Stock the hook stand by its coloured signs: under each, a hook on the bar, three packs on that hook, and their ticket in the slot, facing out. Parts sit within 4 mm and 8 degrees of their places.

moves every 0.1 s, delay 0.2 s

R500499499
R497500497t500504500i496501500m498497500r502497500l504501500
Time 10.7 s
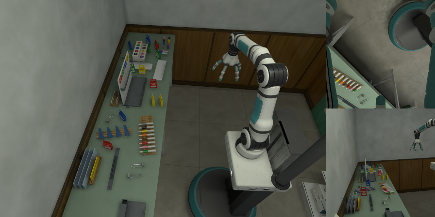C553 R609746511500600500496500400158t500410647i585472647m553573647r447573647l415472647e619662412

R491502494t500507500i493502500m496494500r504494500l507502500
R483505488498501500500t500510500i491503500m494492500r506492500l509503500
R475507483497502500500t500510500i490503500m494492500r506492500l510503500
R468509479497502500500t500509500i490503500m494492500r506492500l510503500
R462511475497502500500t500506500i490504500m494491500r506491500l510504500
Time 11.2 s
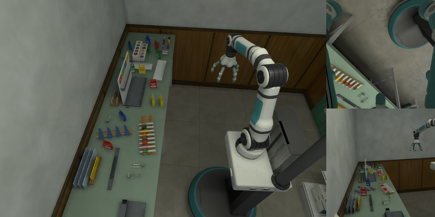C553 R604748508500600498495498400146t500419647i577475647m548565647r452565647l423475647e618662411

R459512473496502501500t500505500i490504500m494491500r506491500l510504500
R459512473496502501500t500505500i490504500m494491500r506491500l510504500
R460512473496502501500t500507500i490503500m493491500r507491500l510503500
R460513473496502501500t500507500i489503500m493491500r507491500l511503500
R460512474496503501500t500508500i489503500m493491500r507491500l511503500
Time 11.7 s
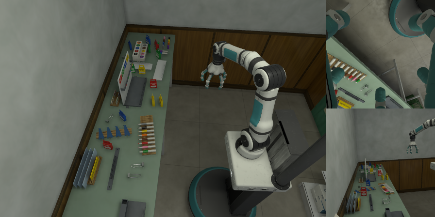C553 R582755494500600492491492401118t500429647i562480647m539553647r461553647l438480647e614661408

R460512474496503501500t500508500i489503500m493491500r507491500l511503500
R462511475496502501500t500509500i489504500m493491500r507491500l511504500
R467510478497502501500t500509500i489504500m493491500r507491500l511504500
R475508483498501501500t500509500i489504500m493490500r507490500l511504500
R483505488498501501500t500510500i489504500m493490500r507490500l511504500
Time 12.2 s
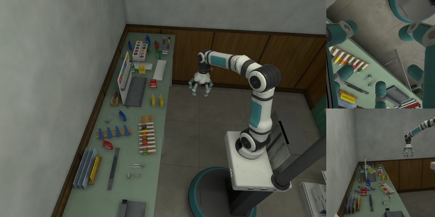C553 R561761480498599485487485402088t500442647i546485647m529540647r471540647l454485647e609662408

R491503493t500510500i489503500m494491500r506491500
R497501497t500511500i494502500m497495500r503495500l506502500
Rt500511499i496501499m498497499r502497499l505501499
Rt500511499
Rt500506500
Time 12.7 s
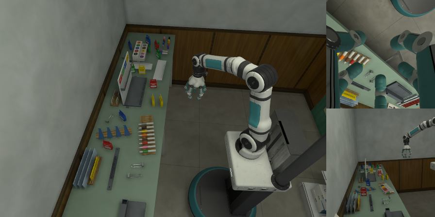C553 R554764476497598483486483403058t500458647i533489647m520528647r480528647l466489647e607663408

Rt500505500l501500500
Rt500503499i494502498m496495498r504495498l506502498
R501498499t500510496i484505494m490487494r510487494l515505494
Rt500503499i497501499m498498499r502498499l503501499
Rt500498501i505498502m503504502r497504502l495499502
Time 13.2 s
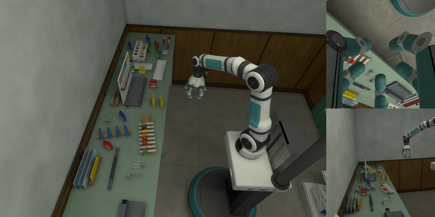C553 R554764476497598483486483403046t500468646i529491645m518525645r482525645l472491645e607663408

Rl491497504
R501500500
hold
B504495499
B511488499
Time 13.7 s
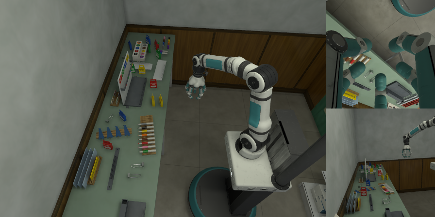C553 R554764476497598483486483403048t500468646i530490646m519526646r481526646l470490647e607662408

B518479498
B525472497
B531465496
B536460495
B539455495
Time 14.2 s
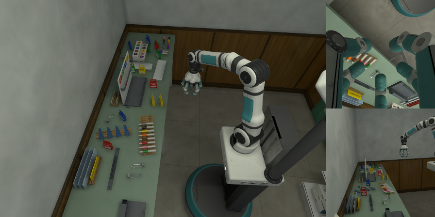C553 R547763487497598483485483403049t500468646i531490646m519526646r481526646l469490647e600663417

B541452494
B543451494
B544450494
B543451494
B541453495
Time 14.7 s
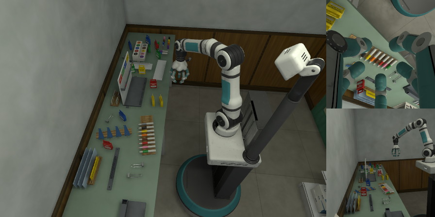C553 R527764515497598483483483403049t500468646i531490646m519526646r481526646l469490647e580662443

B538457495
B534461495
B529467496
B523474497
B516482498
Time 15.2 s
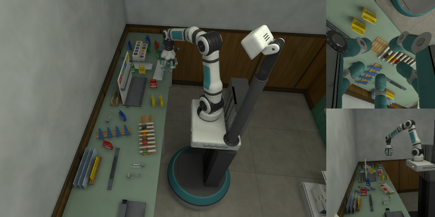C553 R509764545497598483481482403049t500468646i531490646m519526646r481526646l469490647e558662474

B509490499
hold
hold
hold
hold
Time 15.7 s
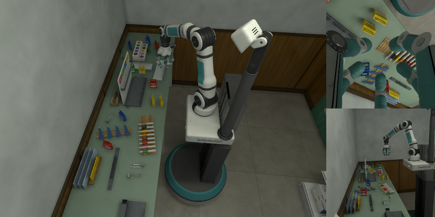C553 R505764550496598483480482404049t500468646i531490646m519526646r481526646l469490647e554662479

hold
hold
R501499499
hold
hold
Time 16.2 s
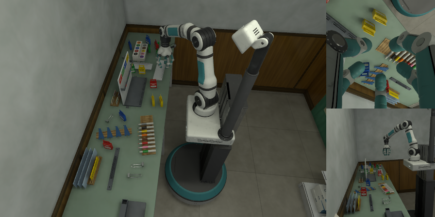C553 R505764550496598483480482404049t500468646i531490646m519526646r481526646l469490647e554663479

R496499493
R489499486499501500500
R481499476498501501500
R474499468497502501500
R468500462497502501500
R465501459496502501500
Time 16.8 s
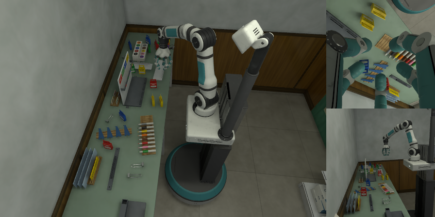C553 R500763544496598481480481404049t500468646i531490646m519526646r481526646l469490647e554662477

R464502459496502501500
R462504460496503501500
R460508462496503501500
R459512465496503502500
R458516470495503502500
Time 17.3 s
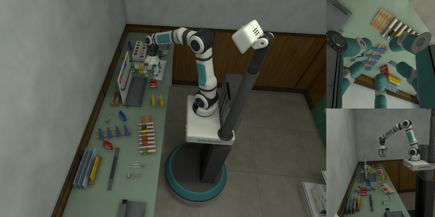C553 R481765523494597476476475406049t500468646i531490646m519526646r481526646l469490647e550662473

R457519473495502502500
R456523477496502502500
R456526481496503502500
R456529485496503502500
R456531488496503502500
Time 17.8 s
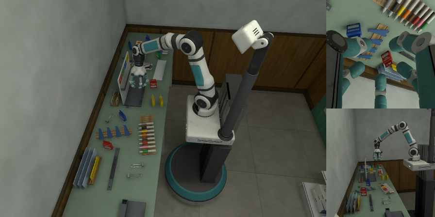C553 R457774506491595469472467410049t500468646i531490646m519526646r481526646l469490647e537666476

R457533491497503502500
R458534493497503502500
R458534493496502503500
R458534493496502503500
R457534493497503502500
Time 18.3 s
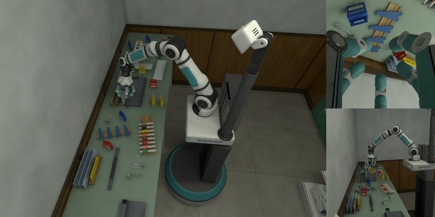C553 R432792499487592463468461414049t500468646i531490646m519526646r481526646l469490647e517679482

R457534493497503502500
R459536493497503503500
R462538494497503503500
R471539496498502502500
R482540498
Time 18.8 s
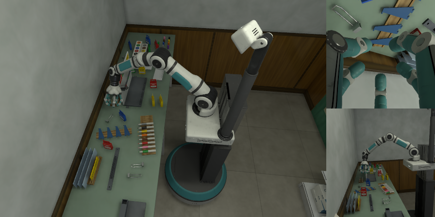C553 R409811494483589458466454418049t500468646i531490646m519526646r481526646l469490647e499701486

R491532500
R497521501499501501500
R500509501
hold
hold
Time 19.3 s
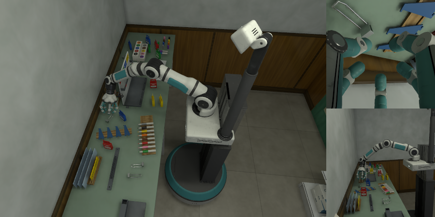C553 R399829493481588456465452420049t500468646i531490646m519526646r481526646l469490647e490719488

hold
hold
Rt500512500i512496500m494492500r506492500l489497499
Rl489497499
Rt500510500i512496500m495493500r505493500l488496500
hold
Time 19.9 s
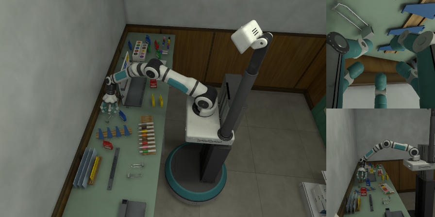C553 R399830493481587455465451420040t500473647i535488647m517523647r483523647l465489646e490719488

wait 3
Rl499500500
hold
hold
R498504498
R494511496500501501500
R489519493
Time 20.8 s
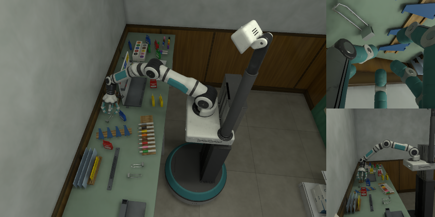C553 R399830493481587455465451420028t500480646i544485647m513518647r487518647l456486647e490720488

R486524491501502500500
R488529491
R491529493500501501500
R495526495
R498521496
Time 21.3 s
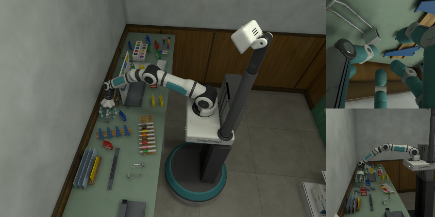C553 R393841489480588457463452420028t500480646i544485647m513518647r487518647l455486647e486731486

R499516497500501500500
R500512499
R501506500
hold
Rt500499501
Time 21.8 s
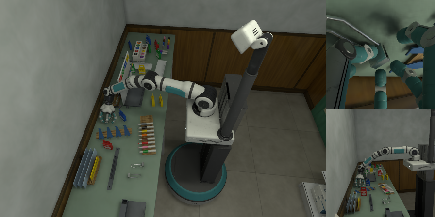C553 R391852487479588456462452421028t500480646i544485647m513518647r487518647l455486647e485742486

hold
Rm495493500r505493500
Rt500512500
Rm495493500r505493500
Rt500512500m496494500r504494500
Rt500514496m496493499r504492499
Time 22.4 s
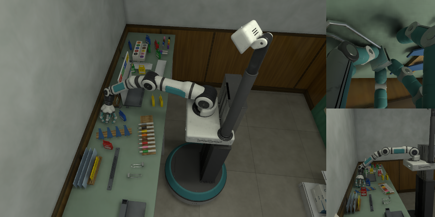C553 R391853488479588456462452421017t500486648i544485647m510514648r490515648l455486647e485742486

Rt500514494m497492499r503492499
Rt500513490m497489497r503489497
Rt500504493r503488496
Rt500496496
Rt500497494
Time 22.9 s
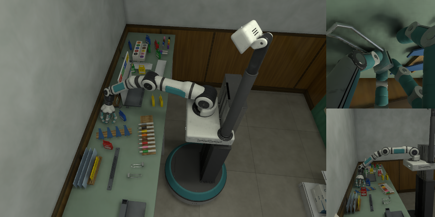C553 R391853488479588457462452421013t500490647i544485647m508514651r491514651l455486647e484742486

hold
Rt500505502
Rt500512500m498494497r502493497
Rt500512500m498492497r502492497
Rt500513499m498491497
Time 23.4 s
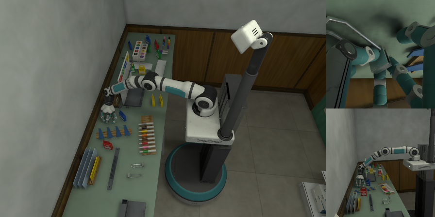C553 R391853488479588457462452421011t500484646i544485647m508509649r492509649l455486647e484742486

R501495499t500514497
R501487499t500514495
R501481499
R501479500
R501483500
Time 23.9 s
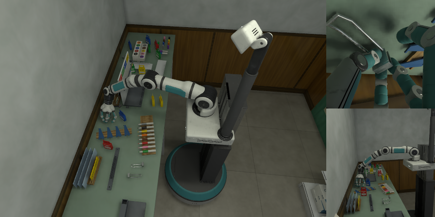C553 R391848487479588457462452421011t500488650i544485647m508512651r492512651l455486647e485738486

hold
R501497500
hold
hold
hold
R501491500
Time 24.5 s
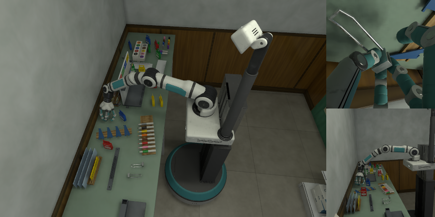C553 R391844487479588456462452421011t500488650i544485647m508512651r492512651l455486647e485735486

R501482500
R502469500
R503460500
R508452501500501500500
R516450503500503500500
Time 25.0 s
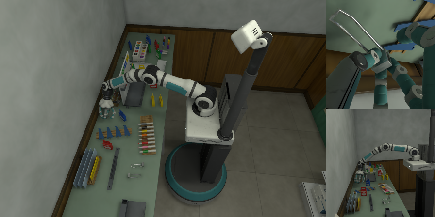C553 R391835487479588457462452421011t500488650i544485647m508512651r492512651l455486647e486729485

R529456506501506499500
R541466509502509498500
R548474510502511498500
R551479511502512499500
R552481511502512498500
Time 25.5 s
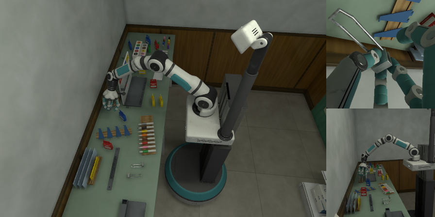C553 R405813491475589461453454425011t500488650i544485647m508512651r492512651l455486647e497702484

R552481511501511498500
R551481511501511498500
R551481511502512497500
R550481514502513497500
R549482518501513497500
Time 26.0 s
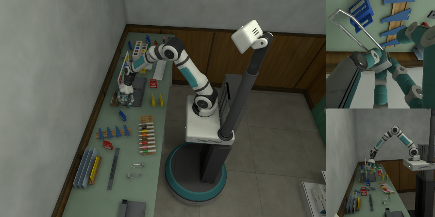C553 R435801497469591471434458438011t500488650i544485647m508512651r492512651l455486647e521675480

R546483525501514497500
R542484531502514497500
R535486538502515497500
R528488545501516497500
R520491550501515496500
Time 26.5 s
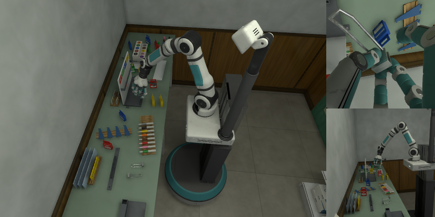C553 R457793509467592481420462454011t500488650i544485647m508512651r492512651l455486647e537667477

R512494553501514496500
R505496555501513497500
R501498555501513497500
R498499555501513497500
R497499554501512498500
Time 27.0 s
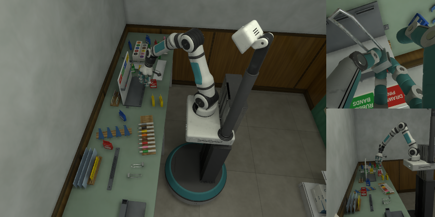C553 R465790538468594491408467477011t500488650i544485647m508512651r492512651l455486647e541667484

R497499554501512498500
R497499553501512498500
R497499549501511498500
R498499543501510498500
R498498532501507499500
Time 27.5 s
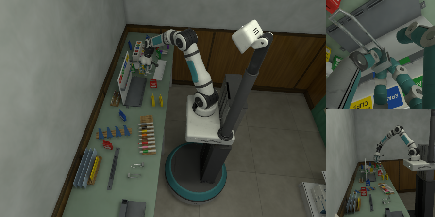C553 R463790570472596499404472501011t500488650i544485647m508512651r492512651l455486647e534678501

R499498520501505499500
R500498509
hold
hold
hold
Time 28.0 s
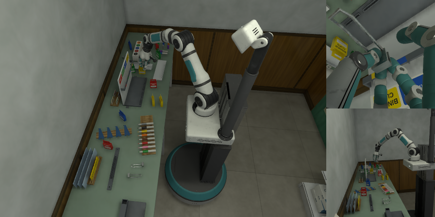C553 R462790581474597502404474509011t500488650i544485647m508512651r492512651l455486647e532683506

hold
hold
R501498498
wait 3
R495501499
R487504500
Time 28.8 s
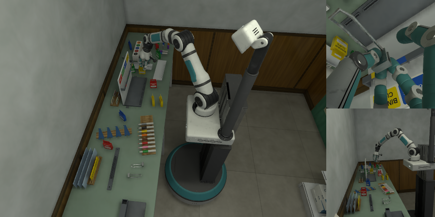C553 R462790581474596502404474508011t500488650i544485647m508512651r492512651l455486647e532683506

R478506500
R473508501
R471508501
R471508501500500501500
R471508501
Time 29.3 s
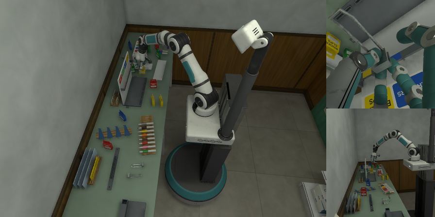C553 R450794582474597502404474508011t500488650i544485647m508512651r492512651l455486647e525690509

R472508501
R477507501
R484504500
R493501500
hold
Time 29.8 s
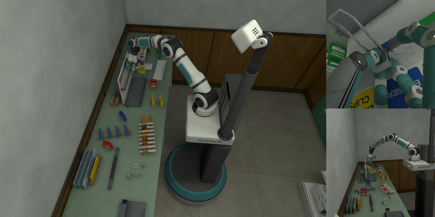C553 R437798583474596502404474508011t500488650i544485647m508512651r492512651l455486647e518699511

R501498499
hold
hold
R499501499500500499500
R498503499500501498500
R497505499500501498500
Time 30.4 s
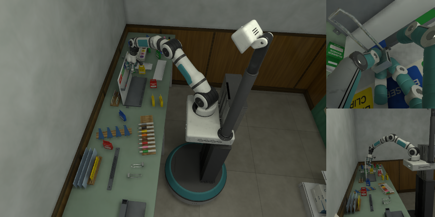C553 R435798583473596502404473508011t500488650i544485647m508512651r492512651l455486647e517701512

R497505499500500498500
R499504499
R500504499
hold
hold
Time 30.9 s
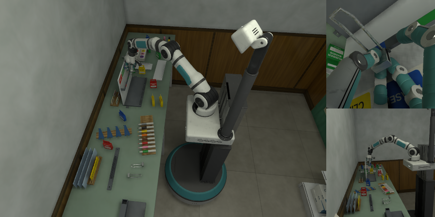C553 R434801583477597502403477509011t500488650i544485647m508512651r492511651l455486647e514704512

hold
R501503499
R501507499
R501509498
R501508498
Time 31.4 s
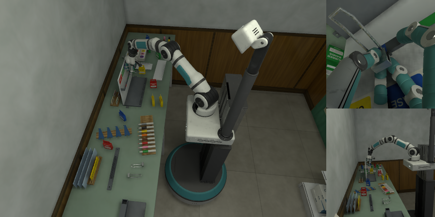C553 R434803583476597502403476509011t500488650i544485647m508511651r492511651l455486647e514705513

R501507499t500491499
R501503499t500490499
Rt500490498
Rt500500496m498493497
Rt500499497m505507501r495507501
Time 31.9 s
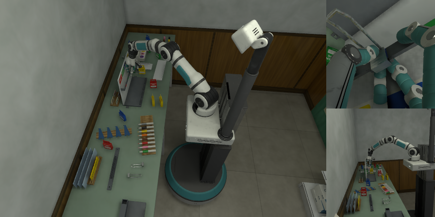C553 R433806583475597502404475509014t500480649i544485647m508510650r492509650l455486647e514706513

Rt500500499
Rt500499500m505507501r495507501
Rm506506500r494506500
Rt500501500m507506500r492505500
Rm508505500r491504500
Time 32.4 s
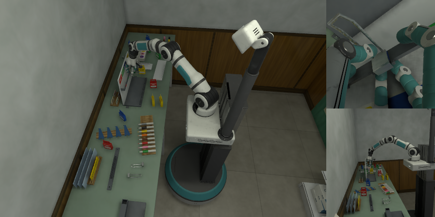C553 R435806583475597502404475509023t500479646i544485647m511516651r490515651l455486647e514706513

hold
hold
Rm495495499r506497499
Rm492495499r511497499
Rm491496499r514499499
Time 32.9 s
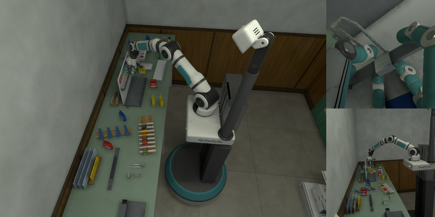C553 R435807583475597502404475509029t500480646i544485647m516518651r483516650l455486647e514706513

Rm489496498r517501498
Rt500500501m488496497r517500497
R498498498m490496496r513500496
R499491498
R501484498t500500499m508504500r488502501
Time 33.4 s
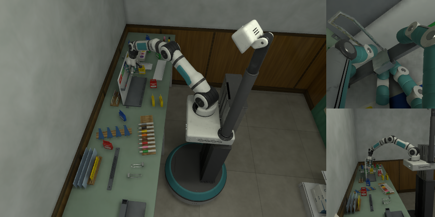C553 R434806583475597502404475510018t500479647i544485647m508514651r495514650l455486647e514706513

R508477497m511503500r484499500
R518474496m513502500r483499500
R533480495m507500499r488499499
R541487494500499499500m498501498r502503498
R541491486500495499500m494501497r507505498
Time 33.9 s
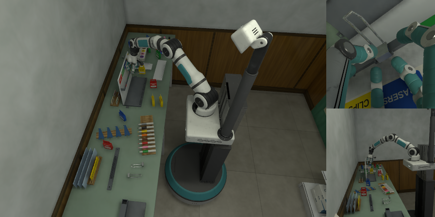C553 R439798582476597502403476509030t500480646i544485647m518516650r480513650l455486647e517700511

R535494476500490500500m495502498r508504498
R520498468500485501500m498501498r505502498
R506502464499482501500
R499505462499481501500
R499505462500480501500m500501500r500501500
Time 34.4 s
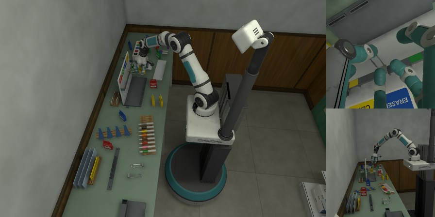C553 R455796569475597497404475488027t500479646i544485647m513517647r487517647l455486647e528684503

R499504463500480501500
R499505462499481502500
R499505463499481502500
R499505463499481501500
R498504463499481501500
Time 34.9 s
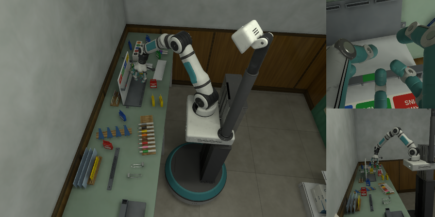C553 R454799548475596487415472455027t500479646i544485647m513518647r487518647l455486647e528679497

R498505462498480501500
R499505462498480501500
R499505463499481501500
R499505463499481501500
R499504463498481501500
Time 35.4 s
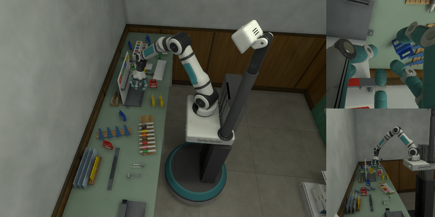C553 R453802529480595478435470430027t500479646i544485647m513518647r487518647l455486647e526678492

R498504463498481501500
R498505463498481501500
R499506463498481501500
R499505463498481501500
R498505463498481501500
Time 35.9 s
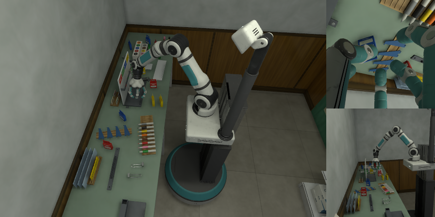C553 R452805507489594469468467411027t500479646i544485647m513518647r487518647l455486647e522677486

R498505463498480500500
R499505463498480500500
R498505463498481500500
R499505463498481500500
R499505463499481500500
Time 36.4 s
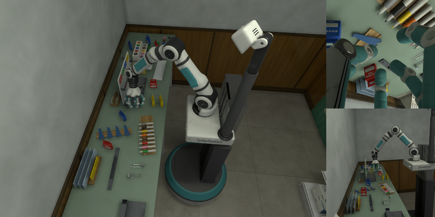C553 R451808488500593464500464407027t500479646i544485647m513518647r487518647l455486647e517678481

R498504464499481500500
R498504463498481500500
R498505463498481500500
R498506463498481499500
R498505463498481499500
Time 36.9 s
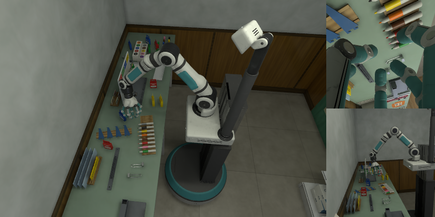C553 R449811468514592464533462414027t500479646i544485647m513518647r487518647l455486647e511681472

R498505463498481500500
R499505463498481499500
R499505463499481499500
R498505463499481499500
R498505463498481499500
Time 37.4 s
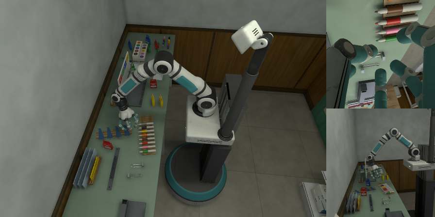C553 R448815447528591469560458432027t500479646i544485647m513518647r487518647l455486647e504686462

R498504463498481499500
R499504464499481499500
R499505464499481499500
R499505463499481499500
R499505463499481499500
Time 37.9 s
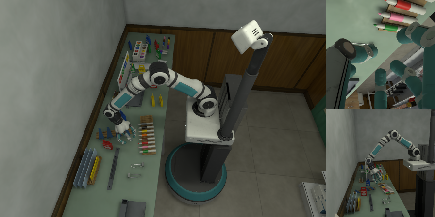C553 R447818427540590480580456459027t500479646i544485647m513518647r487518647l455486647e498692449

R499505463499481498500
R498505463499481498500
R498507464500482499500
R499514469500484499500
R500521475499487499500
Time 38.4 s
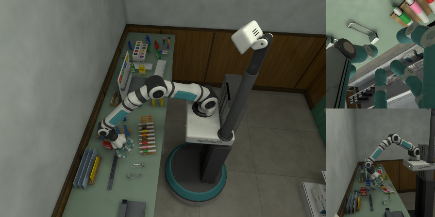C553 R445822404547588497588453494027t500479646i544485647m513518647r487518647l455486647e494705432

R501522486499492500500
R501518495
R501509500
R501502501500500500500
hold
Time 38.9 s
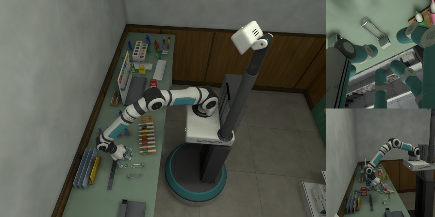C553 R445831397548588503587452506027t500479646i544485647m513518647r487518647l455486647e491714426

hold
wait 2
R501499502
R502499503
hold
hold
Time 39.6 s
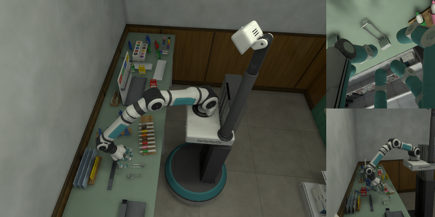C553 R445832397548588503587452506027t500479646i544485647m513518647r487518647l455486647e491715425

R501499501
hold
Rt500502500i492503500m501502500r499502500l508502500
hold
hold
Rl503501500
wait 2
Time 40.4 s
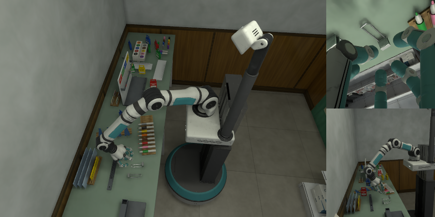C553 R445832398548588503587452506028t500481646i538488647m514519647r486520647l462487647e491715426

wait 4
R508502501
R517507500
R527512499
R534517499500499500500
R534521499
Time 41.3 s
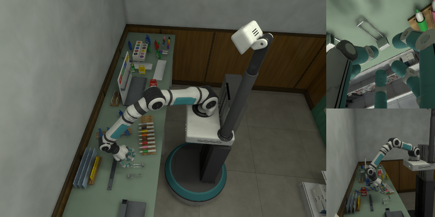C553 R452835397548588503587452506029t500481646i536488646m514520647r486520647l463488647e492712425

R530525499
R522526500
R515525501
R508520501
R504514501
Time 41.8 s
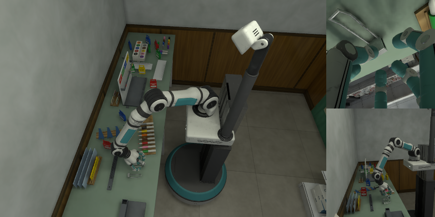C553 R465847397548587504587451506029t500481646i536488646m514520647r486520647l463488647e493713422

R502507501
hold
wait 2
Rt500508500m495493500r505493500
hold
Rt500507500m495493500r505493500
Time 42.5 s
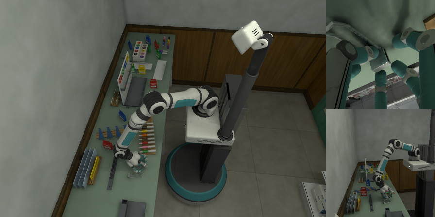C553 R466853397548587504587452506029t500481646i536488646m514520647r486520647l463488647e492717421

Rt500505500m495493500r505492499
Rt500507499m496493499r504492499
Rt500509497m496492499r504490498
Rt500511495m495489497r505488496
Rt500512493m495489496
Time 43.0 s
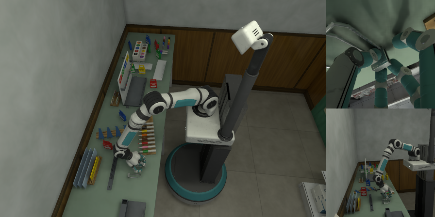C553 R466853397548588504587452506016t500488648i536488646m510515649r490515649l463488647e492716421

Rt500513491
hold
hold
hold
R501491500
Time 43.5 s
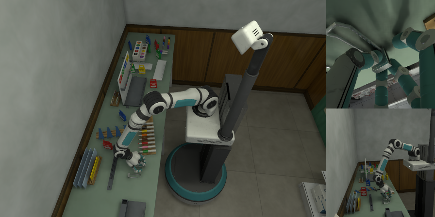C553 R466853397548588504587452506012t500490646i536488646m508514651r492514650l463488647e492717421

R501482500
R501478501
R501480501
R501487501
hold
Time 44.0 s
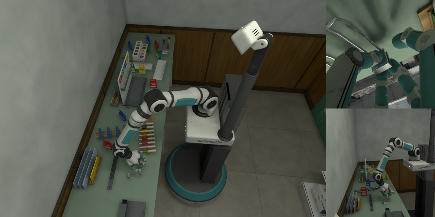C553 R466847397548588504587452506012t500490646i536488646m508514650r492514650l463488647e494712421

hold
hold
hold
R501491500
R501482500
R501469501
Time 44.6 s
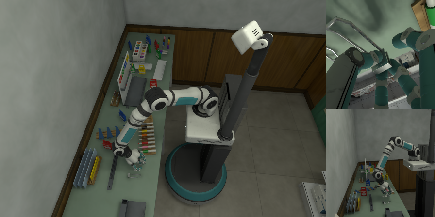C553 R466844397548587504587451506012t500490646i536488646m508514650r492514650l463488647e495710422

R501459503
R500454509500505500500
R499456516500510500500
R499469524500514500500
R499483529500518500500
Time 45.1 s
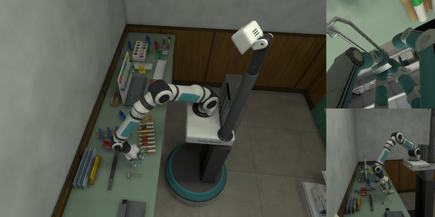C553 R466827398548588502588452504012t500490646i536488646m508514650r492514650l463488647e500698426

R498491530500519500500
R497493530500519500500
R498494530500519500500
R499494530500519501500
R499493530500519501500
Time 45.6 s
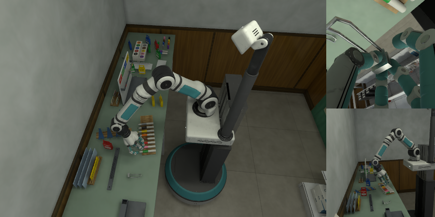C553 R465817412546588487584452476012t500490646i536488646m508514650r492514650l463488647e504688439

R499493530500519500500
R499493530501518500500
R498494529501518501500
R499494529500519501500
R499493530500519500500
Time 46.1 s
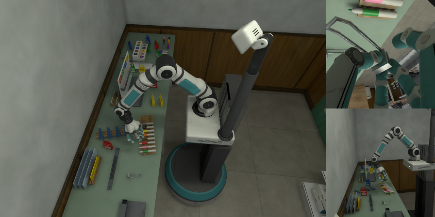C553 R463814429536588471569453445012t500490646i536488646m508514650r492514650l463488647e508681453

R499493530501519500500
R499493530501519500500
R498493529500519501500
R499494529500519500500
R499494529501519500500
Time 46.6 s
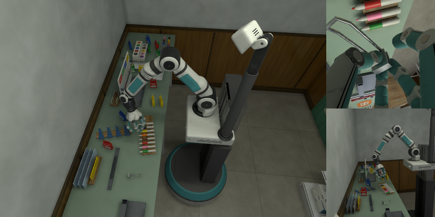C553 R461811445523589460544454423012t500490646i536488646m508514650r492514650l463488647e514677463

R499494529501519500500
R499493529501519500500
R499493529501519500500
R499493529501518501500
R499494529500518501500
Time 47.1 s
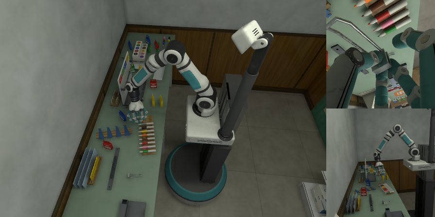C553 R460808459509589455517455413012t500490646i536488646m508514650r492514650l463488647e519674469

R499494528500519500500
R499493528501519500500
R499493528501519500500
R499494528501519500500
R498494529501519500500
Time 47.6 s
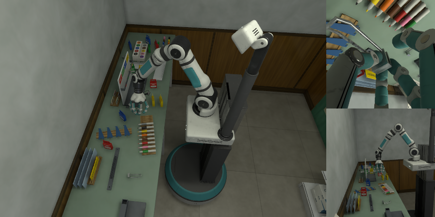C553 R458805474492589456485455412012t500490646i536488646m508514650r492514650l463488647e525672475

R499493528500519500500
R499493528500519500500
R499494528501519500500
R498494528501519500500
R499493527501519499500
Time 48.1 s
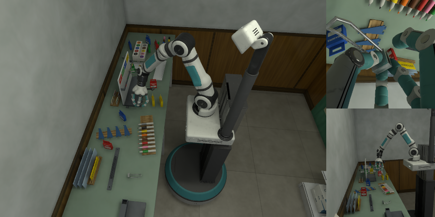C553 R457801492476590463452456424012t500490646i536488646m508514650r492514650l463488647e531670479

R499493528500519499500
R499494528500519500500
R499494528501519500500
R498493527501519500500
R498493527501519500500
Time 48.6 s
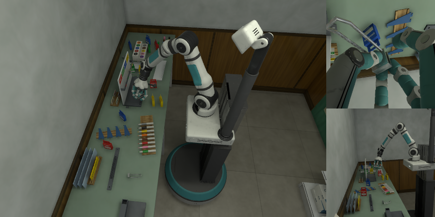C553 R455799506466590473429457444012t500490646i536488646m508514650r492514650l463488647e534669481

R499493527500519500500
R499493527500519500500
R498493528501519499500
R498494527501519499500
R497494527500519500500
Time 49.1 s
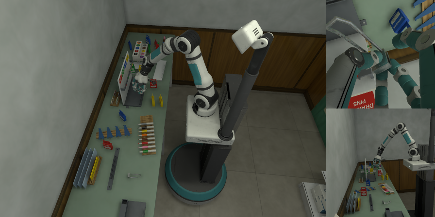C553 R454795523459591489413458476012t500490646i536488646m508514650r492514650l463488647e536668483

R493495527500519500500
R487498525500517500500
R477503518501511500500
R470507511501506500500
R468509506
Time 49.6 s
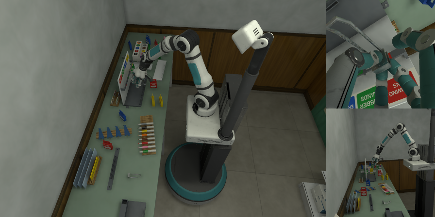C553 R450793537458591502409458504012t500490646i536488646m508514650r492514650l463488647e534670485

R470509503
R476507502
R483504501
R492501500
hold
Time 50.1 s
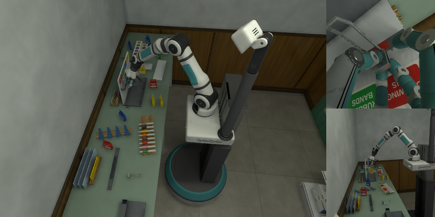C553 R434798541459591504409459509012t500490646i536488646m508514650r492514650l463488647e523678490

hold
hold
hold
R501500499
hold
hold
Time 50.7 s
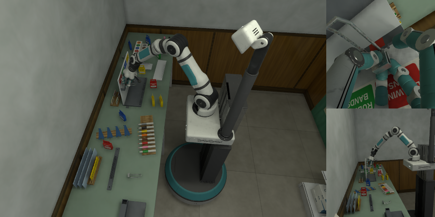C553 R431799541459591504410458508012t500490646i536488646m508514650r492514650l463488647e522679490

hold
R499502499499500499500
R497506499499500498500
R498508500
R499506500
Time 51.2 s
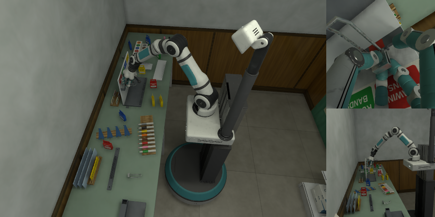C553 R431800541460591504409459509012t500490646i536488646m508514650r492514650l463488647e521680490

hold
R501500499
hold
hold
R501503500
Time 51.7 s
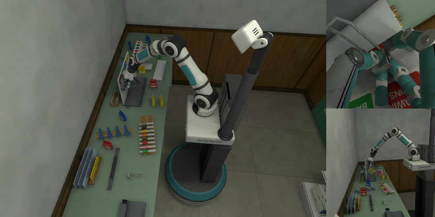C553 R430802541460592504409460509012t500490646i536488646m508514650r492514650l463488647e520681491

R502507500
R501509500
R501509499
R502505499
hold
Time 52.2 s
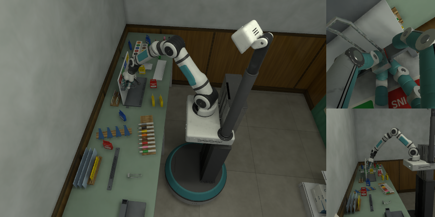C553 R430806541460592504409460509012t500490646i536488646m508514650r492514650l463488647e519683492

hold
Rt500492500m504505500r496505500
Rt500488499m506506500r494507500
Rt500488498m506506500
Rt500492499m506506500r495506500
Rt500499501m502501499r498501499
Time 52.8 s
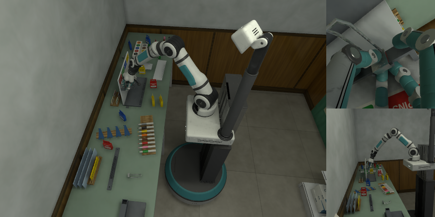C553 R430807541460592504409460509020t500485645i536488646m510517650r490517650l463488647e518683492

R500499500t500503502m500499498r500499498
Rm500498498r500498498
Rm500499498r500499498
hold
hold
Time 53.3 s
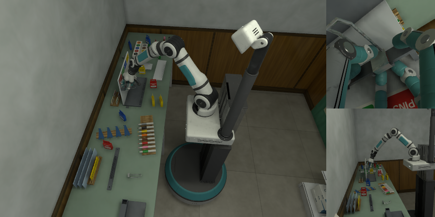C553 R430807541460592504409460509028t500481646i536488646m513519648r487520648l463488647e518683492

R501492499
R503484499
R511479499
R521479498
R532483496
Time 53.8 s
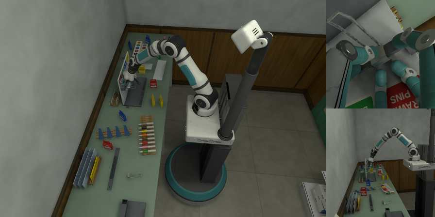C553 R431803540460592504409460509028t500482646i536488646m514519647r486519647l463488647e519682491

R540487493
R540490483
R534491471
R521495457
R508498448500499500500
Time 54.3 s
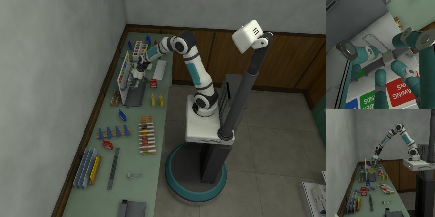C553 R449795535460591504409460509028t500482646i536488646m514519647r486519647l463488647e532671485

R501499444
R500499444500499500500
R501499444500499501500
R501499444
R500499444499499501500
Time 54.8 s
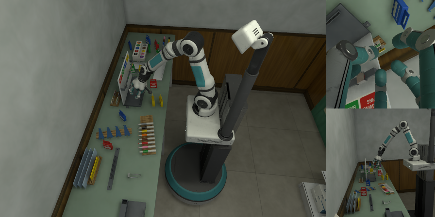C553 R452794506459591504409459508028t500482646i536488646m514519647r486519647l463488647e540664472

R500499444
R500499444499499501500
R500498445499498501500
R501499446
R501498447
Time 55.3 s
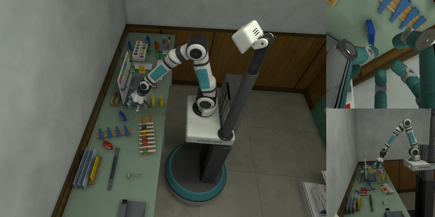C553 R451794472458591503410458506028t500482646i536488646m514519647r486519647l463488647e545661460

R501499446500500501500
R500499446500499501500
R500499445499499501500
R500500445
R501500445499499501500
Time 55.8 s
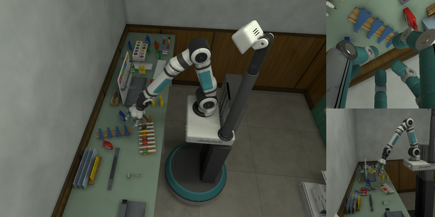C553 R451794445457590503410457504028t500482646i536488646m514519647r486519647l463488647e546661454

R501499445
R501500445
R500499445499499501500
R501499445
R501499446499499501500
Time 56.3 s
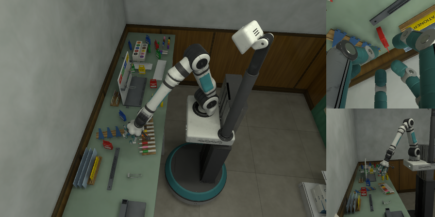C553 R451794414456590502410456503028t500482646i536488646m514519647r486519647l463488647e542663444

R500499449
R500499454
R501499465499499500500
R501499477
R501498489
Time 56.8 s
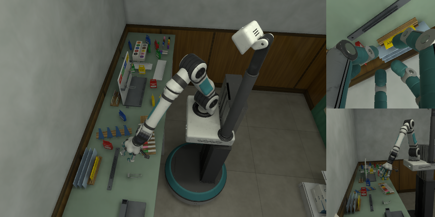C553 R450794385455589501411455502028t500482646i536488646m514519647r486519647l463488647e537668431

hold
R501499501
hold
hold
hold
hold
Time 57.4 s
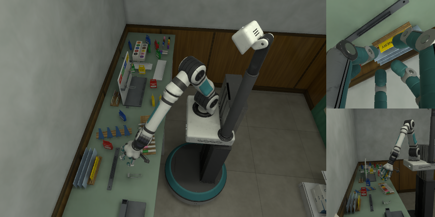C553 R450794382455589501411455502028t500482646i536488646m514519647r486519647l463488647e536668429

R501499503
hold
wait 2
B500498500
B498490500
B495478500
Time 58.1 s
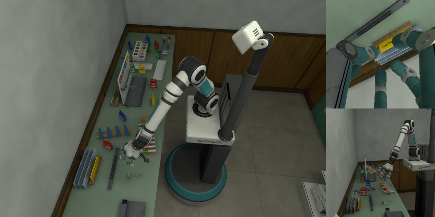C553 R450794382455589501411455502028t500482646i536488646m514519647r486519647l463488647e536668430

R502497504500500501500 B492464499
B491453499
B489446499
B488442499
B488441498
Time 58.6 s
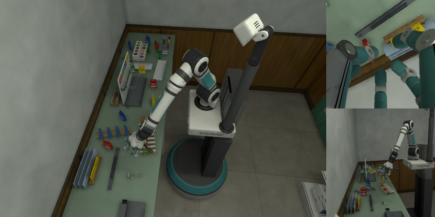C553 R456793403454589501411454502028t500482646i536488646m514519647r486519647l463488647e543668450

B489443498
B489448499
B491456499
B493466499
B496478500
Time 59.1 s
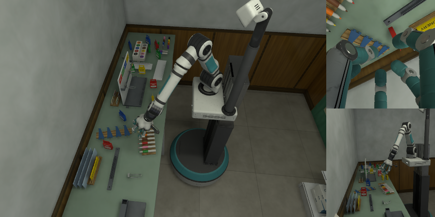C553 R465793433454589501411454503028t500482646i536488646m514519647r486519647l463488647e551668479

hold
hold
hold
R501500500
hold
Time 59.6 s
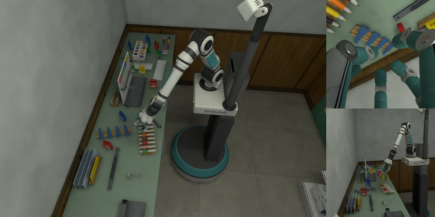C553 R466794437454589501411454502028t500482646i536488646m514519647r486519647l463488647e553668484

hold
hold
hold
hold
R501502494
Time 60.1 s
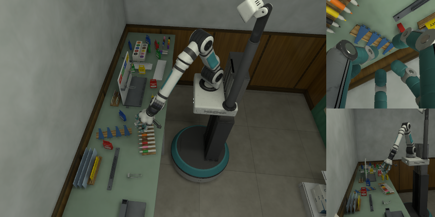C553 R466794437454589501411454503028t500482646i536488646m514519647r486519647l463488647e553668484

R501506485
R501511473
R500516463500499501500
R500519455
R500521451
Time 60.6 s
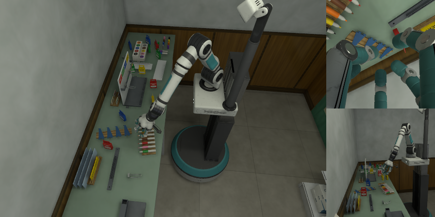C553 R466798428454589501411454502028t500482646i536488646m514519647r486519647l463488647e550671480

R501521449499499501500
R501521449
R501521450500499501500
R500522450500499501500
R500522450499499501500
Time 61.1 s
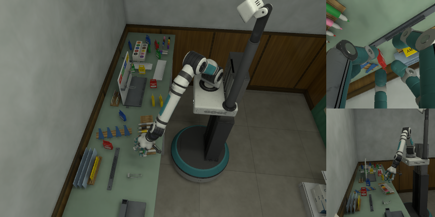C553 R465810401453588501412453501028t500482646i536488646m514519647r486519647l463488647e544685462

R501522452499499501500
R501526460
R501530470499499501500
R500526484
R501518494
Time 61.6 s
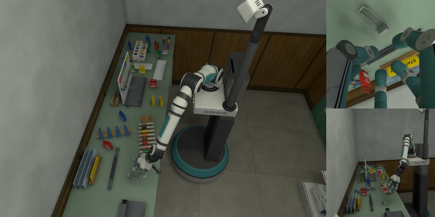C553 R465826374452588501412452500028t500482646i536488646m514519647r486519647l463488647e540710443

R501509500
hold
hold
hold
Rt500498500i508497500m499499499r501499499l492498500
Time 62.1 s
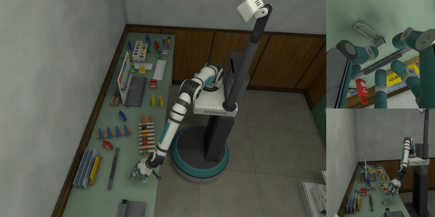C553 R465831372451587500413451500028t500482646i536488646m514519647r486519647l463488647e539714441

hold
hold
Rl497499500
hold
hold
hold
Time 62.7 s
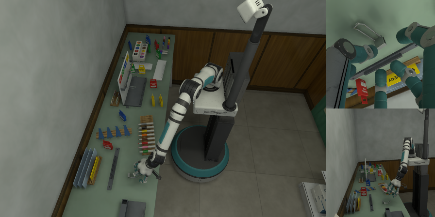C553 R465831372451587500413451500027t500480646i544485647m513518646r487518646l456486647e539714441

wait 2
R495502502500499500500
R487507504500498500500
R476513507500497500500
R469517508500496500500
R470522509500497500500
R474525508500498500500
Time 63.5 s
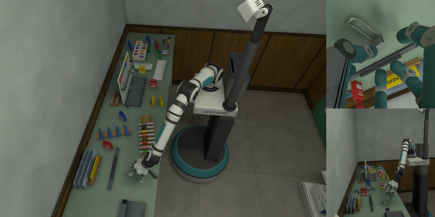C553 R457836374452588498413452497027t500480646i544485647m513518646r487518646l456486647e536718442

R481525505
R488524503499499501500
R495519501
R499513501
R501506501
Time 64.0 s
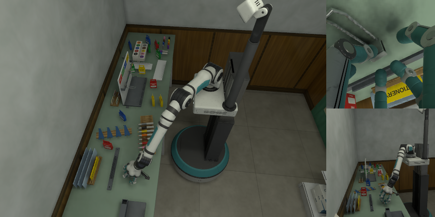C553 R445850377452588497413452494027t500480646i544485647m513518646r487518646l456486647e529733443

R501501501500500500500
R501498501
hold
Rt500508501m495493500r505493500
hold
Rt500507500m495493500r505493500
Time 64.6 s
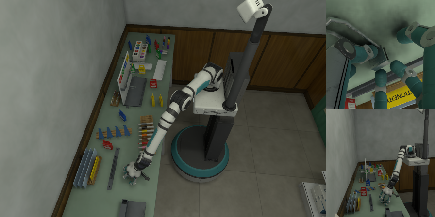C553 R445852377452588497413452494027t500480646i544485647m513518646r487518646l456486647e528737442

Rt500505499m495493499r505493499
Rt500507497m496492499r504492499
Rt500510496m497492499r503492499
Rt500511494m497491498r503491498
Rt500513493m496489496r504489496
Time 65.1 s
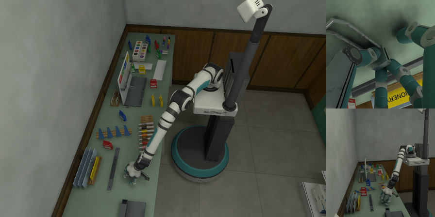C553 R445852377452588497413452494014t500486648i544485647m508513649r492513649l456486647e528737442

Rt500513492
hold
hold
R501490501
R501482501
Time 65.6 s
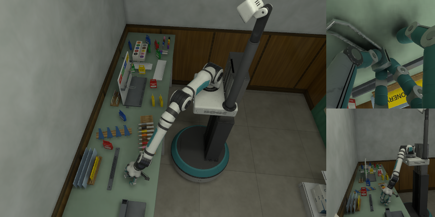C553 R445852377452588497413452494011t500488646i544485647m507513650r492513650l456486647e528737442

R501478501
R502480501
R501486501
hold
hold
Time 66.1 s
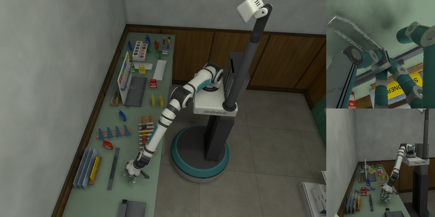C553 R445845376452587497413452494011t500489646i544485647m507512650r493512650l456486647e529730443

hold
R501492501
R502484501
R501472501
R502464502
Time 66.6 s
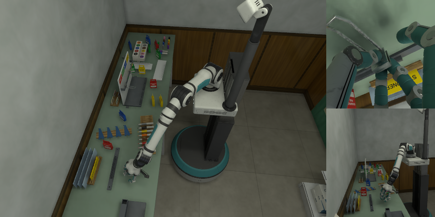C553 R445842377452588497413452494011t500489646i544485647m507512650r493512650l456486647e529729443

R504456504
R507453509500501499500
R512454517500503499500
R517458524501504498500
R521462529501505497500
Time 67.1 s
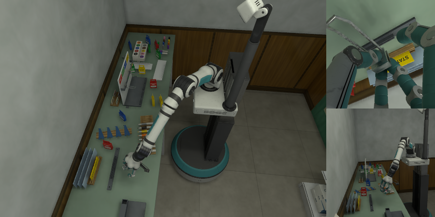C553 R447821379452588497412452495011t500489646i544485647m507512650r493512650l456486647e532713447

R522465532500506497500
R523467533500506497500
R523469532501505497500
R521472529501505497500
R518475525500505498500
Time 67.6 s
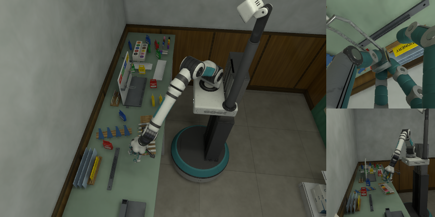C553 R458801395456590501410456503011t500489646i544485647m507512650r493512650l456486647e540690458

R514481519
R509488513501502499500
R505494507
hold
hold
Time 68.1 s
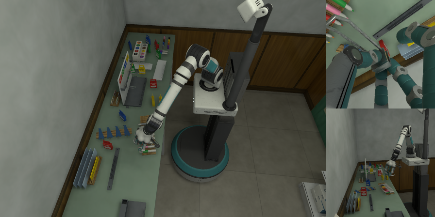C553 R466792406459591504409458508011t500489646i544485647m507512650r493512650l456486647e548678468

hold
B500498500
B501494500
B503487500
B504479500
B505472500
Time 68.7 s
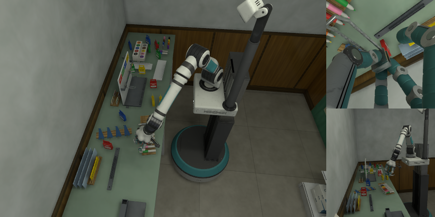C553 R466792406459591505409459508011t500489646i544485647m507512650r493512650l456486647e548678469

R501498502499500500500 B506465500
B507459499
B508454499
B509449500
B510444500
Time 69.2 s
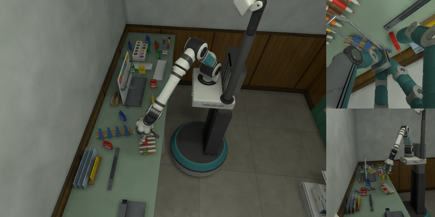C553 R464792426459591504409459509011t500489646i544485647m507512650r493512650l456486647e546678491

B511440500
B511436499
B512433499
B512431499
B512430500
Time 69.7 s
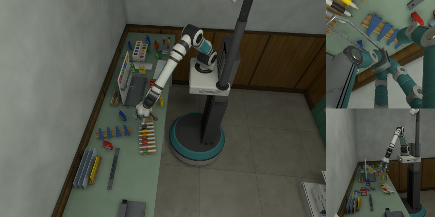C553 R462792455459591504409459509011t500489646i544485647m507512650r493512650l456486647e544678517

R501499501 B512430500
B513430500
B513431499
B512432499
B511434499
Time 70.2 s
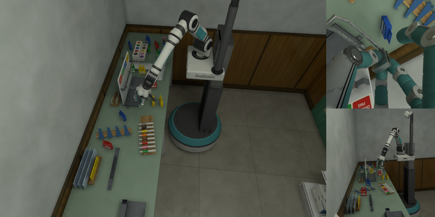C553 R459791494459591504409459509011t500489646i544485647m507512650r493512650l456486647e541678556

B511437500
B510441500
B510446500
B509451499
B508456500
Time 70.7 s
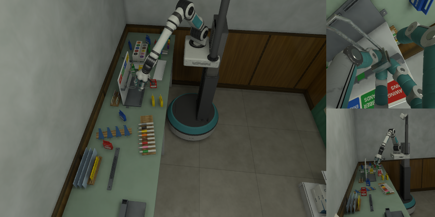C553 R456792534459591504409459509011t500489646i544485647m507512650r493512650l456486647e538678598

B507462500
B506468500
B504474499
B503481500
B502489500
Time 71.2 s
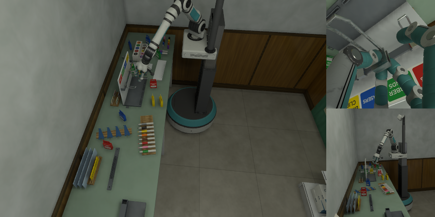C553 R455792554459591504409459509011t500489646i544485647m507512650r493512650l456486647e537678615

hold
hold
hold
hold
hold
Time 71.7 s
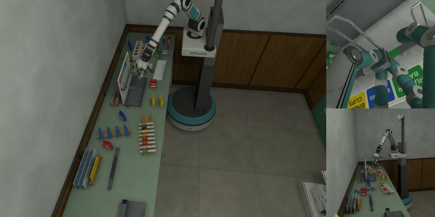C553 R454792559459591505409459509011t500489646i544485647m507512650r493512650l456486647e537678621

hold
hold
hold
R494501502
R486503503
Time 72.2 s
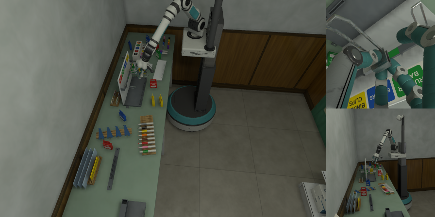C553 R454792559459591504409459509011t500489646i544485647m507512650r493512650l456486647e537678621

R478507503
R473508503
R470509504
R471508504
R476506504
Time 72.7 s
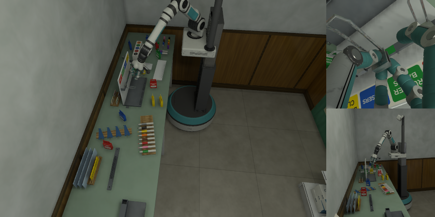C553 R443795561459591505409459509011t500489646i544485647m507512650r493512650l456486647e529684619

R483504503
R492501502
hold
hold
hold
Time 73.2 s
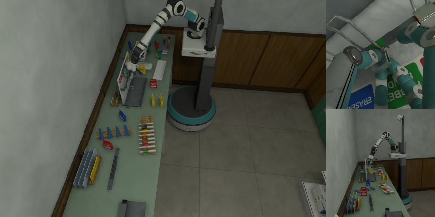C553 R433798562459591505409459509011t500489646i544485647m507512650r493512650l456486647e524689618

R500502501500500499500
R498505501
R497505501500500499500
R498504501
R500504502
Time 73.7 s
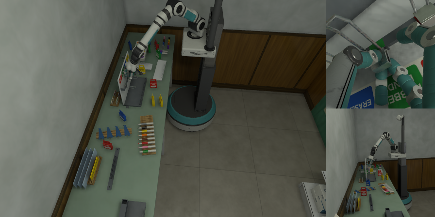C553 R433800562460592505409460509011t500489646i544485647m507512650r493512650l456486647e523690618

R501503502
R501501501
hold
hold
hold
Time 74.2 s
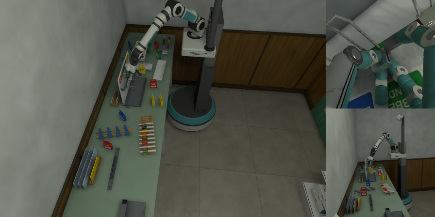C553 R432802562461592505409460509011t500489646i544485647m507512650r493512650l456486647e522691617

R501503501
R502507501
R502509501
R502508501
R502505501
hold
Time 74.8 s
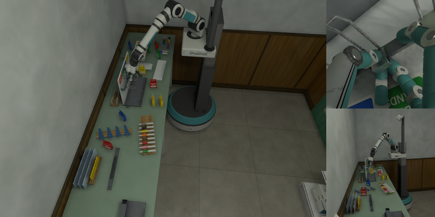C553 R432805562460592505409460509011t500489646i544485647m507512650r493512650l456486647e521693616

R502499501
hold
Rt500491500m503503500r497503500
Rt500488498m506507501r494507501
hold
Rt500492500m506506500r494506500
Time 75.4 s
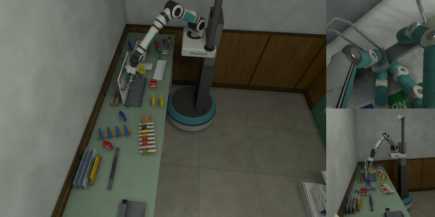C553 R432807562460592505409460509015t500486645i544485647m508514650r492514650l456486647e521693616

Rt500499502m502501498r498501498
Rt500502502
Rm499499497r501499497
Rt500502501
hold
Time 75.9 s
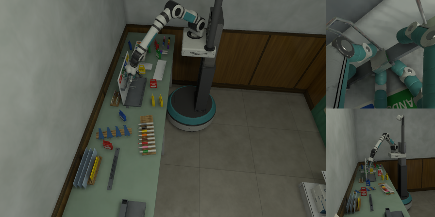C553 R432807562461592505409460509029t500478646i544485647m513518649r487518649l456486647e521693616

hold
R501491501m501500500
R503484501
R511480500r499500500
R520479499
R532482498
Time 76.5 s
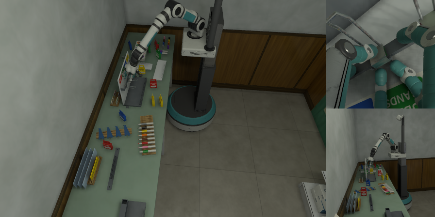C553 R432803562460592504409460509027t500479647i544485647m513518647r487518647l456486647e522691617

R541487499
R544490508500498499500
R542491519501496498500
R533493535502493497500
R524497547502490497500
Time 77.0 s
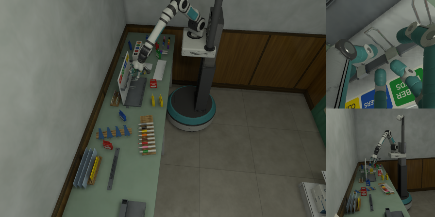C553 R450796562460592504409460508027t500479647i544485647m513518647r487518647l456486647e533680621

R519499553502489497500
R519499554502490497500
R519499553502490497500
R518499553503489497500
R517500554503489497500
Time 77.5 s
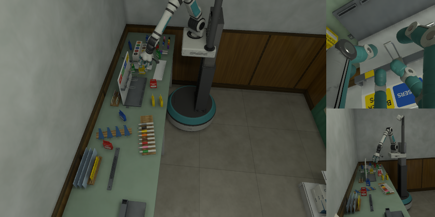C553 R464794586464593500407465491027t500479647i544485647m513518647r487518647l456486647e543668636

R514501555503489498500
R509502555504488498500
R503504555504487498500
R495506554504487498500
R487508553505487498500
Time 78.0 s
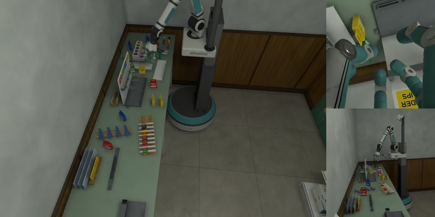C553 R472795615469595498410470469027t500479647i544485647m513518647r487518647l456486647e553662651

R479510550505487498500
R473512547505486499500
R467513542505487499500
R462514538504488499500
R459515535504488499500
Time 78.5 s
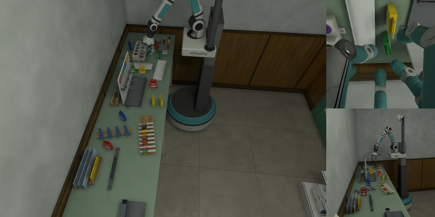C553 R463800642473596497420476446027t500479647i544485647m513518647r487518647l456486647e546663658

R458515534504488500500
R458515532504489501500
R459514532504489501500
R459514532504489501500
R458515532504489501500
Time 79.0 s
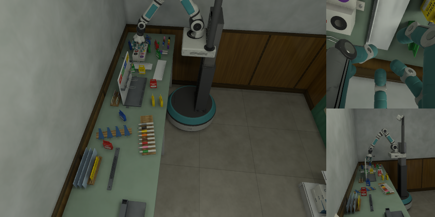C553 R441809662475597498433481428027t500479647i544485647m513518647r487518647l456486647e525673663

R458515532504489501500
R459515532504489501500
R461519530503489501500
R465525527503490501500
R475533520503493501500
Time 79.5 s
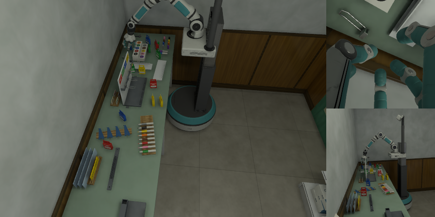C553 R418817679475597500450487414027t500479647i544485647m513518647r487518647l456486647e508688671

R485536511502496502500
R495530505
R500520501500500501500
R501509500
hold
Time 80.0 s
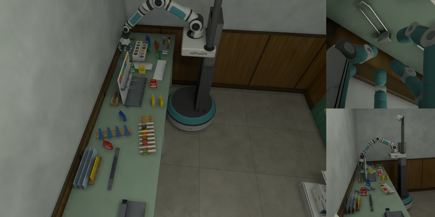C553 R405836688474597500461490409027t500479647i544485647m513518647r487518647l456486647e496706676

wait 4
R501499500
hold
hold
R502499500
hold
Ri490504501l509503502
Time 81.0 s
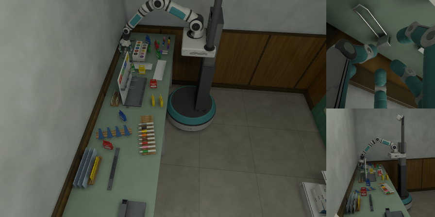C553 R405837688474597500461489409027t500479647i544485647m513518647r487518647l456486647e496707676

hold
Ri489504501l510503502
Ri491503499l512504499
Rl513504498
Ri496501499l511503498
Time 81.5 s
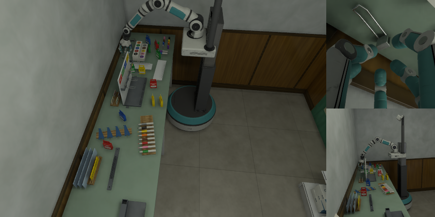C553 R405837688474597500461489409027t500479647i534489648m513518647r487518647l464489649e496707676

hold
hold
hold
hold
R496504498
R491510495
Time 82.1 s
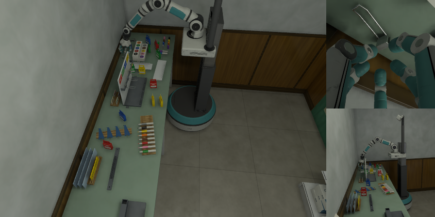C553 R405837688474597500461489409028t500479647i530490647m513518647r487518647l477492647e496707676

R491518494500501500500
R492523496
R496522498
R499519499
R501515500
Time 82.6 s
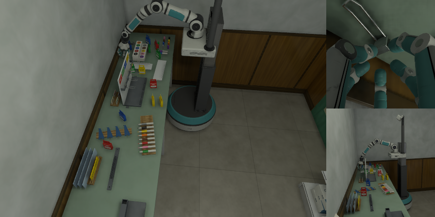C553 R401846686474597500460490409028t500479647i529490647m513518647r487518647l477492647e492715675

R501512501
R501506501
hold
hold
hold
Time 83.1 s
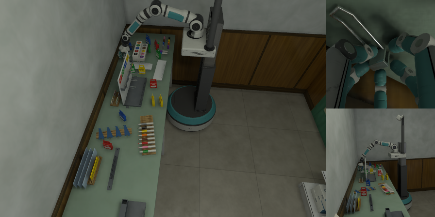C553 R401853686474597500460489409028t500479647i529490647m513518647r487518647l477492647e490721675

R501499500
Rt500509500m495493500r505493500
hold
Rm495493500r505493500
Rm495494499r505494499
Rt500503499m494492498r506493499
Rt500504497m494492498r506493498
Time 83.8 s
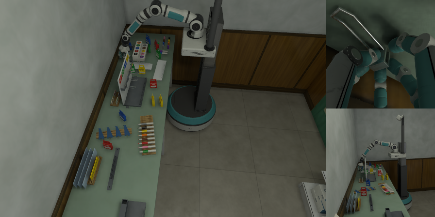C553 R401853685474597500460489409014t500486648i529490647m509513648r491513648l477492647e490721675

Rt500506496m494490496r506491497
Rt500508494m492488493r507489494
Rt500511494m493489492r507488492
Rt500514493m495492494r505492494
hold
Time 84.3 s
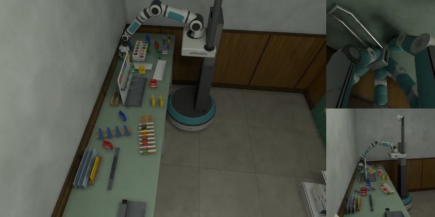C553 R401853685474597500460489409008t500485647i529490647m507508648r494508648l477492647e490721675

hold
R501492501
R501483501
R501475501
R501469500
R501460500
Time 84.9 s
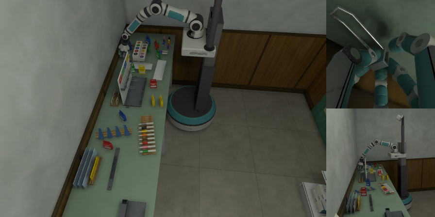C553 R401847686474596500460489409009t500486647i529490647m507510648r494510648l477492647e491716675

R504454499500501500500
R513453493500503500500
R525460485500506499500
R535475477500509500500
R542490472500511500500
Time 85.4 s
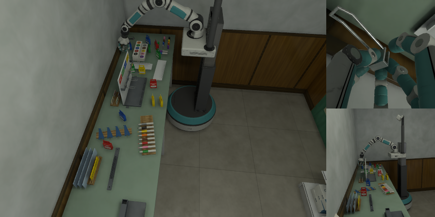C553 R405826683474596501457489410009t500486647i529490647m507510648r494510648l477492647e498702673

R546497470500512499500
R546499470500512499500
R546499471500512500500
R546499471499513500500
R546499471499513500500
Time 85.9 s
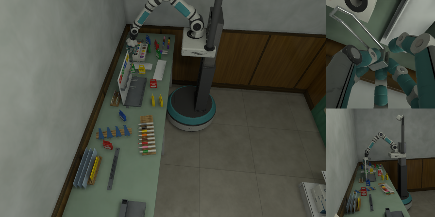C553 R428822667475596507439490421009t500486647i529490647m507510648r494510648l477492647e510685664

R546500471500512499500
R546500470500512499500
R545499469500513500500
R543499467499513500500
R542500465499513499500
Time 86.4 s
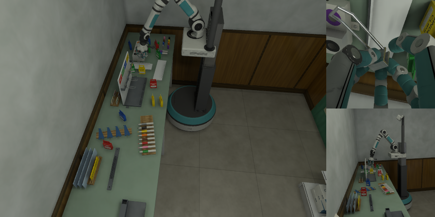C553 R452822651477596513423490437009t500486647i529490647m507510648r494510648l477492647e521676654

R539500463499514499500
R535500460500514500500
R531499456500514500500
R528499454499513500500
R524499452499513499500
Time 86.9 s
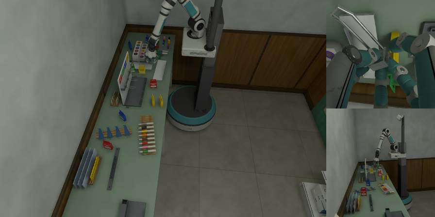C553 R475822627481596519409489461009t500486647i529490647m507510648r494510648l477492647e531673640

R520499450499513499500
R516500449499513500500
R513500448499513500500
R510499447499513499500
R508499447499512499500
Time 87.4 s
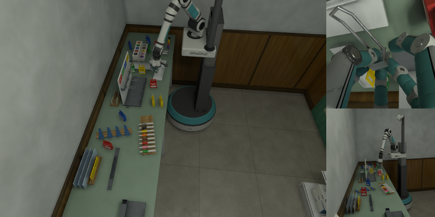C553 R485822599486596523402489484009t500486647i529490647m507510648r494510648l477492647e535677625

R508500448500512500500
R508503450500511500500
R507513456499510500500
R505523466499508500500
R503532480499505500500
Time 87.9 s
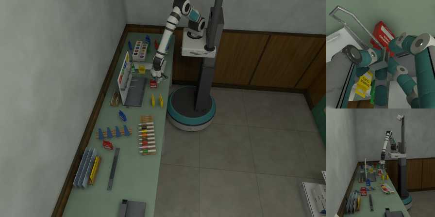C553 R488823574491596525401490504009t500486647i529490647m507510648r494510648l477492647e535685613

R501537493
R501537499
R501534501
R501527501
R501521501
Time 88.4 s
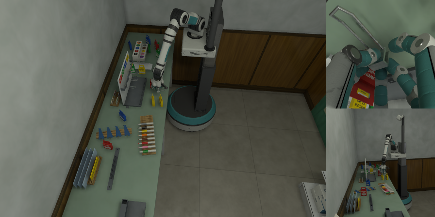C553 R489842566493596525401490511009t500486647i529490647m507510648r494510648l477492647e530699602

R501516500
R501512501
R501506501
hold
hold
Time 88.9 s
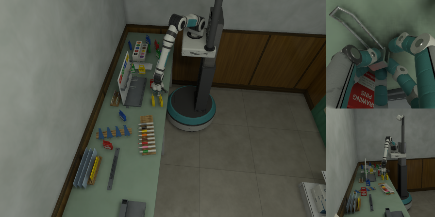C553 R489852566493596525401490511009t500486647i529490647m507510648r494510648l477492647e528708598

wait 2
Rt500488499m505507501r495507501
Rt500489498
Rt500489498
Rt500494500m505507500r495507500
Rt500501501m503503499r497503499
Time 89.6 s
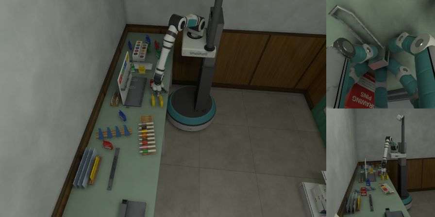C553 R489852566493597525401490511022t500477645i529490647m510514649r490514649l477492647e528708598

Rt500504501m501502498r498502498
Rt500505501
Rm500500499r500500499
hold
Rt500501500
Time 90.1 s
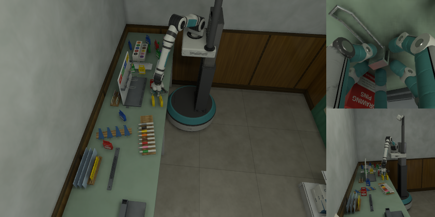C553 R489852566493597525401490511028t500479647i529490647m513518647r487518647l477492647e528708598

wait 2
R500492501t500494500i495501500m503503500r498503500l498500500
R501484501t500491500i499500500m505506500r495506500l495499500
R502474501499500502500t500489500i502499500m506508500r494508500l492498500
R505466501498500504500i504499500
R509457499496499509500
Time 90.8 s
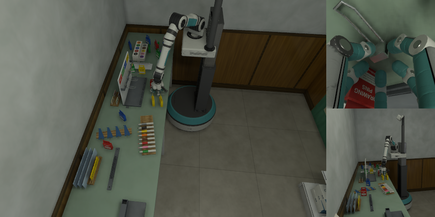C553 R489848566492597525401489511037t500473647i527491647m516521647r485521647l474492647e528705599

R515453498494498514500
R525458496493498516500
R532470494493498516500
R535492493494497516500
R533511493494497514500
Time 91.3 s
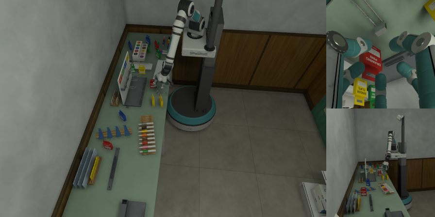C553 R497826564470594514406469510049t500468647i531490647m519526647r481526647l469490647e542686607

R524518495495498510500
R514514497497499506500
R506508500
R501502501499500501500
hold
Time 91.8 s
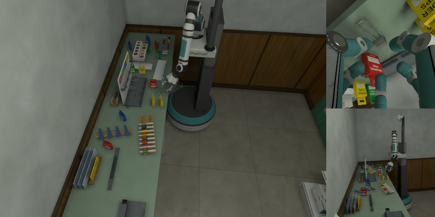C553 R510831560452588506413452509049t500468647i531490647m519526647r481526647l469490647e554686602

hold
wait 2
R499499501
R499499502
hold
hold
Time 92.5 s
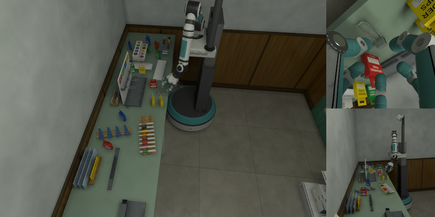C553 R509831560452587505413452510049t500468647i531490647m519526647r481526647l469490647e554686602

hold
Rt500512500i511496500m494492500r506492500l489496500
hold
Ri512496500l489496500
Rl493498500
hold
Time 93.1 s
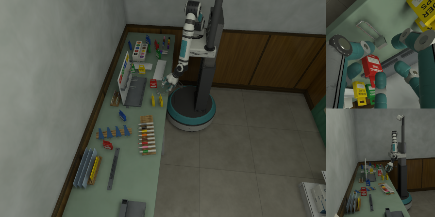C553 R509831560452587505413452510036t500476647i538487647m516521647r484522647l462488647e554686602

hold
hold
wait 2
R494503503
R486508505
R476514508
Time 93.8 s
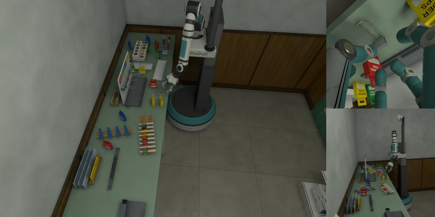C553 R509831560452587505413452510028t500480647i544485647m513518647r487518647l455486647e554686602

R470518510
R469522511
R474525509500500500500
R482526507
R489524504
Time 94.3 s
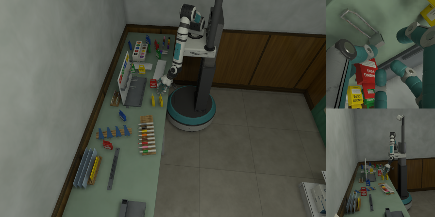C553 R496840564452588505413452510028t500480647i544485647m513518647r487518647l455486647e544692600

R495520503
R498514501
R500507501
hold
hold
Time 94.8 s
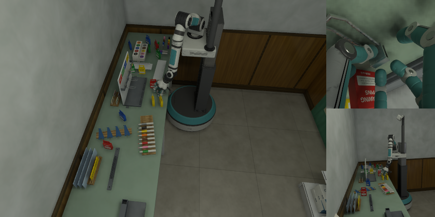C553 R490852566452588506413452510028t500480647i544485647m513518647r487518647l455486647e538702596

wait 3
R501498501
hold
R501499501
hold
hold
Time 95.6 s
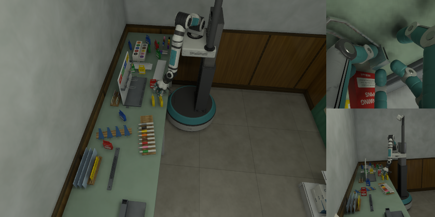C553 R490852566452588505413452510028t500480647i544485647m513518647r487518647l455486647e538702595

Rt500508500m495493500r505493500
hold
Rm495493500r505493500
Rt500504500m495493500r505493500
Rt500506498m495493499r504493499
Rt500509497m496493499r504492499
Rt500511496m494489496r505489496
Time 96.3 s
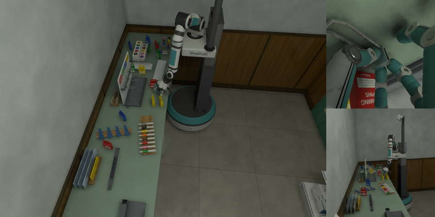C553 R490852566452588505413452510016t500485648i544485647m509514649r491514649l455486647e538702595

Rt500512494m495490496
Rt500512493
hold
hold
hold
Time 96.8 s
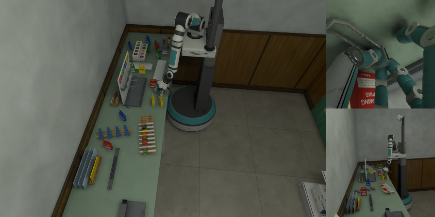C553 R490852566452588505413452510012t500488648i544485647m507513650r492513650l455486647e538702595

R501491501
R501482501
R500479501
R500481501
R500487500
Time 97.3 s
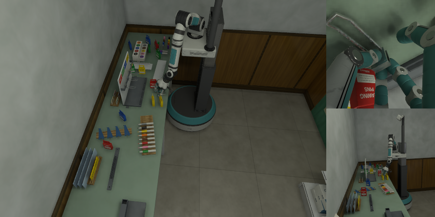C553 R490849566452588505413452510010t500488647i544485647m507512650r493512650l455486647e539699597

hold
R501499501
hold
hold
hold
R501492501
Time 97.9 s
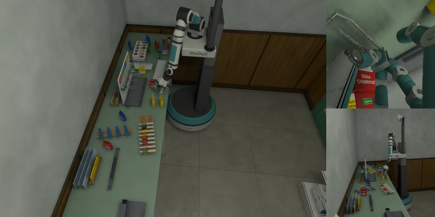C553 R490844566452588505413452510010t500488647i544485647m507512650r493512650l455486647e540695599

R501484501
R501473501
R500463502
R496455505
R491452510500500499500
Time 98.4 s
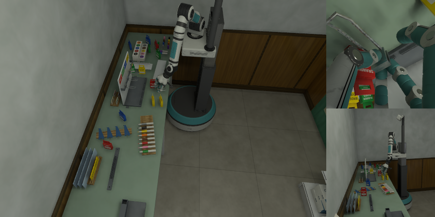C553 R490833566452588505413452510010t500488647i544485647m507512650r493512650l455486647e543687605

R485455518500500498500
R478461526500500498500
R473468531500500497500
R470472533500500497500
R469473534500499497500
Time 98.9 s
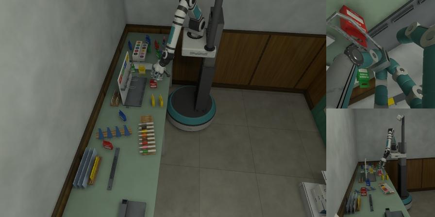C553 R482812575454589504412454509010t500488647i544485647m507512650r493512650l455486647e545675620

R470473534500499497500
R471473534500499498500
R470474533500499498500
R468480529501499498500
R465487523501500498500
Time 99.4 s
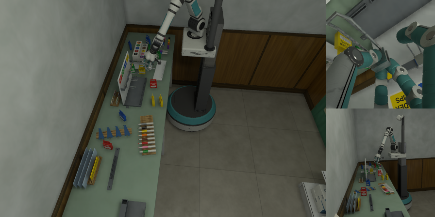C553 R466798593460591503409459509010t500488647i544485647m507512650r493512650l455486647e545667637

R466497515
R467504509
R469507506
R472508505
R478506504
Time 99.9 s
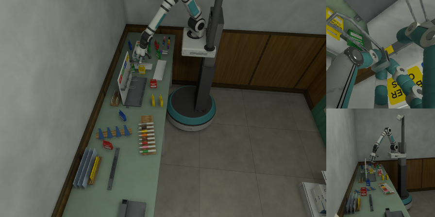C553 R447795602462593504408462508010t500488647i544485647m507512650r493512650l455486647e538669641

R484504503
R493501501
hold
hold
hold
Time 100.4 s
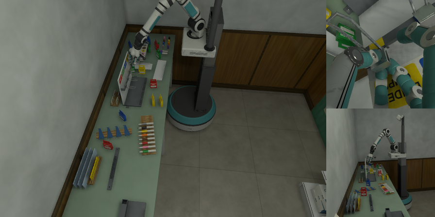C553 R438798603462592504408462508010t500488647i544485647m507512650r493512650l455486647e530674639

hold
hold
R499502502500500499500
R498504502500500498500
R497505501500500498500
R498504501500500498500
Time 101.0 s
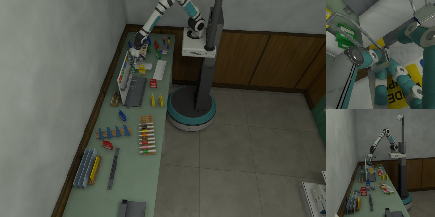C553 R437799604463593504408463508010t500488647i544485647m507512650r493512650l455486647e529674639

R500504502
R500503501
R501501501
R501500501
R501499501
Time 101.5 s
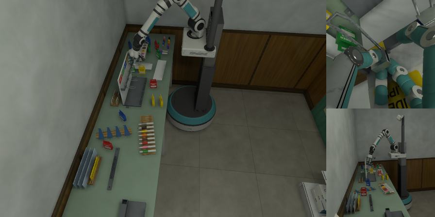C553 R436802604465594504407465508010t500488647i544485647m507512650r493512650l455486647e526676638

hold
R501499501
R501503501
R502507501
R502509500
R501508500
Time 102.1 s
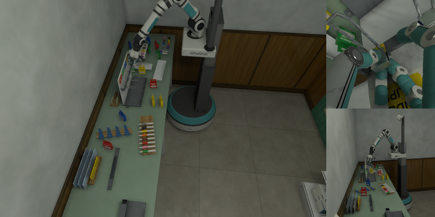C553 R436804604465594504407465508010t500488647i544485647m507512650r493512650l455486647e526677637

R501505501
hold
hold
Rt500490500m504505500r496505500
Rt500488499m506507501r495507501
R502499501t500488498r494507501
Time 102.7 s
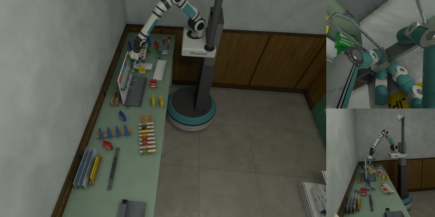C553 R436806603465594504407465508010t500488647i544485647m507512650r493512650l455486647e524678637

Rt500493500m505505500r495505500
Rt500500501m502502499r498502499
Rt500503502m500499498r498502499
Rt500504501m499498498r499502499
Rm499498498r499502498
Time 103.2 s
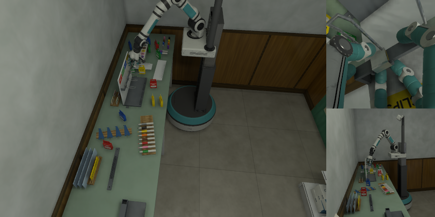C553 R437806603465594504407465508029t500476646i544485647m512519650r487518649l455486647e524678637

Rr500502498
Rm500500501r501502499
Rm500500501r501503501
Rr502503502
R500497501
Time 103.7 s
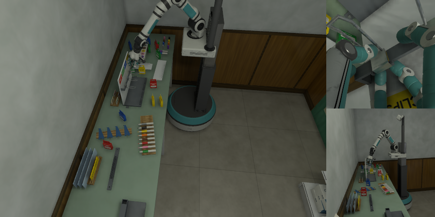C553 R437806603465593504407464508025t500480647i544485647m512517648r488517647l455486647e525678637

R500492501r503501502
R501486501r502501502
R506481501r501500502
R514480500r499499500
R526483498m501500499r498499498
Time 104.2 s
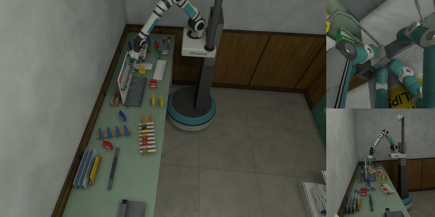C553 R436804604465593504407464508025t500480647i544485647m512517649r490518649l455486647e526677637

R535487497r496502499
R538490497m501501499r497502499
R535491498m501501499r498501498
R527493499
R518495500
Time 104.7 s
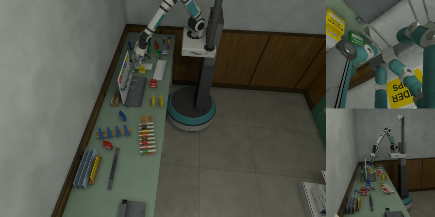C553 R450796602465593504407464508026t500480647i544485647m512517648r487519649l455486647e537669640

R509497500
hold
hold
R501499501
R502499502t500501500i498501500m499498500r501498500l502501500
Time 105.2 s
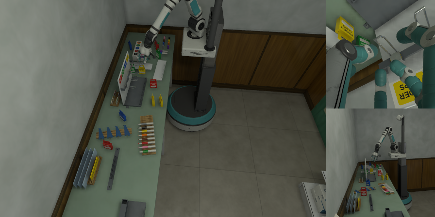C553 R459794601465594504407465508027t500480647i544485647m513518647r487518647l455486647e543666642

R504501508500498499500i495502500r502498500l506502500
R506503517500497499500i492503500l509503500
R510505529499495497500i490503500l511503500
R514508539499493496500i489504500l511503500
R516510547500491495500i488504500l511503500
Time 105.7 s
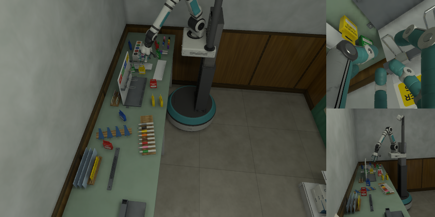C553 R460795606466594503406466505024t500481647i539487647m512516647r488516647l461488647e544666644

R518511551500490494500i488504500l511504500
R518512552501490494500i488504500l512504500
R518512552501490495500t500503498i497501498m497497498r502496498l504501498
R518512552501490495500t500500499i494502499m500500499r500499500l506502499
R519512553502490494500
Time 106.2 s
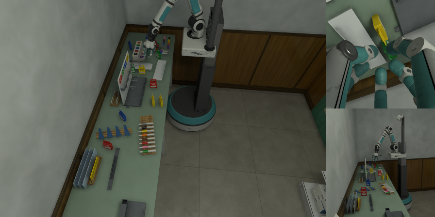C553 R470801632476597497404476489023t500481647i523493647m512516647r489516647l477493647e547663653

R519512552502490494500t500498501m501501501
R518512552502490494500
R518512552502489494500
R518512552503489495500
R518512552503490495500r500501500
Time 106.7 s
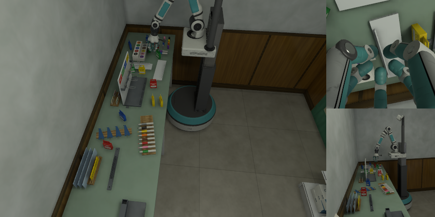C553 R480808660487599495405486471023t500480647i519494646m511516647r489515646l481494647e546663662

R518512552503490494500
R517512549503490495500
R515510543503491496500
R511507532503494497500
R507504521503496498500
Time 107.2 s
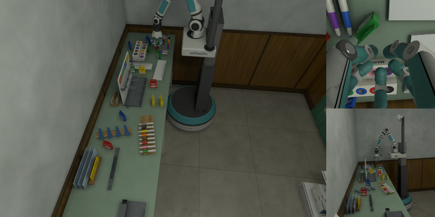C553 R489815687497600497412496453023t500480647i518494646m511516647r489516646l482494646e541665672

R504502510
R502500503501499499500
hold
hold
hold
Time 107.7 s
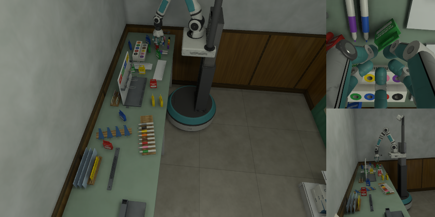C553 R492817695500600500414500449023t500480647i518494646m511516647r489516646l482494646e539666676

hold
R500504498500498500500t500497500i503499500m502503500r498503500l497499500
R500511495500497500500t500495500i506498500m504505500r496505500l494498500
R500518494500497501500
R500523494500497501500m502503500
R500523496500498500500
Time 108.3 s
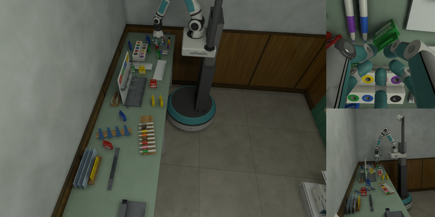C553 R492820693500600500416500446030t500477647i522493646m513519647r487519646l478493646e535668677

R501519499
R501514500
R501510500
R501505500
hold
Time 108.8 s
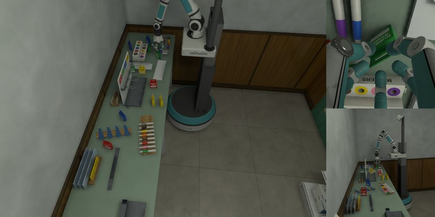C553 R491831692500600500417500444034t500475647i524492646m515520647r485521647l476492647e527673679

hold
Rt500502500i499500500m499498500r501499500l501501500
Rt500506500i496501500m497496500r503496500l505502500
Rm497496500
Rt500506500i496501500m497495500r503496500l505501500
Rt500506500i496502500m497495500r503496500l505501500
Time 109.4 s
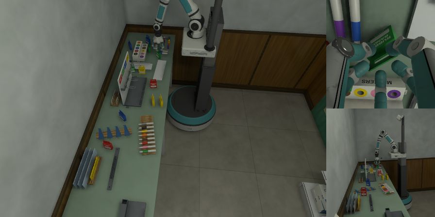C553 R491832692500600500417500444031t500477647i523492646m514519647r486520647l477493647e526674680

Rt500506500i496502500m497495500r503496500l505501500
Rt500506500i496502500m496495500r503496500l505502500
Rt500506500i495501500m496495500r503495500l505502500
Rt500506499i495501500m496495499r503495499l505502499
Rt500506500i495501500m499499499r503495500l506502500
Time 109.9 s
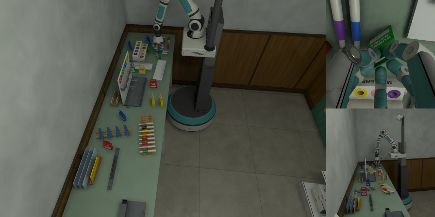C553 R491832692500600500417500444015t500487647i518495647m509512647r490514647l484495647e526674680

Rt500506500i495502500r501499500l506502500
Ri494503499l506502499
Ri493503499l509503501
Rt500503498i492503499r500499499l509503500
Ri491503501l509502499
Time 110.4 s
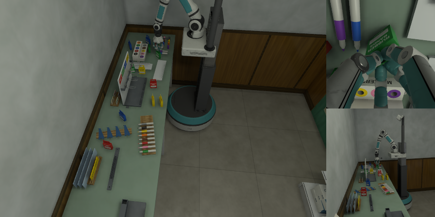C553 R491832692500600500417500444007t500493648i513495648m508512647r492512648l488496649e526674680

R501495501t500506497i491503498m498496498r503495497l510503494
R501488501t500508496i492503493m497494496r504493496l512503493
R501480500i492502492m497494497
R501474500t500506497i493502493l510503494
R502476500t500505497r503494497
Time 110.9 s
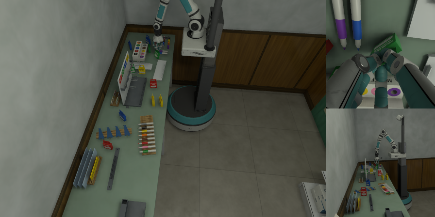C553 R491829692500600500417500444006t500495648i511497650m507511647r493512647l490498651e530671678

R502482500i493502495
R501491501t500506496i490503494m496493496r504492496l513503493
R500497501t500510494i484505490m492488492r508487492l519505489
Rt500512493i481505488m491486490r509485490l522506487
hold
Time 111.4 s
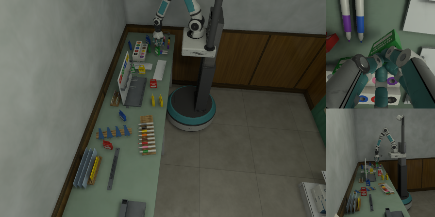C553 R492820692500600500417500444005t500496647i512497648m507511647r493512647l490498650e537667676

Rt500512493l522506487
hold
hold
R502499500
hold
hold
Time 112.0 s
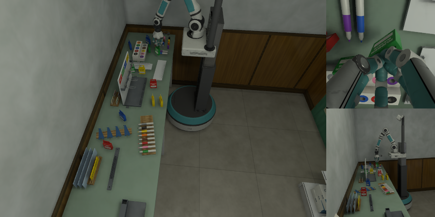C553 R492820692500600500417500444002t500497646i511497648m507510646r494511646l490499650e537667676

hold
R501492500
R501483500
R501470497
R499462491500501500500
R497465475501504499500
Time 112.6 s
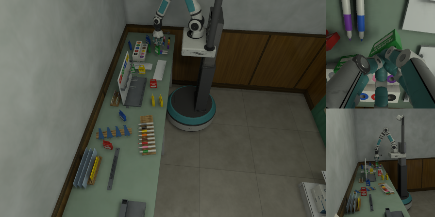C553 R492816692500600500417500444002t500497646i511497648m507510646r494511646l490499650e540666675

R494475460501507498500
R492486450501508497500
R491495447501508497500
R491499446501508497500m491488491
R492499445501509498500
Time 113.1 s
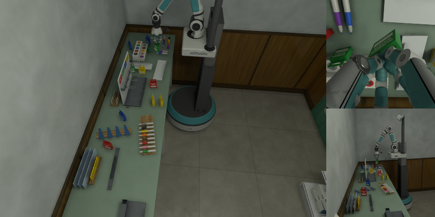C553 R489801672503600502412504453002t500497646i511497648m507510646r494511646l490499650e552661664

R492499445501509498500
R492499446501509497500
R492499446500508497500
R492499446500508497500
R492499446500509497500
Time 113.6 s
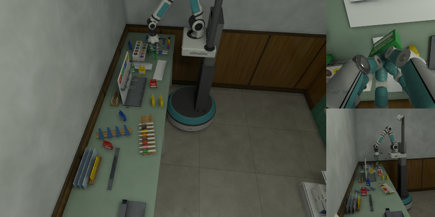C553 R484800646508600505406509467002t500497646i511497648m507510646r494511646l490499650e546663657

R491499446500509497500
R491499446500509497500
R492499446500509497500
R492498446500508497500
R492498446500508498500
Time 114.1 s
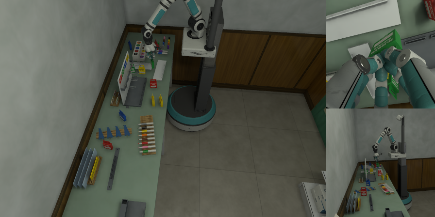C553 R479800615514599505403515483002t500497646i511497648m507510646r494511646l490499650e537668645

R492498447500509498500
R492498447499509497500
R492498447499508497500
R492498448500508497500
R489500450500508497500
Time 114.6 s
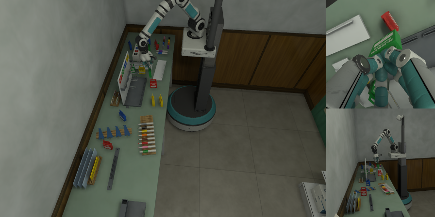C553 R474799585520598504402521499002t500497646i511497648m507510646r494511646l490499650e529678631

R484502455499508498500m492488492r509485490
R477507470499506498500
R472510486
R475510497499501500500
R482507501
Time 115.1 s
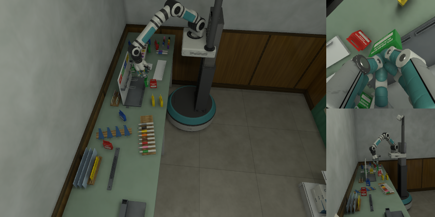C553 R466800560526597501404526513002t500497646i511497648m507510646r494511646l490499650e519693618

R492503502
hold
hold
hold
hold
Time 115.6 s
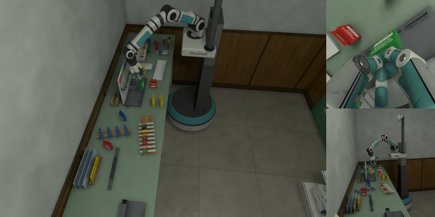C553 R457804559526596500404526513002t500497646i511497648m507510646r494511646l490499650e514701616

hold
hold
R501498502
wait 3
R496500501501501500500
R491502502
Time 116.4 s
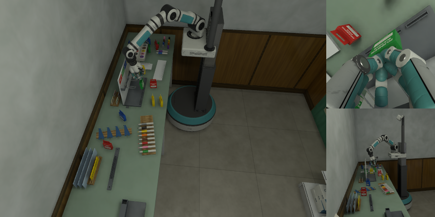C553 R457804559526597500404526513002t500497646i511497648m507510646r494511646l490499650e514700617

R488503502501501500500
R488502502
R489502502
R490502502
R492501502500500502500
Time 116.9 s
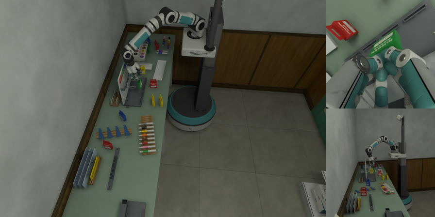C553 R452805560526596501405526515002t500497646i511497648m507510646r494511646l490499650e511706616

R494501502500500504500
R496499501500500506500
R497498501501500507500
R499498501501500508500
R499499501501500508500
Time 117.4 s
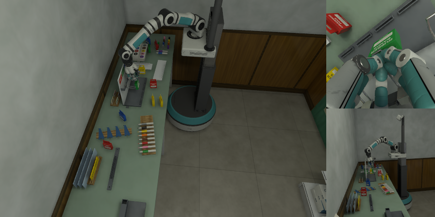C553 R447807560522598502403521515002t500497646i511497648m507510646r494511646l490498650e510707616

R498498501500500507500
R497499502500500507500
R495500502501500506500
R493501502501500505500
hold
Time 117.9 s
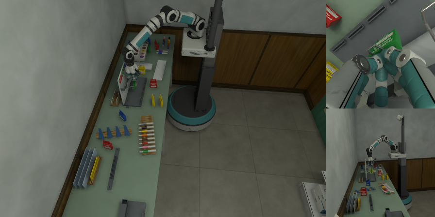C553 R445807560508600503401508515002t500497646i511497648m507510646r494511646l490498650e513702616

hold
R501499501
hold
Rt500509495i486504491m494491494r507489492l517504490
Rt500503498i495501497m498497498r502496497l506501497
Rt500499500i501500500m500501500r500501500l500500499
Rl499500498
Rt500499500m500500499r499500500l499500498
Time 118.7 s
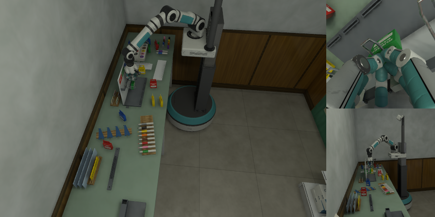C553 R442807561504600504401503515004t500496647i512497648m507511646r493511647l490498651e513702616

Ri500500499m501500499
Rt500497500i502499499m502501499r498501499l498499499
Rt500492500i504498499m505505500r495504499l496498498
Rt500491500i502499499m506506500r494505499l497498498
Ri500500499m503504501r496504500l499499498
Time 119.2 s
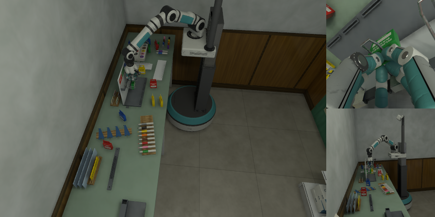C553 R442808561504600504401503515009t500494647i515496648m509513646r492513647l486497649e513702616

Rt500496500m501501500r499501500
Rm499498500r501498501l501500499
R501498501
R501494501m498498500r502497500
R502490501i499500500m498498501r502497500
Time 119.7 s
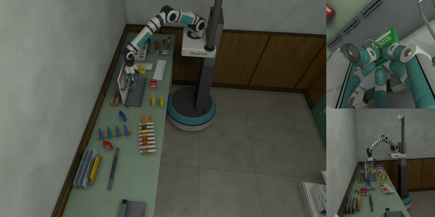C553 R442807561504600504401503515021t500485647i516495647m512517646r488516647l485496647e513702616

R502488501m498498500r502497500
R502489501m498497500
R501492501
hold
hold
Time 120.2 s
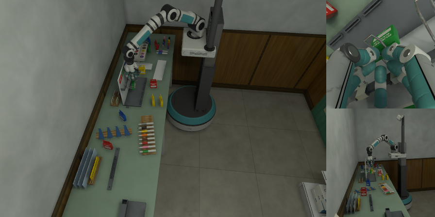C553 R443803561504600504401503515016t500485647i515495647m510514647r491513647l485496646e514700617

hold
R509497500499500501500t500496500i503499500m502503500r498503500l497498500
R518495500499499501500i504499500l496498500
R529492500498498502500
R537490503498497502500
R538490516498495502500
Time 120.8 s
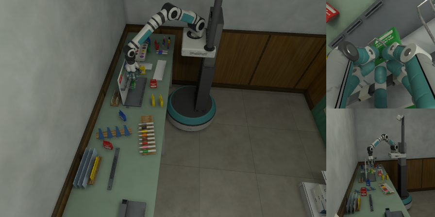C553 R447802560503600503401502514021t500481647i517495647m511515647r489515647l483494646e519694618

R534493530498494501500
R525496543499494500500
R518498551500494500500
R515499553500494500500
R515499553500494500500
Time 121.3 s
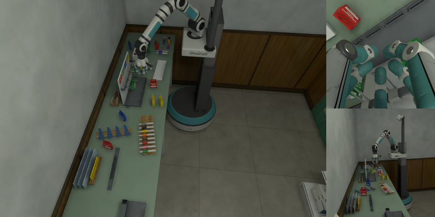C553 R463799572500600500400500506022t500481647i519494647m511516647r489515647l481494646e529679626

R515499553501495500500
R515499553501495500500
R514499553501494500500
R512500554501494500500
R511501554500494500500
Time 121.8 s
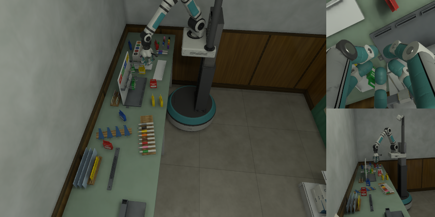C553 R471799600499600500400499495022t500481647i519494647m511516647r489515647l481494646e537669641

R509501554500494499500
R507502554501494500500
R505503555501494500500
R503504555501495500500
R501504555501495500500
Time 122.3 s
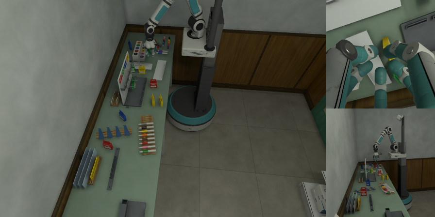C553 R477800633500600499402500482022t500481647i519494647m511516647r489515647l481494646e545663655

R499505554501494500500
R497506554501494500500
R495506555501494500500
R494507555501494500500
R493507554501494500500
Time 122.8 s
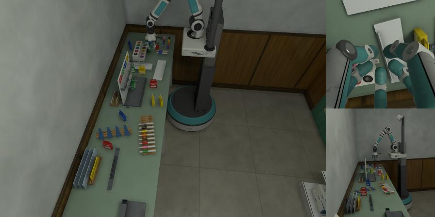C553 R476803659500600499404500473022t500481647i519494647m511516647r489515647l481494646e544663662

R493507554501494500500
R492507554501495500500
R493508554501495500500
R493507554501494501500
R493507554500494501500
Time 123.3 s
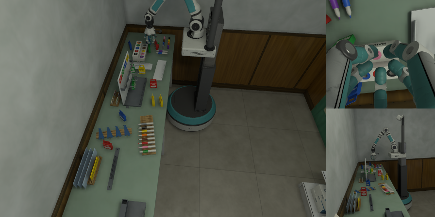C553 R472807691500600500408500461022t500481647i519494647m511516647r489515647l481494646e535668675

R493507554500494500500
R493507554501494500500
R492507554501495500500
R493507553501495500500
R493507553501494501500
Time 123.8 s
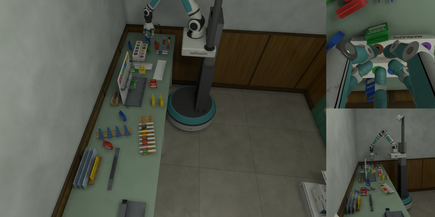C553 R469811718500600499412500452022t500481647i519494647m511516647r489515647l481494646e530673686

R494507552501494501500
R495506548501495500500
R495505542501496500500
R496504531501497500500
R498502520501498500500
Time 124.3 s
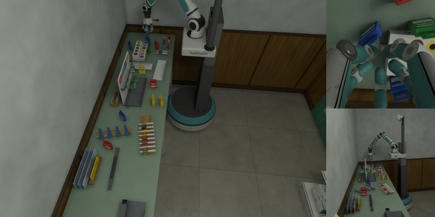C553 R465816749500600499418500442022t500481647i519494647m511516647r489515647l481494646e524686703

R500500509
hold
hold
R500499499
R500500499t500498500i501499500m501501500r499502500l499500500
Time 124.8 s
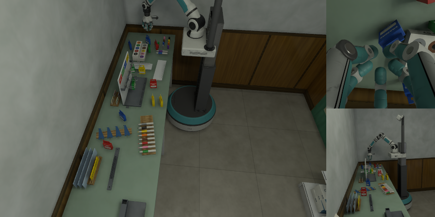C553 R464817757500600500420500440022t500481647i519494647m511516647r489515647l481494646e523688706

R500504495500499500500t500495500i505498500m503504500r497504500l496499500
R500509491t500494500m503505500r497505500l495498500
R500517488500498501500t500496500m503504500r497504500
R501522488
R500522492
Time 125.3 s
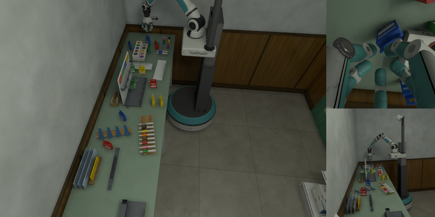C553 R463820754500600500420500439031t500476647i522493647m514519647r486519647l478493646e521690706

R500519496
R501515499
R501511500500500500500
R501506500
hold
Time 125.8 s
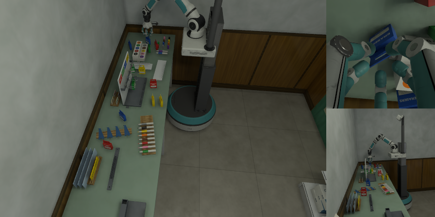C553 R463830751500600500421500438034t500475647i524492647m515520647r485521647l476492646e518694707

hold
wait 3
R501499498
hold
hold
hold
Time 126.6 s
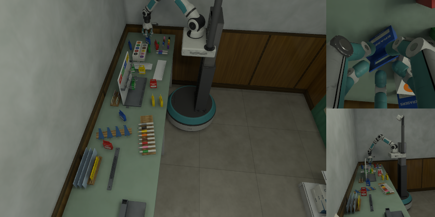C553 R463832751500600500421500438034t500475647i524492647m515520647r485521647l476492647e518695708

Rt500503500i496502500m498497500r502497500l503501500
Rt500505500i494502500m497496500r503496500l504502500
Rt500505500m497496500r503496500l505502500
Rt500505500i494502499m497496500r503495500l505502500
Rt500505500i494502499m497496500r503495500l505501500
Rt500505500i494502500m497496500r503495500l505501500
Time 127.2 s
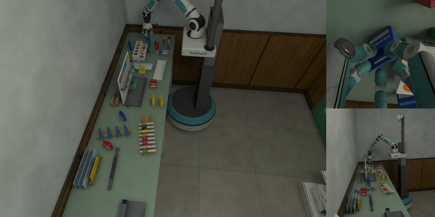C553 R463832751500600500421500438027t500479647i519494647m513517647r487518647l479493647e518695708

Rt500505500i495501500m497495500r504495500l505502500
Rt500505500i495502500m497495500r504495500l505502500
Rt500505500i494502500m497495500r504495500l505502500
Rt500505500i494502499m499499499r501499499l506502499
Rt500506500i492503501l506503499
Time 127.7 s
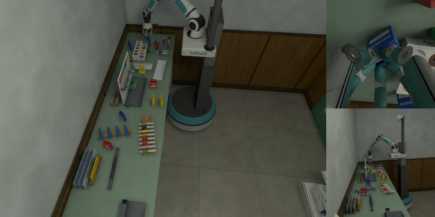C553 R463832751500600500421500438012t500487647i512496647m509512648r492511648l486495647e518695708

Rt500506499l507503499
Rt500507499i493502500l508503501
Rt500505497i492502496m498496498r502495498l508502499
R501496499t500506496i490502494m496493497r504493496l507502494
R501491499i490502494
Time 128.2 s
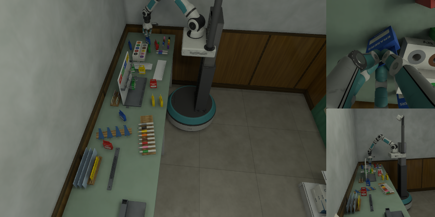C553 R463832751500600500421500438011t500490649i509498651m508513647r492513648l489497650e518695708

R501484500m497494497
R501476500i491503495
R501474500t500505497i492503495l506502496
R501478499
R501486499
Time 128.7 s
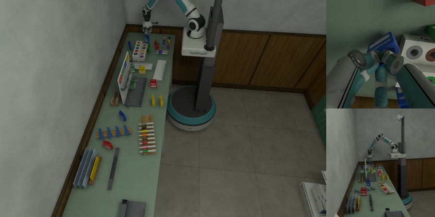C553 R463826751500600500421500438008t500491648i508498650m507512647r493511647l490497648e520691706

R500493500
Ri492504496l505503497
Rt500504497i493504496
hold
hold
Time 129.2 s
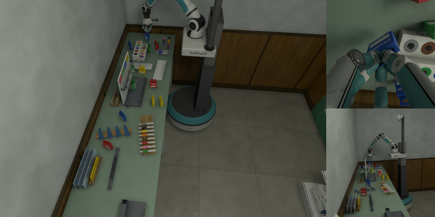C553 R463819751500600500421500438008t500490647i509498650m507512647r493511647l490497647e522688704

hold
R501492499
R501482499
R501469496i494504496
R502461490500501499500t500504497
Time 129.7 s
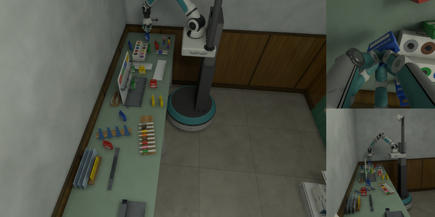C553 R463817751500600500421500438009t500490647i508498650m507512647r493511647l490497647e523686703

R502464475500503499500i494505496
R503474459500505498500
R503485449501506498500t500504498l504503497
R504494446501507498500
R504498444500507497500
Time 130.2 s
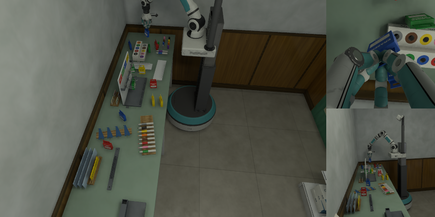C553 R464801738502600501418502443009t500490646i509498649m507512647r493511647l490497647e530675691

R504498445500507497500
R504498445500506498500t500503497
R504498445500506498500
R504498445500507497500i495505496l504504497
R503498445500507497500i495505497
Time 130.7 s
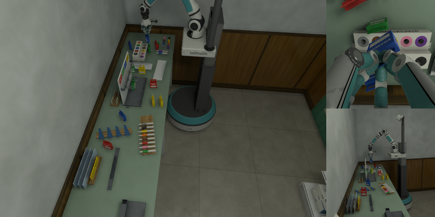C553 R465800711506600502412506453009t500490646i509498649m507512647r493511647l490497647e532670680

R504499445500507498500
R504498446499507498500
R504498446499507498500
R503498446499507498500
R503498446499507497500
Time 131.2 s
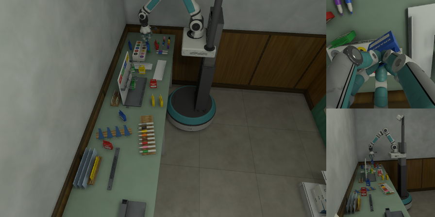C553 R467800680511599502407511465009t500489645i509498649m507512647r493511647l490497647e534668669

R504498446499507497500
R504499446499507498500
R504498446499507498500
R503498446499506497500
R503498446499507497500
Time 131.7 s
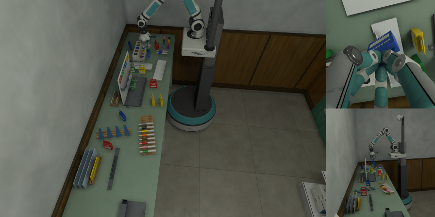C553 R468799650515599500404515478009t500489645i509498649m507512647r493511647l490497647e533668658

R504498446499507498500l503504497
R504498446499507498500
R504498447499507498500
R503498447498507498500i495506497l503504498
R503498446498507497500
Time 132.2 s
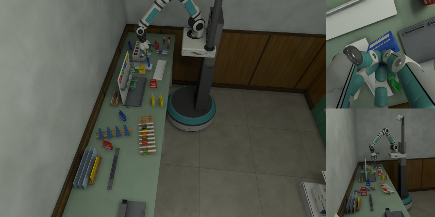C553 R470799616520598498402520491009t500490645i509498649m507512647r493511647l490497646e530672645

R503498447499507497500
R501500448499507498500
R496502452498506498500
R485507467498504499500
R475511483499503499500
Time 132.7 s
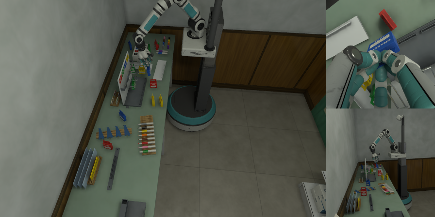C553 R470798589524597494403524503009t500490645i508498650m507512647r493511647l489497647e526677635

R475510496
R481507502
R492503503
hold
hold
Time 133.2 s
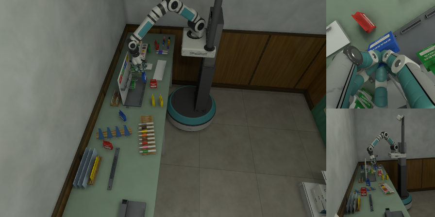C553 R459804580526596492404527507009t500490645i508498650m507512647r493511647l489497647e517688629

hold
hold
hold
hold
R501498502
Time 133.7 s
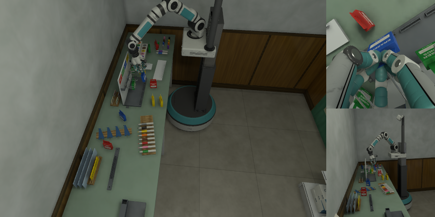C553 R459804580526596492404526507009t500490645i508498650m507512647r493511647l489497647e517688629

Rt500503498
hold
hold
R496501502
R490502503500499501500
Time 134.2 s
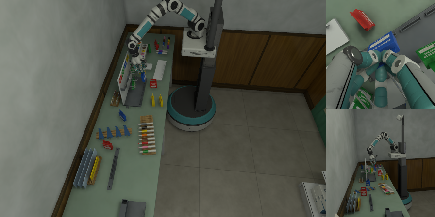C553 R459804580526596492404526507009t500489645i508498650m507512647r493511647l489497647e517688629

R488502503
R488502502499499500500
R489502502
R490502502
R492501501500500502500
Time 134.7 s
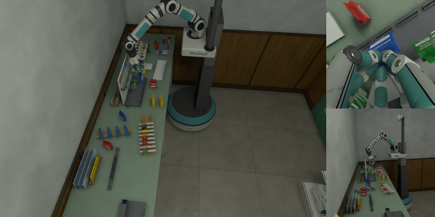C553 R453805581526596492404526505009t500489645i508498650m507512647r493511647l489497647e513692629

R494501501500500504500
R496499502501500506500
R497498502501500507500
R499499501500500508500
R499499501500500508500
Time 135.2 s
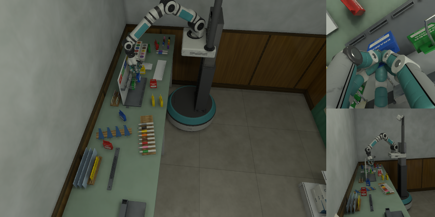C553 R449806581520598493402520506009t500489645i508498650m507512647r493511647l490497647e513692629

R498499501501500507500
R497499501501500507500
R495500502501500506500
R493500502500500505500
hold
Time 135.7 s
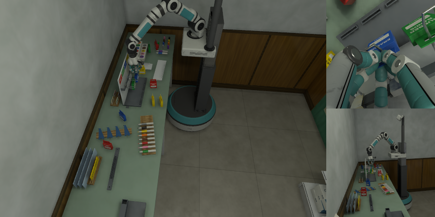C553 R447807581506600494400507506009t500489645i508498650m507512647r493511647l490497647e516688629

hold
R501499501
hold
hold
hold
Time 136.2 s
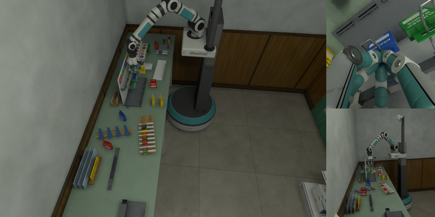C553 R445807582503600494400503506009t500489645i508498650m507512647r493511647l490497647e516688629

Rt500500499i499505497m499496498r502496498l501503498
Rt500495500i506502498m501499499r500499499l496501500
Rt500492500i510501498m502500499r498501499l493500500
Ri510501499m502500500r498501500l493500501
Rt500496501i508499499r498500500
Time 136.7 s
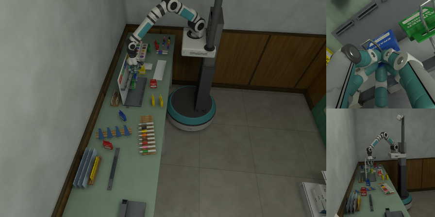C553 R445807582503600494400503506014t500485645i512498648m508513647r492512647l487496646e516688629

R501498501t500500501i504498499l498500501
R501494501i501498499l500499500
R502490501i499498499m501498499
R502488501t500501500i498499500m500499499l502499499
R502488501i498500501l501500500
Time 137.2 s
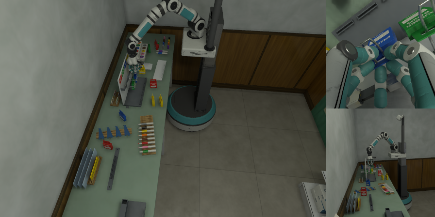C553 R445805582503600494400503506017t500482646i518496646m510513647r490513647l483495647e517687630

R501492501i498501501l501500500
Rt500501500r501500500
hold
Rt500501501i498499500l501500500
R503498501t500498501i502498500m501503501r498502500l498499500
R508497501501501501500t500497501m502504501r497503500l497499500
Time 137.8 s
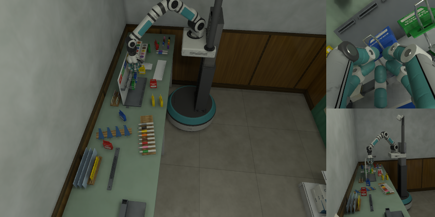C553 R445802582503600494400503506015t500484646i516496647m509512646r491513647l484495647e518686630

R515496500502501501500t500497500
R525493498502502501500r499502500
R534492495503502502500
R539494489503500502500
R541499482503499501500
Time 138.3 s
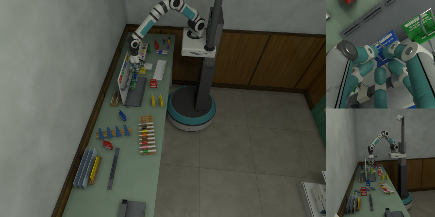C553 R451801581502600496400502508022t500481647i518494647m511516647r489515647l482494647e522683630

R538506474502496500500
R535511468500494500500
R533514465500493500500
R533514464500492500500
R533514464499492500500
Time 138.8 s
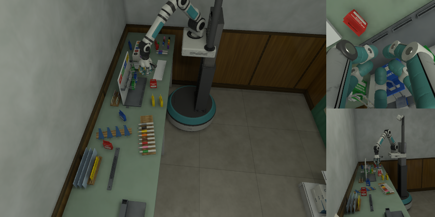C553 R471803569500600500400500503023t500481647i518494647m511516647r489516647l482494647e532679625

R532514465499492500500
R532514465500493500500
R532514465500493500500
R529513467499493500500
R525511472499494500500
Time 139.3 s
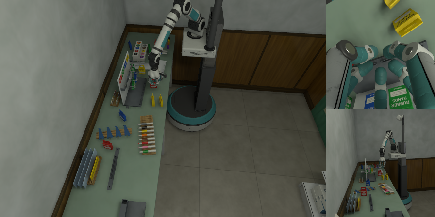C553 R488811549499600501401499489023t500481647i518494647m511516647r489516647l482494647e536684613

R518508481499496499500
R512504488499497499500
R506501495
hold
R501499501500500500500
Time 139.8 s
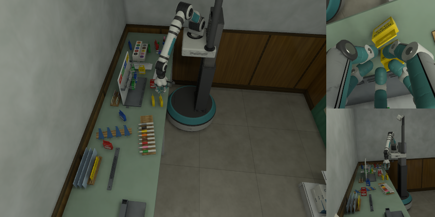C553 R500817535500600500402500479023t500481647i518494647m511516647r489516647l482494647e540690604

hold
R500500501t500499500i502500500r499501500l499500500
R500505500t500495500i505498500m503503500r497504500l496498500
R500511499500499500500t500494500i506498500m503505500r496505500l495498500
R500518499r497504500
R499522500t500498500l497499500
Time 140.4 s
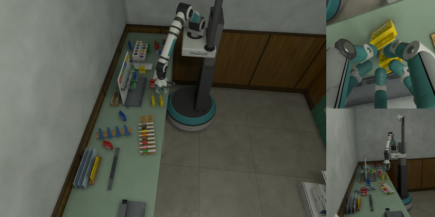C553 R500819534500600500402500478027t500478647i520493647m512517647r487518647l480493647e539691604

R500522500
R500518500
R501514501
R501510502
R501504501
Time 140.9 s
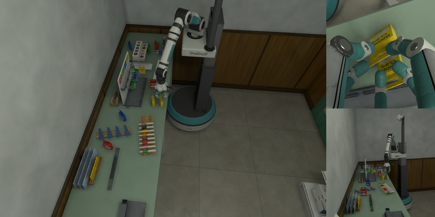C553 R499831534500600500403500478034t500475647i524492647m514521647r485521647l476492647e537698599

R501500501
R501499501
hold
Rt500502500i497501500m499497500r501498500l502501500
Rt500505500i494502500m497495500r503496500l505502500
Rt500505500r503496500l505502500
Rt500505500i494502500m496495500r503496500l506502500
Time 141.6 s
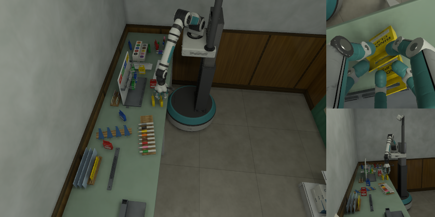C553 R499832534500600500403500478031t500477647i522493647m514519647r486519647l478493647e536699598

Rt500505500i494502500m496495500r503495500l506502500
Rt500505500i494502500m496495500r503495500l506502500
Rt500505500i493502499m496494499r503495500l506502500
Rt500506500i493502499m496494499r504495500l506502500
Rt500506499i493502499m499498499r504495499l506502499
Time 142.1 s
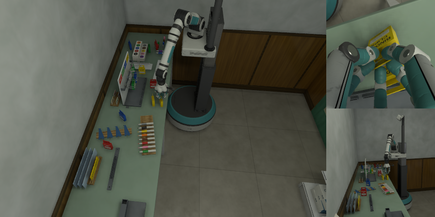C553 R499832534500600500403500478016t500484647i514495648m509513648r490513647l485495647e536699598

Rt500506499i494503499r501499499l507502499
Rt500506499i492504501l508503501
Rt500506500l508503501
Rt500507499i493502499
Rt500505497i491502495m497495497r503495498l509503495
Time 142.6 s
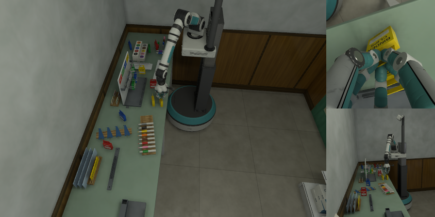C553 R499832534500600500403500478011t500489648i509497651m508512648r492513647l490497651e536699599

Rt500505496i490503494m496493496r504493497l510503493
R501494501i490502494
R501487501
R501479501t500505497
R501474501i491503495r503495497l508503495
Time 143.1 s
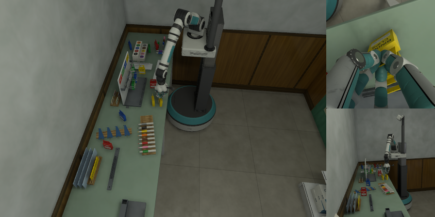C553 R500831534500600500403500478009t500490648i508498650m507512647r493512647l491498650e537698599

R500476501t500504497i492503495
R500481501
hold
R501496501i492504496
Rl508504496
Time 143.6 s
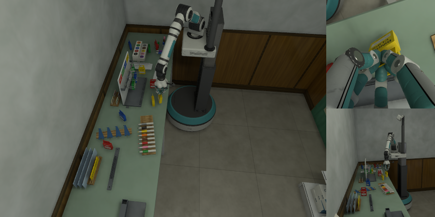C553 R499820534500600500403500478009t500489647i508498650m507512647r493511647l491498649e539692603

hold
Rl507504496
hold
R501497501t500504497i493504496
R501490501
R500481502
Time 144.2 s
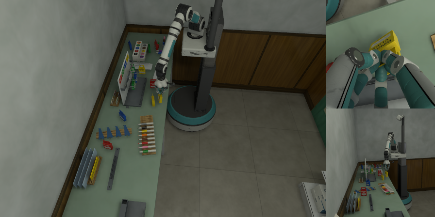C553 R499819534500600500403500478009t500489647i508498650m507512647r493512647l491498649e539692603

R499469504
R497463512500501499500t500504498
R491466526500504497500
R484475540501506496500
R481486548501506495500l506505496
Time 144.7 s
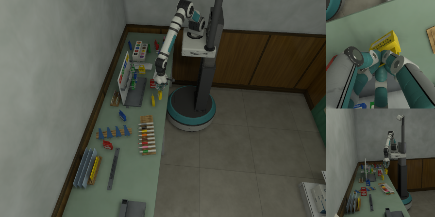C553 R499808536500600500402500478009t500489646i508498650m507512647r493512647l491498649e541685608

R480494550501507494500t500503498
R480497551501507494500
R480497551501507494500i494505496
R480496551501507494500
R480497551500507494500
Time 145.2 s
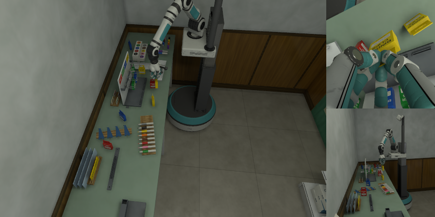C553 R488800564511599500401511492010t500489646i508498650m507512647r493512647l491498649e536676625

R480497551500507494500
R480498550500507495500t500503498
R477500546500507496500
R474503539501505496500
R471507526501503497500
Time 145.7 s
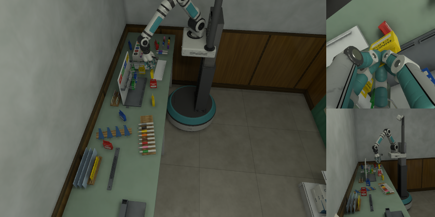C553 R478799588521598497402521503010t500489646i508498650m507512647r493512647l491498649e531674635

R471510514
R477509507500501500500
R485506503
R494502502
hold
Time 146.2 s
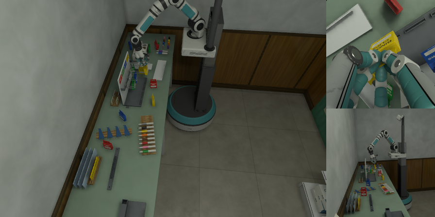C553 R463803601526596496404526509010t500489646i508498650m507512647r493512647l491498649e520681638

hold
hold
R495501501
R490502501501500500500
R489503501
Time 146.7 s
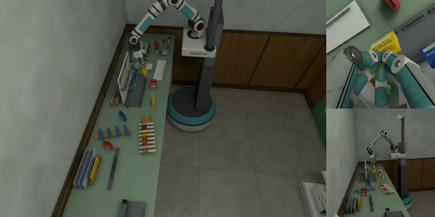C553 R461804601526597496404526509010t500489646i508498650m507512647r493512647l491498649e519682638

R489502501
R489502502
R490502502500500501500
R492501502500500502500
R494501501500500504500t500503498
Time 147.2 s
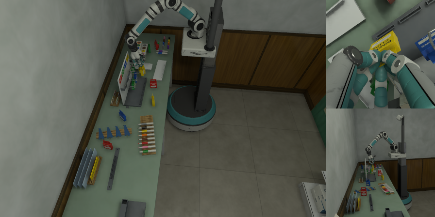C553 R455806601526597497404526510010t500489646i508498649m507512647r493512647l491498649e515686637

R494501501500500506500l506506496
R495501501501500508500
R498500501501500508500
R500498501500500508500
R499498501500500507500
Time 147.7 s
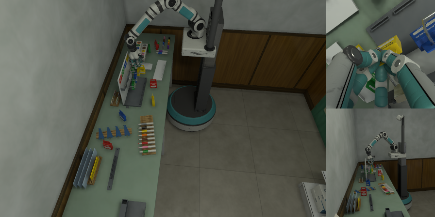C553 R450807602517599498402517510009t500489646i508498649m507512647r493512647l491498649e516685637

R497499501501500507500
R494500502501500506500
R493501502500500505500
R496501502
hold
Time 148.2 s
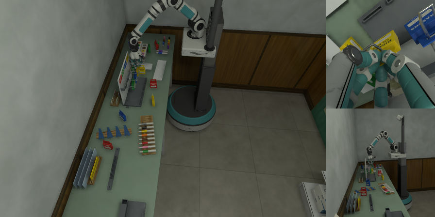C553 R448807602506600499401506510009t500489646i508498649m507512647r493512647l491498649e518683637

hold
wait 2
Rt500501498i497505497m498495497r502496497l504504497
Rt500497499i503503498m500498498r500498498l498502498
Rt500494500i509501498m502500499r498500499l492501498
Rt500494501i510501499m502501500r498500500l491500499
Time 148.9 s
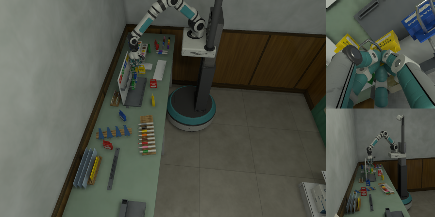C553 R447807602503600499401503510010t500488645i508498649m507512647r493512647l491498649e518683637

Rt500496501i509500498m502500500r498500500l491499499
R501498501t500499501i505499499
R501495501i502498498m502499500r498499500l497499499
R502491501t500501500i500498499m502499500l500499500
R502488501t500501500i499498500l501499500
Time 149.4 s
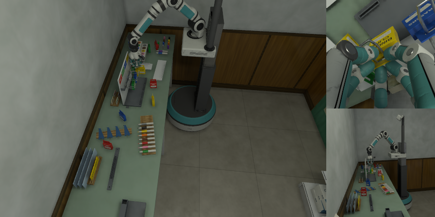C553 R447808602504600499401504510017t500482646i518497646m509513647r491513647l482496646e518683637

R502488501t500501500i498500501m500499500r501500500l502500501
R501491501t500501500m499500500
Rl502501500
Rt500501500i498500500l502500500
hold
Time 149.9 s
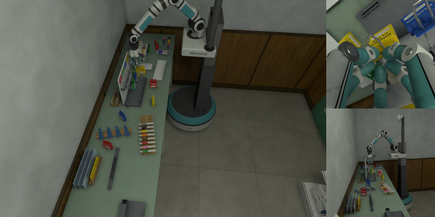C553 R447803602503600499401503510016t500484646i516495647m510512647r491512647l483495647e520681638

hold
hold
R503499501t500499500i501500500m500501500r499501500
R509497500500500501500t500496500i504499500m502503500r498503500l496499500
R517495499
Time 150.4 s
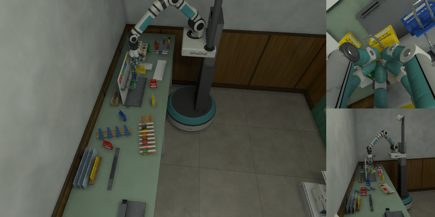C553 R447803602503600499401504510015t500484646i515495646m509512647r491512647l485495647e520681638

R528492499501500502500l497499500
R537490501501498502500
R539491511500493502500m501501500
R536493522500487501500
R528496530500483500500
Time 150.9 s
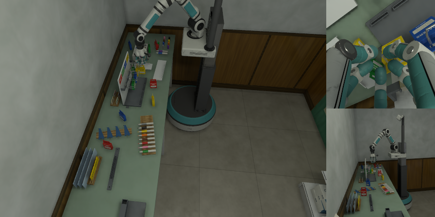C553 R460800602500600500400500507022t500480646i518494646m511515647r489515646l482494647e529674639

R519499532500482500500
R513500532500481500500
R510501530500481500500
R506502527501481499500
R501503525501481500500
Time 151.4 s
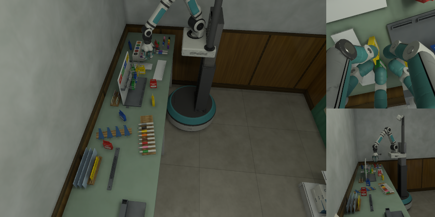C553 R472799618499600500403499475023t500480646i518494647m512516646r489515647l482494647e540666648

R496504522500481500500
R492505519500481500500
R487506516501481500500
R483507514501481500500
R478509511500481500500
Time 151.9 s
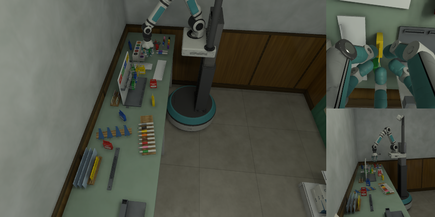C553 R470802630500600500419500442023t500480646i518494647m512516646r489515647l482494647e539666652

R475510509500481500500
R471510506500481500500
R468510504500481501500
R466511503500481501500
R466511503500481501500
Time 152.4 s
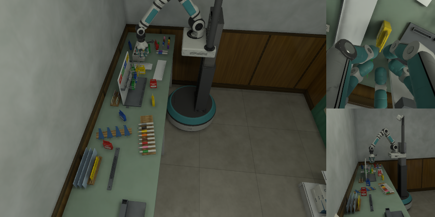C553 R454808634500600500448500415023t500480646i518494647m512516646r489515647l482494647e525674651

R466511503500481500500
R466511503500481500500
R469511503500483501500
R473509502500485501500
R480506502500489501500
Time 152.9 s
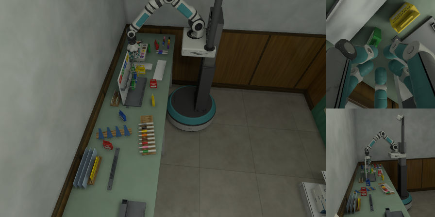C553 R435815636501600500481500402023t500480646i518494647m512516646r489515647l482494647e511686651

R488503502500493501500
R495501502500496501500
R499499501
hold
hold
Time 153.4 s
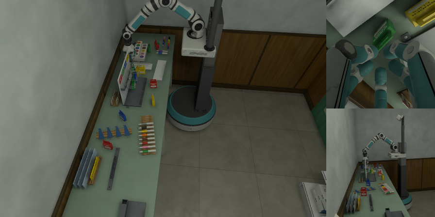C553 R428817636500600501493500400023t500480646i518494647m512516646r489515647l482494647e507690651

R501501501500498500500t500496500i504499500m502503500r497504500l496498500
R501503500500495500500t500494500i506498500m503505500r496505500l494498500
R501505500500491500500i505498500m503504500
R501508499499488500500
R501513499499487500500
R501516499500489500500
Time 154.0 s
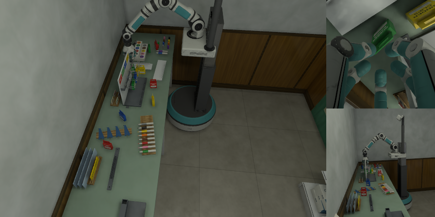C553 R428819636500600500503500400033t500475646i523493646m514520646r486520646l477493647e505692650

R501519500500493500500
R501520500
R502518501
R501513501
R501506501
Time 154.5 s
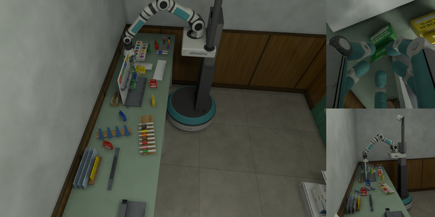C553 R428828635500600500517500401034t500475646i524492646m515520646r485520647l476492647e502696649

hold
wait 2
Rt500501500i499501500m499499500r501499500l502501500
Rt500504500i496502500m497496500r503496500l505502500
Rl505502500
Rt500504500i495501500m497496500r503496500l506502499
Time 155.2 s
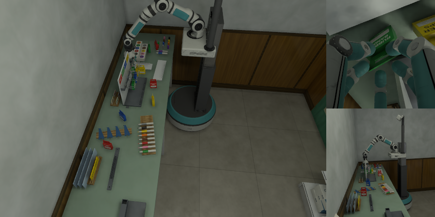C553 R428832635500600500517500401034t500475646i524492646m515520646r485520647l476492647e501699649

Rt500504500i495501500m497496500r503496500l506502499
Rt500504500i495501500m497496500r503496500l505501500
Rt500504500i495502500m497496500r503496500l504501500
Rt500504500i495502500m497496500r503496500l505501500
Rt500504500i495502500m497496500r503495500l505502500
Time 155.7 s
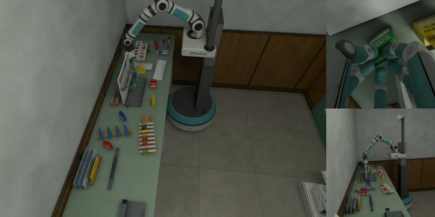C553 R428832635500600500517500401019t500482646i517494647m510514647r490514647l484495647e501699649

Rt500504501i494502500m497495500r504495500l505502500
Rt500505500i494502499m500499499r501499499l505502499
Rt500505500i493503499m500500499l506503499
Rt500506499i492503501l508503501
Rt500506499i492503501
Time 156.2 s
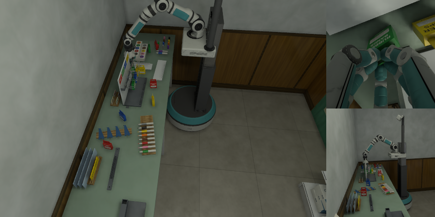C553 R428832635500600500517500401011t500487647i511496648m508511648r492511648l489496648e501698649

Rt500507499l507502500
Rt500504497i492502496m498496498r502496498l507502496
Rt500506496i490503494m497494497r503493497l510503494
Rl509502494
Rm497494497r503494497
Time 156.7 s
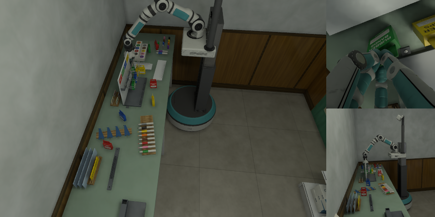C553 R428832635500600500517500401012t500489649i508498651m508513647r492513647l492498651e501698649

R501494501
R501488501
R501479501t500505497i492503495
R502474501l508503496
R501475501t500504497
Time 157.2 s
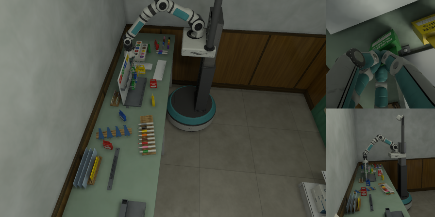C553 R428829635500600500517500401010t500489648i508498650m507512647r493512647l492498650e502696650

R501482501
R501490501i492503496l507503496
hold
Ri493504496
Rl507504496
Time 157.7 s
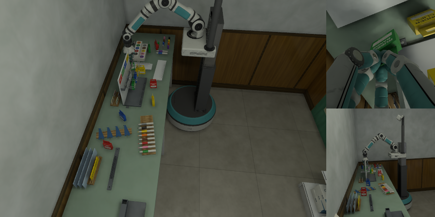C553 R428819635500600500517500401010t500489647i508498650m507512647r493512647l492498650e505692650

hold
hold
R501491500
R501482500
R504471501500501501500t500504497
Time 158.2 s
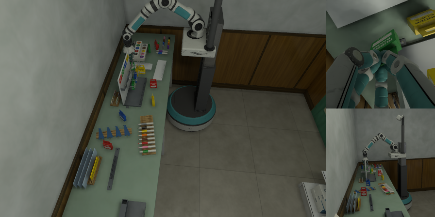C553 R428819635500600500517500401010t500489647i508498650m507512647r493512647l492498650e506692650

R510464502501503500500
R524464504501508500500
R539472505502514500500t500504498l506504496
R549483506502517500500
R551492505502518500500i494504496
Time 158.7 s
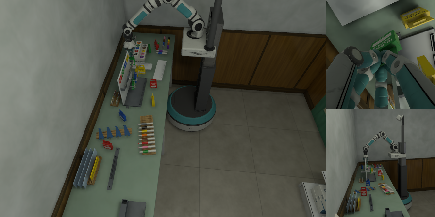C553 R433805636500600501511501401010t500489646i508498650m507512647r493512647l492498650e514682651

R552497506503518499500
R551498505503518499500
R547497502502519499500
R543497499502519498500
R538497494502518498500
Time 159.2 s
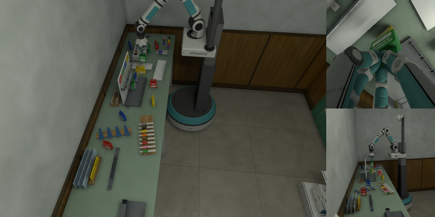C553 R460800638500600506477506403010t500489647i508498649m507512647r493512647l492498649e533669653

R533497489502518498500i494505496
R527498484502519498500t500503497l506505496
R522498480502519498500
R515498475502518498500t500503498
R510498471502518498500
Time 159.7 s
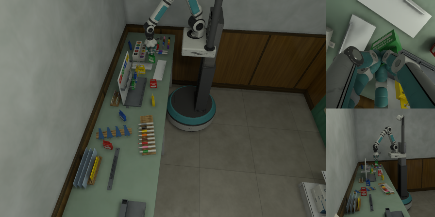C553 R479799633505599509445510417010t500489646i508498649m507512647r493512647l492498649e543664652

R505499466501519498500i494505497
R500499462501519498500
R494499457501518497500
R491499453501518497500
R489499452500519498500
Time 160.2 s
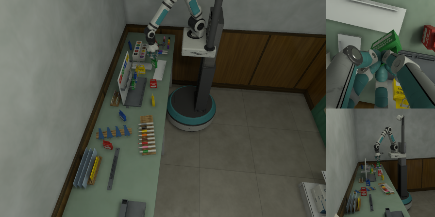C553 R484799616512599510420515442010t500488646i508498650m507512647r493512647l492498649e541666645

R488499451500519498500
R487499451500518498500
R487499451500518498500
R488499452500519498500
R488499452499519498500
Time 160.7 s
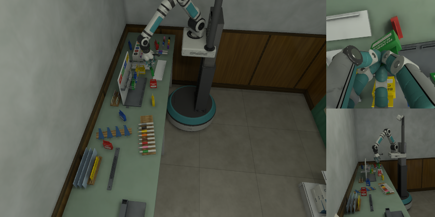C553 R477799589520598506406521473010t500488646i508498650m507512647r493512647l492498649e531675632

R484501455499517498500
R480504461499515498500
R475508475499511499500
R471511489499506500500l505505497
R475509498
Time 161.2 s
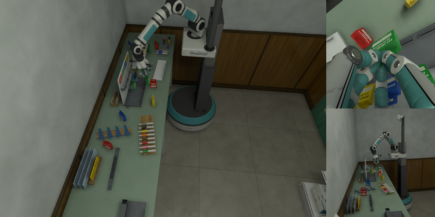C553 R467800561525597499404525507010t500488646i508498650m507512647r493512647l492498649e519692619

R483506502t500503498
R493503502
R499500501500500500500
hold
hold
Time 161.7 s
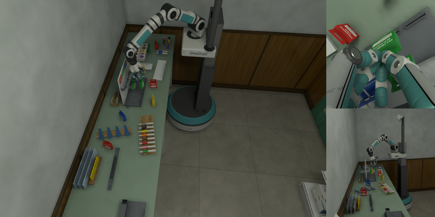C553 R457804560525597497404526510010t500488646i508498650m507512647r493512647l492498649e514699618

hold
R496500503
R490501503
R487502503499501500500
R488502502i494504496
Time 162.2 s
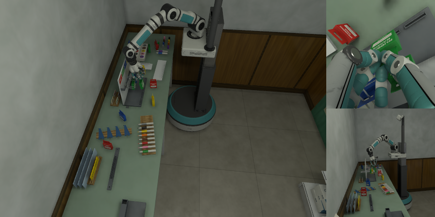C553 R456804560526597498404526510010t500488646i508498650m507512647r493512647l492498649e514700618

R490502503
R490501502500500501500
R491502502500500503500l506505496
R494502502501500504500
R496500502501500506500
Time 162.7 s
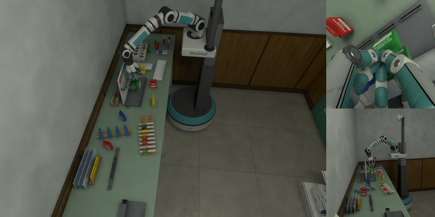C553 R449806561525597497404526511010t500488646i507498649m507511647r493512647l492498649e510705618

R498498501500500508500i495505497
R499498501500500508500
R499498501501500508500l506504497
R497499501501500507500
R495500500501500507500
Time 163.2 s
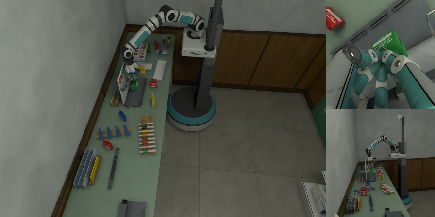C553 R446807561515599498402515511010t500488646i507498649m507512647r493512647l492498649e512702618

R492500501501500506500
R491500501500500504500
hold
R499499501
hold
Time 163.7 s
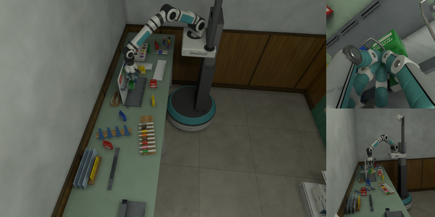C553 R442807561504600499401504511010t500488646i508498649m507512647r493512647l493498649e513701618

hold
hold
Rt500502499i497504497m498496498r502495498l503504497
Rt500498500i503502498m500498499r500498499l497502498
Rt500494500i509500498m501500499r498500499l492500498
Rt500494500i510500499m502501500l491500499
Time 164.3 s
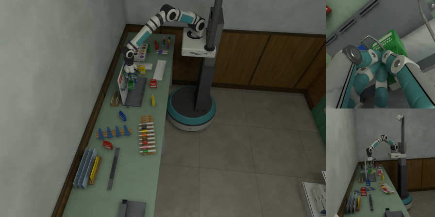C553 R441807561503600499401503511010t500488646i508498649m507512647r493512647l492498649e513701618

Rt500496500i509500499l492499499
Rt500499500i506500499r498500500l494499499
R501496501t500501500i503499499m501500500l497499499
R502491501i501499499l498499499
R502488501i499499500l500499500
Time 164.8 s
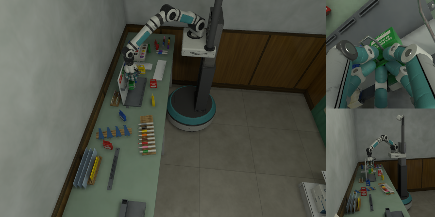C553 R441807561503600499401503511016t500482646i517496647m509513647r491513646l484496647e513701618

R502487501i498500500l502500500
R502491501t500501501i498500501r501500500l502500501
hold
Ri498500500l502500500
Rt500501500
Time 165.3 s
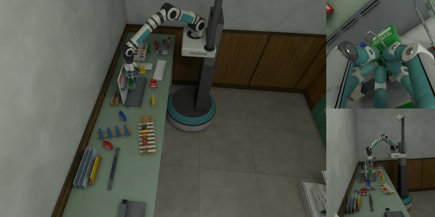C553 R441803561503600499401503511016t500483646i517495646m509513647r490513646l484495646e514699618

hold
hold
R508497501t500499500i501499500m501501500r499501500l499499500
R517495500500500501500t500496500i504499500m502503500r497503500l496499500
R528492500500500502500
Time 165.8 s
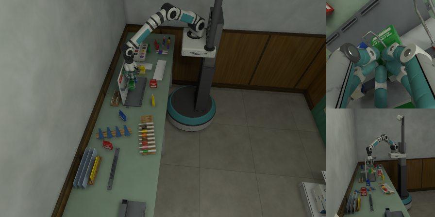C553 R441803561503600499401503511015t500484647i515495647m509513647r491513646l485495647e514699618

R537490503501499502500i503499500l497499500
R539490515501499502500
R534493530500499501500
R526496543500498500500
R519498550500498500500
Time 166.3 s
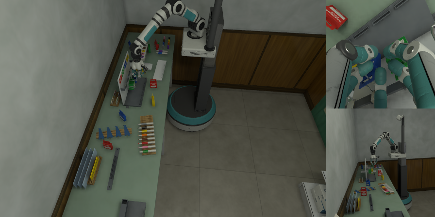C553 R458799565500600500401500510023t500481647i519494646m511515647r488516646l482494646e527683624

R516499552500498500500
R516499552
R516499553501499500500
R516499553501498500500
R515500553
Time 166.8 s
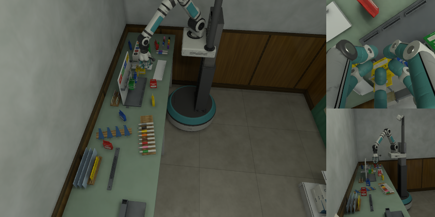C553 R467799589500600499400500507023t500481647i519494646m511515647r488516647l481494646e534673635

R513501553500498500500
R511501553500498500500
R509502554501498499500
R507503554501498500500
R506505554501498500500
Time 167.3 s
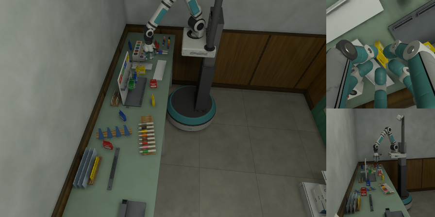C553 R475799618499600499400499504023t500481647i519494646m511515647r488516647l481494646e542665649

R504506554
R502506554501498500500
R499507554
R498509554500498500500
R495510553
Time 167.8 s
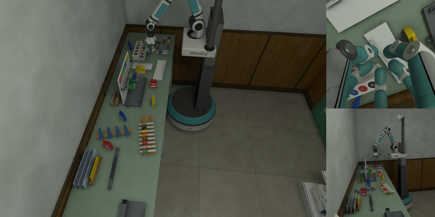C553 R477802647500600499400500500023t500481647i519494646m511515647r488516647l481494646e544663658

R493510553501498500500
R493510553
R493510553501498500500
R493510553501498501500
R493511553501498501500
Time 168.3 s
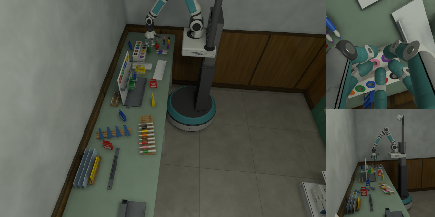C553 R474808676500600499400500497023t500481647i519494646m511515647r488516647l481494646e538666668

R493511553
R493510552501499500500
R494509548501498500500
R495508542
R497506531501499500500
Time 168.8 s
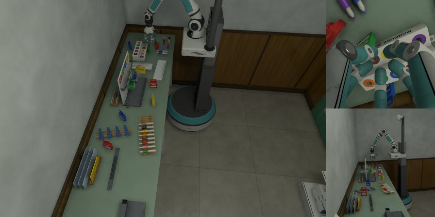C553 R470814705500600499400500493023t500481647i519494646m511515647r488516647l481494646e530672681

R498503520
R499501510
hold
hold
hold
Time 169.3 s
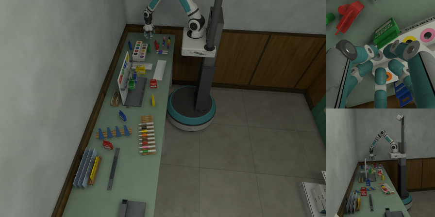C553 R468817720500600500400500492023t500481647i519494646m511515647r488516647l481494646e526677689

hold
hold
R501500499
R501500498
hold
hold
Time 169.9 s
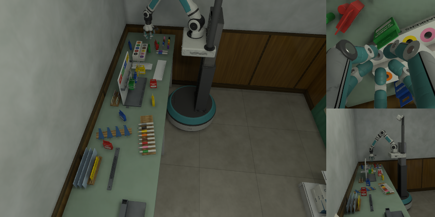C553 R468817720500600500400500492023t500481647i519494646m511515647r488516647l481494646e526677689

hold
R501504498500499500500t500497500i503499500m502503500r498503500l497499500
R500510496500497500500t500494500i505498500m503505500r497505500l495498500
R500518495500497500500r497504500
R500523495500498501500m502503500
R500522497
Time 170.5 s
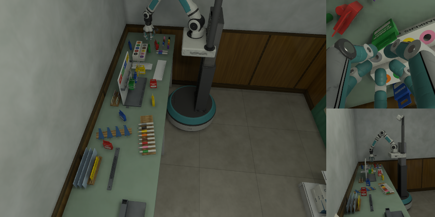C553 R468820718500600500401500490028t500478647i521493646m513517647r487518646l479493646e525678689

R501518499500499500500l499500500
R501514500
R501511500
R501505500
hold
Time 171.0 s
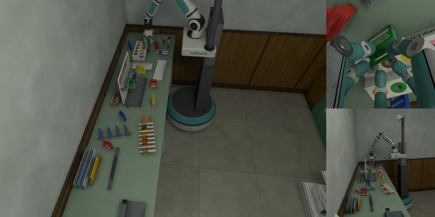C553 R468831717500600500401500487034t500475647i524492646m515520647r485520646l476492646e518683691

hold
Rt500502500i499501500m499498500r501499500l501500500
Rt500505500i496502500m497496500r503496500l504501500
Rt500505500m497496500
Rt500505500i495501500m497496500r503496500l505502500
Rt500505500i495501500m497495500r503496500l505502500
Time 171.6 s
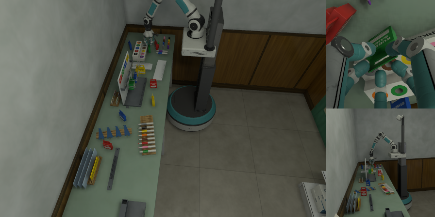C553 R468832717500600500401500487031t500477647i523493647m514519647r486519647l477492647e518684692

Rt500505500i495501500m497495500r503496500l505502500
Rt500505500i495502500m497495500r503496500l505502500
Rt500505500i495502500m496495500r503496500l505502500
Rt500505500i495502500m496495500r503496500l505502500
Rt500505500i494502500m499499499r503495500l506502500
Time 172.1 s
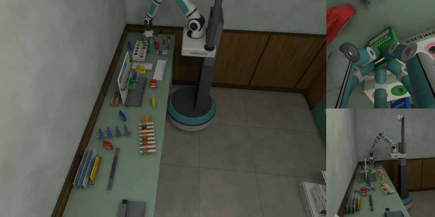C553 R468832717500600500401500487016t500484647i516495647m509513647r490513647l484495647e518684692

Rt500505499i494502499r501499499l506502499
Rt500506500i493503499l507502499
Rt500506499i491503501l508503501
Rt500505499m499498499r501498499l509503501
Rt500505496i492502494m496494497r504493497l508502494
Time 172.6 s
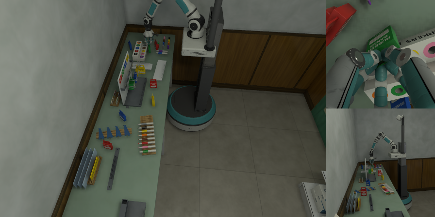C553 R468832717500600500401500487010t500490648i512496648m508512647r492512647l489496648e518684692

Rt500505496
R501499500
R501494500t500504497m497495497l506502495
R501488500i494502495
R501479500l506502496
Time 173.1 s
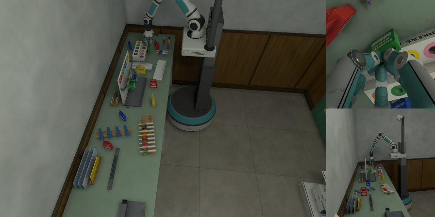C553 R468832717500600500401500487007t500491647i510497649m507511647r493511647l490497648e518684692

R501474500
R501476500t500503498
R501482500
R501490500l505503496
R501496500i494503497l505503497
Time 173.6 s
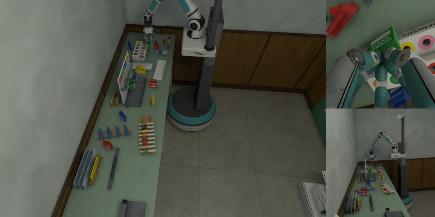C553 R468822717500600500401500487007t500491646i510497647m507511647r493511647l490497648e523679689

hold
Ri495503497l505503497
hold
R501498500
R501492500
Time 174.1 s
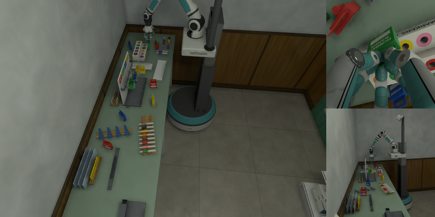C553 R468820717500600500401500487007t500491646i510497648m507511647r493511647l489497647e525677688

R501483500t500503498
R501471497
R501463491500501500500l504503497
R502465475500501499500i496503497
R502474459500501498500
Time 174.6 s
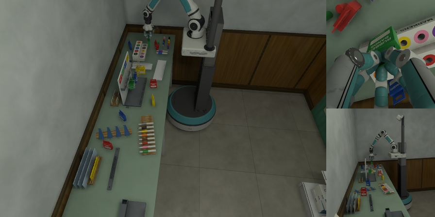C553 R468813717500600500401500487008t500491646i510497648m507511647r493511647l489497647e529674686

R501486449500502497500i496504497
R501495446500503497500t500502498l504504497
R501498446500502497500
R501498446499502498500
R502498446499502498500
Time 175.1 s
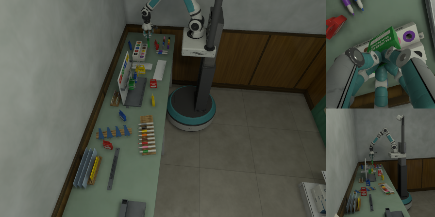C553 R468801695503600501400504491008t500491646i511497647m507511647r493511647l489497647e536667674

R503498446500502497500
R502498446500503497500
R501498446499503498500
R501499446499502498500
R501498446499502497500
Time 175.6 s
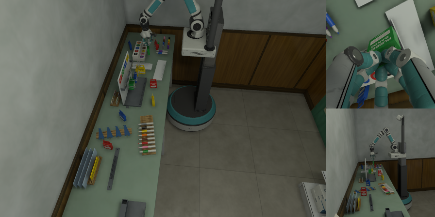C553 R468800665508600502400508495008t500491645i511497647m507511647r493511647l489497647e536667663

R501498446499502497500l503504497
R502498447499502498500
R502498447499502498500l503504498
R501498446499503497500i497504497
R501498446499503497500
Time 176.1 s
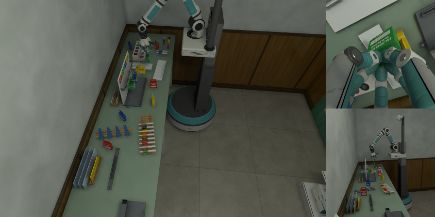C553 R468800634513599501401513499008t500491645i511497647m507511647r493511647l489497647e533669653

R501498447499502498500
R502498447499502498500
R502498447499502497500
R501497446499502497500
R501498447499502498500
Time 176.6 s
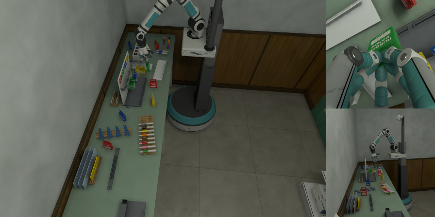C553 R469799604518598500402518504008t500491645i511497647m507511647r493511647l489497647e529674640

R502498447499503498500
R501498447499503497500
R498499449499502497500t500502499
R493502453499502498500
R483507468
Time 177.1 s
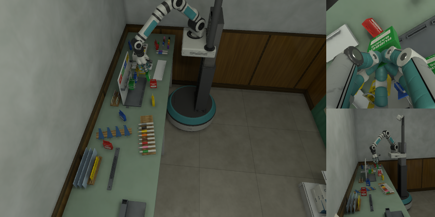C553 R469799574523597499403523508008t500491645i511497647m507511647r493511647l489497647e524683626

R475511484500501499500
R475510497
R482507502
R492502502499500501500
hold
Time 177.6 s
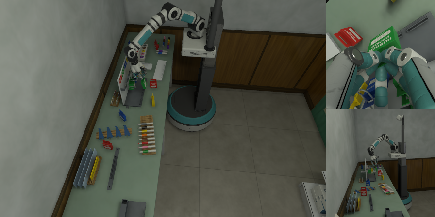C553 R459803559526596499404526510008t500491645i511497647m507511647r493511647l489497647e515699617

hold
hold
hold
hold
R501499502
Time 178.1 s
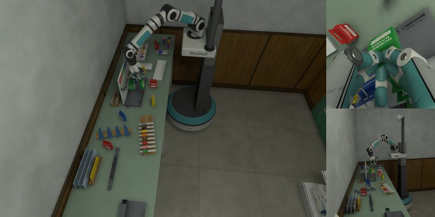C553 R456804559526597498404526510008t500491645i511497647m507511647r493511647l489497647e514700617

hold
R502498502l503504498
hold
hold
R501499501
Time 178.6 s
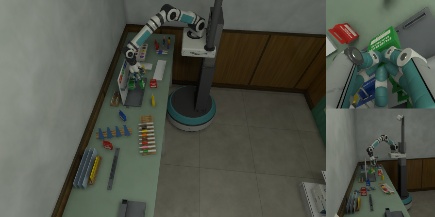C553 R456804559526597498404526510008t500491645i511497647m507511647r493511647l489497647e514700617

hold
R498500501
R493502502501500500500
R489503502
R488503502501499500500
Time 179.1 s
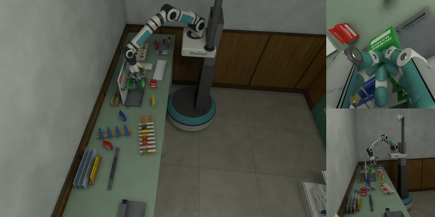C553 R456804559526597498404526510008t500491645i511497647m507511647r493511647l489497647e514700617

R488502502501499500500
R490502502
R491501502500500501500
R494501502500500503500
R496500501500500505500
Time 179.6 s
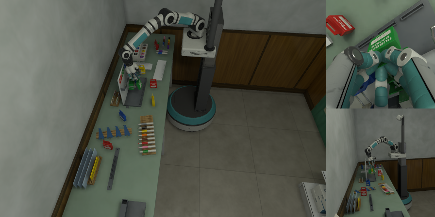C553 R449806560526597501404526510008t500491645i511497647m507511647r493511647l489497647e510707616

R498499501500500507500
R500498501501500507500i497504498
R501498501501500507500l502504498
R500498501500500507500
R500499501500500506500
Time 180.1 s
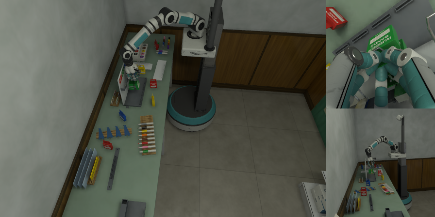C553 R446807560517598501402517510008t500491645i511497647m507511647r493511647l489497647e511705616

hold
hold
R501498502500500501500
hold
Rt500500499i499504498m498496498r502496497l501504498
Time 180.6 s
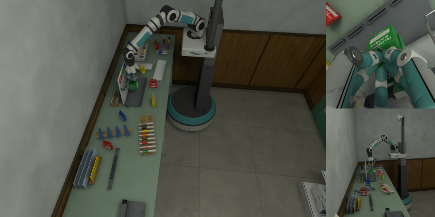C553 R446807560510600502401509510008t500491645i511497647m507511647r493511647l489497647e513702616

Rt500495500i504502500m500498499r500498499l496502500
Rt500492500i508501500m502501499r498501499l492501500
Rt500492501i508501501m502501500l492501501
Rt500496501i506500500r498500499l494500500
Ri502499500l498499500
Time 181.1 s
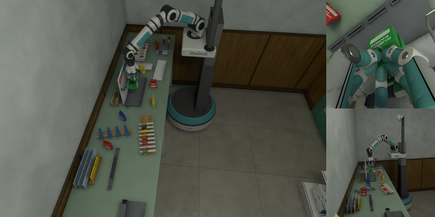C553 R446807560509600502401509510012t500486645i513497647m508512647r493512647l487497647e514701617

R502495501t500501501i499499500m501499500r498499500l501499500
R502491501i498498500l503499500
R502488501i498499500
R502488501t500501500i498500500r501500500
R501492501
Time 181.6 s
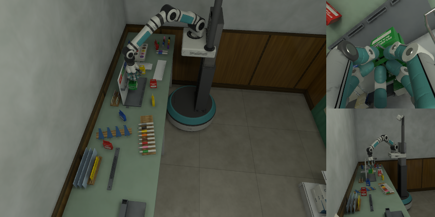C553 R446805560509600502401509510017t500483646i517496647m509513647r490512647l483496647e514700617

hold
R501499501
hold
R502498501t500499500i501499499m500501500r499501500l499499500
R508497500500500501500t500497500i503499499m502503499r498503500l497498499
R516495499500500502500m502503500l497499500
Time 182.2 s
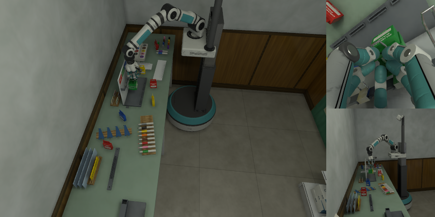C553 R446802560509600502401509510016t500484646i516495647m510513647r491512646l484496647e515699617

R527493498499500504500
R538492495499500505500
R543498488499497505500
R543508480499494504500
R539519473499491502500
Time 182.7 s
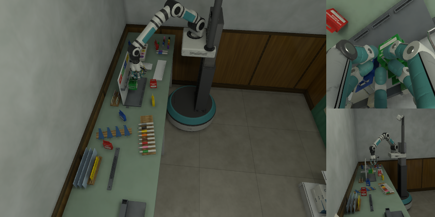C553 R456800559504600501401503510022t500481646i518494646m511515647r489515646l482494647e523690618

R535525468499490500500
R531526468500490500500
R528524470500490500500
R522518478499492500500
R515512486499495500500
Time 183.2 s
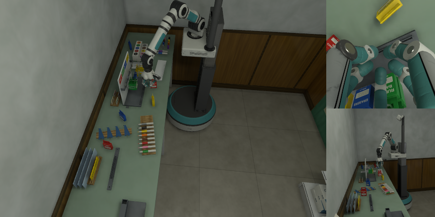C553 R476811544500600500400500494022t500481646i518494646m511515647r489515647l482494647e530691610

R508505493
R503501499500499500500
hold
hold
R500504500t500499500i501499500m501501500r499501500l499499500
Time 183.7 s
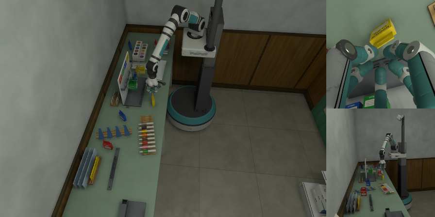C553 R483817536500600500401500485022t500481646i518494646m511515647r489515647l482494647e532695604

R500511500t500495500i504498500m503504500r497504500l495498500
R501518500t500494500i505498500m503505500r496505500l494498500
R501522500r497504500
R501522500
R501518501m501501500
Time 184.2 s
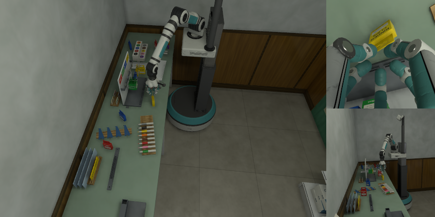C553 R483822536500600500401500485029t500477646i521493646m513518647r487518646l478493647e531698603

R501513501
R501510501
R501505501
hold
hold
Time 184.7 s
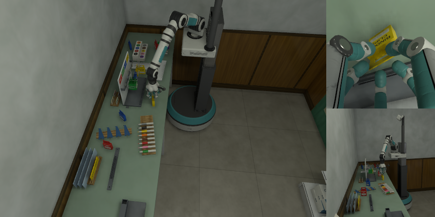C553 R483831535500600500401500485034t500475646i523492646m515520647r485520646l476492647e529704600

Rt500501500i499500500m499498500r501499500l502501500
Rt500504500i496501500m497496500r503496500l505502500
Rm497496500
Rt500504500i496502500m497496500r503496500l506502500
Rt500504500i496502500m497496500r503496500l506502500
Rt500504500i496502500m497496500r503496500l506502500
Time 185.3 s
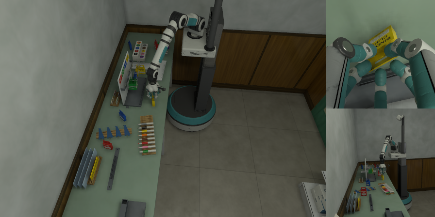C553 R483832536500600500401500485027t500478646i520493646m513517647r488517647l480494647e529704600

Rt500504500i496501500m497495500r503496500l506502499
Rt500504500i495501500m497495500r503496500l506502499
Rt500504500i495501500m496495500r503496500l506502500
Rt500504500i495502500m497497499r503495500
Rt500505500i495502500m499499499r500499499l506502499
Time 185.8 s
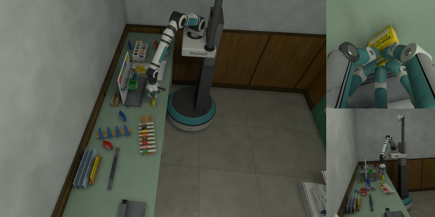C553 R483832536500600500401500485014t500484646i515495647m509512647r491512647l488496647e529704600

Rt500505500i495502500r500500499l508503501
Rt500505500i494503499
Rt500506499i492503501m500499499
Rt500507499i492503501
Rt500505498i492503498m498495498r502495498l508502497
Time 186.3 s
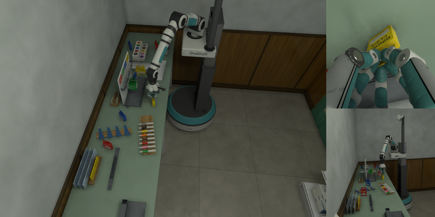C553 R483832536500600500401500485012t500488648i511496648m508512648r492513647l491497651e529704600

Rt500506496i493502493m496493497r503493497l510503495
hold
R501498501
R501494501t500505497m497494496
R501488501
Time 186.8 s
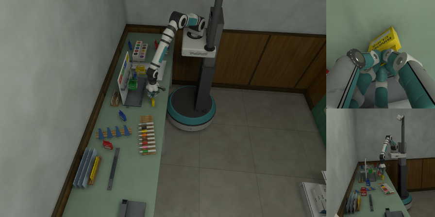C553 R483832536500600500401500485010t500490648i509498648m507512648r493512647l493498651e529704600

R501479501t500504497i494502496
R501473501l508503496
R501475501
R501482501500500499500i494503496r502495497l508504496
R501490500
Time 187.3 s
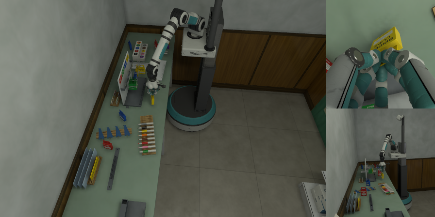C553 R483823536500600500401500485010t500489647i509497648m507511647r493512647l493498650e530699602

hold
R501499501t500504497
hold
R501498502i495503497l507504496
R501492501t500504498
R501484501
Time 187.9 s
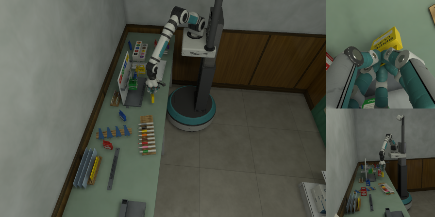C553 R483819536501600500401501485010t500489646i509497647m507512647r493512647l493498650e531697603

R501473503
R500465507
R498464520501502498500t500503498
R495469534501505496500l507505496
R493480544501506495500
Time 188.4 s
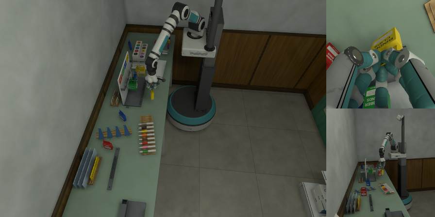C553 R483807538501600500401501485010t500489647i509497647m507512647r493512647l493498650e533691607

R493491549502506494500
R493497551502506494500
R492497551502507494500t500503498
R492497551502507494500l506505496
R493497551502506494500
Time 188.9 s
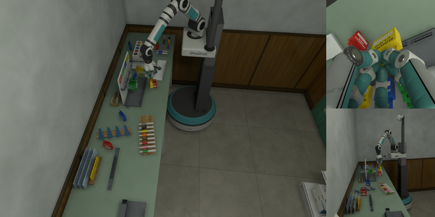C553 R479800562511599502401511497010t500489646i509497647m507512647r493512647l493499650e532681620

R493497551501506494500
R492497551501506494500i496504497
R488500547501506495500
R483503540501505496500
R477507527501503497500l506505497
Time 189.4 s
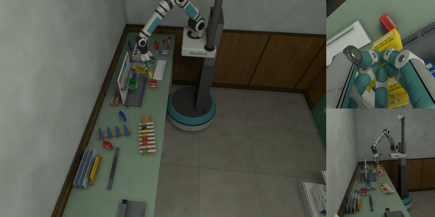C553 R474799590522597501403522509010t500488646i509497647m507512647r493512647l493499650e529676633

R474510516501501498500t500503498
R478510508
R485506503
R493502501
hold
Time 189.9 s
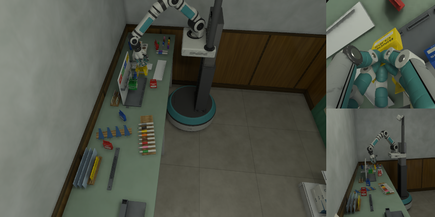C553 R462804601527596501405527513010t500488646i509497647m507512647r493512647l493499650e520682636

hold
hold
hold
R496500501501501500500
R490502502
R488503502501501501500
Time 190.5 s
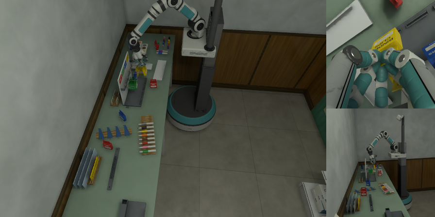C553 R461804601527596501404526513010t500488646i509497647m507512647r493512647l493499650e518683636

R488503502
R489501502
R490502503
R492501502500500502500
R494501501500500505500t500503498l506506496
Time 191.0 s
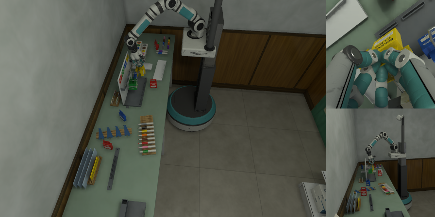C553 R454806601526596503404525515010t500488646i509497647m507512647r493512647l493499650e514687635

R496500500500500507500
R498499501500500507500
R498499501501500508500t500507496i490505493m494490494r505490494l513507492
R498499501501500508500t500511494i485506489m491486490r509486490l519508488
R497499502500500507500t500512494i484506489m490485490l519508488
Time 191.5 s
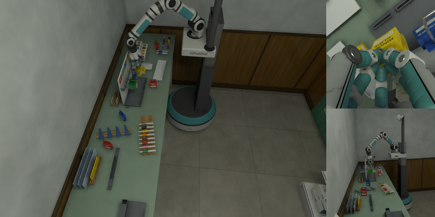C553 R451807602517599503402516515010t500488646i509497647m507511647r493512647l492498650e516686636

R495499503500500507500i485506490l519507489
R492500503501500506500t500511495m491486491
R492500503501500504500i485505490l519506488
R495500503t500505498i493503496m496493496r503493497l510504495
Rt500503498i496502497m498495497r501495498l506503496
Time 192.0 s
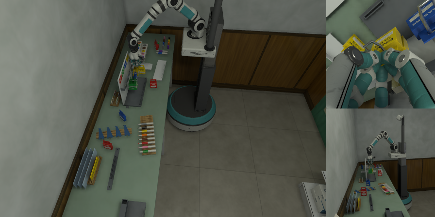C553 R447807602505600505401505515007t500490646i508498646m507511646r494511646l494499650e518684636

Rt500503498i496503497
Rt500503498m497495497l507504496
Ri495503497
Rt500503498l506504497
Rt500500498i499502498m498497498r501496498l502503497
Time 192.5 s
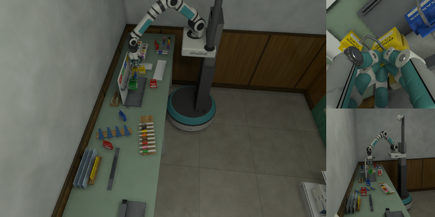C553 R446807603504600505401503515009t500489646i509497647m507511647r493512647l493498650e517684636

Rt500496499i504501499m500500499r499499499l495501497
Rt500494500i507500500m501501500r498500500l490500498
Ri507500500m501501500l490500497
Ri506500501m502502500r498500500l491499498
R501498501r498500500l494499498
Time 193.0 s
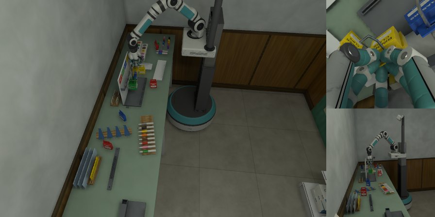C553 R446807603504600505401503515013t500485645i512496646m508511646r493512646l490497648e517684636

R501494501t500501500l497498499
R501490501m501502501
R502488501i499500500l501500501
R502489500m500500501l503501501
R502493500i498500500m499499500
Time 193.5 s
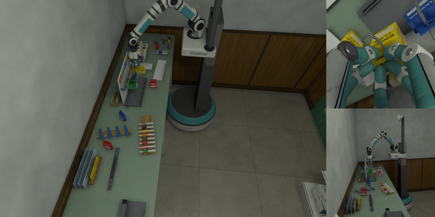C553 R446805603504600505401503515017t500483646i517496647m510513647r491513647l482495645e519683636

Rt500501501i498500500l503500501
Rl502500500
hold
R503498501t500498500i502499500m501502500r499502500l498499500
R509497501499500501500t500496500i504498500m502503500r498503500l496498500
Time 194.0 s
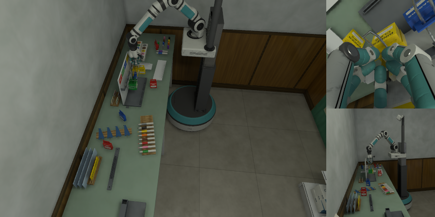C553 R446803603504600505401503515016t500484647i515496647m509513647r490513647l485496647e519682637

R517495500498499501500
R528492500497497502500
R533491505497496503500i501500500
R524494522498495502500
R510499538498495501500
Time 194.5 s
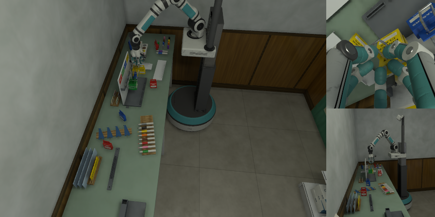C553 R453801602502600503401502513022t500481647i518494647m511515647r489515647l482494647e525677638

R495503547499495500500
R486505550500495500500
R483507550500495500500
R483507550500495500500
R484506550500495500500
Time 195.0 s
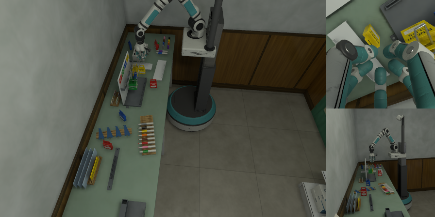C553 R455802624500600500400500503023t500480647i518494647m511515647r489516647l481494647e528672649

R484505550501495500500
R483505550501495500500
R483506550501495501500
R483506550500495501500
R484506550500495500500
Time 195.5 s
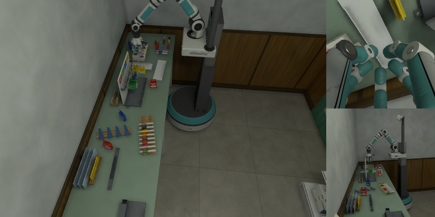C553 R445805651500600500400500493023t500480647i518494647m511515647r489516647l481494647e521676660

R483506550501495500500
R483506550501495501500
R483506550500495501500
R483506550500495500500
R483506550501495500500
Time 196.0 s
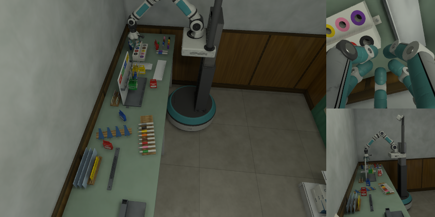C553 R436809676500600500401500484023t500480647i518494647m511515647r489516647l481494647e515681669

R483506550501495501500
R483506549500496501500
R484506549500496500500
R484506550501495500500
R484506549501495501500
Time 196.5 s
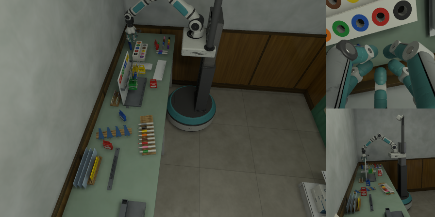C553 R426813703500600499403500475023t500480647i518494647m511515647r489516647l481494647e507691682

R485505544500496501500
R487504538500496501500
R491503527501497500500
R495501517501498500500
R498500508
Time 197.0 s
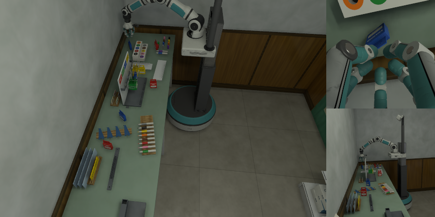C553 R417817730500600499406500466023t500480647i518494647m511515647r489516647l481494647e501708695

hold
hold
hold
hold
R501499499
R501499498
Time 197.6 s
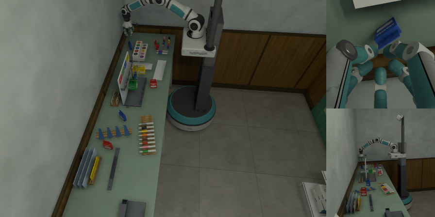C553 R416817733500600500406500465023t500480647i518494647m511515647r489516647l481494647e500710696

hold
hold
R501500499
R501504497t500497500i503499500m502503500r498503500l497499500
R502510495500499500500t500494500i506498500m504505500r497505500l495498500
R502517494i505498500
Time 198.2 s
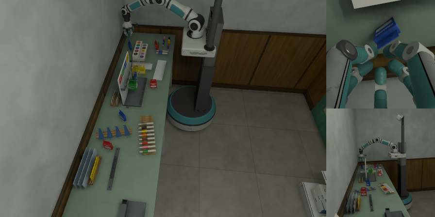C553 R416817732500600500406500465023t500480647i518494647m511515647r489516647l481494647e500709695

R501522493m502503500r498503500
R501522495l498500500
R501519498
R501514500500499501500
R501511500
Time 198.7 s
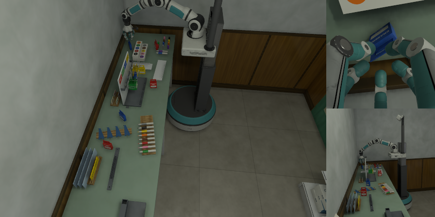C553 R416828729500600500407500464034t500475647i524492647m515520647r485520647l476492647e498715695

R501505500500500500500
hold
hold
hold
Rt500504500i496501500m498497500r502497500l504501500
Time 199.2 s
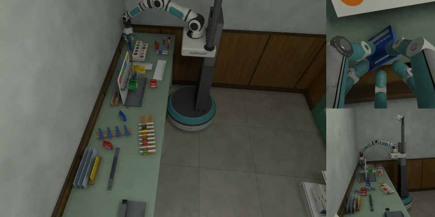C553 R416832729500600500407500464034t500475647i524492647m515520647r485520647l476492647e497717696

Rt500506500i495502500m497496500r503496500l505502500
Ri495502500m497495500r503496500
Rt500506500i495502500m496495500r503496500l505502500
Rt500506500i495502500m496495500r503496500l505501500
Rt500506500i494502500m496495500r503496500l505501500
Rt500506500i494502500m496495500r503495500l506502500
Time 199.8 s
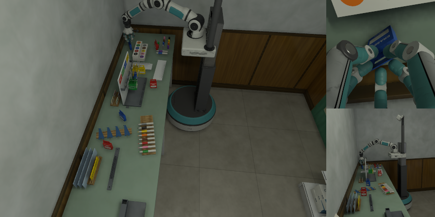C553 R416832729500600500407500464022t500482647i518494647m511515647r489516647l481494647e497717695

Rt500506500i494502500m496495500r503495500l506502500
Rt500506499i494502499m499498499r503495499l506502499
Rt500506499i493503499r501499499l507502499
Rt500507499i491503501l507503499
Rm500499499l508503501
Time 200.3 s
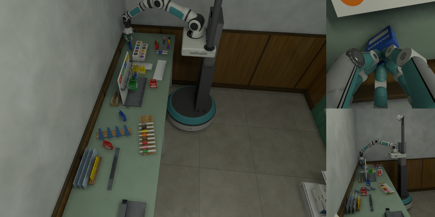C553 R416832729500600500407500464009t500490647i512496648m507511648r492511648l488496648e497717695

Rt500503498i491503498m498496498r502497499l509503500
Rt500505496i491502492m496493496r504493497l508502494
R501496500
R501491500
R502483500i492502494l506502495
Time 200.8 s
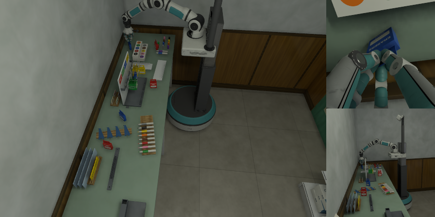C553 R416832729500600500407500464008t500491648i509498650m507512647r493512647l490498650e497717695

R502476500i492503495
R501474500t500504497i493503495
R501478500l506502496
R501486500i493503496
R501493500
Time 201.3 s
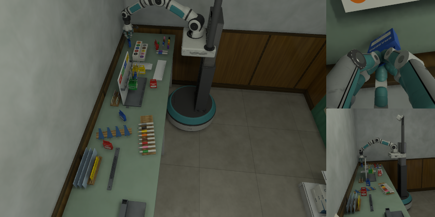C553 R416822729500600500407500464007t500491647i510497648m507511647r493511647l490497648e499711695

Rt500504498
Rt500503498l505503496
Ri494503496
R501495500
R501488500i494504496l505503497
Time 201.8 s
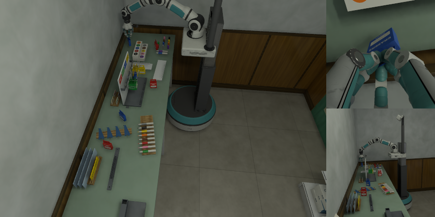C553 R416819729500600500407500464008t500491646i510497648m507511647r493511647l489497647e500709694

R502477498
R504466496
R510463486500501500500
R519468473501503499500i495504496
R526478462501504498500t500503498
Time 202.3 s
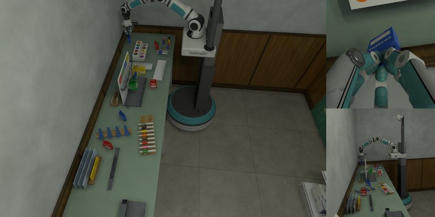C553 R417808728500600500407500464008t500491646i510497648m507511647r493511647l489497647e502704693

R529489457501504497500l504503497
R531497455500504497500i495504497
R531498455500504497500
R531497455500504497500l504504497
R531498455500504497500
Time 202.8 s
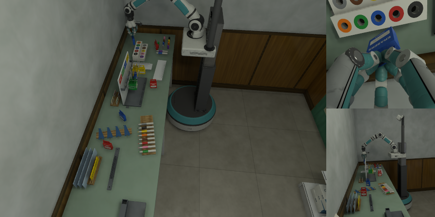C553 R433801704504600502404504472008t500491646i510497648m507511647r493511647l489497647e514683680

R531498455500504497500t500502498
R530498456500505498500
R531498456500505498500i496505497
R531498456500504497500
R531497456500504497500
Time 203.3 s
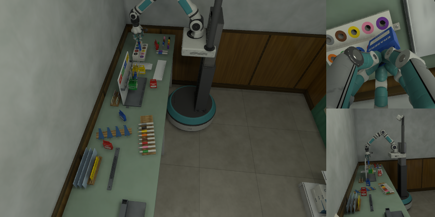C553 R448800681508600502403508479008t500491645i510497648m507511647r493511647l489497647e522675671

R530497456500504497500
R530498455500504497500
R528498454500504497500
R525498453499505497500
R523498452499505497500
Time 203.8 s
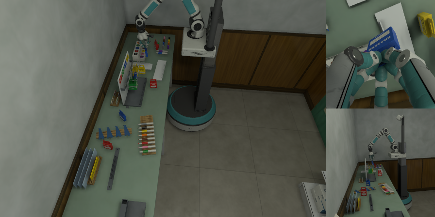C553 R464799656513599503402513487008t500491645i510498648m507511647r493511647l489497647e531669661

R519498451500504497500l503504498
R516498449500504498500
R511499448499505498500
R508499448499505497500
R504499448499504497500
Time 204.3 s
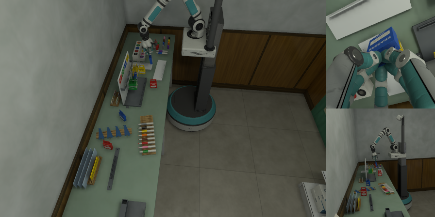C553 R474799628517598502402517495008t500491645i510498648m507511647r493511647l489497647e535668651

R500499447499505497500
R497498447499505497500
R495498447499504498500i497505497
R491500450499504498500
R487502453499504498500
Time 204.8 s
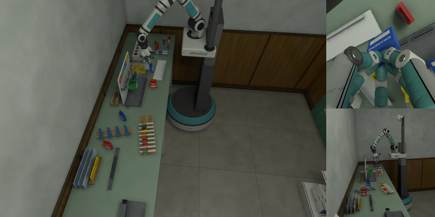C553 R474799596523597500403523505008t500491645i510498648m507511647r493511647l489497647e529675637

R480506464499503498500
R474510479499502499500
R473511493t500502499
R479508500
R488504502
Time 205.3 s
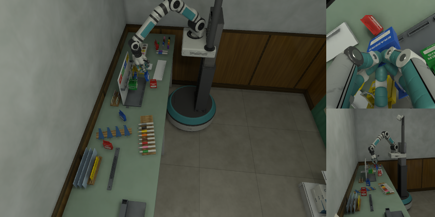C553 R464802579526597499404526509008t500491645i511498647m507511647r493511647l489497647e521685628

R496501502
hold
hold
hold
hold
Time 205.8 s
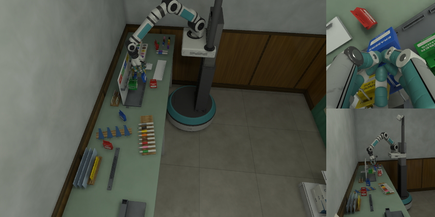C553 R459804579526597498404526509008t500491645i511498647m507511647r493511647l489497647e516690627

R501499502
R501499503
hold
hold
hold
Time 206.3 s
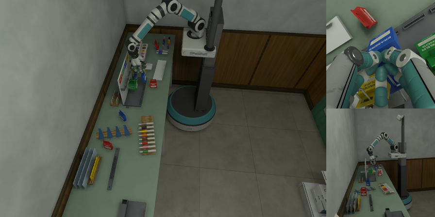C553 R459804580526597498404526509008t500491645i511498647m507511647r493511647l489497647e516690627

hold
R496500501
R490501501501500500500
R487502502
R488502502
R489502502i497506498
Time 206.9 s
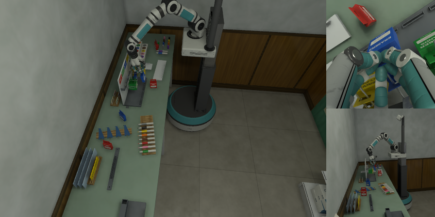C553 R456805580526597499404526509008t500491645i511498647m507511647r493511647l489497647e515691627

R490502502500500501500
R492501502501500503500
R494500502501500504500
R496499501500499506500
R498499501500499507500
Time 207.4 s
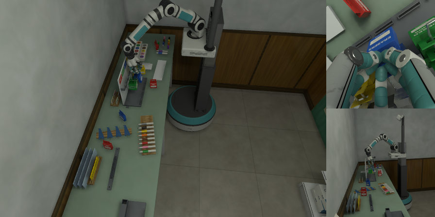C553 R449807580524597500403524510008t500491645i511498648m507512647r493511647l489497647e512695626

R499498501501500508500
R499498502501500508500
R497499502500500507500
R494500502500500507500
R492500503501500506500
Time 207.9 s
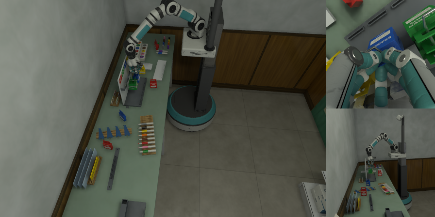C553 R447807581511599501401511509008t500491645i511498648m507512647r493511647l489497647e515691627

R492500503501500504500
R495500502
hold
hold
Rt500501498
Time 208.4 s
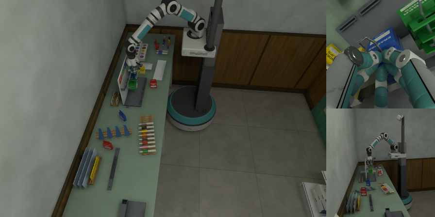C553 R443807582504600502400503509008t500491645i511498648m507511647r493511647l489497647e515691627

Rl502504497
Rt500498500i501504499m498496498r501497498l499504499
Rt500494501i507502500m500499499r499500499l495502500
Rt500491501i510501500m502501500r498501500l492501501
Ri508501500r498501500
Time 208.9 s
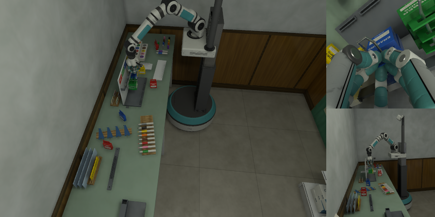C553 R443807582504600502400503509009t500489645i511498648m507512647r493511647l488497647e515691627

Rt500497501i505500500l495500501
R500498502i501499500m502500500l498500500
R501494502i499498499r499501500l500500499
R501490501t500501500i497498499m502500500l502500499
R502488500t500502500i497499499m501500500r500501499l503500499
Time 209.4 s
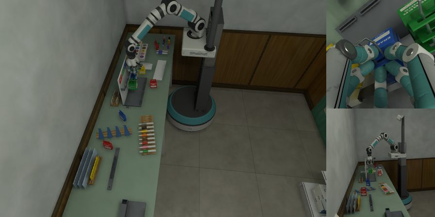C553 R443807582504600502400503509016t500482646i518497647m508513647r491512647l482496648e515691627

R502489500i498501500m500500499l502500500
R502493501m499500500r501500500
hold
hold
R502498501t500499500i501499500m501501500r499501500l499499500
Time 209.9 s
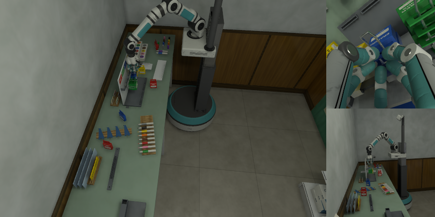C553 R443803582503600502400503509016t500484646i516496647m509513646r491513646l484496647e517689627

R508497500t500496501i504498500m502503500r497503500l497498500
R517495499499501501500t500497501i503498500
R529492500499500502500t500498500r498502500
R538490502499498503500m501501500
R538491511499493502500
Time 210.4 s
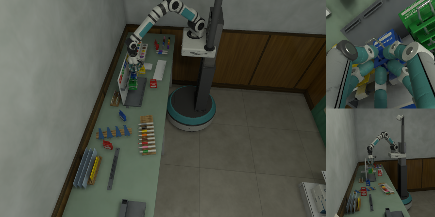C553 R448802581503600501401502510022t500481647i518494647m511515647r489515647l482494647e519687628

R533493523499488501500
R524496531499484500500
R517498535500481500500
R514499536500481500500
R514499535500481500500
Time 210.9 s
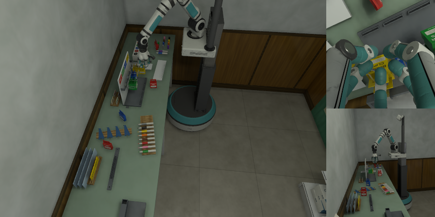C553 R465798591499600500401499489023t500481646i518494647m511516647r489516647l482494647e532674635

R514499535501481499500
R514499535501481500500
R513500535500481500500
R511501534500481500500
R507502531501481500500
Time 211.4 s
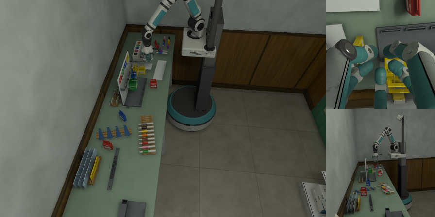C553 R472798610499600500411499454023t500481646i518494647m511516647r489516647l482494647e539668644

R504503527501481500500
R500505524500481500500
R497507522500481500500
R493509520501480500500
R490511517501480500500
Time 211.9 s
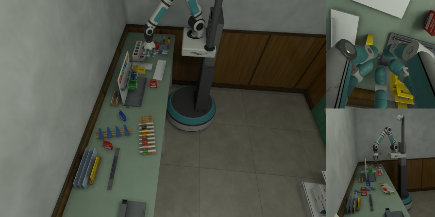C553 R474801625500600499433499426023t500481646i518494647m511516647r489516647l482494647e541665650

R485512513500481500500
R482514510500481500500
R479516507500481500500
R476517504500482501500
R475516502500483501500
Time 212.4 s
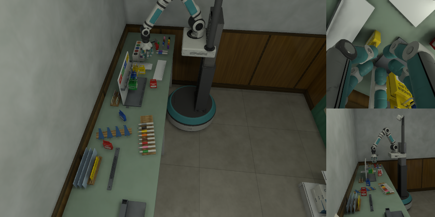C553 R466808632500600500465500406023t500481646i518494647m511516647r489516647l482494647e533669651

R477515501500484501500
R483511501500488501500
R489507501500493501500
R496503501500497500500
hold
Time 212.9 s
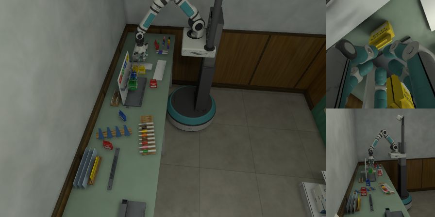C553 R454816633500600500492500400023t500481646i518494647m511516647r489516647l482494647e520677650

R501499501
hold
Rt500498500i502499500m501502500r499502500l498500500
R501504500t500495500i505498500m503504500r497504500l495499500
R502510499500501501500t500495500i505498500m503505500r497505500l495498500
R502518498t500496500i504499500
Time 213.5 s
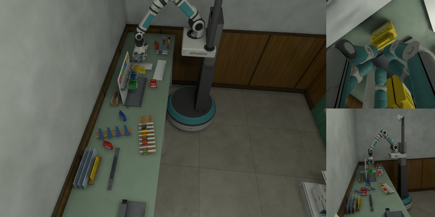C553 R453817633500600500493500400024t500480646i519494647m512516647r488516646l481494647e519678650

R502523498500501500500l498499500
R501522499
R501518500
R501513501
R501510501
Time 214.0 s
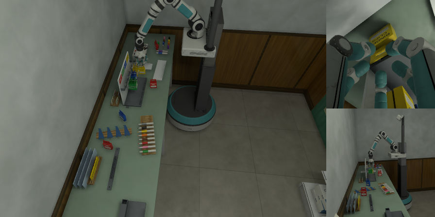C553 R453828632500600500492500400034t500475646i524492647m514521647r485521647l476492647e514684648

hold
R501501501
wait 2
Rt500501500i498501500m499498500r501498500l502501500
Rt500504500i495502500m497495500r503496500l505502500
hold
Rt500504500i494502500m497495500r503496500l505502500
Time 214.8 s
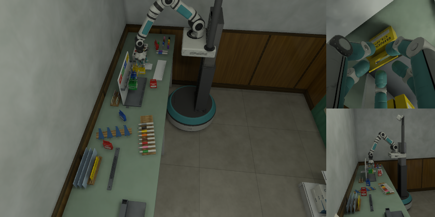C553 R453832632500600500492500400034t500475646i524492647m514521647r486521647l477492647e511686647

Rt500504500i494502500m497495500r503496500l505502500
Rt500504501i494502500m497495500r503496500l505502500
Rt500504501i494502500m496495500r503495500l506502500
Rt500505500i494502500m496495500r503495500l506502500
Rt500506499i494502499m497497499r503495499l506502499
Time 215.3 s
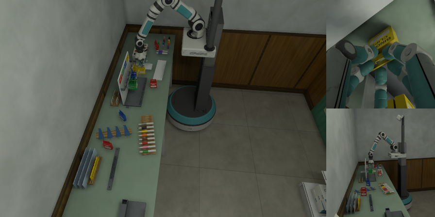C553 R453832632500600500492500400020t500481647i516495647m510514647r490515647l484495647e511686647

Rt500506499i493502499m500499499r503495499l506502499
Rt500505500i492503501r500499499l507503500
Rt500505500i492503501l507503501
Rt500506499l508503501
Rt500508498
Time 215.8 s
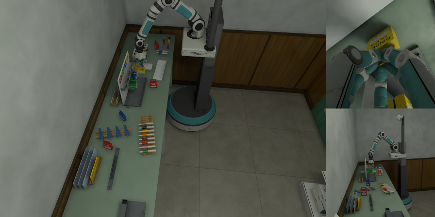C553 R453832632500600500492500400011t500487647i510496649m508512648r492511647l490496648e511686647

Rt500505497i492503496m498495498r502496498l508502496
Rt500506496i490503495m496493496r503494497l509503494
R501498500l509502494
R501494500r503494497
R501488501
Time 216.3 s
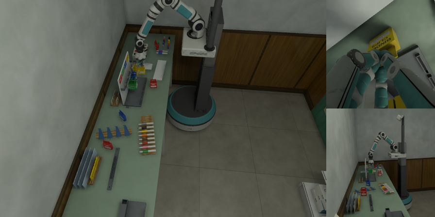C553 R453832632500600500492500400011t500489648i508498651m508513647r492513647l492498650e511686647

R501479501
R501473501t500505497
R502476501l508503495
R501482501i492503496l508503496
R501490501t500505497
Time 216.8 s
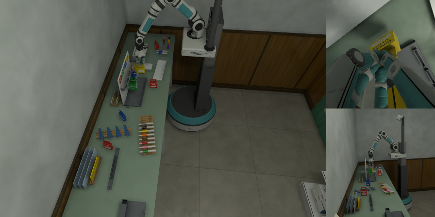C553 R453823632500600500492500400010t500489648i507498651m507512647r492512647l492498650e517681648

Rt500504497
Ri492504496
hold
R501498501l507503495
R501492501
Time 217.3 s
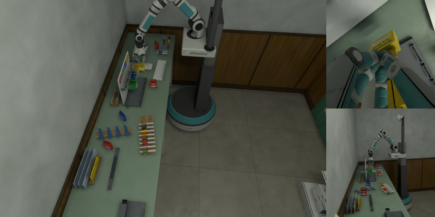C553 R453819632500600500492500400010t500489647i507498651m507512647r492512647l492498650e518680649

R501483501l507504496
R502471500500502500500
R503464498500504500500
R505465494501509500500
R508473491503514499500
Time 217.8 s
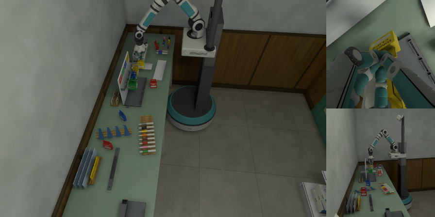C553 R453810631500600500490500401010t500489647i507498651m507512647r492512647l492498649e522676650

R509485488503517499500l507504496
R508494488503518499500
R509498488503518499500t500504497
R509498488502518499500i493505496
R510498488502518498500
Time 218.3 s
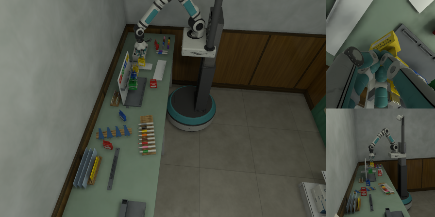C553 R457801626502600505462505408010t500489647i507498651m507512647r492512647l492498649e529672648

R510498488502519498500t500504498
R509498488502519498500
R509498488502518498500
R509498488502518498500
R509497489502518498500l506504496
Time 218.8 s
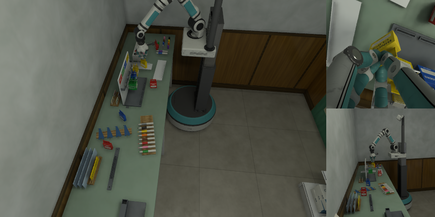C553 R462800618508599508431511429011t500488647i507499650m507512647r492512647l492498649e529673644

R509497489501518497500
R509498488501518497500
R509498488501518497500
R509498488501518497500
R509498488501518497500
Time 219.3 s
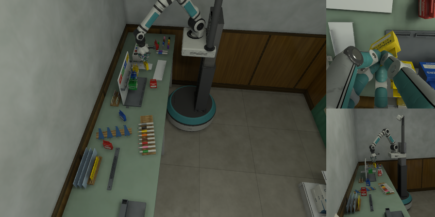C553 R466800611515599508413517454010t500489646i507499650m507512647r492512647l492498649e529674642

R509498489500518498500
R509497489500518498500
R509497489500518497500
R506499489500518497500
R501502490500517497500t500503497
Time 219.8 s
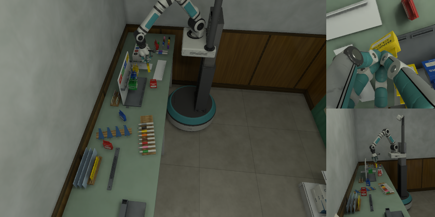C553 R471799604521598503403522486010t500489646i507499650m507512647r492512647l492498649e528674640

R488507495499512498500
R476512500499507499500t500503498
R476511502500504499500
R483507502
R493502502
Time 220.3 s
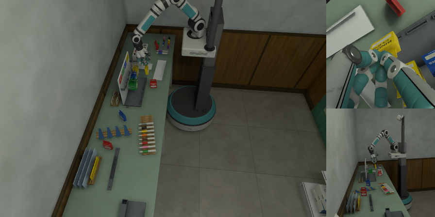C553 R464803601526597497404526509011t500488646i507499650m507512647r492512647l492498649e523679638

hold
R502499501
hold
hold
hold
hold
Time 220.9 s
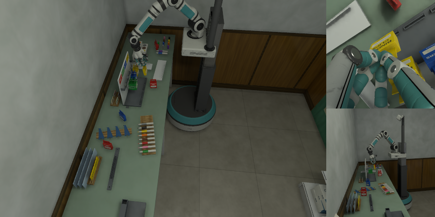C553 R461804601526597497404526510011t500488646i507499650m507512647r492512647l492498649e519682638

R495500501
R490502502
R488503502499500500500
R488502502
R489502502
R490501502500500501500
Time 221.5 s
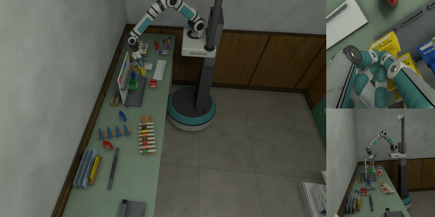C553 R457805601526597497404526509011t500488646i507499650m507512647r492512647l492498649e516684637

R492501502500500503500
R494502501500500504500
R496501501501500506500m498494497
R499500502501500507500
R501498502501500507500
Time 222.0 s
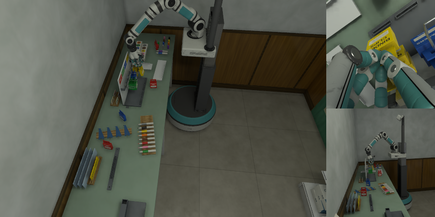C553 R452807602523597496403523509011t500488646i507498651m507512647r492512647l492498649e514687637

R501498502500500507500
R500499501500500506500
R500499501501500505500
hold
hold
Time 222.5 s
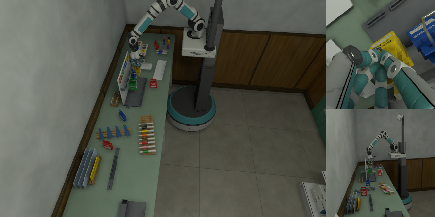C553 R451807602511599497401511510011t500488646i507499650m507512647r493512647l492498649e518683638

hold
Rt500503498i494505496l505504497
Rt500500499i498503497m499496498r501496498l501503498
Rt500496499i506501497m501499499r499499499l494501498
Rt500494500i510499497m502500500r498500500l491500498
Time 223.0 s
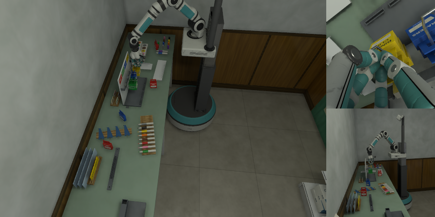C553 R450807602509600498401509510011t500488646i507499650m507512647r493512647l492498649e519682637

Rl491499499
Ri509499498m502499500l493499499
R502498501t500500501i506499499l495498500
R502494501i503498499l498499500
R502490501t500501500m501499499l499499499
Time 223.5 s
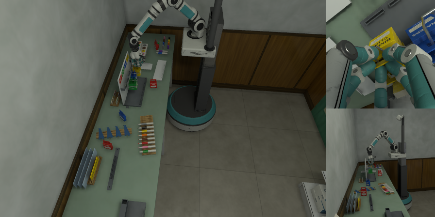C553 R450807602509600498401509510017t500482646i517496646m509513647r491513647l483496646e519682638

R502488501t500501500i498500501l502500500
R502489501t500501500i497501501m499500500
R501493501t500501500i497501501l502500501
Rt500501500i497500500l502500500
Rt500501500
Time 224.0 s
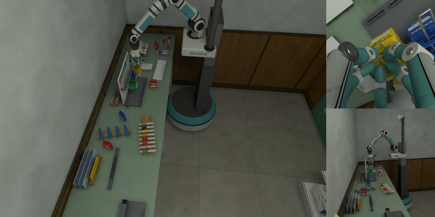C553 R451802602509600498401509510016t500483646i517496647m510512646r490512647l484495647e521680638

hold
hold
R502505500500500502500t500499500i501500500m501501500r500501500
R503510500501501504500
R503512500
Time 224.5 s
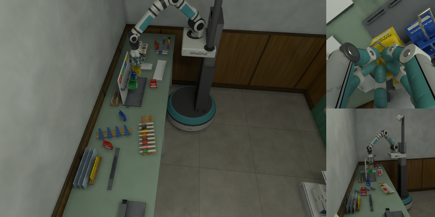C553 R451802602508600498401508510015t500485646i514495647m509512647r490512647l485495647e521680638

R503510500
R502506501
hold
hold
Rt500499501i496501500m498497500r503496500l503501500
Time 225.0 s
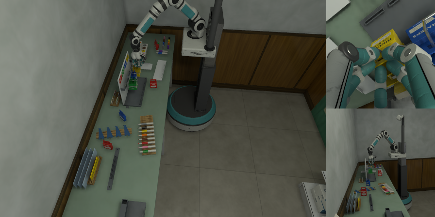C553 R451807602506600499401506511017t500484646i515495647m510513647r490513647l485495647e520681637

R500501501500500501500i495501500m497496500r503495500l505501500
Ri495501500m497496500r504495500l505501500
Ri494502500m496495500r501498499l505502500
Ri494502500m499499500l505502500
Ri493503501m500500499l506503501
Rt500501500i493503501m498498498r502498499l507503501
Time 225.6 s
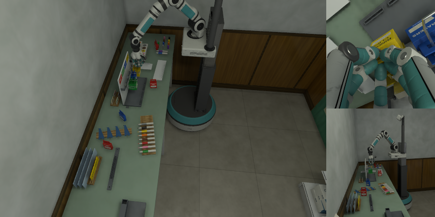C553 R451807602505600499401505511012t500483647i510496648m507510648r492510648l490496647e520681637

Rt500505498i494503495m494491495r505493496l506503495
Rt500508496i492504492m491487492r508489493l510505491
Rt500506497i494503492m494490495r505492495l507503492
Rt500506497m495493496
Rm495493495r505495496
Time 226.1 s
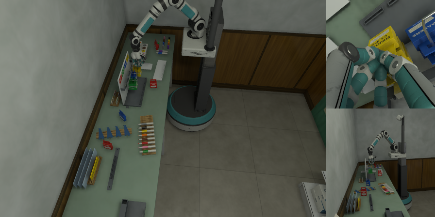C553 R451807602505600499401505511009t500483647i505497648m506508647r493509647l493496648e520681637

Ri494504496m495494496r505495496
R499502502
R498502503m495494496
Rl506504496
hold
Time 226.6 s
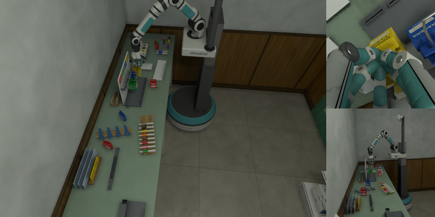C553 R451807602505600499401505511007t500484646i505496646m506507646r493507646l493496646e520681637

Ri495504496m494494496r506495496l505504496
Rm493494496
Ri496504496r507495496
Rt500505498i498504497m493496496r506496497l503504497
Rt500504499i504502499m496500498r504500499l497502499
Rt500502500i510500501m499505500r501504500l491500501
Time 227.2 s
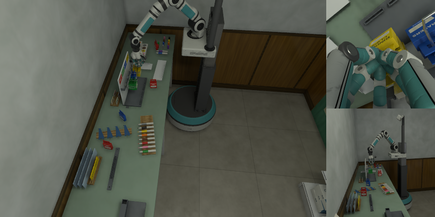C553 R451807602505600499401505511007t500483647i506496646m505506647r493507646l493496646e520681637

Ri512500501m500506500r501506500l489499501
Ri511499502l490499502
Rt500503499
R500499502500499500500i501500501r502501500l499500501
R500494502500499499500t500504499l501500500
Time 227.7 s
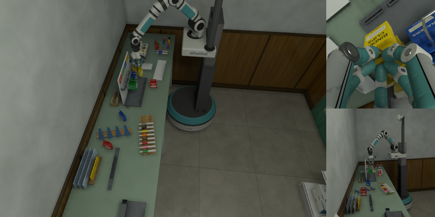C553 R451807602505600499401505511014t500483647i516496646m506511647r493512647l484495646e520681637

R499489501499500499500i498500500
R500486501499500498500i498500500l502500500
R502488501t500499500
Ri498500500
hold
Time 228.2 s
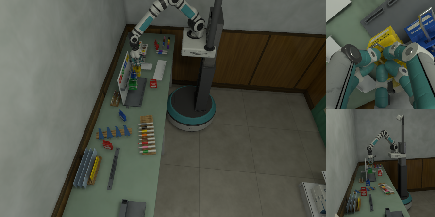C553 R450803602508600498401508510012t500486646i517495647m507513647r493513647l483495647e521680638

Rl501500500
hold
R502499501500500502500t500496500i503499500m500503500r499502500l498499500
R504499501500500504500t500493500i506498500m502505500r497505500l494498500
R508500500501500507500t500490500i509497500m504508500r496508500l491497500
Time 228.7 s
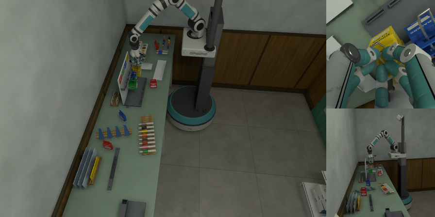C553 R451802602508600498401508510013t500485647i515495647m507513647r493513647l485495647e521680638

R511501500501500511500t500489500i511496500m507509500r494509500l489497500
R514501500502500514500t500489500i511496500m508510500r492510500l489496500
R514501501502500515500t500492500i509497500m507508500r493508500l491497500
R514501500502500515500t500495500m505505500r495505500
R514501500502500515500m504502500r497502500
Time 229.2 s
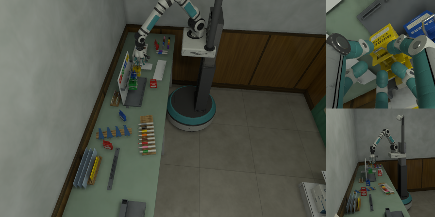C553 R455803602489599501401489510040t500470647i528491647m514524647r486523647l472491647e528675639

R514501500501500515500r498501500
R513502500501500514500
R510505500501500512500
R505512500501500510500r499500500
R501517501501501506500m501500500
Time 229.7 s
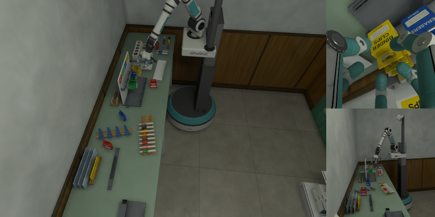C553 R461804601463593504408463509050t500467647i532490647m519527647r482527647l468490647e538669638

R497516501
R495510501
R496504502
R497500502
R497499501
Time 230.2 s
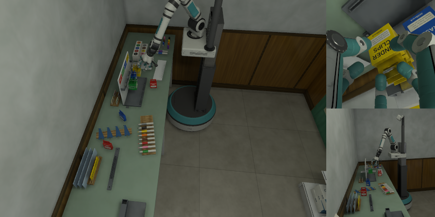C553 R460812601457590505411456509050t500467647i532490647m519527647r481527647l468490647e535672634

R498499501
hold
hold
R501499501
hold
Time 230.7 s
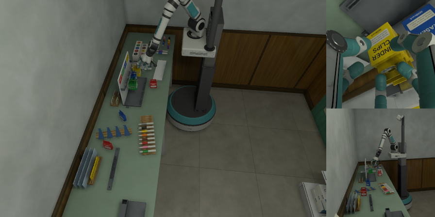C553 R458812601456590505411456509050t500467647i532490647m519527647r481527647l468490647e534673634

R504498501t500503500i497501500m498497500r502497500l503501500
R510494500t500507500i493502500m496494500r504494500l507502500
R517490499499499499500t500510500i490503500m494492500r506492500l510503500
R523486499499499495500t500511500i489504500m494491500r506491500l511504500
R525484500499500491500t500505500i495502500m496495500r503495500l506502500
R525484502499500488500t500502500i497501499m498498499l503501499
R523486507499500486500t500504498i494502497m496495497r504495497l506502497
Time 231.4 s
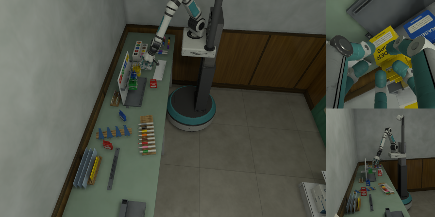C553 R465808601459591504409459509032t500476647i523492647m514520647r486520647l477492647e539670636

R520491524499498487500t500502500i498501500m499499500r501498500l502501500
R516497541499496490500t500503499i496501499m498497499r503496498l504501499
R510502552499495494500t500505497i492502496m495493496r505493496l508503496
R506504555500495496500t500500501i501500501m500501501r500501501l499500501
R504505556501495497500r498503502
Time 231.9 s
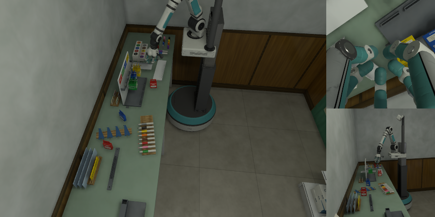C553 R477803610479598501402479507022t500481646i518494646m511515646r489515646l482494646e546665645

R504506555501495497500t500497502
R504506555500495498500i502499501m502502501
R504506556501494498500
R505506556501494498500
R504505555501495498500
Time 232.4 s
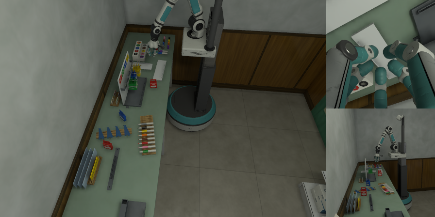C553 R479806640485599499401485498022t500481647i518494647m511516647r489515647l482494647e547663656

R504506556501495497500
R504506556501495497500
R504506556501495498500
R504506556502494498500
R504506556502494497500
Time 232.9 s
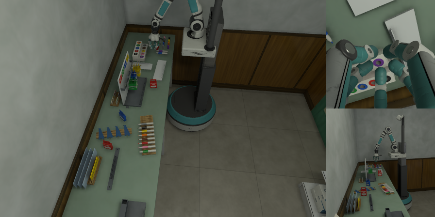C553 R481810673490599497401490487023t500481646i518494647m512516647r489516647l482494647e544664668

R504506556502495497500
R504506556502495498500
R504506555501495498500
R504506555501494497500
R503506554502494497500
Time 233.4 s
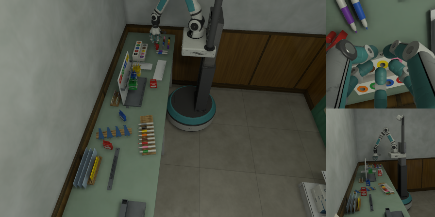C553 R484813700494600498403494478023t500481646i518494647m512516647r489516647l482494647e540666678

R503505550502495498500
R503504544502496498500
R503503532
R502502520501498499500
R501500509
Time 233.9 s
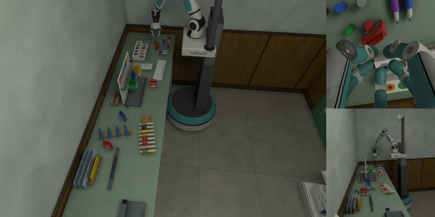C553 R486817729499600499405499469023t500481646i518494647m512516647r489516647l482494647e535673693

hold
hold
hold
R501499500
hold
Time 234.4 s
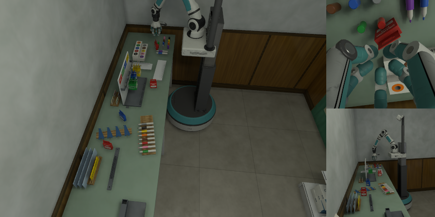C553 R486817733500600499405500468023t500481646i518494647m512516647r489516647l482494647e534674694

R501500499
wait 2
R501500499
R501504497t500496500i504499500m502503500r498503500l496499500
R501509494t500494500i506498500m503504500r497505500l494498500
R500517492m503504500r497504500
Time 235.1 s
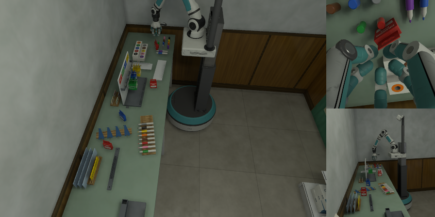C553 R486818733500600500405500468023t500481646i518494647m512516647r489516647l482494647e534674694

R500522492501501500500i503499500
R500522495
R501519498
R501515500
R501511500
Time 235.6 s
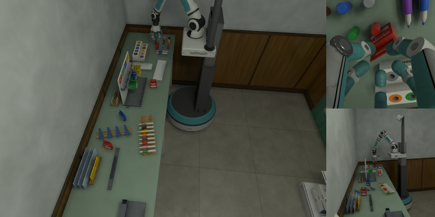C553 R485827729500600500405500469034t500475646i524492647m515520647r486520647l476492647e529678697

hold
hold
R501499500
hold
Rt500501500i498501500m499498500r501498500l502501500
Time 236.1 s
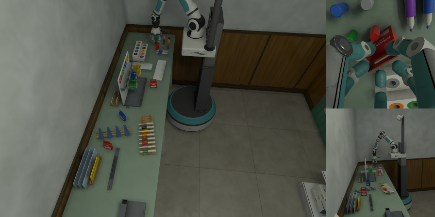C553 R485832729500600500405500469034t500475646i524492647m515520647r486520647l476492647e526681699

Rt500505500i495502500m497496500r503496500l506502500
Rm497496500r503496500
Rt500505500i495502500m497495500r503495500l506502500
Rt500505500i495502500m497495500r503495500l506502500
Rt500505500i495501500m496495500r503495500l506502500
Rt500505500i495501499m496495499r504495499l506502499
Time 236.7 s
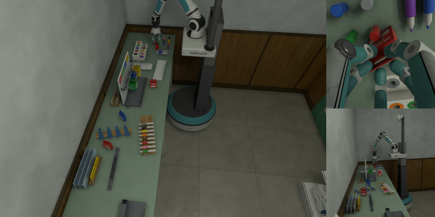C553 R485832729500600500405500469024t500480646i519494647m512516647r488516647l481494647e526681699

Rt500505500i494502499m496495499r504495499l507502499
Rt500505500i495502500m496495499r502497499l506502499
Rt500505500i495502500m500499500r500500499l506502500
Rt500505500i495502500l507503501
Rt500506499i494503499m501500499l508503501
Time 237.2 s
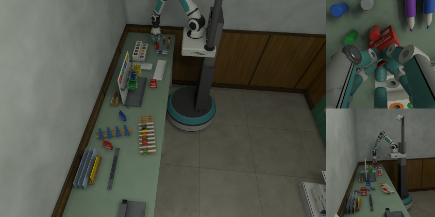C553 R485832729500600500405500469011t500487647i513495647m508511647r492511647l488496647e526681699

Rt500507499i492503501r500499500
Rt500504498i492503500m498496498r501498499l508502497
Rt500505496i493502494m496493496r503495497l510502493
Rt500505496m496493497
R501498500l509502494
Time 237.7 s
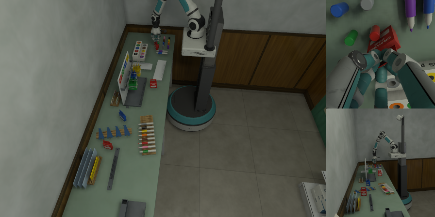C553 R485832729500600500405500469011t500490649i510497651m508513647r492513647l491498651e526681699

R501494500
R501488500l508502495
R501480499i494502497l508503496
R501474499t500504497
R501476500
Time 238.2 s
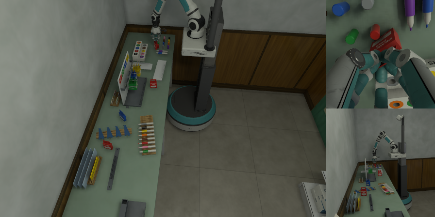C553 R485830729500600500405500469009t500490647i510497647m507511647r493512646l492498649e527680698

R501482500i495502497l507503496
R501490500499500500500t500504498
Ri495503497
hold
Rt500504498
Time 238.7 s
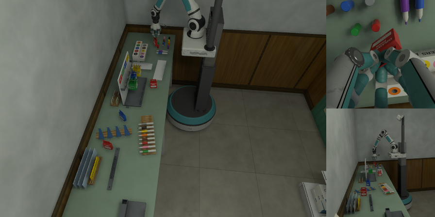C553 R485820729500600500405500469009t500490647i510497647m507511647r493512646l492498649e533674694

Rl507504496
hold
Rt500503498
Ri496503497l506504496
hold
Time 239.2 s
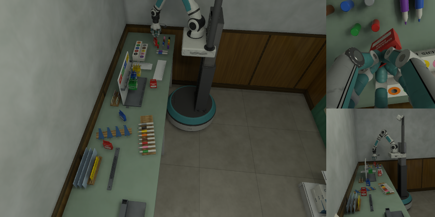C553 R485820729500600500405500469009t500490647i510497647m507511647r493512646l492498649e533674694

R501498500t500503498
R501493500
R502485500t500503498
R503474501
R505466504501502499500
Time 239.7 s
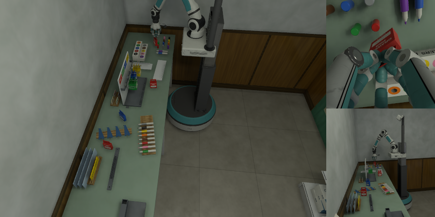C553 R485819729500600500405500469009t500489646i510497647m507511647r493512646l492498649e534674693

R512465513501507497500
R520469523502511494500
R526480530502513492500
R528491533502515492500
R528496535501515491500l505505497
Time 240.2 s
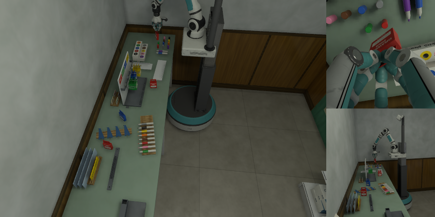C553 R492801737506600502402506480010t500489646i510497647m507511647r493512646l492498649e544668689

R528497534501515491500
R526497530501514492500t500502498
R523497525501512493500i497504497
R517497519501508495500
R511498512500505496500
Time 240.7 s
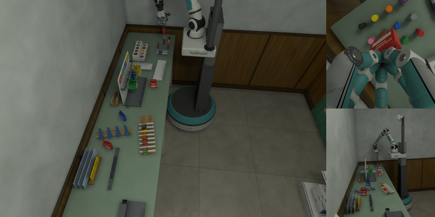C553 R506800753520598500402520505010t500489646i510497647m507511647r493512646l492498649e544670696

R506498505500503498500
hold
hold
hold
hold
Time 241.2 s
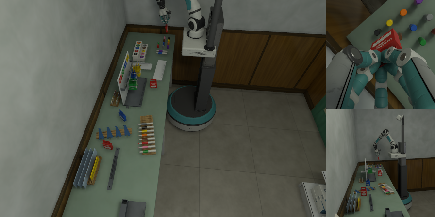C553 R511799759525597498404526514010t500489646i510497647m507511647r493512646l492498649e544672700

hold
hold
R500500499
hold
R501499499
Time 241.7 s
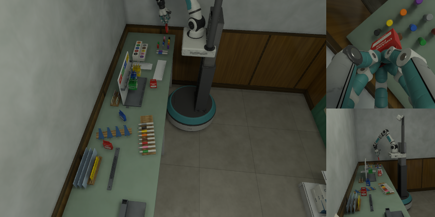C553 R511799759525597498404526514010t500489646i510497647m507511647r493512646l492498649e544672700

hold
hold
hold
B500501500
B500502500
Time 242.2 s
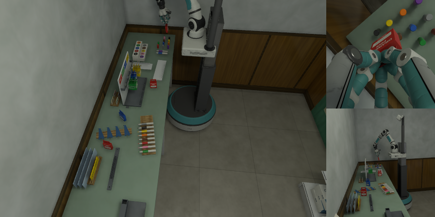C553 R511799759525597498404526514010t500489646i510497647m507511647r493512646l492498649e544672700

B499503500
B499505500
B499506500
B498507500
B498508500
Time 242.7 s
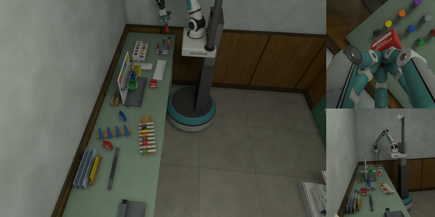C553 R511799757525597498404526514010t500489645i510497647m507511647r493512646l492498649e544672699

B498509500
B498509500
B498510500
B498510500
B498510500
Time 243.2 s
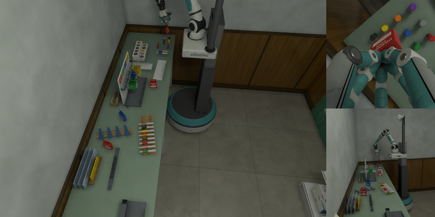C553 R512799753525597498404526514010t500489645i510497647m507511647r493512646l492498649e544672694

B498510500
B498510500
B498509500
Rl506504496 B498508500
B498508500
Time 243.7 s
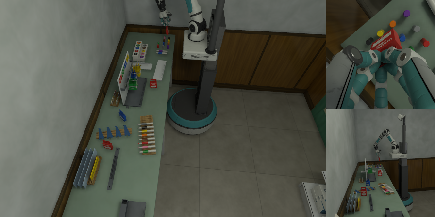C553 R512799747525597498404526514010t500489645i510497647m507511647r493512646l492498649e545672688

B499507500
B499506500
B499505500
B499504500
hold
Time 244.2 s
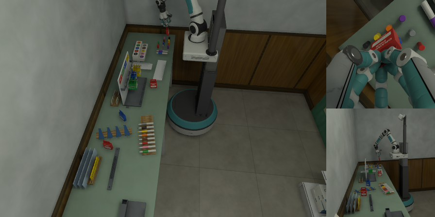C553 R512799743525597498404526514010t500489645i510497647m507511647r493512646l492498649e545672684

Rl505505497
B500501500
B500502500
B499503500
B499505500
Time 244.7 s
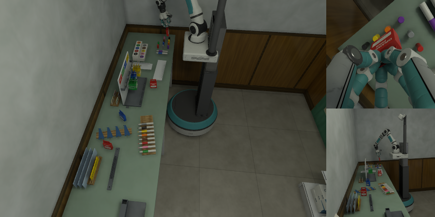C553 R513799742525597498404526514010t500489645i510497647m507511647r493512646l492498649e545672683

B499506500
B499507500
B498508500
B498509500
B498509500
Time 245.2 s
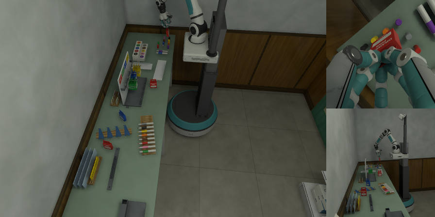C553 R513799739525597498404526514010t500489645i510497647m507511647r493512646l492498649e546672680

B498510500
B498510500
B498510500
B498510500
B498510500
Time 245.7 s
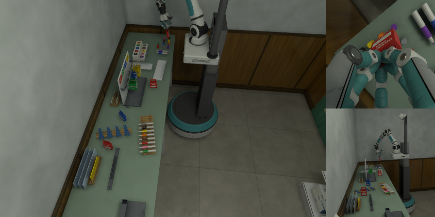C553 R513799734525597498404526514010t500489645i510497647m507511647r493512646l492498649e546672675

B498509500
B498508500
B498508500
B498507500
B499506500
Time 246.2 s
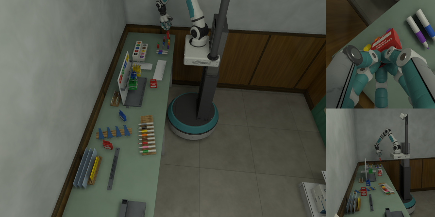C553 R514799729525597498404526514010t500489645i510497647m507511647r493512646l492498649e547672670

B499504500
B500503500
hold
B500501500
B499501500
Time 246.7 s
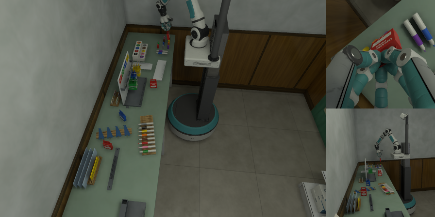C553 R514799726525597498404525514010t500489645i510497647m507511647r493512646l492498649e547672667

B499502500
B499504500
B499505500
B499506500
B499507500
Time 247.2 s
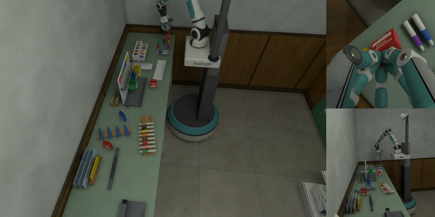C553 R514799725525597498404526514010t500489645i510497647m507511647r493512646l492498649e547672666

B498508500
B498509500
B498510500
B498510500
B498510500
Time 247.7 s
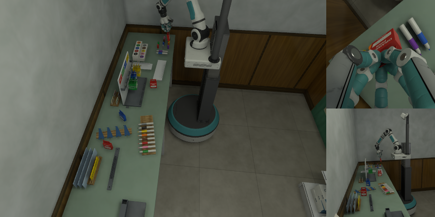C553 R515799721525597498404526514010t500489645i510497647m507511647r493512646l492498649e548672662

B498510500
B498510500
B498510500
B498509500
B498508500
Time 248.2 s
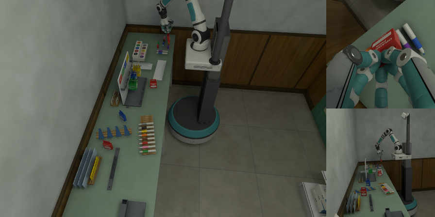C553 R515799715525597498404526514010t500489645i510497647m507511647r493512646l492498649e548672656

B498507500
B499507500
B499506500
B499505500
hold
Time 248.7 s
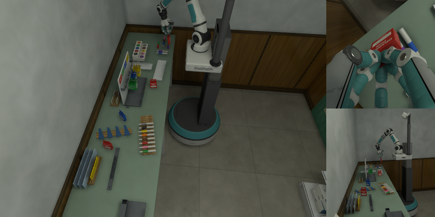C553 R516799710525597498404525514010t500489645i510497647m507511647r493512646l492498649e549672652

B500502500
Ri496503498
hold
B499502500
B499504500
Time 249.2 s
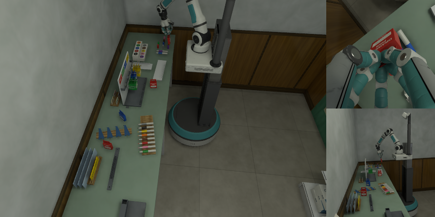C553 R516799709525597498404526514010t500489645i510497647m507511647r493512646l492498649e549672650

B499505500
B499506500
B498507500
B498508500
B498509500
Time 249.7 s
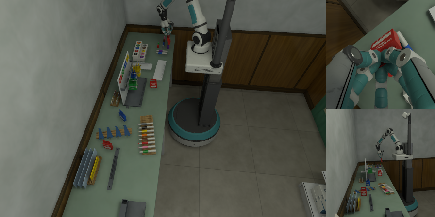C553 R516799707525597498404526514010t500489646i510497647m507511647r493512646l492498649e549672648

B498510500
B498510500
B498510500
B498510500
B498510500
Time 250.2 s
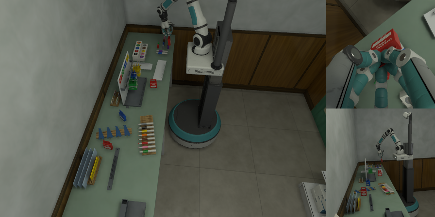C553 R517799702525597498404526514010t500489646i510497647m507511647r493512646l492498649e549672643

B498510500
B498509500
B498508500
B498507500
B499507500
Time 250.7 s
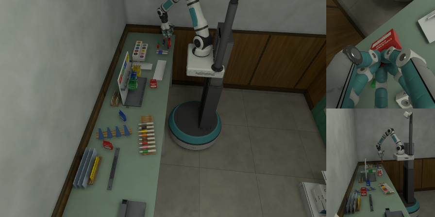C553 R517799696525597498404526514010t500489646i510497647m507511647r493512646l492498649e550672637

B499506500
B499505500
hold
B500501500
hold
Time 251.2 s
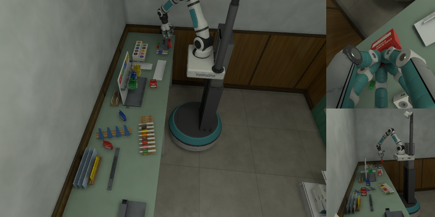C553 R517799692525597498404526514010t500489646i510497647m507511647r493512646l492498649e550672634

B500501500
Ri497504497 B499503500
B499504500
B499505500
B499506500
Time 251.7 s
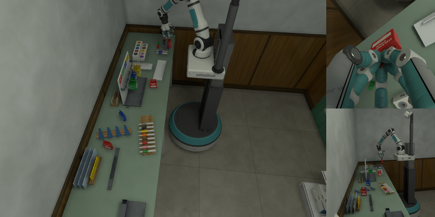C553 R517799692525597498404526514010t500489645i510497647m507511647r493512646l492498649e550672633

B499507500
B498508500
B498509500
B498510500
B498510500
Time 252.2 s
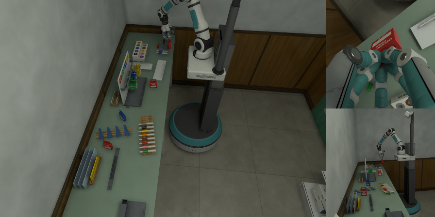C553 R518799688525597498404526514010t500489645i510497646m507511647r493512646l492498649e551672630

B498510500
B498510500
B498510500
B498510500
B498509500
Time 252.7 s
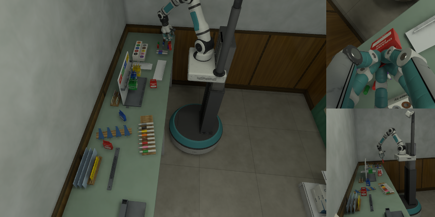C553 R518799683525597498404526514010t500489645i510497646m507511647r493512646l492498649e551672624

B498508500
B498508500
B498507500
B499506500
B499504500
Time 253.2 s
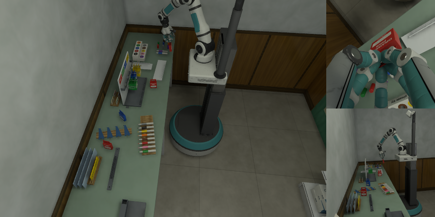C553 R519799678525597498404526514010t500489645i510497646m507511647r493512646l492498649e552672619

B500503500
hold
hold
B499501500
B499503500
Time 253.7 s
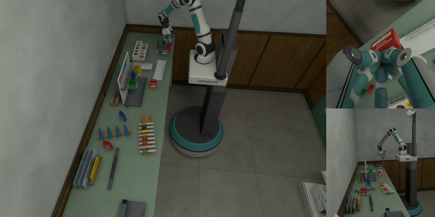C553 R519799676525597498404525514010t500489645i510497646m507511647r493512646l492498649e552672617

B499504500
B499505500
B499506500
B499507500
B498508500
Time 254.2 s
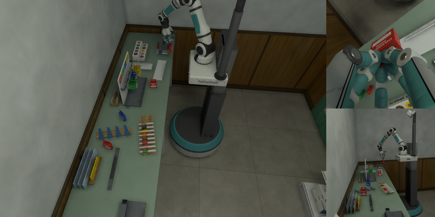C553 R519799674525597498404526514010t500489645i510497646m507511647r493512646l492498649e552672615

B498509500
B498509500
B498509500
B498510500
B498510500
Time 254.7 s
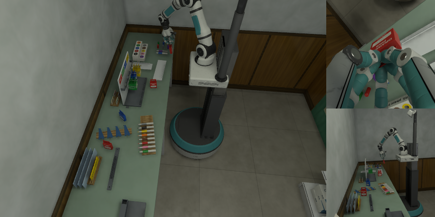C553 R520799669525597498404526514010t500489645i510497646m507511647r493512646l492498649e553672610

B498510500
Ri496503498 B498510501
B498510500
B498509500
B498508500
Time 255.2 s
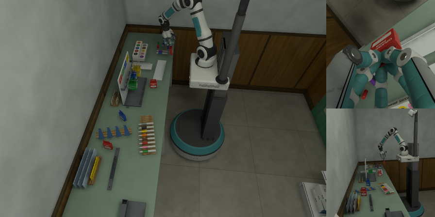C553 R520799664525597498404526514010t500489645i510497646m507511647r493512646l492498649e553672605

B498506500
B499505500
B499505500
B500504500
hold
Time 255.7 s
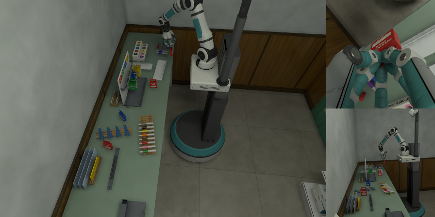C553 R521799660525597498404525514010t500489645i510497647m507511647r493512646l492498649e553672601

hold
B499501500
B499502500
B499504500
B499505500
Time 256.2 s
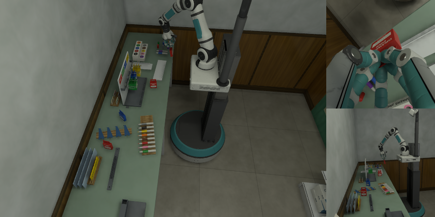C553 R520799659525597498404526514010t500489645i510497647m507511647r493512646l492498649e553672600

B499506500
B499507500
B498508500
B498509500
B498509500
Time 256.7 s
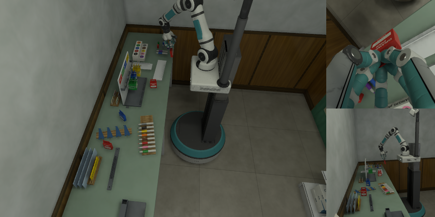C553 R521799655525597498404526514010t500489645i510497647m507511647r493512646l492498649e554672596

Ri496504498 B498509500
B498510500
B498510500
B498510500
B498510500
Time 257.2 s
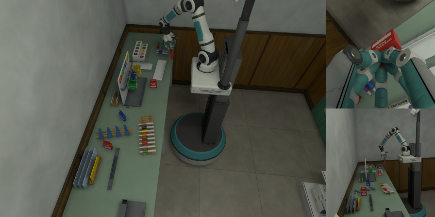C553 R521799651525597498404526514010t500489645i510497647m507511647r493512646l492498649e554672592

B498510500
B498509500
B498508500
B499506500
B499505500
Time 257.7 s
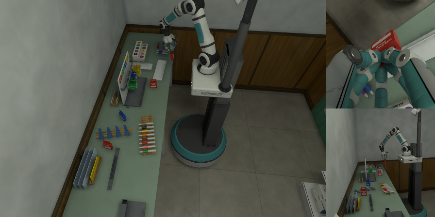C553 R522799645525597498404526514010t500489645i510497647m507512647r493512646l492498649e555672587

B499505500
hold
B499502500
Rt500502498 B500502500
B500507500
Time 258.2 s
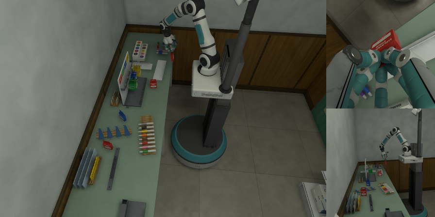C553 R522799642525597498404526514010t500489645i510497647m507512647r493512646l492498649e555672584

B500518500
B500531500
B500542500
B500550500
B500557499
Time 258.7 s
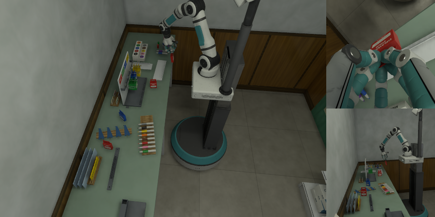C553 R522799636525597497404526514010t500489645i510497647m507512647r493512646l492498649e554672576

B500561499
B500563500
Rl506504497 B500563500
B500560500
Ri496503497l506504496 B500555499
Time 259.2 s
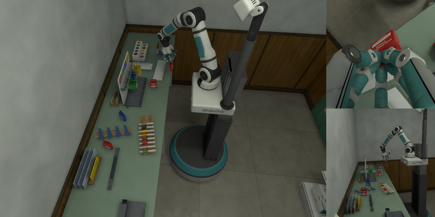C553 R518799604525597498404526514010t500489645i510497647m507512647r493512646l492498649e551672545

B500548499
B500540500
B500529500
B500517500
B501507500
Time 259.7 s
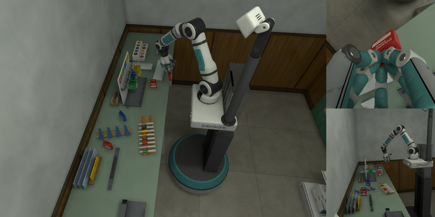C553 R515799575525597498404526515010t500489645i510497647m507511647r493512646l492498649e548672517

B506506500
B515514500
B525524500
B533533500
B538539499
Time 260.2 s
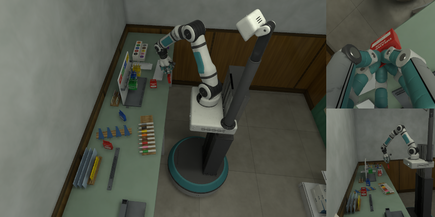C553 R513799570525597497404525514010t500489645i510497647m507511647r493512646l492498649e544672510

B542543499
B544544500
B543544500
B540541499
B535536499
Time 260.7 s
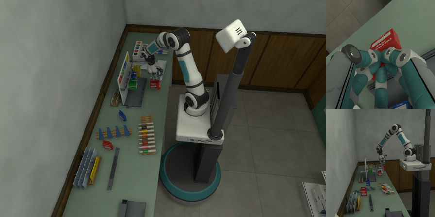C553 R486799548525597498404525515010t500489645i510497647m507511647r493512646l492498649e516672487

B529529500
B521521500
B513512500
hold
hold
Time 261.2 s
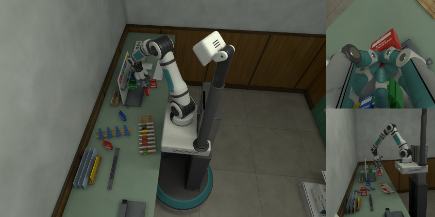C553 R469799534526597498404526515010t500489645i510497647m507511647r493512646l492498649e502672476

hold
hold
hold
hold
hold
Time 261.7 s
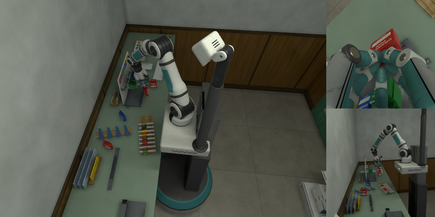C553 R468799534525597498404525515010t500489645i510497647m507511647r493512646l492498649e500672475

hold
hold
hold
R497500506
R491502512500499500500
R481507511
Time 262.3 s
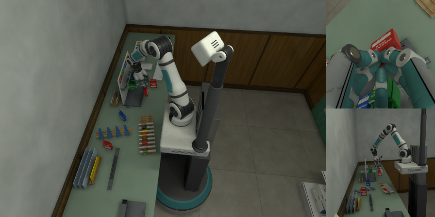C553 R467799534525597498404526515010t500489645i510497647m507511647r493512646l492498649e500673476

R474511506
R475510503
R481507501
R491503500
hold
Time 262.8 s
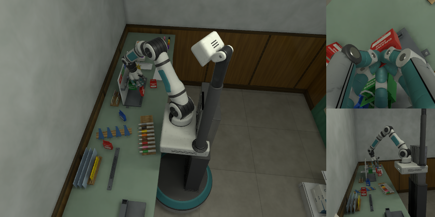C553 R457803538526597497404526514010t500489645i510497647m507511647r493512646l492498649e493678480

hold
R501499499
hold
hold
R496500500
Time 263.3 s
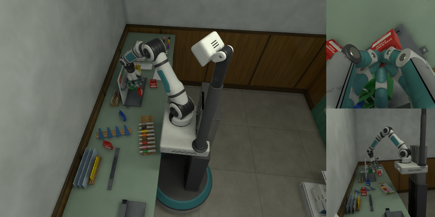C553 R455804539526597498404526514010t500489645i510497647m507511647r493512646l492498649e491680481

R490501501
R488502501499501500500
R488503500
R489502501
R490502501
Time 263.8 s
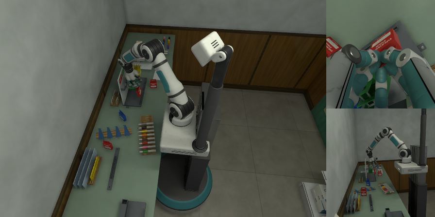C553 R451805539526597497404526514010t500489645i510497647m507511647r493512646l492498649e489682482

R492502500500500502500
R493501500501500504500
R496500500501500505500
R498499499501500507500
R498499499501500508500
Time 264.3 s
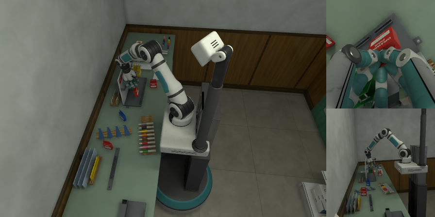C553 R445807540522597497404522515010t500488645i510497647m507511647r493512646l492498649e487684483

R498499499501500507500
R498499500500500507500
R497499500500500507500
R495500500501500506500
R493501500501500505500
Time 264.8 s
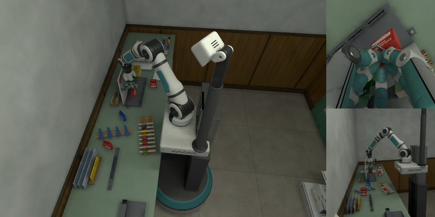C553 R443807540511599498402511515010t500488645i510497647m507511647r493512646l492498649e490681482

R495500500
hold
hold
hold
hold
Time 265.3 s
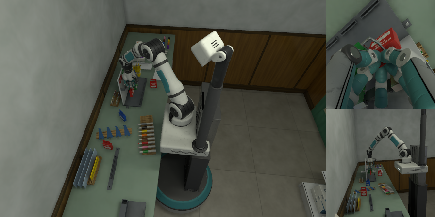C553 R440807540504600499401504515010t500488645i510497647m507511647r493512646l492498649e491681482

Rt500501499i498503498m498495497r501496498l504503497
Rt500497500i502501499m500498498r500498499l498501498
Rt500494500i506500500m502500499r499500500l492500498
Rt500494501i506500501m502501500r499500501l491499499
R501496499t500496501i506500501r498500501l492499499
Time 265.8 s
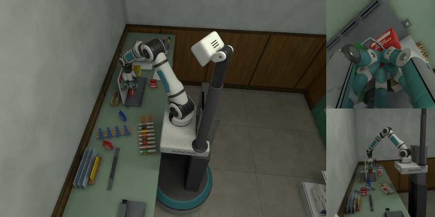C553 R440808540504600499401504515012t500487645i511497646m507512647r492512646l491497648e491681482

R501491499t500499501i504499501m502500500
R502488499i502499500l497499500
R502488499t500501501i500499500l499499500
R501492499i499500500m499500500l501500501
R501496499t500501500i498500500m499500500r501500500l502500500
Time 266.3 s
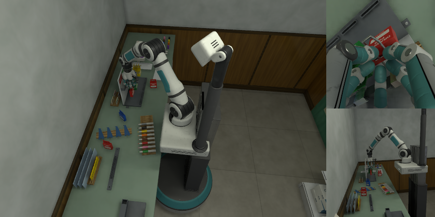C553 R440804540504600499401504515017t500482646i517495647m510513647r490513647l483496646e492679480

Rt500501500
Rt500501500l502500500
Rt500501500
Rt500501500
hold
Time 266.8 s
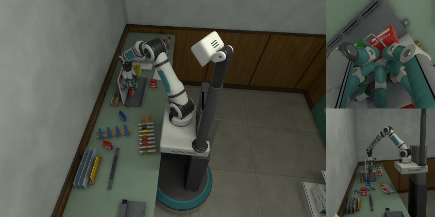C553 R440803540504600499401504515015t500484647i515495647m509513647r491513647l484496647e492679480

hold
R507498499500499501500t500499500i501500500m501501500r499501500l499499500
R516496498t500496500i504499500m503503500r497503500l497498500
R527492498501499502500
R535491498
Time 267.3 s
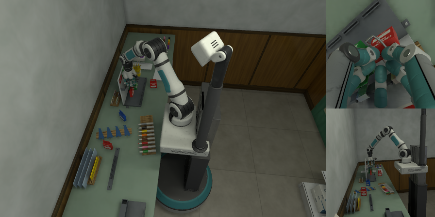C553 R442803540503600499401503514016t500484646i515495647m509513647r491513647l485495647e493678480

R537494503500504502500i501499500
R533498510500510501500
R524502515500515501500
R515506517500518500500
R511507518500518499500
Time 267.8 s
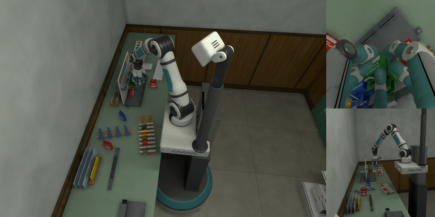C553 R459800542500600500403500523023t500480646i518494647m512515647r488516647l482494647e502672477

R510507518500518500500
R510507518501518500500
R510507518501518500500
R510506518500518500500
R511506518500519500500
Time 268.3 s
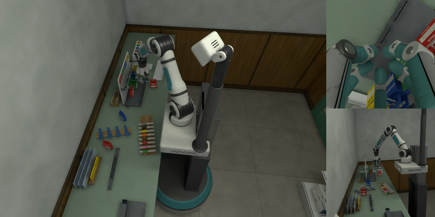C553 R465805553500600500416500555023t500480646i518494647m512515647r488516647l482494647e503676484

R511507518500519500500
R510507517501518500500
R510506517501518500500
R510506518500518500500
R510507518500518500500
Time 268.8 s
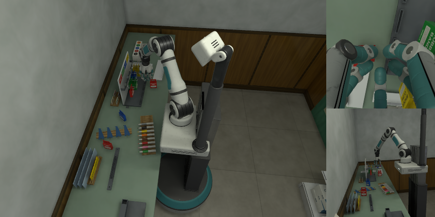C553 R471809564500600500444500583023t500481646i518494647m512515647r488516647l482494647e504682492

R511507518500518500500
R511506517501518500500
R511506517501518500500
R510507517500518500500
R510506517500518500500
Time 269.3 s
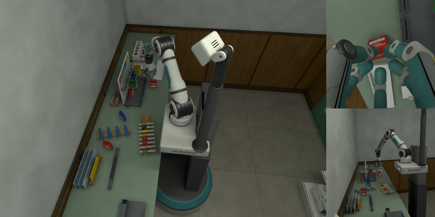C553 R476813573500600500472500596023t500481646i518494647m512516647r488516647l482494647e505687498

R509506516501516500500
R508505513501514500500
R506503510500510500500
R504501506500507500500
R502500502
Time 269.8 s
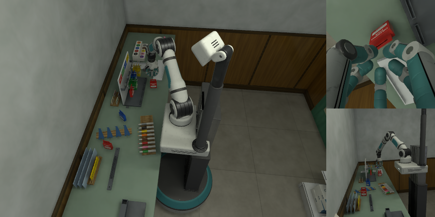C553 R481817582500600500502500600023t500481646i518494647m512516647r488516647l482494647e507693504

hold
hold
hold
R501502499500498500500t500499500i502500500m501501500r499501500l498500500
R501507498500495500500t500495500i505499500m503504500r497504500l495499500
R500515497500493500500t500494500i505498500m503505500r497505500l494498500
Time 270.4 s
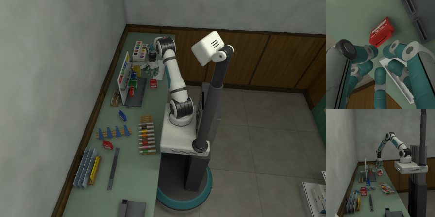C553 R481817583500600500506500600023t500481646i518494647m512516647r488516647l482494647e507694505

R500521497500492500500
R500523498501494500500t500498500
R500521499
R500517499
R501512499
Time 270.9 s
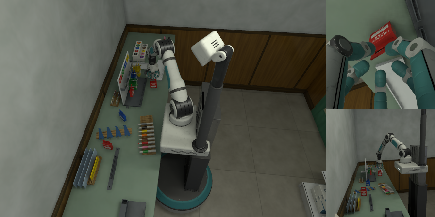C553 R481827583500600500494500600034t500475646i523492647m515520647r485520647l476492647e506700509

R501506499
hold
hold
hold
Rt500503500i496502500m498497500r503496500l504502500
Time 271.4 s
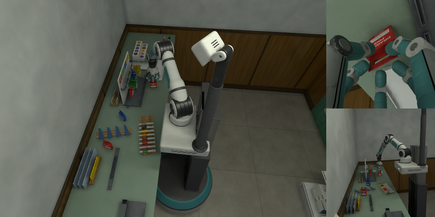C553 R481832583500600500494500600035t500475646i523492647m515520647r485521647l476492647e505702510

Rt500505500i495502500m497496500r504495500l506502500
Ri494502500m497496500
Rt500505500i494502499m497496500r504495499l506502499
Rt500505500i494502499m497496500r504495499l506502499
Rt500505500i494502500m497495500r503495500l506502500
Rt500505500m497495500r503496500l505502500
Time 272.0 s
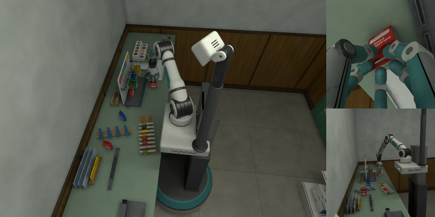C553 R481832583500600500494500600022t500481647i517494647m512516647r490515647l482494647e505702510

Rt500505500i495502500m496495500r503496500l505502500
Rt500505500i494502499m496495499r500499499l506502499
Rt500505500i494502499m499499499l506502499
Rt500505500i493503501l507503500
Rt500506499i492503501l508503501
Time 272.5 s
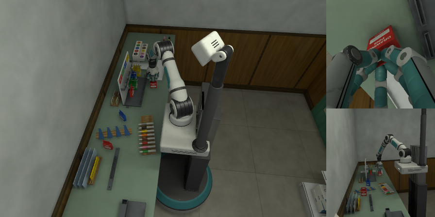C553 R481832583500600500494500600011t500488647i511496648m508511648r492512647l489496648e505702510

Rt500507499
Rt500505497i492502494m497494497r503496498l508502495
Rt500506496i491502493m496493497r503494497l508502493
Rt500505496
R500496499m497494497
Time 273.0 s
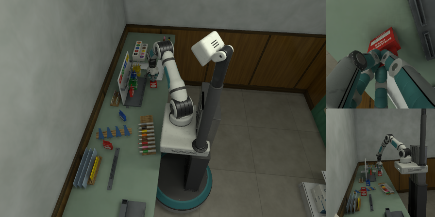C553 R481832583500600500494500600011t500490648i508498650m508513647r492513647l491498650e505702510

R501491499i492503495l507502495
R501483499t500504497
R501475499i493503496
R500474499
R500478498l506503496
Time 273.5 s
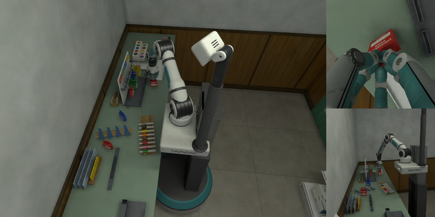C553 R481826583500600501494499600009t500489647i508498649m507512647r492512646l491498648e506698508

R501486499
R501493500
Ri494504496
Rt500504498
hold
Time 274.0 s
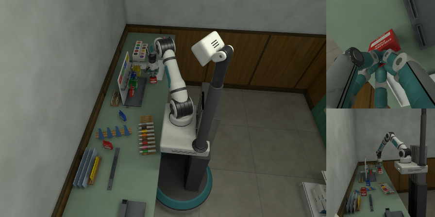C553 R481819583500600501494499600009t500489647i508498649m507512647r492512646l491498648e507695506

hold
Rt500503497
R500495498i494504496l505503496
R500488499
R501478499500500501500
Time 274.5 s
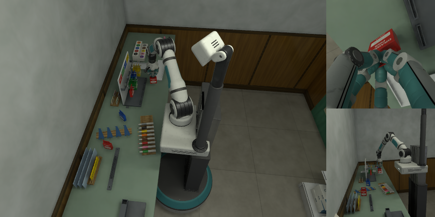C553 R481819583500600500494500600010t500489646i508498648m507512647r492512646l491498647e507694506

R501467498499499501500l505504497
R499463492499495500500
R496467486498488500500i495505496
R495477481497484499500i495505497
R495489480497483499500t500503498
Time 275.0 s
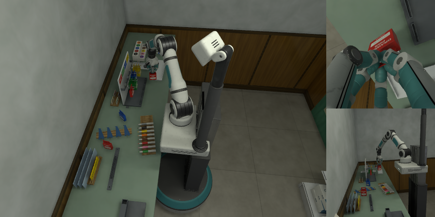C553 R480805581500600499489500599010t500489646i508498648m507512647r492512646l491498647e508688501

R494496480496482499500
R494498479496482499500
R494498479497482499500
R494498478497482499500
R494497478497482498500
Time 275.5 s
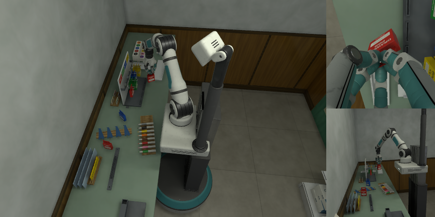C553 R477801570503600493457507590010t500489646i508498648m507512647r492512646l491498647e507683495

R494497479497482498500
R494498480497482498500
R494498479497482498500i496505497
R494497479498482498500
R494497478498482497500
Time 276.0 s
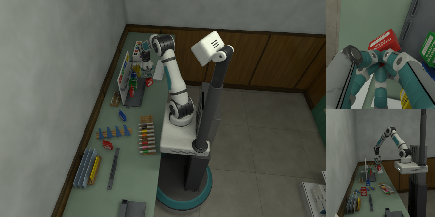C553 R474800559509599490429514569010t500489646i508498648m507512647r492512646l491498647e505680490

R494498478498482497500t500503498
R494498479498483497500
R494498479498483497500
R494498479499482497500l504504497
R492499479499482497500
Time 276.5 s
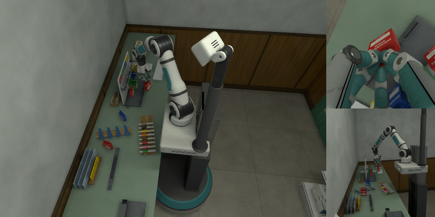C553 R470799548518598491411520541010t500489645i508498648m507512647r492512646l491498647e502677485

R488500480499483497500
R481504485499486498500
R474509492499491499500t500502499
R473511497500496499500
R479509500
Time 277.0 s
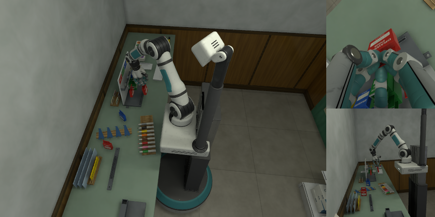C553 R462800539525597496404525513010t500489645i508498648m507512647r492512646l491498647e498675479

R488505501
hold
hold
R501499499
hold
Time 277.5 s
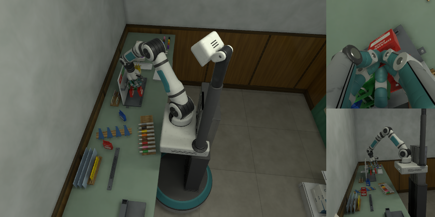C553 R454804539526597496404526511010t500488646i508498648m507512647r492512646l491498647e491680481

hold
R498500500
R493502500499500500500
R489503500499499500500
R487503501
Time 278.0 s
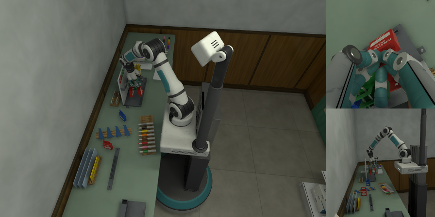C553 R453804539525597496404526511010t500488646i508498648m507512647r492512646l491498647e491680482

R488502500
R489502500
R491501501500500502500
R493501501500500504500i496506497
R495501500501500506500
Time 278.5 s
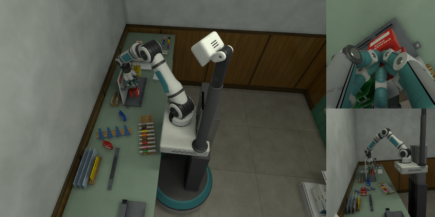C553 R446806539525597495404526510010t500488646i508498648m507512647r492512647l491498647e487684483

R497500499501500507500m498494497
R498499499501500507500
R498498500501500508500
R498499500501500508500
R496499500501500507500
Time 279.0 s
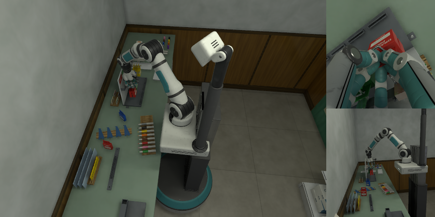C553 R443807540513599497401513510010t500488646i508498648m507512647r492512647l491498647e489682483

R493500500500500506500
R490500500500500504500
R492500500500500503500
R497500499
hold
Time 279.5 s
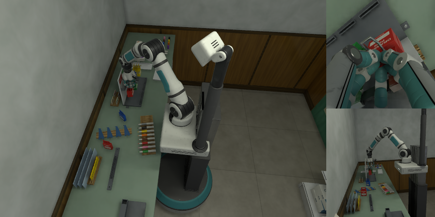C553 R439807540503600497401504510010t500488646i508498648m507511647r492512647l491498647e490681482

hold
hold
hold
Rt500499499i501504498m499496498r501497498l501503498
Rt500495500i507502499m501499499r500499500l495501500
Rt500493500i510501500m502501500r499500500l492500500
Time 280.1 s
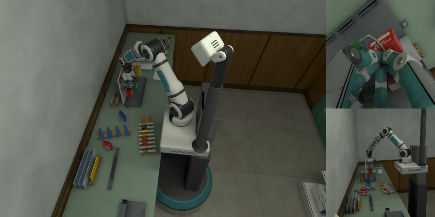C553 R439808540503600497401503510010t500488646i508498648m507512647r492512647l491498647e490681482

Ri510501500m503501499r499501500l492500500
Ri508501500m502501500
R500498499t500500501i504500499r498500500l496500500
R501494499i501499499m501500500l498499500
R501490500t500502501i499498500l500499500
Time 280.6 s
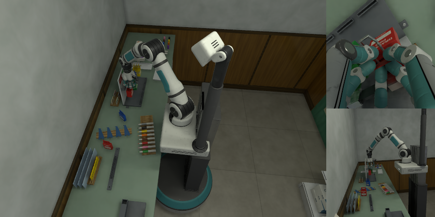C553 R439808540503600497401503510017t500481645i517497647m509513646r492512646l484496647e490681482

R502488500i498498500l501499500
R502489499i498500500l502500500
R502493499t500501500i498501500m499500500r501500500
hold
Ri499500500
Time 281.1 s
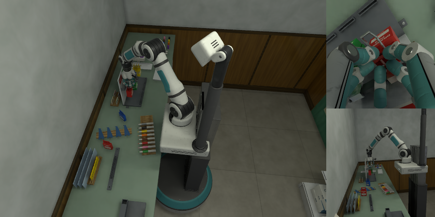C553 R439803540503600497401503510016t500483647i517495647m510513646r490512646l483495647e492679481

Rt500501500i499499500l501500500
hold
R504498499t500497500i502499500m502502500r498503500l498499500
R510497498501500500500t500496500i503499500m502503500l497499500
R520494497501500501500m502503500
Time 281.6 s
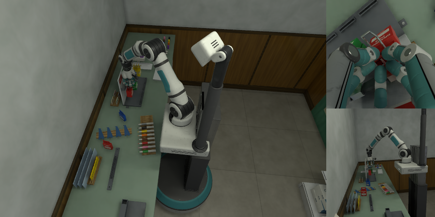C553 R439803540503600497401503510015t500484647i515495647m509513646r491512646l485495647e492679481

R531491495501500502500
R532485490502497502500
R517478479502491501500
R497476468501486501500
R479482461500482500500
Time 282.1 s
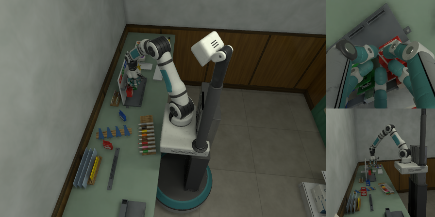C553 R450799538500600499400500508022t500480647i518494647m511516646r489515646l482494647e500673476

R470490459499481499500
R468500460499481500500
R470508463500481500500
R473515466500481500500
R476522469499481500500
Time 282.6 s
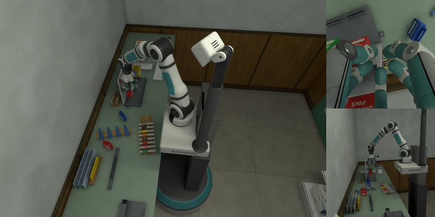C553 R440792518500600500403500476023t500480647i518494647m511516646r489515646l482494647e500667464

R478529472499481501500
R481533476500481501500
R485534480500483501500
R489531484500486501500
R494524490500490500500
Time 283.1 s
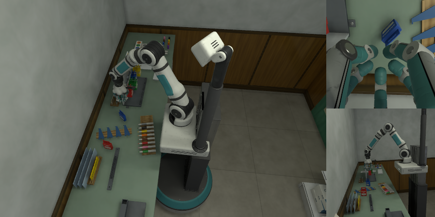C553 R426805502500600500418501443023t500480647i518494647m511516646r489515646l482494647e489672463

R497515494500493500500
R499506498
hold
hold
hold
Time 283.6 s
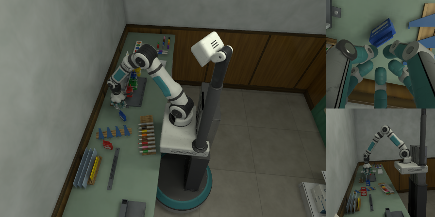C553 R422817497500600500429501430023t500480647i518494647m511516646r489515646l482494647e481678464

hold
hold
R502499501
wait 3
R501505500t500497500i503499500m502502500r498503500l497499500
R501511500t500494500i506498500m504505500r496505500l494498500
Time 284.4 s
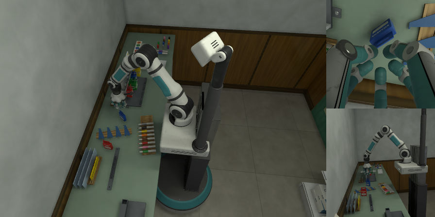C553 R422817497500600500429500430023t500480647i518494647m511516646r489515646l482494647e481677464

R502518500500499500500t500495500
R502523499m502503500
R501522499
R501518500
R501514500
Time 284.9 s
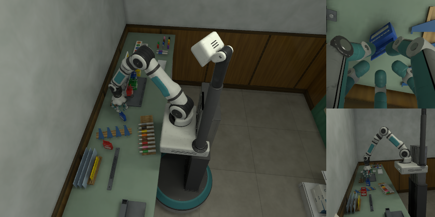C553 R423827497500600500429501429034t500475647i524492647m515520646r485520646l476492647e476683467

R501510500
R501505500
hold
hold
R501499500t500502500i498501500m499499500r501499500l502500500
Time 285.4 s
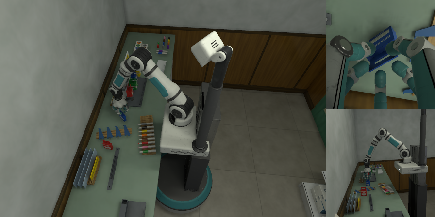C553 R423832497500600500429500429034t500475647i524492647m515520646r485520646l476492647e474685469

Rt500505500i495502500m497496500r503496500l505501500
Rt500505500
Rt500505500i495502500m497496500r503496500l505502500
Rt500505500i495502500m497496500r503496500l505502500
Rt500505500i495502500m497496500r503496500l505502500
Rt500505500i494501500m497496500r503496500l505502500
Rt500505500i494501500m497496500r503496500l506502500
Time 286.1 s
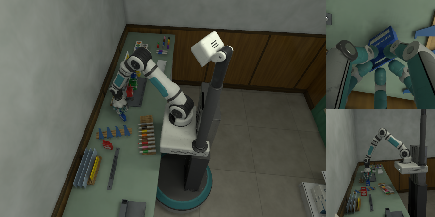C553 R423832497500600500429500429022t500482647i518494647m511516647r488516647l482494647e474685469

Rt500505500i494502500m497496500r503496500l506502500
Rt500505500i494502500m497495500r504495500l506502500
Rt500506500i493503499m500499499r501499499l507502499
Rt500506499i491503501r500500499l509503501
R501500500i491503500m498497498r502496498l509503500
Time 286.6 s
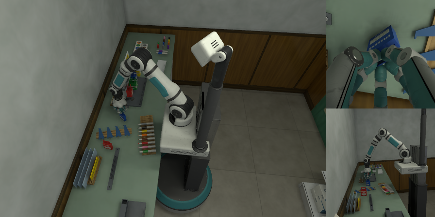C553 R423832497500600500429500429010t500488647i512496648m508511648r492511648l488496648e474685469

Rt500505497i492503494m495492497r505492497l508502494
R501499500t500505496i492502492m495492497r505492496
R501494500
R501488500r504493496l507502494
R501480500
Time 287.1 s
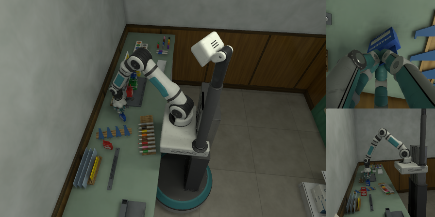C553 R423832497500600500429501429008t500490648i509497650m507511648r493511648l491497649e474685469

R501474500t500504498i493503496l506503496
R501476500
R502482499499500500500i494503496
R501490500
Rl506503496
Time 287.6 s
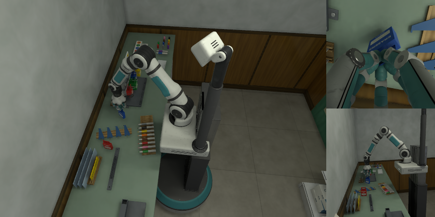C553 R423821497500600500429500429007t500490647i510497648m507511648r493511647l490497648e480679465

Ri494504496
Rl505504496
Rt500503497
R501498500i495504496
R501492500
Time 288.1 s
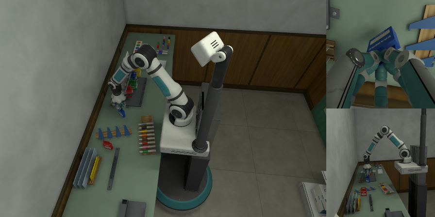C553 R423819497500600500429500429007t500490647i510497648m507511648r493511647l490497648e480679465

R502483500
R505471500500501500500
R510462501501502500500
R525464504501505499500l504504497
R540472506501508498500
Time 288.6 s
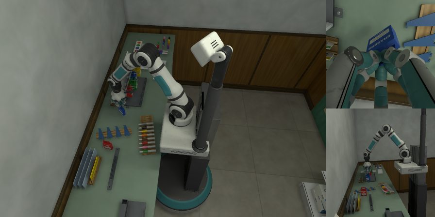C553 R424810497500600500428500430008t500490646i510497648m507511648r493511647l490497647e484675463

R549483510502511497500
R552492515503513497500t500503499i496504497
R550497522502513496500
R546497528502514496500
R540497536502515496500i496505497
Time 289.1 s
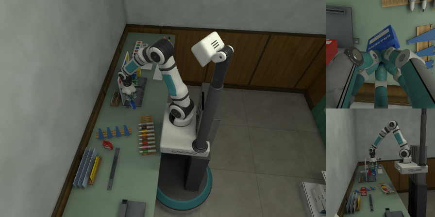C553 R450800504505600503416506447008t500490646i510497648m507511648r493511647l490497647e503665458

R534498542502515495500
R527499548502514495500t500502498
R520499552502514496500
R513499554502513496500l504505497
R507499555502512495500
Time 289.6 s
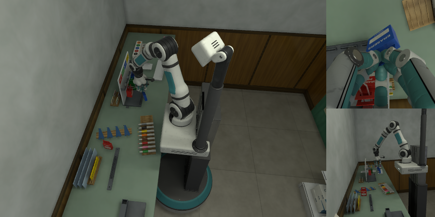C553 R466799524512599504406513469008t500490646i510497648m507511648r493511647l490497647e506666465

R504499555501512496500
R503499555501512496500l503505497
R504500554501512496500
R503500554501511497500
R500501552501511497500
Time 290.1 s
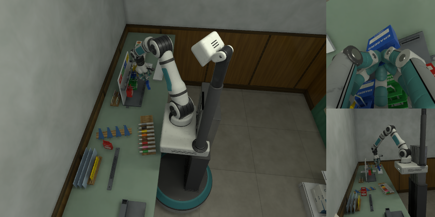C553 R470798555521598501402521492008t500490645i510497648m507511648r493511647l490497647e501676482

R494503547501510497500
R483508534501507498500
R475511520501504499500
R476510508
R483506502
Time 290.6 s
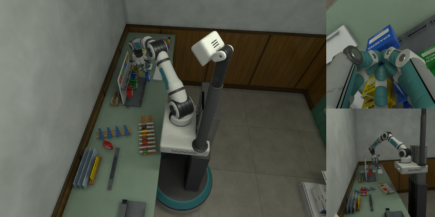C553 R465802579525597497404526509008t500490645i510497647m507511648r493511647l490497647e495694500

R492502500i497505497
R498500499
hold
hold
hold
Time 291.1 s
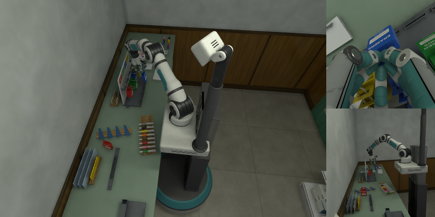C553 R459804581526597497404526510008t500490645i510497647m507511648r493511647l490497647e491701503

hold
R500498498
hold
hold
hold
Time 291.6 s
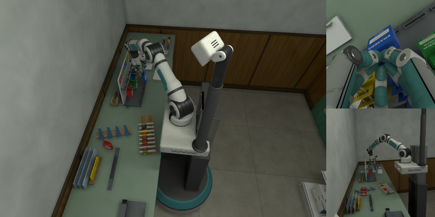C553 R459804580525597497404526510008t500490645i510497647m507511648r493511647l490497647e491701503

hold
R496500500
R490501500
R487502500
R488502500
R489502500
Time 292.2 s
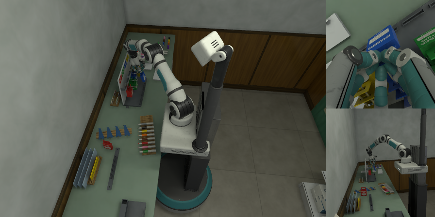C553 R455805581525597497404526510008t500490645i510497647m507511648r493511647l490497647e489702503

R490502500l503505498
R492501500501500502500
R494500499501500503500t500502499
R497499499501500505500
R499499499501500507500
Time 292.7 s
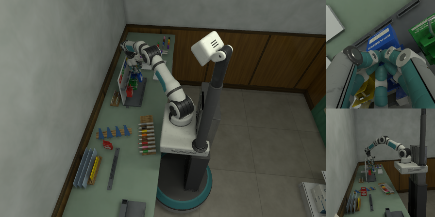C553 R449807581524597498403524510008t500490645i510497647m507511648r493511647l490497647e486707504

R501498499500500507500
R500498499500500507500
R500499499501500506500
R500499499501500505500
hold
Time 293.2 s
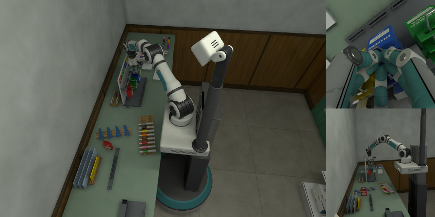C553 R448807582512599499401513510008t500490645i510497647m507511648r493511648l490497647e489703503

hold
hold
hold
Rt500501499i498505498r503494497l502505498
Rt500497500i502504499m499497498r501497498l498504499
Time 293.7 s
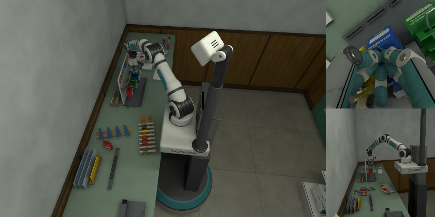C553 R448807582509600499401509510008t500490645i510497647m507511648r493511648l490497647e490701503

Rt500493500i507502500m501500499r499500499l493502500
Rt500493500i509502500m502501499r498501499l491501500
Rt500495501i507501500m502501499r498501499l493501500
Rt500499501i504500500m502500499l496500500
R501496499i501499500l499499500
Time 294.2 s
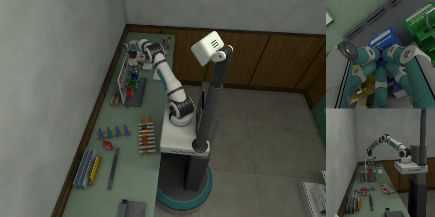C553 R448807582509600499401509510015t500483645i516497647m508513647r492513647l484497647e490701503

R501492499i499498500r499499499l501499500
R501489499500500501500t500501500i498498500m501499499r499499499l503498500
R502488498i498499500m500499500l502500500
R502490499r500500501
R501494499i499501500l501501500
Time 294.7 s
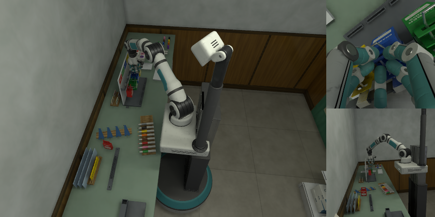C553 R448804582509600499401509510016t500483646i517495647m510512646r490512646l483495647e491700502

Rt500501500l501500500
Rr501500500
Ri499500500
R505498498t500496501i503498500m502504500r498503500l497498500
R512496498500500501500
R522493496501499503500
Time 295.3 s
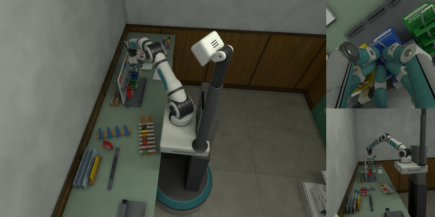C553 R448802582509600499401509510015t500484646i515496647m509512647r491513647l485496647e492699502

R533490493501499505500t500499500
R536490484500498505500
R530492469500494504500
R520494455500490503500
R510496447500488501500
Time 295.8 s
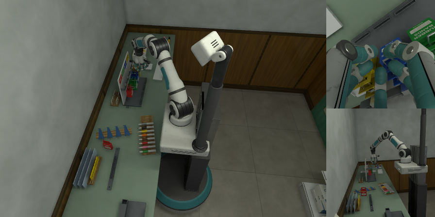C553 R461799578503600500400503509023t500480647i519494647m511516647r489515647l482494647e500688497

R503499444499487500500
R501500443499487500500
R502499443499487500500
R502499443500487500500
R500500444500487500500
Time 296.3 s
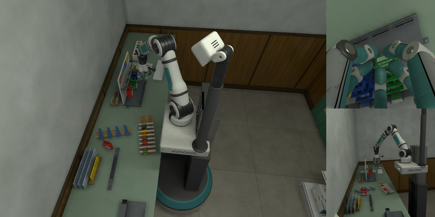C553 R466798551500600501401500487023t500480647i519494647m511516647r489515647l482494647e506673480

R498500444499486499500
R494501445499486499500
R490503445499486500500
R487504446499486500500
R484505448499486500500
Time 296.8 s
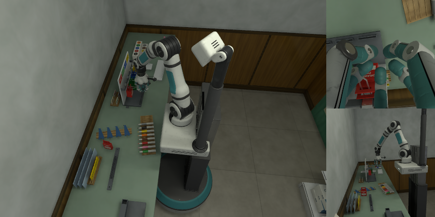C553 R464798520501600501408501462023t500480647i519494647m511516647r489515647l482494647e510664463

R479506450499486501500
R475507451499486501500
R472508453500486500500
R470509455499487500500
R466510457499487501500
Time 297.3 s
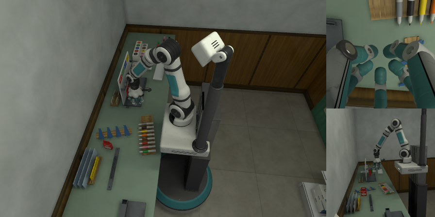C553 R454801491500600501421500438023t500480647i519494647m511516647r489515647l482494647e509662453

R465510459499487501500
R464510459499487500500
R464510459499487500500
R464511460499487501500
R464511460499487501500
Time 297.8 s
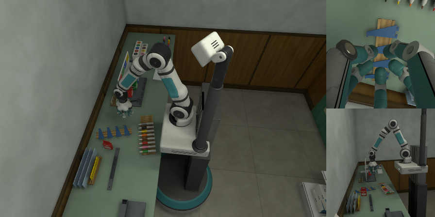C553 R436807468501600501439501421023t500480647i519494647m511516647r489515647l482494647e497665448

R464510459499487501500
R464510459500487501500
R466510461500487501500
R469509464499488500500
R474507471499490500500
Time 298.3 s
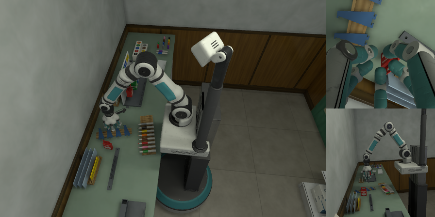C553 R416813445500600501461501408023t500480647i519494647m511516647r489515647l482494647e481673441

R482504480499493501500
R490502489499496501500
R497500496
hold
hold
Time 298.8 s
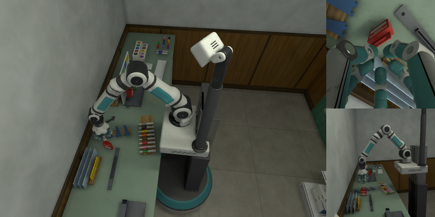C553 R403817431500600500476500403023t500480647i519494647m511516647r489515647l482494647e472679435

hold
hold
hold
R501500503
hold
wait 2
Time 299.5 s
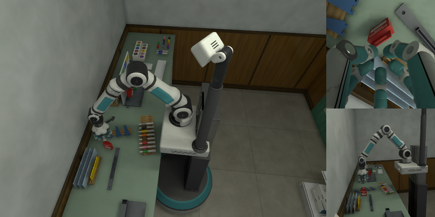C553 R403817431500600500476500403023t500480647i519494647m511516647r489515647l482494647e472680435

R502504502t500498500i502500500m501501500r499502500l498500500
R502511503t500495500i505498500m503504500r497505500l495499500
R502518503t500495500l495498500
R502523502t500496500
R502522502
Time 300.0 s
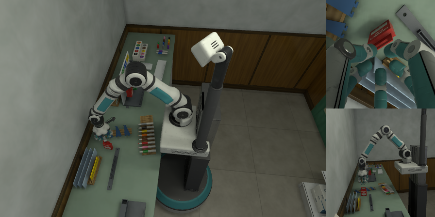C553 R403822432500600500476500403030t500477647i522493647m513519647r487519647l478493647e470682435

R502518501m501501500l499500500
R501513501
R501510501
R501505501
hold
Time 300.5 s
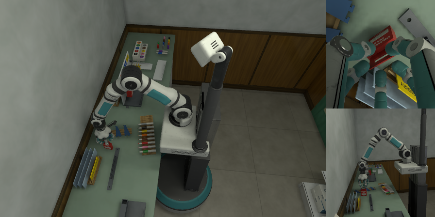C553 R403831432500600500476500403034t500475647i524492647m515520647r486520647l477492647e465686435

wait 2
Rt500502500i498501500m499499500r501498500l502501500
Rt500505500i495502500m497496500r503495500l505502500
Rt500505500i495502500l505502500
Rt500505500i494502500m497496500r504495500l506502500
Rt500505500i494502500m497496500r504495500l506502500
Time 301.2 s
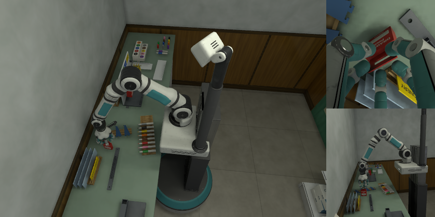C553 R403832432500600500476500403031t500477647i522493647m514519647r486519647l478493647e464687435

Rt500505500i494502500m497496500r504495500l506502500
Rt500505500i494502499m497496500r504494499l506502499
Rt500506500i494502499m497495500r504494499l506502499
Rt500506500i494502499m497495500r501498499l506502499
Rt500506500i495502500m496495500l506502500
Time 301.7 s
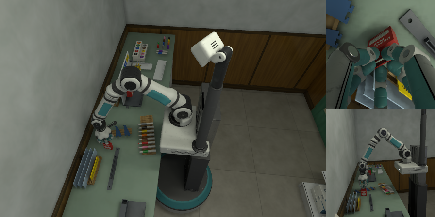C553 R403832432500600500476500403015t500484647i514495647m510514647r492512648l486495647e464687435

Rt500506499i494502500m499499499l506503499
Rt500507499i492503501l508503501
R501500501t500505497i493502497m496493496r503494497l508503497
Rt500505496i493502494m495492496r504493496l507502494
R501499501
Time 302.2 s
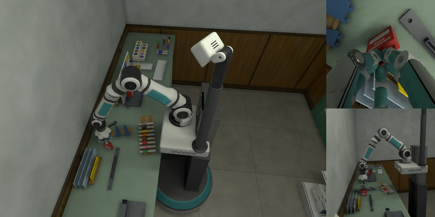C553 R403832432500600500476500403011t500489649i510497650m508513648r492512648l490497651e464687435

R501494501
R501487501i494502496
R501479500i495502496
R502474500
R501476501l506503496
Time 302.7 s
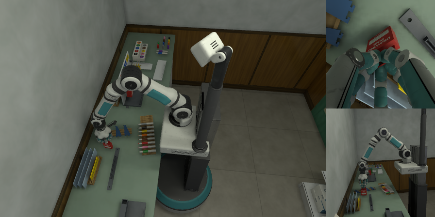C553 R403830432500600500476500403008t500489647i509497648m506511647r493511647l490497647e465686435

R501482501i495503497
R501490501
Rt500504498l505503497
Ri495503497
hold
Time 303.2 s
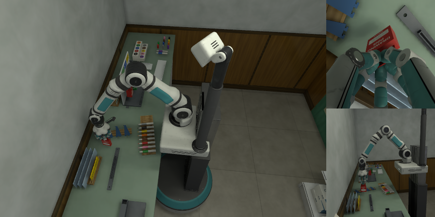C553 R403820432500600500476500403008t500490647i510497647m506511647r493511647l490497647e471680435

hold
Ri496503497
Rl505504497
R501493501t500504497
R501485501
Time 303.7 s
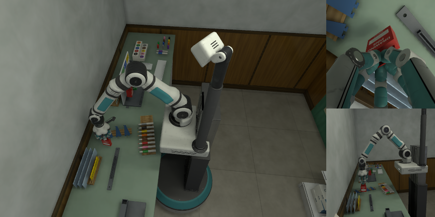C553 R403820432500600500476500403008t500490647i510497647m506511647r493511647l490497647e471681435

R502473503500501500500l504504496
R504463507501503500500t500503498i496504497l504504497
R512464519501507500500
R520471532502512499500
R526483542503516498500
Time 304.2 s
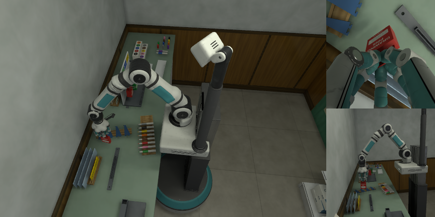C553 R404809433500600501474501403008t500489646i510497647m506511647r493511647l490497647e477675436

R528493546503518498500
R528498547503518498500
R528498548503518498500l504504497
R529498548503518498500i497504497
R529498547503518498500
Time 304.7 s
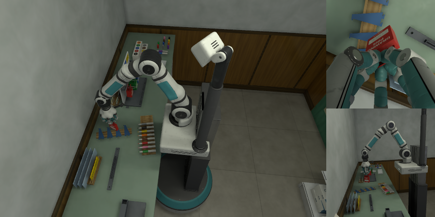C553 R417801454503600504448505415008t500489646i510497647m506511647r493511647l490497647e489668443

R528498547503518497500
R528498547503518497500i497504498
R529498547503518497500
R529498547502518497500l503504497
R528498547502518497500
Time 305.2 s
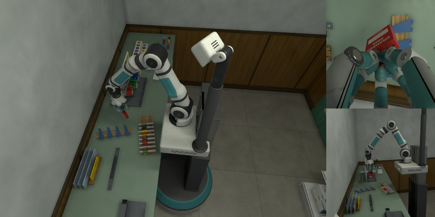C553 R432800480509599507422512438008t500489646i510497646m506511647r493511647l490497647e495666451

R528498547502518497500
R528498547502518496500t500503498
R528497547502518496500
R528498547501518497500l503505498
R528498547501518497500
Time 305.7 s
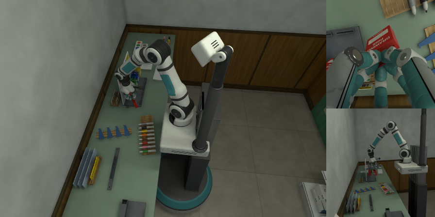C553 R450799509518598504406519472008t500489646i510497647m506511647r493511647l490497646e498668463

R526499547501518496500
R522500546501517496500
R506506537501513497500
R487511524500509498500
R479512512
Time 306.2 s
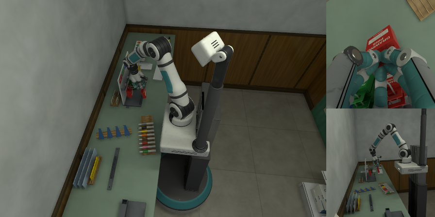C553 R463799534525597498403525504008t500489646i510497647m506511647r493511647l490497647e497674477

R481508504501501500500
R489504500
hold
hold
hold
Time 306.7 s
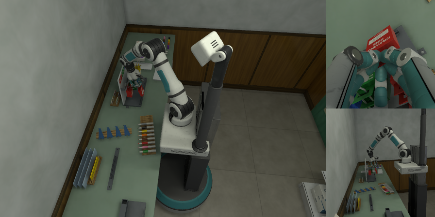C553 R454804539526597496404526510008t500489646i510497647m506511647r493511647l490497647e491680482

Ri498505498
hold
R501499497t500502498
hold
hold
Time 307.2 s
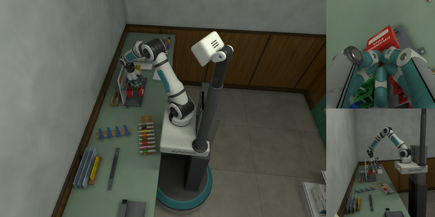C553 R454804539526597497404526510008t500489646i510497647m506511647r493511647l490497647e491680481

Rt500503499
hold
hold
R495500500
R490501501
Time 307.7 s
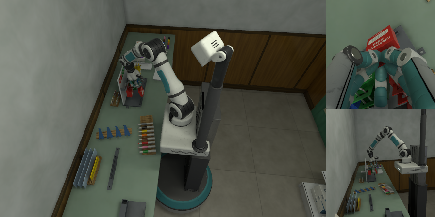C553 R454804538526597497404526510008t500489646i510497647m506511647r493511647l490497647e491680481

R487502501
R487502501500499500500
R488502501
R490502500
R492502500500500502500i497504498
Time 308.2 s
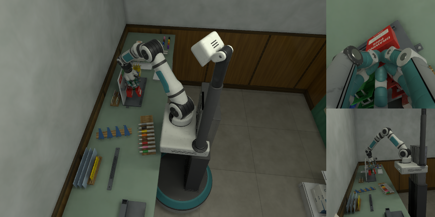C553 R449805539526597497404526509008t500489646i510497647m506511647r493511647l490497647e488683482

R494501500500500504500
R497500500501500505500
R499499500501500507500
R500498499501500507500
R500498499501500507500
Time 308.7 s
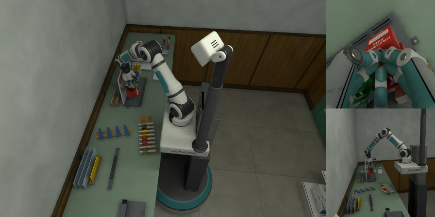C553 R444807540522598497403522509008t500489646i510497647m506511647r493511647l490497647e487684483

R500499499500500506500
R500499500500500505500
hold
hold
R501499499500500501500
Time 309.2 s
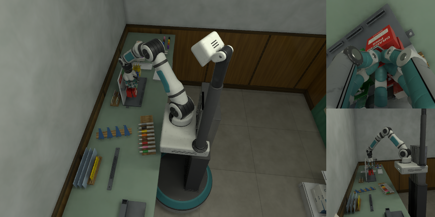C553 R443807540510599498401510509008t500489646i510497647m506511647r493511647l490497647e490681482

hold
hold
hold
Ri498504498
Rt500500499i501503499m498495498r502496498l500504499
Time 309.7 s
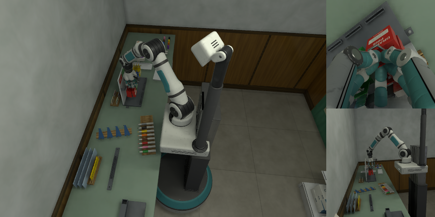C553 R443807540508600498401509509008t500489646i510497647m506511647r493511647l490497647e491680482

Rt500495500i505502500m501499499r500499499l495502500
Rt500493500i508501500m502501499r498501499l492501500
Rr498501499l492501500
Ri505500501m502500499l494500501
R501498499t500500501i502499501m502500499l498499501
R501494499i500499500l500499500
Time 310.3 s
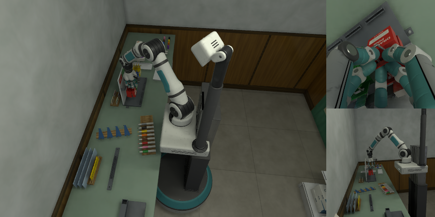C553 R443807540508600498401509509016t500483646i516497646m508513647r491513647l484497646e491680482

R502490499i499498500l502499499
R502488499t500501500i498499500l502500499
R502489499i499500500l502500500
R501493499t500501500i499501500
Rm499500500
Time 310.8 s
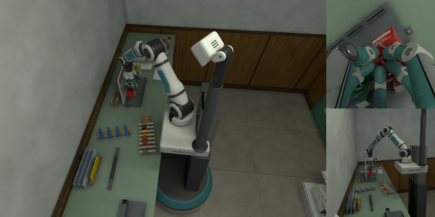C553 R444804540508600498401509509017t500483647i517495647m510513646r490513646l483495647e492679480

Ri499500500
Rt500501500l501500500
R503499499t500498500i501499500m502502501r499502501l498499500
R509497499500500501500t500494500i505498500m504505501r497505501l495498500
R518495498501501502500t500491500i508497500m506507500r495508500l492497500
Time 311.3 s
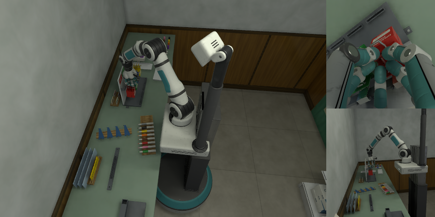C553 R444802540508600498401509509015t500484647i515495647m509513646r490513646l485496647e492678480

R530491495501501504500t500489500i511496500m507509500r494509500l490496500
R539490489501501505500t500489500i512496500m507509500r493510500l489496500
R539491477501502505500t500489500i512496500m507510500r493510500l488496500
R533494464501503503500t500489500i512496500m507510500r493510500l488496500
R524496454500503501500t500489500i512496500m507510500r493510500l488496500
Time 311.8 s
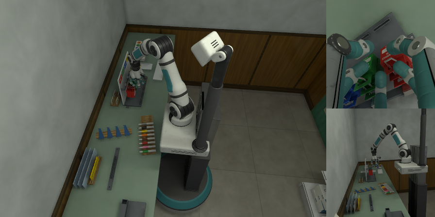C553 R457799536502600499401502511042t500470647i527491647m517523647r483523647l473491647e501672475

R516498448500503500500t500488500i511496500m507510500r493510500l488496500
R507499446500504500500t500488500i511496500m507510500r493510500l488496500
R497500447500505500500t500489500i511496500m507510500r493510500l488496500
R480500454499506500500t500489500i512496500m507510500r493510500l489496500
R465500463499506500500t500489500i512496500m507510500r493510500l489496500
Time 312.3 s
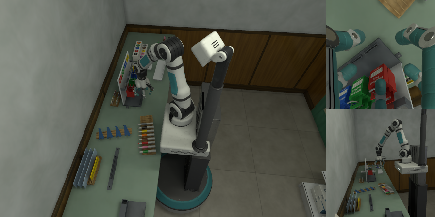C553 R466798507500600501402499519081t500451647i545485647m528539647r472539647l454485647e514661455

R453500478499505500500t500489500i512496500m507510500r492510500l489496500
R447500490499504500500t500489500i511497500m507510500r493510500l488496500
R444500500499504500500t500491500i509497500m506508500r494507500
R444499504499503500500
R444499506499503501500m502502500
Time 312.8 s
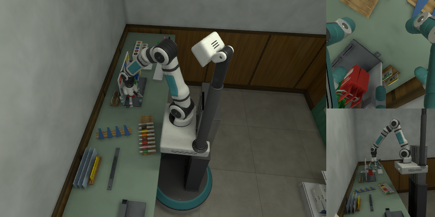C553 R444798496501600501404500527112t500436647i561480647m537552647r463552647l439480647e506663455

R445500506500504501500
R446500507500504501500
R448502510500503501500l499500500
R452507518500503501500
R459512526500504501500
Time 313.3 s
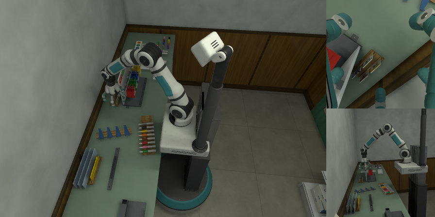C553 R410798500501600500406501534120t500432647i565479647m540555647r460554647l436479647e483676462

R473517533500504501500
R487519535500504501500
R497515528
R501509518501501501500
R501503508
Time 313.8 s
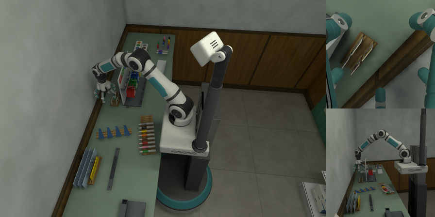C553 R397807515501600499408501540120t500432647i565479647m540555647r460554647l436479647e472688471

hold
hold
hold
R502502500
R502507500e499508500
R501514499e500516500
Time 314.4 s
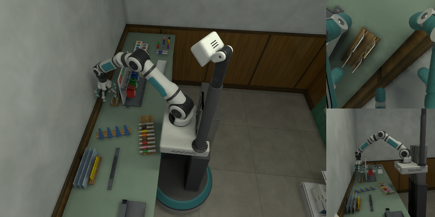C553 R397808518500600500409500540120t500432647i565479647m540555647r460554647l435479647e471691474

R501520499e499522500
R501524500e498524501
R501524500e498524501
R501522500e499523501
R501520499e500522500
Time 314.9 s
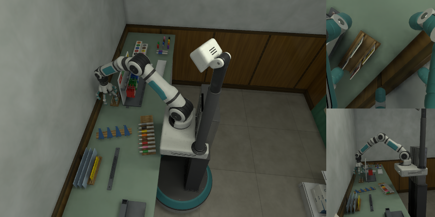C553 R397818518500600500409500540120t500432647i565479647m540555647r460554647l435479647e470700474

R501520499e500522500
R501519500e500522500
R501520500e499522500
R501520500e499521500
R501517500e500520500
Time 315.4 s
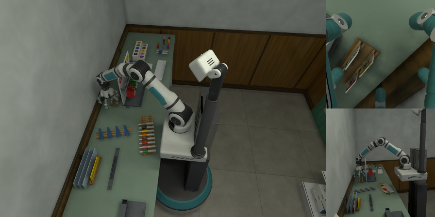C553 R397830518500600500409500540120t500432647i565479647m540555647r460554647l435479647e470712474

R501511500e502517499
R501504499
hold
hold
hold
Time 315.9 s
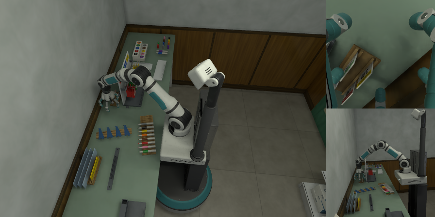C553 R397838518500600500409500540120t500432647i565479647m540555647r460554647l435479647e471720473

hold
R501506501
R502513502500501500500
R503520503
R503524503
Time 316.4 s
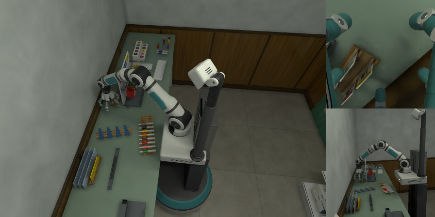C553 R397839518500600500409500540120t500432647i565479647m540555647r460554647l435479647e471721474

R503523503
R502519502
R502514501
R502511501
R501506501
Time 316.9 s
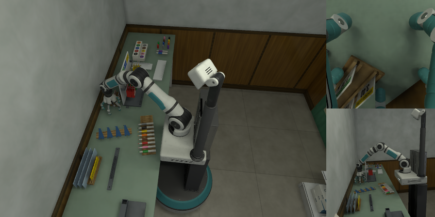C553 R398850520500600500409500541120t500432647i565479647m540555647r460554647l435479647e467727477

hold
R501499499
hold
Rt500502500i499500500m499499500r501499500l501500500
Rt500506500i496501500m497496500r503496500l504501500
R501498500t500509500i493503500m495494500r505494500l508502500
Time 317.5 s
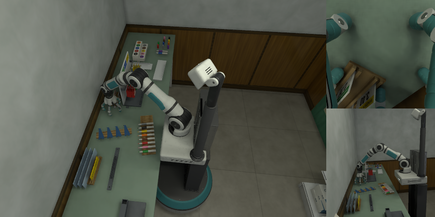C553 R398854520500600500409500541120t500432647i565479647m540555647r460555647l435479647e467728477

Rt500511500i490503500m494492500r506491500l510503500
Ri490504500m494492500r506492500l510503500
Rt500505500i496501500m497496500r503496500l504502500
R500499499i496501500m498497500r499501500l499500500
R500499495i497501499m498497499r502496499l504503499
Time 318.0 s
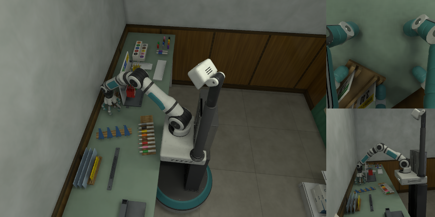C553 R398853520500600500409500541098t500444647i554482647m533546647r467547647l445481647e467728477

R499499490t500505499i491503499m494492499r506491499l510505499
R498499484t500509499i486505498m491488498r510485498l517506498
R497499480t500499500i501500500m501501500r500497500l502502500
R496499476t500497501m504505501
R495499473499500500500t500495500l495503500
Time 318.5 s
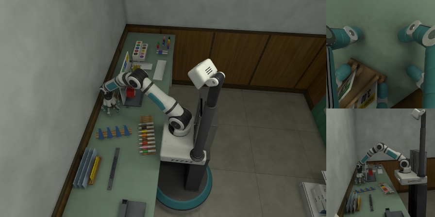C553 R397853514500600500409500541081t500451646i544486646m527537645r473543646l453481646e466726474

R496499473498500500500r496499500l498504500
R495499474497500501500r497498501
R496498475496500501500
R496498475495500500500r500496500
R496498475494500500500l502503501
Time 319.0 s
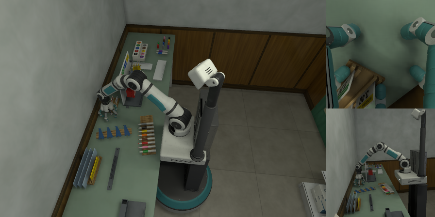C553 R394853501500600498409500541094t500446646i551484646m532544647r466546647l446483646e465724469

R496498475494500501500r502495500
R496498477494500501500r502495500l503503501
R496498480494499501500r502495500l504503500
R497499484495499501500r502495500
R499499488496500500500l505504500
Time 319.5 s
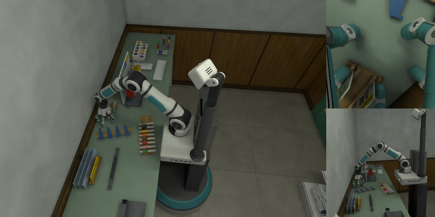C553 R391851488499599488409504541093t500446646i551483646m532544647r467545647l446483647e464723466

R500500494r502496499l505504499
Rr502496499
hold
hold
Rr500496500
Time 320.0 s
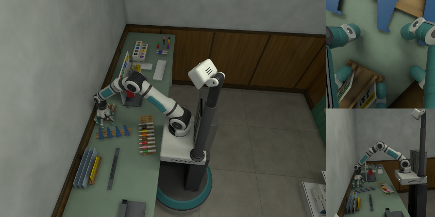C553 R390851484499599485409505541091t500446646i551483646m532544647r469544646l449483646e464723464

Rt500496500i504499500m502503500r497500500l499502500
Rt500494500i506498500m504505500r495502500l496501500
Rr494503500l495501500
Rr494503500l494500500
Rr495503500l494500500
hold
R501496500r498501501
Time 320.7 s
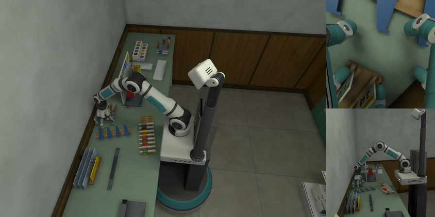C553 R390851483499599484409505541103t500440646i557482646m535548647r464548646l443482646e464723464

R501490498r499501501
R501482497501500501500r500500501l500499501
R501475497504500500500r502500500l501499500
R501475498504500499500
R501480499503500500500
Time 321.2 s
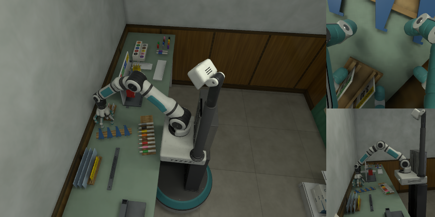C553 R390846483498599486409504541105t500440646i557482646m535548647r462549647l441482647e465721463

R500487500502500500500r501499500l501499500
hold
hold
hold
hold
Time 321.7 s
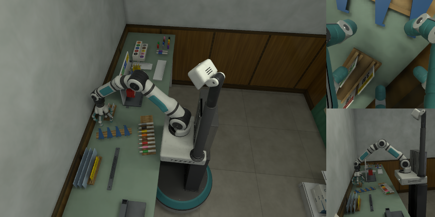C553 R390839482499600490409503541104t500440646i557482646m535548647r464549647l443481646e468716460

hold
hold
R502499501
hold
R501499501
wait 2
R502497504501498500500t500502500i498501500m499499500r501499500l502501500
R504496507502496500500t500506500i494502500m497496500r503496500l505502500
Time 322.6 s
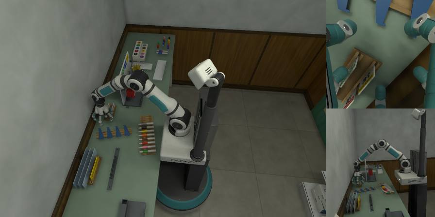C553 R390839483499599490409503541104t500440646i557482646m535548647r464549647l443481646e468716461

R504495509501496500500t500509500i491503500m495493500r505493500l508503500
R504495510501496500500t500511500i489503500m493491500r507491500l510504500
R504495510502495500500t500511500i489503500m493490500r507491500l511504500
R504495509502495500500t500511500i489503500m493490500r507491500l511504500
R504495509501495500500t500511500i489504500m493490500r507490500l511503500
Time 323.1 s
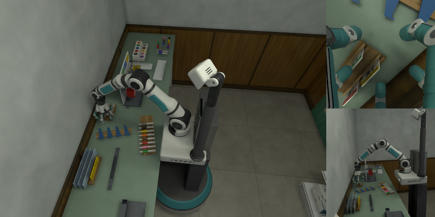C553 R392837487500600492406502534085t500450646i547485646m530541647r470541647l451484647e470715461

R504494510501495500500t500511500i489504500m493490500r507490500l511503500
R504494511502495500500t500511500i489504500m493491500r507490500l511503500
R504494510502496500500t500511500i489504500m493491500r507490500l511504500
R504495509501496500500t500511500i489504500m493490499r507490499l512504500
R504495509501495501500t500511500i489504500m493490499r507490499l512504500
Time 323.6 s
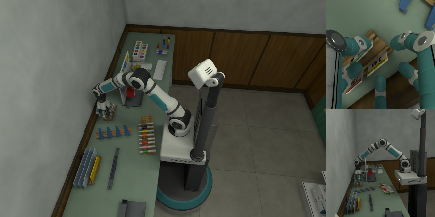C553 R394834493501600496403502525048t500469646i530490647m519526647r481526647l469490647e471714463

R504495510502495501500t500502500i497501499m498497499r503497499l503501499
R505494510502495500500t500505498i492502497m495493497r506493497l508502497
R505495510501495500500t500502500i498500500m499499500r501499500l502501500
R504495510501496500500t500501500i500499500m500501500l501500500
R504495509502496500500t500503499i496501498m498497498r502496498l504502498
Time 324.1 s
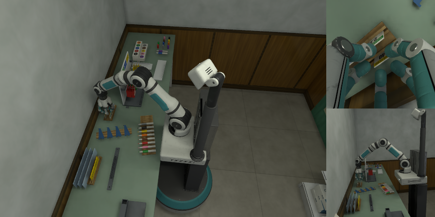C553 R395832498500600498401501517026t500478646i520494645m513517645r488517645l479493645e473713464

R504495507502496500500t500500501i500500501m500501501r500500501l500500501
R503497504t500499500i501500500r500500501l500500501
Rt500503499i496501499m498497499r503497499l504501499
Rt500501501i501500501m501500501r500500501l500500501
Rt500499500i501500501m500499500r500499500l501500500
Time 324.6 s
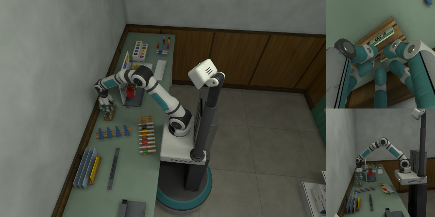C553 R397830501500600500401500511025t500479646i519493646m512517646r488516646l480494646e474712464

R501500500500500501500t500500499i499500500m499499500r501498499l502501499
R503505500500500503500t500499499i500500499m499499499r500499499l501500499
R505511499500500505500t500497500i503499500m501502500r498503500l497499500
R507520499501499506500t500494501i506498501m504505501r496506501l493498501
R507527499501499505500t500495501r496506501l493498501
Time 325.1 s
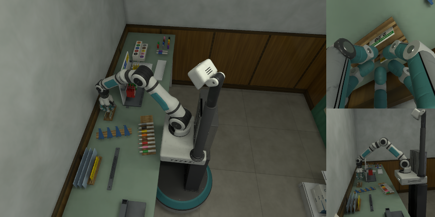C553 R397832501497600500401497511021t500480645i518494645m511515645r490514645l483495645e475712465

R504527499500500503500
R501522500
R500517500500500501500
R500512500
R501506500
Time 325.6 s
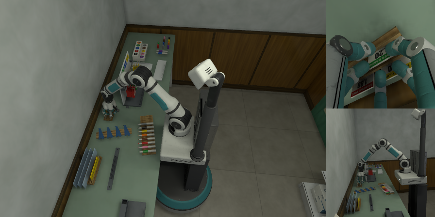C553 R399846501491600501401491510034t500475646i524492646m515520647r485520646l476492646e472715467

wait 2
Rt500501500i499501500m499499500r501499500l501500500
Rt500504500i496502500m497496500r503497500l504501500
hold
Rt500504500i495501500m497496500r503496500l504501500
Rt500504500i495501500m497496500r503496500l505501500
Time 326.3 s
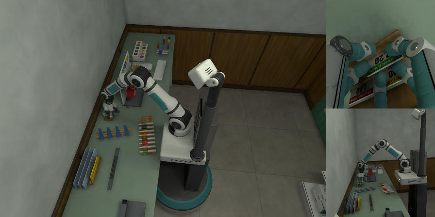C553 R399848501491600501401491510030t500477646i522493647m514518647r487519646l478493647e471716467

Rt500504500i495501500m497496500r503496500l505501500
Rt500504500i495502500m497496500r503496500l505502500
Rt500504500i495502500m497496500r503496500l505502500
Rt500505500i495502500m496496500r503496500l505502500
Ri494502500m499499500r503495500l505502500
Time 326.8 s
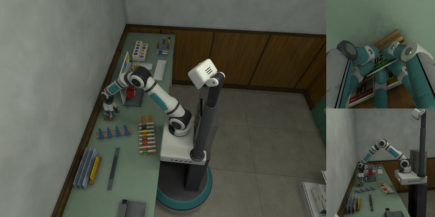C553 R399848501491600501401491510017t500483646i515495647m510513647r491513647l484495647e471716467

Rt500505500i494502499r500499499l506502499
Rt500505500i493503499l506503499
Rt500505500i492504501l506503499
Rt500506500i492503501m500499499l508503501
Rt500507499l508503501
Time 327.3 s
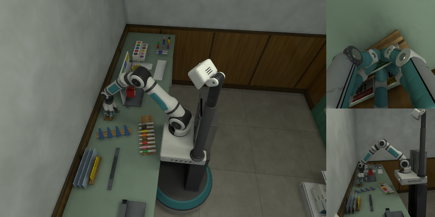C553 R399848501491600501401491510012t500489647i511496648m508513648r492513647l489496648e471716467

Rt500505497i491503494m497494497r502495498l508502496
Rt500505496i490503493m496493497r503494497l507502493
hold
hold
R501494499m498494497
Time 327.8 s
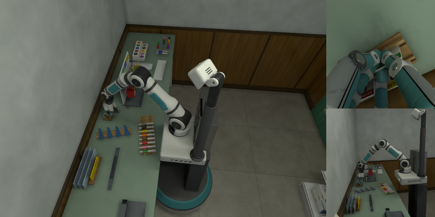C553 R399848501491600501401491510010t500490648i508498650m507513647r492513647l491497649e471716467

R501488499i492503496
R501480500t500504497i492503495
R501474500l506503496
R501475500
R501482500t500504498i493504496
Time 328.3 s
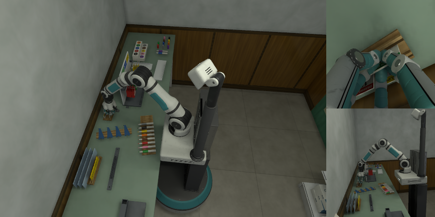C553 R399842501491600501401491510010t500490647i508498649m507512647r492512647l490497648e475712465

R501491500
Rl505503496
R501499500t500503497
hold
R501497500l505503497
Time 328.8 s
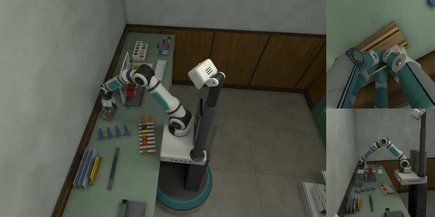C553 R399835501491600501401491510010t500490647i509498649m507512647r492512647l490497648e477710465

R501491500t500503498i494505496
R502483500
R508471500
R516463500501500500500
R532469501501500501500
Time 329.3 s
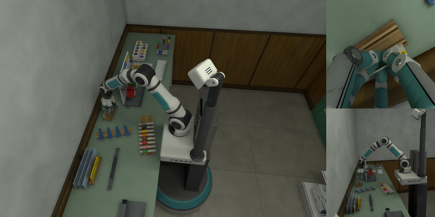C553 R399830501491600501401491510010t500489646i508498649m507512647r492512647l490497647e480707463

R547481502501500502500
R555491503502500502500
R557497503502500502500t500503498
R557500503502499502500
R557500505502499501500
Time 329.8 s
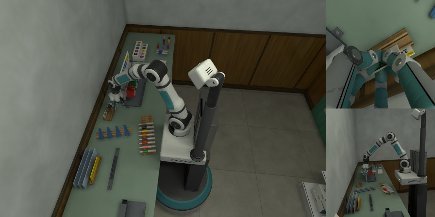C553 R418819502488599503401488510010t500489646i508498649m507512647r492512647l490497647e496696458

R556499509502500501500
R554499515502500502500i495505496
R551499523502500502500l504504497
R547500530502500502500i495506497
R539500539503500502500t500502498
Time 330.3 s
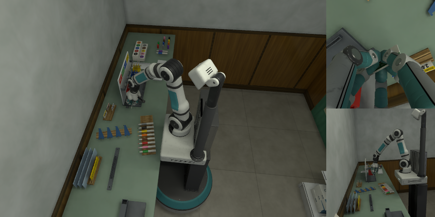C553 R448819506484598507402483508010t500489646i508498649m507512647r492512647l490497647e515690451

R532500546503500502500
R524500551502501502500
R517499554502501502500
R511500555503500502500
R507501555
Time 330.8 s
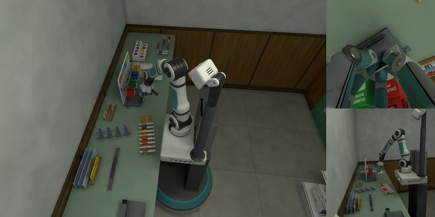C553 R469819531478597511403477508011t500489645i508498649m507512647r492512647l490497647e519691459

R502509549502500501500
R497518540502500501500
R491525524
R487529510
R486531502
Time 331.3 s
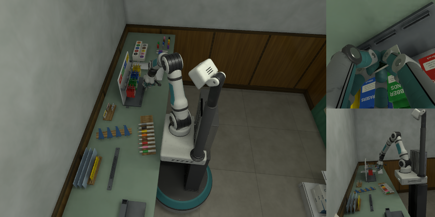C553 R471823555476596513403475507011t500489645i508498649m507512647r492512647l490497647e515697475

R486530500501501501500
R489524500
R492517500
R496509500
hold
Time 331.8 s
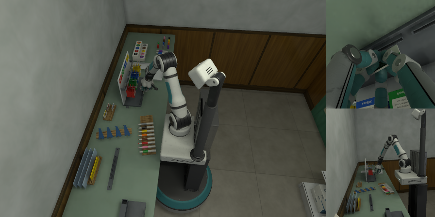C553 R464840559475596514404474507011t500489645i508498649m507512647r492512647l490497647e507706487

hold
hold
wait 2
R500499498
hold
hold
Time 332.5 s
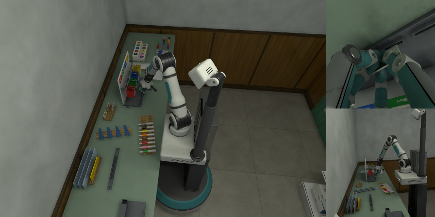C553 R463841559475596515404474507011t500489645i508498649m507512647r492512647l490497647e507706487

hold
R501499499
R499500499
R496502499499499500500
R495504499
R496505499
R498504499
R499503497
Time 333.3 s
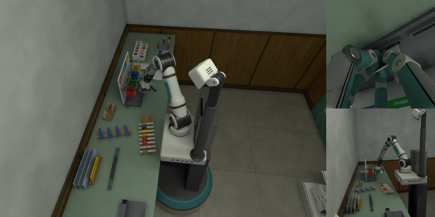C553 R461843558475596513404474507011t500489645i508498649m507512647r492512647l490497647e506707488

R499503496499500500500i495505496l505503497
R499502497t500503499
R499501499498500500500
R499501500
R499501500498500501500
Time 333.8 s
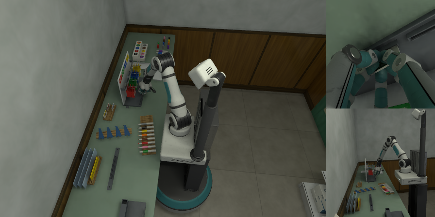C553 R460845557475596512404474507011t500489645i508498649m507512647r492512647l490497647e505708489

R499501500497500501500
R499501500
R499501501498500500500i495506497
R499501500497500500500l504504497
R499501500t500502498
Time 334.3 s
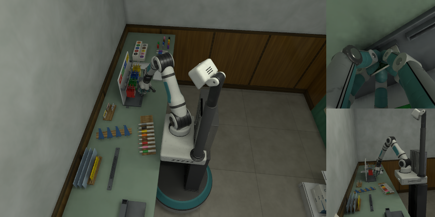C553 R459846558475596508404474508011t500489645i508498649m507512647r492512647l490497647e504710491

R499501501498500501500
R499500501497500501500i496506497
R499501501
R498501501498500500500
hold
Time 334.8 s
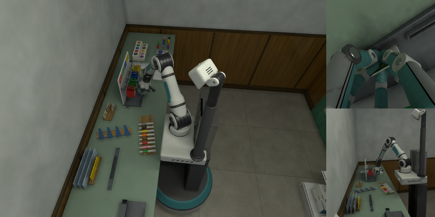C553 R459847558474597503404474509011t500488645i508497649m507513647r492513647l490497647e504712493

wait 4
Rt500502499
hold
hold
Rl505503497
Ri497507497l504503497
Rt500497500i503505499m501497498r500498498l499502499
Rt500490500i513502499m504502499r497502499l491499500
R500500499t500486500i517501499m506505499r495504499l487498500
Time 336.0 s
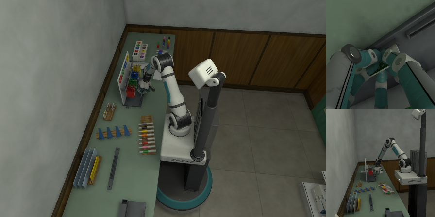C553 R458847559475597501404475510012t500488645i508497649m507513647r492513647l490497647e504713494

Rt500490501i516499499m506505500r495504500l487497501
Ri512498500m505504501r496504501l492497501
Rt500500501i506497500m502502501r498502501l497498501
Ri500498500m501500500l500499500
R501497499t500502500i497499500m500499500l501500500
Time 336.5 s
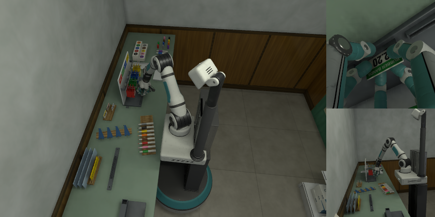C553 R458847559474597501404474510030t500475646i524496647m513518646r487517646l478494647e504713494

R502491499
R505482499t500501500r501499500
R511472498i498500500l501500500
R515465497i499499500
R517460495t500501501i499499500
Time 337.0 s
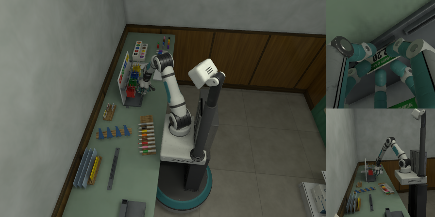C553 R459844559474597502404474510029t500477646i523494647m513518647r487518647l478494647e505711492

R516461489i499499500
R513469474499500499500
R508479459499500497500
R503490449500500497500
R498497445500500497500
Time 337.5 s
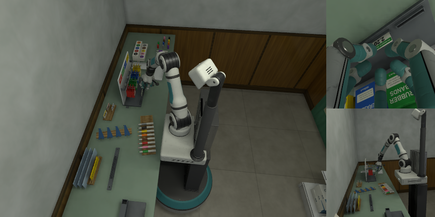C553 R467825553475597501404474510028t500478647i521493647m513518647r487517647l479494647e513699479

R494499445499500496500
R488499447499500496500
R480500450499500496500
R471500455499499496500
R461500465499499496500
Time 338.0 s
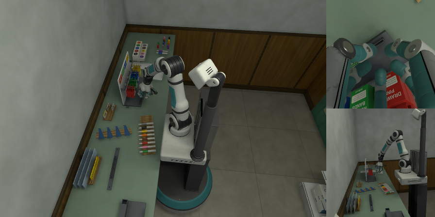C553 R465822524481598502402481511028t500478647i521493647m513518647r487517647l479494647e516691460

R453500475499500496500
R448500485499500496500
R446499493500500497500
R445499500500500497500
R445500504499500497500
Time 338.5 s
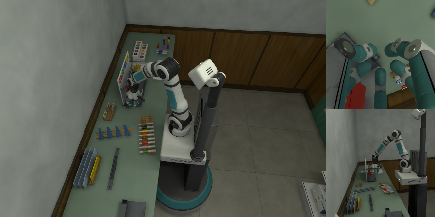C553 R443822507489599501401489510028t500478647i521493647m513518647r487517647l479494647e507692457

R446500506499500498500
R447499507500500498500
R447500509500500498500
R454503515500499498500
R472508525500499498500
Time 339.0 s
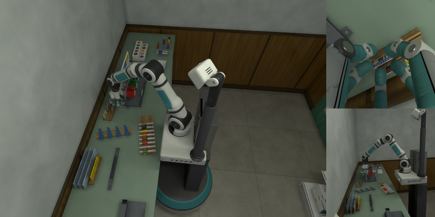C553 R410822510497600500401497510028t500478647i521493647m513518647r487517647l479494647e483706466

R488513529500500498500
R498516520
R501514508
R501507501
hold
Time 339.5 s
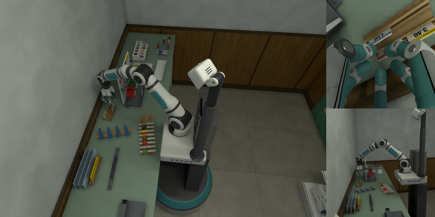C553 R399829521501600500400501510028t500478647i521493647m513518647r487517647l479494647e474717473

hold
R503505499500501502500r500501500
R505512499501501505500t500497500i503499500m501503500r498503500l497499500
R506521499501501506500
R506526499501501505500
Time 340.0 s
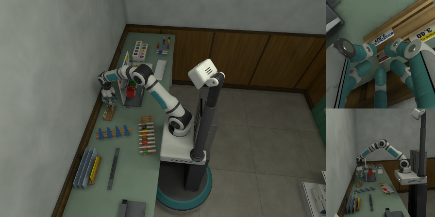C553 R399832520498600500401498511028t500478647i521493647m513518647r487518647l479494647e475717473

R504527499500501503500m501501500l499499500
R501522500
R500517500
R500512500
R500506499
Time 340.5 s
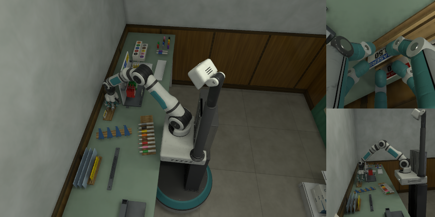C553 R400844520492600501401492512034t500475647i524492647m515520647r486520647l476492647e473719475

hold
hold
hold
Rt500504500i496501500m498497500r502497500l504501500
Rt500506500i494502500m497496500r503495500l505502500
Rt500506500m497495500l505502500
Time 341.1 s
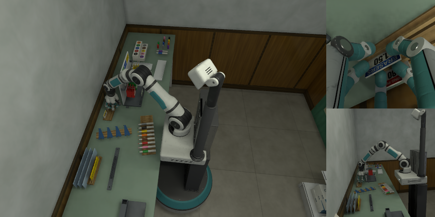C553 R400848520492600501401492512034t500475647i524492647m515520647r486520647l476492647e472721476

Rt500506500i494502500m497495500r503495500l506502500
Rt500506500i494502500m497495500r503495500l506502500
Rt500506500i494502500m496495500r504495500l506502500
Rt500506499i494502499m496495499r504495499l506502499
Rt500506499i493502499m496495499r504495499l506502499
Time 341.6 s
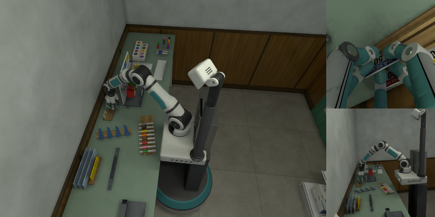C553 R400848520492600501401492512019t500483647i517495647m511515647r489514647l483495647e472721476

Rt500506500i493502499m499499499r500499499l506502499
Rt500505500i494503499r500500499l506503499
Rt500506499i492503501l507503499
Rt500506499i491503500l509503501
Rt500505498i491502497m498495498r503495498l508502498
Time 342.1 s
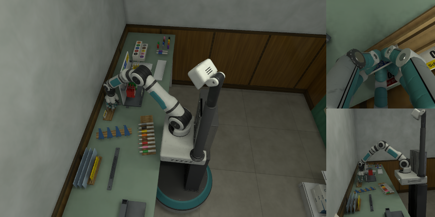C553 R400848520492600501401492512011t500490648i511496648m508513647r491513647l488496648e472721476

R501499500t500506496i492502492m497493496r504493496l508502493
R501496500m497493497r503493497
R501491500m497494497
R501484500t500504497i493502495l506502495
R501476500l506502496
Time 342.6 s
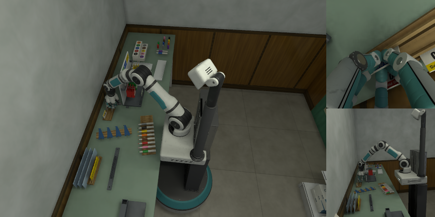C553 R400847520492600501401492512009t500492648i510497649m508512647r493512647l490497648e472721476

R501474500
R501478500i493503496
R501486499i494503496
hold
hold
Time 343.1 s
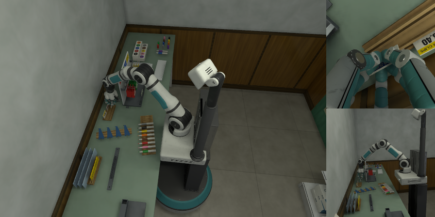C553 R400837520492600501401492512008t500492647i510497648m507512647r493512647l489497647e475716474

Rl505503496
R501499500
Rt500503498l505503497
hold
R501499501i495503496
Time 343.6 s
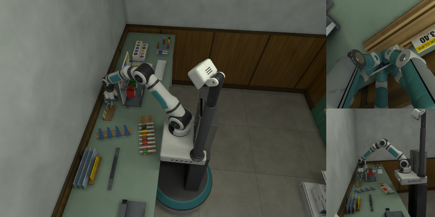C553 R400835520492600501401492512008t500492647i511497648m507512647r493512647l489497647e476715473

Ri495503497
hold
Rt500503498l505503497
Ri495504497
R501498499
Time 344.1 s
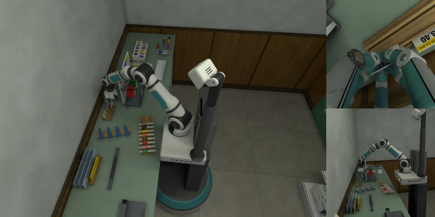C553 R400835521492600501401492512008t500492646i511497647m507512647r493512647l489497647e476715474

R501492499
R501483499
R501471498l504503497
R502463494500500501500
R507468480501500501500i496504497
R515479469502500501500
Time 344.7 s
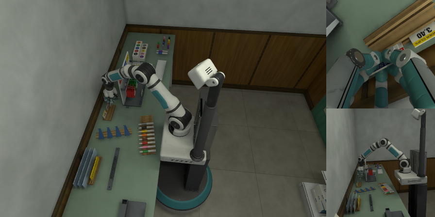C553 R400828520492600501401492512009t500491646i511497648m507512647r493512647l489497647e478713472

R531490473502500502500
R546497485501500502500
R555499493501500502500
R555500495
R555500495501499501500l504504497
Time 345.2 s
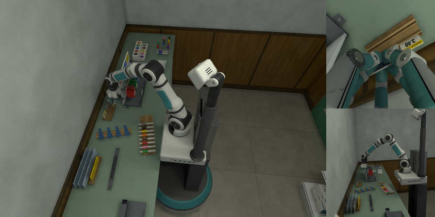C553 R416819509488599504401488511008t500492646i511497647m507512647r493512647l489497647e496697460

R554500496501499501500
R554499501501500501500t500502498
R554499507502500501500l503504498
R551499516502500502500i497504497
R547500525502500502500
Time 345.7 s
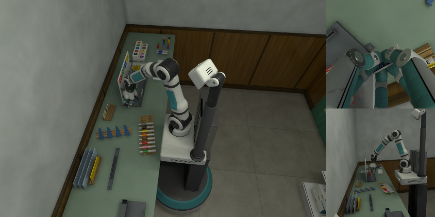C553 R442819507485599506402485510009t500491646i511497647m507512647r493512647l489497647e511691454

R540500535502499501500
R532500542502499501500
R523500548502500502500
R516500552502500502500
R511499553502500501500
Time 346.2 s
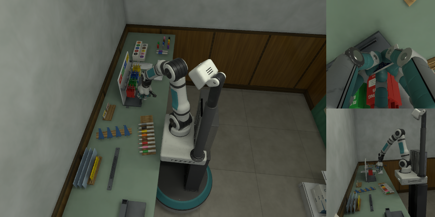C553 R466819522481598509402480509009t500491645i511497647m507512647r493512647l489497647e519689454

R508499553502500501500
R506499553502500501500i497505498
R506500554502500501500
R506500553502500502500
R505502551502500502500
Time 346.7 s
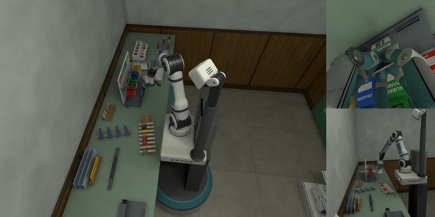C553 R472819551478597512403477508009t500491645i511497647m507512647r493512647l489497647e516695470

R500510543502500501500
R495519533502500501500
R490526519
R488529507
R486529501
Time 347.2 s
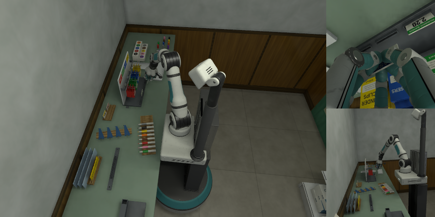C553 R473824577476596514404475507009t500491645i511497647m507512647r493512647l489497647e514705488

R487528500
R490523499
R493516499
R496507499
hold
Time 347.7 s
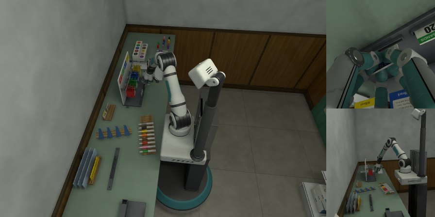C553 R466839579476596514404474507009t500491645i511497647m507512647r493512647l489497647e508714497

hold
R501499499
hold
R500499499
R497501499
R494503498501500500500
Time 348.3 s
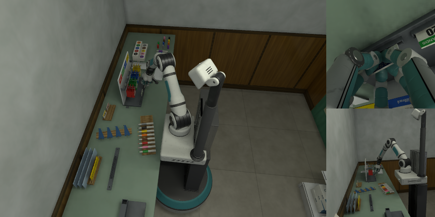C553 R465841579475596514404474507009t500491645i511497647m507512647r493512647l489497647e507715498

R494504498
R497504498
R499504498l502504498
R499503497
R499502497
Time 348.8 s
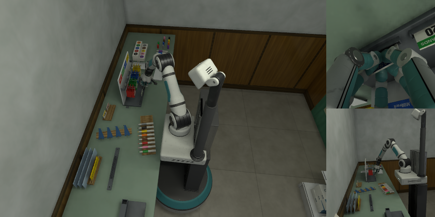C553 R463844579476596515404474507009t500491645i511497647m507512647r493512647l489497647e506716499

R499501497499500500500
R500501498498500500500
R500500500498500501500
R499501501497500501500
R499501500497500500500
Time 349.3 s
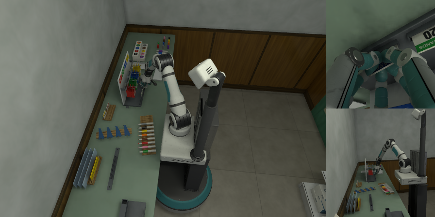C553 R462845578475596513404474507009t500491645i511497647m507512647r493512647l489497647e505717499

R500501500498500500500
R499500500498500500500i498505498
R499500501498500501500
R499501501498500501500t500502498
R500501500497500500500
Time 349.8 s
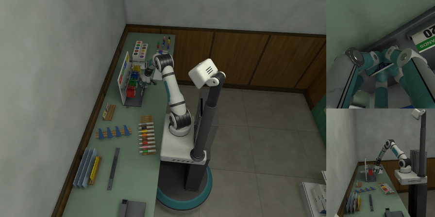C553 R461846579475596509404474508009t500491645i511497647m507513647r493512647l489497647e505719501

R499500501
R499500501498500501500
R499501500498500501500t500502499
hold
R499500499
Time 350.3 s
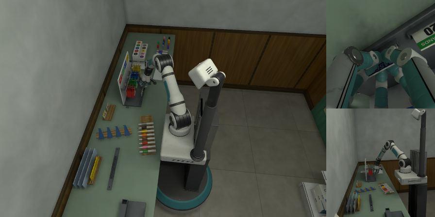C553 R461847580474597504404474510009t500491645i511497647m507513647r493513647l489497647e505722504

hold
Rl502505498
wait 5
Rt500498500i502505499m500496498r501497498l499504499
Rt500491500i510502500m503501499r497501499l491501500
Rt500485501i516500501m505504500r495504500l486500501
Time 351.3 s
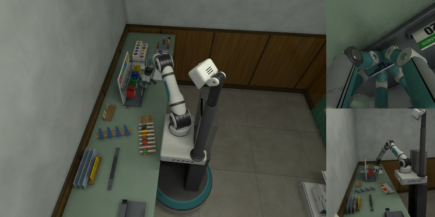C553 R461847580474597504404474510010t500491645i511497647m507513647r493513647l489497647e505722504

Rt500487501i514499501m506505500r494505500l487499501
Rt500493501i510498501m505504500r495504500l490498501
Ri503497500l496497500
Rt500501500i499498500m501501500r499501500l500498500
R501498499i497499500l502499500
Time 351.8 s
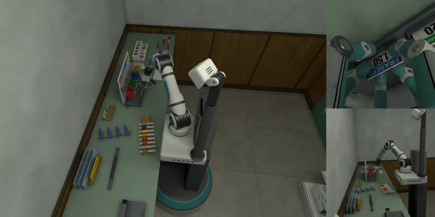C553 R460847580474597504404474510029t500476646i526495647m513518646r487518647l475495647e505722504

R503493499l503500500
R505485499
R509474498i498500499
R513466497
R517460495l501499500
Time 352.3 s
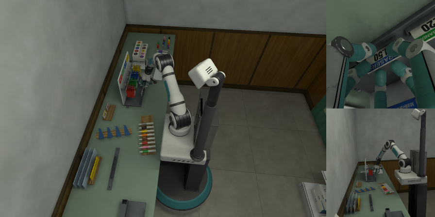C553 R462843580474596504404474510030t500477646i523494647m513518647r487518647l477494647e506720503

R518459492t500501501
R514466478499500499500i499499500l501499500
R508477461499500498500
R502488450500500497500
R498495445500500497500
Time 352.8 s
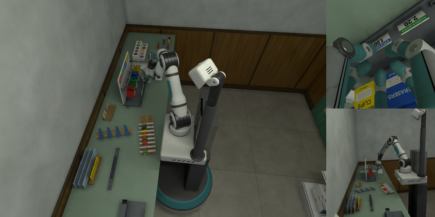C553 R470824573475597503404474510029t500478647i522493646m513518647r487518647l478493647e512708492

R497499444499500497500
R498500444499500497500
R497500444499500497500
R495499444499500497500
R490499445499500497500
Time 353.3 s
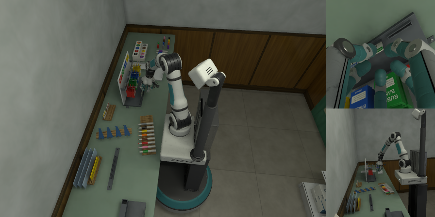C553 R469823543480598503403480510029t500478647i521493646m513518647r487518647l479493647e514696472

R485500446499500497500
R477500451499500497500
R468500456499500497500
R459500465499501497500
R453501473498501497500
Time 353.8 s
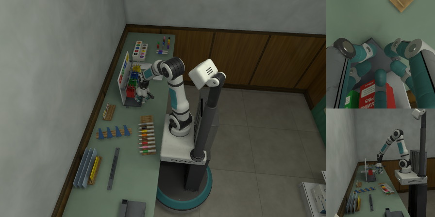C553 R460823514486599503402486511029t500478647i521493647m513518647r487518647l479493647e516691456

R448501482498500497500
R446501489499500497500
R445501495499500498500
R445501498499500498500
R445501499499500498500
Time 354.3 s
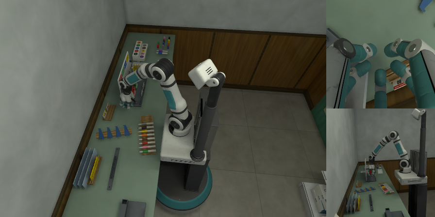C553 R429823503493600501401493512029t500478647i521493647m513518647r487518647l479493647e499696459

R445501499500500498500
R445500499500500498500
R446500499
R450504499499500499500
R457507499499500499500
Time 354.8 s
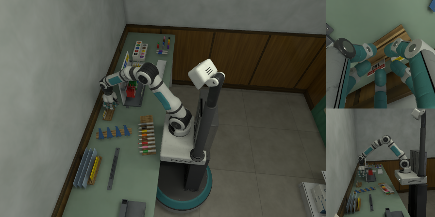C553 R399824502498600501401498512029t500478647i521493647m513518647r487518647l479493647e478709463

R473511500500500499500
R489514500
R498509500
R501502500
hold
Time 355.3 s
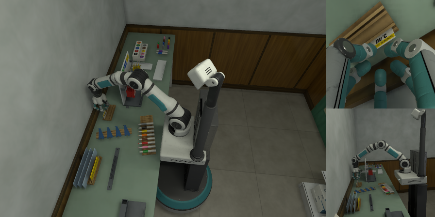C553 R386830502501600500401501512029t500478647i521493647m513518647r487518647l479493647e468719465

hold
R500506501500500498500t500499500i501500500r500501500l499500500
R499513501500500496500t500497500i503499500m501502500r499502500l497499500
R498522501499499496500
R499526501499499496500
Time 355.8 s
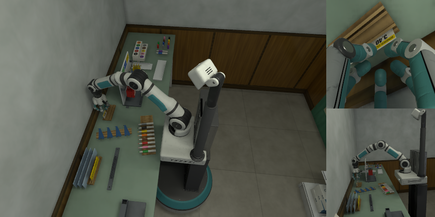C553 R385832502502600500401502512029t500477647i521493646m513518647r487519647l478493647e467720466

R501526500m501501500
R502522499
R502516500
R502512500
hold
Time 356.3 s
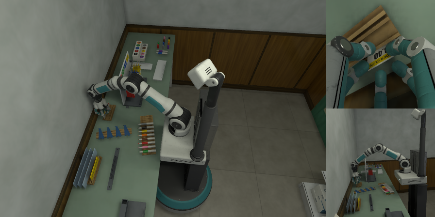C553 R385845502507600499401507511034t500475647i524492647m515520646r486520647l476492647e461729468

R501501500
hold
R501499500
Rt500503500i499501500m499499500r501498500l502501500
Rt500506500i495502500m497496500r503496500l505502500
Rr503496500l506502500
Rt500506500i495501500m497496500r503495500l506502500
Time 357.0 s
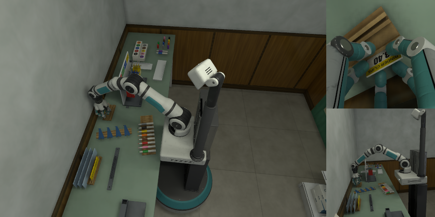C553 R385848502507600499401507511033t500475647i524492647m515520646r486520647l476492647e460730468

Rt500506500i495501500m497496500r503495500l506502500
Rt500506500i495501500m497496500r503495500l506502500
Rt500506500i495502500m497496500r504495500l506502500
Rt500506500i495502500m497495500r504495500l506502500
Rt500506499i495502500m497495500r501499499l507502499
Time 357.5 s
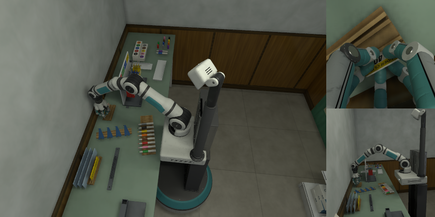C553 R385848502507600499401507511017t500485647i517494647m511515647r490513647l484495647e460730468

Rt500506500i494502500m497495500l507503499
Rt500506499i493503499m500499499l509503501
Ri493503499l509503500
Rt500505498i491503500
Rt500507496i492502495m495492496r503494497l511503493
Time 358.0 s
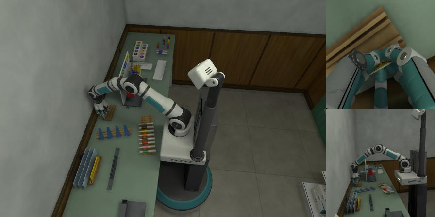C553 R385847502507600499401507511010t500491648i512496648m508512648r492513647l489496650e460730468

Ri492502494l511503493
R501494500l510503493
R501487500t500505497i493502495
R501479500t500505497
R501474500i493503496l509503495
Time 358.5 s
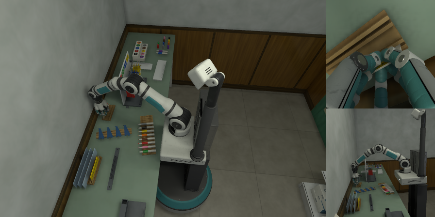C553 R385846502507600499401507511007t500493648i511497648m507512647r492512647l490497650e461729468

R501476500i494503496
R501482500l509504495
R501490499
Rt500504497l508504495
Ri494503496
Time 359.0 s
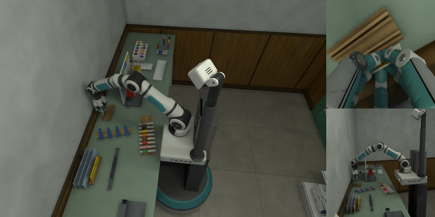C553 R385836502507600499401507511007t500493647i511497648m507512647r492512647l490497650e464725467

hold
R501498501i495503496
R501492500
R502483500l507504496
R506471500
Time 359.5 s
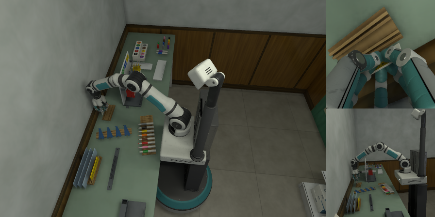C553 R385835502507600499401507511008t500492647i511497648m507512647r492512647l490497650e464724467

R514464500t500504497
R530469500501499501500
R545479501501499502500i495504497
R553489501501500503500t500504498l506505496
R555496501502500503500i496504498
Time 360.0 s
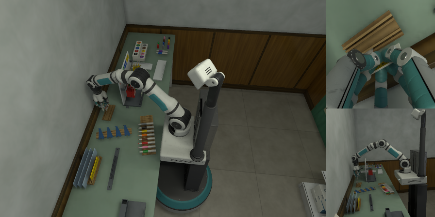C553 R392821502506600500401506511008t500492646i511497647m507512647r492512647l490497650e472714464

R555499501502499502500i496504497
R555499501501500502500t500503497
R556499501501500502500
R556499502501500502500
R555499505501500502500
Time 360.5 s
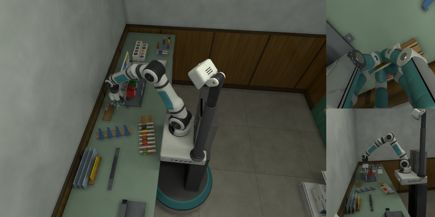C553 R421819503500600503401500510008t500492646i511497647m507512647r492512647l490497649e494698459

R554500510502499503500
R552500517502499503500
R549499524502500503500l505505496
R543499533502500503500
R536500540502500503500
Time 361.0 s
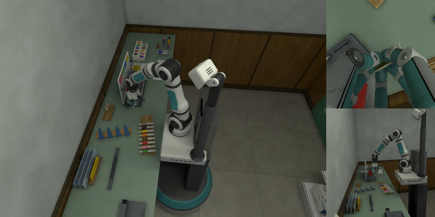C553 R453819509493600506401493509008t500492645i511497647m507512647r492512647l490497649e515690452

R528500546502500503500i497504498
R521500550502500502500l505506497
R515499553502500502500
R510499554502500503500
R507500554502500503500
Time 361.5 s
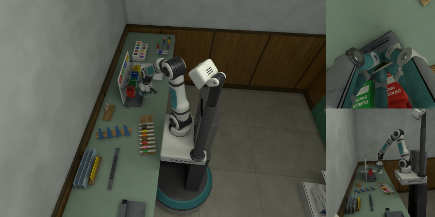C553 R468819529488599509401487509008t500492645i511497647m507512647r492512647l489497649e517691458

R506500554502500502500
R506499554502500502500
R507499554502500503500t500503498
R507499553502500503500
R507499553502500503500
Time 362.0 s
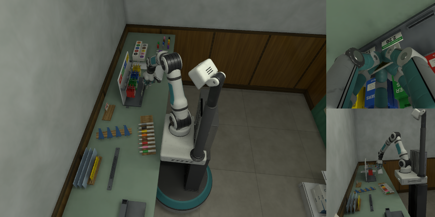C553 R473819559483598511402482508008t500492645i512497647m507512647r492512647l489497649e514698476

R506500553502500503500
R505502552502500503500
R501509545502500503500
R496518535i498505498
R490526519
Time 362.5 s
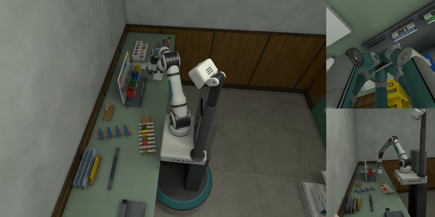C553 R476819589477597513403476507008t500492645i512497647m507512647r492512647l489497649e514710495

R487529507
R486529501l504506497
R487528500
R490524500501500501500
R493517500
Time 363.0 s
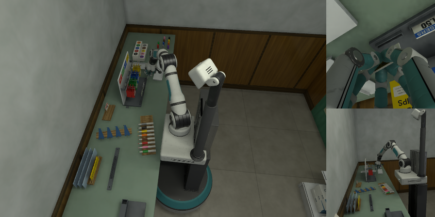C553 R470835600476596514403475507008t500492645i512497647m507512647r492512647l489498649e509724507

R496508499
hold
hold
hold
hold
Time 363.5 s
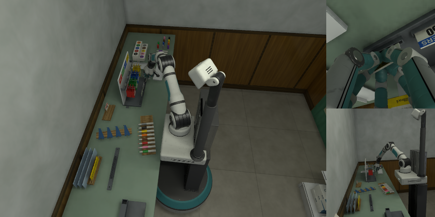C553 R467841600475596514404474507008t500492645i512497647m507512647r492512647l489498649e508727508

hold
hold
Rt500502498
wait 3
R497500499500501500500
R494503500
R495504500
R498504500
R499504498
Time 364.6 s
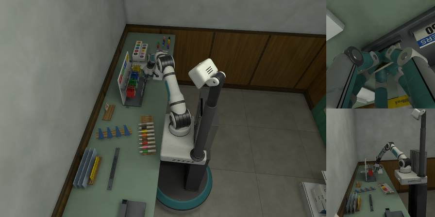C553 R466842600476596514404474508008t500491645i512497647m507512647r492512647l489498649e507728509

R500503496
R500502497499500500500
R499501498
R499501499498500500500
R499500500497500500500
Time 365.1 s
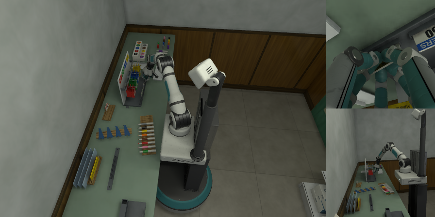C553 R465845600476596514404474508008t500491645i512497647m507512647r492512647l489498649e507729510

R499500500
R499501500498500501500
R499501500497500501500
R499501501
R499500501498500500500
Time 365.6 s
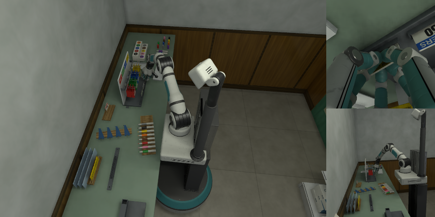C553 R464846600475596510404474509008t500491645i512497647m506512647r492512647l489497649e506731511

R499500500498500500500
R499501500497500500500
R499500501
R499500501498500501500m497492496
R499500500498500501500
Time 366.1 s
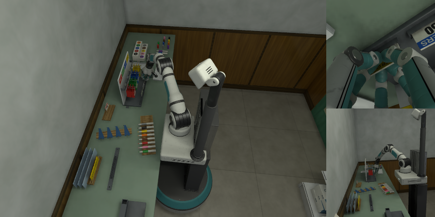C553 R463846601475597505404475510009t500491644i512497647m507512648r492513647l490497649e506735513

R499500500
hold
hold
hold
hold
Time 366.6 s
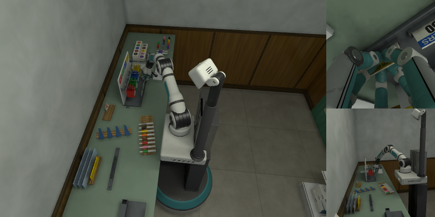C553 R463847601475597503404475511009t500491645i512497647m507512648r492513647l490497649e506737514

Ri498504498l503507497
Rt500497499i502503499m499496497r500498498l498505498
Rt500488500i510500500m504502498r497502499l489502499
Rt500484501i514499501m506505499r495505500l484500500
Ri513498501m507505500r495505500l485499500
Rt500494501i508497501m506504500r496504500l490498499
Rt500499501i502498500m502502500r498501500l497498499
Ri499499500l501498499
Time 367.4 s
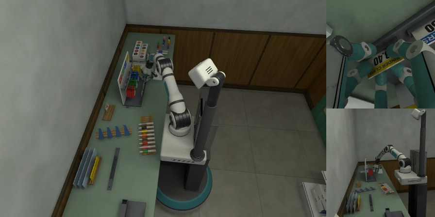C553 R463847601475597503404474511028t500476645i524495647m512517647r488517646l476496648e506737514

R501498499t500501500i497500499m499500500l503499500
R502492499t500501500i497500500r501500500
R505485499t500501500i498500500l502500500
R511477498l502500500
R517472496t500501500
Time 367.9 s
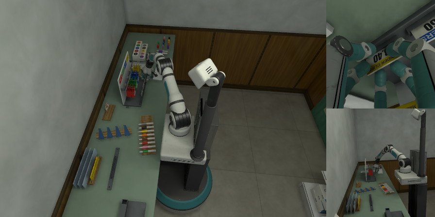C553 R463845601474597503404474511029t500476646i523494647m513518646r487518646l477494647e506737514

R521466496
R524465496500498500500i499499499
R525467494501493500500l501499499
R524472492503489499500t500501501i499499500
R521478491504486499500l501499500
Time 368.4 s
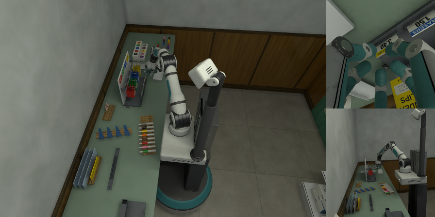C553 R473829600474597503404474508029t500477646i522494647m513518646r487518646l478494647e511726509

R517484491504484500500
R515487491504484500500
R515488491504485500500
R514489491504486500500
R512490493504488500500
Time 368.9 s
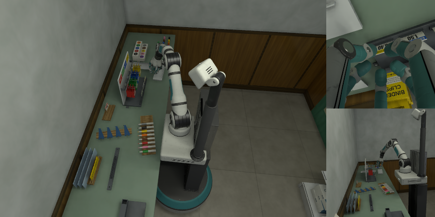C553 R483819595474596503405475480028t500478647i521493647m513518646r487518646l479493647e517717503

R509492495502491500500
R505495496501494501500
R502498497
hold
hold
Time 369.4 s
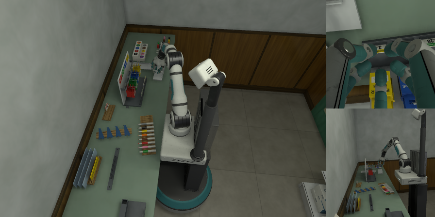C553 R488815593472596503411475462028t500478647i521493647m513518646r487518646l479493647e520713499

R500497499500500499500
R497492498500498497500t500496500i503499500m502503500r498503500l497499500
R493486496500497496500t500493500i506498500m504506500r496505500l493498500
R490482494500496494500t500490500i509497500m506508500r494508500l490497500
R489480494500495493500t500489500i511497500m507509500r493509500l489496500
R486481494501495493500t500489500i512496500m507510500r492510500l489496500
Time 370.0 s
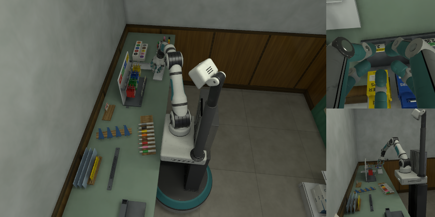C553 R487812592476597502411479460033t500475647i523492647m514520646r486520646l477492647e519712498

R484482495501495494500t500489500i512496500m507510501r492510501l488496500
R481485496500496495500t500489500i512496500m507510501r493510501l488496500
R480489497500497495500t500488500i511496500m507510500r493510500l488496500
R480494498500498496500t500488500i511496500m507510500r493510500l489497500
R480497499500499498500t500489500i511496500m507510500r493510500l489497500
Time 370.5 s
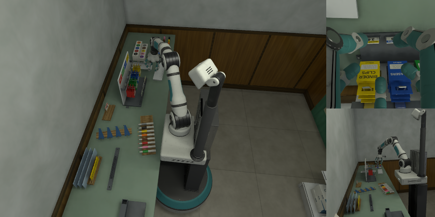C553 R479803590487599501413489452067t500458647i540487647m524534647r476534647l461487647e514710495

R481499500500499499500t500489500i512497500m507510500r493510500l489496500
R482501500t500489500i512497500m507510500r493510500l488496500
R483502501t500489500i512497500m507509500r493510500l488496500
R483502501t500489500i511496500m507509500r493509500l488496500
R484502500t500489500i511496500m507509500r493509500l489496500
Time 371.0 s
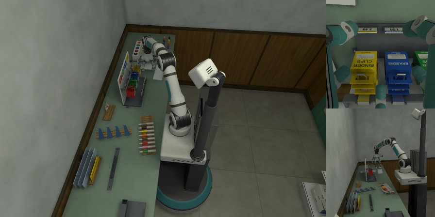C553 R468802590492600501414493450103t500440647i556482647m535548647r465548647l444482647e508713497

R486501500t500488499i511496499m507510499r493509499l489497499
R492501500t500488499i511496499m507510499r493510499l489497499
Rt500488500i511496500m507510500r493510500l489497500
Rm505507500r495507500l492497500
hold
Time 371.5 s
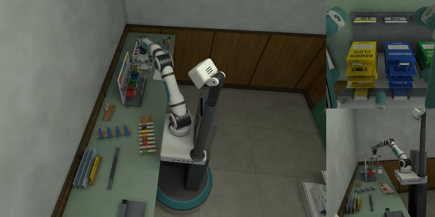C553 R460803591492600501414493450138t500422646i573476647m545562647r455562647l427476647e504717499

Ri501500500
R501500498
R500505499t500501500
R499510499
R498514499
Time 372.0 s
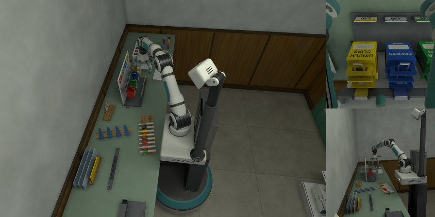C553 R460804591492600501414493450155t500414647i581474647m550569647r450569647l419474647e504717499

R499513500
R500509501
R501504502
R501501503
R501499503
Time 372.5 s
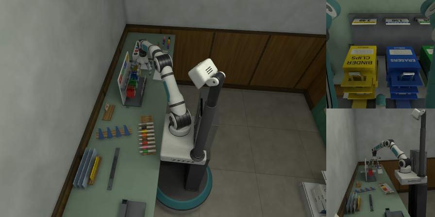C553 R460810591492600501414493450154t500415647i581474647m550569647r450569647l419474647e503719500

hold
hold
R501499498
R503499495
R505499492
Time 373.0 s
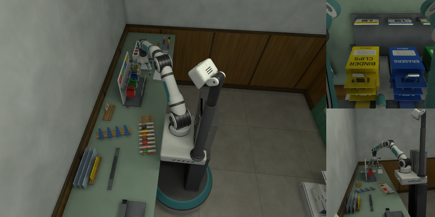C553 R460811593492600501414493450154t500415647i581474647m550569647r450569647l419474647e503720501

R508498493
R511499495
R510499495
R506499494
R502498494
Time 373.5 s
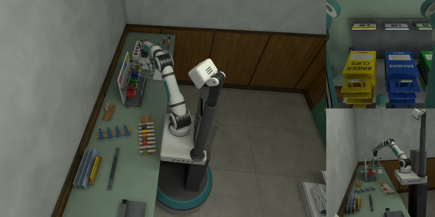C553 R463811590492600501414493450154t500415647i581474647m550569647r450569647l419474647e505717499

R501499495
hold
hold
hold
R501496502
R502491504
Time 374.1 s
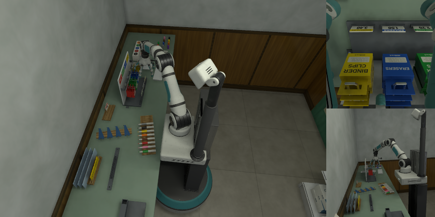C553 R464811588492600501414493450154t500415647i581474647m550569647r450569647l419474647e506715498

R504483502
R505478496
R503479482
R501485467
R499491456
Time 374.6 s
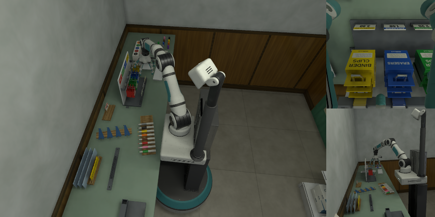C553 R465804588492600501414493450154t500415647i581474647m550569647r450569647l419474647e507712495

R499497450
R499499448
R498499448
R498499453
R499499459
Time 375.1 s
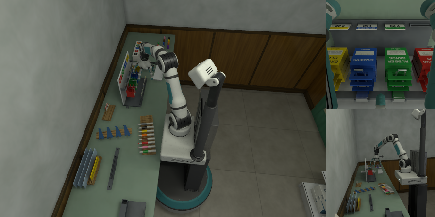C553 R464801563492600502414494450154t500415647i581474647m550569647r450569647l419474647e511698476

R499499470
R500499481
R500500491
R500500497
hold
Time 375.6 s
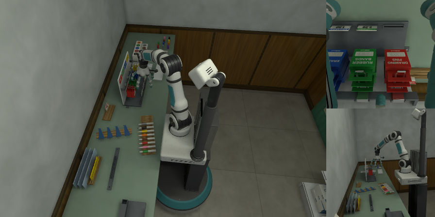C553 R464801547492600502414494450154t500415647i581474647m550569647r450569647l419474647e514694466

hold
hold
hold
R499499492500501500500t500503500i497501500m498497500r502497500l503501500
R497499483500503500500t500506500i494502500m496494500r504495500l507502500
R495499471500505499500t500509500i491503500m495492500r506492500l509503500
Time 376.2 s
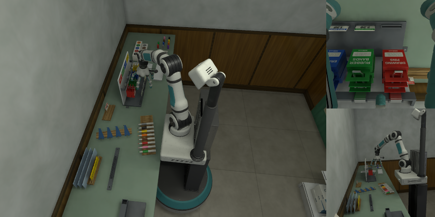C553 R463801545492600501413493451153t500416647i580474647m550568647r450568647l420474647e514693465

R493499460500506499500t500510500i490503500m494492500r506492500l510503500
R490499452500507499500i490503500m494492500r506491500l510504500
R488500448499509499500t500505500i490503500m493491500r506491500l511504500
R483502448499509499500t500505500i490504500m493491500r507491500l511504500
R478503451499509499500t500506500i490504500m493491500r507491500l511503500
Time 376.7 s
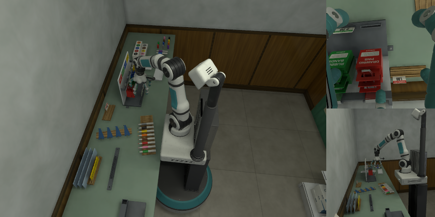C553 R459801526494600502408495460127t500428647i567478647m542557647r458557647l433478647e517690456

R469504458499510499500t500507500i489504500m494491500r507491500l511503500
R461506465499511499500t500508500i489503500m493491500r507491500l511504500
R454509476499510499500t500508500i489503500m493490500r507490500l511504500
R450511485498509499500t500509500i489503500m493490500r507490500l511504500
R448511495498508499500t500508500i489504500m493490500r507490500l512504500
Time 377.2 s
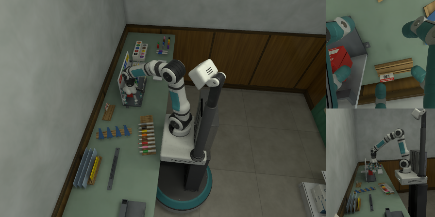C553 R442804503497600503402497479098t500438647i552483647m532544647r468544647l449483647e516689449

R447511502499508499500t500509500i488504500m493490500r507490500l512504500
R447511505499507500500t500510500i488504500m493490500r507490500l512504500
R448512507499507500500t500511500i488504500m493490500r507490500l511504500
R450513510500507500500t500511500i489504500m493490500r507490500l511504500
R452516513500507501500t500511500i489504500m493490500r507490500l511504500
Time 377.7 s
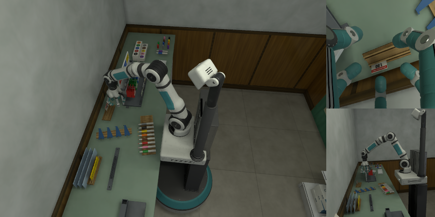C553 R413810502500600501400500493065t500452647i535489647m522530647r479530647l466489647e494697458

R458521521500507501500t500511499i489504499m493490499r507490499l511503499
R466526528500506501500t500512499i493502499m496495499r504495499l506502499
R476527531500505501500t500512499i494501499m497496499r503496499l505501499
R485526531500505501500t500512500
R493520525t500500499i497501499m498498499r502497499
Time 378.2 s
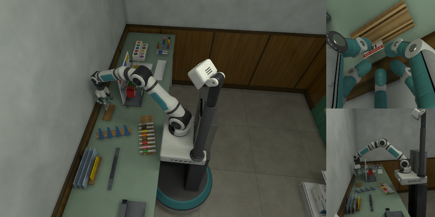C553 R390822512501600500400501506033t500469646i521493647m513518647r487517647l479494646e473715468

R497512517500502501500t500502498i492503497m495493497r505493497l508503497
R500505508t500502500i500500501m500499500r500500501l500500501
Rt500503501i501500501m501501501r499501501l499500501
hold
Ri501500500m500501500r500501500l499500500
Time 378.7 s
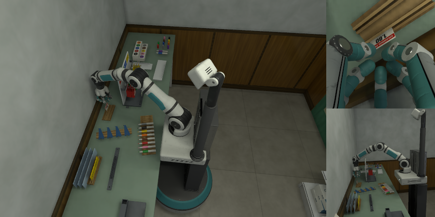C553 R387830522500600500401500511022t500477646i517494646m511514646r490514646l483495646e467726475

R501500499t500501499i497501498m498497498r502498498l503501498
R500505499500500499500i499500499m499499499r501499499l501500499
R500512500500501498500t500498500i504499500m502503500r497503500l497499500
R500521500500501498500t500497501i507498501m505506502r495506501l493497501
R499527499500501498500t500497501i507498501m504506501l493498501
R500526499m503504501
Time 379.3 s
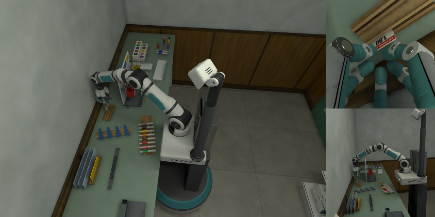C553 R386833522502600500401502511022t500478646i517495645m511514645r490515645l483495645e466728475

R501521500
R502515500
R502512500
R501506500
hold
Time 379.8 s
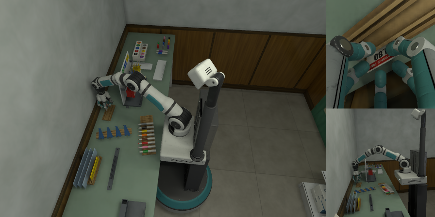C553 R386847522504600500401504512034t500475647i524492646m515520646r485520646l476493646e462735477

hold
hold
Rt500504500i497501500m498498500r502498500l503501500
Rt500505500i496501500m497496500r503497500l504501500
Rt500505500i496501500r503497500l504501500
Rt500505500i495501500m497496500r503496500l505501500
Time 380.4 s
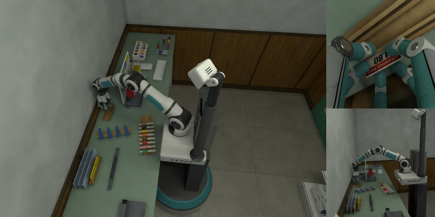C553 R386848522503600500401503512031t500477647i523493646m514520647r486519646l477493647e462735477

Rt500505500i495501500m497496500r502496500l505501500
Rt500505500i495502500m497496500r502496500l505501500
Rt500505500i495502500m497496500r503496500l505502500
Rt500505500i495502500m497496500r503496500l505502500
Rt500505500i495502500m497495500r503496500l505502500
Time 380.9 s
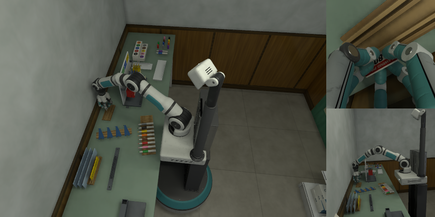C553 R386848522503600500401503512017t500485647i516495647m510514647r490514647l484494647e462735477

Rt500505500i494502500m500499500r502497500l505502500
Rt500505499i494502499m500500499r500500499l506502499
Rt500506499i493503499l507503499
Rt500506499i491503501l508503501
Rt500503499i491503500m499497499r501497499l509503500
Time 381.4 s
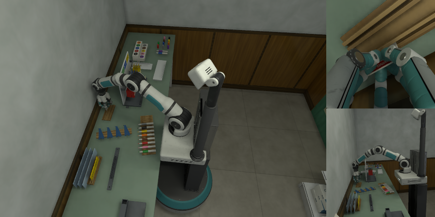C553 R386848522503600500401503512011t500490647i512496648m509513647r492513647l488496648e462735477

Rt500504497i492502494m496493497r503493497l508502494
Rt500505496
R501497499m497494497r503494497
R501491499t500504497l506502495
R501483500i494502496
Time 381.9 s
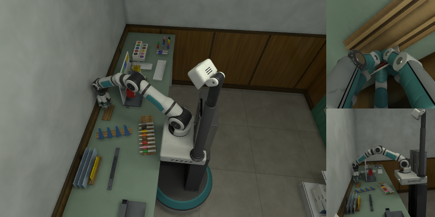C553 R386848522503600500401503512009t500491647i510497649m507512647r492512647l490497648e462736477

R501475500l506502496
R501474500i494503496
R501479499
R501486500t500503498
hold
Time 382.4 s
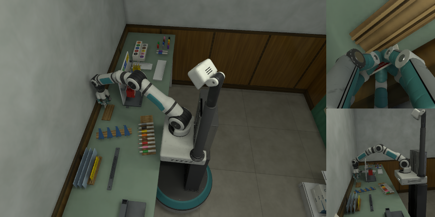C553 R386837522503600500401503512008t500491646i510497648m507512647r492512647l489497648e464731476

Ri495503496l505503496
hold
hold
Rl505503497
hold
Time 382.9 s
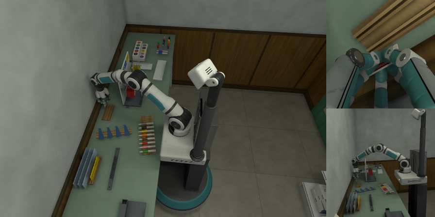C553 R386835522503600500401503512009t500491646i511497647m507512647r492512646l489497647e465730476

R501495499
R501488499l505503497
R500477498i495504497
R500466497
R504465488501499501500i496504497l504503497
R509473473501499502500t500502498
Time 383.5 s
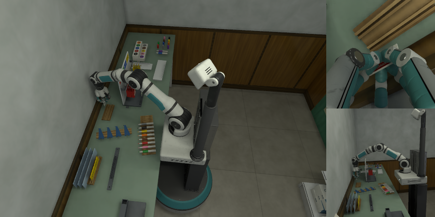C553 R386830522503600500401503512009t500491646i511497647m507512647r492512647l489497647e466727475

R522484469502500503500
R539493479502500504500
R551498489502499504500
R555499494501499503500l504504498
R555500495501500503500
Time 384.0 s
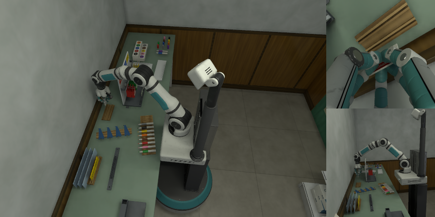C553 R395819511499600503401498511009t500491645i511497647m507512647r492512647l489497647e477711466

R554500495502500503500
R554499494502499502500
R554499494502499502500
R555499496502500503500l503504497
R555499498501500503500
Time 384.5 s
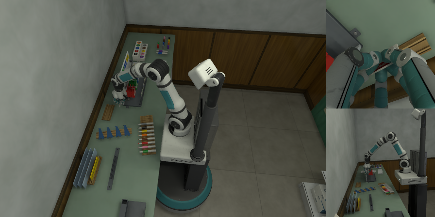C553 R427819507491599507401491510009t500491645i511497647m507512647r492512647l489497647e502694457

R554500504501499503500
R552500511502499504500
R548499520503500504500
R543499529503500504500i497504498
R534500539502500504500
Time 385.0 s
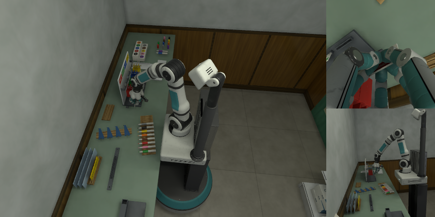C553 R454819509484598509402484508009t500491645i511497647m507512647r492512647l489497647e518689450

R523501547502500503500l503504498
R511506546502500503500
R500516538502500502500
R492525526502500501500
R488529512
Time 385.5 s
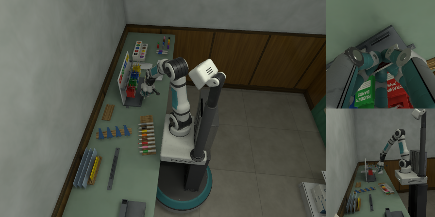C553 R469820530477596513403475507009t500491645i511497647m507512647r492512647l489497647e520690456

R486530503
R486529501
R489526500
R492520500t500502499
R495512500
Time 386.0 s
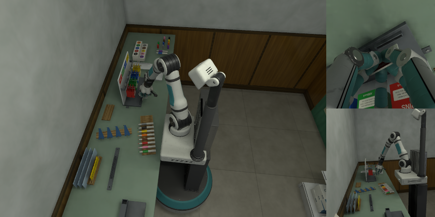C553 R463835537476596515404475507009t500491645i511497647m507512647r492512647l489497647e511696472

hold
hold
hold
hold
hold
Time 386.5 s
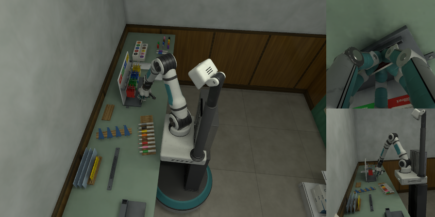C553 R461841537476596515404475507009t500491645i511497647m507512647r492512647l489497647e507699476

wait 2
R497501500
R493504500
R494505499
R497505499499500501500i498505498l502504498
R499504498
R499504497
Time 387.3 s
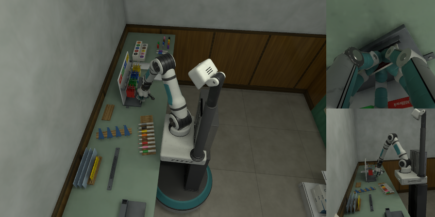C553 R458843537476596515404475507009t500491645i511497647m507512647r492512647l489497647e505700477

R499503497
R500502498499500500500
R500501500498500500500
R499501501498500500500
R499501501498500500500
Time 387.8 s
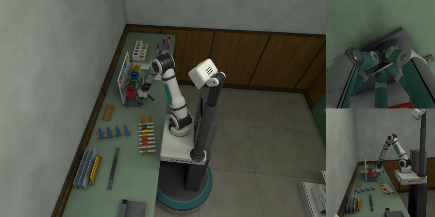C553 R458845537475596513404474508009t500491645i511497647m507512647r492512647l489497647e504701478

R499500500497500500500
R499500501497500501500
R499501501498500501500t500501498
R499501501498500500500
R499501501498500500500
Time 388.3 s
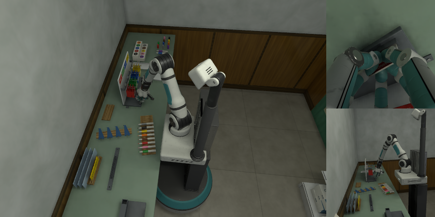C553 R457846537475596508404474509009t500491645i511497647m507512647r492512647l489497647e504703481

R499501501497500501500t500502499
R499501501
R499501501498500500500
R499501501498500500500
hold
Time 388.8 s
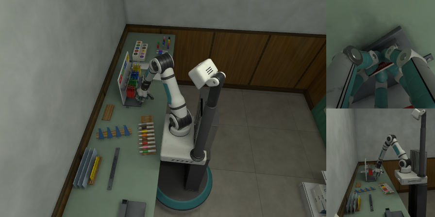C553 R456847538474597504404474510010t500490645i511497647m507512647r492513647l489497647e503705483

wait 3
Rt500501500i499505498m499495498r502495498l501504499
Rt500495500i505503499m501499498r499499498l495503499
Rt500488500i512501500m504503499r496503499l488500500
Rt500486501i514500501m505505500r495505500l486499501
Ri512498501m506505500r495505500l488498501
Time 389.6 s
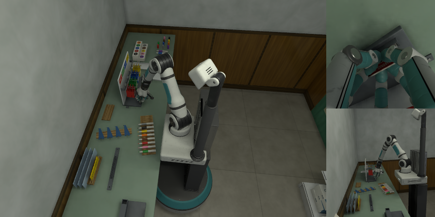C553 R456847538474597503404474510012t500488645i513496647m508513647r492513646l488496646e503705484

R500499499t500496501i507497500r496503500
Ri502498499m502501500r498501500l499498500
Rt500501500i499499499l502499500
R502496500i498500500m499500500r501500500
R503490499t500501500i497500500l502500500
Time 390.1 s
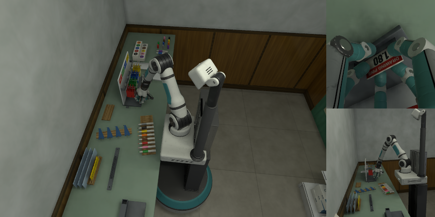C553 R456847538474597503404474510030t500476646i525494647m514518646r486518646l475494647e503705484

R507481499l502500500
R513472498
R517465496500501500500i499499500
R519461492499505499500
R517463489499509498500t500501500i499499500l501499499
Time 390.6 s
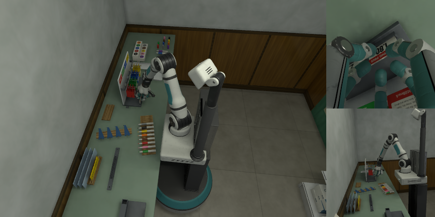C553 R460838538474597503404474510029t500477646i522494646m513518646r487518646l478494647e507701479

R512470487500512497500
R507478487499513497500l501499500
R504486491499510497500
R502492495499506498500
hold
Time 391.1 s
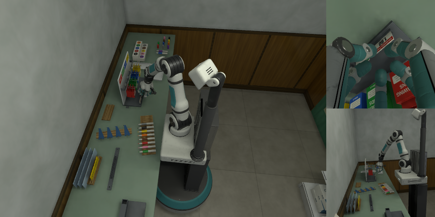C553 R466821532479597507407478529028t500478646i521493646m513518646r487518646l479493646e516692463

R501499499
R501499500
hold
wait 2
R499500500
hold
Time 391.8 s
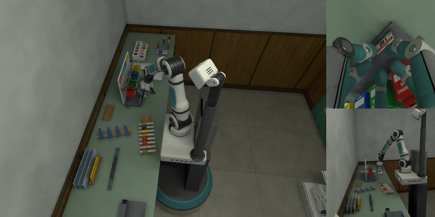C553 R467820531480598507408479532028t500478646i521493646m513518646r487518646l479493647e517691461

R500500500
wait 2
R498500493t500496500i504499500m503503500r497503500l496499500
R495500485500500499500t500492500i507498500m505506500r495506500l493498500
R491500475499500498500t500490500i510497500m506508500r494508500l490497500
R487500465499501498500t500491500i509497500m505507500r495507500l491497500
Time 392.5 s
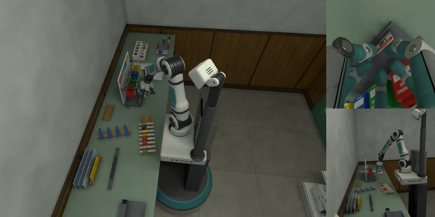C553 R466821530480598506408479532029t500477646i522493646m513519646r487519646l479493647e517691460

R482501457498501498500
R478501455498501497500i503499500
R473502456498501497500
R469503459497501497500
R463503465496501497500
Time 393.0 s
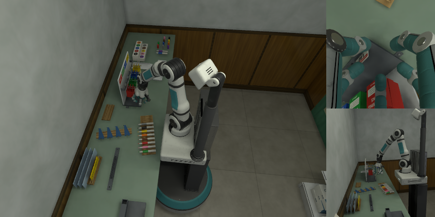C553 R458821511485599505407484534051t500466646i532490646m519527646r481527646l468490647e517690453

R458504471496501497500
R454505477496501497500
R451505482496500497500
R450505487496500497500
R449505490497501498500
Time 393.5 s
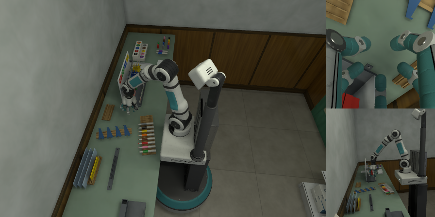C553 R437823493492600500407492537052t500466646i532490646m520527646r480527646l468489647e506692453

R450505491497501498500
R450507491496500498500
R452512492497500498500
R454518493498501499500
R461522495
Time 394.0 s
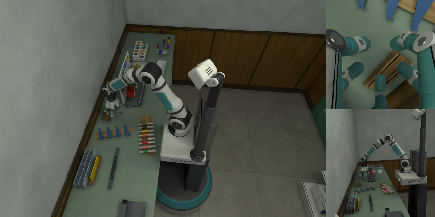C553 R409827486498600494407500538052t500466646i532490646m520527646r480527646l468489647e484703458

R469523497499500500500
R479518498
R487512500
R494505500
R499501500
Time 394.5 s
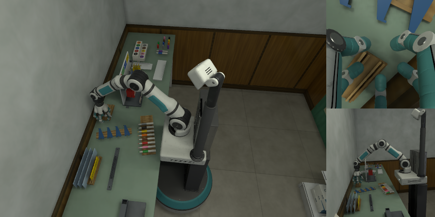C553 R389838484500600491408504538052t500466646i532490646m520527646r480527646l468489647e468717461

hold
hold
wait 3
R502499501
hold
hold
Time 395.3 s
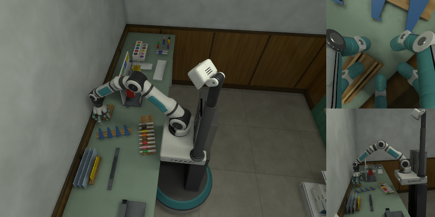C553 R387840484500600491408503538052t500466646i532490646m520527646r480527646l468489647e466719461

hold
R500503499498500501500
R500508499496500501500
R500514498494500501500
R500518497492500501500
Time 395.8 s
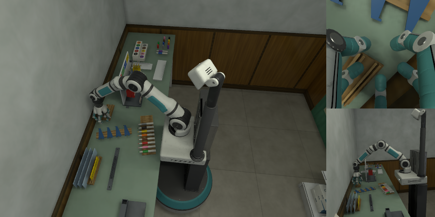C553 R387841484499599489408503538052t500466646i532490646m520527646r480527646l468489647e466719461

R500518498494501500500
R500517499496501500500
R501514500
R501510501
R501504500
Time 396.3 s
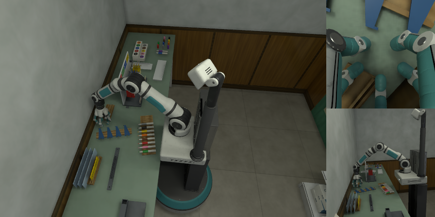C553 R387851482498598479408506538052t500466646i532490646m520527646r480527646l468489647e462726465

R501501500
hold
hold
R501499504501500500500
R502500508502500500500
R503500513502501500500
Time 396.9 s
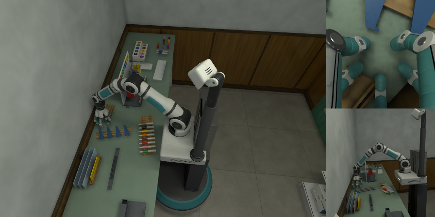C553 R387853483498598479408506538052t500466646i532490646m520527646r480527646l468489646e461727466

R503500517502502500500
R503500521503503500500
R504500523504503500500t500500501r499501501
R505500524504503500500
R506500524503503500500
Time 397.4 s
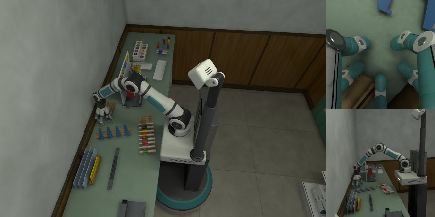C553 R388853492498599484409505542052t500466646i532490646m520527646r481527646l468489646e462728469

R506500523503502499500
R507500523503501499500
R507500522503501500500r500499500
R508499523503500500500
R509499522
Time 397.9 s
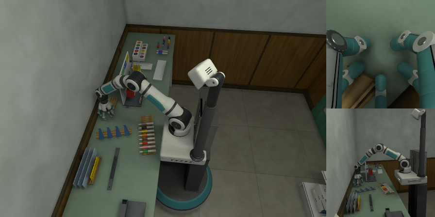C553 R391853505498599490411503545052t500466647i532490646m520527646r480528647l468489646e464729473

R509500521502500500500
R508500519502500500500
R507499517502499500500r499501500
R506499514
R504499509
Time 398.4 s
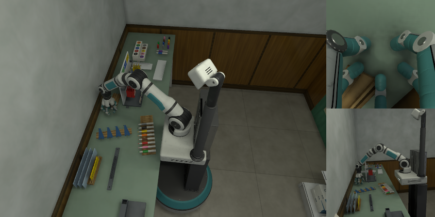C553 R394854515498600494411502545052t500466647i532490646m520527646r480527647l468489646e465730477

R503499504
hold
hold
hold
hold
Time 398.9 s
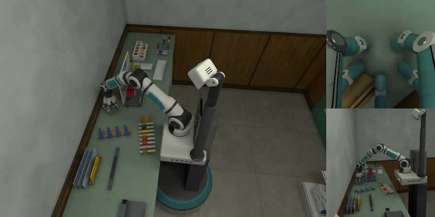C553 R396854520499600495411501545052t500466647i532490646m520527646r480528647l468489646e466730479

hold
hold
R501499499
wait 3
R499496493t500497500i503499500m502503500r498502500l496499500
R499492486t500493500i506498500m504506500r496505500l493498500
R499486477501500500500t500490500i509497500m506508500r495508500l490497500
R501480470t500489500i511496500m507509500r494509500l489497500
R505469468502499499500t500489500i512496500m507510500r493510500l489496500
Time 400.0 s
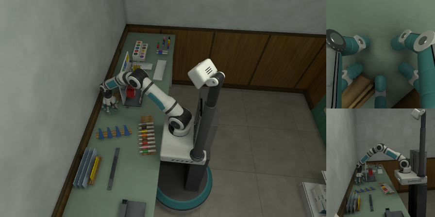C553 R396852517499600495411501545058t500463647i535489646m521530646r478530647l465489646e466728477

R511462469503499499500t500489500i512496500m507510500r493510500l489496500
R518459471503500500500t500489500i511496500m507510500r493510500l489496500
R524461473503501501500t500489500i511496500m507510500r493510500l489496500
R530464476504501501500t500489500i511496500m507510500r493510500l488497500
R535467479504502501500t500489500i512496500m507510500r493510500l488497500
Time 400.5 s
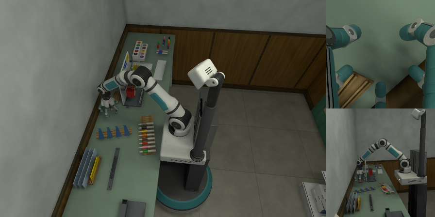C553 R400836501499600499410499544091t500446647i551483647m531543646r469543647l449483647e474712465

R541470482504502501500t500489500i512496500m507509500r493509500l488496500
R544473486504503501500t500489500i511497500m507509500r493509500l489496500
R546475487504503501500t500489500i511497500m507509500r493509500l489496500
R545476488505503502500t500489500i511497500m507510500r493510500l489496500
R542478489504503502500t500489500i511496500m507510500r493510500l489496500
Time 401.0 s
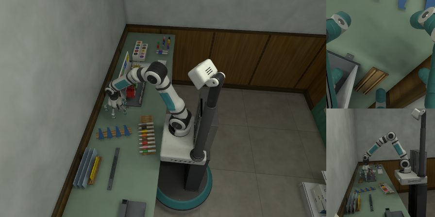C553 R419819490496600508412493547126t500428647i568478647m542557647r458557647l432478647e497695452

R536480490503502501500t500488499i511496499m507509499r493509499l489497499
R526485493503502500500m504506500
R517491496i504499500m502503500
R509496498r499501500
R503498500500500500500t500501500
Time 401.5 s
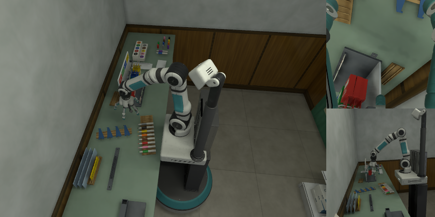C553 R440807484493599516415486550158t500410647i585472646m552572646r448572647l415473646e521688442

hold
hold
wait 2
R500500501
hold
hold
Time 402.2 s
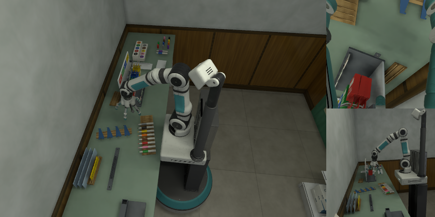C553 R442806483493598516415486551158t500410646i586472647m553573647r447573646l414473646e524688440

hold
hold
hold
hold
hold
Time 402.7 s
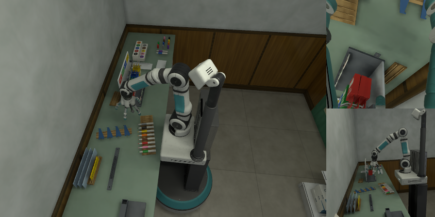C553 R442807483493598516415486551158t500410646i586472647m553573647r447573646l414473646e523688441

hold
hold
hold
hold
hold
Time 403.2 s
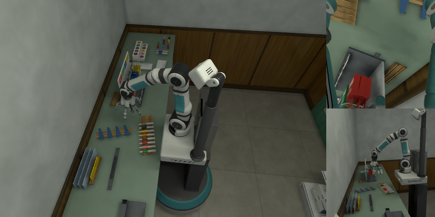C553 R442807483493598516415486551158t500410646i586472647m553573647r447573646l414473646e523688441

done
